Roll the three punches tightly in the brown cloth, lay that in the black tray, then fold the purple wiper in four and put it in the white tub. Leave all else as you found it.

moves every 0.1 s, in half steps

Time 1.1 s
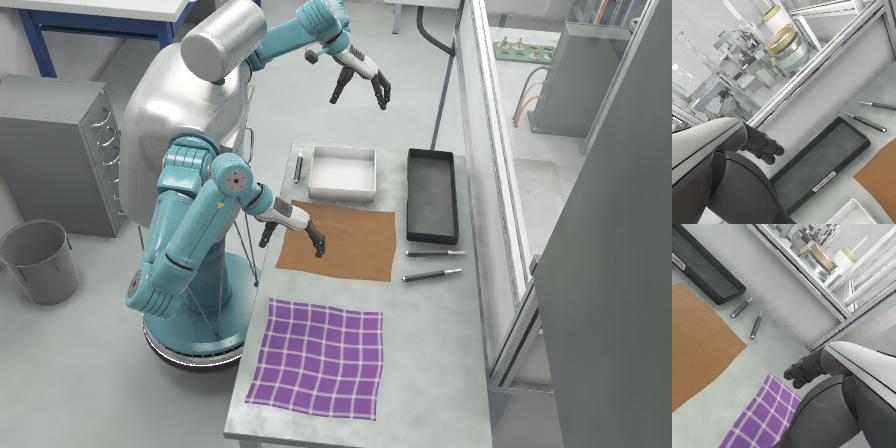C546 R484724451500600500600500490096t515488623i521606624m504606625e420727422 L519692537500600500400500510096t515512623i521394624m504394625e501677604

hold
R500496500 L500496500
R497484501e500488500 L497482501e494486499
R496468500e499472502 L496466500e489470499
R496454500e495456502 L494454499499500497500e485460499
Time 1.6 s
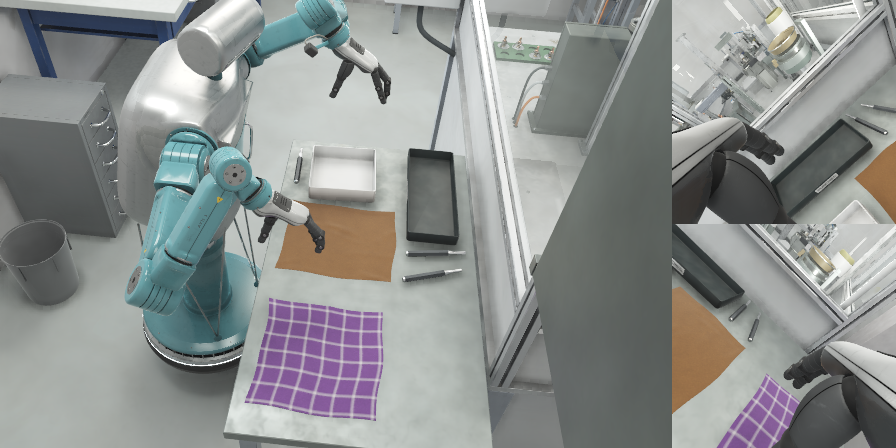C546 R483719451500600500600500490096t515488623i521606624m504606625e420724422 L518687537500600500400500510096t515512623i521394624m504394625e500674604

R497446501501500498500e491444500 L496448500e484458497
R500446500e492440498 L500446500e484460492
R500458500e494452499 L502458501e487468494
R500468500e493464501 L500468500e491474496
R502466501e493462501 L500466500e490472498
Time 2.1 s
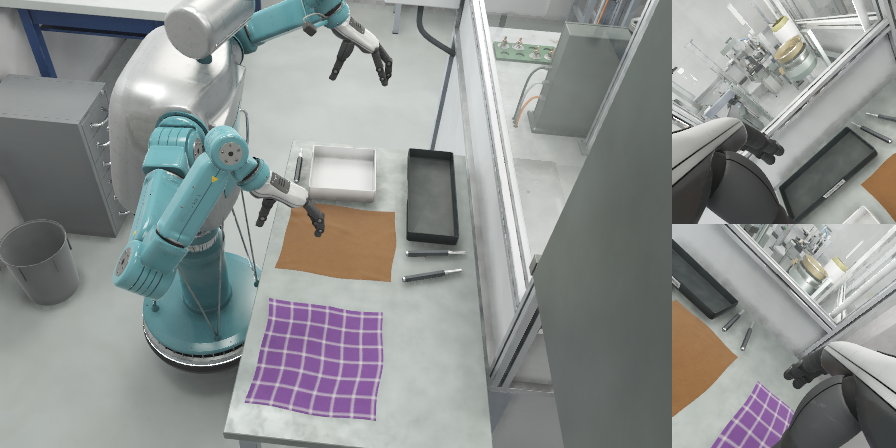C546 R483708451501600500600499490096t515488623i521606624m504606625e418711422 L518676537501600500400501510096t515512623i521394624m504394625e496665603

R500464500e493458501 L500464500e491470496
R500466500e491458500 L500466500e493468497
R501462498e490454502 L502462501e490466498
R503460499e491450500 L502460501e490466498
R502462501e493452501 L503462499e489468495
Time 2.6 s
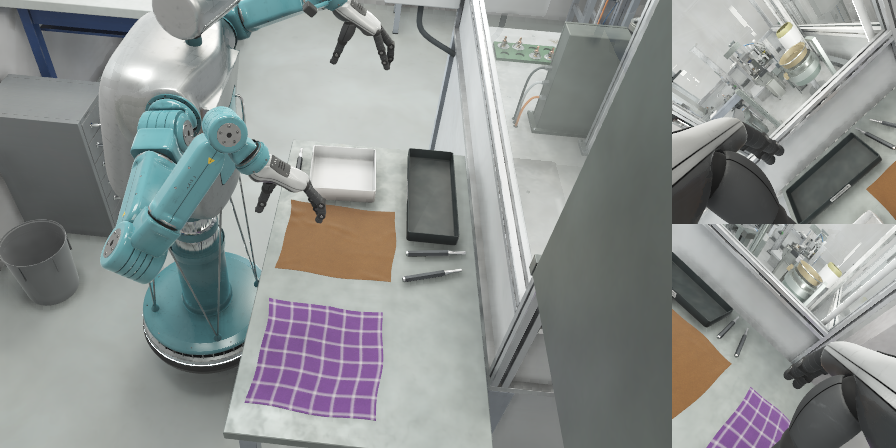C546 R483698451501600500600499490096t515488623i521606624m504606625e415699422 L518666537501600500400501510096t515512623i521394624m504394625e494656602

R502466501e495460502 L503468499e492472494
R503468499500500500500e495462502 L503470499e493472497
R500476500e495470502 L502476501502500501500e496474500
R500488500e498482504 L503488499501500503500
Re499496502 L503498499
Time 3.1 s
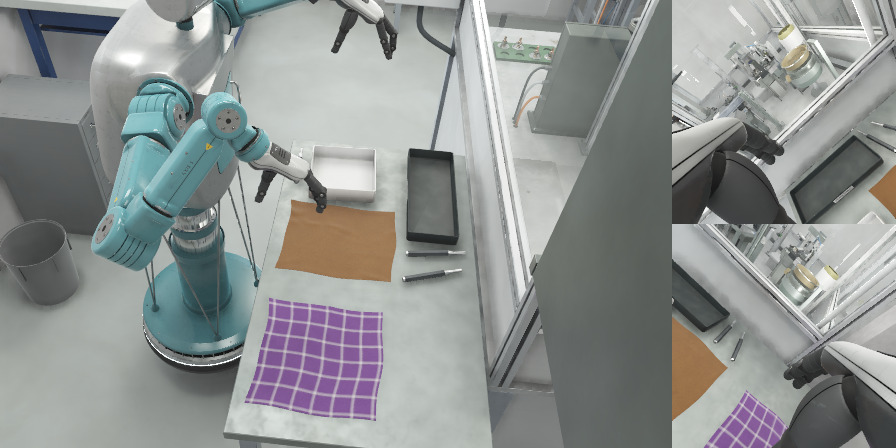C546 R483691451500600500600500490096t515488623i521606624m504606625e414690422 L519660537500600500400500510096t515512623i521394624m504394625e492650602

hold
hold
R500498500
hold
B500500498
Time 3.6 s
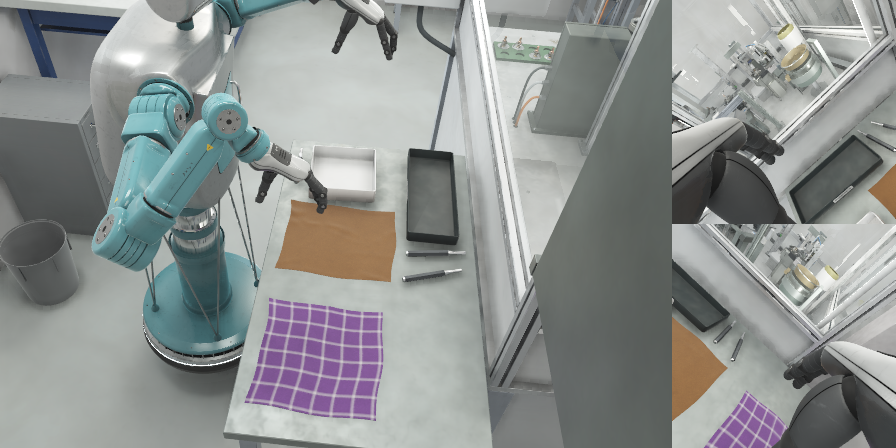C546 R484692451501600500600500490096t515488623i521606624m504606625e414691422 L519660537500600500400500510096t515512623i521394624m504394625e492650602

B501500491
B502499480
B503499468
B504498456
B505498446
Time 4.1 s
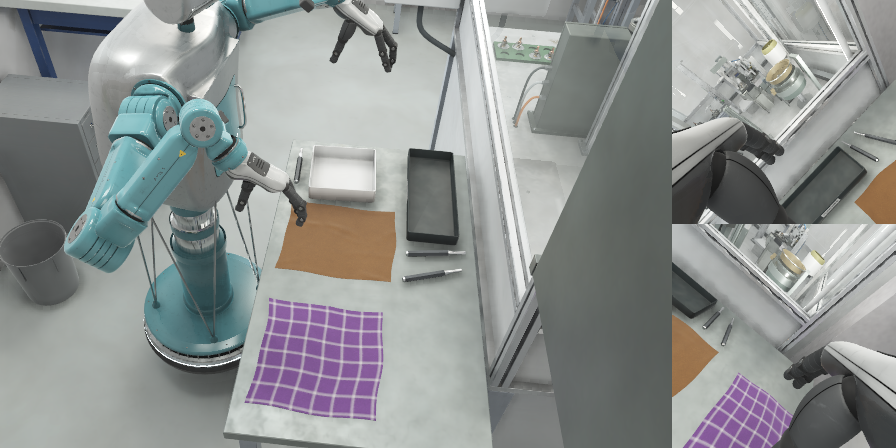C546 R472691442501600500598499479096t515488623i521606624m504606625e402691421 L517660524500600500402500521096t515512623i521394624m504394625e497650593

B505497438
R500500500499500502500 B506497432
B506497427
B506497424
B506497423
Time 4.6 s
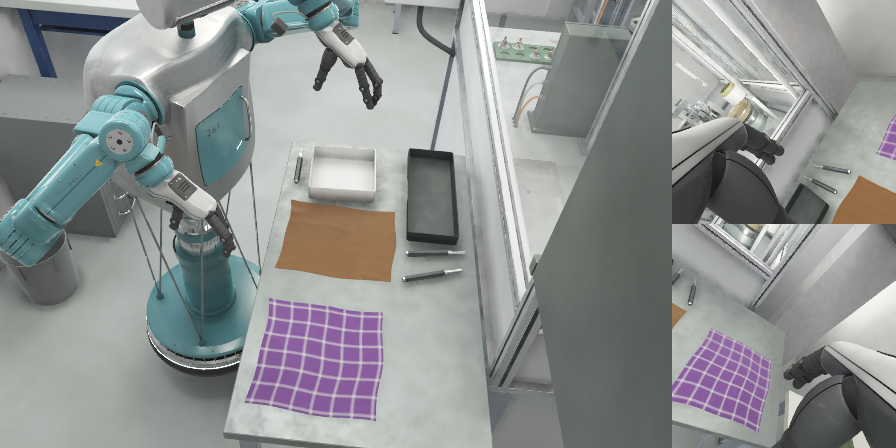C546 R441692425500600500589500454096t515488623i521606624m504606625e369690424 L507660492500600500411500546096t515512623i521394624m504394625e505650565

B507497424
B507497427
B506497432
B505497438
B504498447
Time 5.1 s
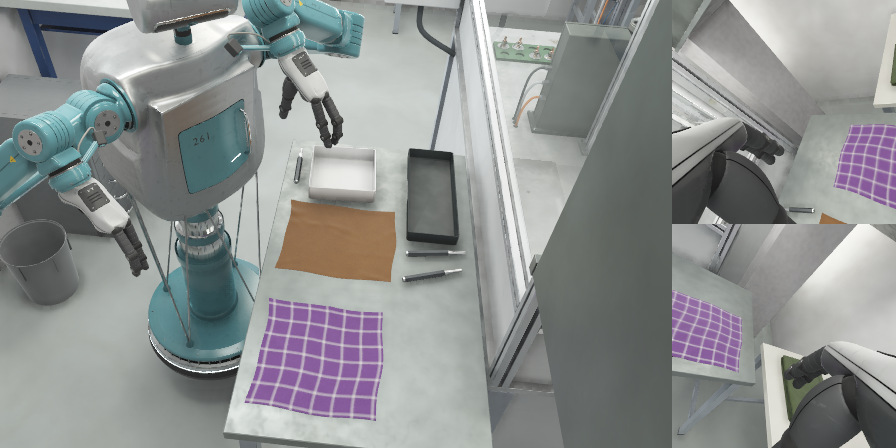C546 R409692418500600500574500432096t515488623i521606624m504606625e338690436 L489660465500600500426500568096t515512623i521394624m504394625e506650535

B504498457
B503499467
B502499479
B501500491
hold
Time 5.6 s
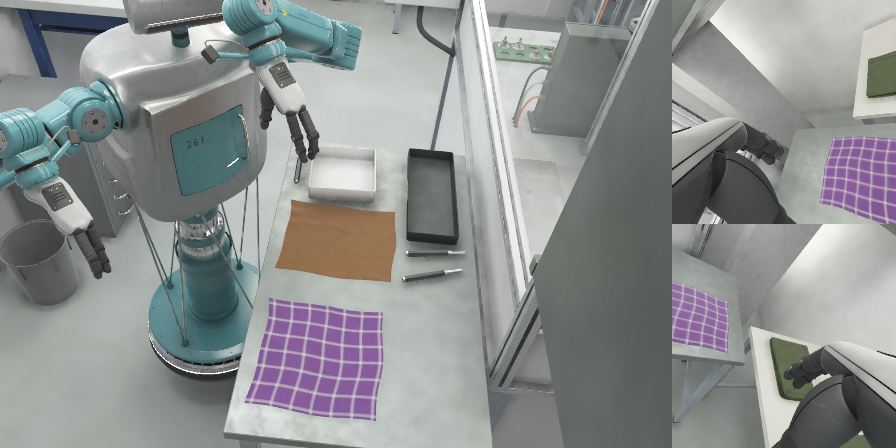C546 R397692417500600500568500426096t515488623i521606624m504606625e326690443 L481660458500600500432500574096t515512623i521394624m504394625e505650524

hold
hold
R498500499
hold
hold
hold
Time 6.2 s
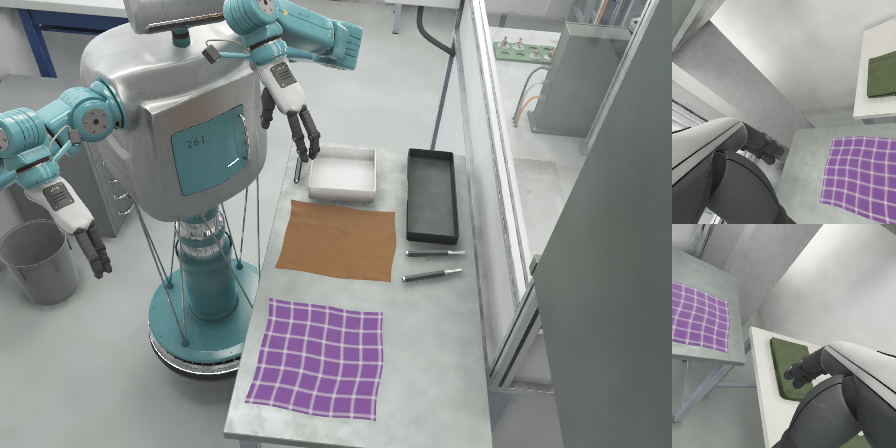C546 R398691417500600500568500426096t515488623i521606624m504606625e326690443 L482660458500600500432500574096t515512623i521394624m504394625e505650524

Li499500500m500505500
Li497500500m500529496
Li495500500m501554477
Li495500500m502554460
Lm502533454
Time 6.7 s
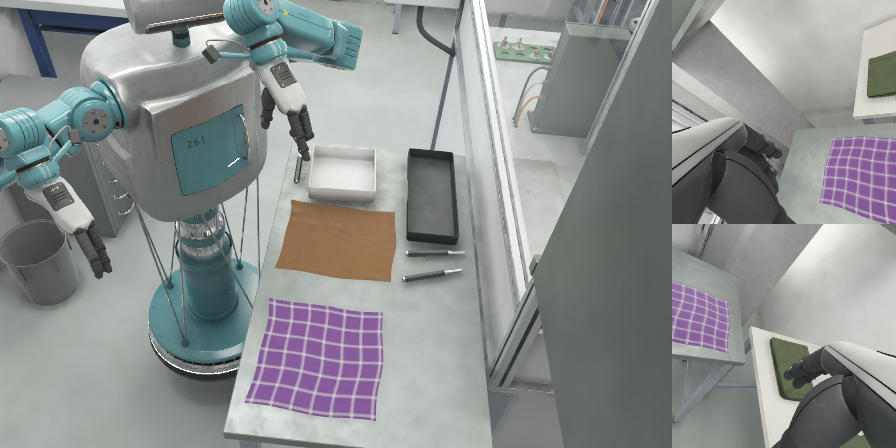C546 R398691417500600500568500426096t515488623i521606624m504606625e326690443 L482660458500600500432500574074t515512623i516395624m505451596e505650524

Lm501512469
Lm500501488
Lm500501496
hold
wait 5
L513514501500502500500t500498501i500506502e517506510
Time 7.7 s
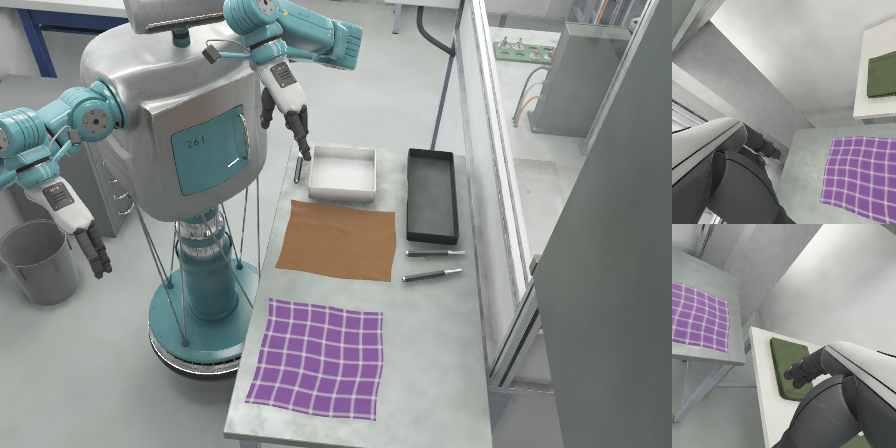C546 R398691417500600500568500426096t515488623i521606624m504606625e326690443 L482660458500600500432500574072t515512623i515395624m506457574e505650524

L529532505500506500500t500493502i500513502e537508524
L554556508500510500500t500488501i500516498e563516545
L571574509500514500500t500488501i500512496e574520559
L579586511500516500500t500490500i500509490e576538560
L578588512500516500500i500510484e568556552
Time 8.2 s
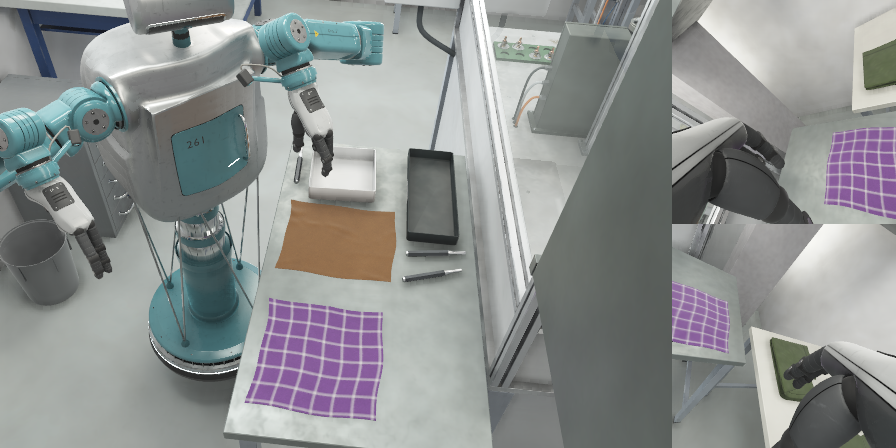C546 R398691417500600500568500426096t515488623i521606624m504606625e326690442 L496675460501600500440500580049t515499626i515414621m506457574e520655535

L578588512501516503500i501511487e560564550
L579586511499516502500t500500497i501510492
L579586511500516500500t500496494i501508498
L579586511500516500500t500490486i500504499e537572548
L579588511500516500500t501488484i501503500e531568548
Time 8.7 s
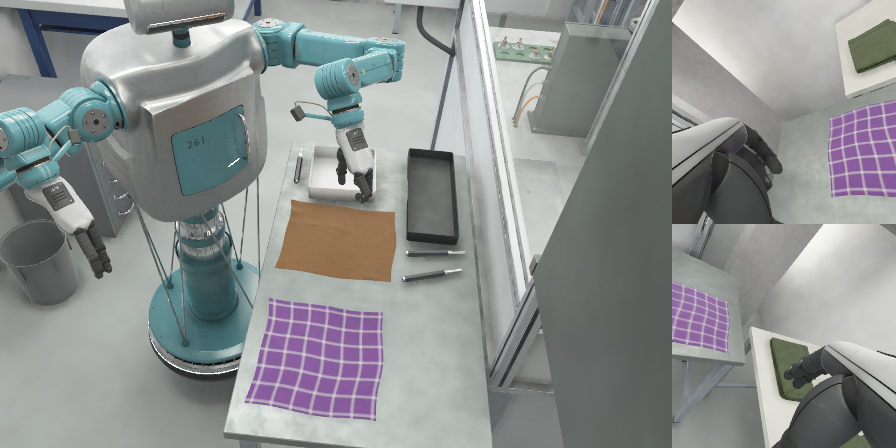C546 R398691417500600500568500426096t515488623i521606624m504606625e326690442 L516698463500600500452500588034t516491620i517429608m506457574e533672548

L581588511500514500500t501490487
L581586511500514500500t501491493i500501500
L579586511500516500500t500499501i500502499
L578586512498516499500t500493498i501509496m500500498
L578588512498516499500t500497499i500500501m500499500
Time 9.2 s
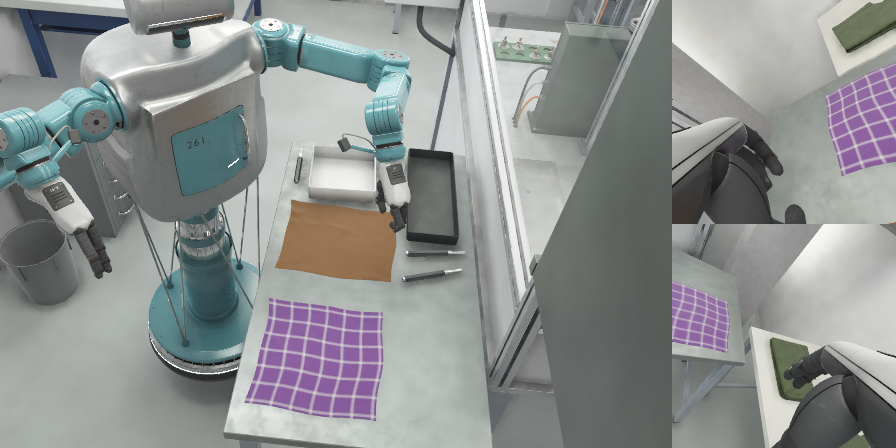C546 R398691417500600500568500426096t515488623i521606624m504606625e326690442 L537721466500600500465500594021t516480608i517432607m506457574e537686560

L579586511500516500500i500498501m500500501
L579586511500514500500t501499500i499495502e498532514
L575584511498512499500e497530507
L568584510498510499500e494530499
L560582508
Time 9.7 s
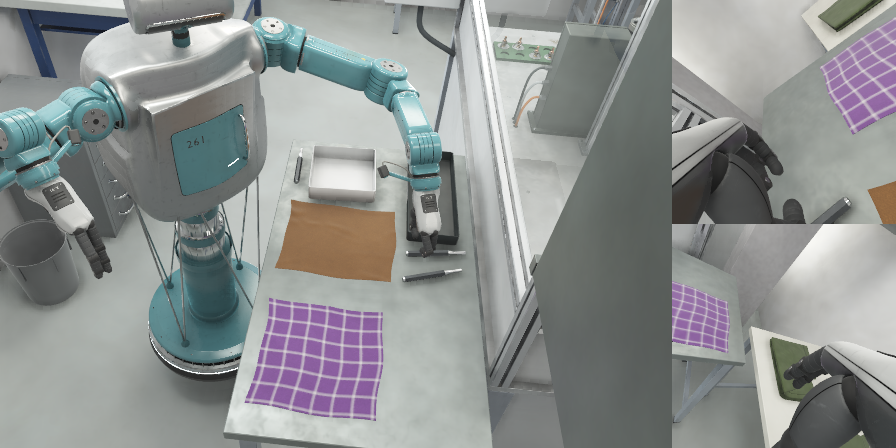C546 R398691417500600500568500426096t515488623i521606624m504606625e326690443 L556743469499600500477500597018t517476607i517430608m506457575e537696563

L553574505
L540558505
L527540504
L513520501
hold
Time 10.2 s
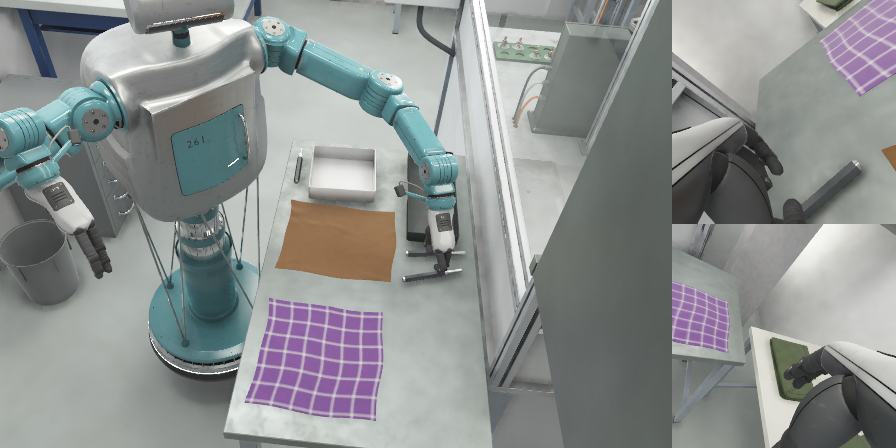C546 R398691417500600500568500426096t515488623i521606624m504606625e326690443 L566757470499600500478500597018t517476607i517430608m506457575e534701560

hold
hold
L501510498
L502524496
L500538496
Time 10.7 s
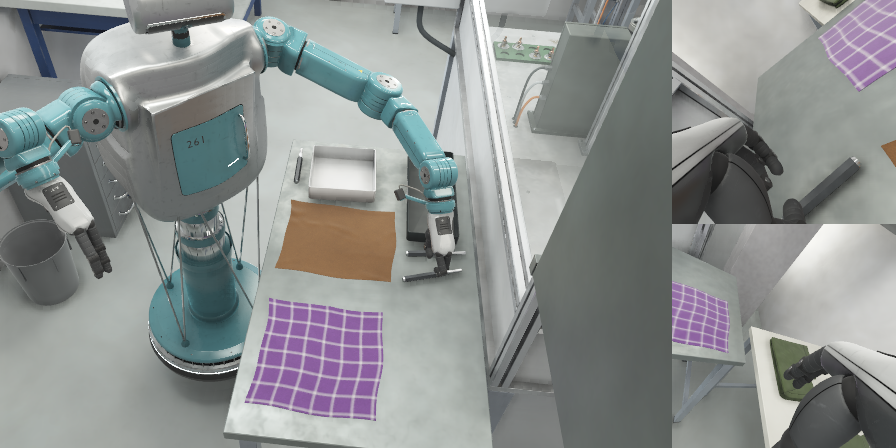C546 R398691417500600500568500426096t515488623i521606624m504606625e326690443 L566760469500600500477500597018t517476607i517430608m506457575e534702559

L500546496
L500544496
L500536496
L501528498
L500522500
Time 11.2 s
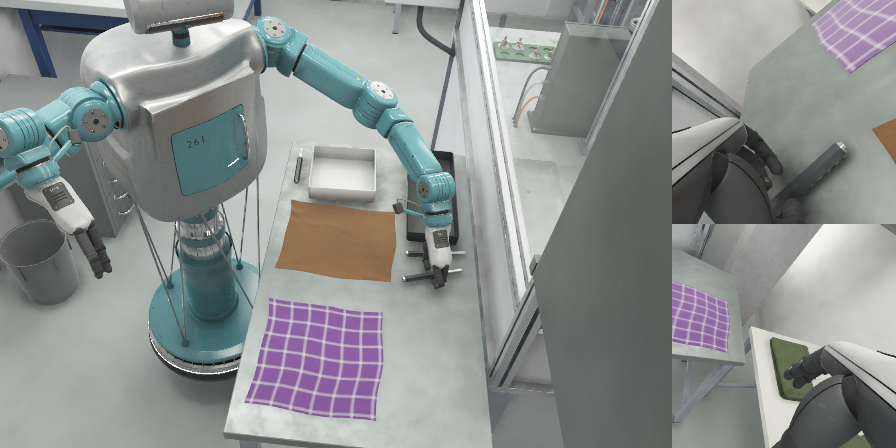C546 R398691417500600500568500426096t515488623i521606624m504606625e326690443 L566769469500600500478500597018t517476607i517430608m506457575e531707555

L500516500
L500512500
L500506500
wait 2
Lt500495500i500505501
L499502502
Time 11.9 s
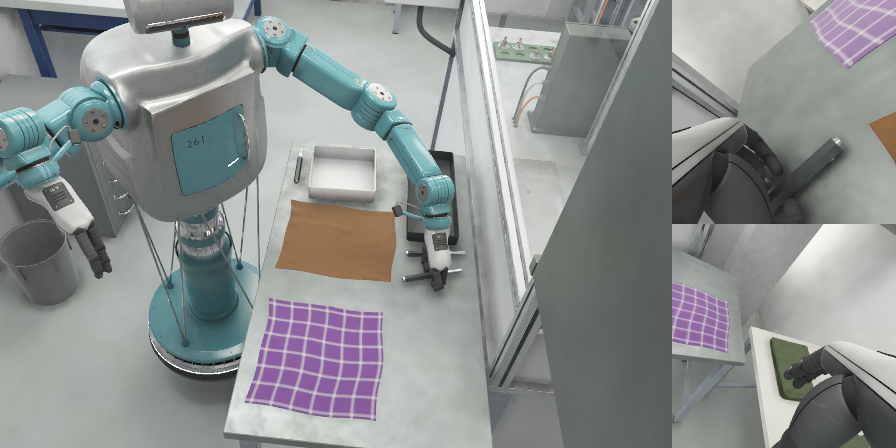C546 R398691417500600500568500426096t515488623i521606624m504606625e326690443 L566771469500600499477501597017t517475607i517431607m506457575e530708555

hold
Lt500502500i501505500
L500502500i501505500
Li501505500
Li500505500
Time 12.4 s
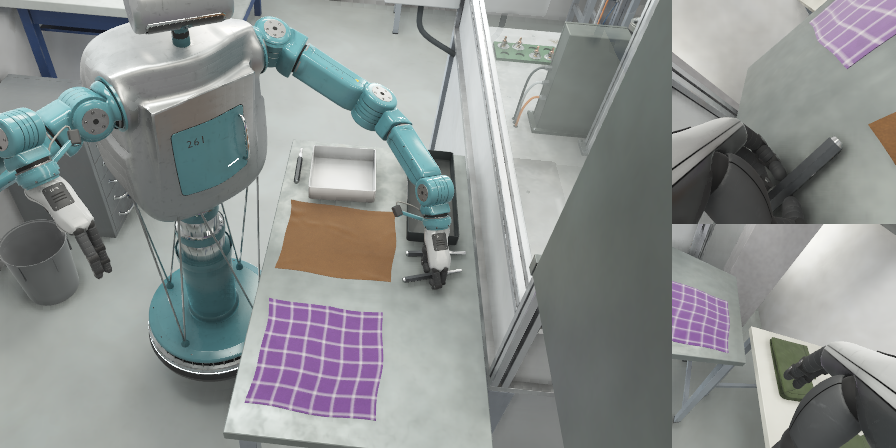C546 R398691417500600500568500426096t515488623i521606624m504606625e326690443 L566771469500600500477500597012t517474607i518439608m506457575e530708555

Li500505500
Li500505500
Li501505500
Lt500499499i500501499
Lt500496498i500502498m500500498
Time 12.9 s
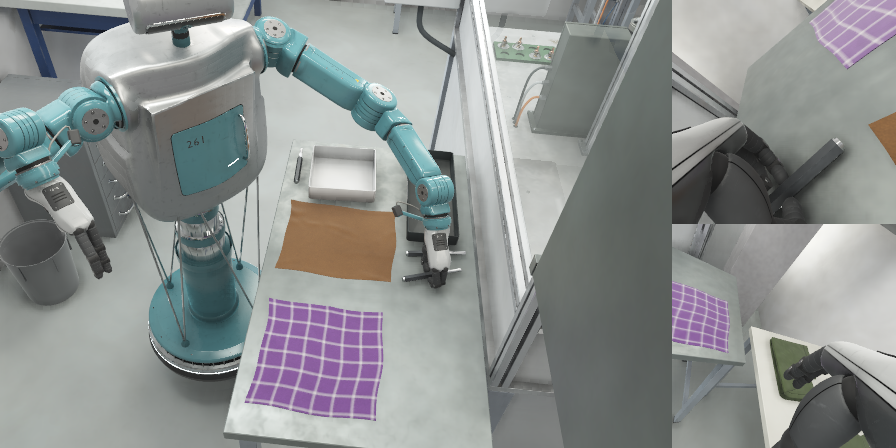C546 R398691417500600500568500426096t515488623i521606624m504606625e326690443 L566771469500600500477500597009t517475607i519444608m506457575e530708555

Lt501493498i501504497m500500497
Lt501493498
L500498500t500494499i501506498m500500497
L500494500t500495498i501507497m500500497
L500488500m500500497
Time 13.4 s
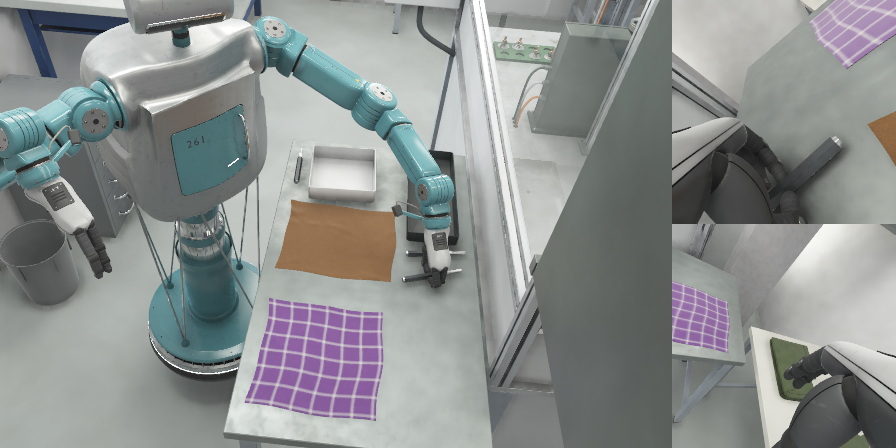C546 R398691417500600500568500426096t515488623i521606624m504606625e326690443 L566771469500600500477500597004t518469607i519443608m506457570e531708555

L500476500m500500497
L497460501i502508496m500500497
L484446506
L464444516m500500497e524470547
L446454526500492500500e524474558
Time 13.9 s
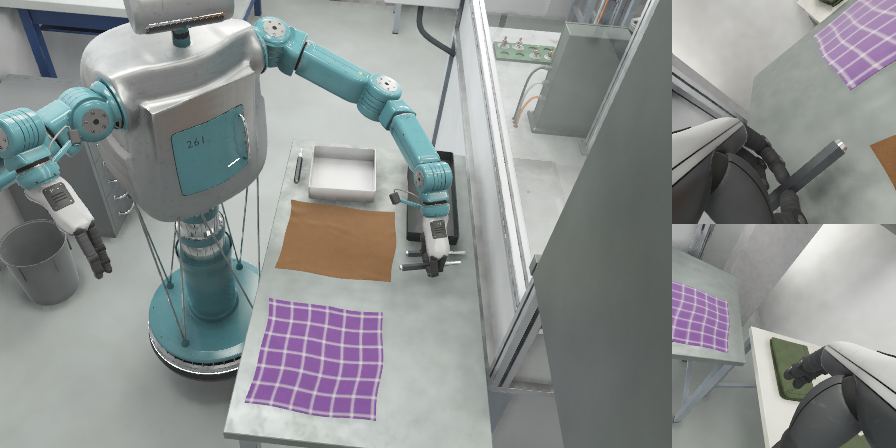C546 R398691417500600500568500426096t515488623i521606624m504606625e326690443 L564762470500600500477500597003t518468606i520444608m506457567e534703561

L437470530502482501500
L438484528502474501500m500499498
L442496526502468501500
L445500523499464502500
L447500524499462502500
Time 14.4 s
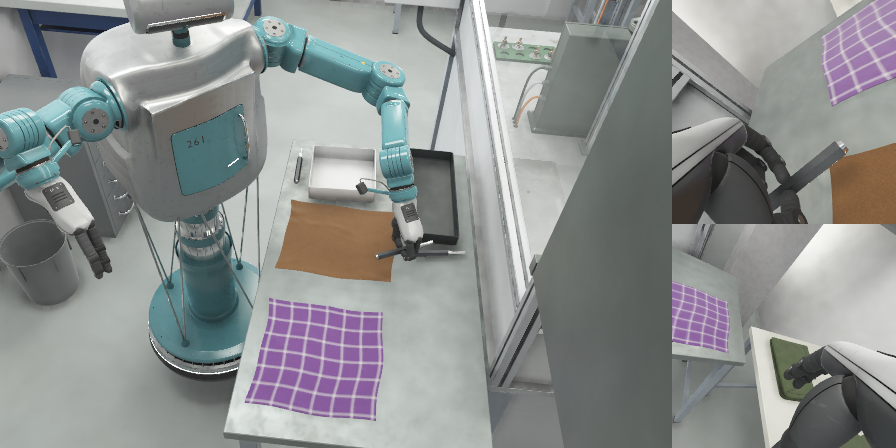C546 R398692417500600500568500426096t515488623i521606624m504606625e326690443 L547757477500600500455500589003t518468606i520444608m506456563e537702572

L448498522499462502500
L448498522500462500500
L448500522502462501500
L447500524502462501500
L447500524500462500500e492512479
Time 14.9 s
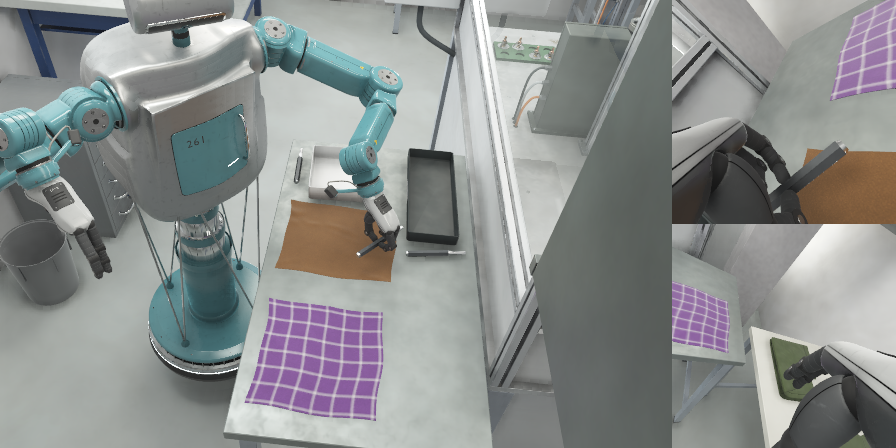C546 R398691417500600500568500426096t515488623i521606624m504606625e326690443 L533756483500600500427500569003t518468606i520444608m506455563e535707572

L447500524500462500500
L448500522502462501500
L447500524502462501500
L447500524502462501500
L447500524502462501500
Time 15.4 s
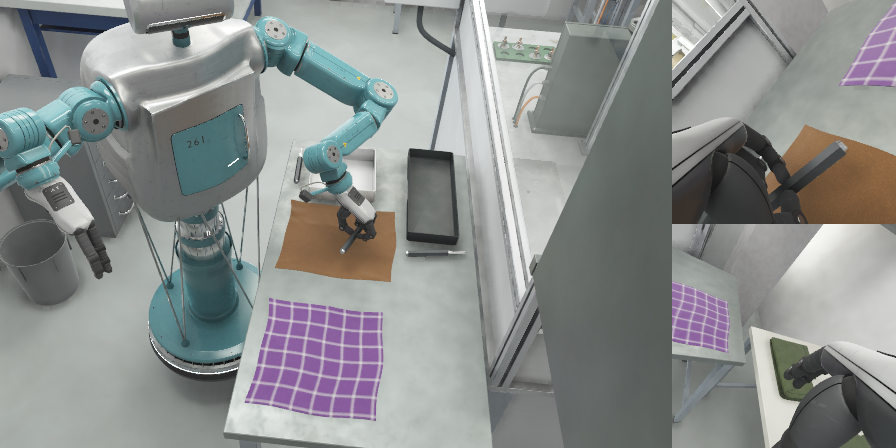C546 R398691417500600500568500426096t515488623i521606624m504606625e326690443 L521756489500600500410501543003t518468607i520444608m506455563e532712564

L445502523502462501500e478520457
L444502520500464500500e491486449
L442506524500470500500e502454444
L438514528502478501500e502444444
L444520529504488502500e495460454
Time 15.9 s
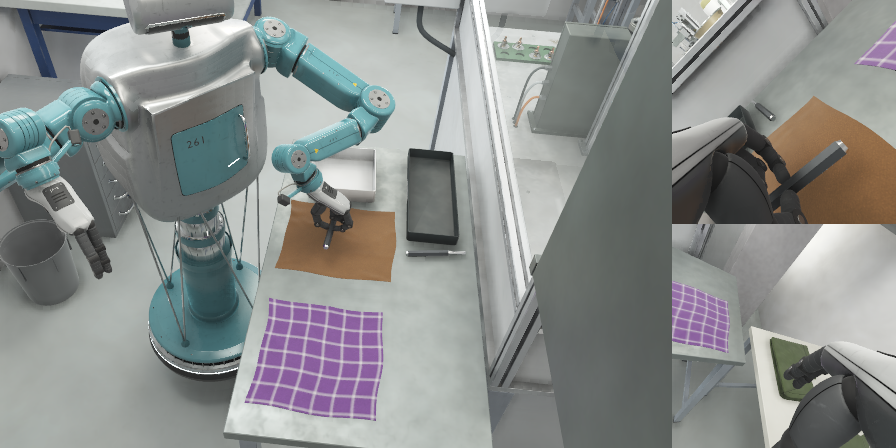C546 R398691417500600500568500426096t515488623i521606624m504606625e326690442 L505758496500600499401501512003t518468607i520444608m506455563e529707552

L457518522e493478468
L472512513e494490480
hold
L497502501
L500500500
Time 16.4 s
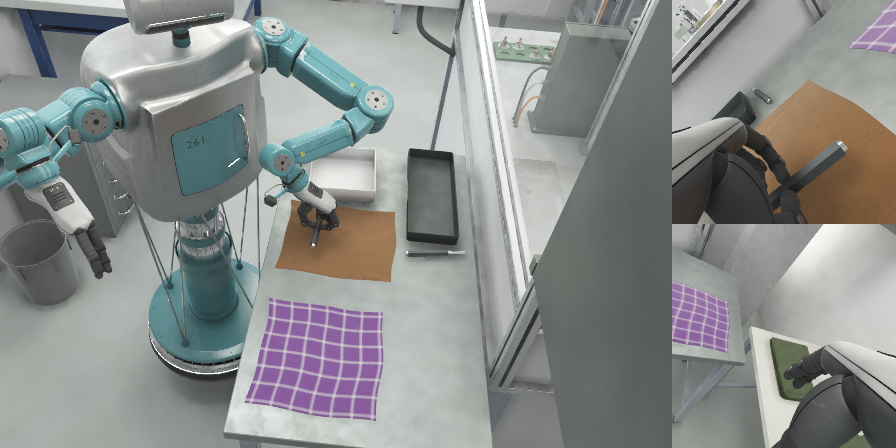C546 R398691417500600500568500426096t515488623i521606624m504606625e326690442 L498761499500600500401500511003t518468607i520444608m506455563e528705547

hold
L500500500
L500506500e499496497
L500514500e498494495
L500526500e499492493
L500532500e498490490
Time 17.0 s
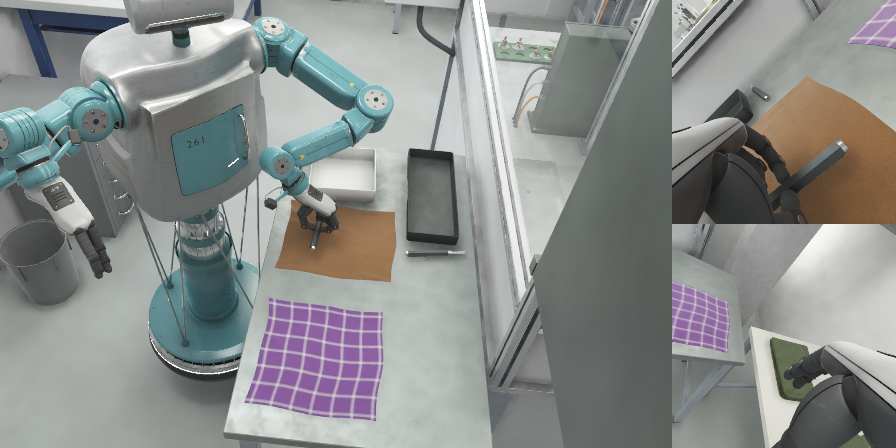C546 R398691417500600500568500426096t515488623i521606624m504606625e326690443 L498764499500600500401500511003t518468607i520444608m506455563e528704546

L500532500e496492489
L500526500e496494489
L500516500
L500508500
L500504500
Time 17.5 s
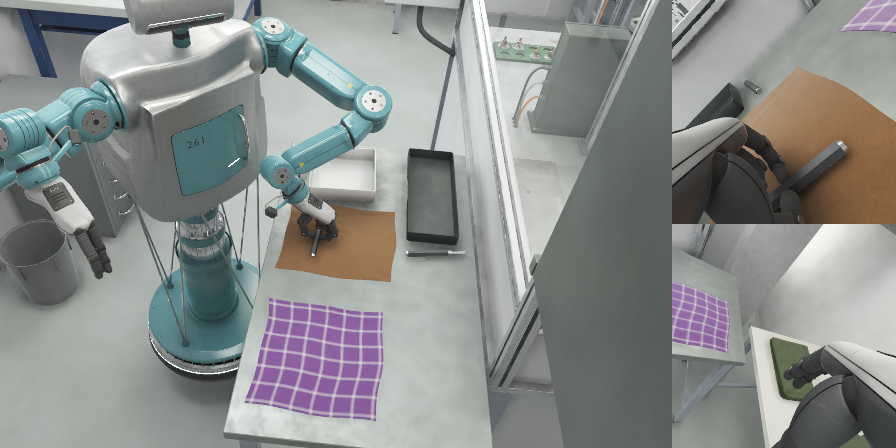C546 R398692417500600500568500426096t515488623i521606624m504606625e326690442 L498770499500600500401500511003t518468607i520444608m506455563e528703545

hold
hold
Lt500499499i500504497
L500496500t501500500i500501500
L500486500t500501500i500499500
L500470500t500502500i500498500
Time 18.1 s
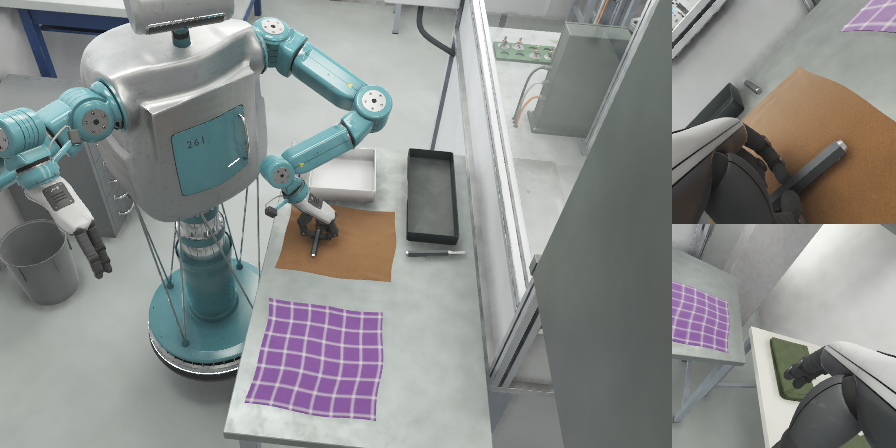C546 R398692417500600500568500426096t515488623i521606624m504606625e326690442 L498769499500600500401500511004t519469607i520443609m506455563e528702545

L500448500t499503500i500497499e507454490
L500434500t500504500i500496500m500500501e508426482
L500438500t500503500i499493500m500501505e506424483
L500454500t500500499i498494500m500500506e501440487
L500476500m500500506e499466493
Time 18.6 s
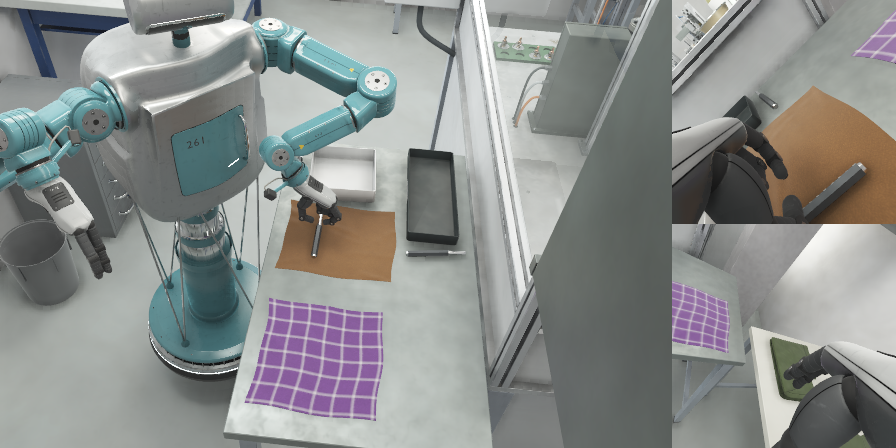C546 R398692417500600500568500426096t515488623i521606624m504606625e326690442 L498755499500600500401500511012t518473607i519436608m506456567e530687542

L500492500m500500506
Li499500500
Lm500500503
Lm500500502
Lt500500502i500499502m500500502
Lt500506510i499491511m499499512
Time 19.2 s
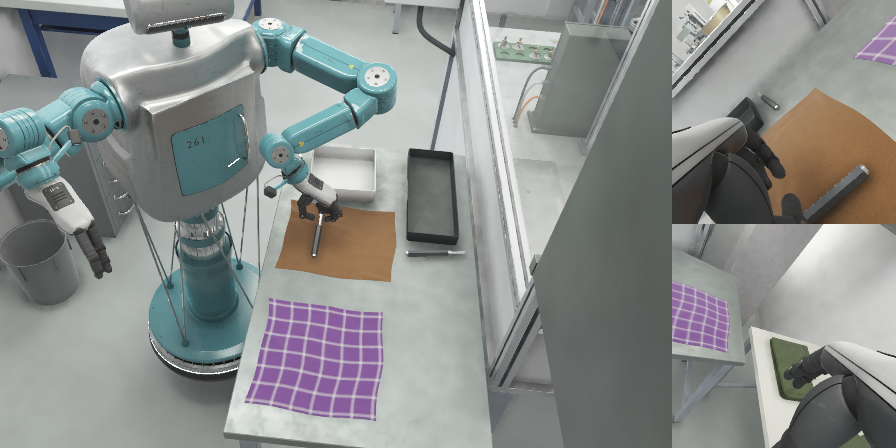C546 R398691417500600500568500426096t515488623i521606624m504606625e326690442 L498754499500600500401500511011t518472606i517435608m506456574e530686542

Lt500520517i500476517m498490532
Lt499532516i501467514m498462547
Lt500532509i504473506m498441539
Lt498523501i504486500m500454521
Lt498511498i503493498m500472502
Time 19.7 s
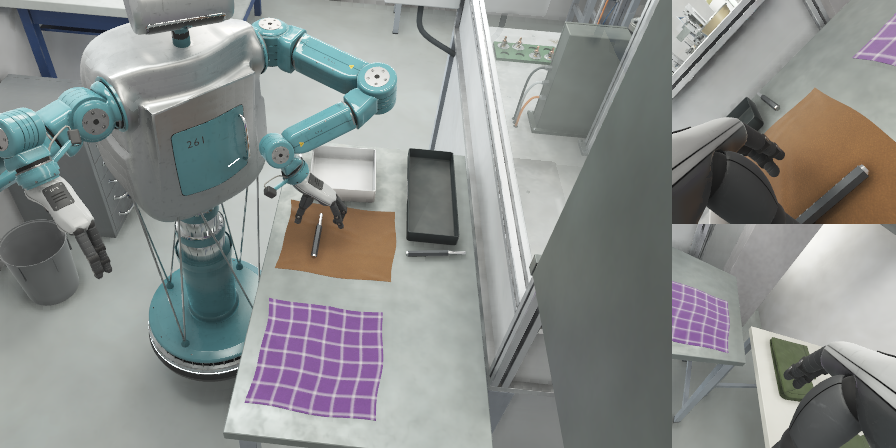C546 R398691417500600500568500426096t515488623i521606624m504606625e326690442 L498754499500600500401500511091t517508624i520398625m504406626e530686542

Lm500488499
Lm500492499
hold
hold
hold
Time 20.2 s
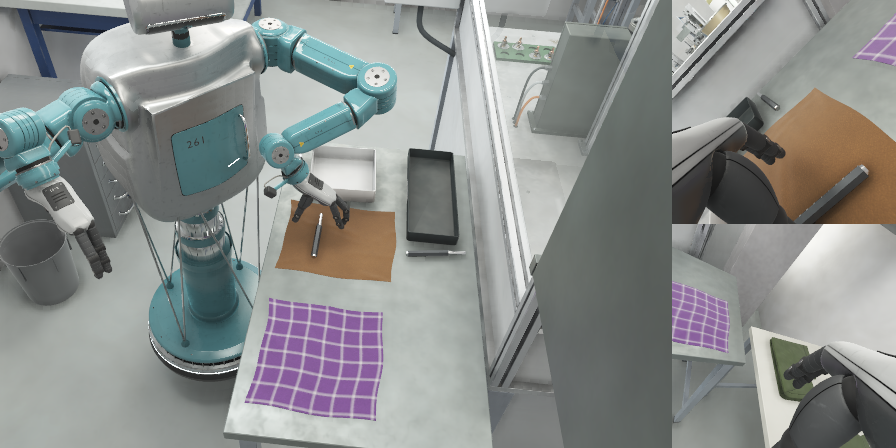C546 R398691417500600500568500426096t515488623i521606624m504606625e326690442 L498754499500600500401500511096t515512623i521398625m504394625e530686542

L509498500500506500500t500491501i500503500m500506500
L521498497500512500500t500485501i500509500m500512500
L536498495502522501500t500485501i500509500m500512500
L548498492502532501500t499488500m500512500
L554498492503536504500t499488500i500507499m500512500
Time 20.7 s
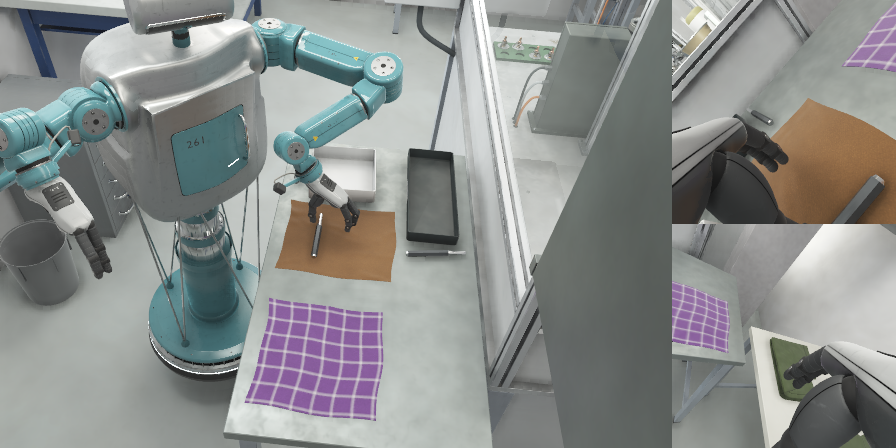C546 R398691417500600500568500426096t515488623i521606624m504606625e326690442 L505754498499600501403499526074t516496624i521408626m504407625e533683549

L555498491503536504500t500487500i500509499m500512500
L555498491503536504500t500487500i500510500m500512500e520476560
L556498489503536504500t500490500i500511500m500512500e519474559
L558496490501536503500t500491500i500512500m500512500
L557498491503538504500t500493500i500512500m500510500
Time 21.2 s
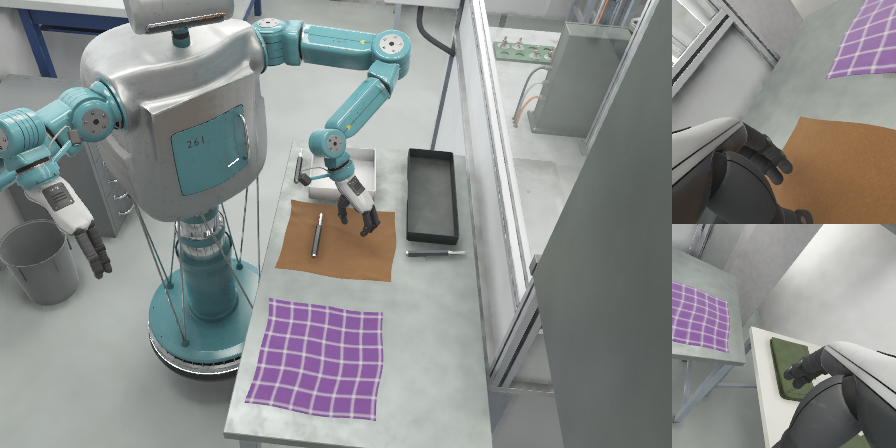C546 R398692417500600500568500426096t515488623i521606624m504606625e326690442 L521753495497600505419495558037t515478625i521425625m504427625e539677564

L557498491503538504500t500498500i500505500m500505500
L555498491501536503500i500502500m500501500
L555496491502536501500t501492498i500506499m500503499
L556498493504538502500t500498500i500503500m500501500
L557498491503538504500t501493498i500505499m500503499
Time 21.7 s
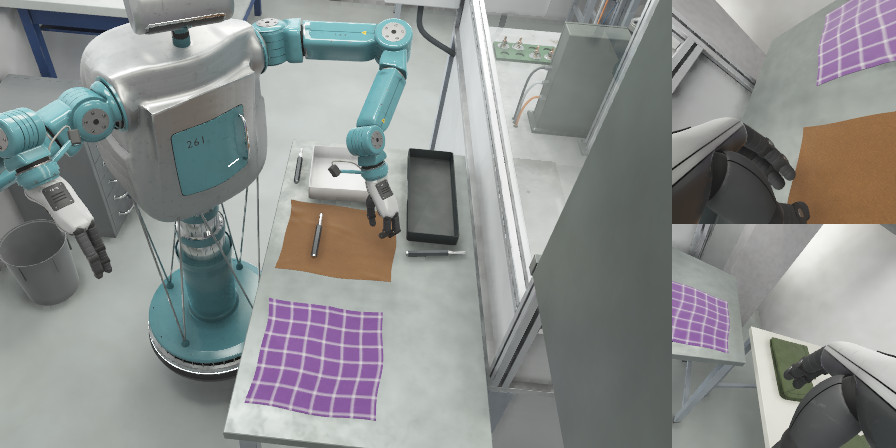C546 R398691417500600500568500426096t515488623i521606624m504606625e326690442 L536753493497600509443491582025t515473624i521433625m504432625e540675575

L555496491503536504500t500502500i501499500m500500501e499484511
L555496491501536503500t500502500
L555498491502538501500
L557500491504538502500
L558498490504536502500t500501501
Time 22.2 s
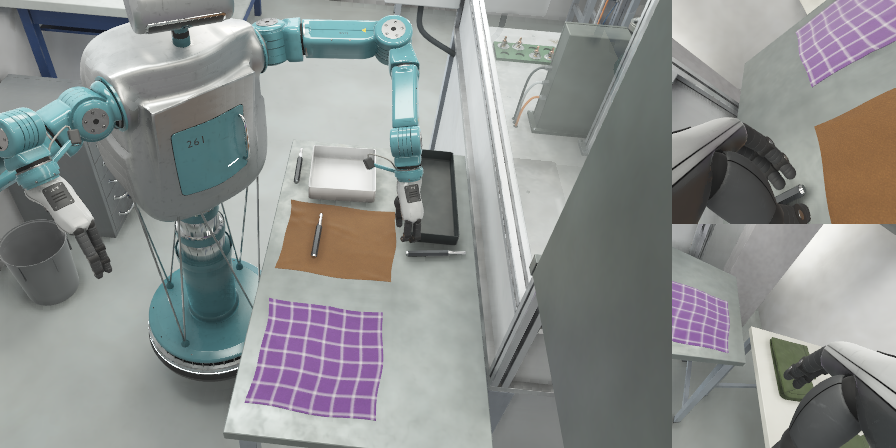C546 R398691417500600500568500426096t515488623i521606624m504606625e326690443 L550752491498599513473487595027t515474624i522432625m504432626e540674576

L558498490501536503500
L558500490501534503500
L564508490502524501500
L568514488502514501500
L557516491500508500500
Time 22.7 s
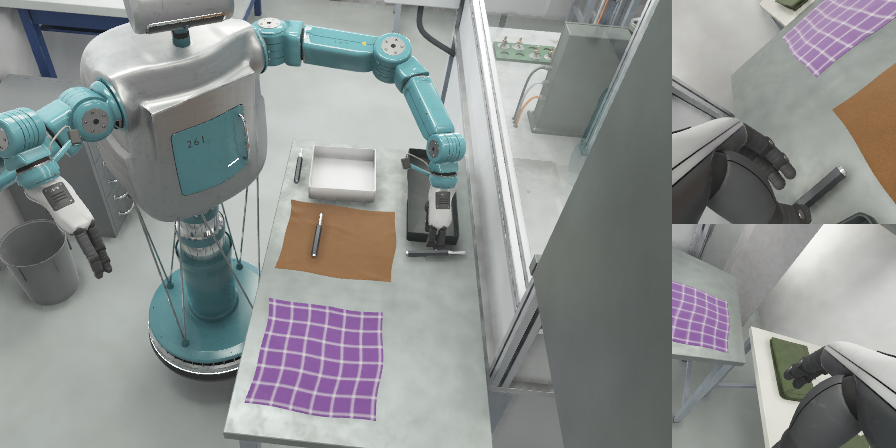C546 R398691417500600500568500426096t515488623i521606624m504606625e326690443 L567753488498599514494486599028t515475625i522432625m504432626e539681568

L540512495
L521506497
hold
hold
hold
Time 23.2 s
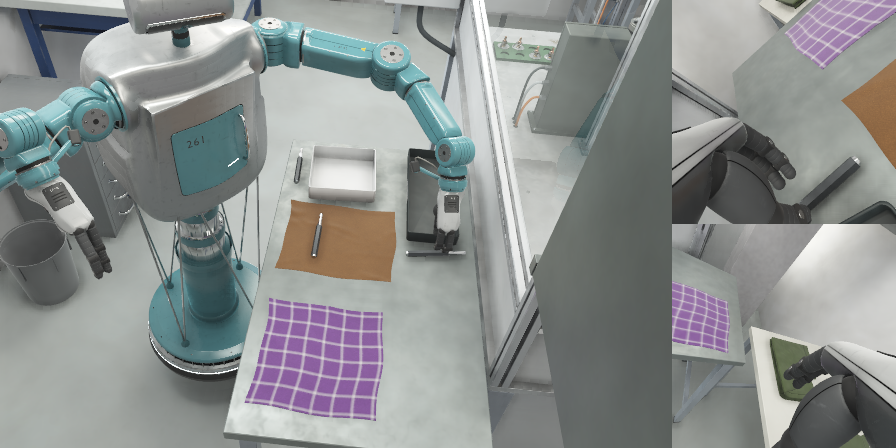C546 R398691417500600500568500426096t515488623i521606624m504606625e326690443 L571755488499599514495486599028t515475625i522432625m504432626e539685565

L497506496
L493512490503500499500
L493524488
L494532489503498499500
L496536494
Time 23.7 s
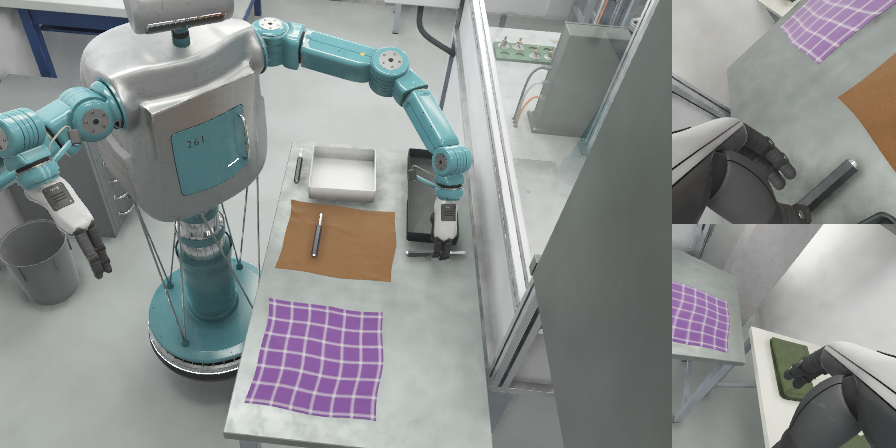C546 R398691417500600500568500426096t515488623i521606624m504606625e326690443 L569759486499599515495485599028t515475625i522432625m504432626e538687561

L499532497500500500500e495512487
L500526500
L500518500
L500514500
L500508500
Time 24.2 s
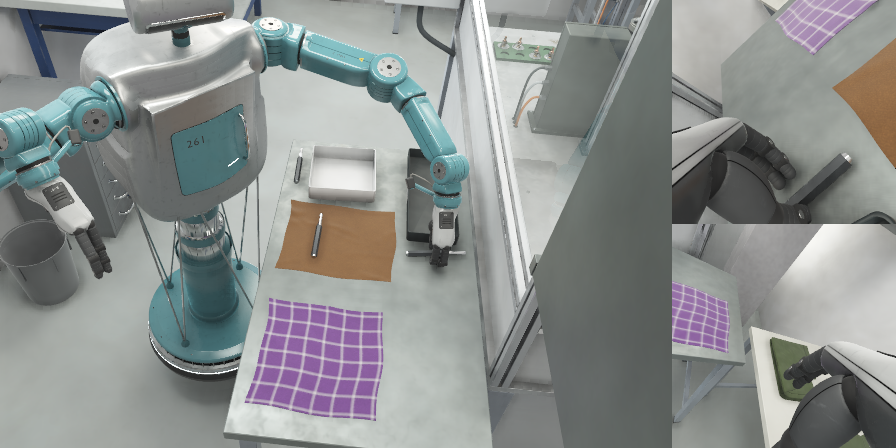C546 R398691417500600500568500426096t515488623i521606624m504606625e326690443 L569765485499599515495485599028t515475625i522432625m504432626e537690559

hold
Lm500499500
hold
Li499500501
Lm500499500
Lt500494500i500504501m500505500
L502504501i500506500
Lt500494500i500507500m500506500
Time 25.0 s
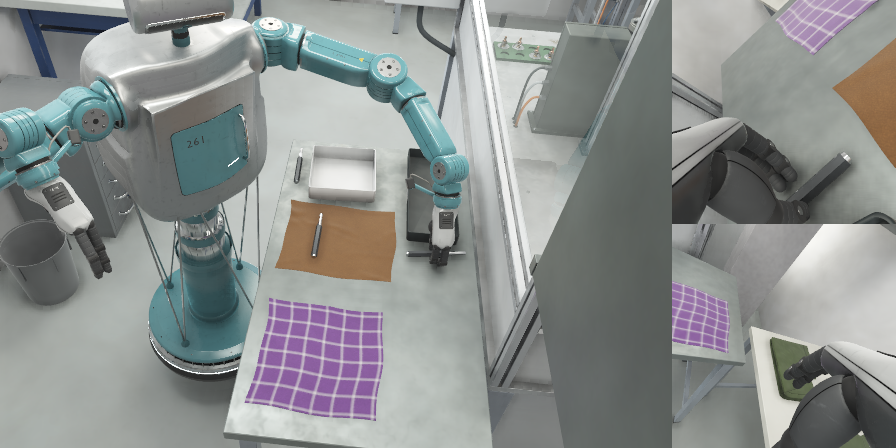C546 R398691417500600500568500426096t515488623i521606624m504606625e326690443 L569765485499599515495485599022t515472625i521435626m504435626e537690559

Lt500500499i500507500m500506500
Lt500501500i500507500m500506500
Li500507500m500506500
Li500507499m500506499
Li500504500m500506500
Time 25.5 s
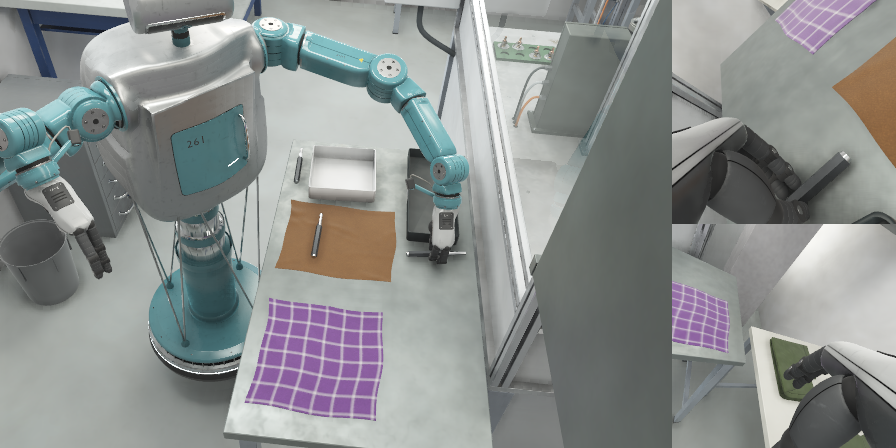C546 R398691417500600500568500426096t515488623i521606624m504606625e326690443 L569766485499599515495485599012t515472625i521445626m504444625e537690559

Li500501499m500506500
Lt500496499i500503499m500500499
Lt501487497i499508497m500501498
Lt502478493i499513495m500504497
Lt502473491i498516493m500507497
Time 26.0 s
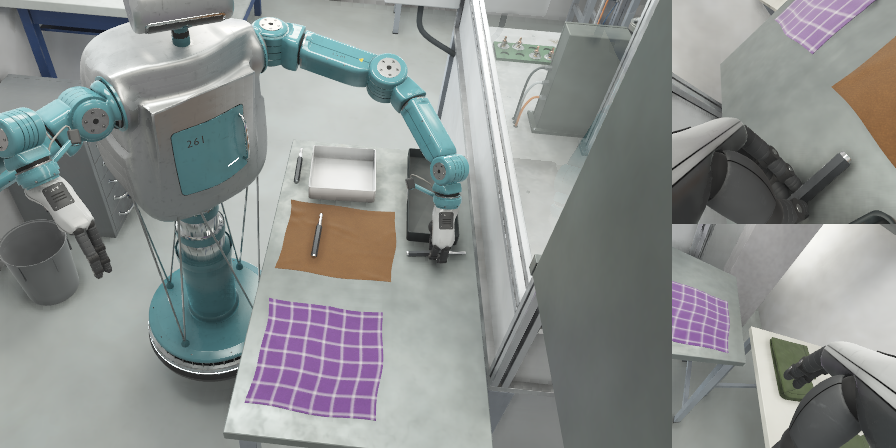C546 R398691417500600500568500426096t515488623i521606624m504606625e326690443 L569766485499599515495485599009t515470625i521447626m504446625e537690559

Lt502477492i499515493
L500502500t502483495i500512495m501504498
Lt502488497i502508497m501502499
Lt500493498i500504499m501500500
hold
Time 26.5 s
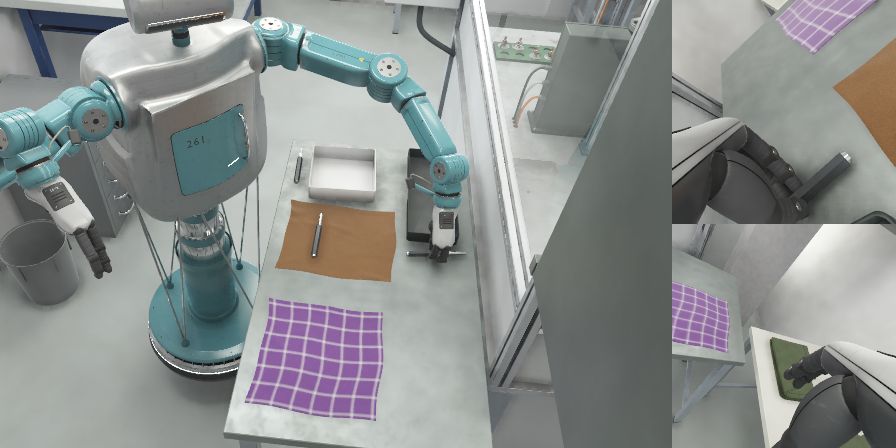C546 R398691417500600500568500426096t515488623i521606624m504606625e326690443 L569765485499599515495485599007t516470624i521447626m505447625e537690559

hold
L500502500
L499498502i499505498
L497492501
L500484500
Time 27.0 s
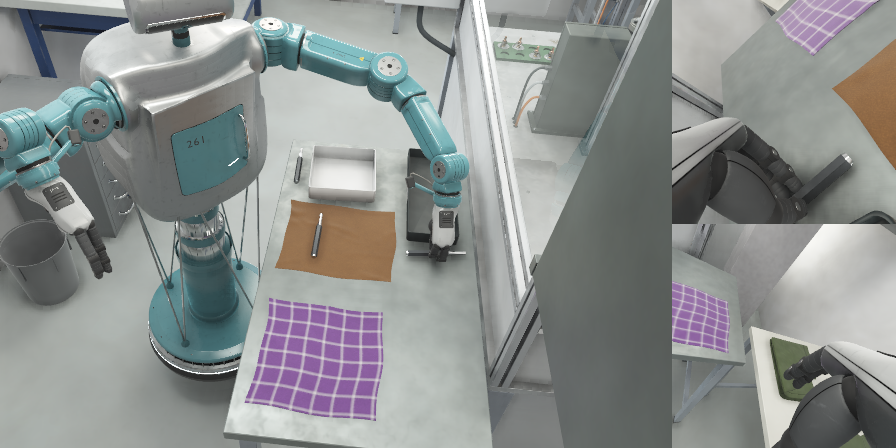C546 R398691417500600500568500426096t515488623i521606624m504606625e326690443 L569764485499599516495484599004t515467624i521449625m505447625e537689560

L500474500
L500468500t501496499i500503499
L500472500t501497499m500501499
L501480498t500502502i500498501m499501501
L501490498t500500502m499502501
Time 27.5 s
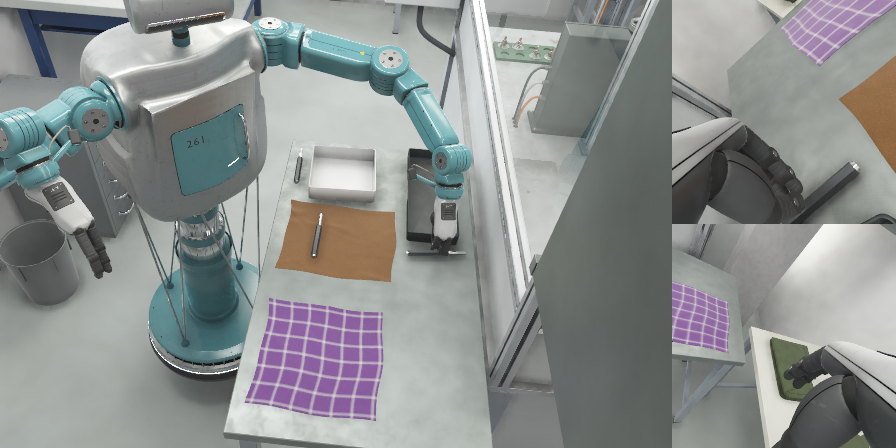C546 R398691417500600500568500426096t515488623i521606624m504606625e326690443 L569758485499599515495485599000t515464624i521451625m504448625e538686561

Lt500499502
Lt500495500
Lt500494500
Lt500496499i500501500m500501500
Lt500499499i501500500m500499500
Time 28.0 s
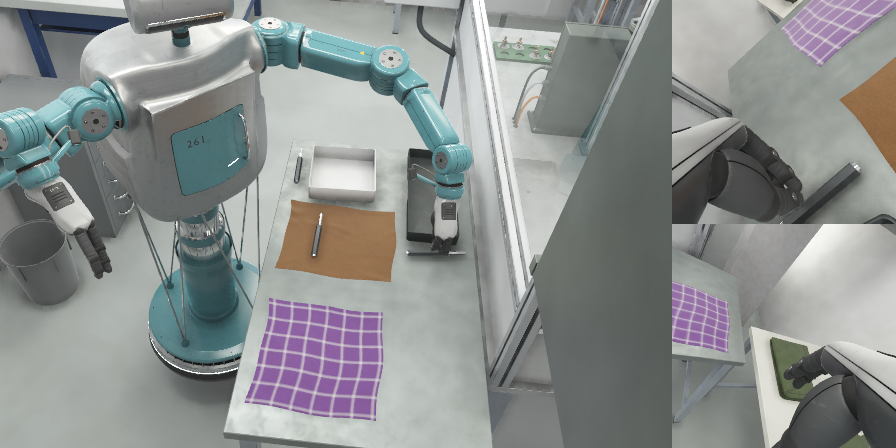C546 R398691417500600500568500426096t515488623i521606624m504606625e326690443 L569758485499599515495485599000t515460625i521449626m504450625e538686561

L499500502497500501500t500505499i500494500m500493500
L499502502496500500500t500511500i500487500m500486500
L501502503492500498500t500513500i500485500m500485500
L499504502491500500500
L499506502491500500500t500505500
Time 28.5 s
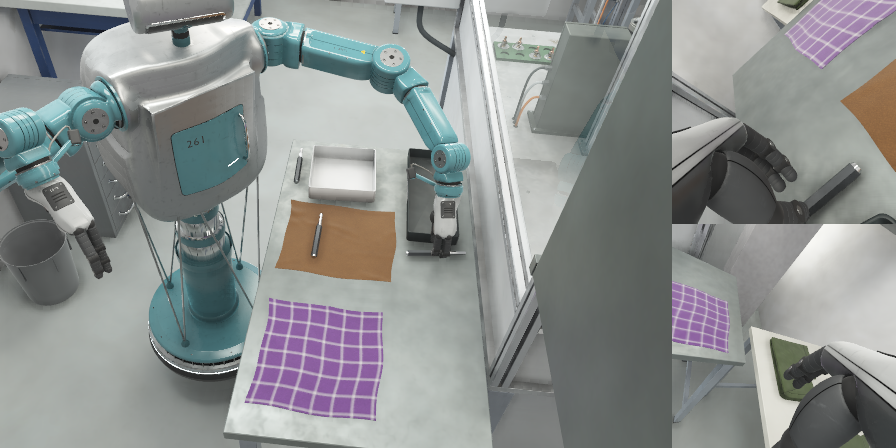C546 R398691417500600500568500426096t515488623i521606624m504606625e326690443 L569759485499600510495490599024t515473624i521434625m504434625e538686564

L499514502494502499500i500498500
L501524503496502500500
L499530502496500500500
L500526500496500500500
L500522500494500499500
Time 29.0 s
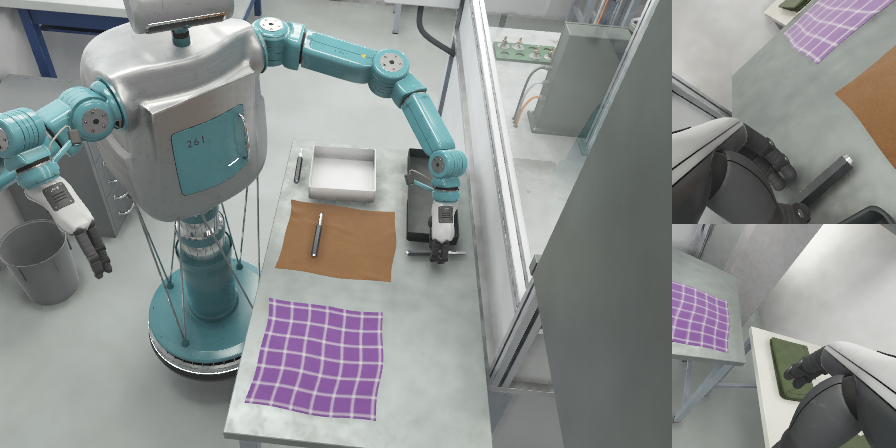C546 R398691417500600500568500426096t515488623i521606624m504606625e326690443 L569764486500600505495495600026t515474624i521433625m504433625e538691566

L501516498492500498500
L500512500494500499500
L500508500494500499500
L500508500496500500500
hold
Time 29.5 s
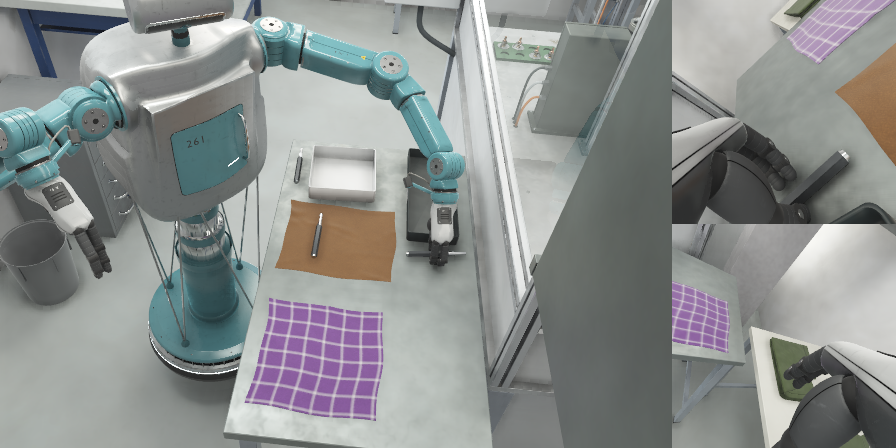C546 R397691417500600500568500426096t515488623i521606624m504606625e326690443 L569766485500600500495500600026t515474624i521434625m504433625e538693568

Li500499500
Lt500499500
Li500498500
Lt500497500i500501500m500503500
Lt500495500i500504500m500505500
hold
Lt499500500i500504500m500505500
Lt500501500i500504500m500505500
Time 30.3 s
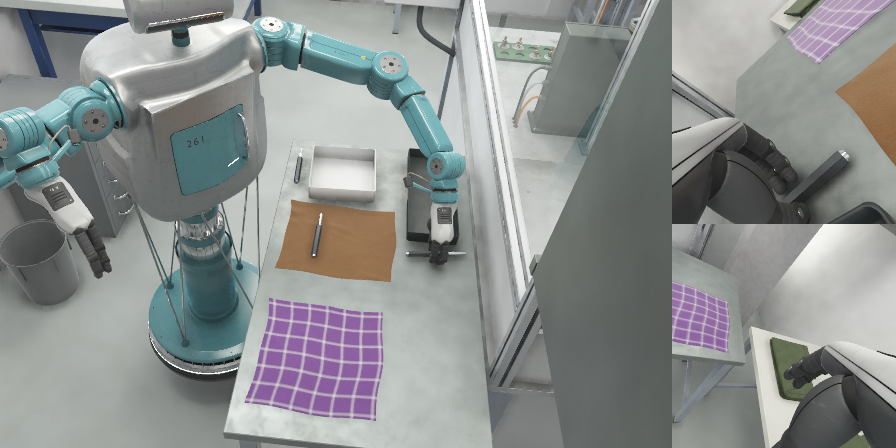C546 R397691417500600500568500426096t515488623i521606624m504606625e326690443 L569766485500600500495500600021t515473625i521437625m504438625e538693568

Lt500501500i500504500m500505500
Li500504500m500505500
Li500504500m500505500
Li500504500m500505500
Li500505500m500505500
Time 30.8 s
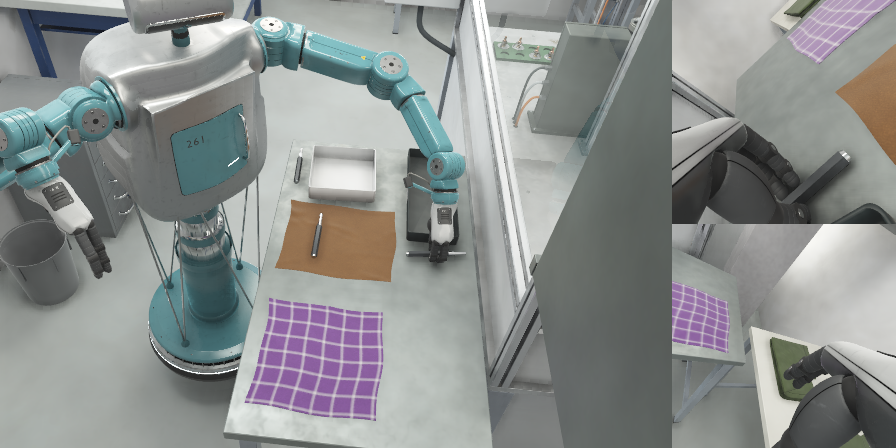C546 R397691417500600500568500426096t515488623i521606624m504606625e326690443 L569766485500600500495500600015t515475625i521443625m504445626e538693568

Li500505500m501500500
Li500505500
Lt500492499i500502499m500503499
Lt501482496i499508496m500507497
L498506504t502473492i498513493m500510496
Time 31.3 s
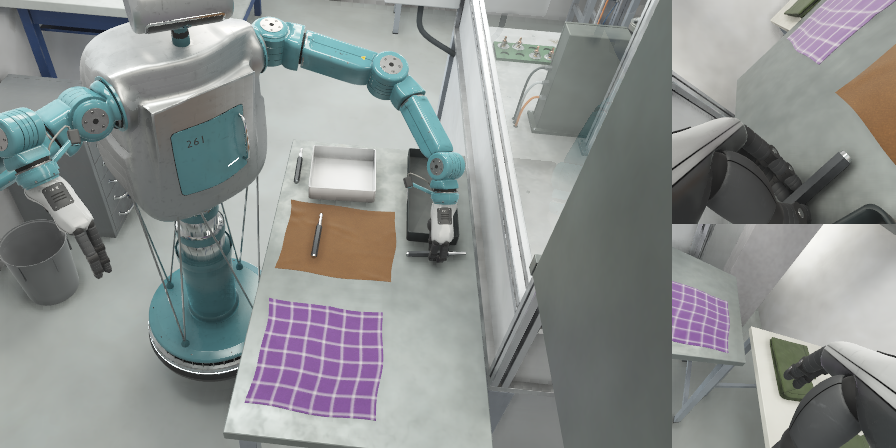C546 R397691417500600500568500426096t515488623i521606624m504606625e326690443 L569766485500600500495500600012t515474625i521447625m504447626e538693568

L499504502t503471490i498515493m501510495
L500500500i499515493m501511495
L500496500t503472490
L500490500t503474491e504486502
L500482500t501479494i499510496m501509496
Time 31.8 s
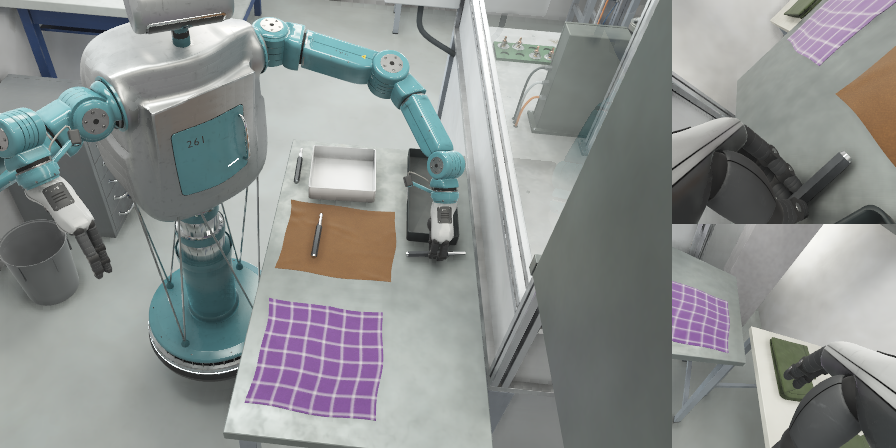C546 R398691417500600500568500426096t515488623i521606624m504606625e326690442 L569765485500600500495500600006t515470624i521449624m504448626e539692568

L499478497t501487496i499505498m500506497
L501470494
L502472492t501494498i500504499m500501500
L501478494t501493498i500505499
L500488496t500500502i501498502m500496502
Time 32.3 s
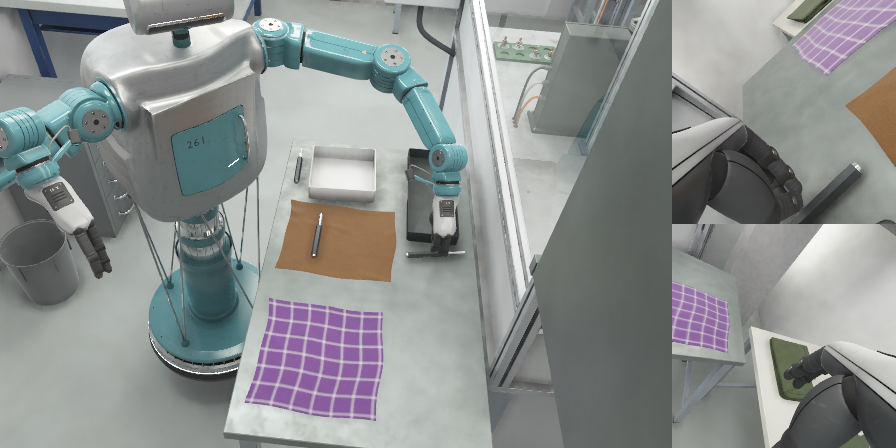C546 R398691417500600500568500426096t515488623i521606624m504606625e326690442 L569759484500600500495500600000t515461622i521452624m504454623e539688568

hold
L500498500t500499502i500498501
Lt500496500
L500500500t500495500
hold
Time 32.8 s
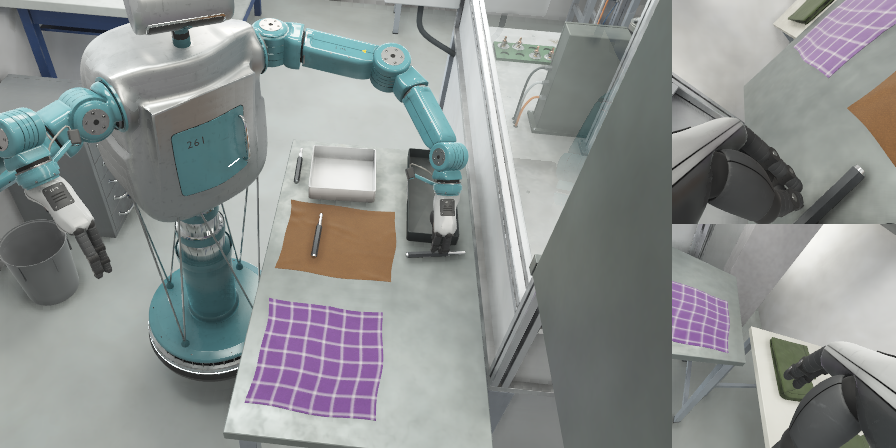C546 R398691417500600500568500426096t515488623i521606624m504606625e326690442 L569758484500600500495500600000t515460624i521449626m504450625e539688568

L500502500502498501500t501501500i500497500m500496500
L501502503502496501500t501509500i500489501m500489500
L503504504503496499500t500514500i500485500m500485500
L502506505503494499500m500487500
L500508504504494502500t500508500m500492500
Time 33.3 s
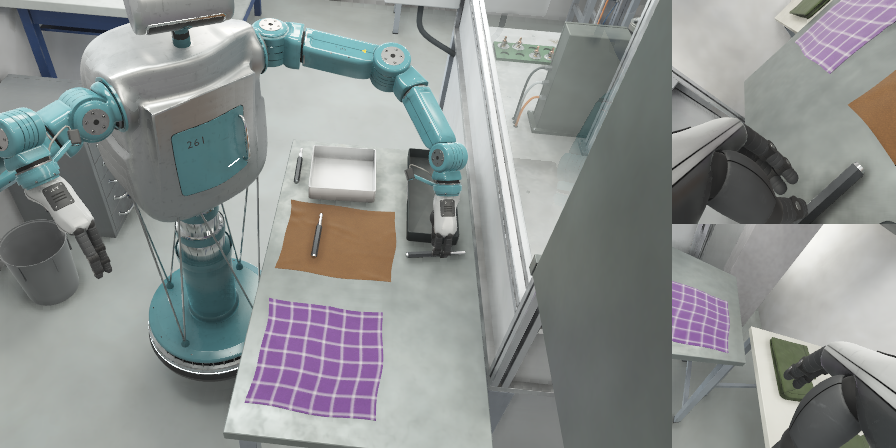C546 R398691417500600500568500426096t515488623i521606624m504606625e326690442 L570759484500600502493498600016t515469625i521438626m504438625e539687568

L502512505504494502500
L501522503
L500530500
L501528498
L502518496
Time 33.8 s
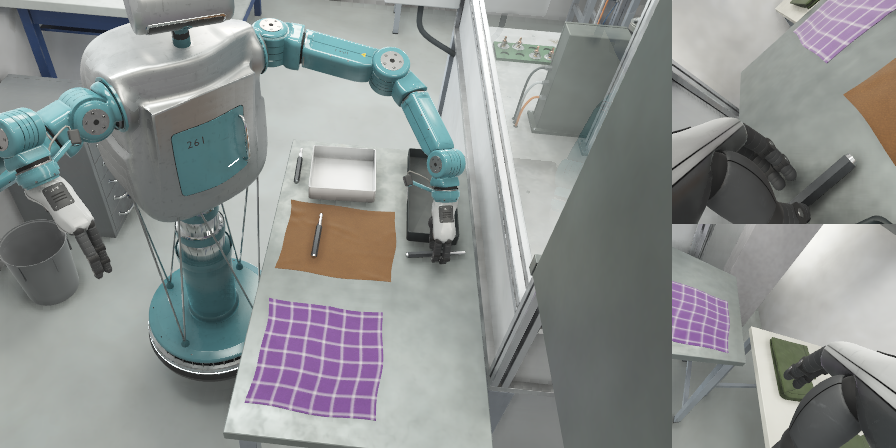C546 R398691417500600500568500426096t515488623i521606624m504606625e326690442 L570764485499600503489496599026t515474624i521433626m504433625e539690567

L501510494
L501504487
L501502483
L500502480
L500500480t500499500
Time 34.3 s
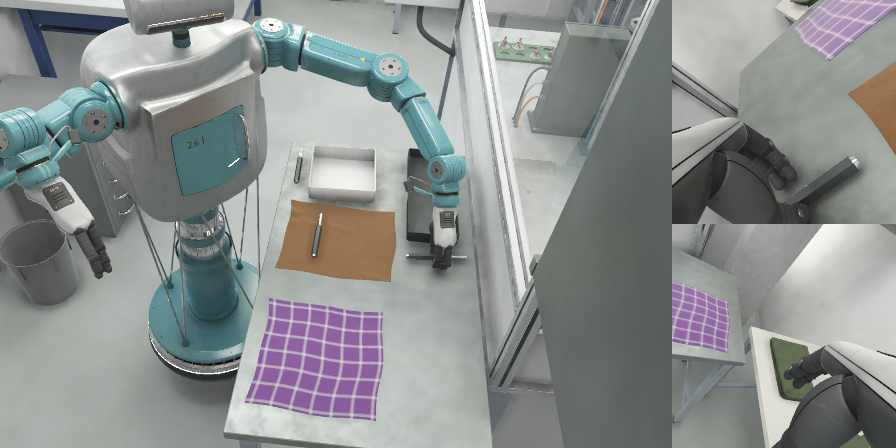C546 R398691417500600500568500426096t515488623i521606624m504606625e326690442 L570766482499600503490497599026t515474625i521433626m504433625e537692563

L502500481
L503496484
L501490487
L501474498498500499500
L499460506496500498500e510470522
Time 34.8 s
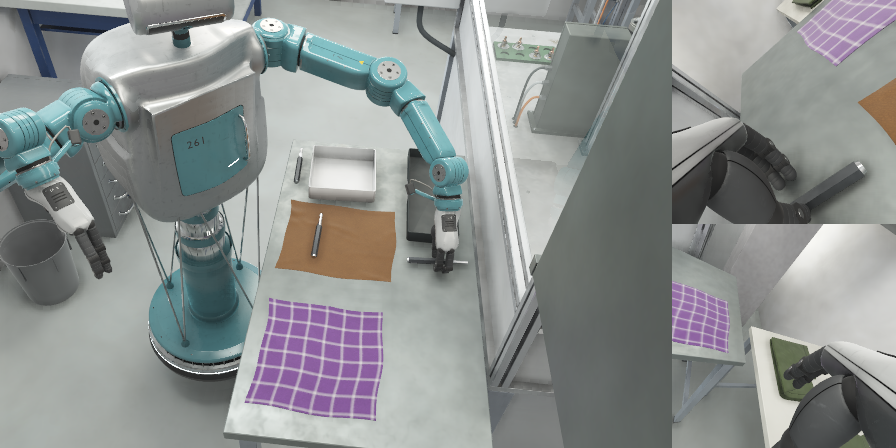C546 R398692417500600500568500426096t515488623i521606624m504606625e326690442 L570763478499600503490497599026t515474625i521433626m504433625e537692560

L500456509496500500500e509464524
L499460506496500500500e507474523
L500476504e504486515
hold
hold
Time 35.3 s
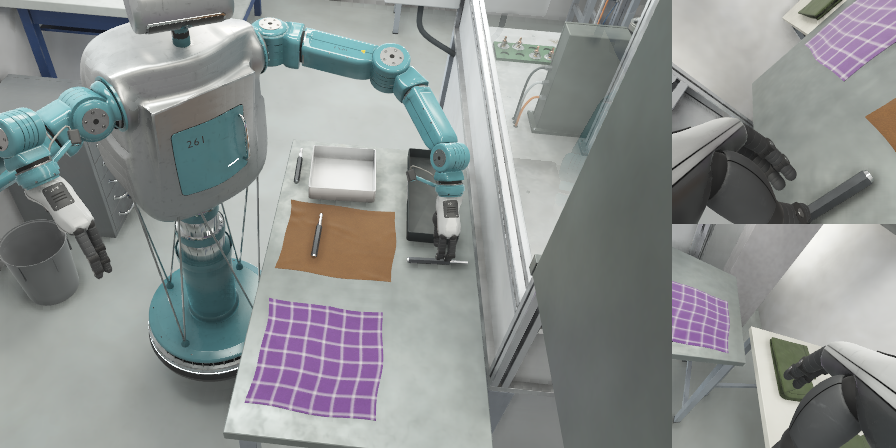C546 R398691417500600500568500426096t515488623i521606624m504606625e326690443 L570755480500600500490500599026t515474625i521433626m504433625e538686564

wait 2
Lt500501500i500498500
Lt500509502i499488502m500507496
Lt500523502i497475502m501519478
Lt500533499i495470499m502522462
Lt500530497i495473496m501514459
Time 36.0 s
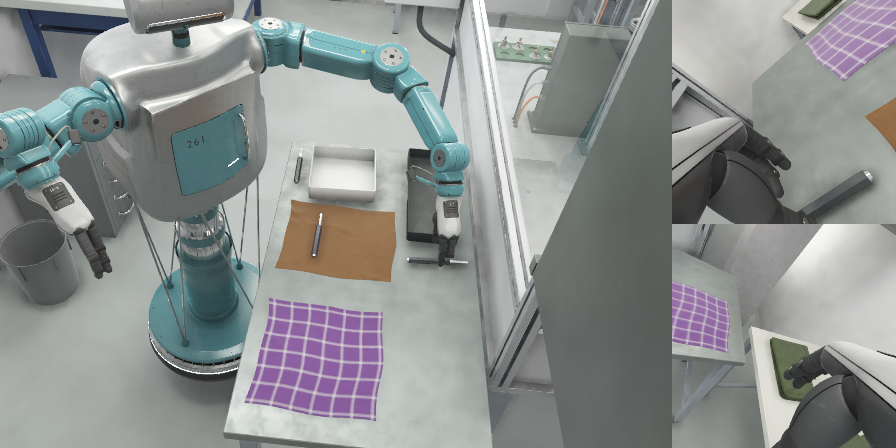C546 R398691417500600500568500426096t515488623i521606624m504606625e326690443 L570755480500600500490500599041t515487627i520415628m505447612e538686564

Li498484496m501506471
Li498492498m501501487
Lt500503499m500501494
hold
Lt500491501i500505501
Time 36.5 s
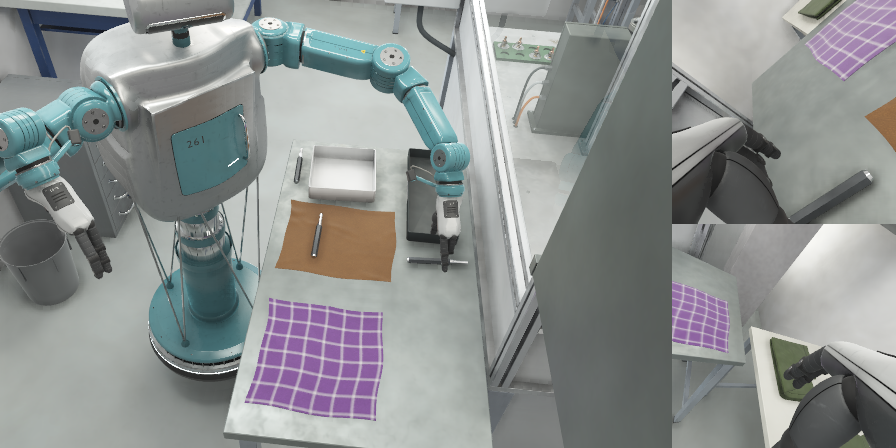C546 R398691417500600500568500426096t515488623i521606624m504606625e326690443 L570755480500600500490500599071t515512623i515395624m506456574e538686564

L500502500500502500500t500485502i500510502
L500504500500504500500t500485499i500515501
L497506501500506500500t500488494i500514495
L497506501500506500500t500489487i500512490
L499506502500508500500t501489484i501511483
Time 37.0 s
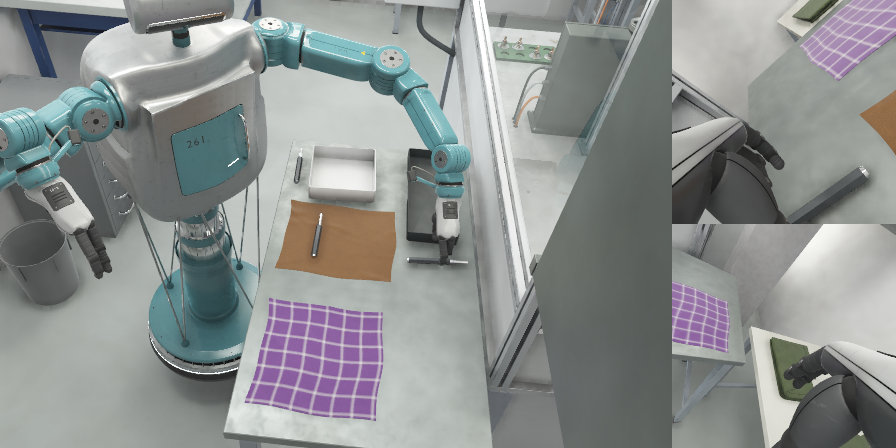C546 R398691417500600500568500426096t515488623i521606624m504606625e326690443 L570756480500600500494500600038t515490616i515416618m506457574e538687564

L498506499500508500500t501490487i501510487
L498506499500508500500t501488493i501510492
L498506499500506500500t499497499i499500501
L499508502500506500500t500490497i501509497m500500498
L499518502500506500500t501498499i501504499m501500500
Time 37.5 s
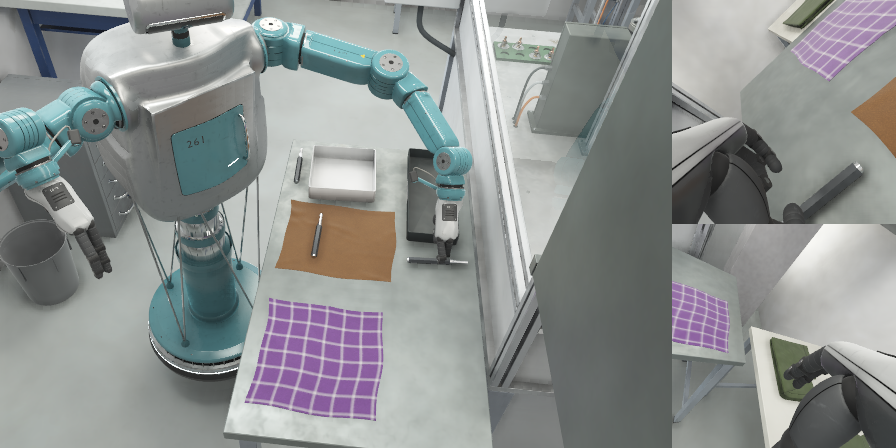C546 R398691417500600500568500426096t515488623i521606624m504606625e326690443 L570758480500600500500500600020t516477606i517428608m506457573e538689563

L500532500t501498499i500501498
L500540500i500500501m500500501
L500542500i500502500
L500536500t501492498i502511497m500500498
L500530500t500499500i500501500m500500501
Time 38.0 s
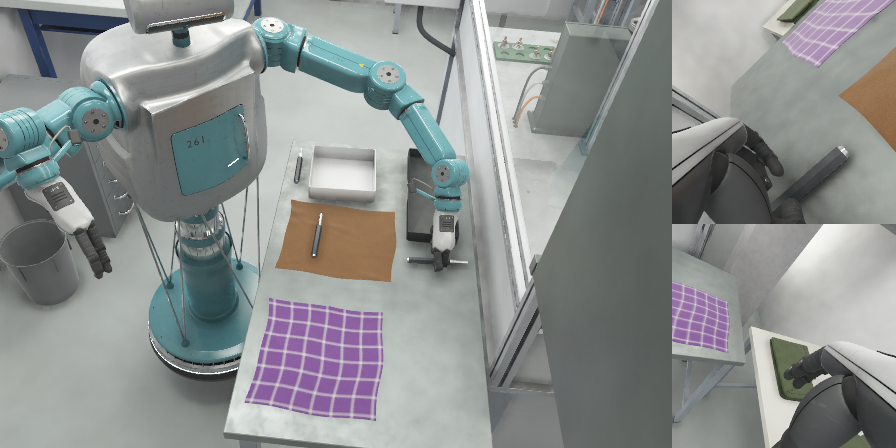C546 R398691417500600500568500426096t515488623i521606624m504606625e326690443 L570768480500600500501500600013t517474605i518434606m506457573e536696560

L500522500m500500501
L500516500m500500501
L500510500
hold
Lt500501500
hold
Li500499500
Lt500497500i500502500
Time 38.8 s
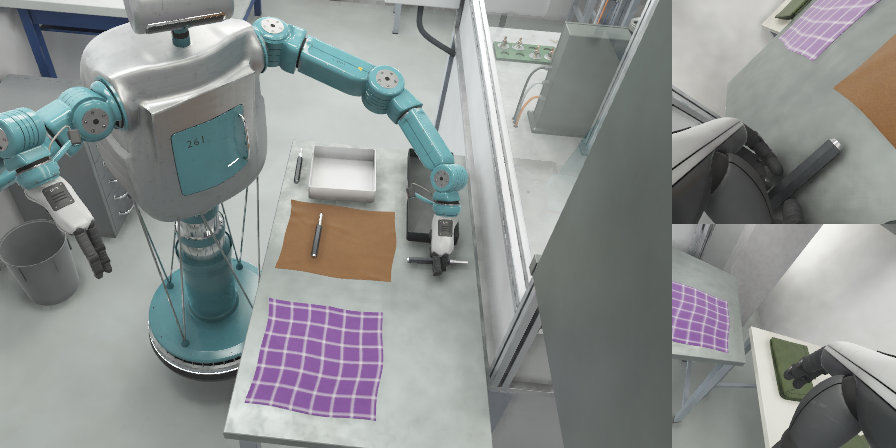C546 R398691417500600500568500426096t515488623i521606624m504606625e326690443 L570771480500600500501500600018t517476606i517430607m506457574e535698559

Lt501495500i501504500
hold
Li500504500
Lt500498500i500504500
Li500504500
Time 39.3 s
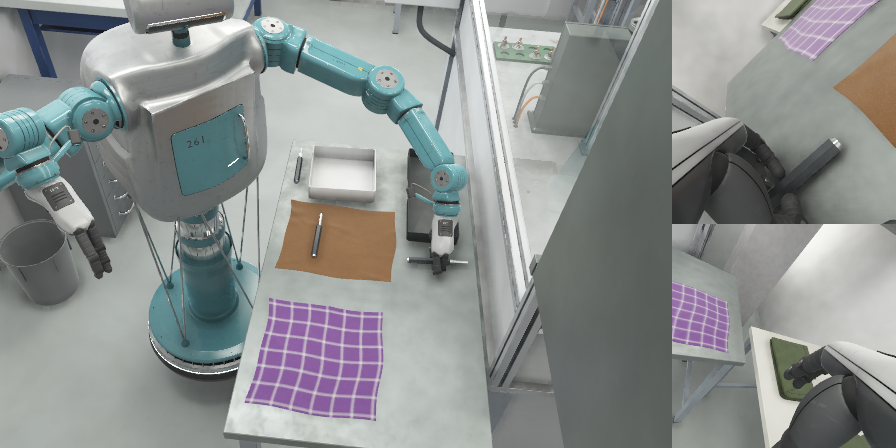C546 R398691417500600500568500426096t515488623i521606624m504606625e326690443 L570771480500600500501500600009t518471606i518436607m506457574e535698559

Lt500498500i501504500
Lt500503500i501504500
Li501504500
Li500504500
Li500504500
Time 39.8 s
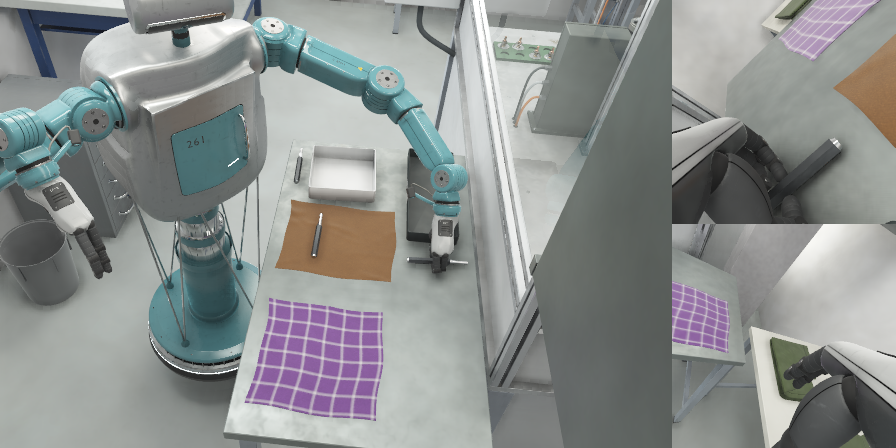C546 R398691417500600500568500426096t515488623i521606624m504606625e326690443 L570771480500600500501500600009t517473606i519442608m506457574e535698559

Lt500498500i500501500
Lt500495499i500502499m500500498
Lt500493498i500503497m500500497
Lt501494498i501504497m500500497
Lt500493498i501507497m500500497
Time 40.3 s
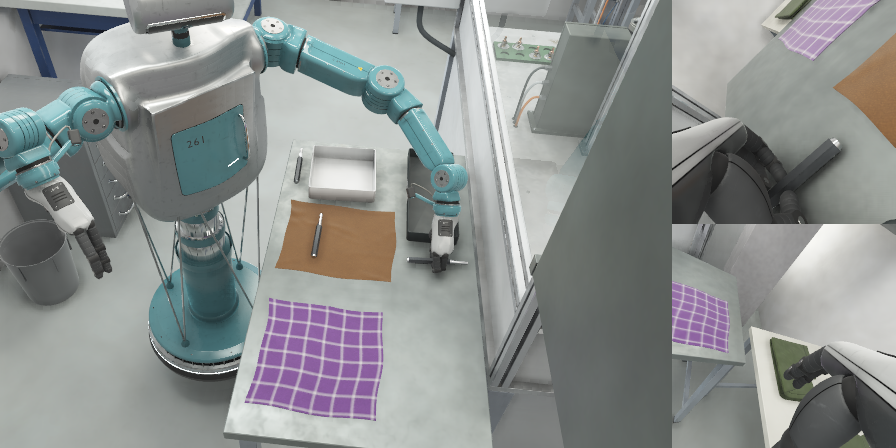C546 R398691417500600500568500426096t515488623i521606624m504606625e326690443 L570771480500600500501500600004t518468606i519442607m506457571e535698559

Lm500500497
Lt500495498m500500497
Lm500500497
Lm500500497
hold
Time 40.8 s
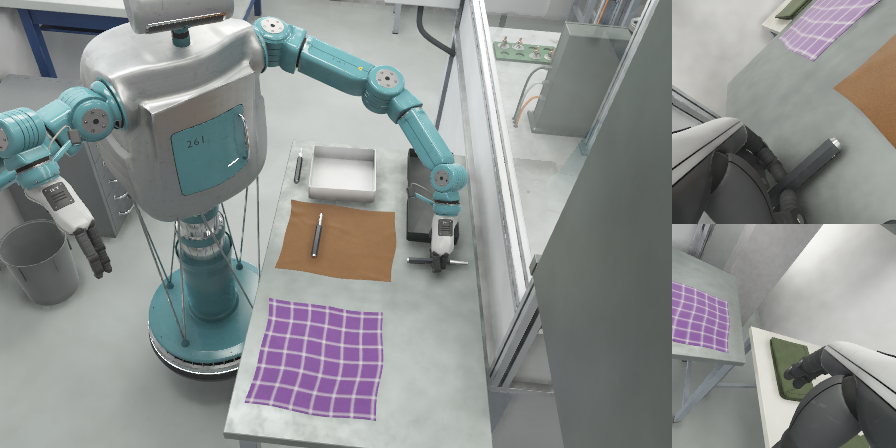C546 R398691417500600500568500426096t515488623i521606624m504606625e326690443 L570771480500600500501500600003t518468607i518442608m507456566e535698559

Lm500500497
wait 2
Lm500499498
L501500498
L501492498
L498482499
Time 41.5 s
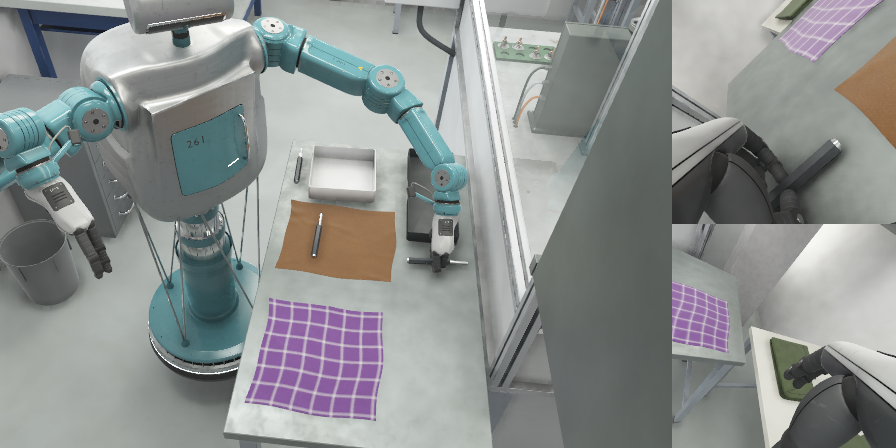C546 R398692417500600500568500426096t515488623i521606624m504606625e326690443 L570770480500600500501500600003t518467606i518443608m507455563e535698559

L497464501
L492448503t500494497i502510496e514460522
L475432506e518444537
L455428512500498500500e519440549
L445440514502490501500e513438548
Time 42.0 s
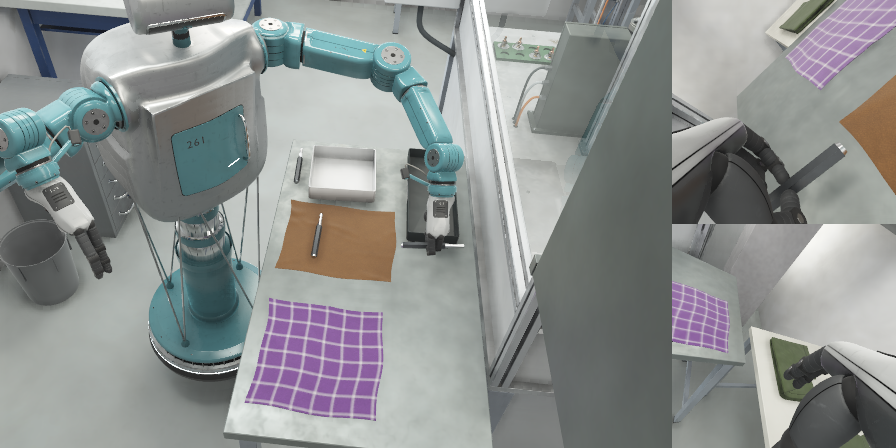C546 R398691417500600500568500426096t515488623i521606624m504606625e326690442 L563755482501600500500500600003t518467607i519444609m507455563e539687567

L444458516503482504500e507442536
L449478514502472505500e503448526
L453492511504466506500
L455500512505462504500
L456500510506462505500e499484506
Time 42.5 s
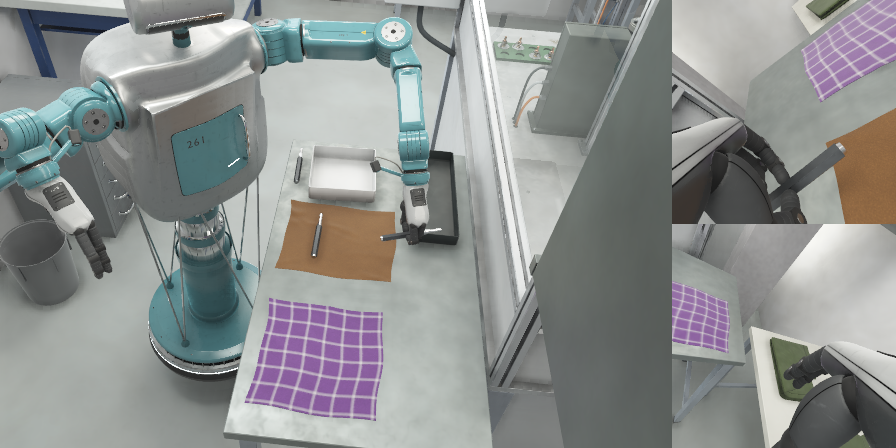C546 R398691417500600500568500426096t515488623i521606624m504606625e326690442 L550751485497600503473496596003t518467607i519444609m507455563e540674573

L457500511506462507500
L459500512505460504500
L457496511503460504500
L457498511505462504500
L457500511505462504500
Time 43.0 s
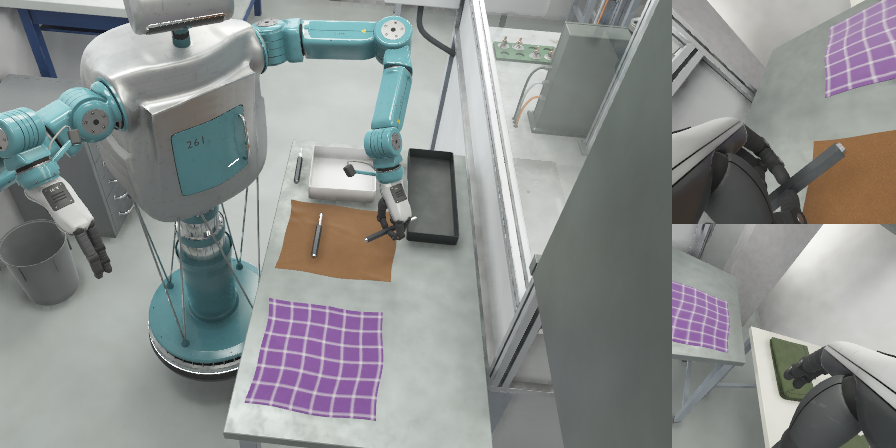C546 R398691417500600500568500426096t515488623i521606624m504606625e326690442 L539751488492600505442491581003t518467607i519444609m507455563e540673573

L457500511505462504500
L457498511505460504500
L457500511505460504500
L457500511505462504500
L457500511505462504500e494494466
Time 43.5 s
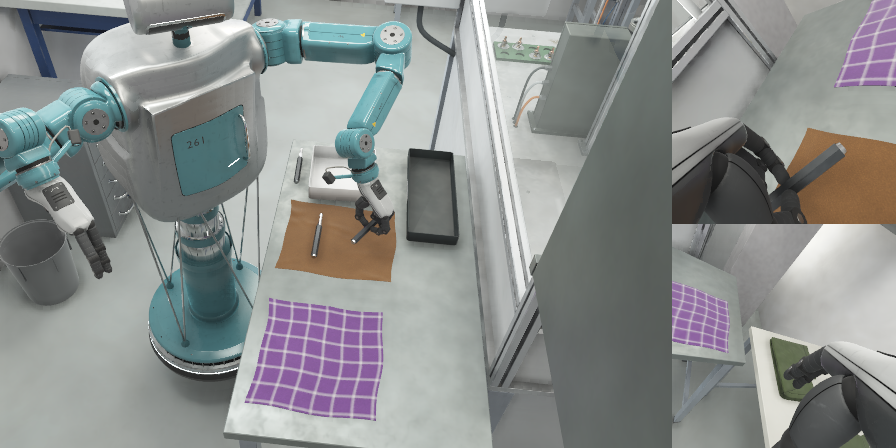C546 R398691417500600500568500426096t515488623i521606624m504606625e326690442 L528751491486599505418486556003t518467607i519444609m507455563e539674568

L457500511506462505500
L457500511506462505500
L457498511505462504500
L456500513505462503500
L456504513505466503500
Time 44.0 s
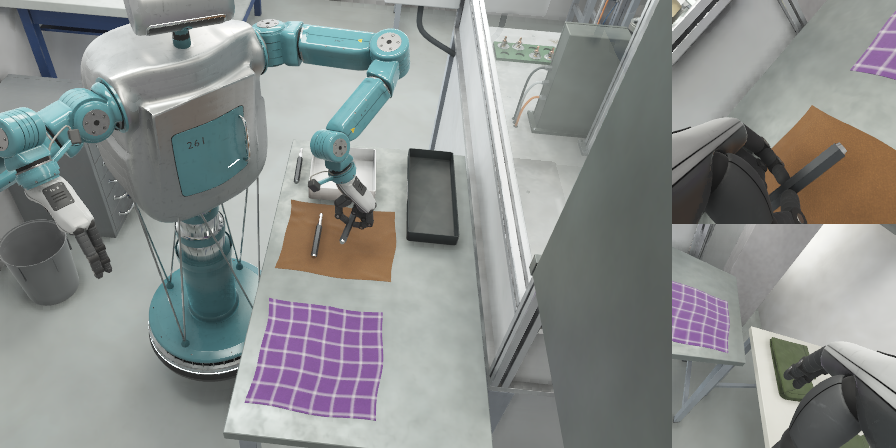C546 R398691417500600500568500426096t515488623i521606624m504606625e326690442 L516751494481598503405481524003t518467607i519444609m507455563e537674559

L454510514505470504500
L449526516503478504500
L444542516502488501500e485524462
L452540513e485524466
L465528508e489520477
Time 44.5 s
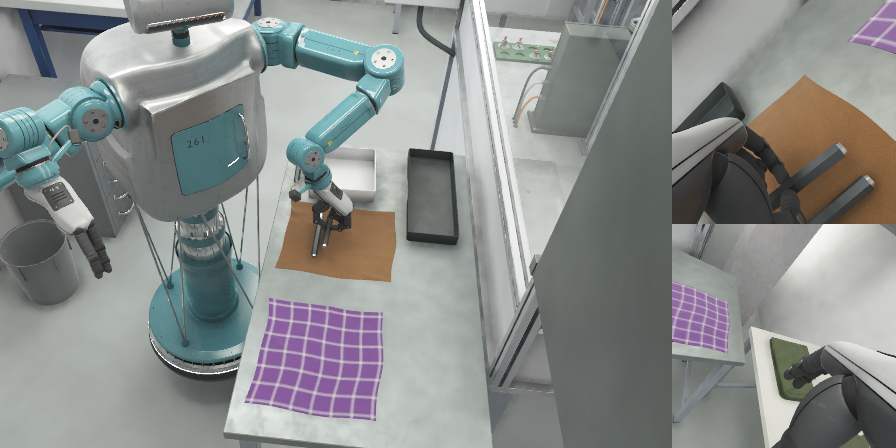C546 R398691417500600500568500426096t515488623i521606624m504606625e326690443 L503759498480598502403479511003t518467607i519444609m507455563e534679550

L482516505e496512489
Le499502497
L500500500
hold
hold
L502510501
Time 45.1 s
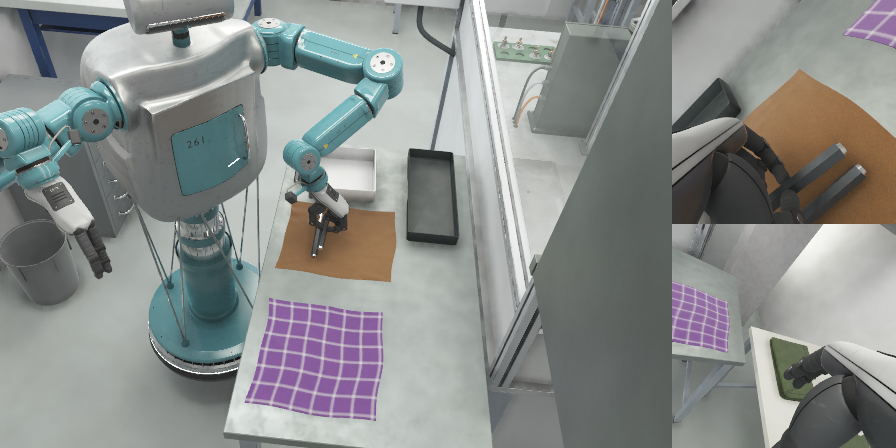C546 R398691417500600500568500426096t515488623i521606624m504606625e326690442 L502761498479598502403479511003t518467607i519444609m507455563e533680548

L502520501
L501530503500498500500
L500530500
L500524500
L500514500
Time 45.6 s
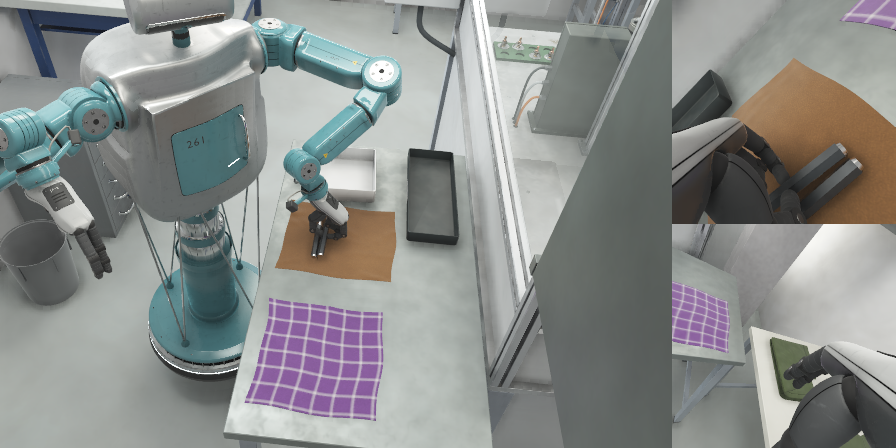C546 R398692417500600500568500426096t515488623i521606624m504606625e326690442 L502768498479598502403479510003t518467607i519444609m507455563e533685548

L500506500
L500502500
hold
hold
Lt500497498i501505497
L500496500t500500501i500501500
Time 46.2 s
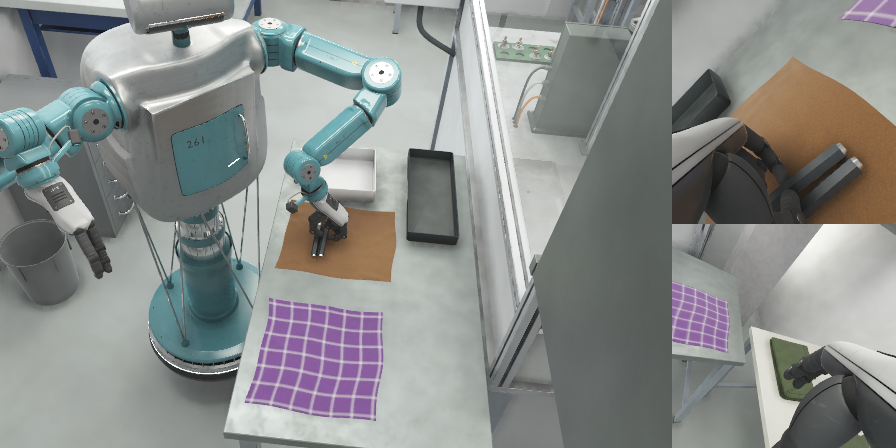C546 R398691417500600500568500426096t515488623i521606624m504606625e326690442 L502768498479598502403479510003t518467607i519443609m507455563e533685547

L500482500t500501500i500499500
L502468501t500502500i500498500e506474507
L507454503t500503500i500497499e507464512
L513446506500502500500t500504499i499494499m500501502
L519452507499510497500t500504500i499493499m500501506
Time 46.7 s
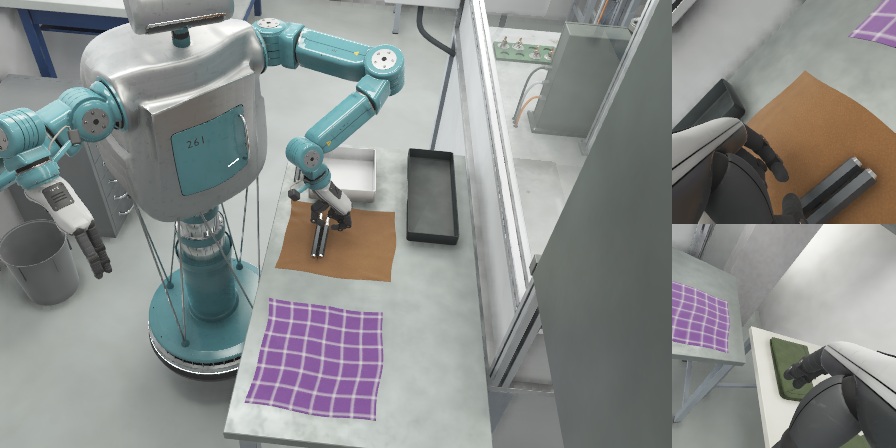C546 R398692417500600500568500426096t515488623i521606624m504606625e326690442 L504758499480598502403480511009t518472607i519439609m507456564e534679550

L519466507497518496500t500501499m500502507
L516482508496526494500i499497499m500501507
L513494506497532492500m500500506
L511498505497536492500
L511498505495536491500e509488528
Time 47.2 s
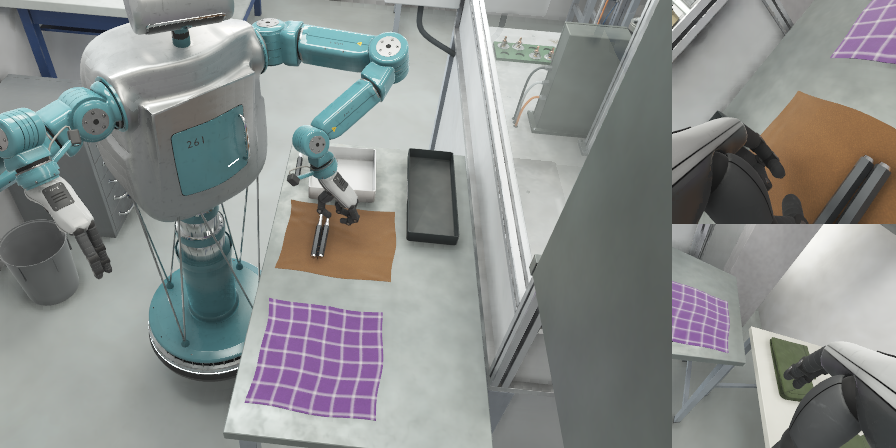C546 R398692417500600500568500426096t515488623i521606624m504606625e326690442 L508754501487599504408486537011t518472607i518434608m507457573e537675557

L510498507495536491500e507488528
L510498507495536491500e509490533
L511498505495536491500e511492538
L511498505495536491500e510496540
L511498505495536491500e509498542
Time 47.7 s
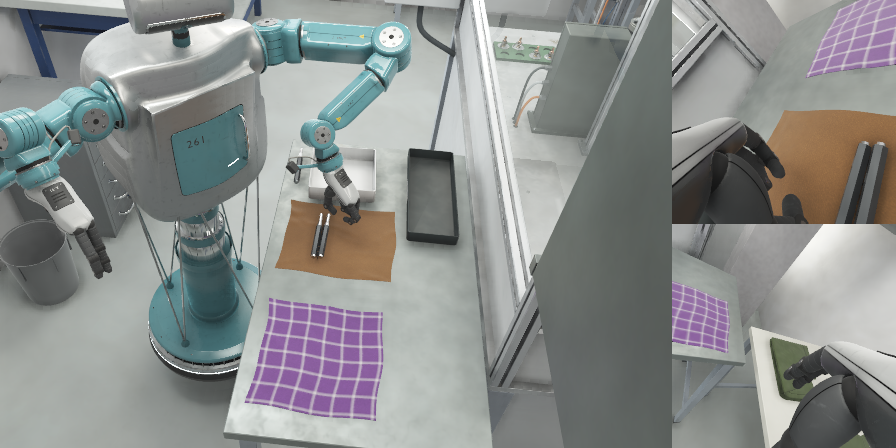C546 R398691417500600500568500426096t515488623i521606624m504606625e326690442 L511754502495600502423494563011t518472607i517434608m507457574e539673566

L511498505494534493500e507506545
L509500504496528494500e507512541
L505500504497518496500e505514531
L502500501498508499500
hold
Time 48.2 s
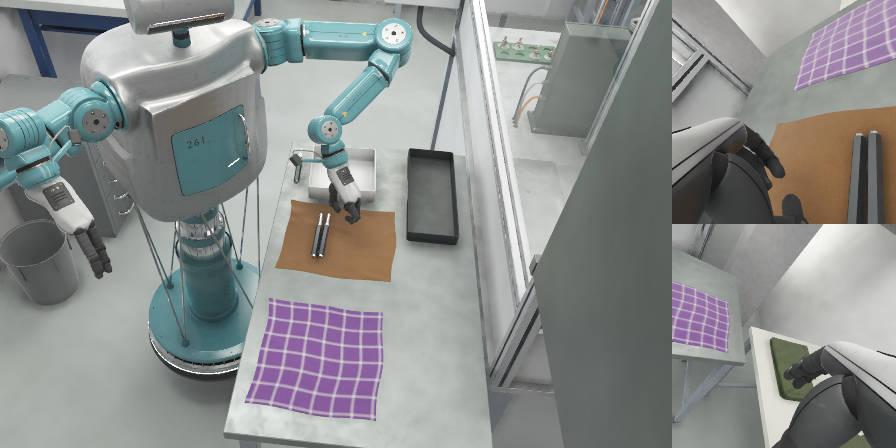C546 R398691417500600500568500426096t515488623i521606624m504606625e326690442 L513754503500600500438500578011t518472607i517434608m507457574e540675574

L502500501500500500500
hold
hold
hold
B500500501
B499497506
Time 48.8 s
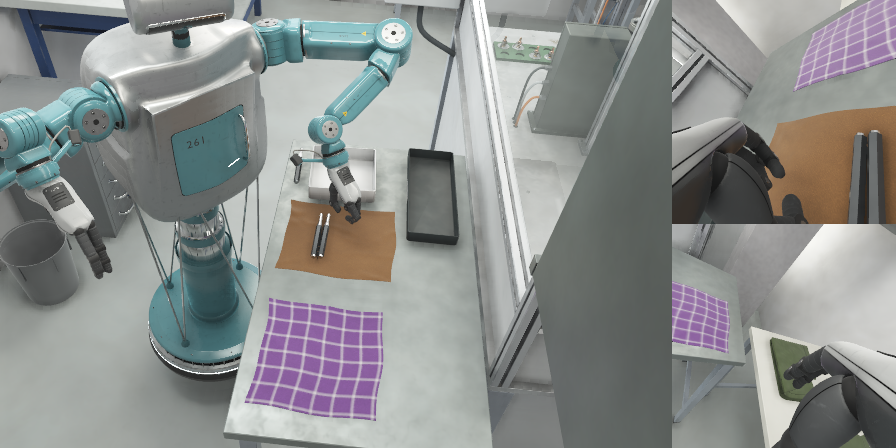C546 R398691417500600500568500426096t515488623i521606624m504606625e326690442 L513754503500600500438500578011t518472607i517434608m507457574e540675575

B498492515
L498500499 B497486526
B495480537
B494475547
B494470555
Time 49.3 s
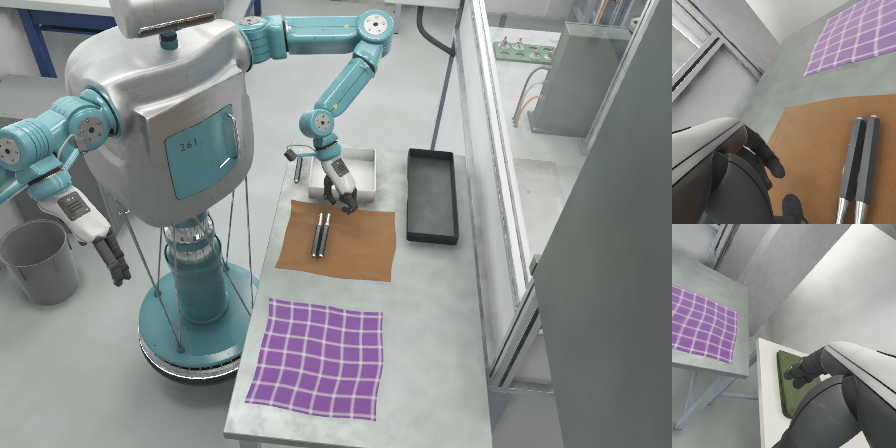C546 R405691412500600500575500434096t515488623i521606624m504606625e332690429 L510754510500600500429500571011t518472607i517434608m507457574e529675585

B493467562
B493463569
B492461574
B492459577
B492458578
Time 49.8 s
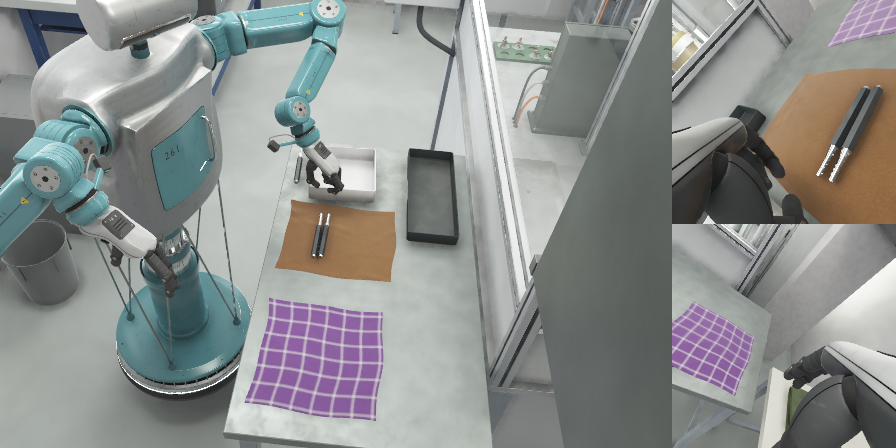C546 R427691404500600500591500459096t515488623i521606624m504606625e349690402 L499754528500600500412500547011t518472607i517434608m507457574e499675603

B492458578
B492459577
B493461574
B493463570
B493466563
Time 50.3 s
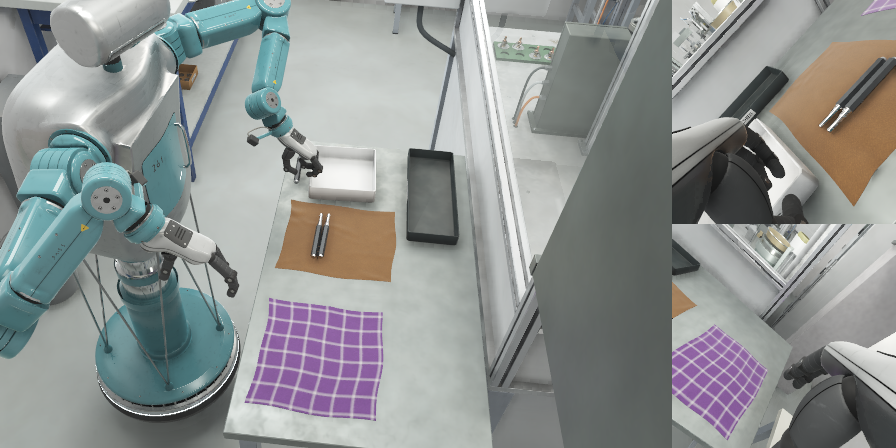C546 R448691402500600500599500484096t515488623i521606624m504606625e376690377 L486754540500600500403500523011t518472607i517434608m507457574e463675613

B494470556
B495475547
B496481538
B497486528
B498491517
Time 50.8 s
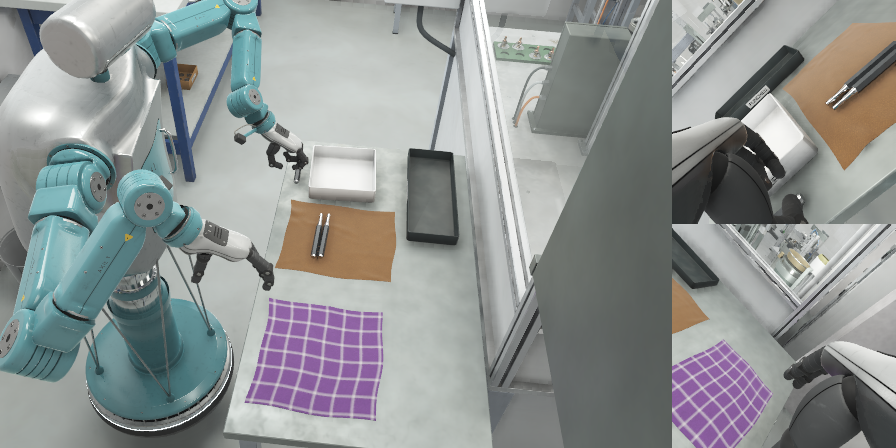C546 R461692403500600500600500500096t515488623i521606624m504606625e395690367 L476754546500600500400500507011t518472607i517434608m507457574e441675614

hold
hold
hold
hold
hold
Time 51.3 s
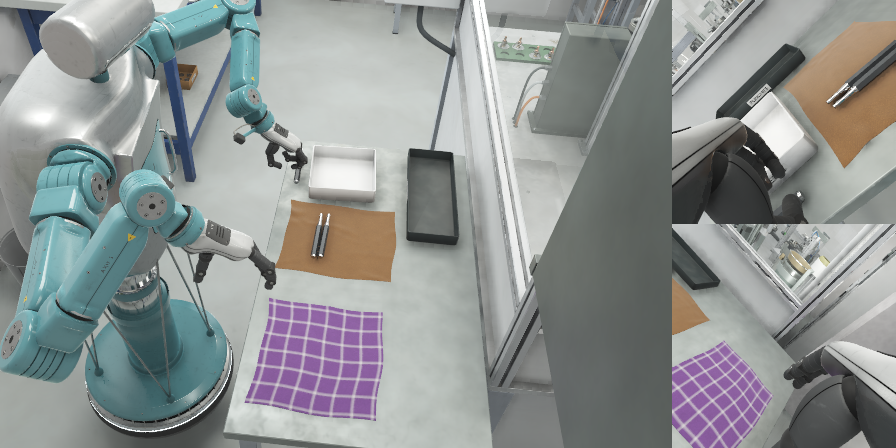C546 R462691403500600500600500501096t515488623i521606624m504606625e396690367 L476754546500600500400500506011t518472607i517434608m507457574e440675614

L498516499
L496532498500502500500
L495546497500504500500
L495552497
L498552499500502500500e501546498
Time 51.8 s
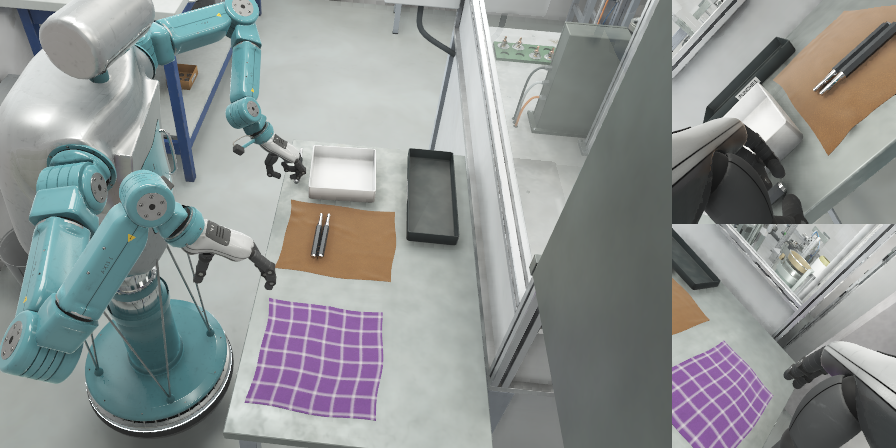C546 R462691403500600500600500501096t515488623i521606624m504606625e396690367 L475764546500600500400500507011t518472607i517434608m507457574e441681613

L499546502e497542501
L502534505e495530502
L500522509e495514502
L501510512
L499504515
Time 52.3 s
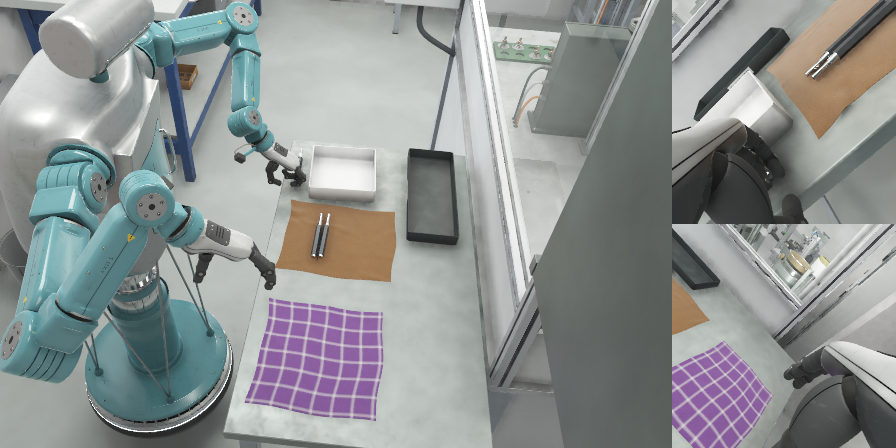C546 R462691403500600500600500501096t515488623i521606624m504606625e396690367 L475770548500600500400500508011t518472607i517434608m507457574e440687614

L501502521
L502500525i500501500
L502500528e476504522
L502500528e470510526
L503500530t500499500
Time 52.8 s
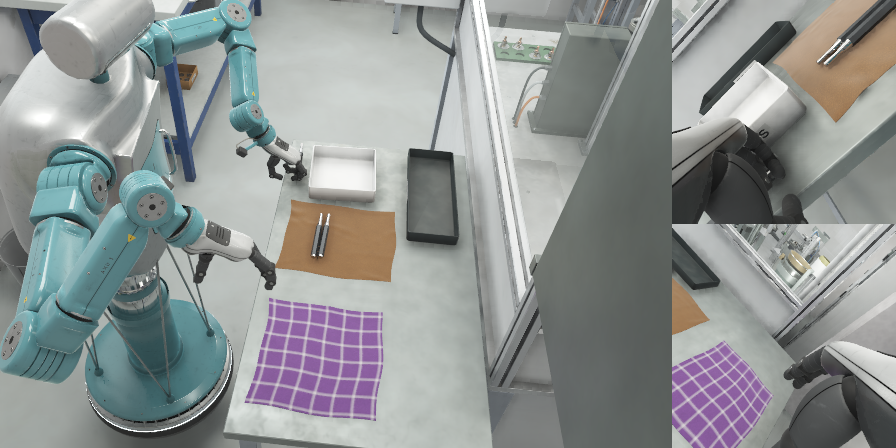C546 R462691403500600500600500501096t515488623i521606624m504606625e396690367 L475770554500600500400500508011t518472607i518435608m507457574e435688619

L503500532
L503500530
L503500530
L503500530
L502500529
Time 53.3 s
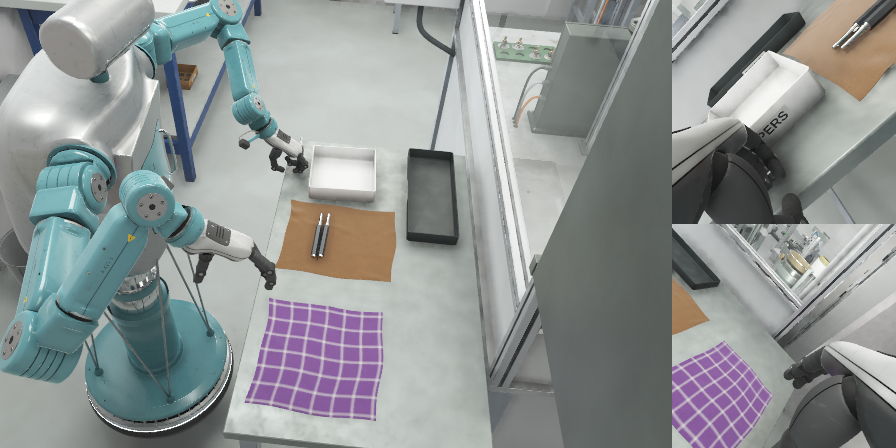C546 R462691403500600500600500501096t515488623i521606624m504606625e396690367 L476770563500600500400500508010t518471607i518435608m507457574e428687624

L502500529
L502500529
L501496521e479502512
L500488509e485502508
L499472502e489494506
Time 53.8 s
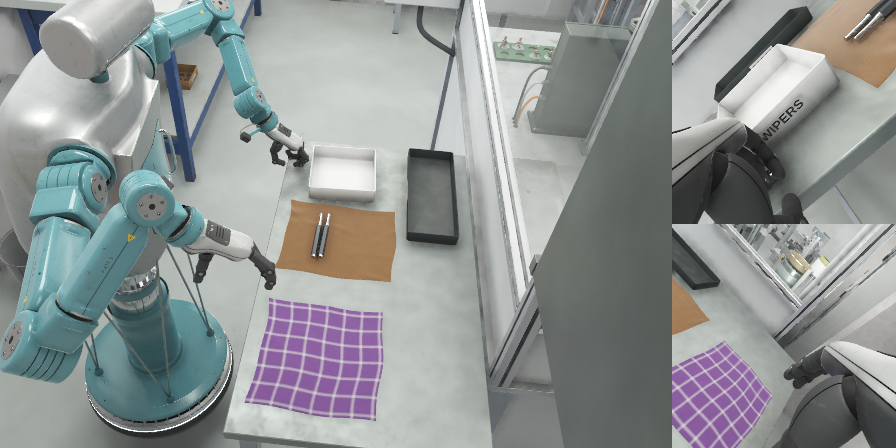C546 R462692403500600500600500501096t515488623i521606624m504606625e396690367 L476769568500600500400500508010t518471607i518435608m507457574e422687628

L503456504
L509454518
L520462538
L528474557
L533482566
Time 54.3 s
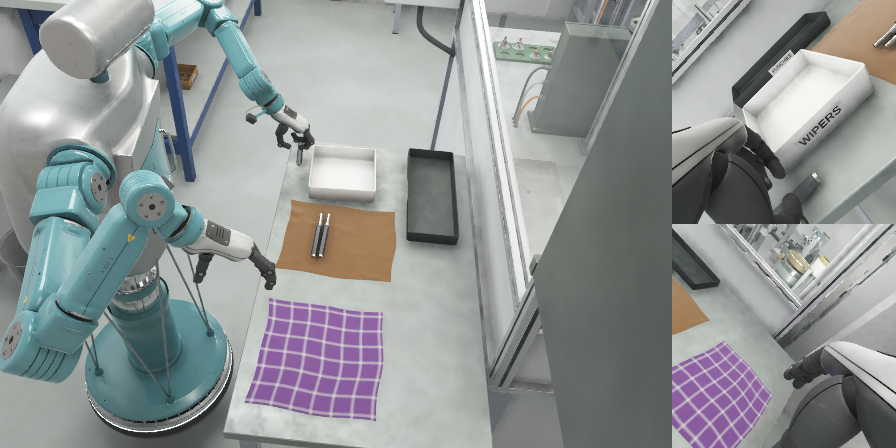C546 R462691403500600500600500501096t515488623i521606624m504606625e396690367 L481759577500600500400500508010t518471607i518435608m507457574e415682631

L530486563
L525490551
L515494529
hold
hold
hold
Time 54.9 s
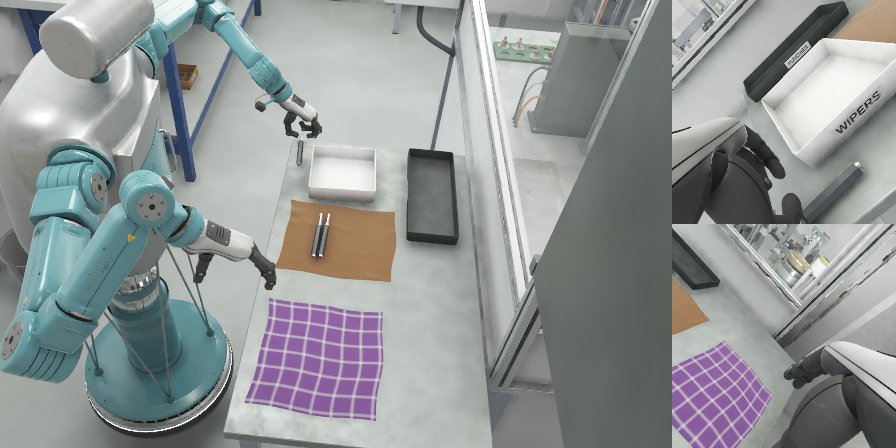C546 R462691403500600500600500501096t515488623i521606624m504606625e396690367 L485757585500600500400500508010t518471607i518435608m507457574e410681633

L498504499500498500500t499505500i499495500
L496510498500496500500
L495518496500494500500
L495524496500492500500i500499500
L497530496
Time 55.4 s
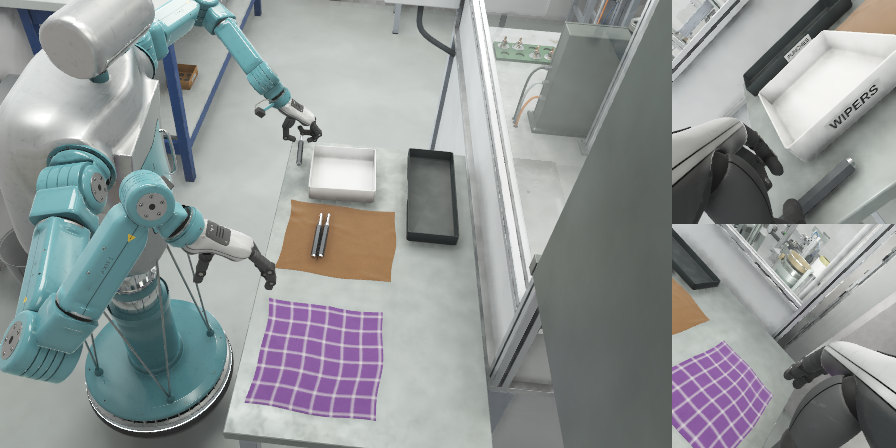C546 R462691403500600500600500501096t515488623i521606624m504606625e396690367 L484761584500600500400500503017t517476607i517430608m507457574e412683633

L498536499500496500500
L498534499
L500528500
L500524500e514502493
L500522500
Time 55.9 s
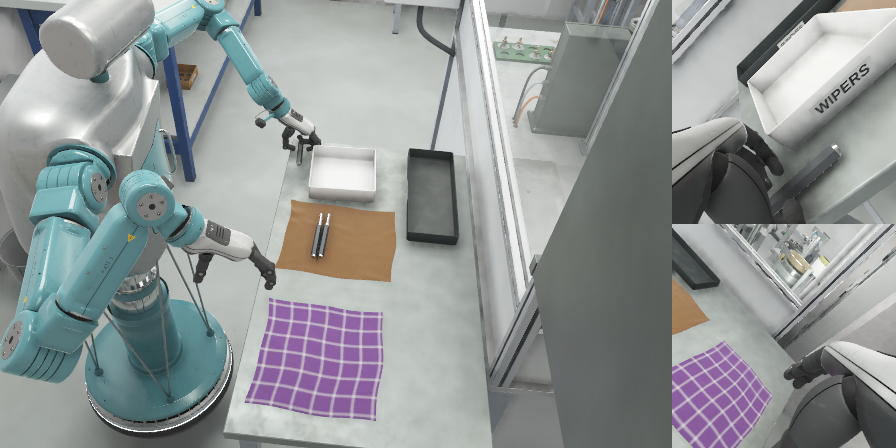C546 R462691403500600500600500501096t515488623i521606624m504606625e396690367 L484769584500600500400500502017t517476607i517431608m507457574e415685631

L502516501
L500510500
hold
hold
L500502500t500497499i500503500
Lt500495499i500505500
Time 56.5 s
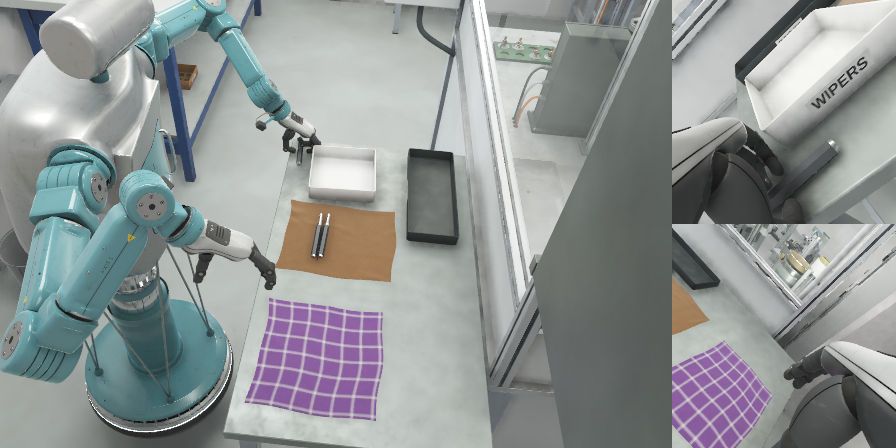C546 R462691403500600500600500501096t515488623i521606624m504606625e396690367 L484771584500600500400500502015t517475606i517432607m507457574e416685631

hold
Li501505500
Lt500498500i500505500
hold
Lt500503501i500504501
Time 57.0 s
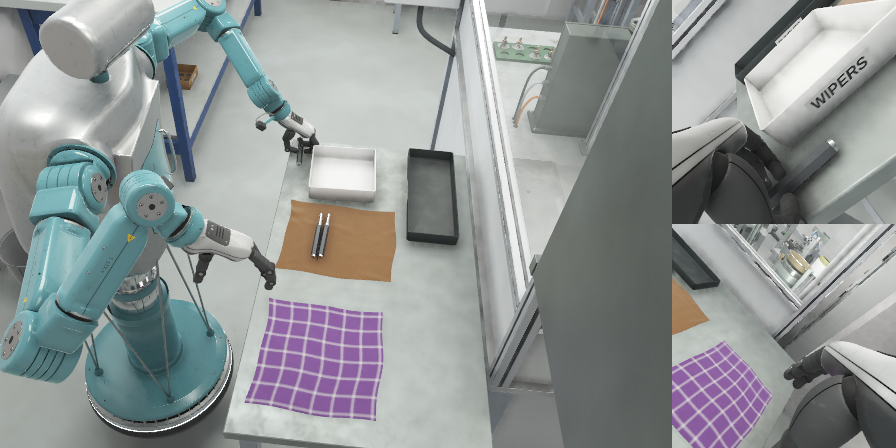C546 R462691403500600500600500501096t515488623i521606624m504606625e396690367 L484771584500600500400500502008t517471606i518439607m507457574e416685631

Li500504500
Lt500503500i500504500
Li500505500
Lt500498500i500501500
Lt501495499i501502499m500500499
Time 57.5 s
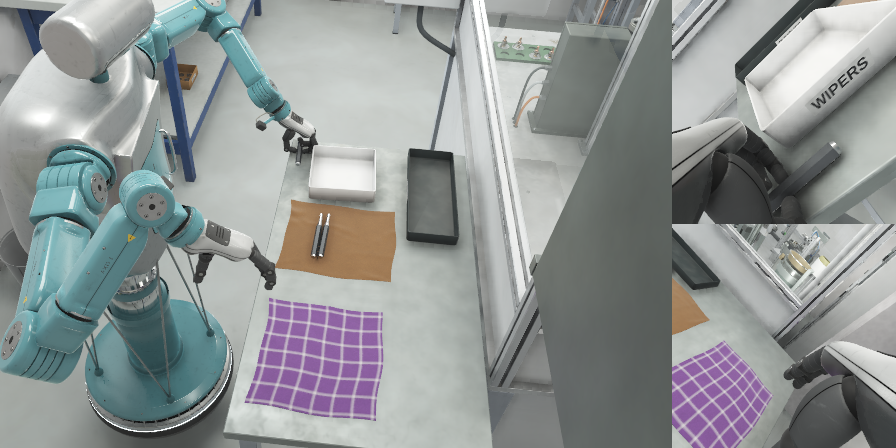C546 R462691403500600500600500501096t515488623i521606624m504606625e396690367 L484771584500600500400500502008t517473606i519443608m507457574e416685631

Lt501493498i501504497m500500497
Lt501494497i501505497
Lt500494498i501507497m500500497
Li501508497m500500497
Li501507497m500500497
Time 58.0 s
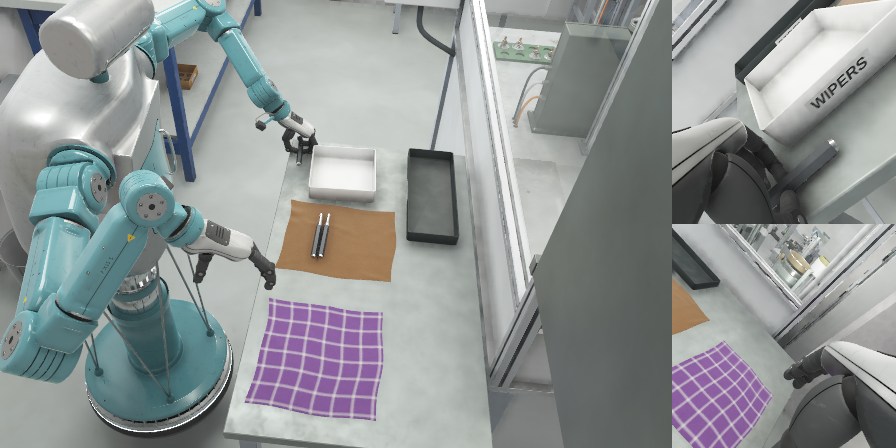C546 R462691403500600500600500501096t515488623i521606624m504606625e396690367 L484771584500600500400500502003t518468607i518443608m507457569e416685631

Lm500500497
hold
Lt500496497m500500497
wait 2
Lm500499498
L500500500
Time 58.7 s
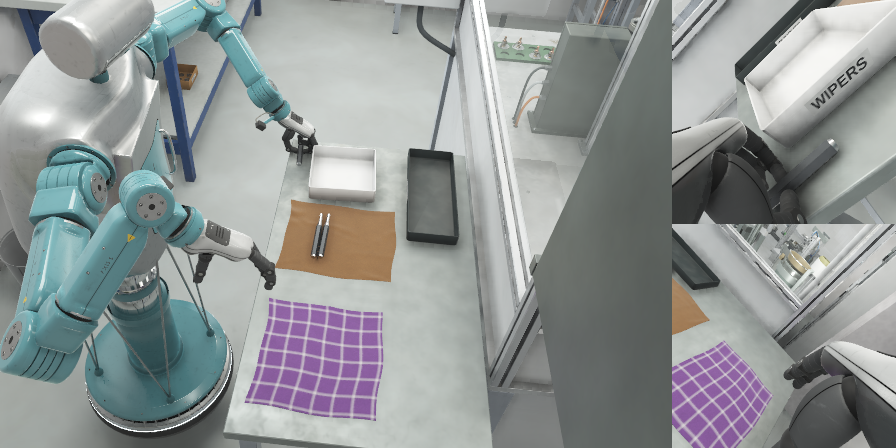C546 R462691403500600500600500501096t515488623i521606624m504606625e396690367 L484771584500600500400500502003t518468606i518442608m507456564e416685631

L500494500
L502484501
L502466501
L501450498i502509496m500499499
L502438492
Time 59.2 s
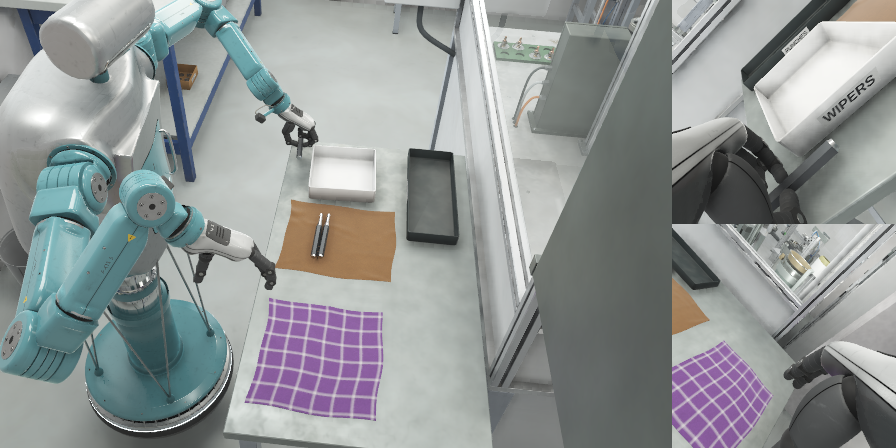C546 R462691403500600500600500501096t515488623i521606624m504606625e396690367 L484763584500600500400500502003t518467606i519443608m507455563e414683632

L505434480
L513440453
L521454426501502503500e562476472
L526474406502502505500
L528488398501502507500
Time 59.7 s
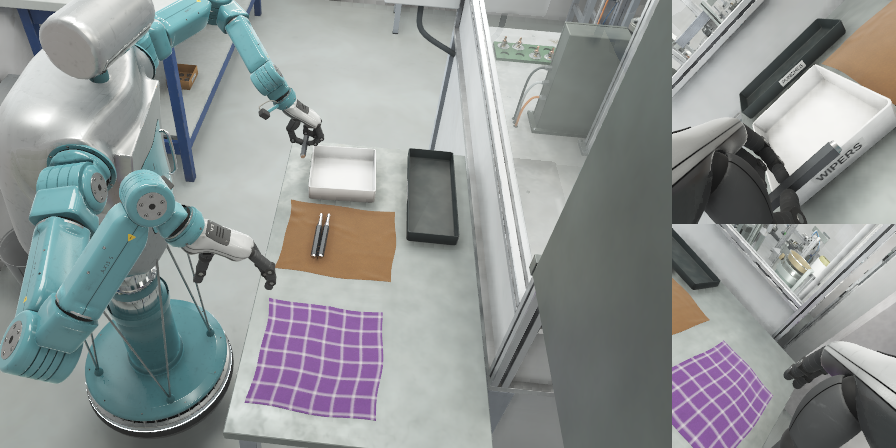C546 R462691403500600500600500501096t515488623i521606624m504606625e396690367 L488752568497600500400497503003t518467607i519443608m507455563e423678627

L528496394500504509500
L529498392500504509500e589492423
L530498393500504509500e585490414
L530498393500504509500e576492409
L530500393500504509500e566498407
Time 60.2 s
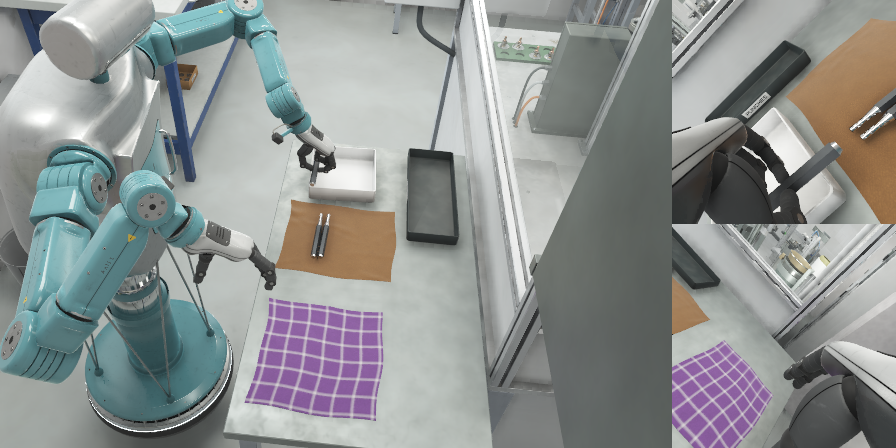C546 R462692403500600500600500501096t515488623i521606624m504606625e396690367 L496751540489599501401489506003t518467607i519443609m507455563e446677607

L529498392500504509500e557498403
L528500394500504509500
L530500395501504507500
L529504396499504506500
L526510402499504506500
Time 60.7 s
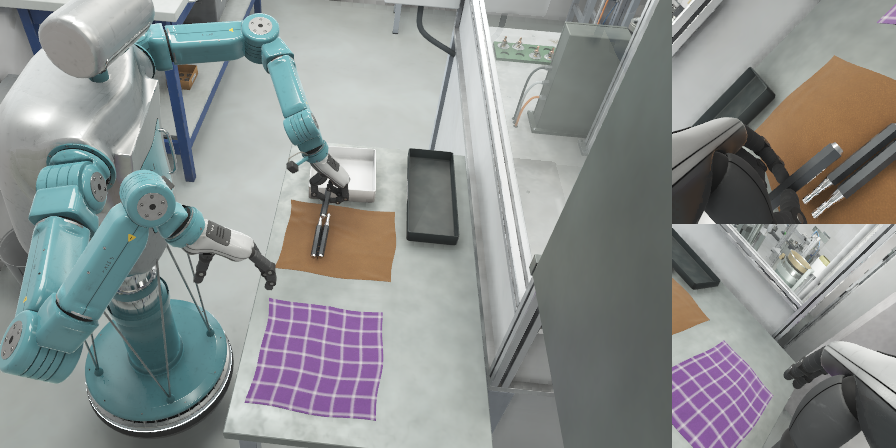C546 R462692403500600500600500501096t515488623i521606624m504606625e396690367 L503752515481598502402481509003t518467607i519443609m507455563e459679581

L523526414500502504500e516522408
L519540427
L516538448
L511528468
L504514486
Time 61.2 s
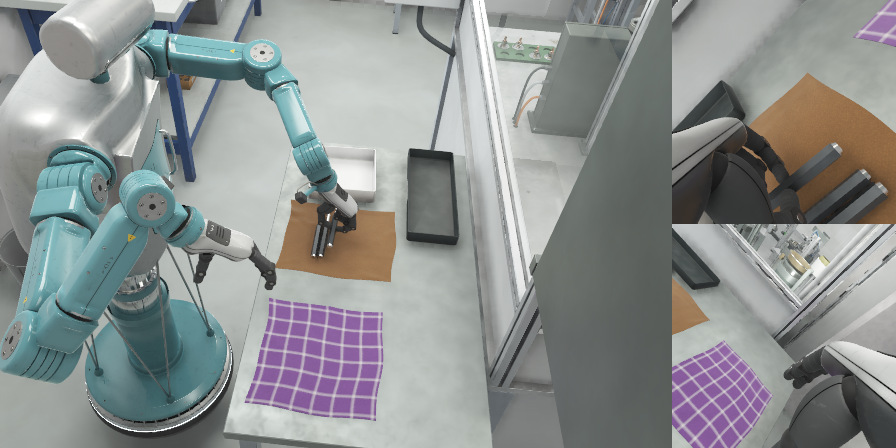C546 R462691403500600500600500501096t515488623i521606624m504606625e396690367 L507760497479598503403479510003t518467607i519443609m507455563e461685562

hold
L500500500
hold
hold
L502510501
L501520503
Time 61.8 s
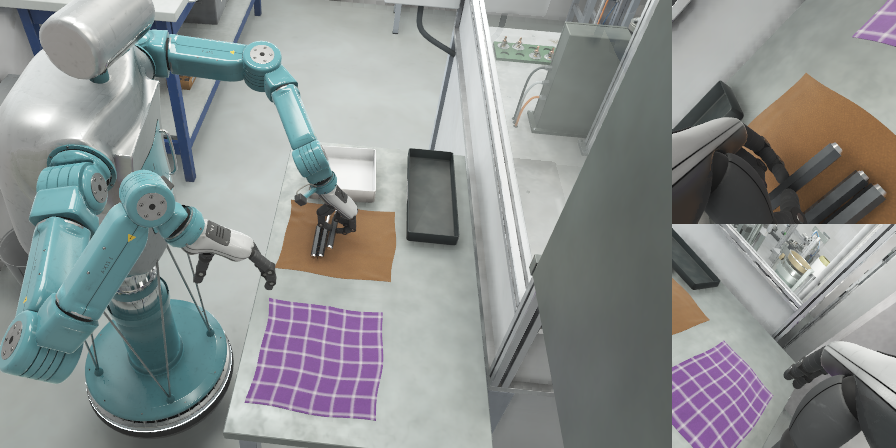C546 R462691403500600500600500501096t515488623i521606624m504606625e396690367 L507761497480598502403479510003t518467607i519443609m507455563e461686561

L499530502
L498532499
L500524500
L500514500
L500506500
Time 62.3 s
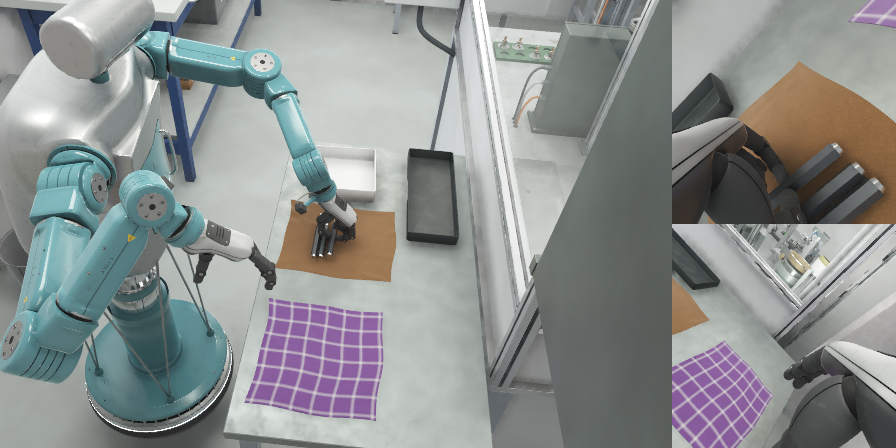C546 R462691403500600500600500501096t515488623i521606624m504606625e396690367 L507768497479598503403479510003t518467607i519443609m507455563e461691560

hold
hold
Lt500498500i501506496
L500496500t500499500i500502499
L500484500t500501500i500499500
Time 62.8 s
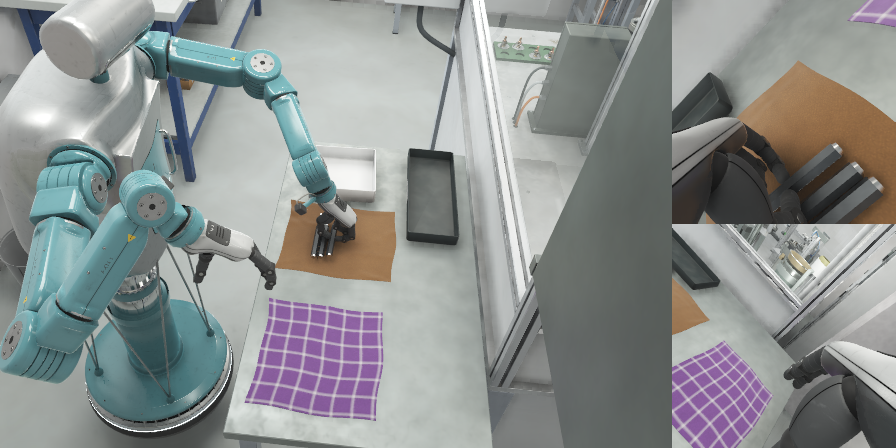C546 R462691403500600500600500501096t515488623i521606624m504606625e396690367 L507768497480598503403479510004t518467607i519443609m507455563e461691560

L499472502t500501499i500498500
L495460506t500502499i500498500e502470514
L489456515t500503500i500497500m500500501e502464523
L480454528t500505500i499493499m500501505e500462542
L472458542499500497500t500502500m500501506e499464559
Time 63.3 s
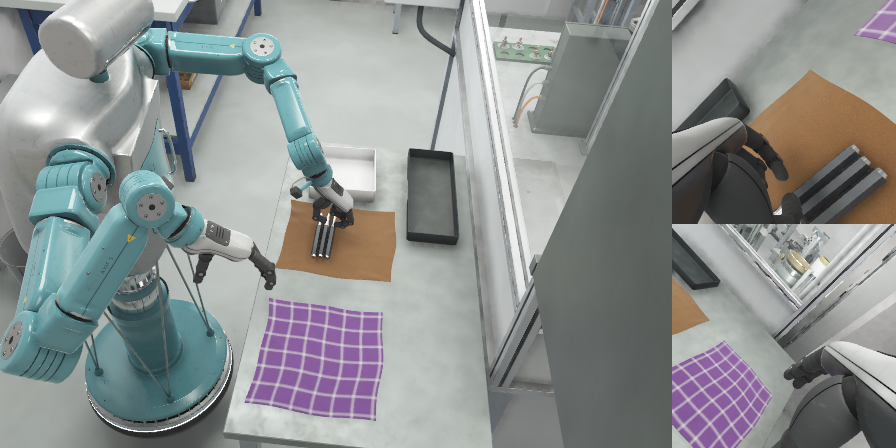C546 R462692403500600500600500501096t515488623i521606624m504606625e396690367 L504757501480598502403480510010t518472607i519437608m507456565e461684566

L463464556498500490500i499496499m500500506
L453474567499502484500i499499500m500500506
L445480576499502479500i499500500m500501505
L445484576498502477500m500501504
L455488558498502481500
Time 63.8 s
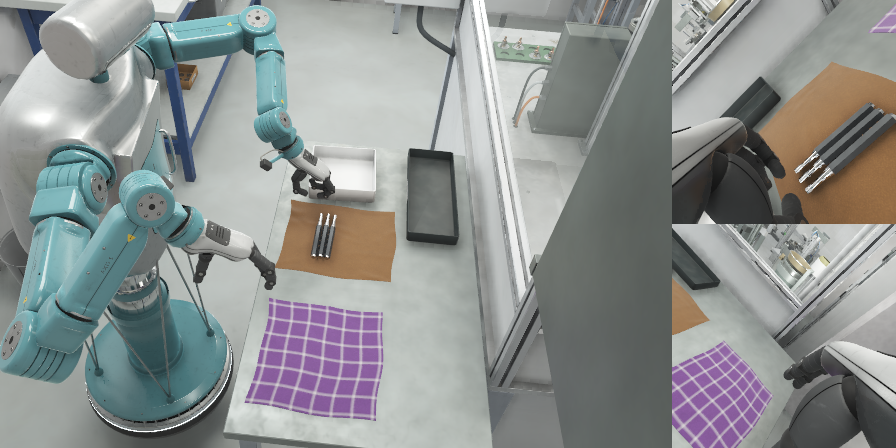C546 R462691403500600500600500501096t515488623i521606624m504606625e396690367 L492751519498600500401498512011t518471606i518435608m507457573e456677588

L469492538499502488500
L484498519501500494500e492496518
L495500506e498494504
hold
hold
hold
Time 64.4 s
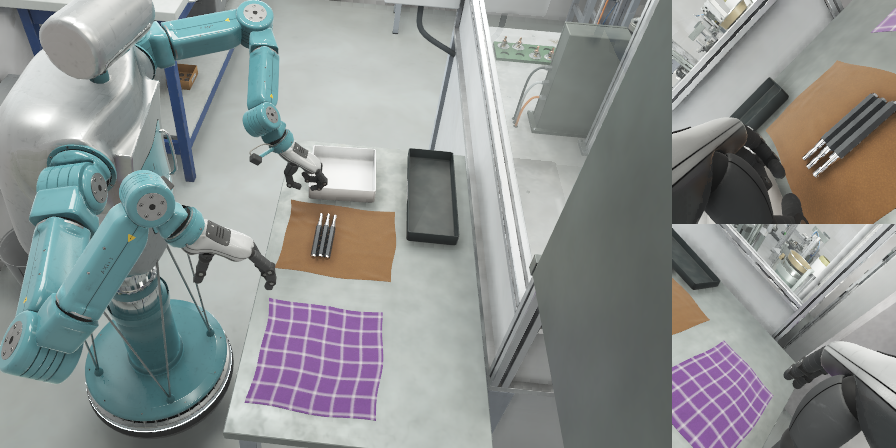C546 R462691403500600500600500501096t515488623i521606624m504606625e396690367 L489750523502600500401502512011t518471606i518435608m507457574e454677594

Lt500500501i500499502m499500501
Lt500507509i499491511m499499512
Lt501521517i500476517m498486535
Lt500531516i501465513m498463547
Lt499531509i504470505m498442538
Lt498521501i504484499m500455518
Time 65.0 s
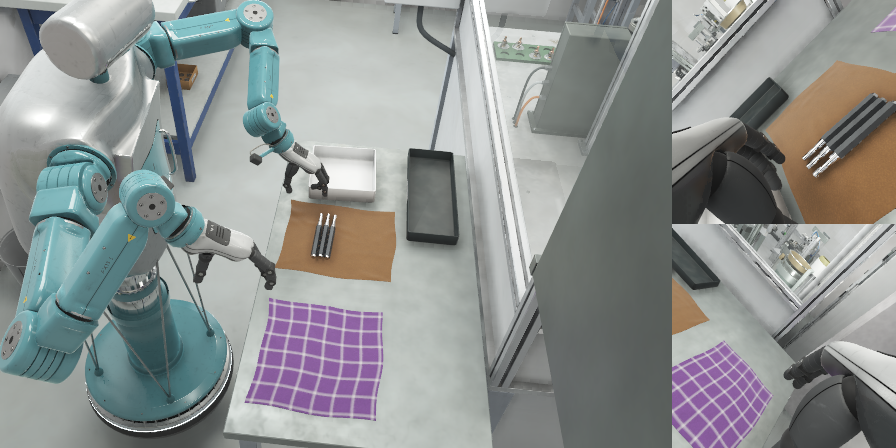C546 R462691403500600500600500501096t515488623i521606624m504606625e396690367 L489750523502600500401502512073t518500625i518400625m504425622e454677594

Lt497511499i503495499m500473503
Lt498505499m500487500
Lm500492500
hold
hold
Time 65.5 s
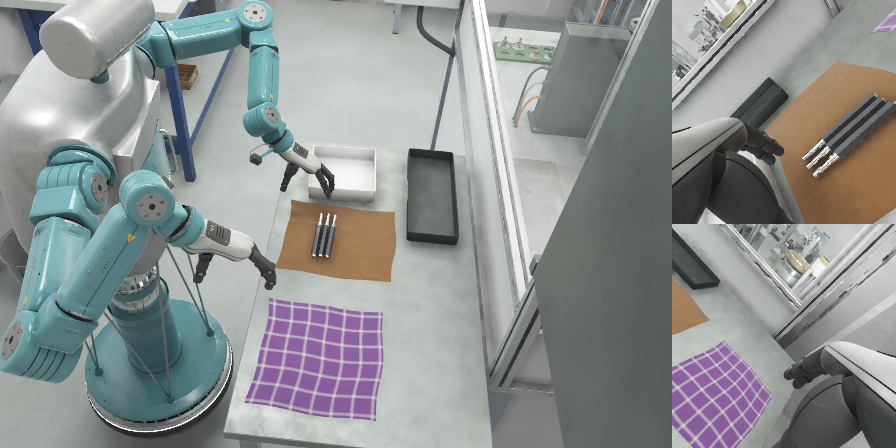C546 R462691403500600500600500501096t515488623i521606624m504606625e396690367 L489750523502600500401502512096t515512623i521395624m504394626e454677594

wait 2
R502502501
R504508502502502501500
R507516503505506503500e505512503
R513526506506508505500e512518503
R516532508506508505500e515524505
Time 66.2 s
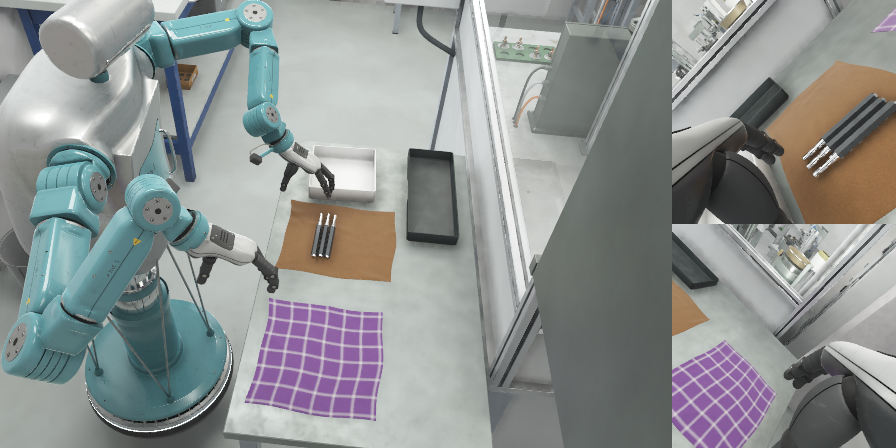C546 R464695404498600503600502498096t515488623i521606624m504606625e397692367 L489750523502600500401502512096t515512623i521395624m504394626e454677594

R520540514508510506500e517528506
R524544520508510506500e521528508
R526550525510510507500e525530512
R529554533510512507500e529534514
R531558543509512509500e538534518
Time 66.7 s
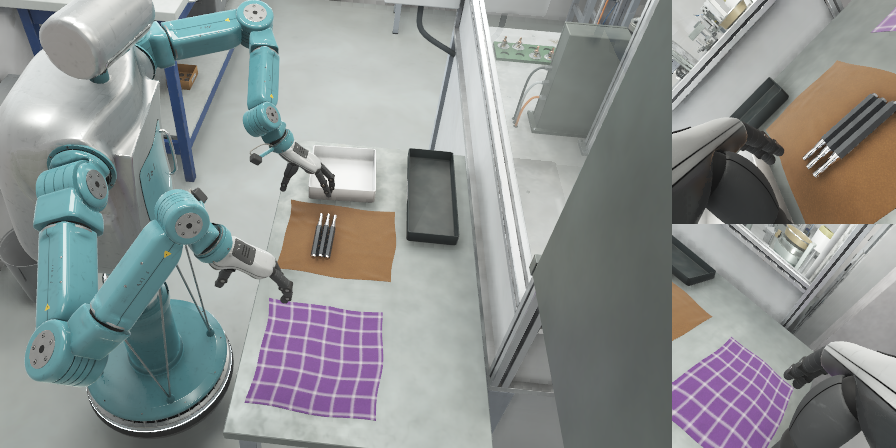C546 R470707410492599511599509489096t515488623i521606624m504606625e403699370 L489750523502600500401502512096t515512623i521395624m504394626e454677594

R531558552507510508500e543534522
R532558559506508505500e545532526
R530558567505506504500e547530527
R527554574503504504500e551522528
R524550580501504503500e555518533
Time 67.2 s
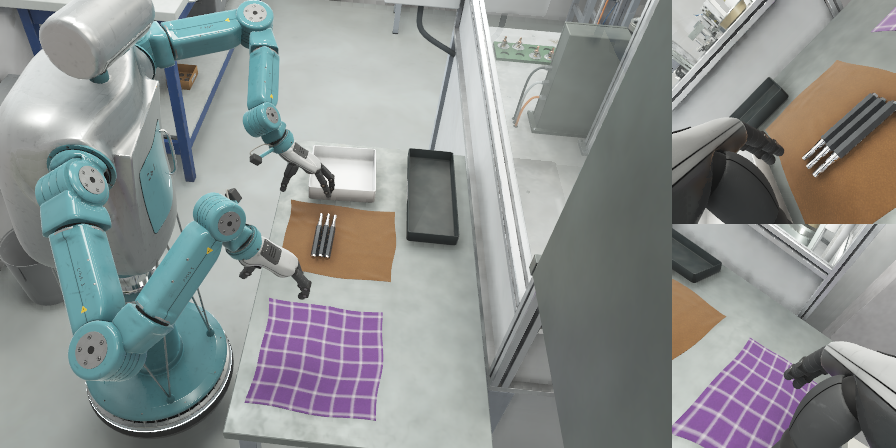C546 R477722426487598517597516483096t515488623i521606624m504606625e416707377 L489750523502600500401502512096t515512623i521395624m504394626e454677594

R521546583497502501500e556514535
R518544584496500498500e556510537
R514540584495498497500e554504536
R508536581494498495500e553500538
R506530576493496492500e549494536
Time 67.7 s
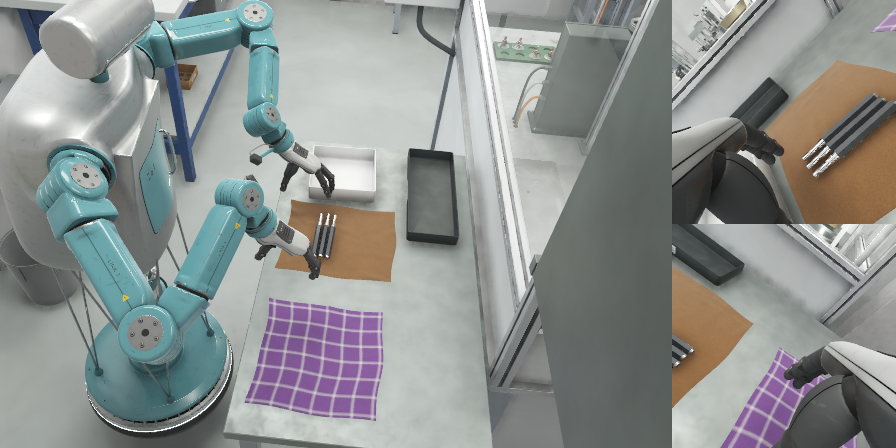C546 R481732446488598513597515482096t515488623i521606624m504606625e431709387 L489750523502600500401502512096t515512623i521395624m504394626e454676594

R504528568493496492500e546492535
R501524560491496491500e542488533
R500520553492494489500e537486530
R498518546492494489500e532486526
R496516536493496492500e527488523
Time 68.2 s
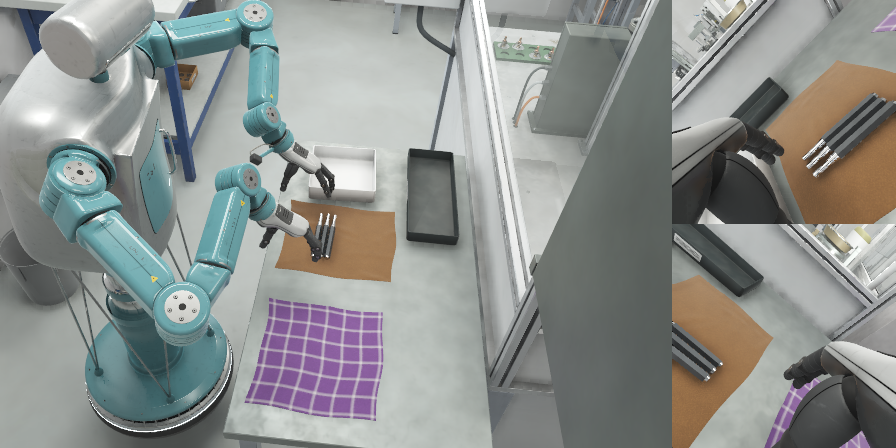C546 R482739463496600504599504485096t515488623i521606624m504606625e441706395 L489750523502600500401502512096t515512623i521395624m504394626e454677594

R497512530494496493500e522488519
R498508523496496494500e517488515
R499506515496498494500e513492510
R498504508e507496508
Re504498502
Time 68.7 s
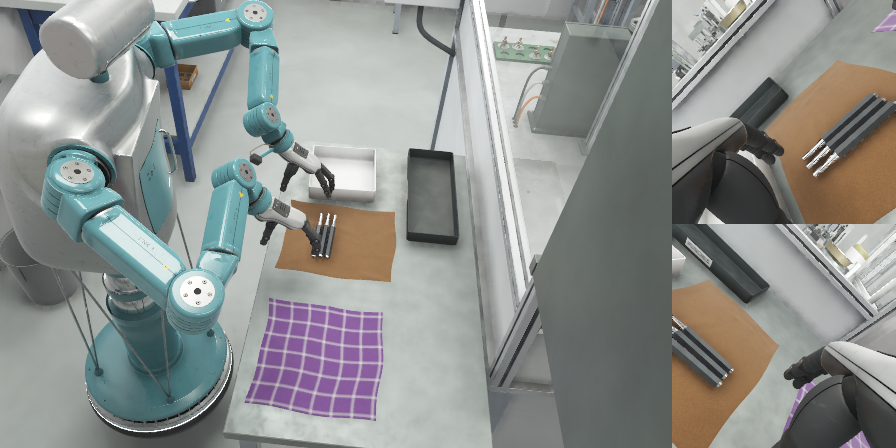C546 R482741468502600500599498487096t515488623i521606624m504606625e445704399 L489750523502600500401502512096t515512623i521395624m504394626e454677594

R499502502500498500500
hold
hold
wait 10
R501502503t500505501i500495501m500494500 L500502500t500489501i500510501m500505499
R501508507t500511501i500489501m500489500 L499504502t500484501i500515501m500511499
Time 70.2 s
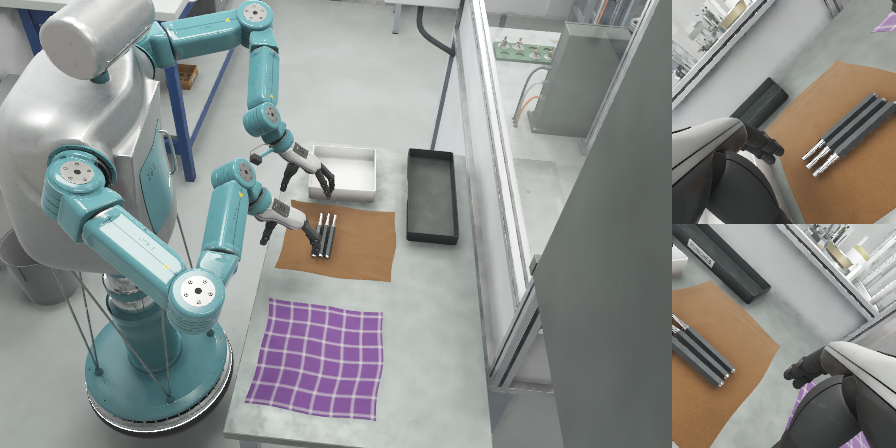C546 R482742468502600500599498488096t515489623i521605625m504605625e446704399 L489750523502600500401502512096t516510623i521397625m504395625e454677594

R500516513t500511501i500488501m500488500 L498506504t500484501i500514501m500512500
R500522518t500513500i500488500m500488500 L497506505t499487500i500512500m500513500
R501526522t500512500i500489500m500488500 L495508506t499487500i500512500m500513500
R501526522t500512500i500489500m500488500 L495508506t500488500i500511500m500512500
R499526522t500513500i500489500m500488500 L497508505t500494500i500505500m500512500
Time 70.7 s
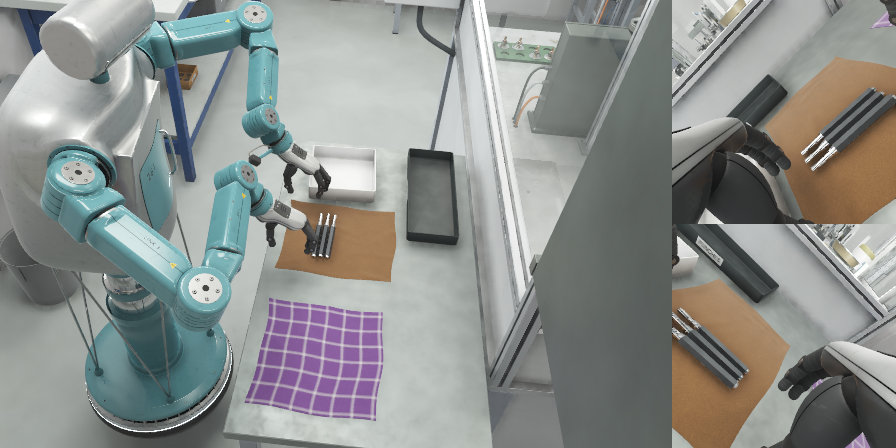C546 R482747473502600500599498488066t515506624i521587626m504588625e447707404 L488752524502600500401502512059t515489624i521417625m504413625e454678595

R499526522t500505500i500498500m500499500 L497508505t500497500i500505500m500505500
R501526521500502500500t501517498i500490499m500495499 L496508505t500498500m500505500
R501526521t500501500i500496500m500496500 L496508505t500498500m500501500
R499520515t500501500m500495500 L497506505t501484497i500510498m500506499
R499512511t500505500i500495500 L498504504t500498500i500502500m500501500
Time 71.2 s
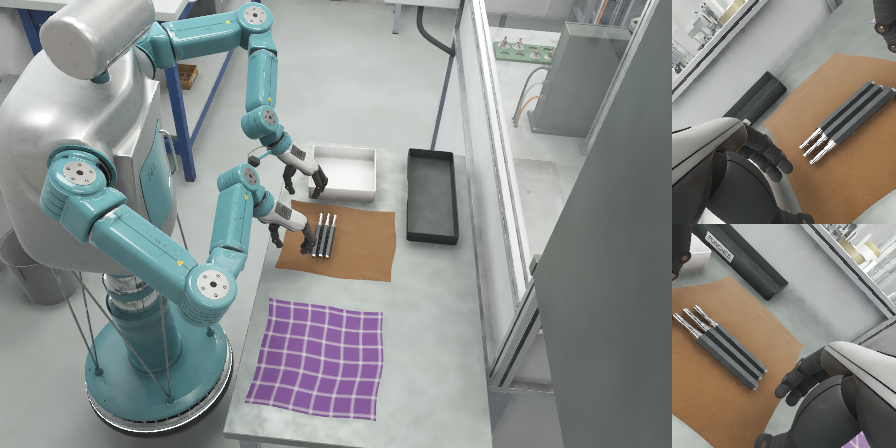C546 R482754478501600500599499487043t515519624i521576625m504577625e448712409 L488754525502600500401502512042t515481624i521425625m504423625e453679596

Rt500499500i500501500m500499500 Lt501488498i500508499m500505499
Ri500501500 Lt500507501i500495501m500499501
Lt500506501
hold
hold
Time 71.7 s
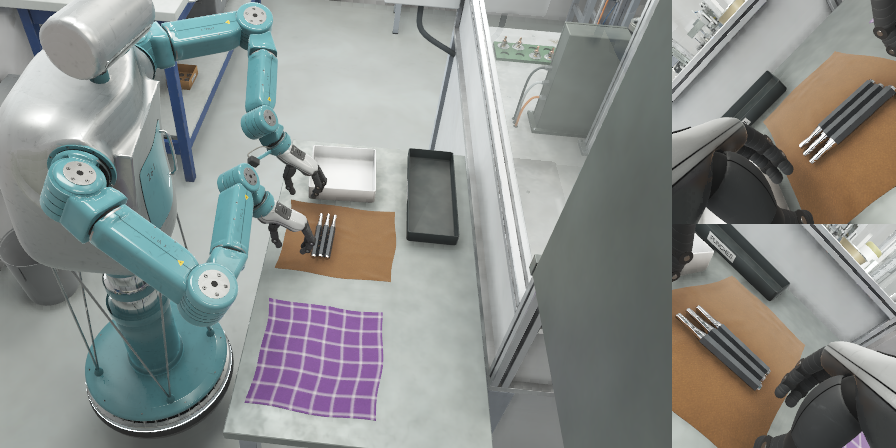C546 R482754479502600500599498487043t515518624i521576625m504577625e448712409 L487754525502600500401502512042t515481624i521424625m504424625e453679596

R500508500 L500508500
R500518500 L503516499
R503530499 L504528500
R503536499e493508497 L505536498e503518493
R503538499 L504540497e504520491
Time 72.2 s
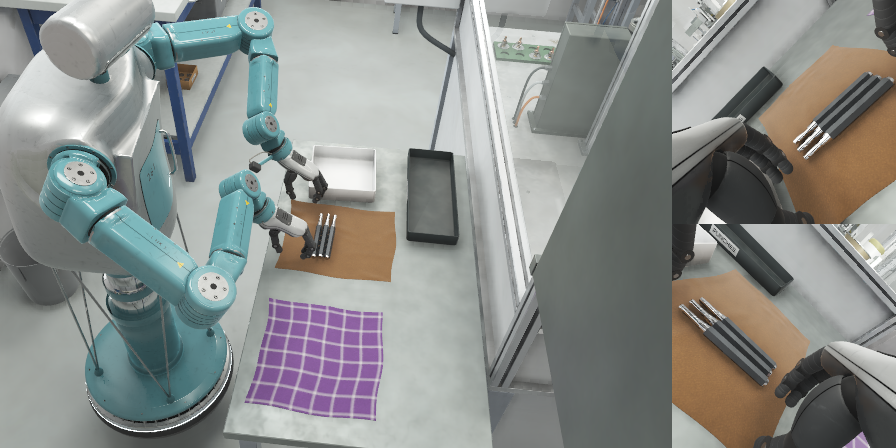C546 R482760479501600500599499487043t515518624i521576625m504577625e447714409 L488760525502600500401502512043t515482624i521424625m504424625e453683595

R503536499 L505536498e503520495
R501530498 L503530499e501518498
R500520500 L503518499e500514496
R500512500 L500512500e501506498
R500506500 L500506500
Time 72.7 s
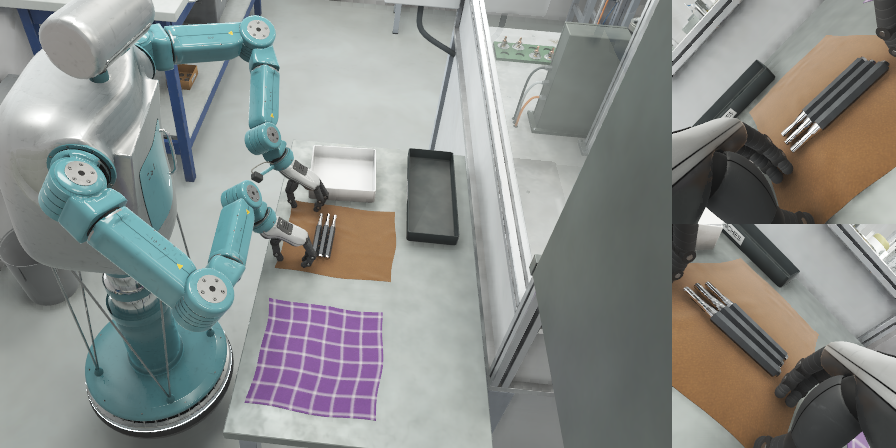C546 R483766479502600500599498487043t515518624i521576625m504577625e446716409 L489766525502600500401502512043t515482624i521424625m504424625e454686594

L500506500
R500504500
hold
Rt500499501
hold
Rt500504500i500495500m500495500 Lt500494500i500505500m500505500
R503506499t500505500 L502506501
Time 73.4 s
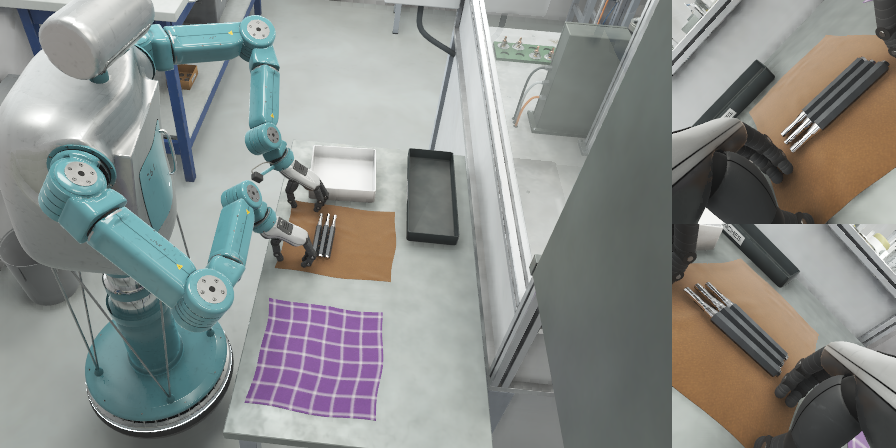C546 R483766479501600500599499487042t515518625i521575625m504576625e446716409 L489766525502600500401502512043t515482624i521425625m504424625e454686593

R505506498i500495500m500495500 L504506500i500505500m500505500
R507504499t500505500i500495500m500495500 L507506499t501495500i500505500m500505500
R508504497t500505500i500495500m500495500 L507506499t501495500i500505500m500505500
R508506497i500495500m500495500 L506506501i500505500m500505500
R508506497t501505500i500494500m500495500 L508506502t501495500i500505500m500505500
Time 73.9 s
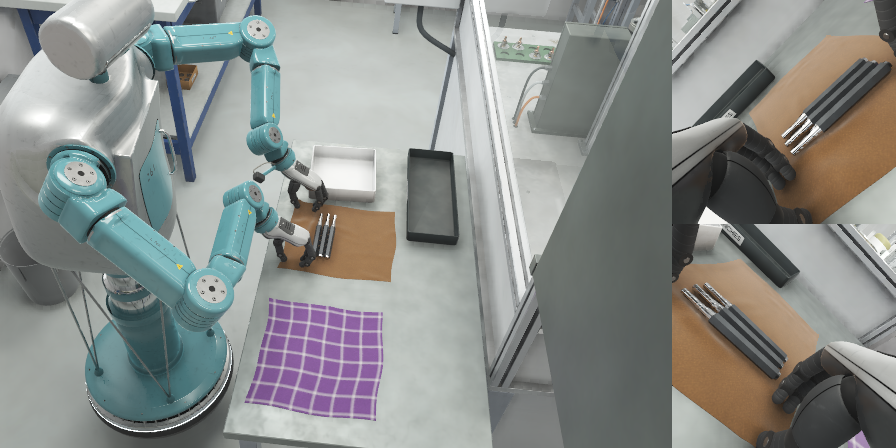C546 R484766479501600500599499488029t515523625i521567626m504567625e446716409 L490766525501600500401501512030t515478625i521433625m504433625e454686593

R508506497t501505500i500495500m500495500 L509506500t501494500i500505500m500505500
R508506497t501505500i500494500m500495500 L509506500i500505500m500505500
R508506497t500506500i500494500m500495500 L506506501t500494500i500506500m500505500
R507506499t500506500i500494500m500495500 L506506501t500494500i500506500m500505500
R507506499t500506500i500494500m500495500 L506506501t500494500i500506500m500505500
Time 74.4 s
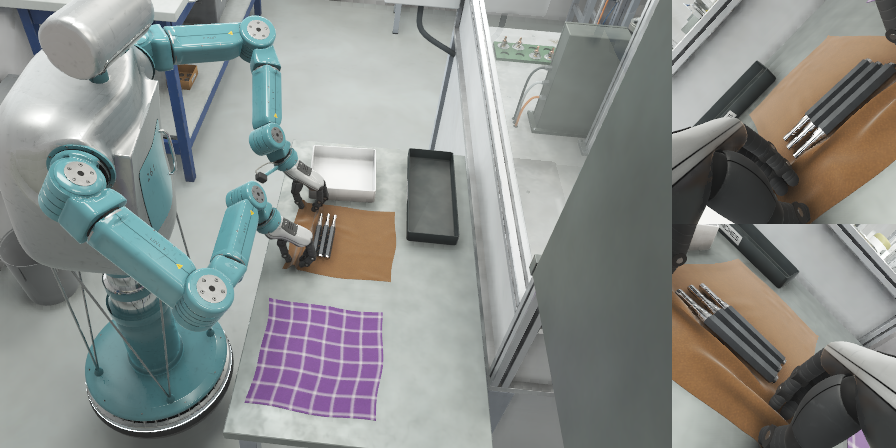C546 R485766478501600500599499488015t515529625i521558626m504560625e446716409 L492766524502600500401502512017t515472625i521441626m504440626e454686593

R508506497t500506500i500494500m500495500 L509506500t500493500i500506500m500506500
R508506497t500506500i500494500m500495500 L509506500t500493500i500506500m500506500
R508506497t500506500i500493499m500495500 L508506502t500492499i500506499m500506499
R508506497t500506500i500493499m500495500 L506506501t501492500i500507499m500506500
Rt500507500m500495500 L506506501t501492499m500505500
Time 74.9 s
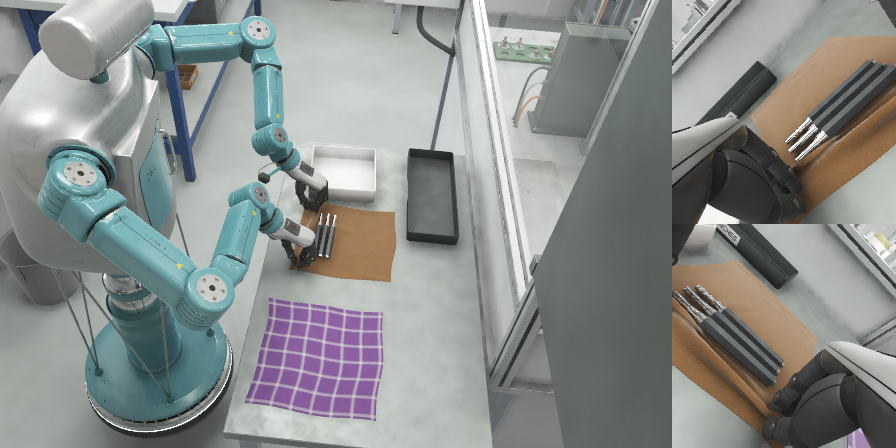C546 R487766478502600500599498488000t515536625i521550626m504552625e446715409 L493766524502600500401502512000t515464625i521450625m504449625e455686592

R505506498t500507499m500495500 L507506499t500494499m500505500
R505506498t501507498i499496499m500498499 L506506501t500492499i500502499
Rt502516495i499490496m500496498
Rt503524491i498485493m500494496 L504506502500500500500t501492499
R501506498t503526490i498483493m500493497 Lt501491499
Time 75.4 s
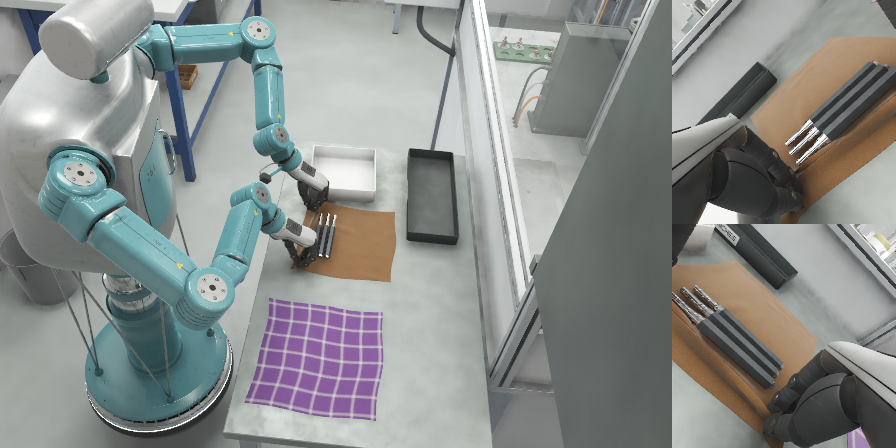C546 R488766478502600500599498488000t515537625i522549625m504548625e446715409 L494766524502600500401502512000t514461626i521451625m504453626e455686592

Rm501494497 Lt501489496i499504498m500503498
Lt502482493i499510496m500506497
Lt503474489i498516493m501508495
L501506503m501507496
Lt503477491
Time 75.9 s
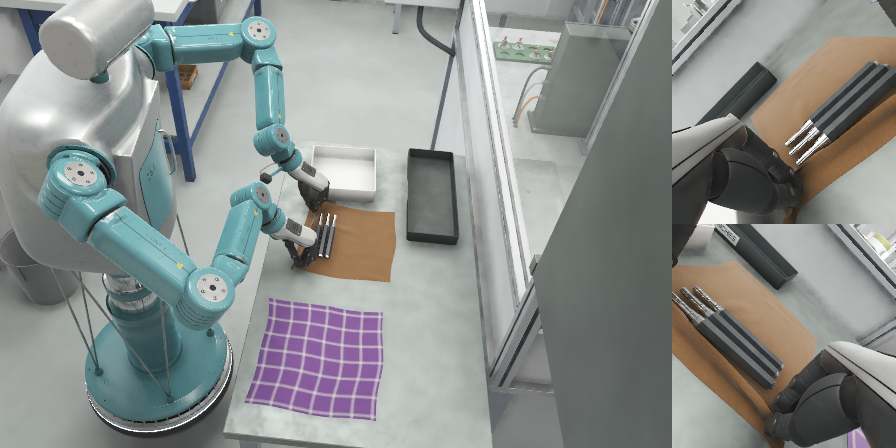C546 R488766478502600500599498488000t514538625i520550625m505548625e446715409 L494766524502600500401502512000t515456625i522450625m505455625e455687592

hold
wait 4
R502502496 L502500501
R504494497 L504494502
R505484498 L506484501
R507476499 L506476501
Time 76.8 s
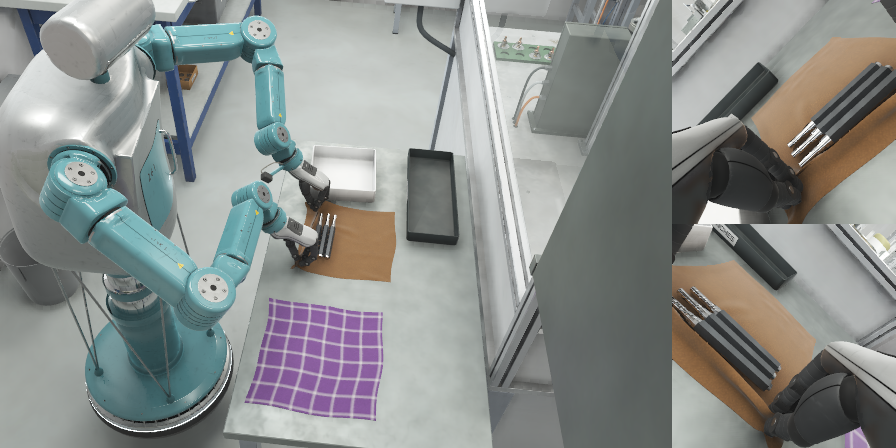C546 R489765478501600500599499487000t514538625i520550625m505548625e447715409 L495765524502600500401502512000t515455625i522450626m504455624e455686592

R505478498 L504478500
R504486500 L504484500
R502492501 L503492499
hold
Lt501501500i499500500m500495501
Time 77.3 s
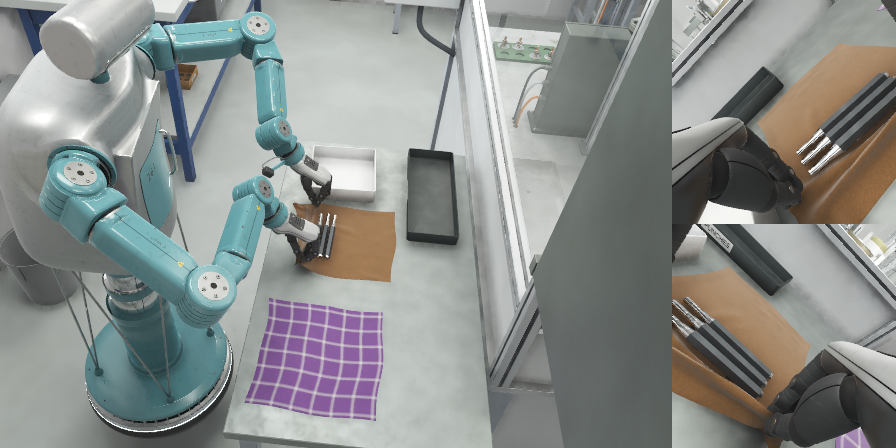C546 R489761478502600500599498487000t514538625i520550625m505548625e447713409 L496761524502600500401502512000t515455625i522450626m504455624e455684593

hold
hold
Lt500497499i500504499m500498500
Lt501493498i500505498m500500499
Lt501492497i500506498m500501499
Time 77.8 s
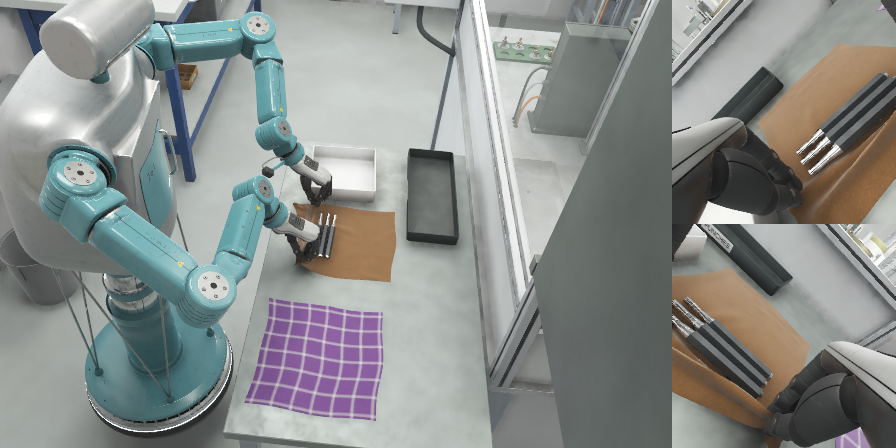C546 R489761478502600500599498487000t514538625i520550625m505548625e447713409 L496761524502600500401502512000t515458625i521449626m504450625e455684593

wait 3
Lt502492497i499504498m500501500
Lt502491497
hold
Lt502492498
hold
Li500502499
Lt502494498i500501499m500499500
Lt501495498i500500499
Lt501496499i500499500
Lt502492498i499502499m500501500
Lt502490497i499503499
Lt502491497
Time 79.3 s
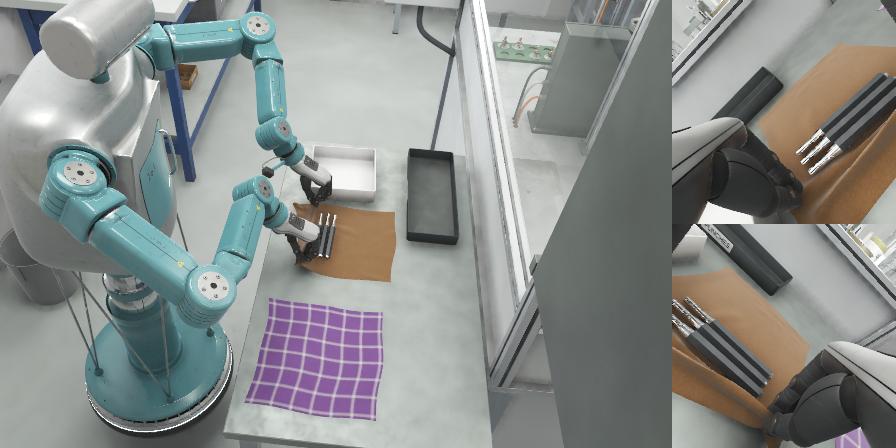C546 R489761478502600500599498487000t514538625i520550625m505548625e447713409 L496761524502600500401502512000t513459625i521451625m504451625e455684593

Lt502491497m500501499
Lt502491497
Lt502490497i500504498m500502499
Lt503489496i500506497
hold
Lt502493498i500502499m500501500
Lt502495499i499500500m501500500
hold
Lt502495499i500499500
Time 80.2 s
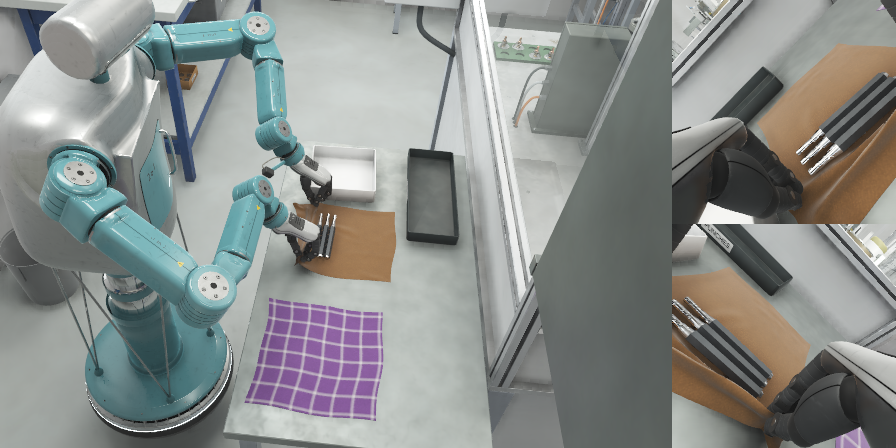C546 R489761478502600500599498487000t514538625i520550625m505548625e447713409 L496761524502600500401502512000t513459625i521451625m505450625e455684593

Lt502489496i500504498m500502499
hold
Lt502492497i500502499m499501499
Lt502494498
Lt502493498
Lt503491498i499502499
hold
Lt502492498
Li500502499
hold
Lt503492497
Lt503495498i500500499m501500500
hold
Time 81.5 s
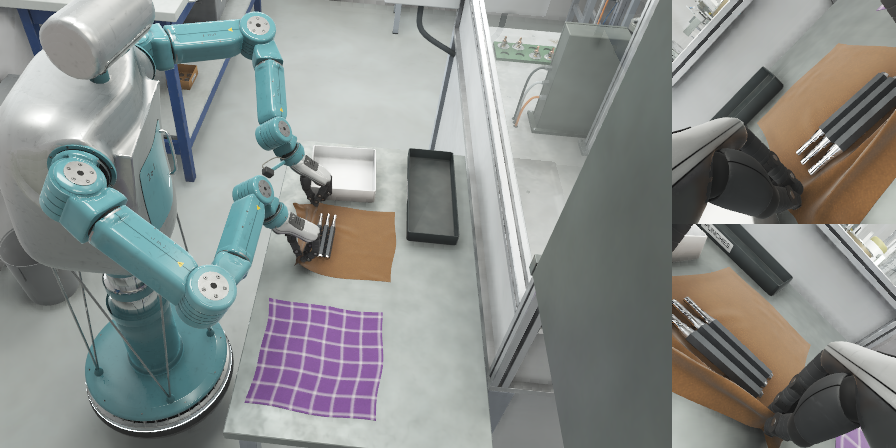C546 R489761478502600500599498487000t514538625i520550625m505548625e447713409 L496761524502600500401502512000t513459625i521452625m504450625e455684593

Lt503491498i500502499m500502500
Lt503488496i499504498m500503499
Lt503490497i499503499m500502499
Lt502497499i500499500m500499500
Lt503491497i500502499m500501499
Lt503488496i500505498m500503499
Lt503489496i500504498m500503499
Lt503492498i500502499m500501500
Lt503494499i499500500
Li499500500
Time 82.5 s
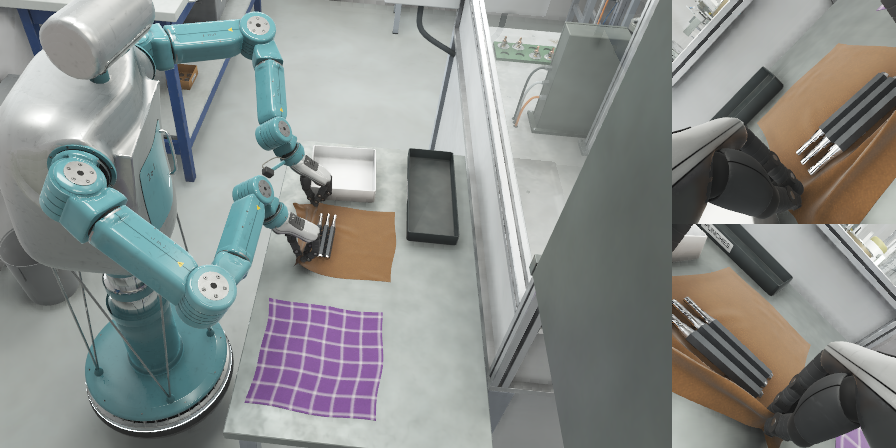C546 R489761478502600500599498487000t514538625i520550625m505548625e447713409 L496761524502600500401502512000t513459625i521452625m504450625e455684593

Lt502496499i500498500m501500500
Lt503493498i500501499m500501499
Lm500501499
Lt502494498
hold
hold
Lt503492497i500502499
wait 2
Lt503491497i499502499m501502499
Lt503490497i499503499
Lt503489497
Lt504485495i499506497m500504498
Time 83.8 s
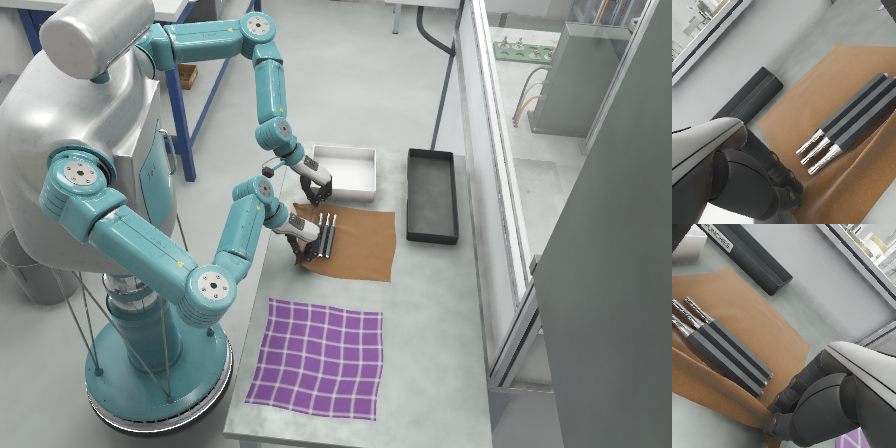C546 R489761478502600500599498487000t514538625i520550626m505548625e447713409 L496761524502600500401502512000t513458624i521451625m505450625e455684593

Lt504485495
Lt503487495
Lt504484494i500510496m500505498
Lt504483494
hold
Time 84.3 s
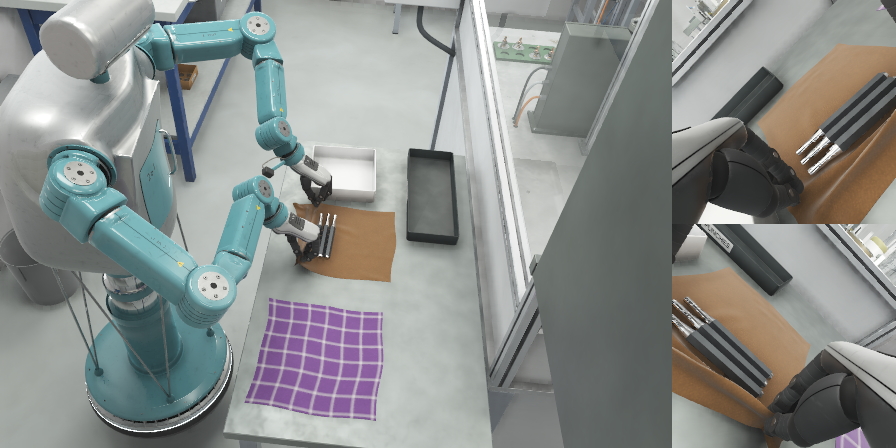C546 R489761478502600500599498487000t514538625i520550626m505548625e447713409 L496761524502600500401502512000t513455624i523451625m504450625e455684593

Lt503489496i498507497m501504498
Lt503492497i498504498m501503498
Lt503493497
Lt503488496i499507497m500504498
Lt503484494i499511496m500505498
Lt504482493i498511495m500506497
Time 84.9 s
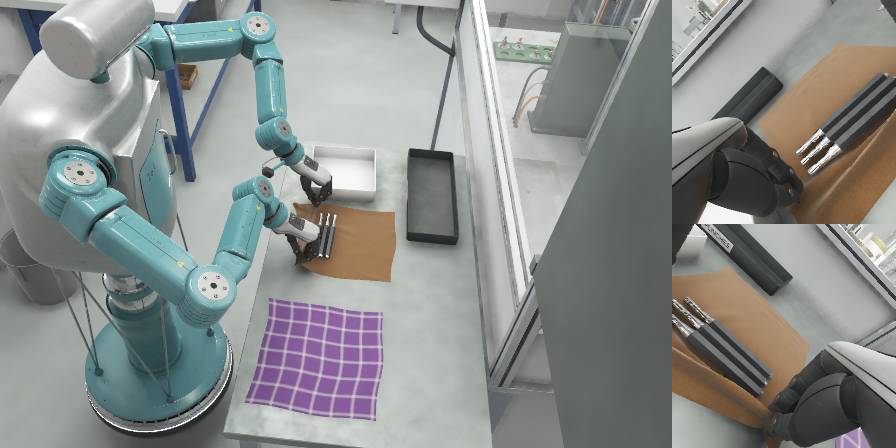C546 R489761478502600500599498487000t514538625i520550626m505548625e447713409 L496761524502600500401502512000t513455624i522450625m504450625e455684593

Lt503487495i498508496m501504498
Lt503492497i498505498m501503499
Lt504488496i500508497m501504498
Lt504485494i500510496m500505497
Lt503488496i499509497m500505498
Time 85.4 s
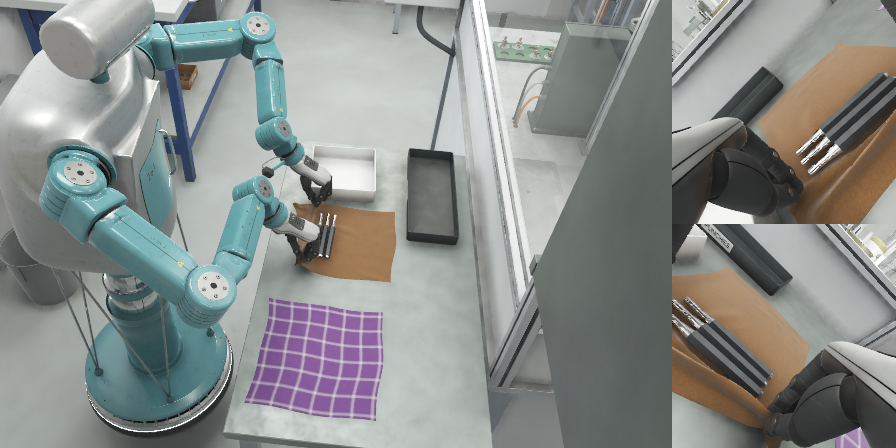C546 R489761478502600500599498487000t514538625i520550626m505548625e447713409 L496761524502600500401502512000t513455624i522451625m504450625e455684593

Lt503489496i499508497
Li498507497m501504498
Lt503495499i499503499m501502499
Lt503500500i500498500m500500499
Lt503496499i500501500m500501500
Lt503492498i500503499m500502499
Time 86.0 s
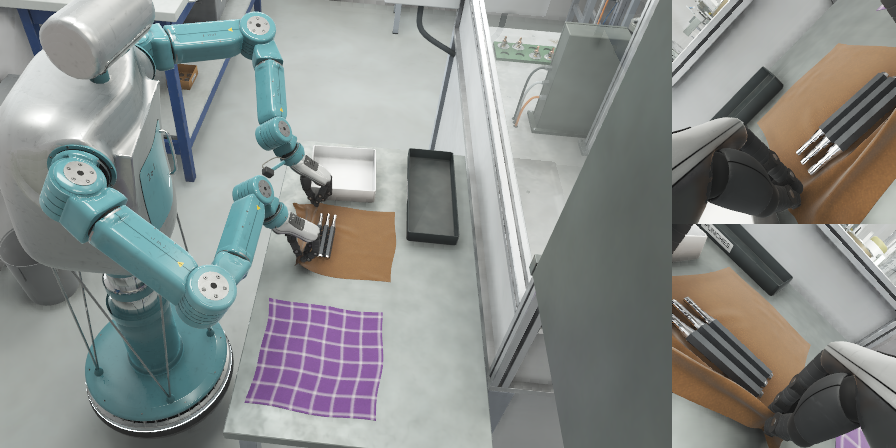C546 R489761478502600500599498487000t514538625i520550626m505548625e447713409 L496761524502600500401502512000t513458625i521451625m504449625e455684593

Lt503491497i499504498m500503499
Lt503493497i499504498
Lt503494498
Lt503488496i499508497m501504498
Lt504484494i499510496m501505497
Lt504486495i499509497
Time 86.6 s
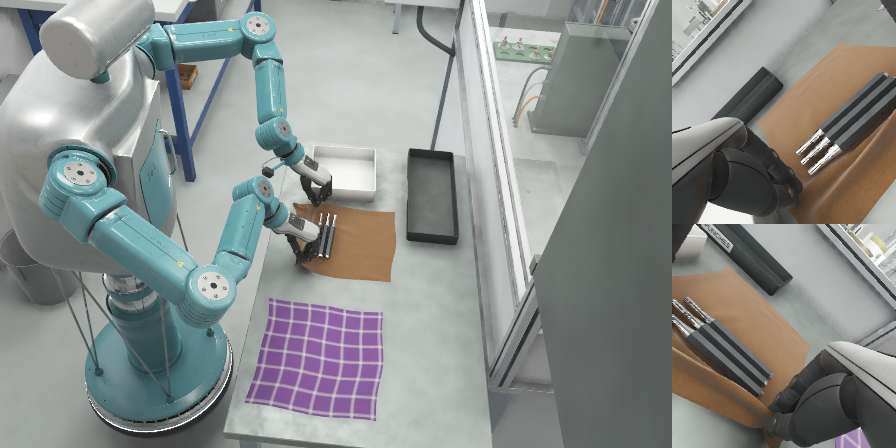C546 R489761478502600500599498487000t514538625i520550626m505548625e447713409 L496761524502600500401502512000t513456624i521450625m504449626e455684593

Lt503489496i499507497m500504498
hold
Lt503492498i499505498m500503499
Lt503494498i500502499m501502499
Lt504495498
Lt504496499i500501500
Lt503494498m500502499
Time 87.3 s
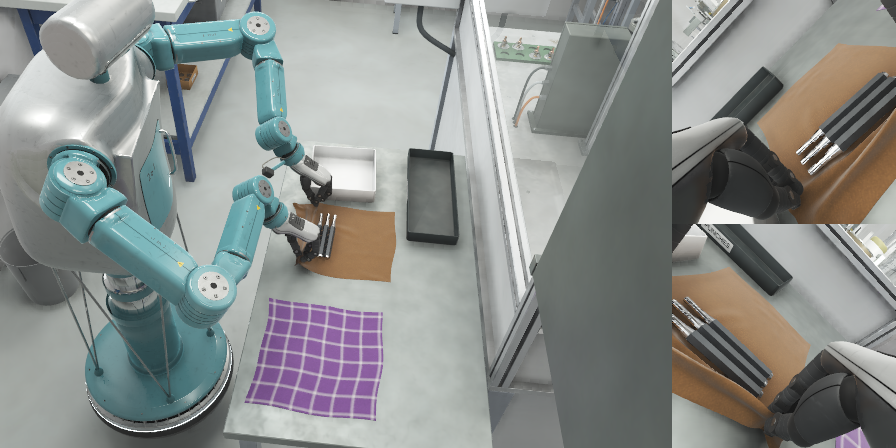C546 R489761478502600500599498487000t514538625i520550626m505548625e447713409 L496761524502600500401502512000t513458624i521452625m504450625e455684593

Lt503491498i500503499m500503499
Lt503488496i499506497m500504498
Lt503490496i499505497m500503498
L498500499t503501499i500495500m500494500
L496500500t503518501i501482501m500479502
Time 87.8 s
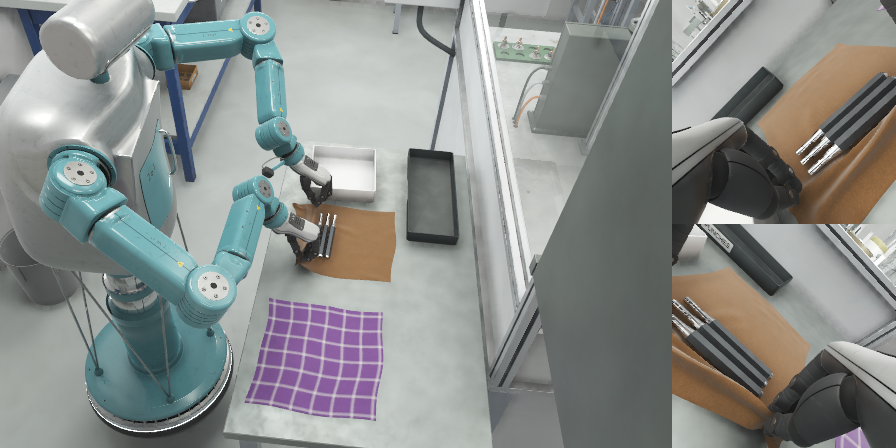C546 R489761478502600500599498487000t514538625i520550626m505548625e447713409 L495761524502600500401502512000t513456623i521448625m504447625e455684593

L492500498t502527501i501475500m500477500e500494500
L489500499499500497500i500479500m500484499
L489500499i499488500m500491499
L488502501i499495500
L488500501m500497500
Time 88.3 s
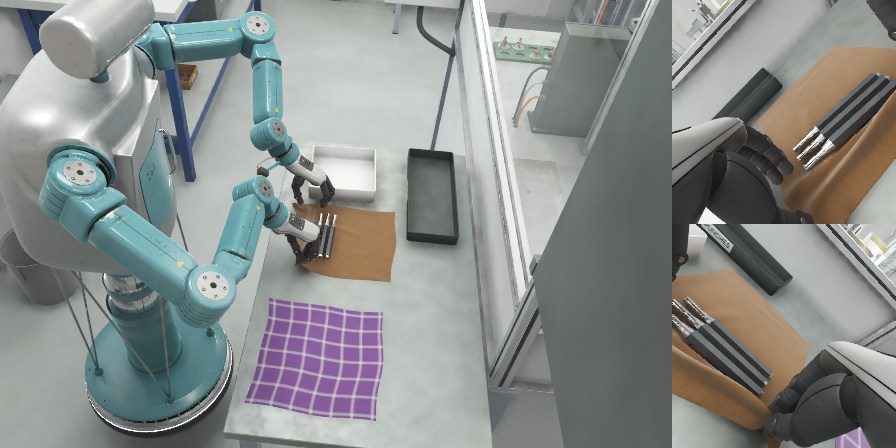C546 R489761478502600500599498487000t514538625i520550626m505548625e447713409 L493761524503600500401503512042t515482625i521424626m504425626e454684593

L489500499501500498500
L492500498
hold
L498500499
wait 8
L500508500
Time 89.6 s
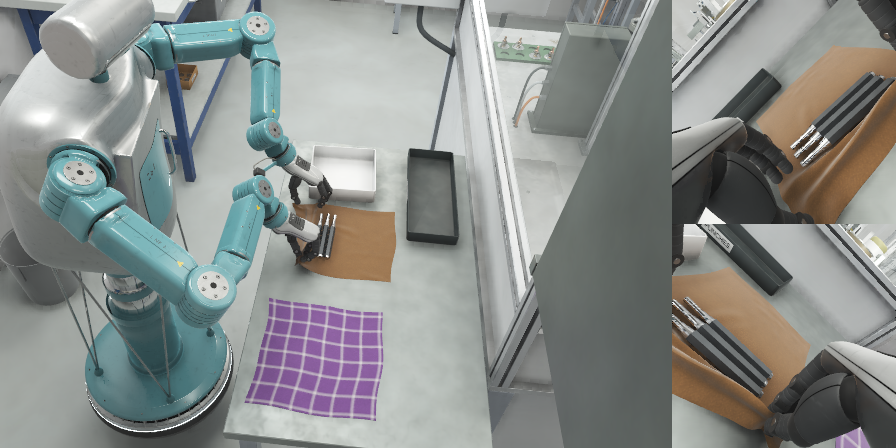C546 R489761478502600500599498487000t514538625i520550626m505548625e447713409 L491761524504600500401504512044t515483625i521423625m504424625e454684593

L500518500
L499524502
L499522502
L500516500
L500510500
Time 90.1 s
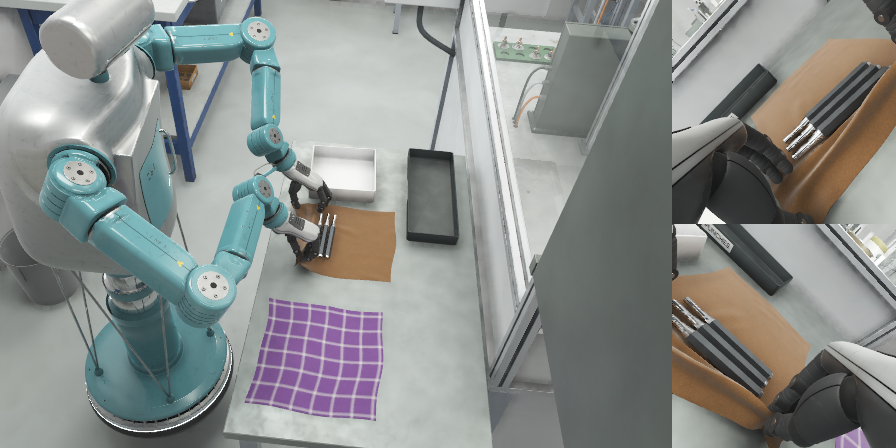C546 R489761478502600500599498487000t514538625i520550626m505548625e447713409 L491766524504600500401504512044t514483625i521423625m504424625e454687593

L500508500
Lt501499500
hold
Lt502499500
hold
hold
Lt502498500
Lt503498500
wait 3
Lt501495500i500505500m500505500
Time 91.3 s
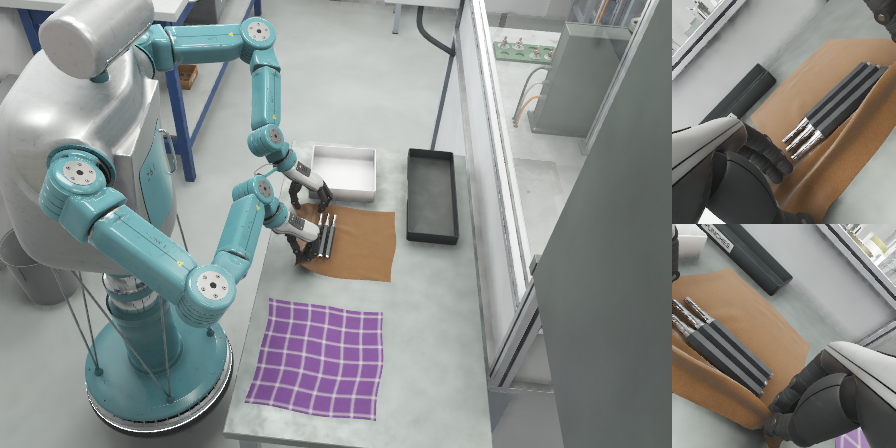C546 R489761478502600500599498487000t514538625i520550626m505548625e447713409 L491766524504600500401504512044t515483624i521423625m504424625e454687593

L502506501t500495500
L504506500i500505500m500505500
L507506499t500496500i500505500m500505500
L506506501t500496500i500505500m500505500
L506506501i500505500m500505500
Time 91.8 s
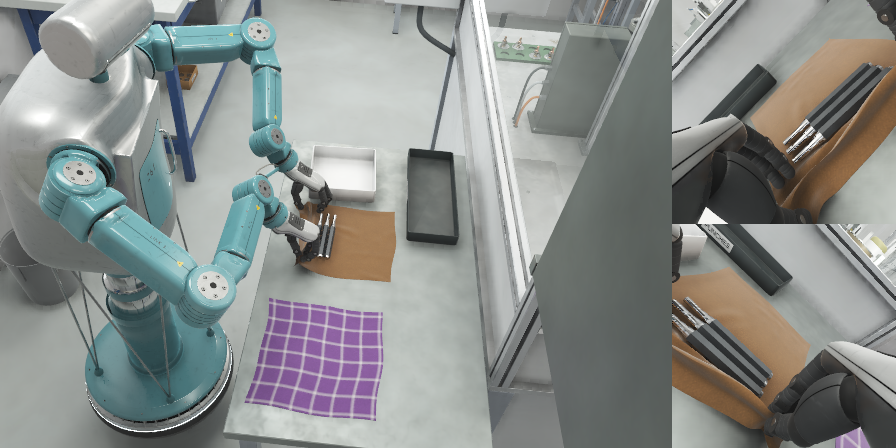C546 R489761478502600500599498487000t514538625i520550626m505548625e447713409 L493766523504600500401504512032t515478624i521431625m504431625e454687592

L506506501t500496500i500505500m500505500e502498496
L506506501t500496500i500505500m500505500e502498496
L506506501i500505500m500505500e502500496
L506506501t500496500i500506500m500505500
L506506501t500496500i500506500m500505500
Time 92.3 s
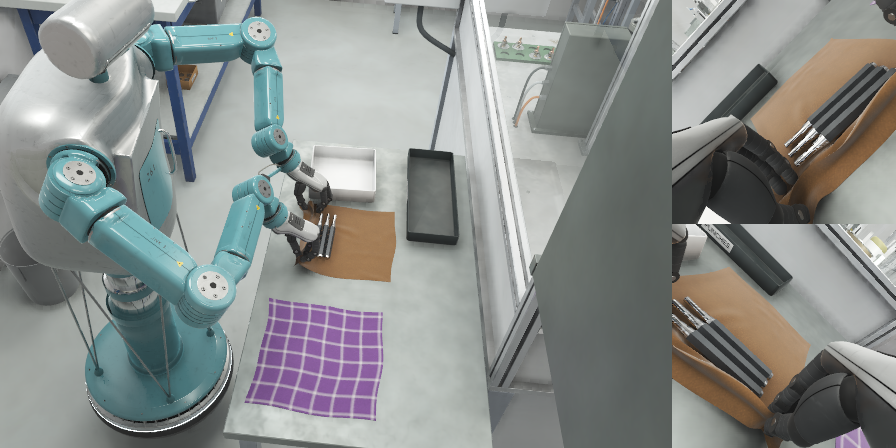C546 R489761478502600500599498487000t514538625i520550626m505548625e447713409 L494766523504600500401504512020t515474624i521439626m504439625e455686592

L507506499t500496500i500506500m500505500
L507506499t500496500i500506500m500505500
Lt501496500i500506500m500505500
L504506500t501495501i500506500m500506500
L507506499t501495500i500506499m500506500
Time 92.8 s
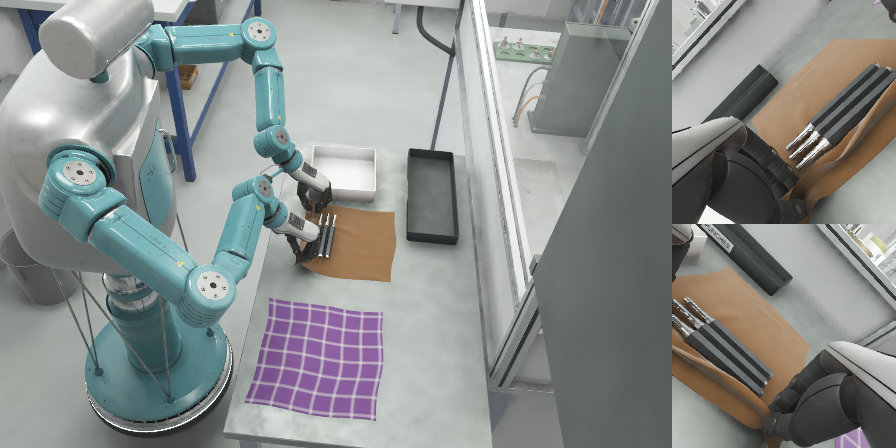C546 R489761478502600500599498487000t514538625i520550626m505548625e447713409 L495766523504600500401504512007t515469624i521447626m504446626e455687591

L507506499t501495500i500506498m500506499
L506506501t500494500m500505500
Lt500495500
Lt500494500m500502500
Lt501493498m500503498
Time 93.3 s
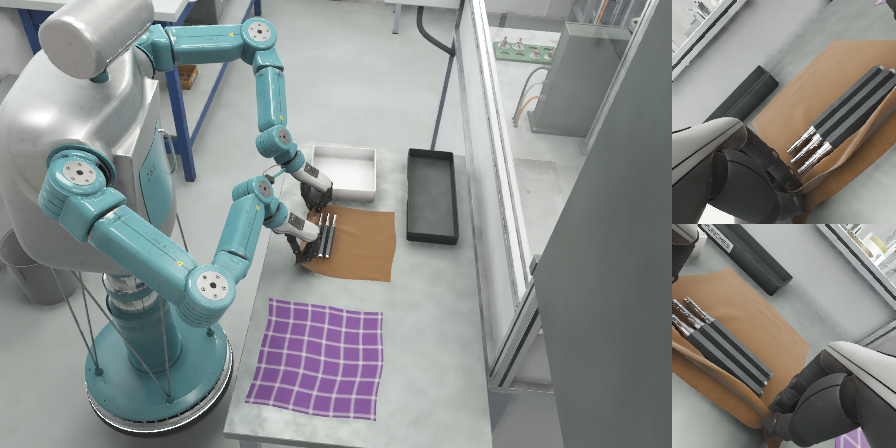C546 R489761478502600500599498487000t514538625i520550626m505548625e447713409 L497766523504600500401504512000t515464625i521451625m504452626e455687591

Lt502485495i499508497m501505497
Lt503478491i498514494m501508495
Lt503477491i498515494
hold
Li500515493
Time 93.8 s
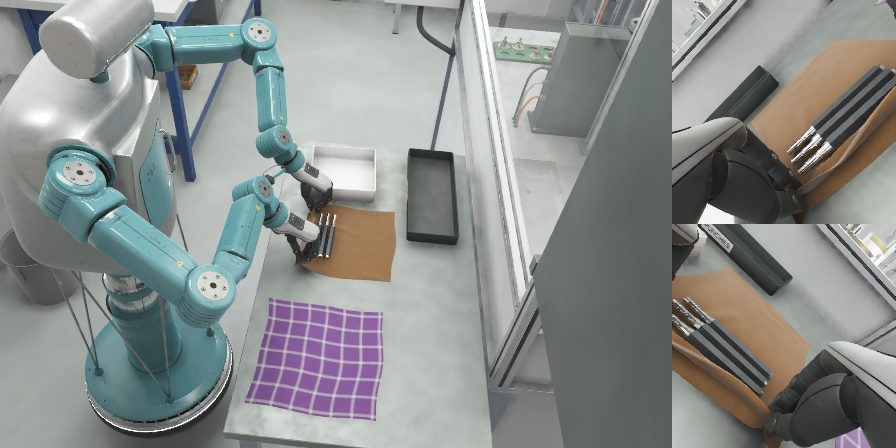C546 R489761478502600500599498487000t514538625i520550626m505548625e447713409 L497766523504600500401504512000t515463625i521451625m503453625e455687591

L499506502
Lt503477491
Li498515493
hold
L499502502
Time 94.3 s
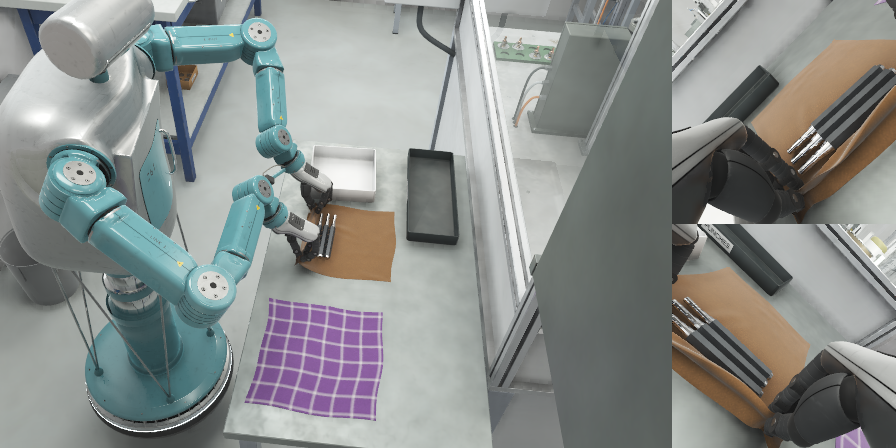C546 R489761478502600500599498487000t514538625i520550626m505548625e447713409 L497766523504600500401504512000t515462624i524451625m503453625e455687591

L499496502499500502500
L501488503i495513494
L499482502499500502500
L499480502501500503500
L499482502i501516493
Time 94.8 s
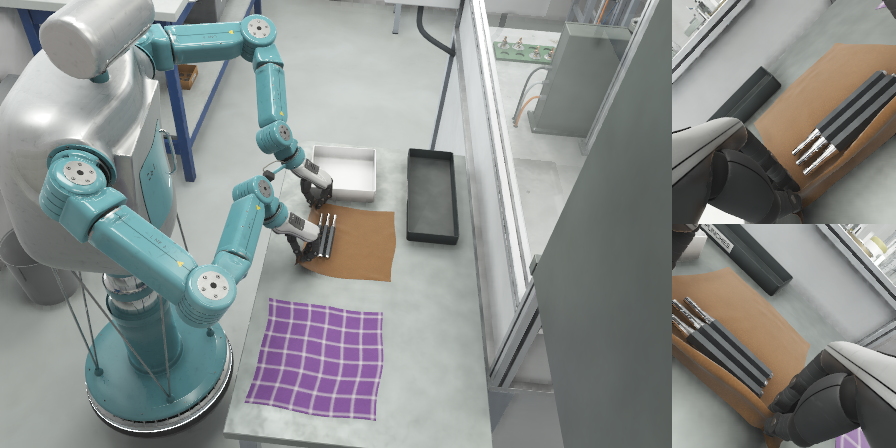C546 R489761478502600500599498487000t514538625i520550626m505548625e447713409 L496763523502600500401502512000t513461624i517450625m503452625e455685592

L499488502
L500494500
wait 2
L500500500
hold
L500498500
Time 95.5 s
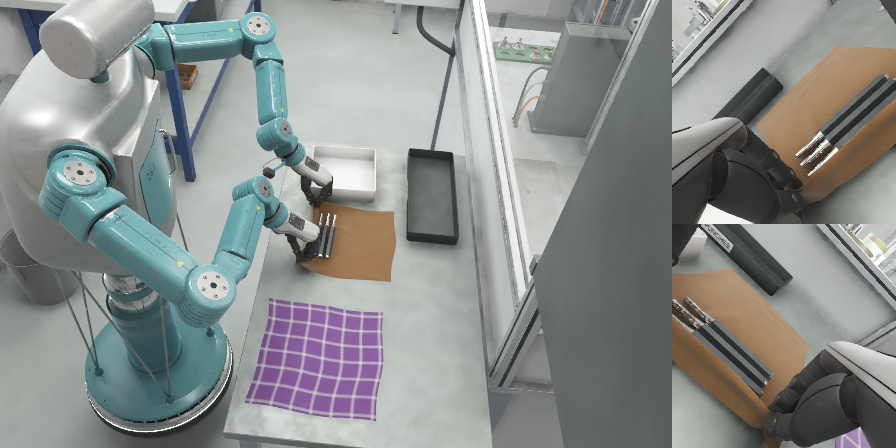C546 R489761478502600500599498487000t514538625i520550626m505548625e447713409 L496761524502600500401502512000t515462624i522451625m503453625e455683592

R507496499 L504494502
R514492498 L508492502
R527490495 L518492500e503488493
R534494494 L528496498
R536502493 L533502496
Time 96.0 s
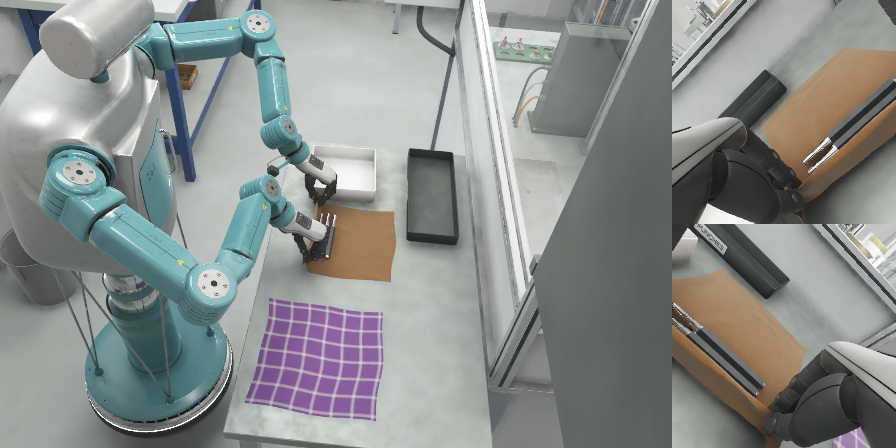C546 R494760477501600500599499487000t514538625i520550626m505548625e448712409 L500760524502600500401502512000t515462624i522451625m503453625e455682591

R536508495e505492503 L536506495
R533510496e505492504 L533510496
R530510497e505496504 L530510497
R521510497 L521510497
R514506498 L514508498
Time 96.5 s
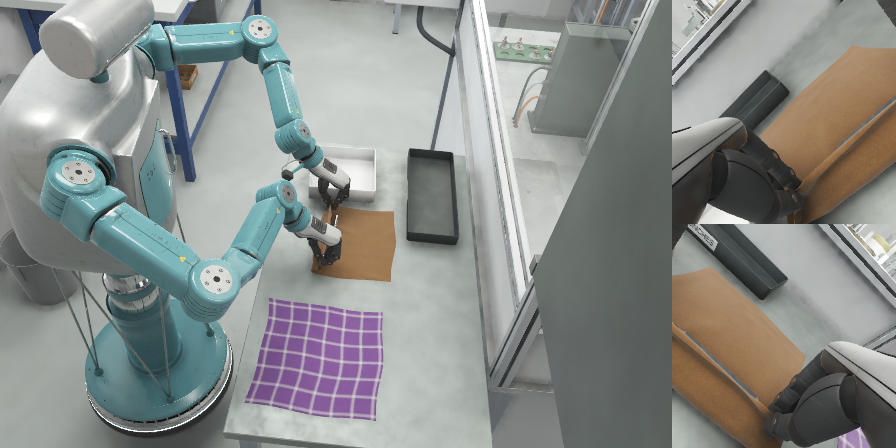C546 R502762476501600500599499487000t514538625i520550626m505548625e449711411 L508762523502600500401502512000t515462624i522451625m503453625e457683587

R506502501 L507502499
hold
hold
hold
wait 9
R503494499t504524491m500495497 L502494501t503479492i498514494
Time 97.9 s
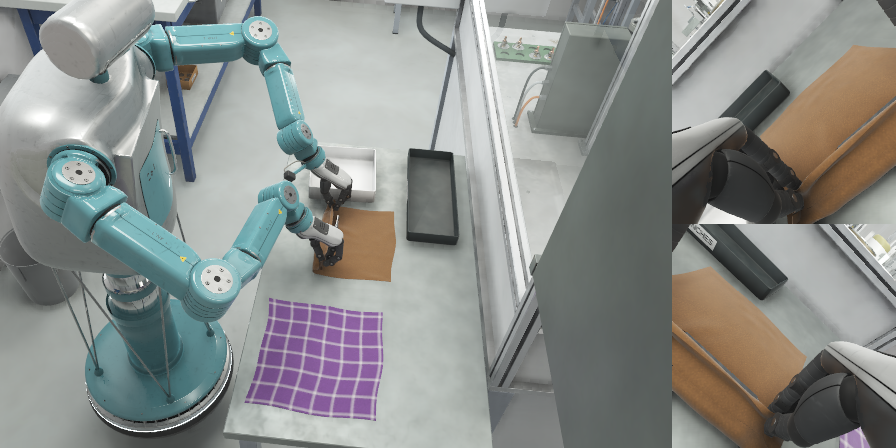C546 R503762476502600500599498487000t514538625i520550626m505548625e449711411 L509762522502600500401502512000t515462624i522451625m503453625e457684587

R504486500t503513495i501493497m499503499 L504486500t502489496i499504498m501498499
R510474498t502495498i502511500m499514500 L509474500499500502500t501506499i501488501m500483501
R518466495501500503500t501483499i501520501m500519501 L518468500501500503500t502517500i503479501m500478501
R537468491502500505500t501480500i500523500m500522501 L538468500502500505500t501521501i501477500m501481500
R554474488501500507500t500484501 L556474498501500507500t500515501i500484499m501487499e508482473
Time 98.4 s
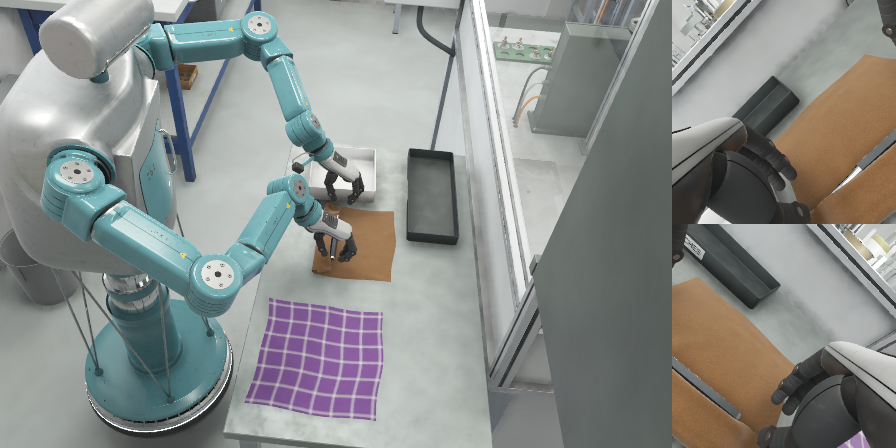C546 R509755475499600500599501487031t515523624i521570626m504569625e451707411 L514755522499600500401499512031t515477624i521430626m504431626e457680586

R568486488t500494500i500507499 L571484496t500506500i500494499e512492461
R576494489i500501499m500502500 L577494492e514508451
R578500488 L578500490500500500500e511520448
R573500490 L573502490e508522446
R557500491 L556502493
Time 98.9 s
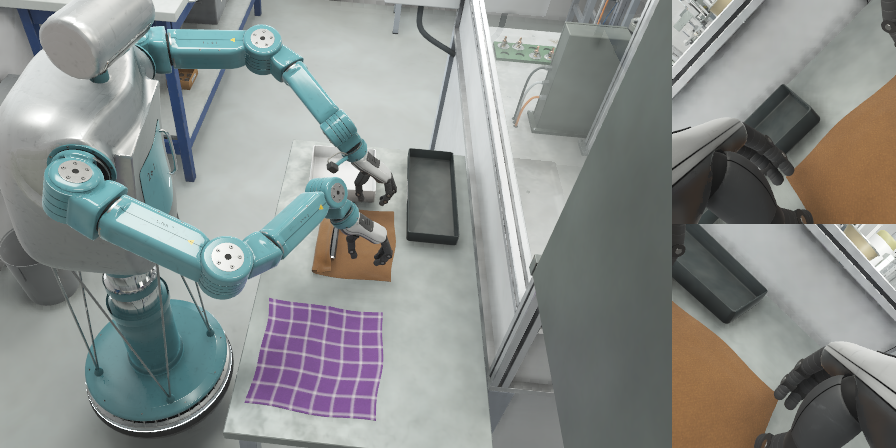C546 R526754472497600500599503487038t515520624i521573625m504573625e455704418 L532754521497600500401497512038t515480624i521427625m504427625e460682574

R537500495 L537500495
R518502500 L518502500
hold
R500500500
L500500500
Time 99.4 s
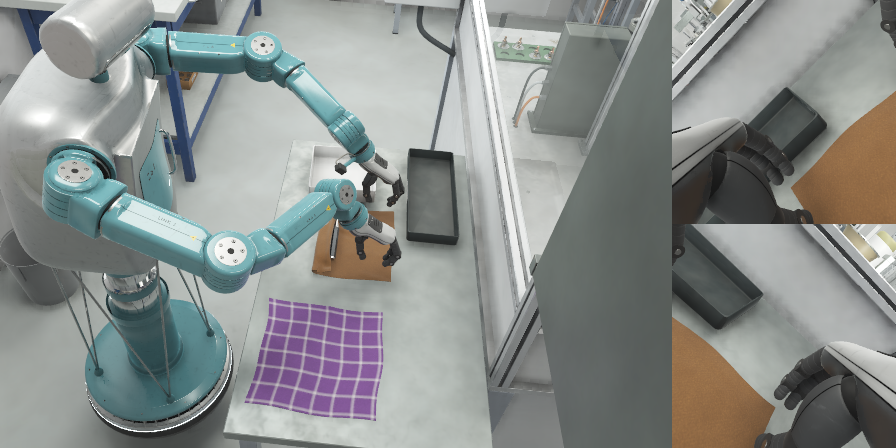C546 R531754471498600500599502487038t515520624i521573625m504573625e456703421 L537754520498600500401497512038t515480624i521427625m504427625e461684569

hold
R503508504t500497500i500503500m500503500 L502506496t500503500i500497500m500497500
R507520510 L505518489
R509534513 L505534485
R508544511 L504546486
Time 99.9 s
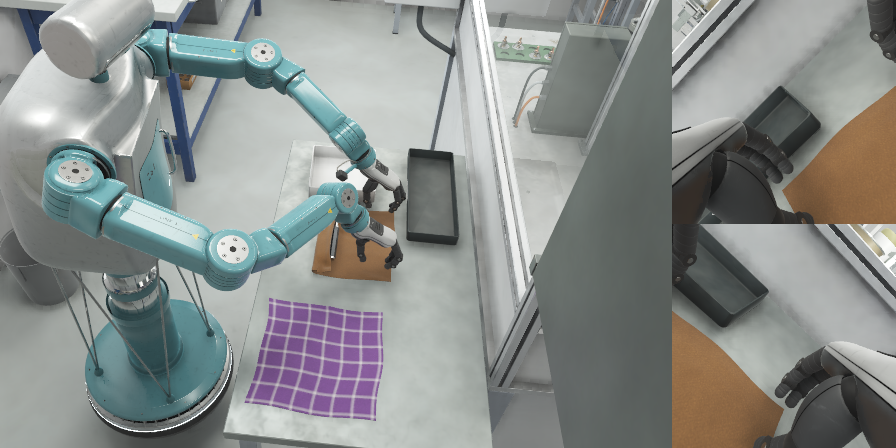C546 R532759473497600500599503487043t515517624i521576625m504576625e457705424 L538759518497600501401497512043t515482624i521424625m504424625e461687566

R506544507 L502546492
R503536504500500500500 L502536496
R499524502 L501524498
R500514500 L501514498
R500510500 L500508500
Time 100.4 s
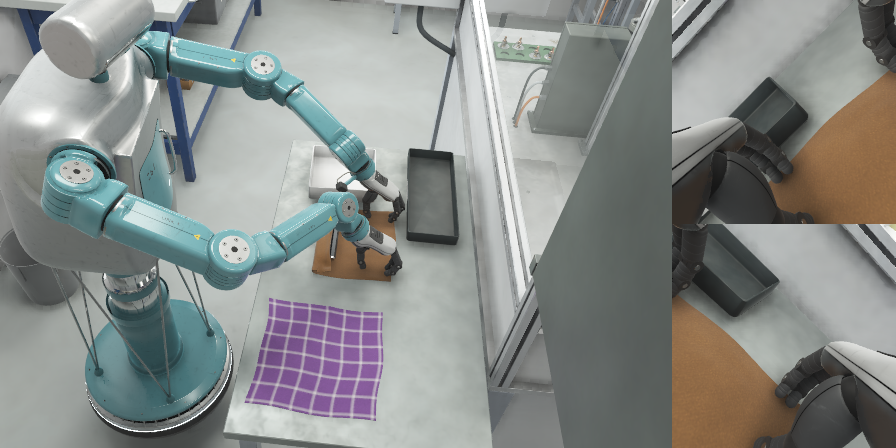C546 R533766474498600500599502488043t515517624i521576625m504576625e456708427 L538766517498600500401498512043t515483624i521424625m504424625e460693562

hold
hold
R498504499t500506500i500496500m500496500 L497504501t500494500i500504500m500504500
R496504500 L495504502
R494504499 L495504502m500504500
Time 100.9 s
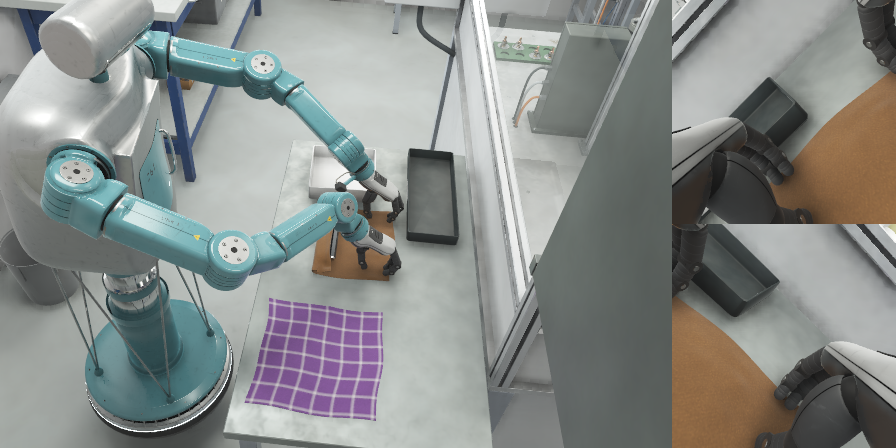C546 R533766474498600500599502488035t515522624i521573625m504572625e456708427 L538766517498600500401498512036t515478624i521427625m504427625e460693563

R493504501t500504500i500497500m500496500 L495504502t500496500i500504500m500504500
R494504499t500504500i500497500m500496500e501496494 L493504501t500496500i500504500m500504500
R493504501 L492504503m500504500
R493504501t500504500i500497501m500496501 L492504503t500496500i500504500m500504500
R493504501t500504500m500496501 L492504503t500496500m500504500
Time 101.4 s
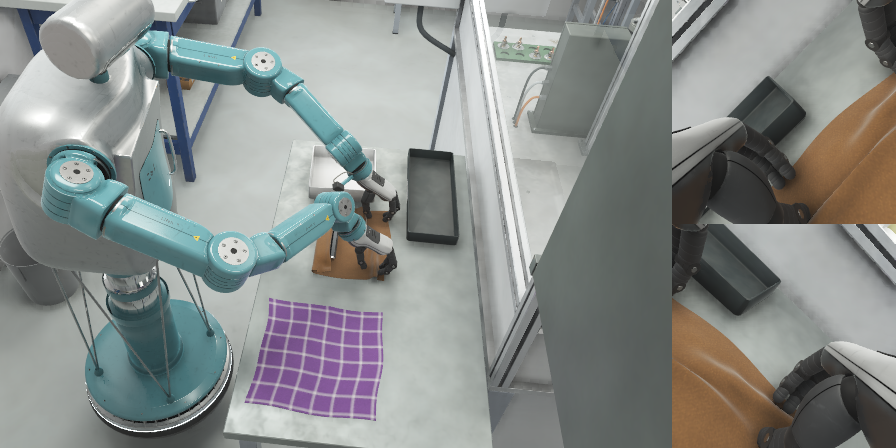C546 R531766474498600500599502487027t515526624i521569625m504568625e456708425 L536766517498600500401498512027t515474624i521432625m504432625e460692565

R492504498i500497500m500496500 L493504501t500496500i500503500m500504500
R492506498t500504500i500495500m500495500 L493504501t500496500i500503500m500504500
R494506499t500504500i500495500m500495500 L493504501t500496500i500503500m500504500e501492503
R493504501m500495500 L492504503t500496500i500503500m500504500
R491504500t499504500i500495500m500495500 L493504501t500496500i500503501m500504501
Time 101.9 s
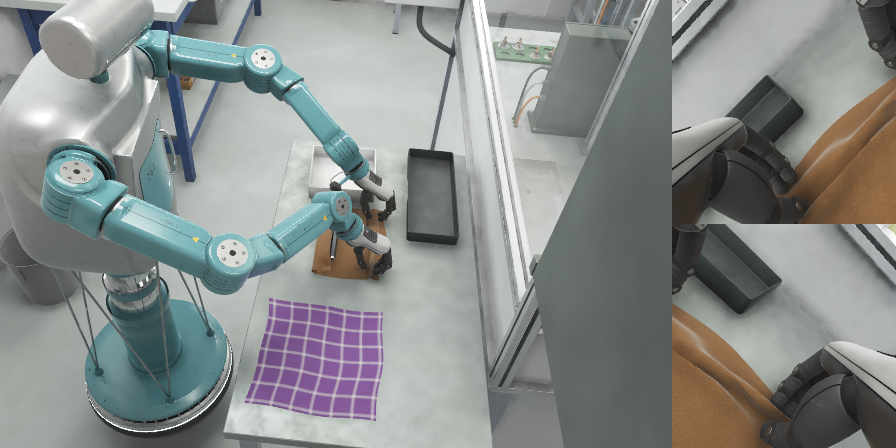C546 R529766475498600500599502488014t516532624i521563625m504560625e455708424 L534766518498600500401498512014t515467624i521437625m505439625e460691566

Rt499504500i500495500m500495500 L494504504t500496500i500503501m500504501
R494504499i500495500m500495500 L492504503t500496500i500503500m500504500
R493504501t500504500i500495500m500495500 L492506503t500496500i500505500m500506500
R493504501t500504500i500496500m500495500 L495506502t500496500i500505500m500505500
R493504501t500504500i500496500m500495500 L495504502t499496500m500505500
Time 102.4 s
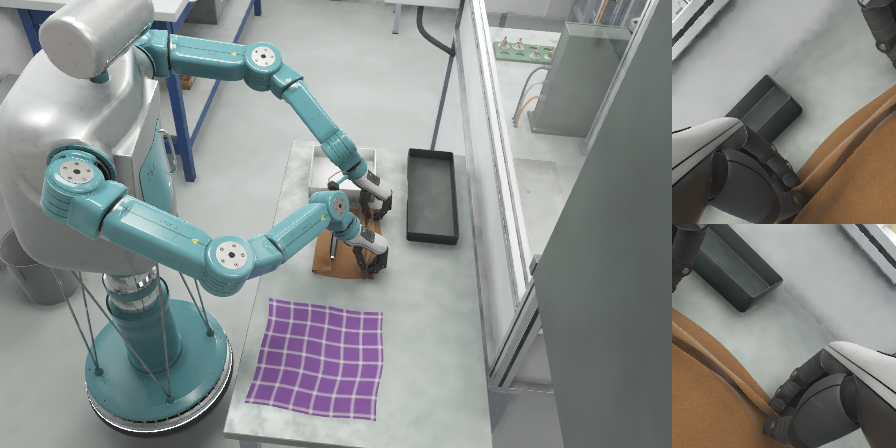C546 R528766475498600500599502487001t515538624i521555625m504552625e455709424 L533766518498600500401498512004t516463625i521443626m505445626e460690567

Rt500504500i500496500m500495500 Lt499494500i500505500m500506500
Rt500505500i500496500m500495500 Li500506500
Rt500506500i500495500 Lt500496499i500506500m500501500
Rt500508499i500495499 Li500507498m500500499
Rt500505498i500497499m500498499 Lt500492497i500505498m500503498
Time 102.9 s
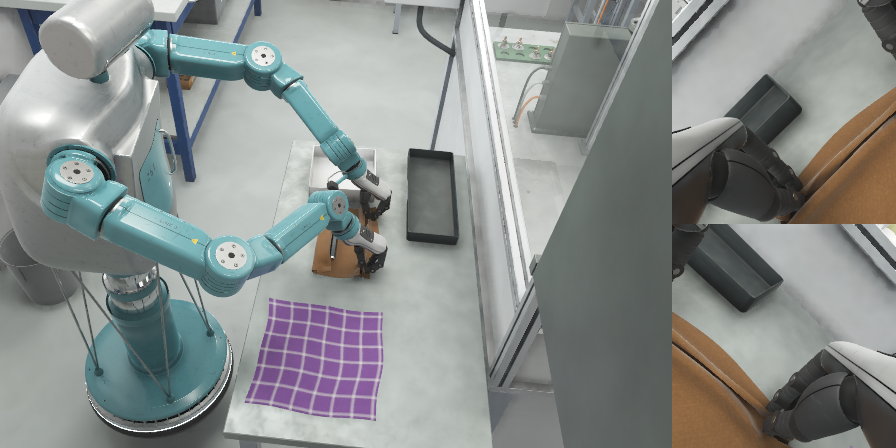C546 R528766475498600500599502487000t515538626i521552626m504549626e455709423 L533766518498600500401498512000t516462625i521449626m505448625e460690568

Rt501514495i499492497m500495498 Lt501484495i499508497m500505498
Rt502521491i499487494m501492496 Lt502477492i498513495m500508497
Rt502526489i498484493m501491495 Lt502475490i498515494m500507497
Rt502526490
Li499515493
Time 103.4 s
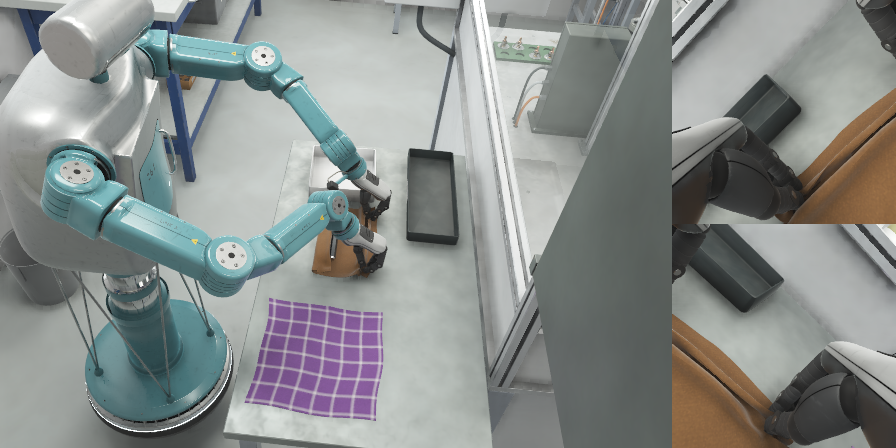C546 R528766475498600501599502488000t514540625i517553626m503547625e455709423 L533766518498600500401498512000t515460625i521449626m504451625e460690568

hold
Rm502493496
hold
Lt502476490
R499504497 L499504502
R499498497 L496498503
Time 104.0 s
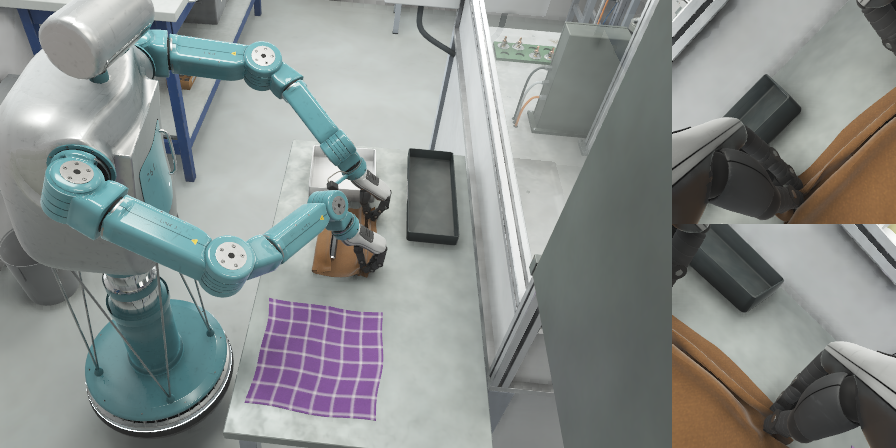C546 R527766475498600501599502488000t515540625i517553626m505547626e455709423 L533766518498600500401498512000t515460625i522449626m504451625e460690568

R496492498 L496490503
R496480500 L496480503
R494474499 L495476502
R496476500 L495476502
R498484499 L496484500
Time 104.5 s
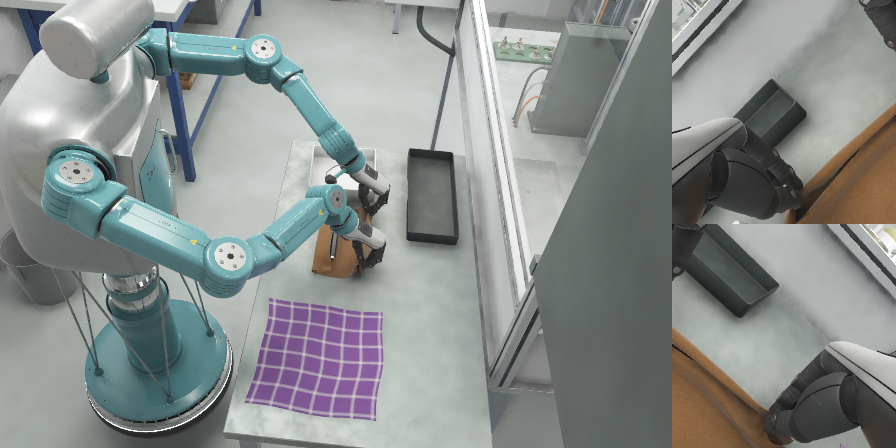C546 R526761475498600500599502487000t515540625i517553626m505547626e455707422 L531761518498600500401498512000t515459625i522449626m504451625e461687570

hold
R500498500
hold
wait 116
R491496500 L492496503
R481490502 L482490505
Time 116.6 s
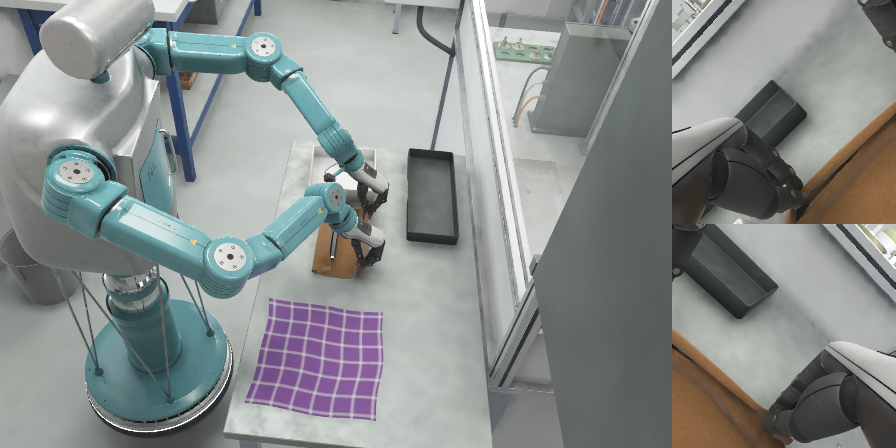C546 R525760475498600500599502488000t515540625i517553626m505547626e455707421 L530760518498600501401498512000t515459625i522449626m504451625e460686571

R468480503 L469480505
R456476504 L457476506e495468535
R447478504e493492472 L449478509e494468537
R445486505 L445484509e492474536
R444492507 L443492509
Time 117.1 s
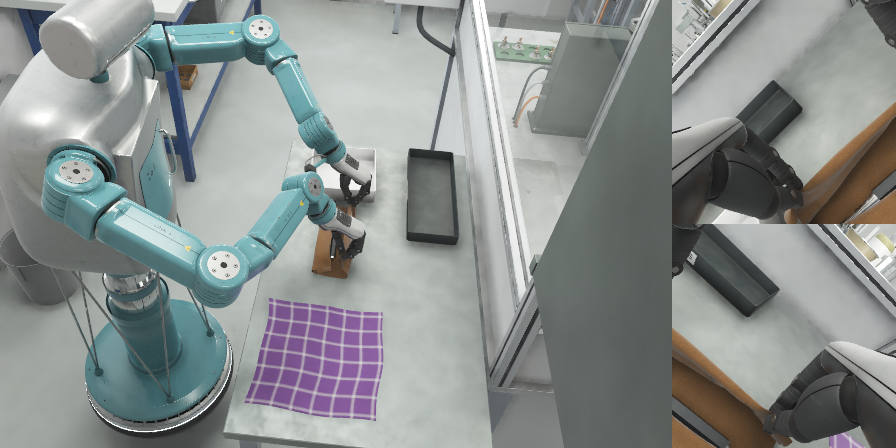C546 R513755476498600500599502487000t515540625i517553626m505547626e453706415 L518755520498600500401498512000t515459625i522449626m504451625e459679580

R442498506 L443498509
R444504507 L444504507
R448508507 L448508507
R451514506 L450514508
R453516507 L452516508e494500517
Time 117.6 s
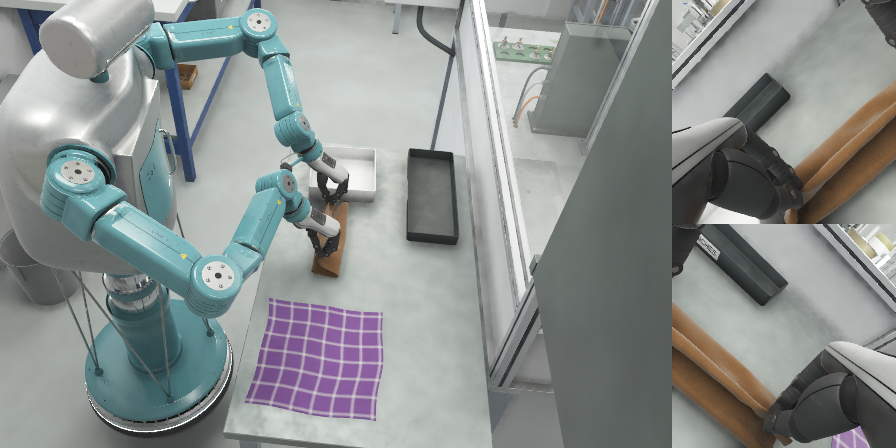C546 R499757478498600500599502487000t515540625i517553626m505547626e451709411 L504757522498600500401498512000t515459625i522449626m504451625e457679588

R455518506 L455518506
R461516504 L463516505
R467516504e494506495 L467518504
R470516503 L471516504
R472516502 L471516504
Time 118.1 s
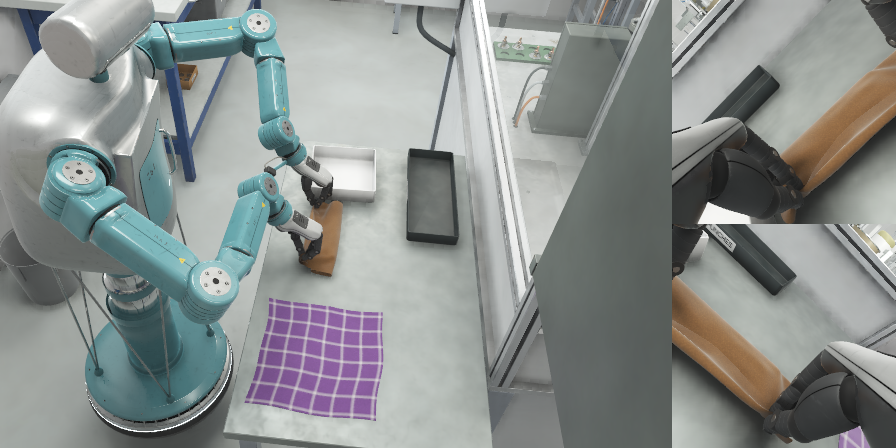C546 R490761479498600500599502487000t515540625i517553626m505547626e448712410 L495761523498600500401498512000t515459625i522449626m504451625e456681590

R474516503 L473516505
R479514501 L480514504
R486510502 L486508502
L493504501
hold
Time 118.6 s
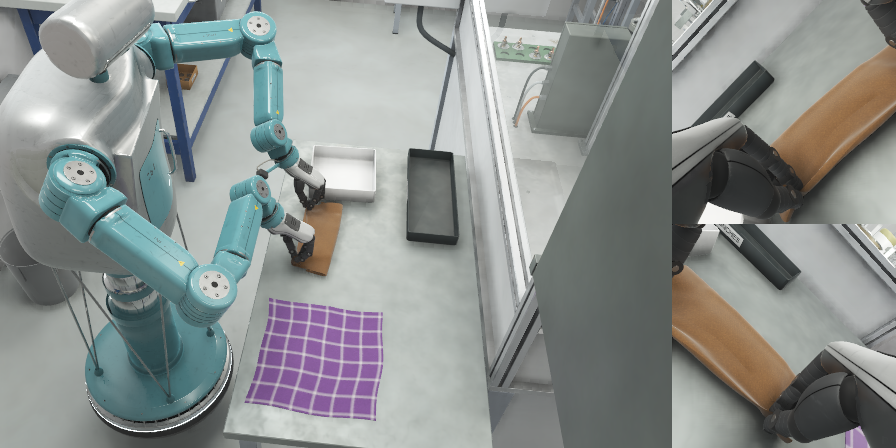C546 R486764480498600500599502487000t515540625i517553626m505547626e447714410 L491764523498600500401498512000t515459625i522449626m504451625e455683592

hold
hold
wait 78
L496502500
L490502502
L488502503
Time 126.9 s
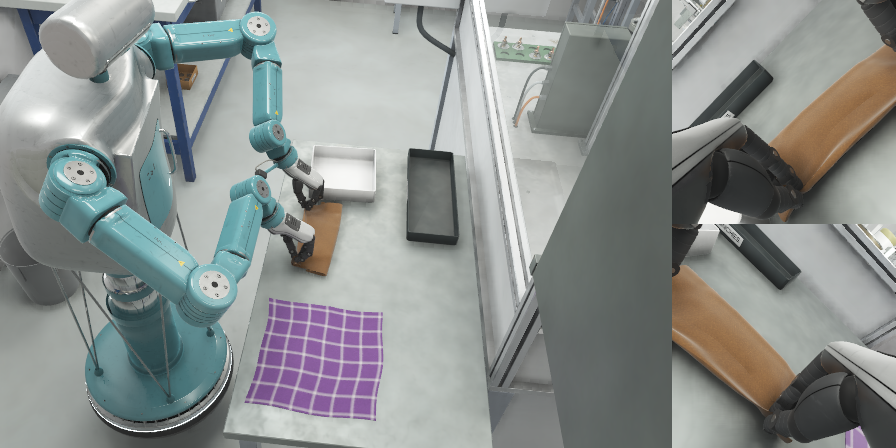C546 R486764480498600500599503487000t515540625i517553626m505547626e447714410 L490764523498600500401498512000t515459625i522449626m504451625e455683592

L488502503
hold
hold
hold
hold
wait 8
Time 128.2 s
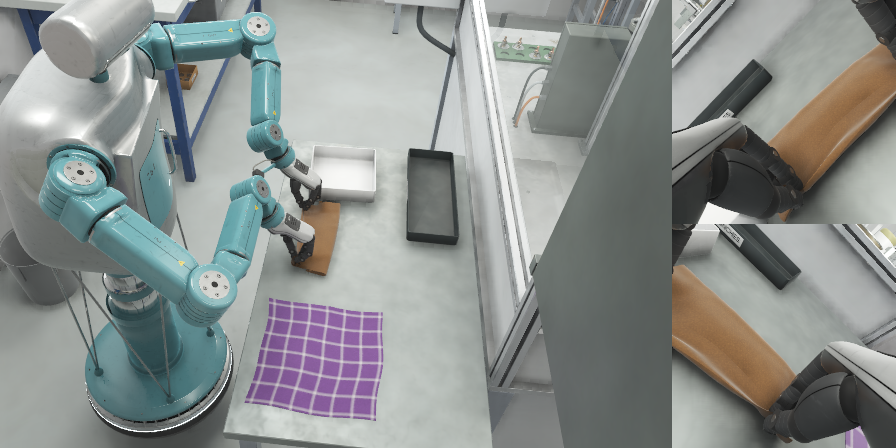C546 R486764480498600500599503487000t515540625i517553626m505547626e447714410 L488764524498600500401498512000t515459625i522449626m504451625e455684592

R498492499t502524490 L497492501i498514494
R498480499t501516494i503490496m500499498 L497482501t502486494i498507496m501500498e500484500
R501468498t500498498i503503499m499514502 L504468502t501503498i499492500m500489500e499474502
R509460495501500498500t499486499i503516501m499517501 L517458501t500515500i500482501m500483501e498468504
R529464489499500497500t499483499i502517499m499521500 L542460500499500497500t500519500i500483499m500483500e500474500
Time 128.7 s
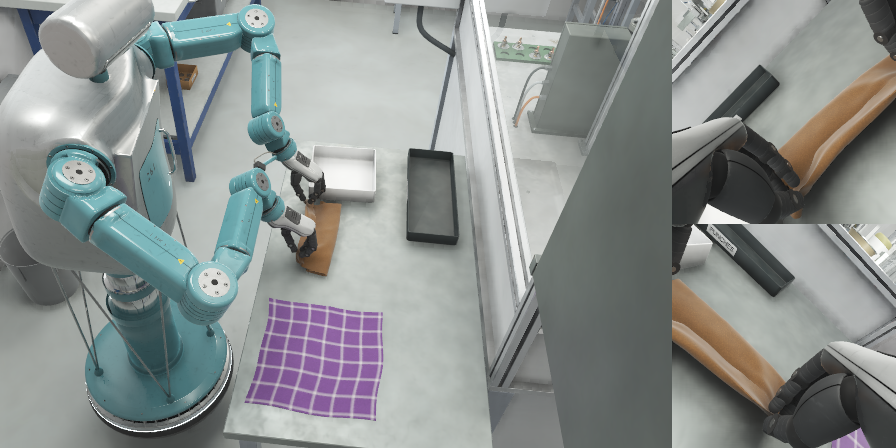C546 R487757479498600501599502487011t515534624i520561626m504560627e448711410 L491757524498600500401498512012t515465624i522438626m504439625e454679593

R548474487500500496500m500512499 L563470497500500496500i500487500m500488501e503482493
R552488489t500493500i501505499 L562486496t500507500i499496499e506492487
R541496493t500498500 L546496495m500498500e505498489
R523498498 L523500498e503500495
Rt500501500 L507500499
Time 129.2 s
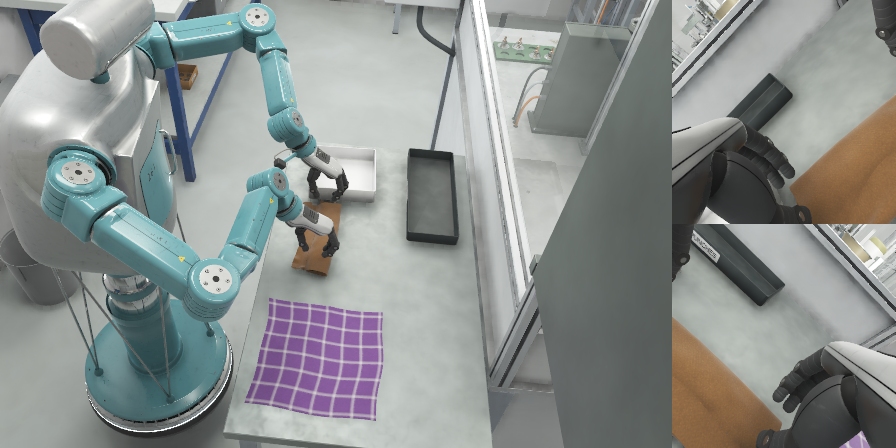C546 R497754477500600500599500487031t515524624i521570625m504569626e450709409 L502754523499600500401499512031t515476624i521430625m504431625e456677590

R500500500
hold
hold
R503514499t500496500i500504500m500504499 L507512499t500503500i500496500m500496500
R506526496 L513526495
R509540495m500503500 L514540493t500503500
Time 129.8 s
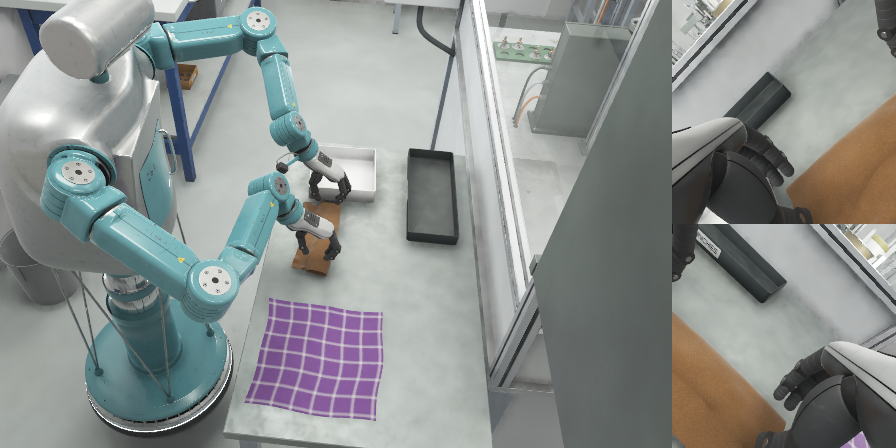C546 R497758476500600500599500487036t515521624i521573625m504573625e449710409 L504758523500600500401500512036t515478624i521427625m504427625e456679589

R507544494 L511546494
R503540499e495510502 L507540499
R502528501 L502528501
R500518500 L500518500
R498512499 L500512500
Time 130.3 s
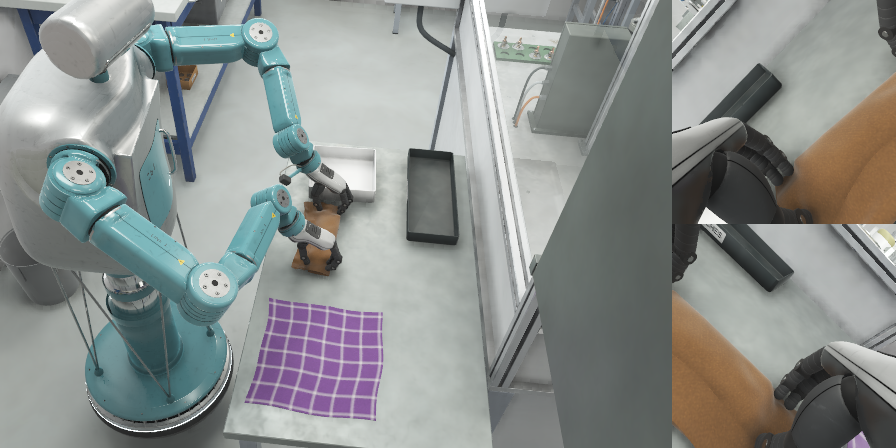C546 R498766476500600500599500487038t515520624i521573625m504573625e448712410 L505766522500600500401500512038t515479624i521427625m504427625e457685587

R500506500 L500506500
hold
Rm500501500
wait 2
Rt500505500i500496500m500495500 Lt500495500i500504500m500504500
hold
Lt500495500m500504500
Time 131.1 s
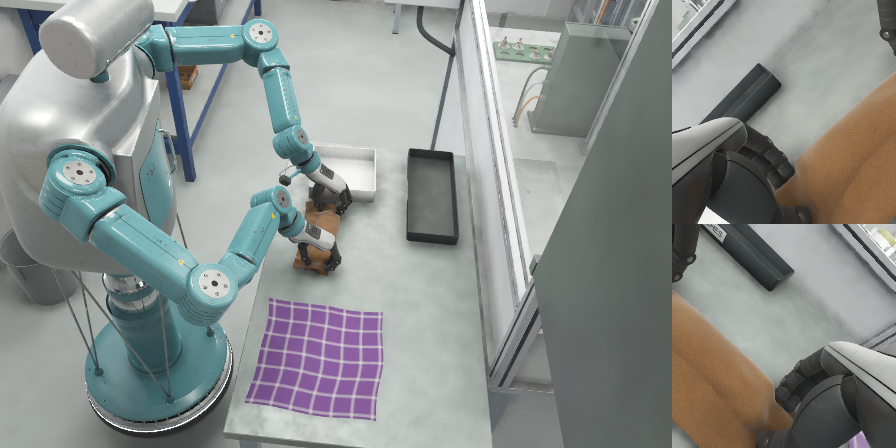C546 R498766476500600501599500487032t515523624i521571625m504570625e448713410 L505766522500600500401500512032t515476624i521429625m504429625e457685587

Rt500504500i500496500m500495500 Lt500496500i500504500m500504500
Ri500496500 Lt500496500m500504500
Rt500503500i500496500m500495500 Li500504500m500504500
Rt500504500i500496500m500495500 Lt500496500i500504500m500504500
Ri500496500 Lt500496500i500504500m500504500
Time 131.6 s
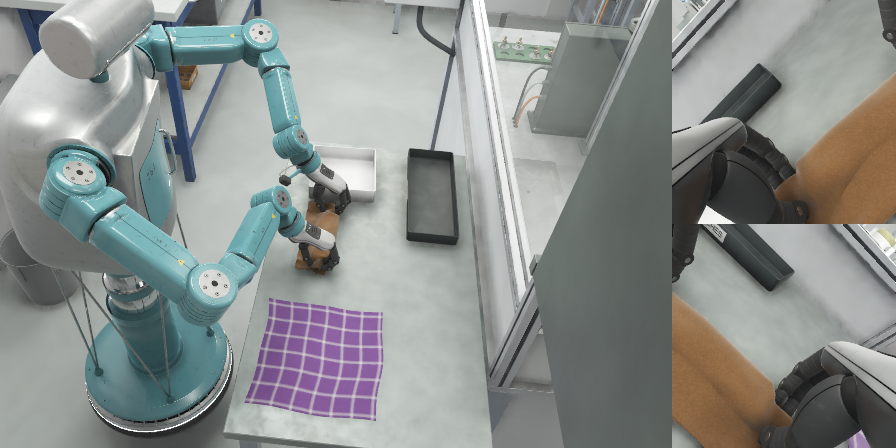C546 R498766476500600501599500487021t516528624i521566625m504562625e448713410 L505766522500600500401500512021t515471624i521433625m504436625e457685587

Rt500504500i500495500m500495500 Lt500496500i500504500m500504500
Rt500504500i500495500m500495500 L500504500t500496500i500504500m500504500
Ri500495500m500495500 Lt500496500i500504500m500504500
Rt499504500i500494500m500495500 Lt500496500i500505500m500504500
Rt499504500i500494500m500495500 Lt500496500i500505500m500504500
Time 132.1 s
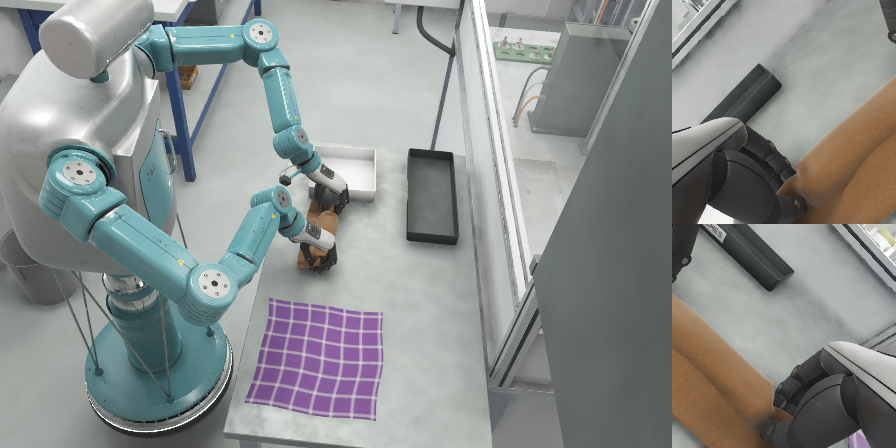C546 R498766476500600501599500487010t515533624i522560626m504556625e448713410 L505766522500600500401500512011t516466625i521438626m504442625e457685587

Rt499504500i500494500m500495500 Lt499495500i500505500m500505500
Rt500505500i500493499m500495500 Lt499495500i500506500m500505500
Rt500505500i499492499m500495500 Lt500494500i500506500m500505500
Rt500506500i499492499m500494500 Lt500493499i500507499m500505500
Rt500502499i499492498 Li500503499m500506500
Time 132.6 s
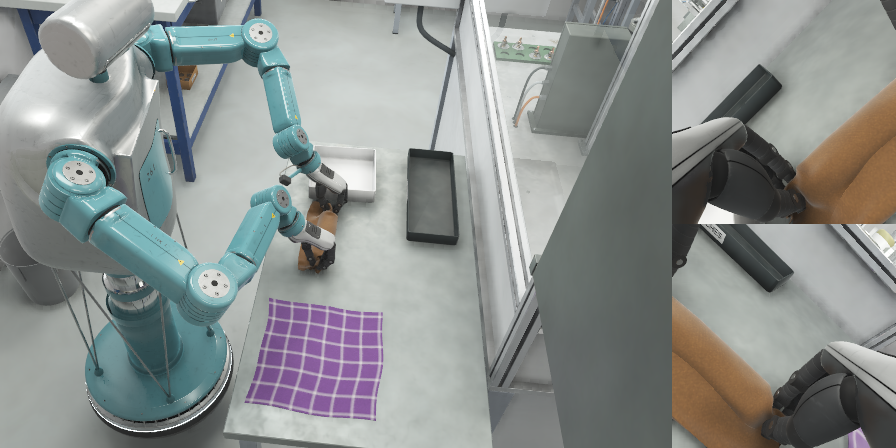C546 R498766476500600501599500487003t515535626i521555627m504550627e448713410 L505766522500600500401500512003t516463626i522442627m504447626e457685587

Rt500510497i499492497m500496498 Lt500497499m500507499
Rt502523492i499484494m501492496 Lt500490497i499508498m501504498
Rt503534485i498479490m501489493 Lt501478492i499516495m501506496
Rt504536484i497477489m501488493 Lt503467485i498523490m501509493
Lt503465483i498523489m501512493
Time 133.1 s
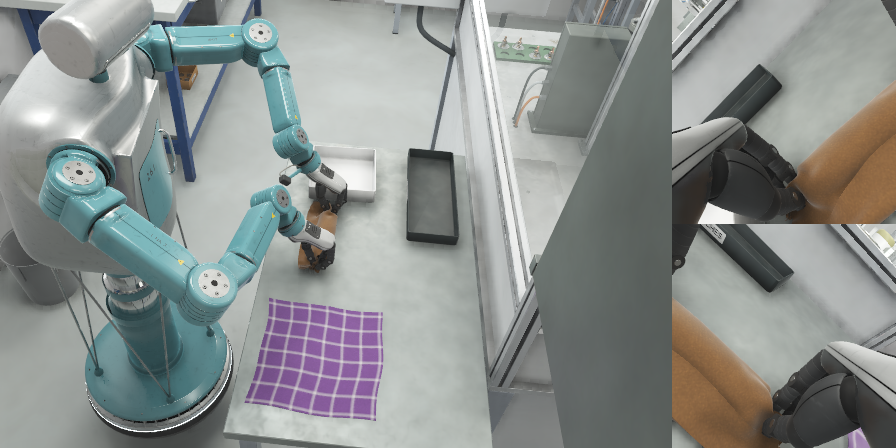C546 R498766476500600501599500487000t515536625i522551626m503549626e448713410 L505766522500600500401500512000t516461625i522445626m504448626e457685587

hold
hold
hold
hold
R501500498 L502500501
R503494499 L502494501
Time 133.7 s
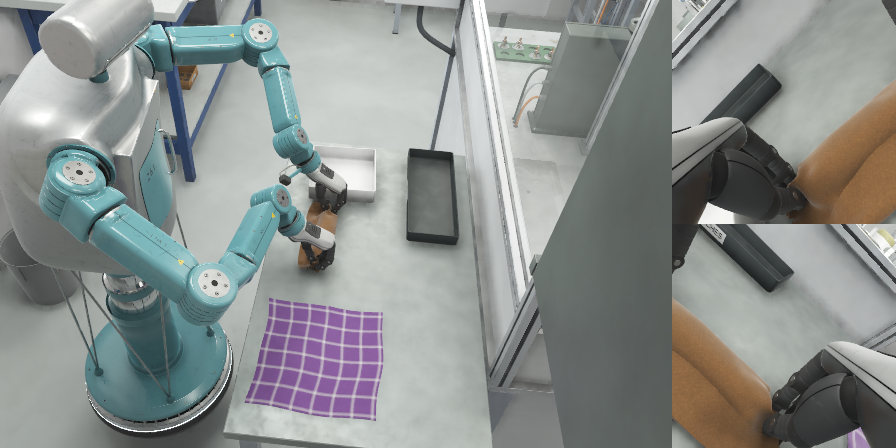C546 R498765476500600501599500487000t515537625i522551626m502549626e448713410 L505765522500600500401500512000t516461625i521445626m506448626e457685587

R505484498 L504482500e501482498
R507472499 L506472501e500476504
R510462498 L509462500e500474500
R510458498 L512458499e498472504
R512450499 L514446498e497470505
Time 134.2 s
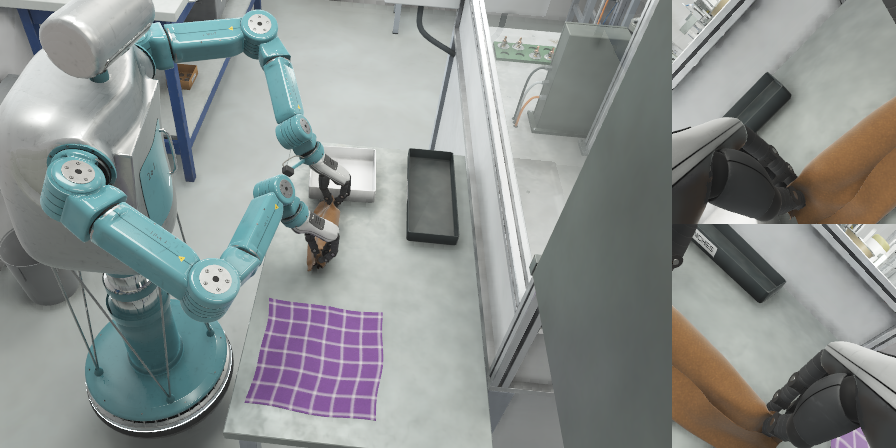C546 R500757476500600501599500487000t515537625i522551626m502549626e449709410 L507757522500600500401500512000t516461625i521446626m506447626e457679587

R512446497i497478489 L512444499e498468504
R514436498 L513436500e496462505
R512432499 L512434499e495458502
R509430500 L510430498
R507432499 L509432500
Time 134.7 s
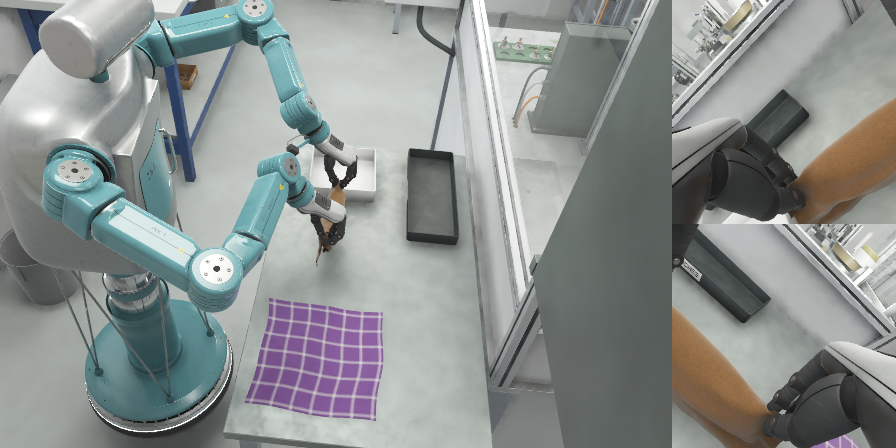C546 R503741475500600501599500487000t515537625i521551626m502549626e452702410 L510740521500600500401500512000t516461625i521446626m506447626e456670588

R507446499 L508446502
R504462500 L504462500
R503480499 L503480499
hold
hold
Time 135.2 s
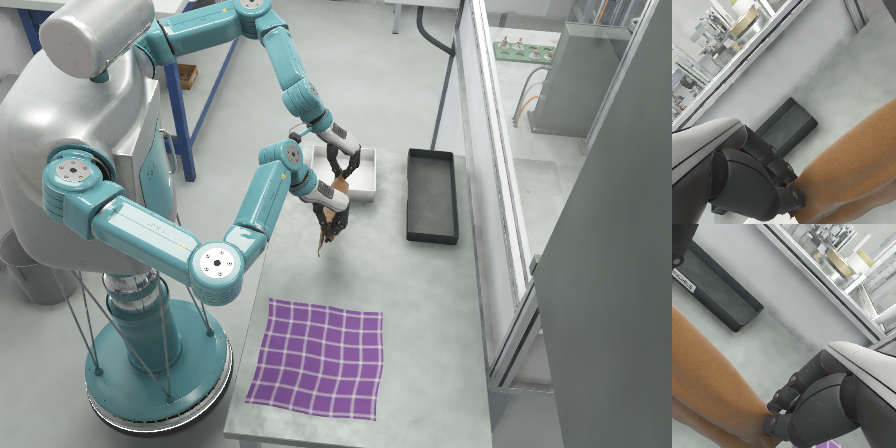C546 R504734475500600501599500487000t515537625i521551626m502549626e454698410 L511734521500600500401500512000t516461625i521446626m506447626e455666588

hold
hold
hold
hold
hold
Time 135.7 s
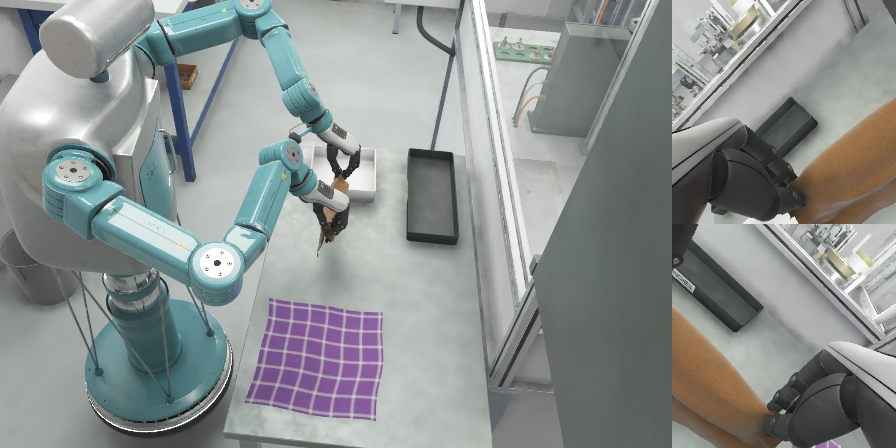C546 R504734475500600501599500487000t515537625i521551626m502549626e454698410 L511734521500600500401500512000t516461625i521446626m506447626e455666588

hold
hold
hold
hold
hold
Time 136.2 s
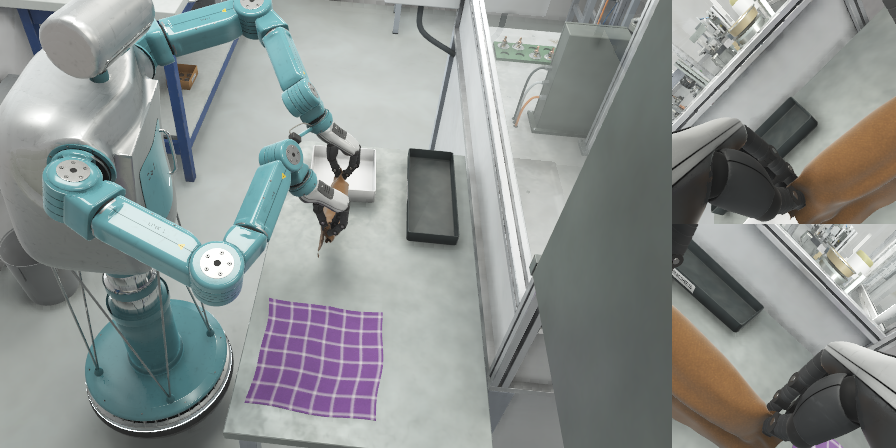C546 R504734475500600501599500487000t515537625i521551626m502549626e454698410 L511734521500600500401500512000t516461625i521446626m506447626e455666588

hold
B503504498
B508513495
B515523492
R502500505 B522533489
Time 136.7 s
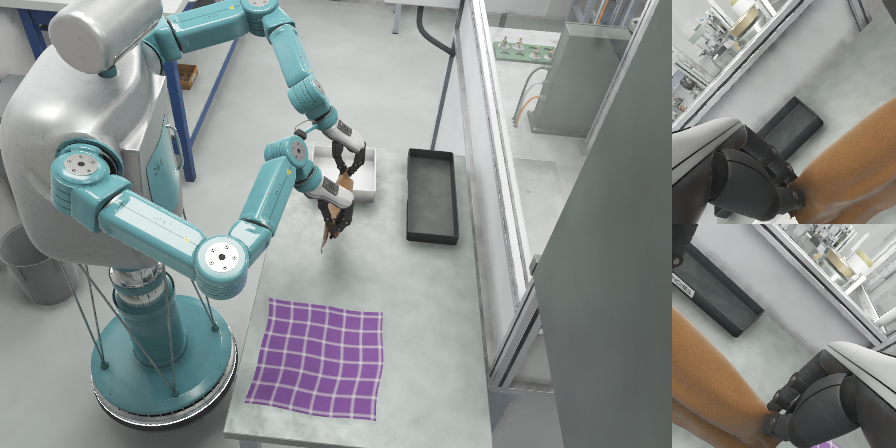C546 R508734480500600501599500486000t515537625i521551626m502549626e456698414 L516734526500600501401500514000t517461625i521446626m506447626e459666592

B527541486
B531547483
B534551482
B536553481
B536553481
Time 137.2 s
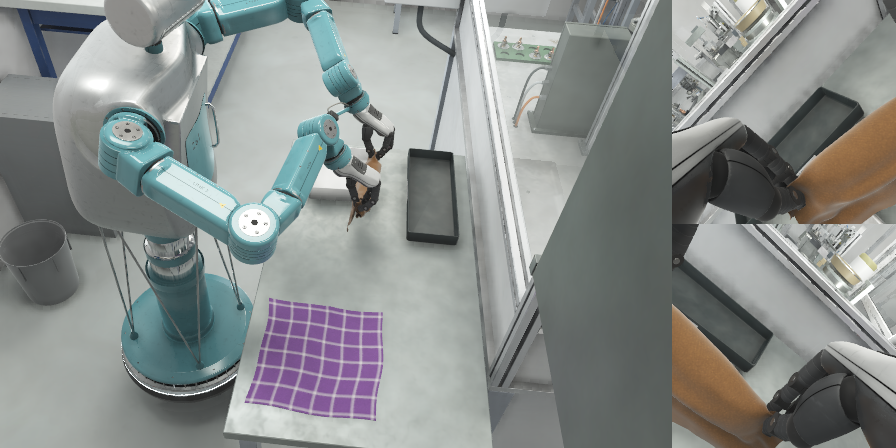C546 R524734498500600501598500479000t515537625i521551626m502549626e467698435 L535734543500600500402500520000t517461625i521446626m506447626e482666612

B534551482
B531547483
B528541485
B523534488
B516525491
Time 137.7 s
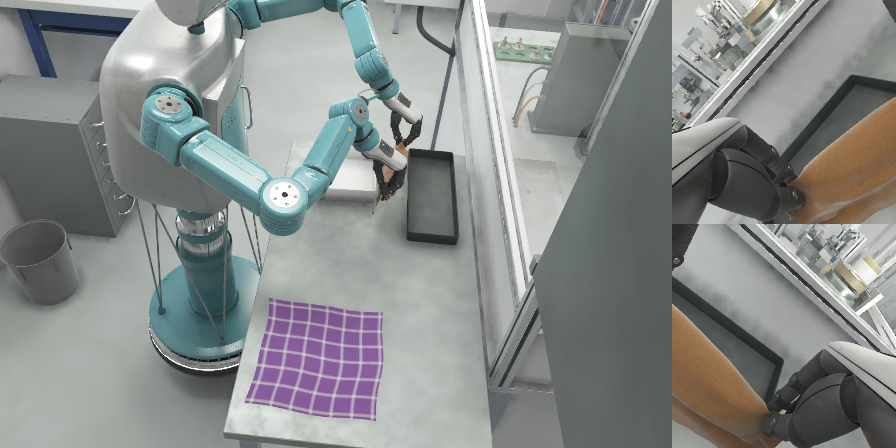C546 R540734512500600500596500474000t515537625i521551626m502549626e479698453 L553734557500600500403499525000t517461625i521446626m506448626e505666629

B509515495
hold
hold
hold
hold
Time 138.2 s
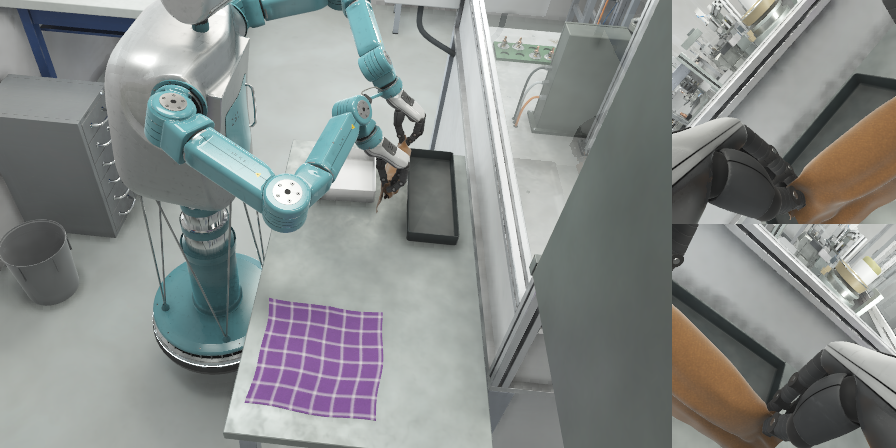C546 R540734513500600501596500473000t515537625i521551626m502549626e481698456 L554734557500600500403500526000t517461625i521446626m506448626e508666632

hold
hold
hold
hold
hold
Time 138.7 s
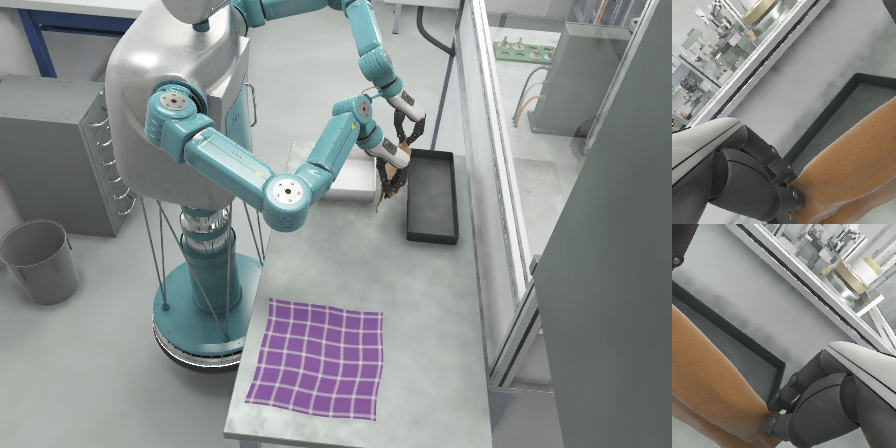C546 R541734513500600501596500473000t515537625i521551626m502549626e481698456 L554734558500600500403500526000t517461625i521446626m506448626e508666632

hold
hold
hold
hold
hold
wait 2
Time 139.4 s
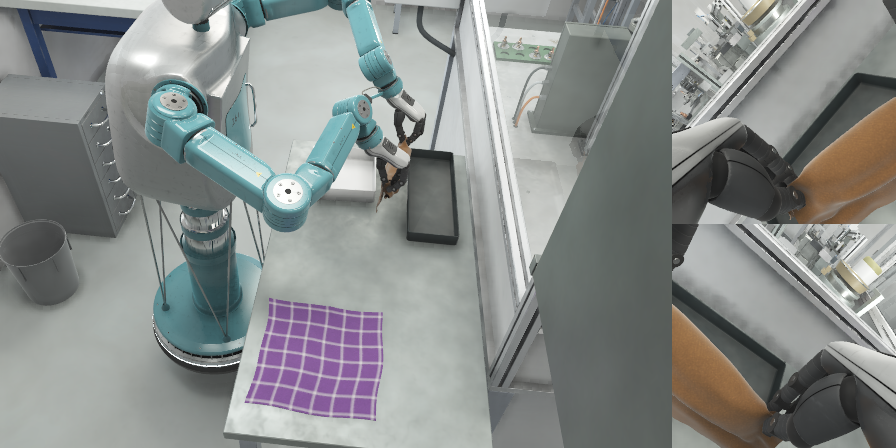C546 R541734513500600501596500473000t515537625i521551626m502549626e481698456 L554734558500600500403500526000t517461625i521446626m506448626e508666632

R515500501500498500500 L510500502500498500500
R534500503500496500500 L524500505500496500500
R560500504500492500500 L546500506500492500500
R580500504500488500500 L562500509500490500500
R590500505500488500500 L568500510498488499500
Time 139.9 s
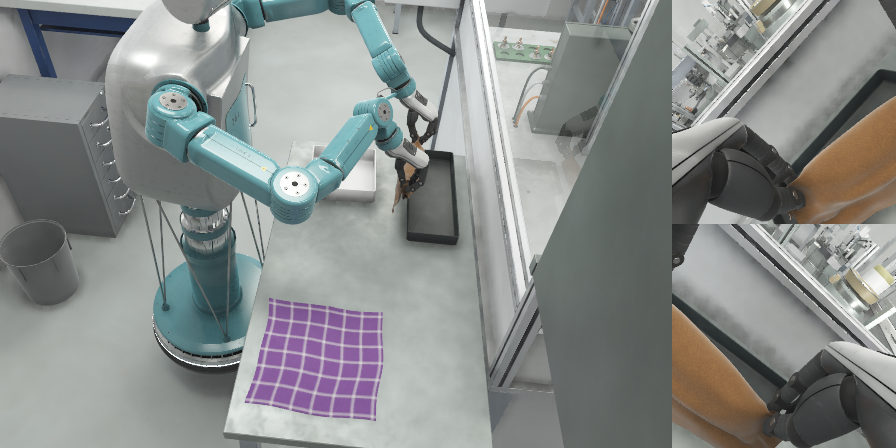C546 R554735514499600500598501480000t515537625i521551626m502549626e484697461 L565734559499600501402499520000t517461625i521446626m506447626e509668629

R594500507501488498500 L570500511498488499500
R592500506499488497500 L568502510501488498500e505510467
R589504504499488497500 L566504509501490498500e507516461
R580514500499490497500 L564514506499492497500e507526461
R569526499 L558528503e507532457
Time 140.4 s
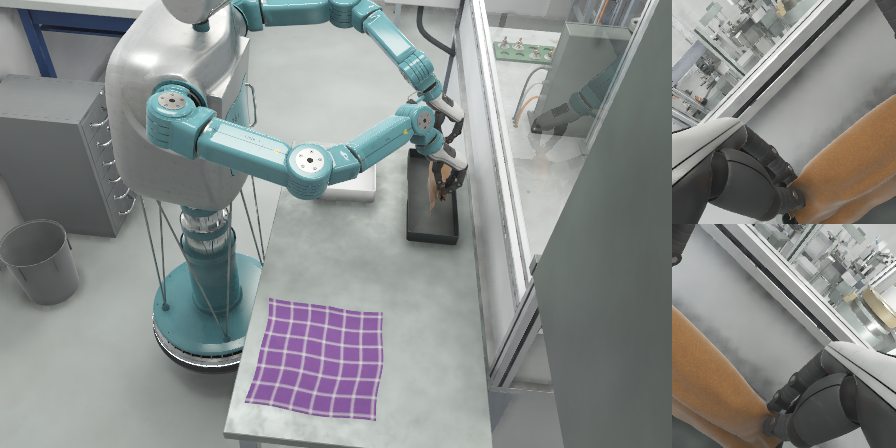C546 R577737515499600500599501489000t515537625i521551626m502549626e491694476 L582737561500600500401500511000t517461625i521446626m507447626e511673620

R550536497 L545538499
R530542497 L528542498
R508546497501498498500 L507544499
R494544499 L493542501
R484538501 L484538501500498500500
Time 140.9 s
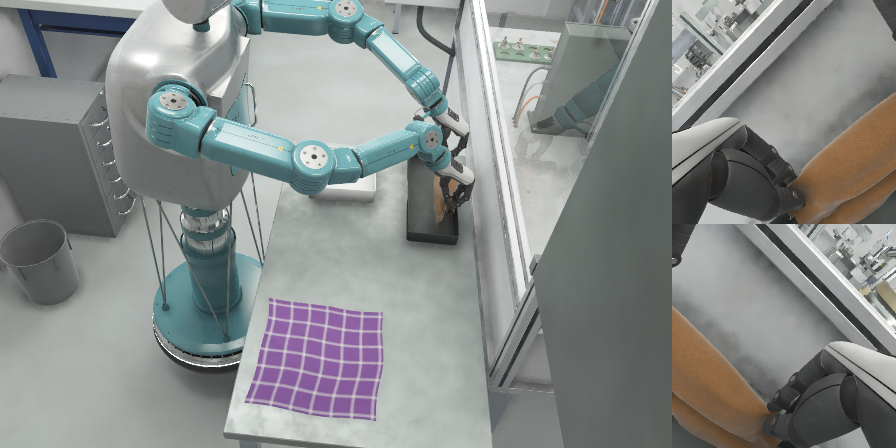C546 R581748515500600500599500490000t515537625i521551626m502549626e492698483 L586748561500600500401500511000t517461625i521446626m507447626e511681614

R481534502 L481532502
R479530503e491514481 L479530503
R477526502 L478526505
R477522502 L476522504
R475520502 L476518504
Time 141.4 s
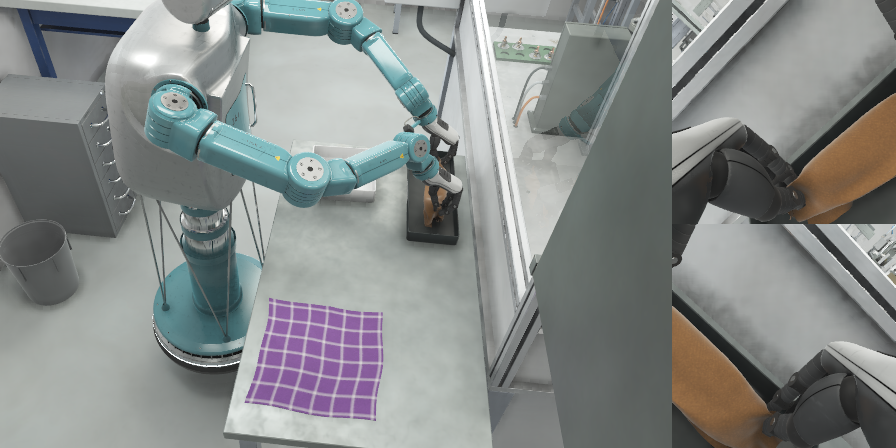C546 R575756516500600500599500490000t515537625i521551626m502549626e490702478 L580756562500600500401500510000t517461625i521446626m507447626e511684618

R475516502 L477516502
R477512502 L477514502
R479512501 L477514502e499496511
R481514502 L481514502e499494506
R486518502 L487516500e500504504
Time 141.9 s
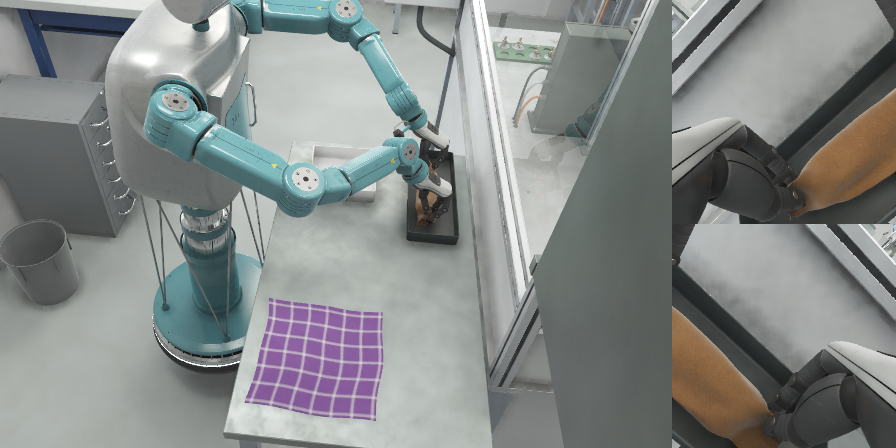C546 R570760516500600500599500490000t515537625i521551626m502549626e487706474 L575760562500600500401500510000t516461625i521446626m507447626e511684621

R488518501 L491516500e499508502
R493516501 L493514501
R497510501 L496508500
hold
L500504500
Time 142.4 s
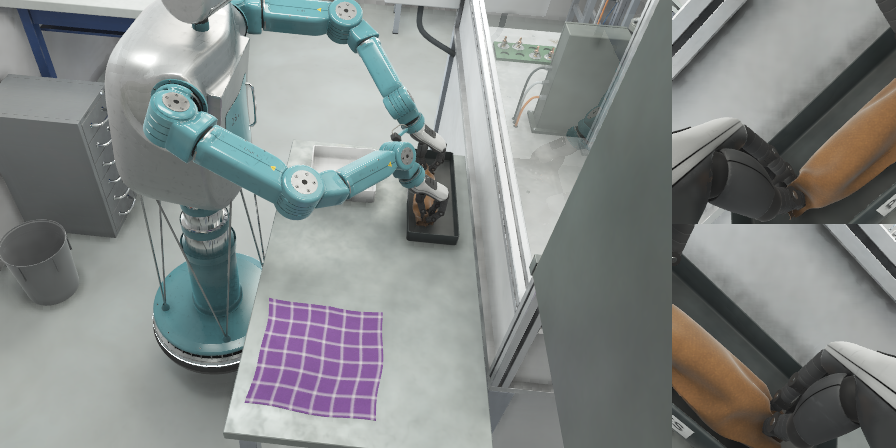C546 R569763516500600500599500490000t515537625i521551626m502549626e487707474 L574762563500600500401500510000t516461625i521446626m507447626e511685621

hold
hold
hold
R500494500t503531486i498481491m503491495 L500494500t502470486i499519491m498510494
R500486500t502516493i499493496m502500497 L500486500t500485493i499508496m498502497
R500474500t500499498i500510500m501512500 L500474500t499503498i501495499m498492499
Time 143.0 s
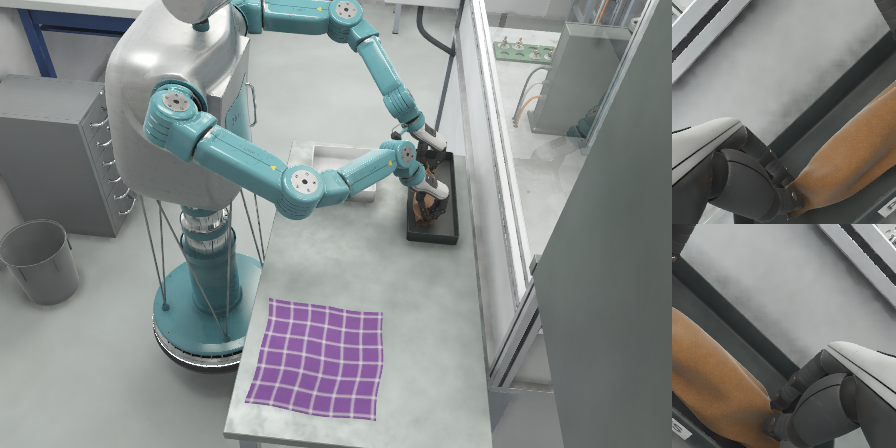C546 R569761516500600500599500490000t516538625i521553626m505551626e487707473 L574761562500600500401500510000t515461625i518445625m504446626e511685621

R498466499t499492500i500512500m499514500 L500464500t500510500i503491500m500489500
R496458500t499489500i500512499m500514500 L496458500t500512500i502490500m500489500
R488456501m500508500 L488454501t500510501
R472452502t500497500i500502500m500502500 L471452504t500504500i501497500m500498500
R461450504 L460450505t499500500e495458529
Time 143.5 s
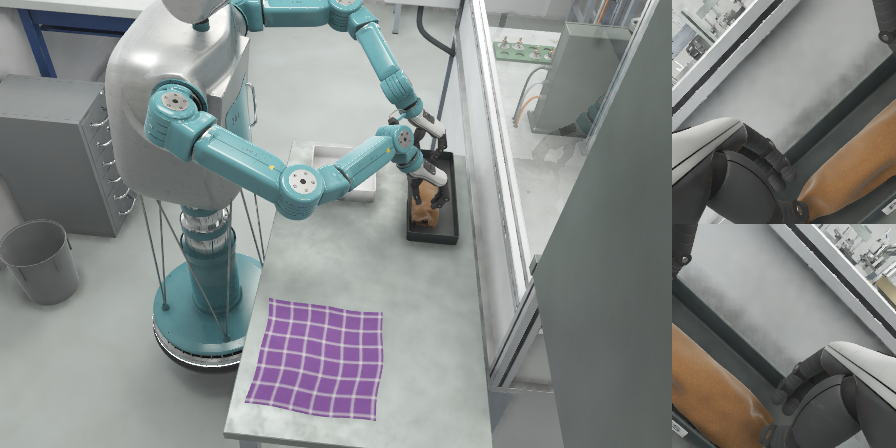C546 R565749517500600500599500490022t515529624i521566625m504565626e487703470 L570749563500600500401500510022t515472624i521435625m504435625e511678625

R461458504m500499500e494482471 L460460505t500499500i500501500e495462524
R470472503 L471472504
R486486502 L486488502
L496496500
R500500500
hold
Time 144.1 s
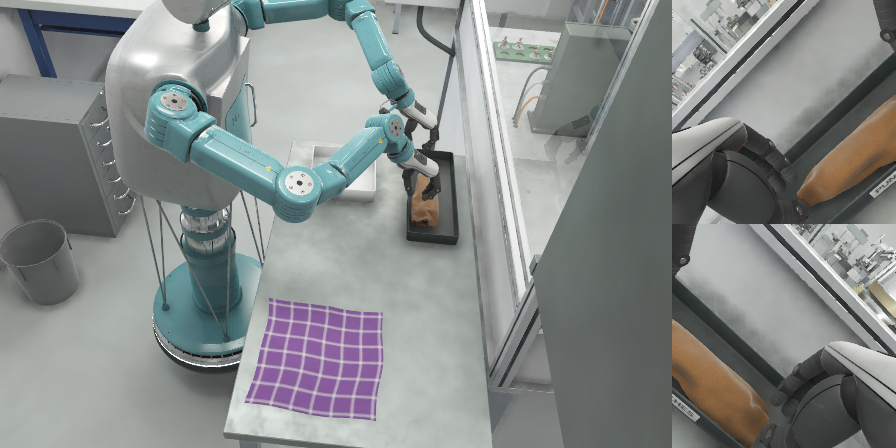C546 R560744517500600500599500490020t515529624i521565626m504564625e486701465 L565744564500600500401500510020t515471624i521436625m504435625e510673629

hold
B499497500
B498491498
B497481496
B495471493
B493462491
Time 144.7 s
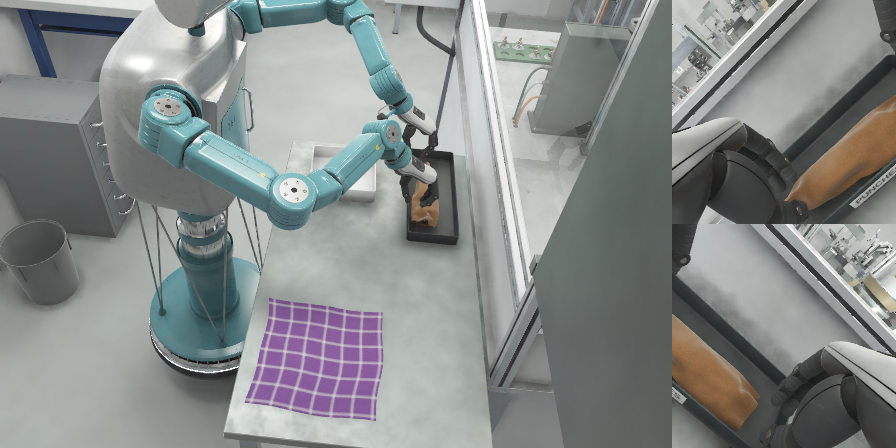C546 R557744509500600500599500489020t515529624i521565626m504564625e482701457 L563744555500600500401500511020t515471624i521436625m504435625e508673621

B491454489
B489447488
B488441487
B488437486
B488435485
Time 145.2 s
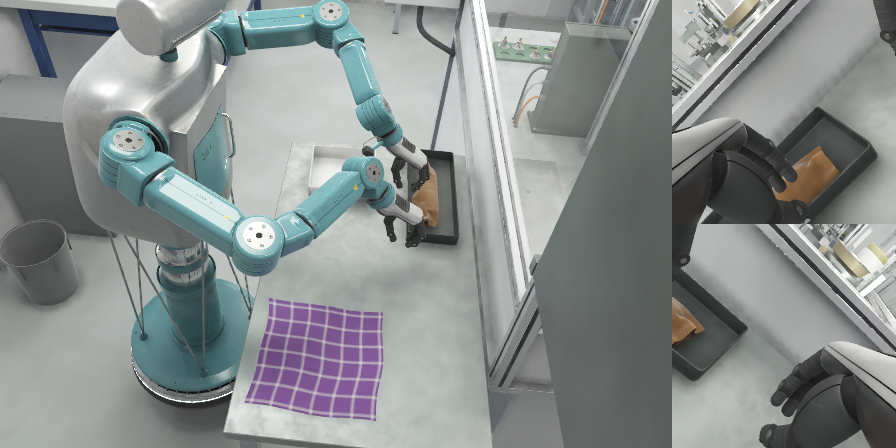C546 R546744478500600500599500485020t515529624i521565626m504564625e467701426 L553744524500600500401500515020t515471624i521436625m504435625e501673588

B487434485
B487434485
B487435485
B488438486
B489443487
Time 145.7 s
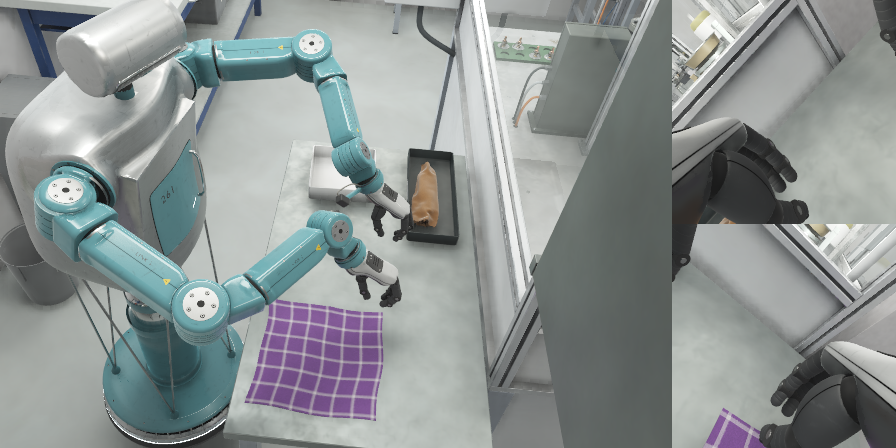C546 R527744431500600500598500479020t515529624i521565626m504564625e448701388 L537744477500600500402500522020t515471624i521436625m504435625e491673549

B490449488
B491456490
B493465492
B495474494
B497483496
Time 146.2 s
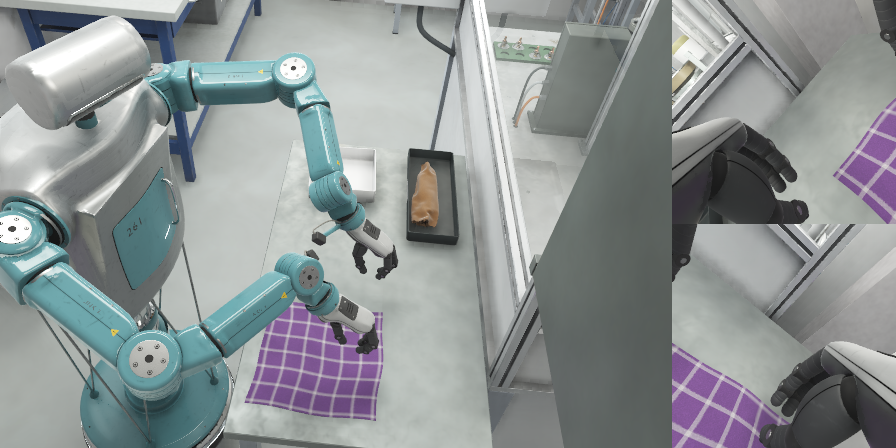C546 R515744406500600500597500475020t515529624i521565626m504564625e434701366 L527744451500600500403500525020t515471624i521436625m504435625e483673524

hold
hold
hold
hold
hold
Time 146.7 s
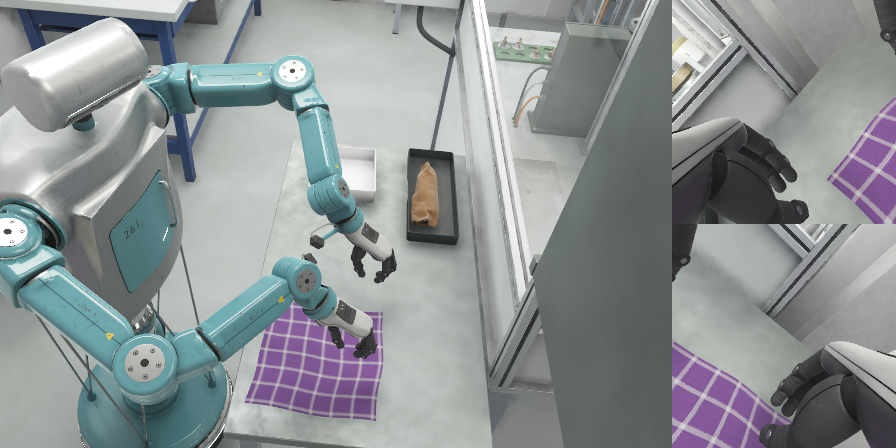C546 R515744405500600500597500475020t515529624i521565626m504564625e433701364 L527744450500600500403500525020t515471624i521436625m504435625e482673523

R489508490500496500500t500498500i500502500m500502500 L486508493500496500500t500503500i500497500m500498500
R477518483500494500500t500492500i500508500m500508500 L470518488500492500500t500508500i500492500m500492500
R460532468501488498500t500488500i500512500m500512500 L447532477501488498500t500512500i500488500m500488500
R446540455499484497500 L427542468499486497500
R438540449499486497500 L417540465499486497500
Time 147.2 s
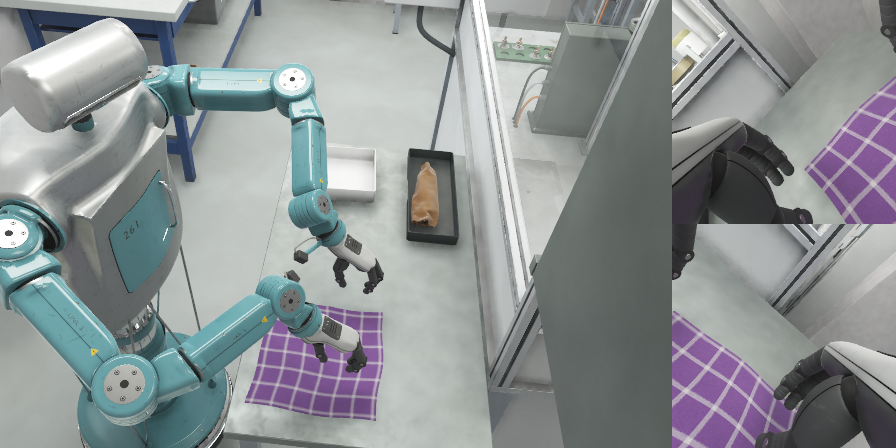C546 R507750398501600500598499482040t515519624i521575626m504575626e425704356 L516750445501600500402501518041t515481624i521425625m504425625e482676518

R441530452501488498500 L420530467501488498500e497516454
R453518465 L439516474e496504461
R470508475 L459506483
R485502489 L481500493
hold
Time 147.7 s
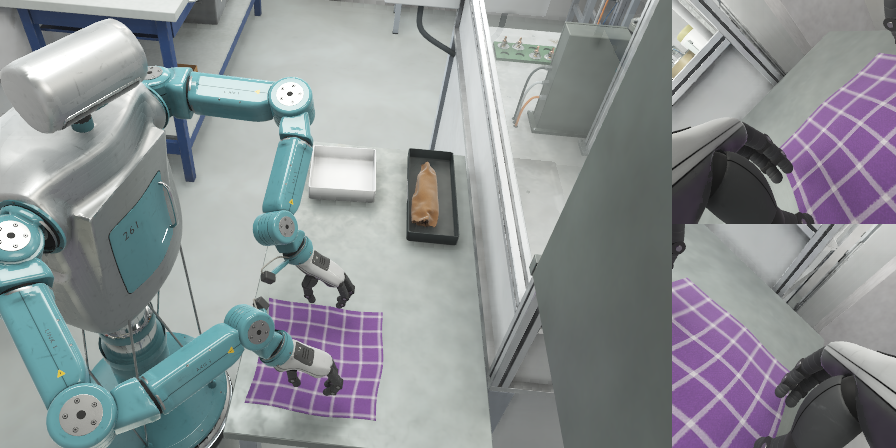C546 R496754390502600500599498488044t515517624i521577626m504577626e414706346 L503754439502600500401502512044t515483624i521423625m504423625e482678510

hold
hold
hold
L500500500
hold
R502500501
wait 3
R501506498 L500508500
R500516496 L501516498
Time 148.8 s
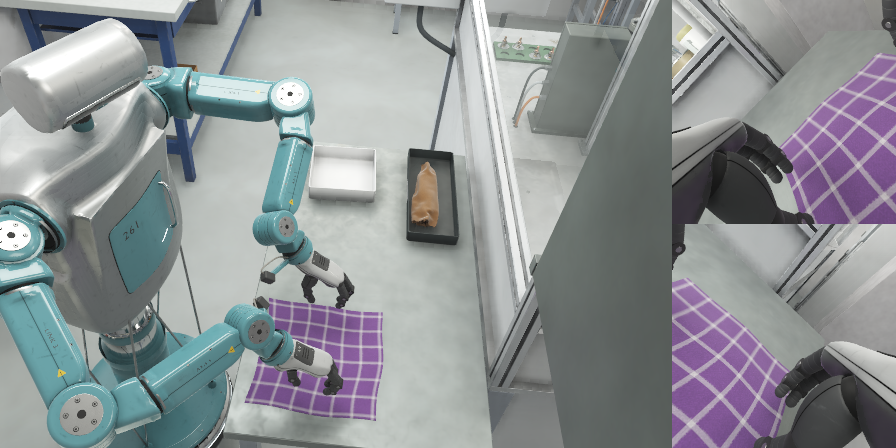C546 R497755390502600500599498488044t515517624i521577626m504577626e414706347 L503755439502600500401502512045t515483624i521423625m504423625e482678510

R500530496 L502528496
R501538494 L503536493
R501540494e496508503 L502540492
R501534494 L501536494
R499526497 L499528497
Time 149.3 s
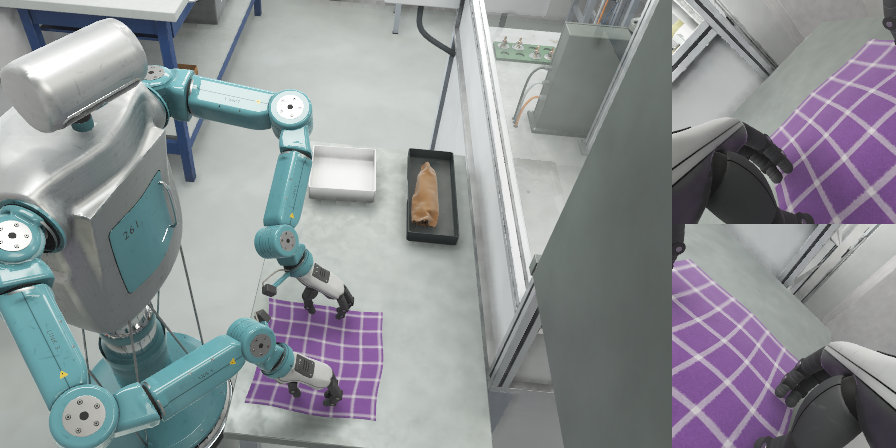C546 R497763388502600500599498488044t515517624i521577626m504577626e413708347 L503763438502600500401501512045t515483624i521423625m504423625e481684507

R498520499 L500520500
R500512500 L500512500
R502508501 L501506498
R500506500 L500504500
hold
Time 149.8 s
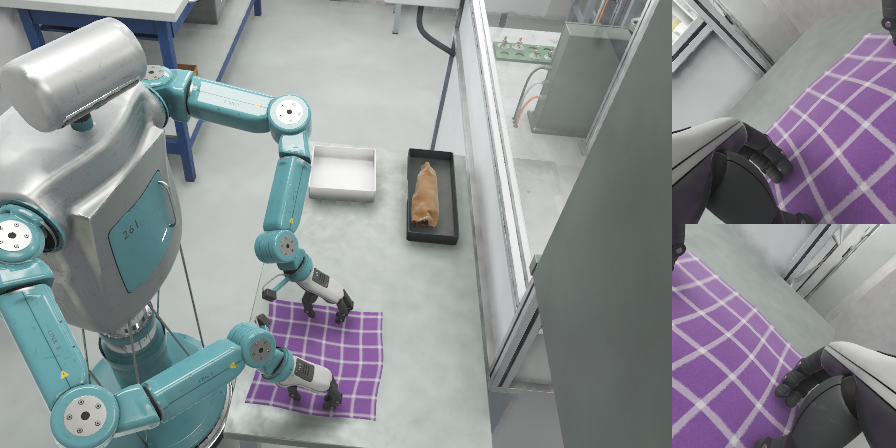C546 R497766388502600500599498488045t514517624i521577626m504577625e413710348 L503766438502600500401502513044t514483624i521423625m504423625e481686507

hold
Rt501505500i500494500m500495500 Lt501495500i500505500m500505500
hold
Rt501505500i500494500m500495500 Lt501495500m500505500
Rt500504500i500494500m500495500 Lt501495500i500504500m500505500
Rt500504500i500494500m500495500 Li500504500m500505500
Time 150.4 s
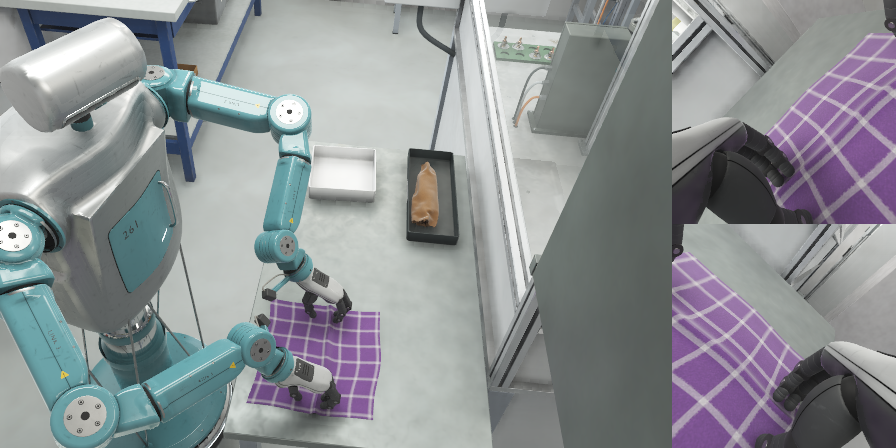C546 R497766388502600500599498488035t515521624i521570626m504571625e413710348 L503766438501600500401501513035t515479624i521429625m504429625e481686507

Ri500494500m500495500 Lt500496500i500504500m500505500
Rt500504500i500493500m500495500 Lt500496500i500504500m500505500
Rt500504500i500494500m500495500 Lt500496500i500504500m500505500
Rt500504500i500493500m500495500 Lt500495500i500504500m500505500
Rt500504500i500493499m500495500 Lt500495500i500504500m500505500
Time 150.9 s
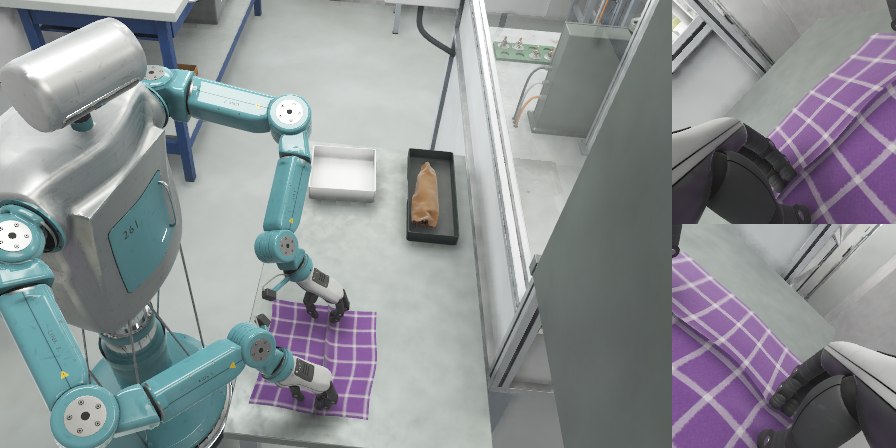C546 R497766388502600500599498488022t515525624i521560626m504563625e413710348 L503766438501600500401501513024t515475624i521435625m504437625e481686507

Rt501505500i500493499m500495500 Lt500495500i500504500m500505500
Ri500494500m500495500 Lt500495500i500504500m500505500
Rt500505500i500495500m500495500 Lt500495500i500504500m500505500
Rt500505500i500495500m500495500 Lt501494500i500505500m500505500
Rt500505500i500494499m500495500 Lt501494500i500505500m500506500
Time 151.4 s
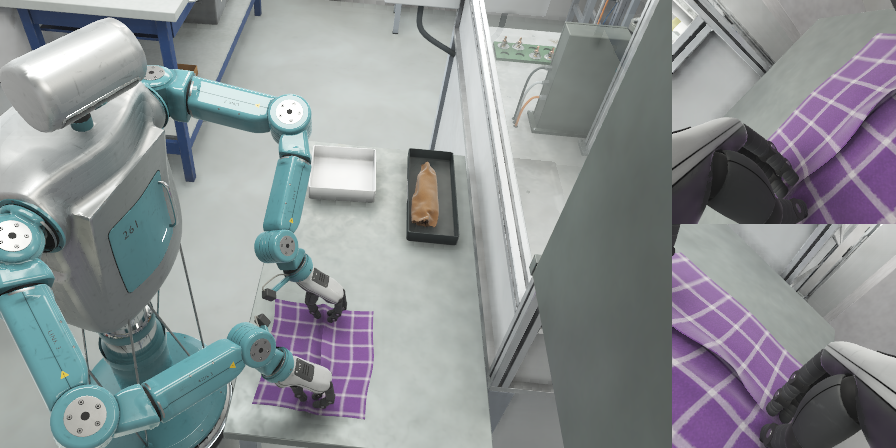C546 R497766388502600500599498488008t515531624i521552626m504556626e413710348 L503766438501600500401501513011t515469625i521441625m504444626e481686507

Rt500505500m500494500 Lt501494500i500505500m500505500
Rt500506500i500496499m500494500 Lt500494500i500505500m500506500
Rt500506500m500494500 Lt500494500i500505500m500506500
Lt500493500i500505500
Rt501509498i499495498m500497498 L502506501t500492499i500506499
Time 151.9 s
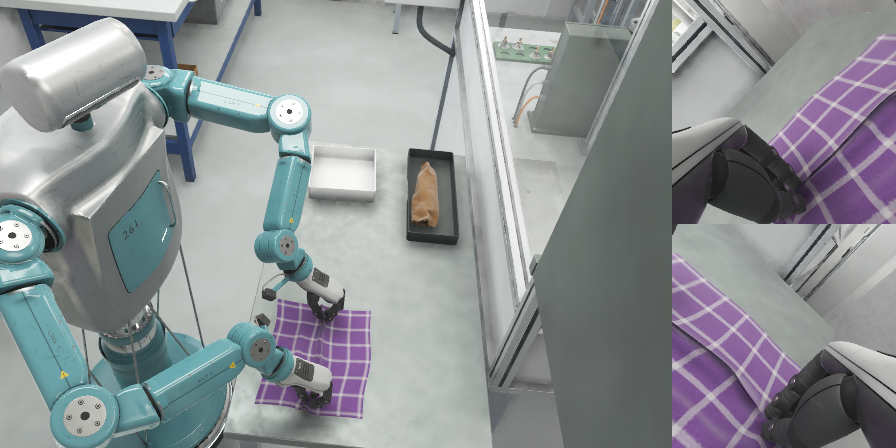C546 R497766388502600500599498488000t515533625i521548625m504549626e413710348 L503766438502600500401502513000t515464626i521447626m504451626e481686507

Rt501516495i499491497m501494497 Lt500494499i500504499
Rt502520493i498489495m501493496 Lt501487496i499507497m500505497
Lt501481494i498510496m501507497
Lt502477492i498513495m501508496
hold
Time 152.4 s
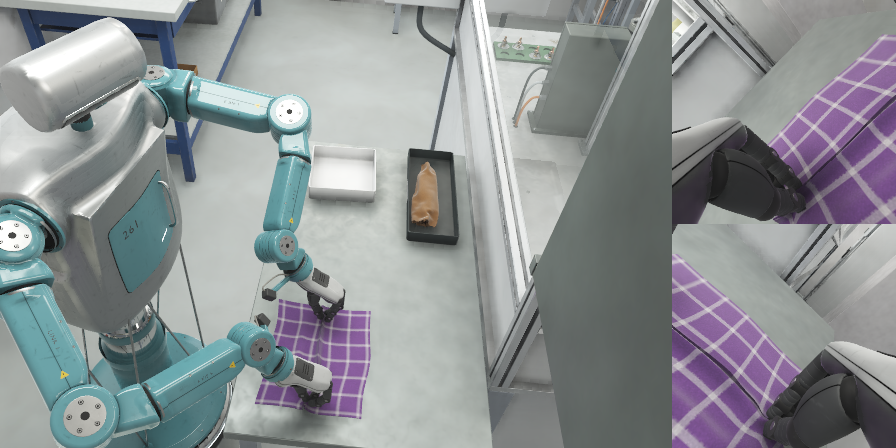C546 R497766388502600500599498488000t514535625i519548625m505548625e413710348 L503766438502600500401502513000t515463626i521448626m504451627e481686507

hold
R499502497 L502502501
R499494497499500502500 L502494501
R501482498 L500482500499500502500e502482501
R500472500499500502500 L500470500499500502500
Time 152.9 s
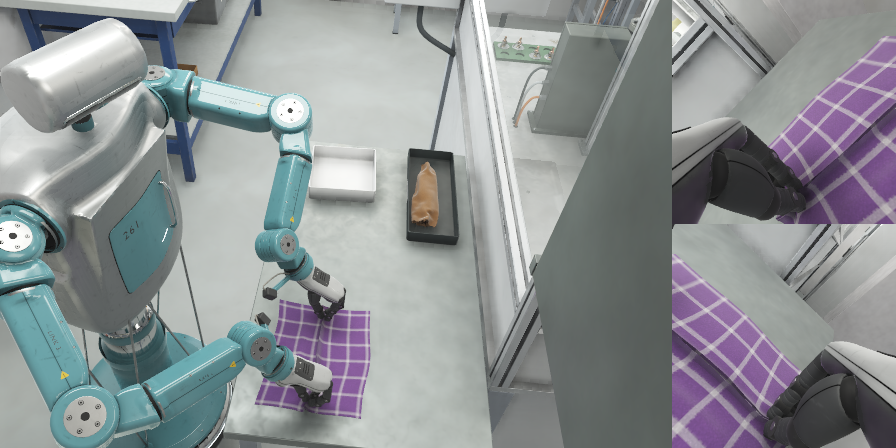C546 R497764388502600500599498488000t513535625i518548625m505547625e413709347 L503764437501600500401501513000t516463626i521449626m504451627e481685507

R500472500501500503500 L499472502501500503500
R500482500501500503500 L502480501
R501492498
L500498500
hold
hold
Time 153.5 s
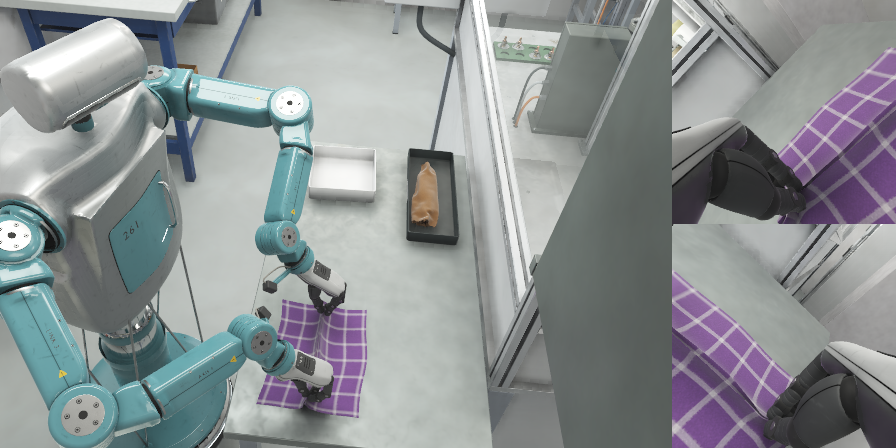C546 R497760388500600500599500488000t513535625i518548625m505547625e413707347 L503760438500600500401500513000t516463626i521449626m504451627e482682508

R500500500
R500492500 L502492501
R503478499 L504478500
R507458499 L506458501
R509436500 L507438499
R516424499 L516424499e499454511
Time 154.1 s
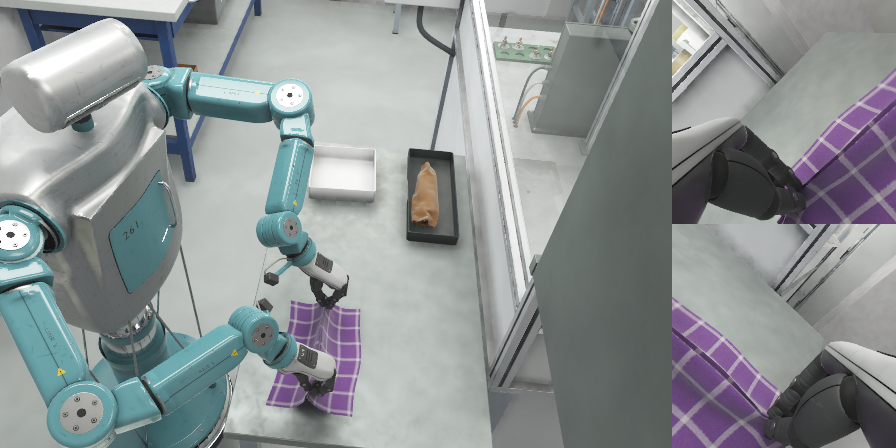C546 R498752388500600500599500488000t513535625i518548625m505547625e415704346 L504752438500600500401500513000t516463626i521449626m504451627e482677509

R526426497 L526424497e498454510
R540438495 L540438495e496464503
R554454492 L554454492
R557474491 L559474492
R550496492 L549494494
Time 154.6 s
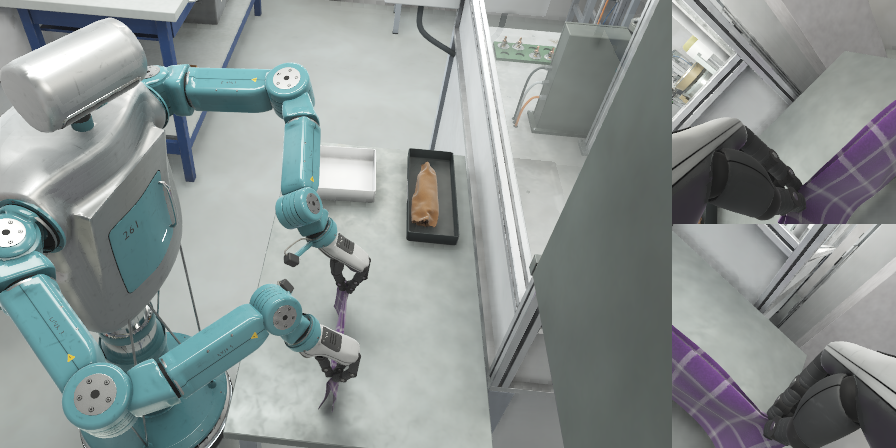C546 R509737387500600500599500488000t513535625i518548625m505547625e423697351 L515737436500600500401500512000t516463626i521449626m504451627e481670510

R529512496 L529514496
R503524499 L503524499
R479528501e485508489 L479528503
R463524505 L464524505
R455518507 L455518506
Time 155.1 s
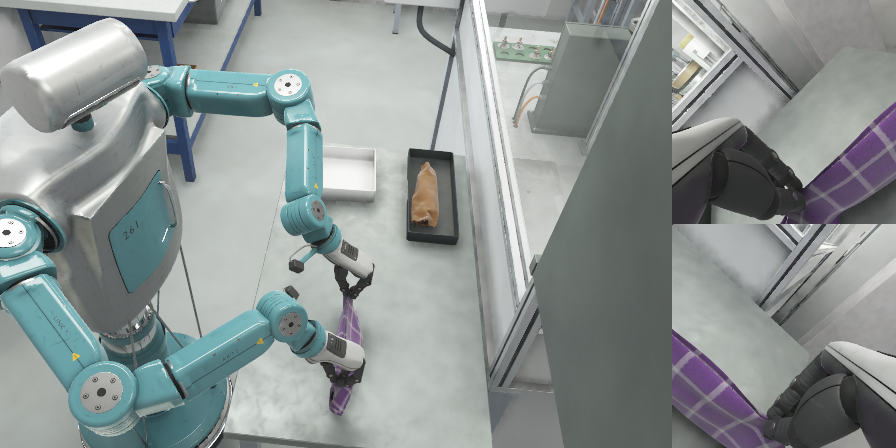C546 R509742387500600500599500488000t513535625i518548625m505547625e422698350 L515742436500600500401500513000t516463626i521449626m504451627e481673509

R450514508 L450512508e500494504
R448510507 L447510509
R446510506 L448510507
R448516507 L448518507
R451528506 L450528508
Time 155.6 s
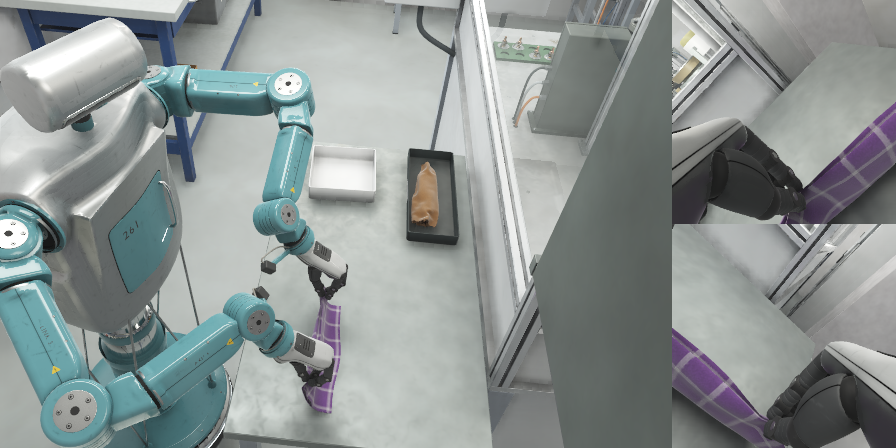C546 R495746388501600500599499488000t513535625i518548625m505547625e413701345 L502746438501600500401501513000t516463626i521449626m504451627e482673510

R454538505 L453538507
R455542506 L455540506e500518491
R455542506 L455542506e499520484
R458542505 L458542505e499522488
R460540505 L462542506e499526488
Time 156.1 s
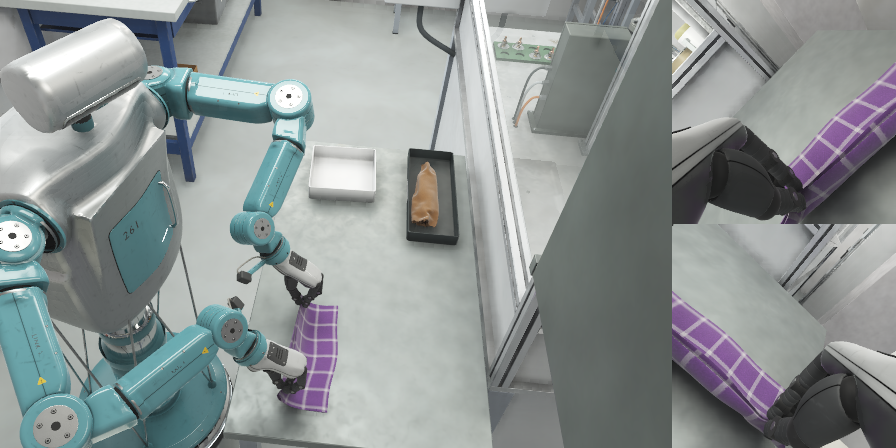C546 R484755390500600500599500488000t513535625i518548625m505547625e405706342 L491755439500600500401500513000t516463626i521449626m504451627e482679508

R464536505 L464536505e497524488
R467532504 L467532504e497522488
R472526502 L470526503e497516488
R476522504 L476522504e498522495
R483516503 L483516503e498522499
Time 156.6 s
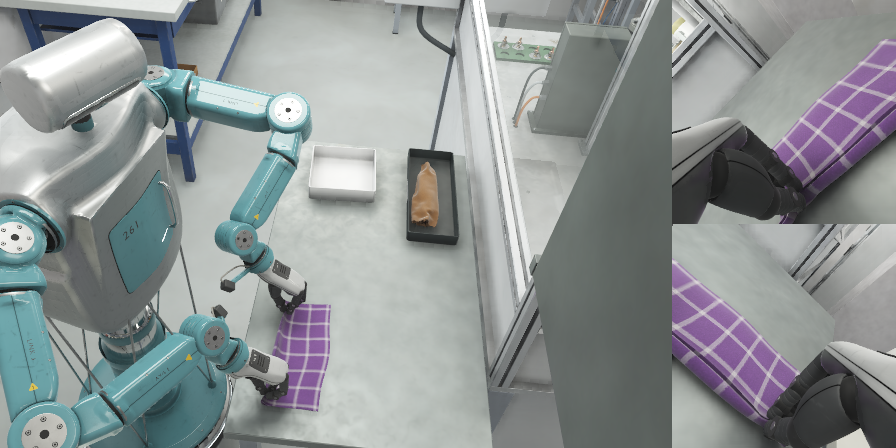C546 R475764391500600500599500488000t513535625i518548625m505547625e400709340 L481764440500600500401500513000t516463626i521449626m504451627e481684505

R491510500 L490508502e499516502
R496504500 L496504500
hold
hold
hold
R498492499t503516495i501490496m500497498 L497492501t501481493i499510496m501505497
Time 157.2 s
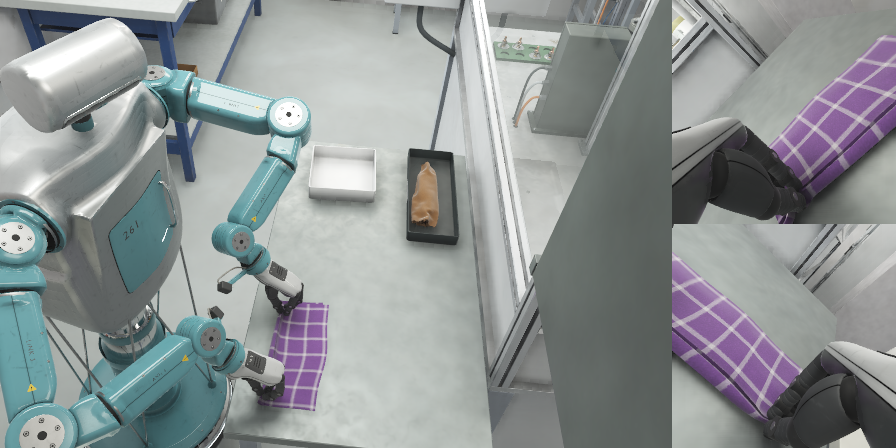C546 R474765391500600500599500488000t513535625i518548625m505547625e399709340 L480765441500600500401500513000t516463626i521449626m504451627e481686505

R498484499t502505498i503502500m499507500 L497484501t500494496i500498499m500495498
R496472500500496500500t502493499i502516501m499517501 L498474499500504500500t500508498i500485500m500486500
R494468504500492500500t502489500i502521501m500521501 L502468496500508500500t499513499i500482501m500484500
R497472507500482500500t501487501i501520500m500516500e498476490 L508472493500518500500t499516500i500483499m500483500
R502482510500472500500t500492500i501511499 L514480489500528500500t500509500i500493499m500490499
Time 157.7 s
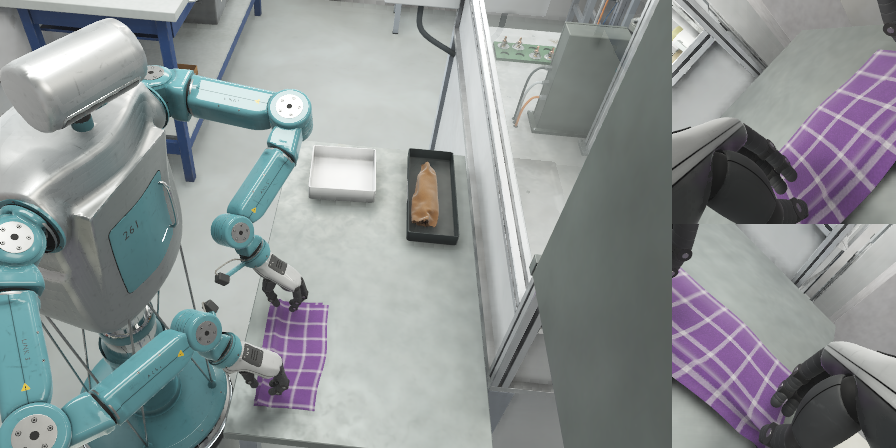C546 R473759392500600500600500494024t515527624i521566626m504567626e398706339 L480759440500600500402500519024t515472624i521432626m504435626e481682507

R504488511500464500500t500497500i500503500 L519488487500536500500m500495499
R504490511500462500500 L522490486500538500500m500499500
R504490511500462500500 L525490485500538500500e503478526
R504490511500464500500 L525490485500536500500e502478523
R504492511500464500500 L523490484499536502500e501482521
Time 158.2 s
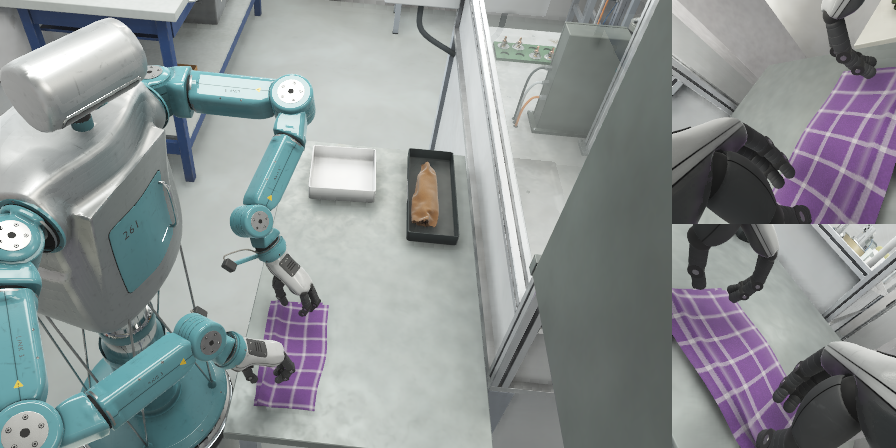C546 R474756394500600500596500527030t515524624i521569626m504570625e398701337 L486756436501600501413500550030t515476624i521430625m504430625e482677513

R503492512502462501500 L522492486499538502500e501486521
R503490512502462501500 L522492486500538500500e501484521
R504490511500462500500 L522492486500536500500e500484513
R504492511500462500500 L523490484500536500500e499482511
R504492511500462500500 L523490484499538502500e498480504
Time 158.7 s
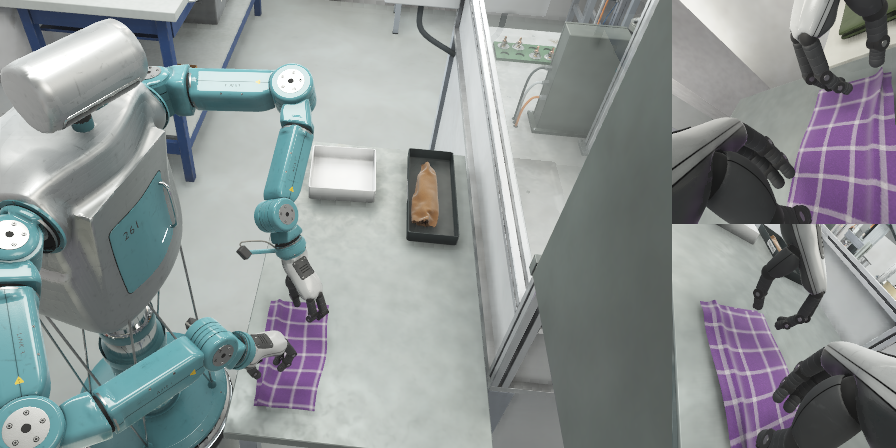C546 R475754397500600500582500558030t515524624i521569626m504570625e400698337 L492754432500600501435499576030t515476624i521430625m504430625e482673516

R506490511500464500500 L522490486499538502500e497478501
R505490513500464500500 L522492486498538499500e496476489
R503494517500462500500 L517496482498538499500e496482480
R503500521500462500500 L512498475500536500500e499502479
R506506529500462500500 L505504467500536500500e501524478
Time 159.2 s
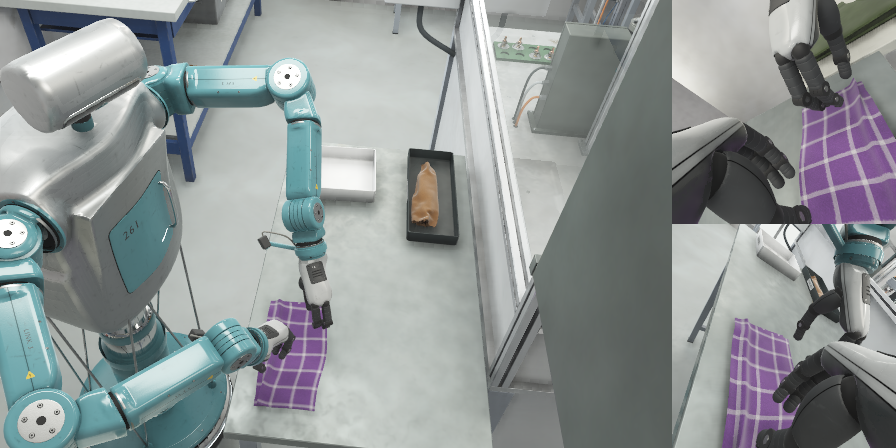C546 R476752402500600500558500582030t515524624i521569626m504570625e406697339 L497752427500600500464500593030t515476624i521430625m504430625e481669513

R506510534500462500500 L499510464500538500500
R506512538500462500500 L495512463500538500500
R505512537500464500500 L495512464500538500500
R505512537500464500500 L493512464498538499500
R505512536500466500500 L495512464499536497500
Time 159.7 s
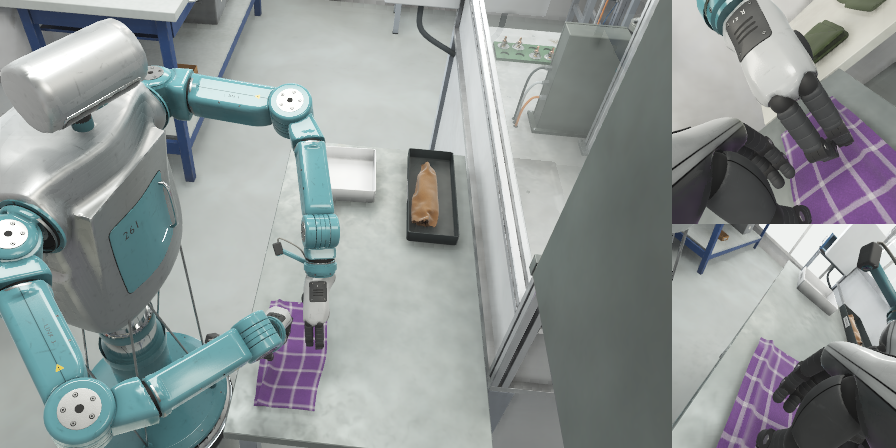C546 R477755410500600500531500595030t515524624i521569626m504570625e416701346 L496755419499600500493500600030t515476624i521430625m504430625e481682507

R504510529500472500500 L496510471499528497500
R502506519500482500500 L496508480500520500500
R502502510500490500500 L498504490500510500500
L501500498500504500500
hold
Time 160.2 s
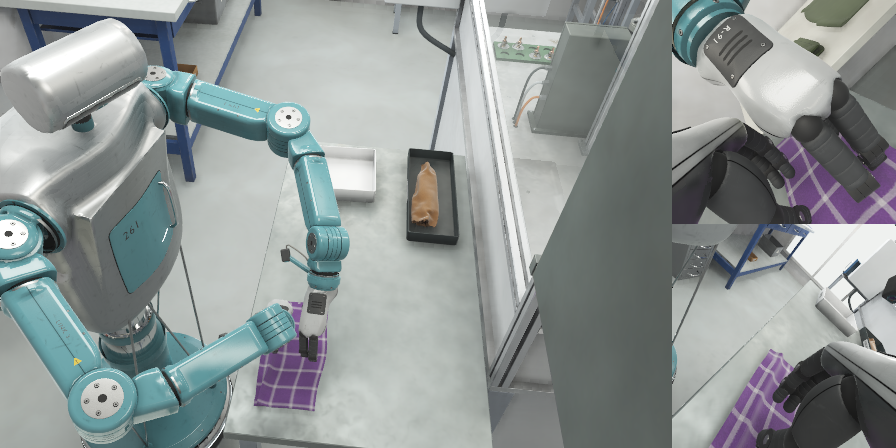C546 R478756416500600501512500599030t515524624i521569626m504570625e420703350 L495756413500600500513500599030t515476624i521430625m504430625e480689502

hold
hold
R501510498t500495500i500505500m500505500e502496501 L500510500t500506500i500494500m500494500
R501522498t500492500i500508500m500508500 L502522501500498500500t500508500i500492500m500492500
R503532499500498500500 L502534501
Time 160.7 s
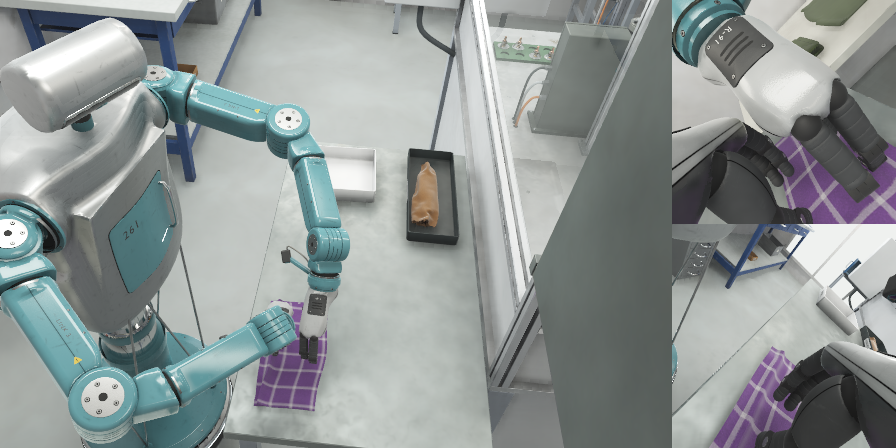C546 R478758415500600500512500599038t515521624i521573626m504573625e421702351 L495758414500600500512500599039t515480624i521426625m504426625e480690502

R504538502500496500500 L504538502500498500500
R504534502 L504534502500498500500
R502526501 L502524501
R500516500 L500516500e498500495
R500510500 L500508500e500496496
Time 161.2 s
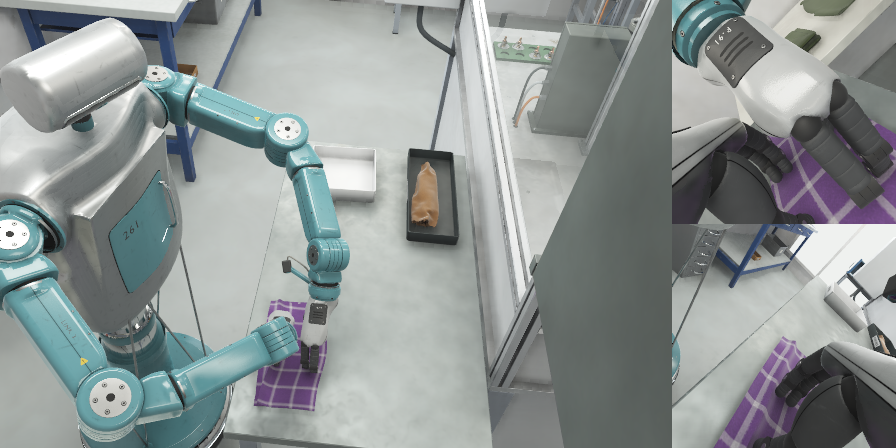C546 R479766416500600500511500599046t515516624i521577626m504577625e421706353 L496766414500600500511500599046t515484624i521423625m504422625e479694501

R500504500 L502504501e500498500
L501504503500498500500e501502503
hold
L500504500t500500501
Rt500501500 Li500500501
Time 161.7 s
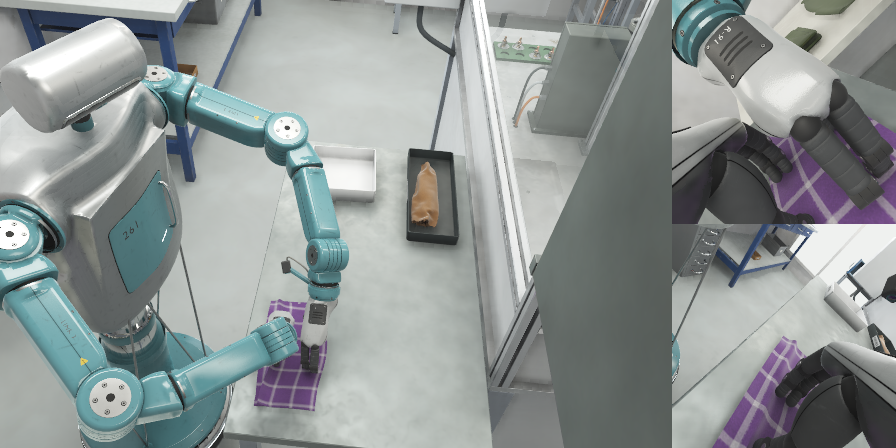C546 R479766416500600500511500599046t515516624i521577626m504577625e421706353 L496766414500600500510500599046t515484624i521423625m504422625e479694501

Rt500507500i500495500m500495500 Lt500495500i500504500m500505500
Rt500506500 Li500505500
R500504500i500494500m500495500 Lt500495500i500505500m500505500
Rt500505500i500494500m500495500 Lt500496500i500505500m500505500
Ri500494500m500495500 Lt500496500i500505500m500505500
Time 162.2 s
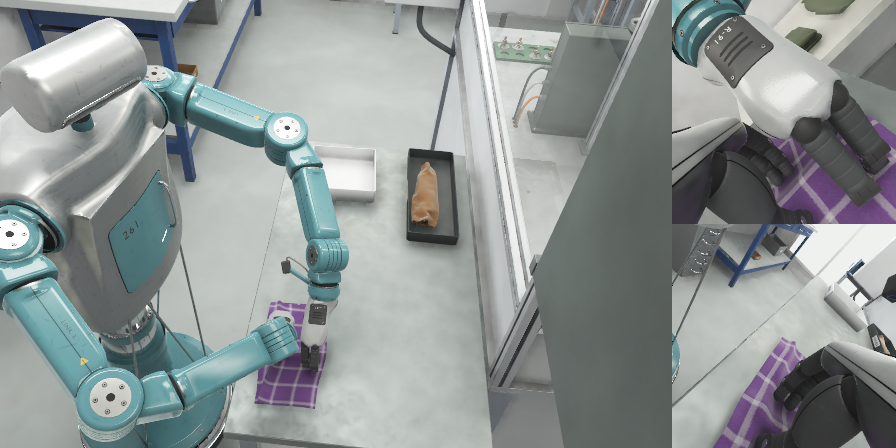C546 R479766416500600500511500599035t515521625i521571626m504572625e421706353 L496766414500600500510500599036t515479624i521428625m504428625e479694501

Rt500504500i500494500m500495500 Lt500496500i500505500m500505500
Rt500505500i500494500m500495500 Lt500496500i500505500m500505500
Rt500505500i500494500m500495500 Lt500496500i500505500m500505500
Rt500505500i500494500m500495500 Lt500496500i500505500m500505500
Rt500505500i500494500m500495500 Lt500495500i500505500m500505500
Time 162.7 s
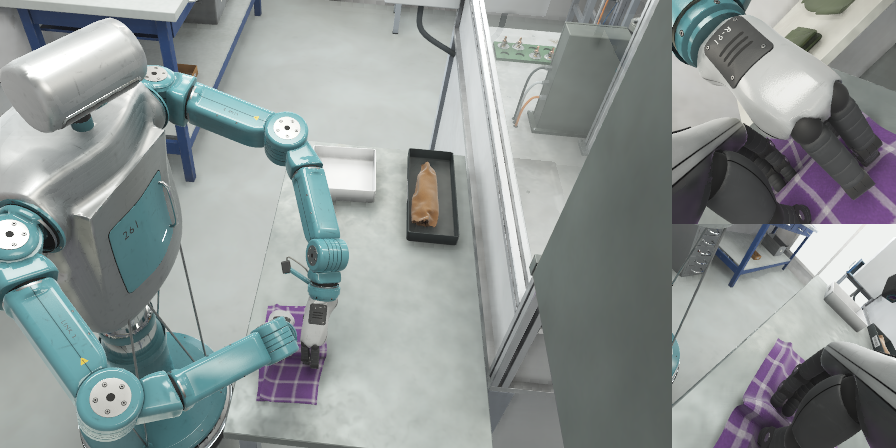C546 R479766416500600500511500599021t515527625i521563626m504564625e421706353 L496766414500600500510500600024t515475624i521435625m504436625e479694501

Rt500505500i500494500m500495500 Lt500495500i500505500m500505500
Rt500505500i500493500m500495500 Lt500495500i500505500m500505500
Rt500506500i500493500m500495500 Lt500495500i500505500m500505500
Rt500506500i500493499m500495500 Lt500495500i500505500m500505500
Rt500507500i500492499m500495500 Lt500495500i500505500m500505500
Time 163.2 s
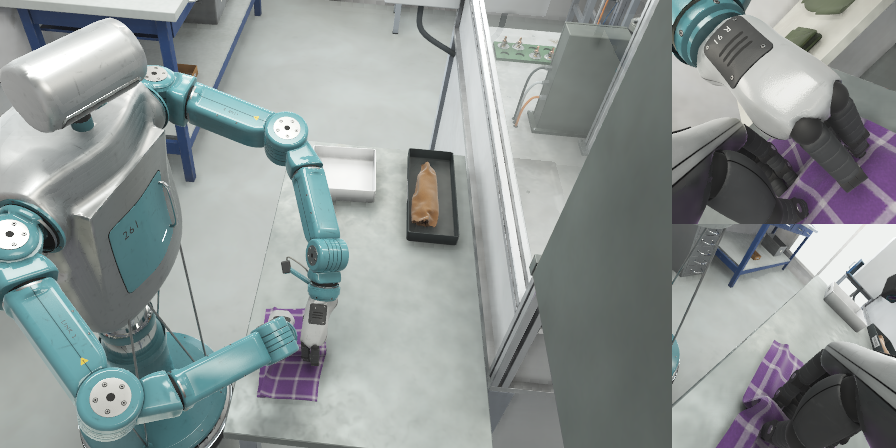C546 R479766416500600500511499599009t515532625i521555626m504557625e421706353 L496766414500600500510500600012t515469625i521442626m504442625e479694501

Rt500507499i500492498m500495500 Lt500494500i500506500m500506500
R498506499t500508499m500494500 Lt500498499i500507499m500506499
Rt501503499m500494500 Li500508499m500507499
Ri500498499m500493499 Li500504499m500507499
Rt501514496i499492497m501496497 Lt499496499i500503499m500504499
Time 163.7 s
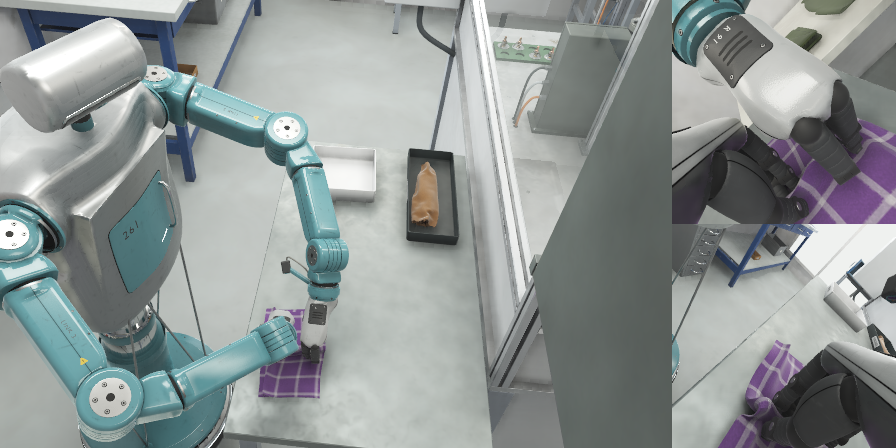C546 R479766416500600500511500599002t515533626i521550626m504551627e421706353 L496766414500600500510500599004t516468624i521449626m504450626e479694501

Rt502522493i498488495m501495496 Lt500490498i499506498m500501499
Rt503529490i498485493m501493495 Lt501482495i499510496m501503497
Lt501477492i498514494m501505496
Li498514494m501507497
Lm500506497
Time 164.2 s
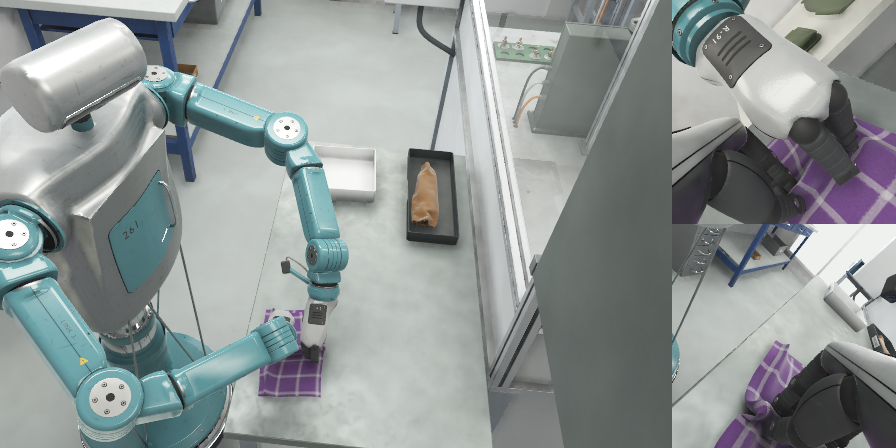C546 R479766416500600500511500599001t514534626i521549625m504551626e421706353 L496766414500600500510500599000t515465624i517450625m505451625e479694501

hold
Lt503478492m500507497
R498504499 L504502502i503515494
R498498499 L504496502t503477492
R498488499 L504486502
R498478499 L502478501m501507496
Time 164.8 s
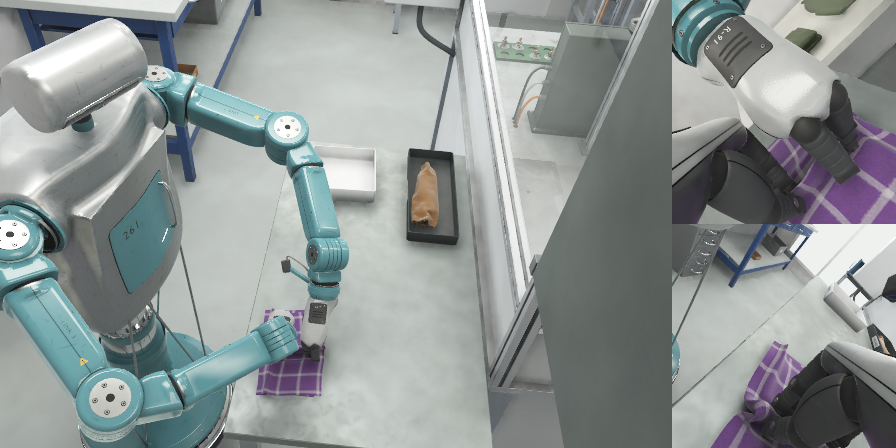C546 R479765416500600500510500599001t514534626i521548625m504552626e421706352 L496765414500600500510500599000t515466625i517451625m504452625e479693501

R500474500 L500474500t503476491
R500476500 L500474500i502515493
R500480500 L500480500
R500486500 L500486500
Li497515493
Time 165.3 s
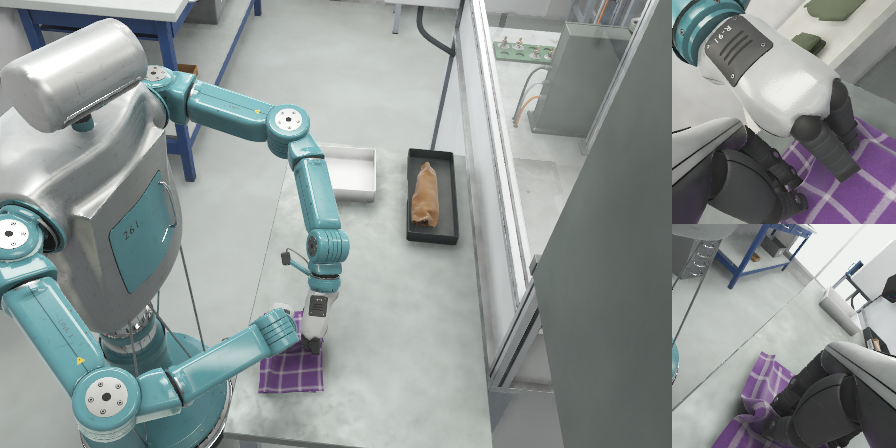C546 R479759416500600500510500599001t514534626i521548625m504552626e421704351 L496759414500600500510500600000t518465625i524451625m505453625e480690503

hold
hold
R500500500
hold
hold
R500486500 L500486500
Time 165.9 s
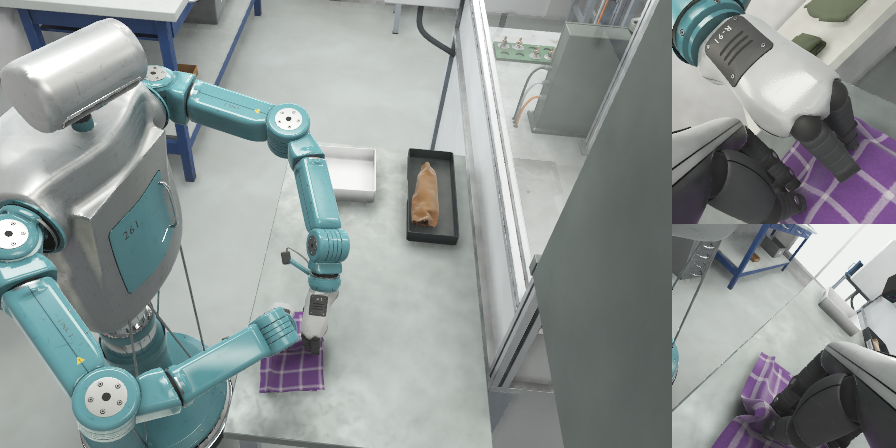C546 R479759416500600500511500599001t514534626i521548625m504552626e421703351 L496759414500600500510500599000t516464624i520450625m505453624e480689503

R500470500 L500470500
R500446500 L500446500
R500428500e506460492 L500428500e506454507
R500416500 L500416500e504444506
R498414499 L500414500
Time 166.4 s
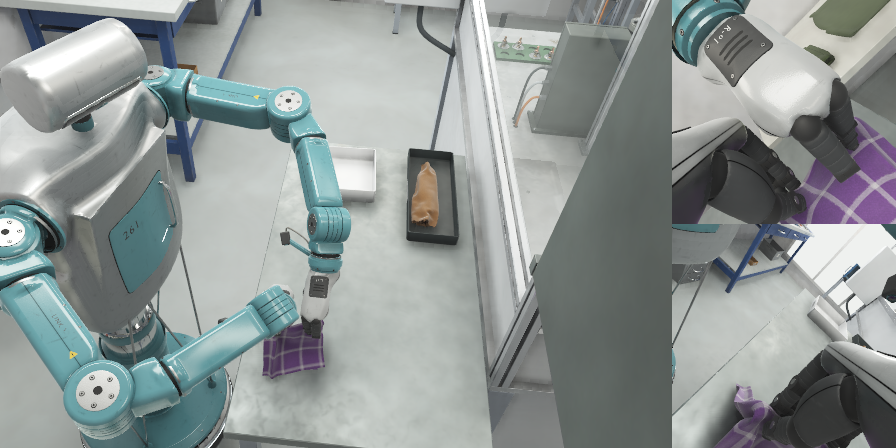C546 R479742416500600500511500599001t514534626i521548625m504551626e422696350 L496742414500600500510500599000t516464624i520450625m505453624e481680505

R500416500 L500416500
R500420500 L500420500
R500438500 L500438500
R500458500 L500458500
R502480501 L502480501
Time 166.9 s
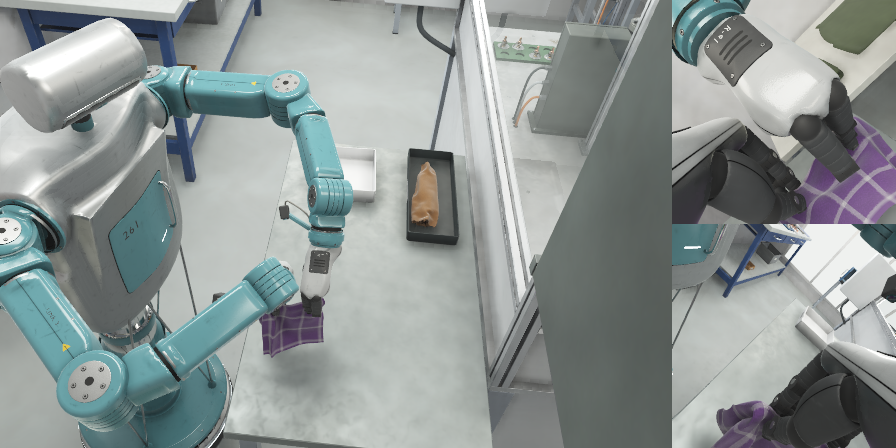C546 R479726416500600500511500599001t514534626i521548625m504552626e423688349 L496726414500600500510500599000t516464624i520450625m505453624e481671506

hold
R500500500 L500500500
hold
hold
hold
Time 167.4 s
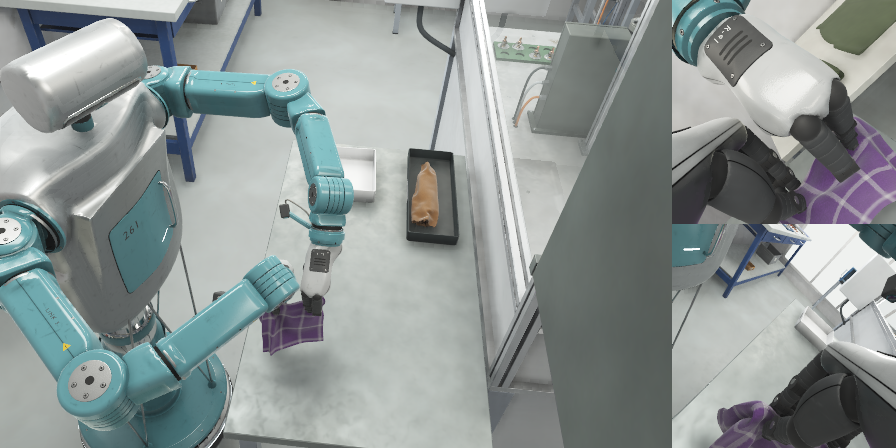C546 R479725416500600500511500599001t514534626i521548625m504552626e423688349 L496725414500600500510500599000t516464624i520450625m505453624e481671506

hold
hold
hold
hold
hold
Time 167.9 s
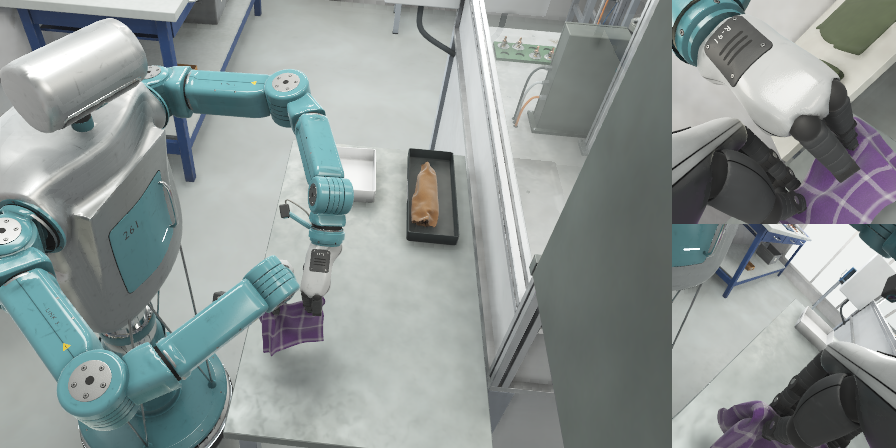C546 R479725416500600500511500599001t514534626i521548625m504552626e423688349 L496725414500600500510500599000t516464624i520450625m505453624e481671506

hold
hold
hold
hold
B500501500
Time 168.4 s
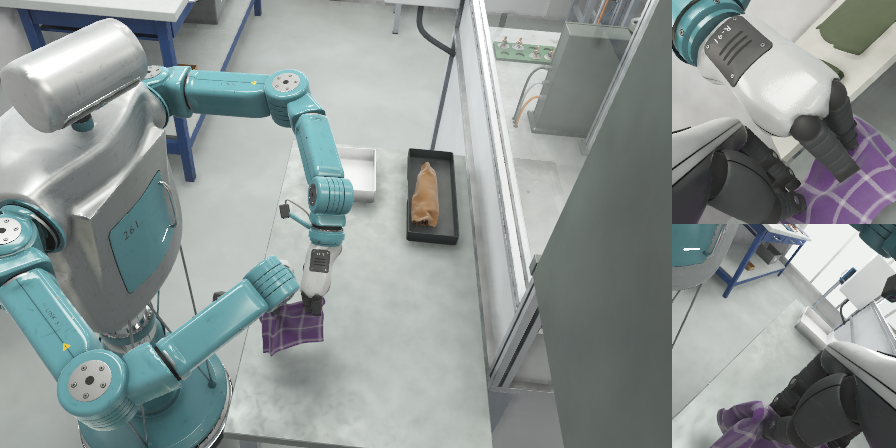C546 R479725416500600500511500599001t514534626i521548625m504551626e423688349 L496726414500600500510500599000t516464624i520450625m505453624e481671506

B501505501
B503514504
B505524506
B507534508
B508543511
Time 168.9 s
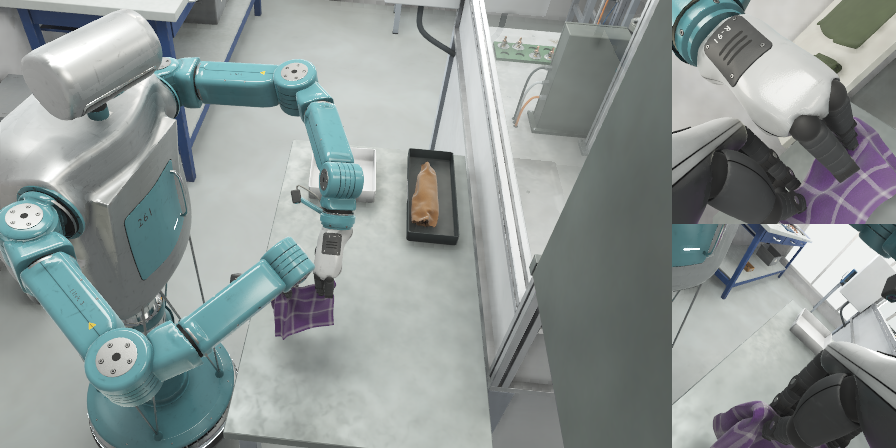C546 R484725426500600501509499600001t514534626i521548625m504551626e430688359 L501726424500600500508500600000t516464624i520450625m505453624e484671516

B509551513
B511557514
B512562515
L502500501 B512565516
B512566517
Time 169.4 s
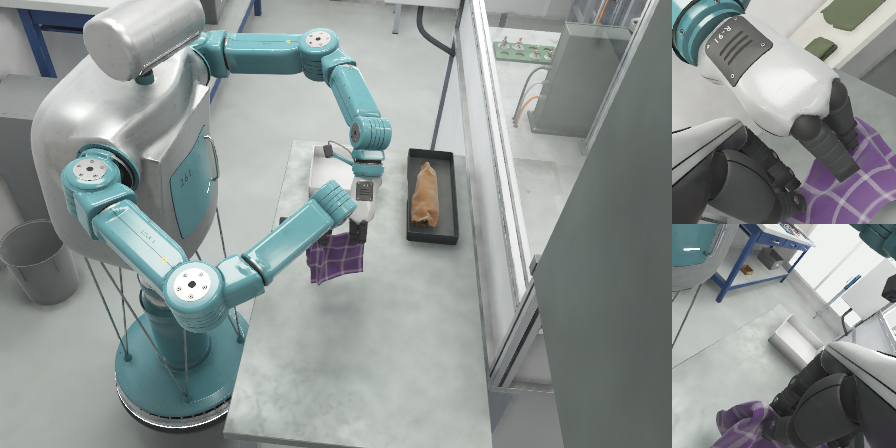C546 R502725465500600500503500600001t514534626i521549625m504551626e450688391 L520726465500600500502500600000t516464624i520450625m505453624e496671551

B512565517
B512563516
B512560515
B511555514
B509548512
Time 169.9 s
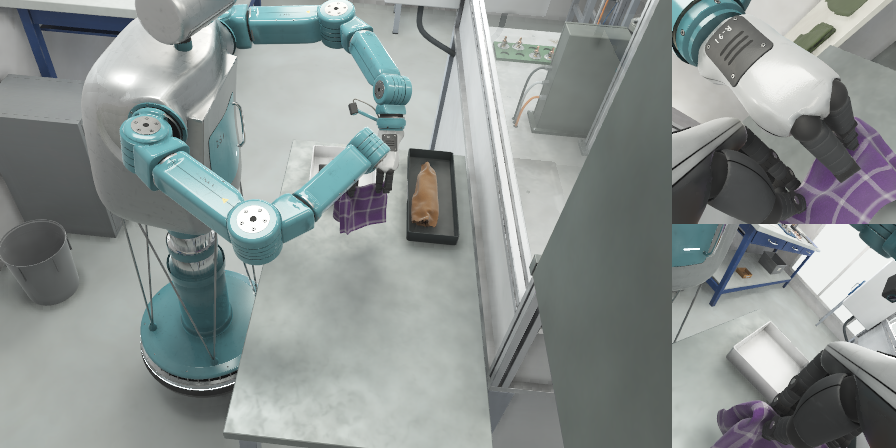C546 R516725499500600500497500600001t514534626i521549625m504551626e470688426 L533725500500600500497500600000t516464624i520450625m505453624e506671589

B507539510
B506530508
B504521505
B502511502
hold
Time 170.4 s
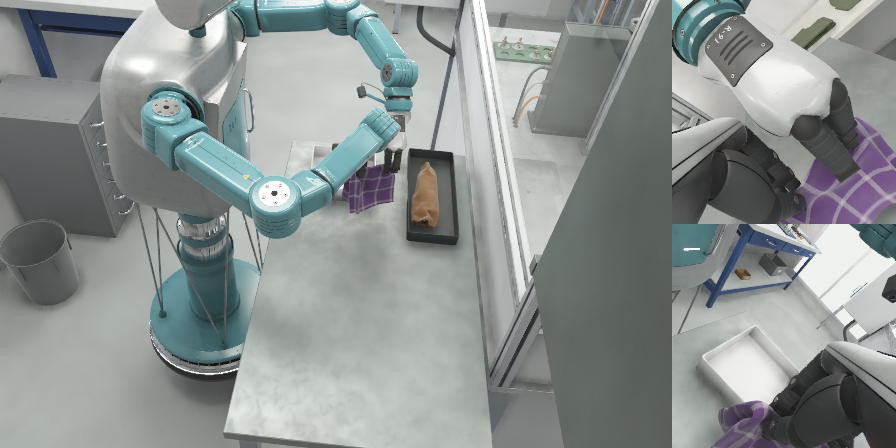C546 R522725517500600500495500600001t514534626i521549625m504551626e477688442 L539725518500600500494500600000t516464624i520450625m505453624e509671606

hold
hold
hold
hold
hold
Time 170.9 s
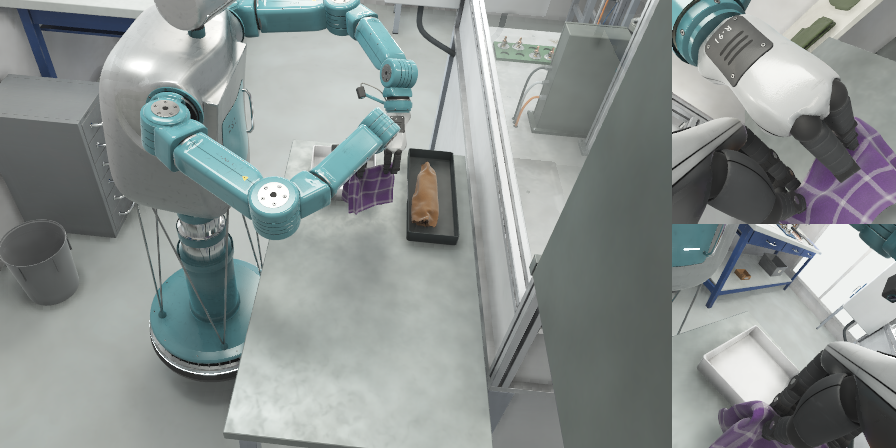C546 R521725516500600500495500600001t514534626i521549625m504551626e477688442 L539725517500600500494500600000t516464624i520450625m505453624e509671605

hold
hold
hold
hold
hold
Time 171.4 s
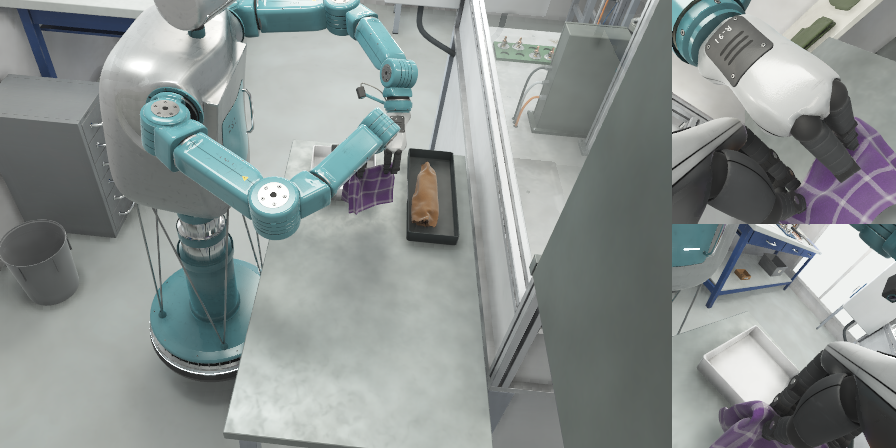C546 R521725516500600500495500600001t514534626i521549625m504551626e477688442 L539725517500600500494500600000t516464624i520450625m505453624e509671606

hold
hold
hold
hold
hold
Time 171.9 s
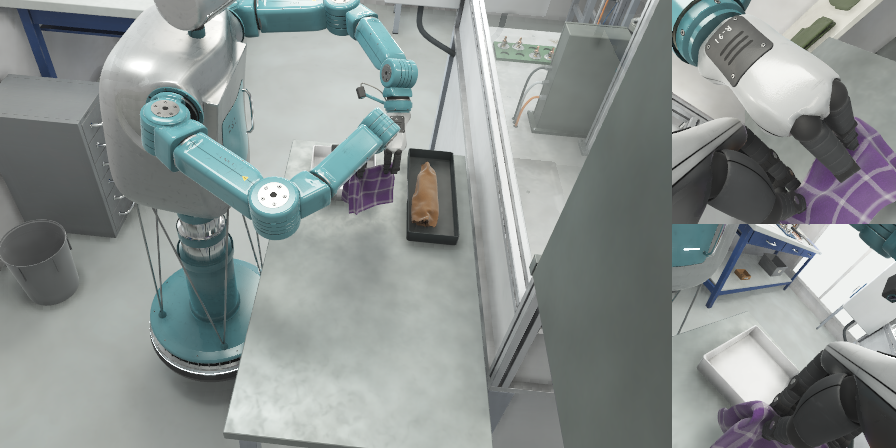C546 R521725516500600500495500600001t514534626i521549625m504551626e477688442 L539725517500600500494500600000t516464624i520450625m505453624e509671606

hold
hold
hold
hold
hold
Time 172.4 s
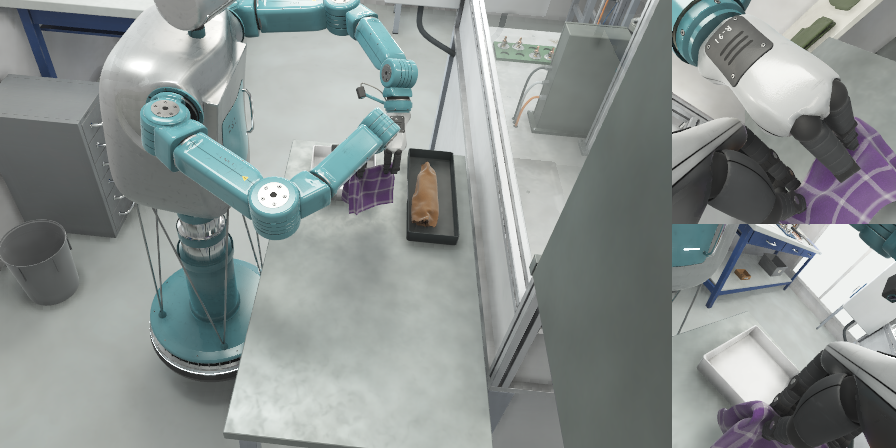C546 R521725516500600500495500600001t514534626i521549625m504551626e477688442 L539725517500600500494500600000t516464624i520450625m505453624e509671606

hold
hold
R483502499500502500500 L484502497500502500500
R464504496500506500500 L464504492500506500500
R440506492500510500500 L441506485500510500500
R425512491500512500500 L426510483500514500500
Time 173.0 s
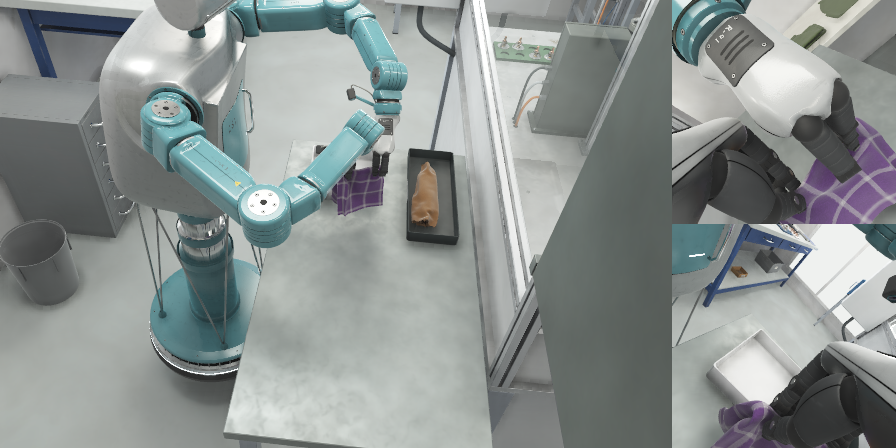C546 R513726515500600500500500600001t514534626i521549625m504551626e473689437 L530727515500600500500500600000t516464624i520450625m505453624e509670606

R433524497500512500500 L432524490500512500500e500494500
R453536507500508500500 L451536501500508500500
R476544524 L477544520
R495548540 L496548538499502502500
R502544552499500502500e531516532 L504544553
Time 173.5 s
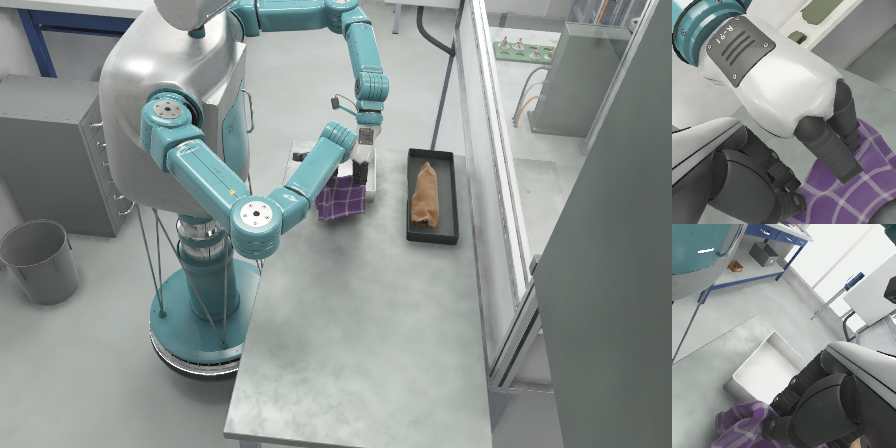C546 R504737520500600500505500600001t514534626i521549625m504551626e469693434 L522737519500600500505500600000t516464624i520450625m505453624e510672610

R505536560 L504536562
R504526566 L503526565
R504522568 L504522568
R504520566 L504522566e490504555
R503522563 L504524566
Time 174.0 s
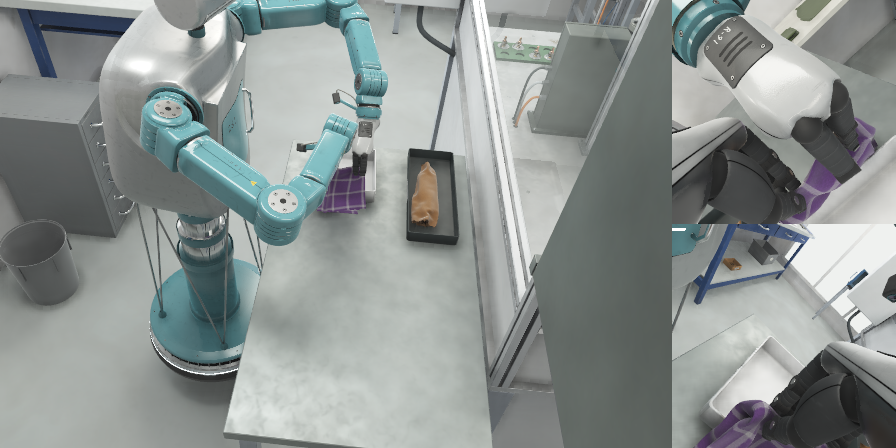C546 R505743537500600499505501600001t514534626i521549625m504551626e479697446 L523743536500600499505501600000t516464624i520450625m505453624e508676626

R502524563 L504524562
R502526561 L502528561502500501500
R503528554 L503528554
R502530547 L502530547
R502532543 L502532543
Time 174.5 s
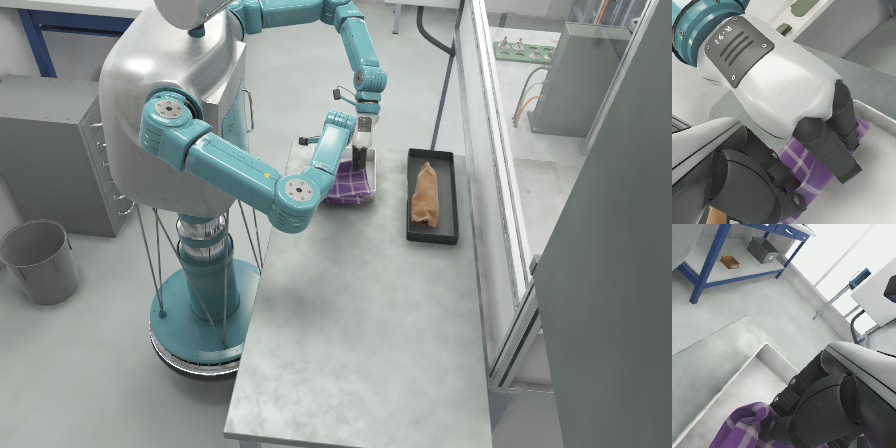C546 R506751552500600500505501600001t514534626i521549625m504551626e485701459 L523751551500600500505500600000t516464624i520450625m505453624e504680638

R503534541 L503534541
R503532537e510514531 L503532537
R503530530e508510526 L503530532e492510518
R502528525 L502528525
R501526522 L501526521
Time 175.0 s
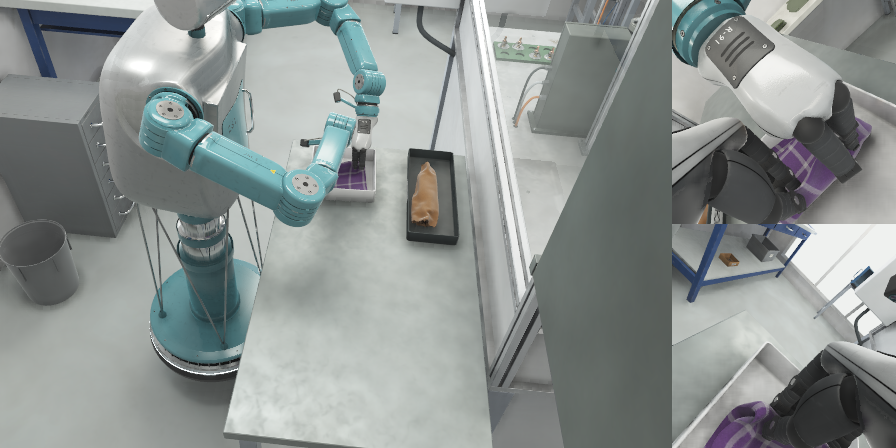C546 R506758560500600500505500600001t514534626i521549625m504551626e487705467 L524758559500600500505500600000t516464624i520450625m505453624e501684644

R501526522 L501526521
R501524521 L503524521
R501520516 L501518516
R500514509 L499512511
R500508504 L500508504
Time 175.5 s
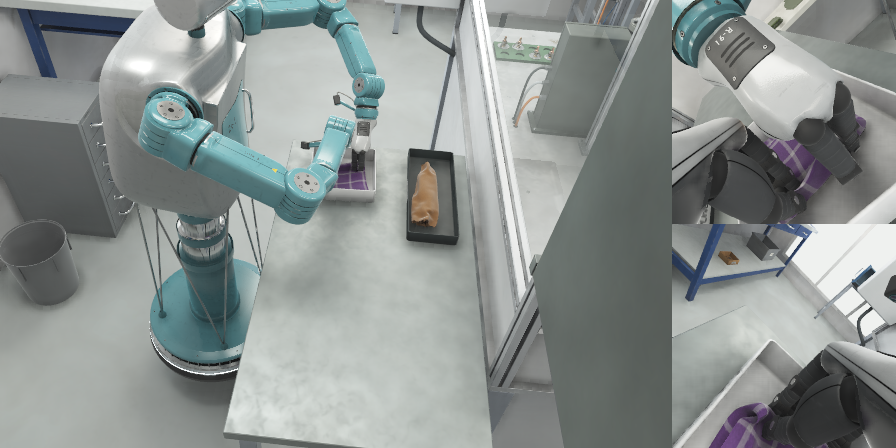C546 R506764564500600500505500600001t514534626i521549625m504551626e487708472 L524764563500600500505500600000t516464624i520450625m505453624e500688646

L501504503
hold
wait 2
R500500500t503524491i499488495m501494496 Lt501480493i499513495m500504498
R499498502t502513495i500499499m500502498 L499498502t500491497i500502499m500495500
R501494503t501499498i500513501m500510499 L501494503t499503499i501489500m500486501
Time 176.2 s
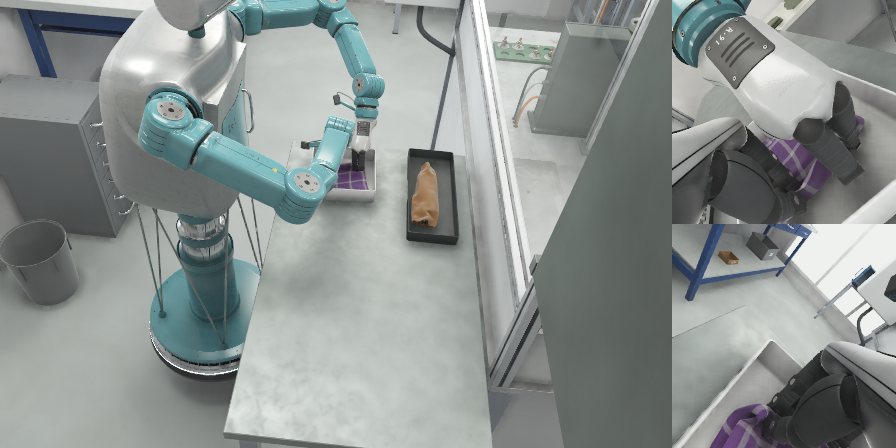C546 R506764564500600500505500600001t514535625i523548625m504553626e487708472 L524763563500600500505500600000t516465625i520450625m504452624e499688647

R500490504t501494499i499513500m500512500 L500490504t499507500m500486501
R499482506t501491499i499517499m500512500 L502484505t499509500i501485499m500484501
R499476506t500493500m500506500 L501476507t500506500m500492500
R499466506t500497500i500506500m500502500 L499466506t500502500i500494500
R501456503i500500501 L499456502i500499500
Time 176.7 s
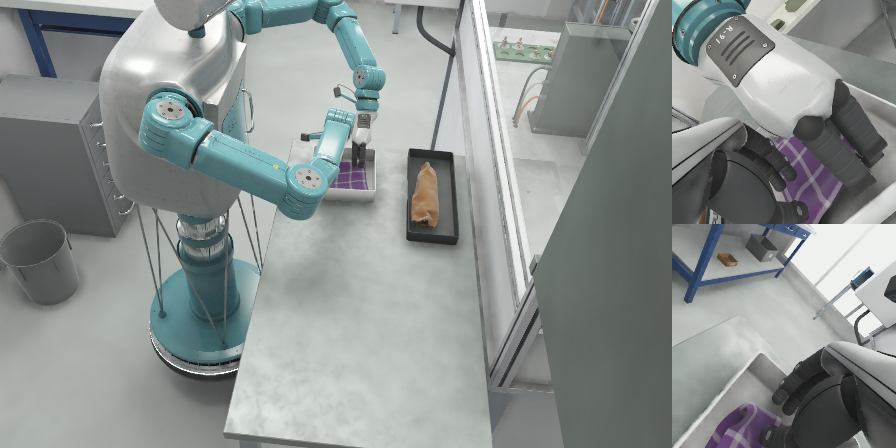C546 R506757566500600500505500600023t515528624i521567625m504566625e488706473 L524757565500600500505500600022t515472624i521434625m504435625e498685649

R502444496 L500444496e497468505
R498438486i500499500 L499436488e500462500
R496432471500504500500 L494432484500498500500e500462500
R493432455500508500500 L490432489500494500500e496460505
R488436437500514500500 L481438511500486500500e481462526
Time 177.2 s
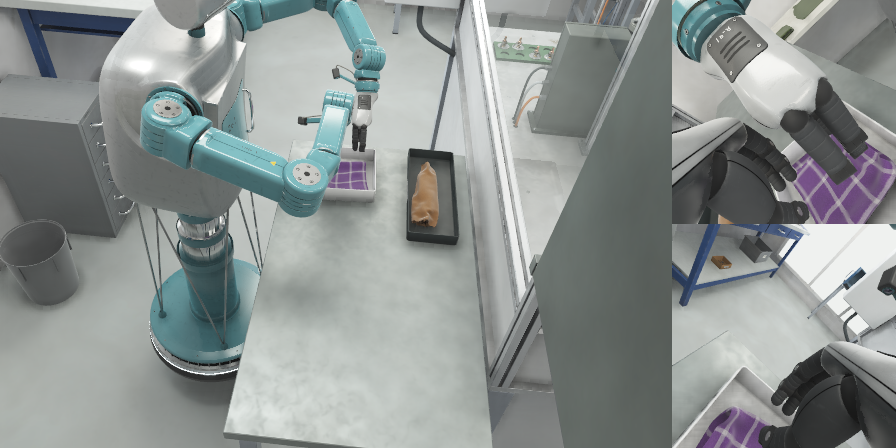C546 R506740559501600500509500600023t515528624i521565625m504566625e489697467 L523740563500600500502500600022t515472624i521435625m504434625e498676650

R481444423500520500500 L473444534500478500500
R477452416499526502500e467468416 L466452548500474500500
R478454419499526502500 L468454549500474500500
R481464436500522500500 L473466538499478502500
R487478456500514500500 L484478525501486503500
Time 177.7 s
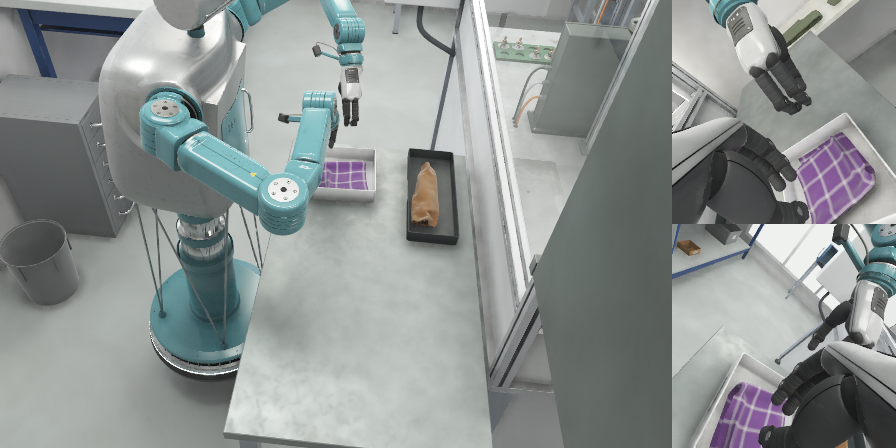C546 R500729540501600500529499596023t515528624i521566625m504566625e481690447 L515729573500600499481501598022t515472624i521435625m504434625e486669663

R497490479499506502500 L494490513
R499498493499502502500 L500496504500498500500
R500500500
hold
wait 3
R499502497 L498500499
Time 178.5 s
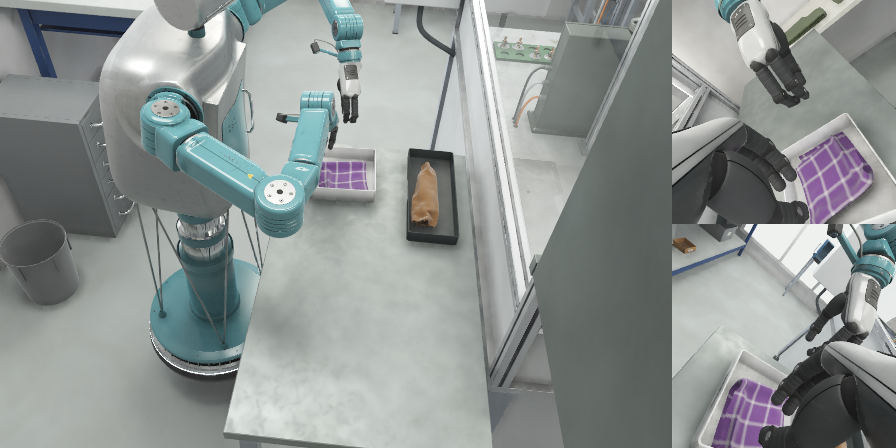C546 R500728538500600500531500595023t515528624i521566625m504566625e479689444 L515728575500600500479500598022t515472624i521435625m504434625e485669664

hold
L499500497
hold
hold
hold
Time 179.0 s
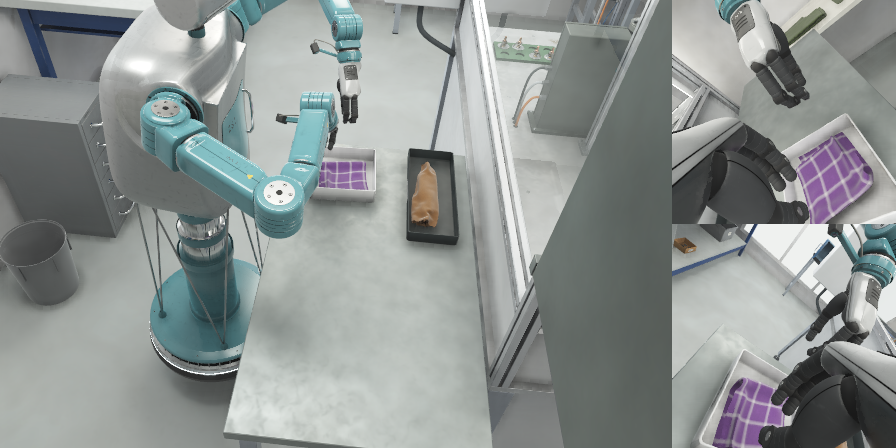C546 R500728538500600500531500595023t515528624i521566625m504566625e479689444 L514728574500600500479500598022t515472624i521435625m504434625e485669664

hold
hold
hold
hold
hold
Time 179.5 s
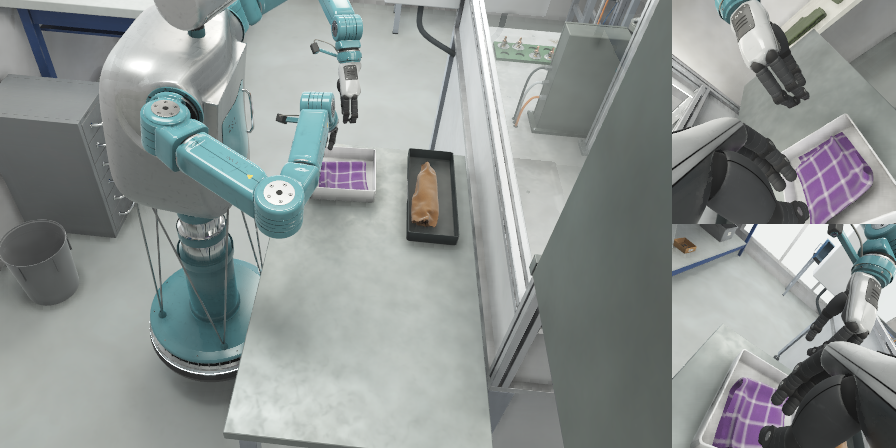C546 R500728538500600500531500595023t515528624i521566625m504566625e479689444 L514728574500600500479500598022t515472624i521435625m504434625e485669664

done
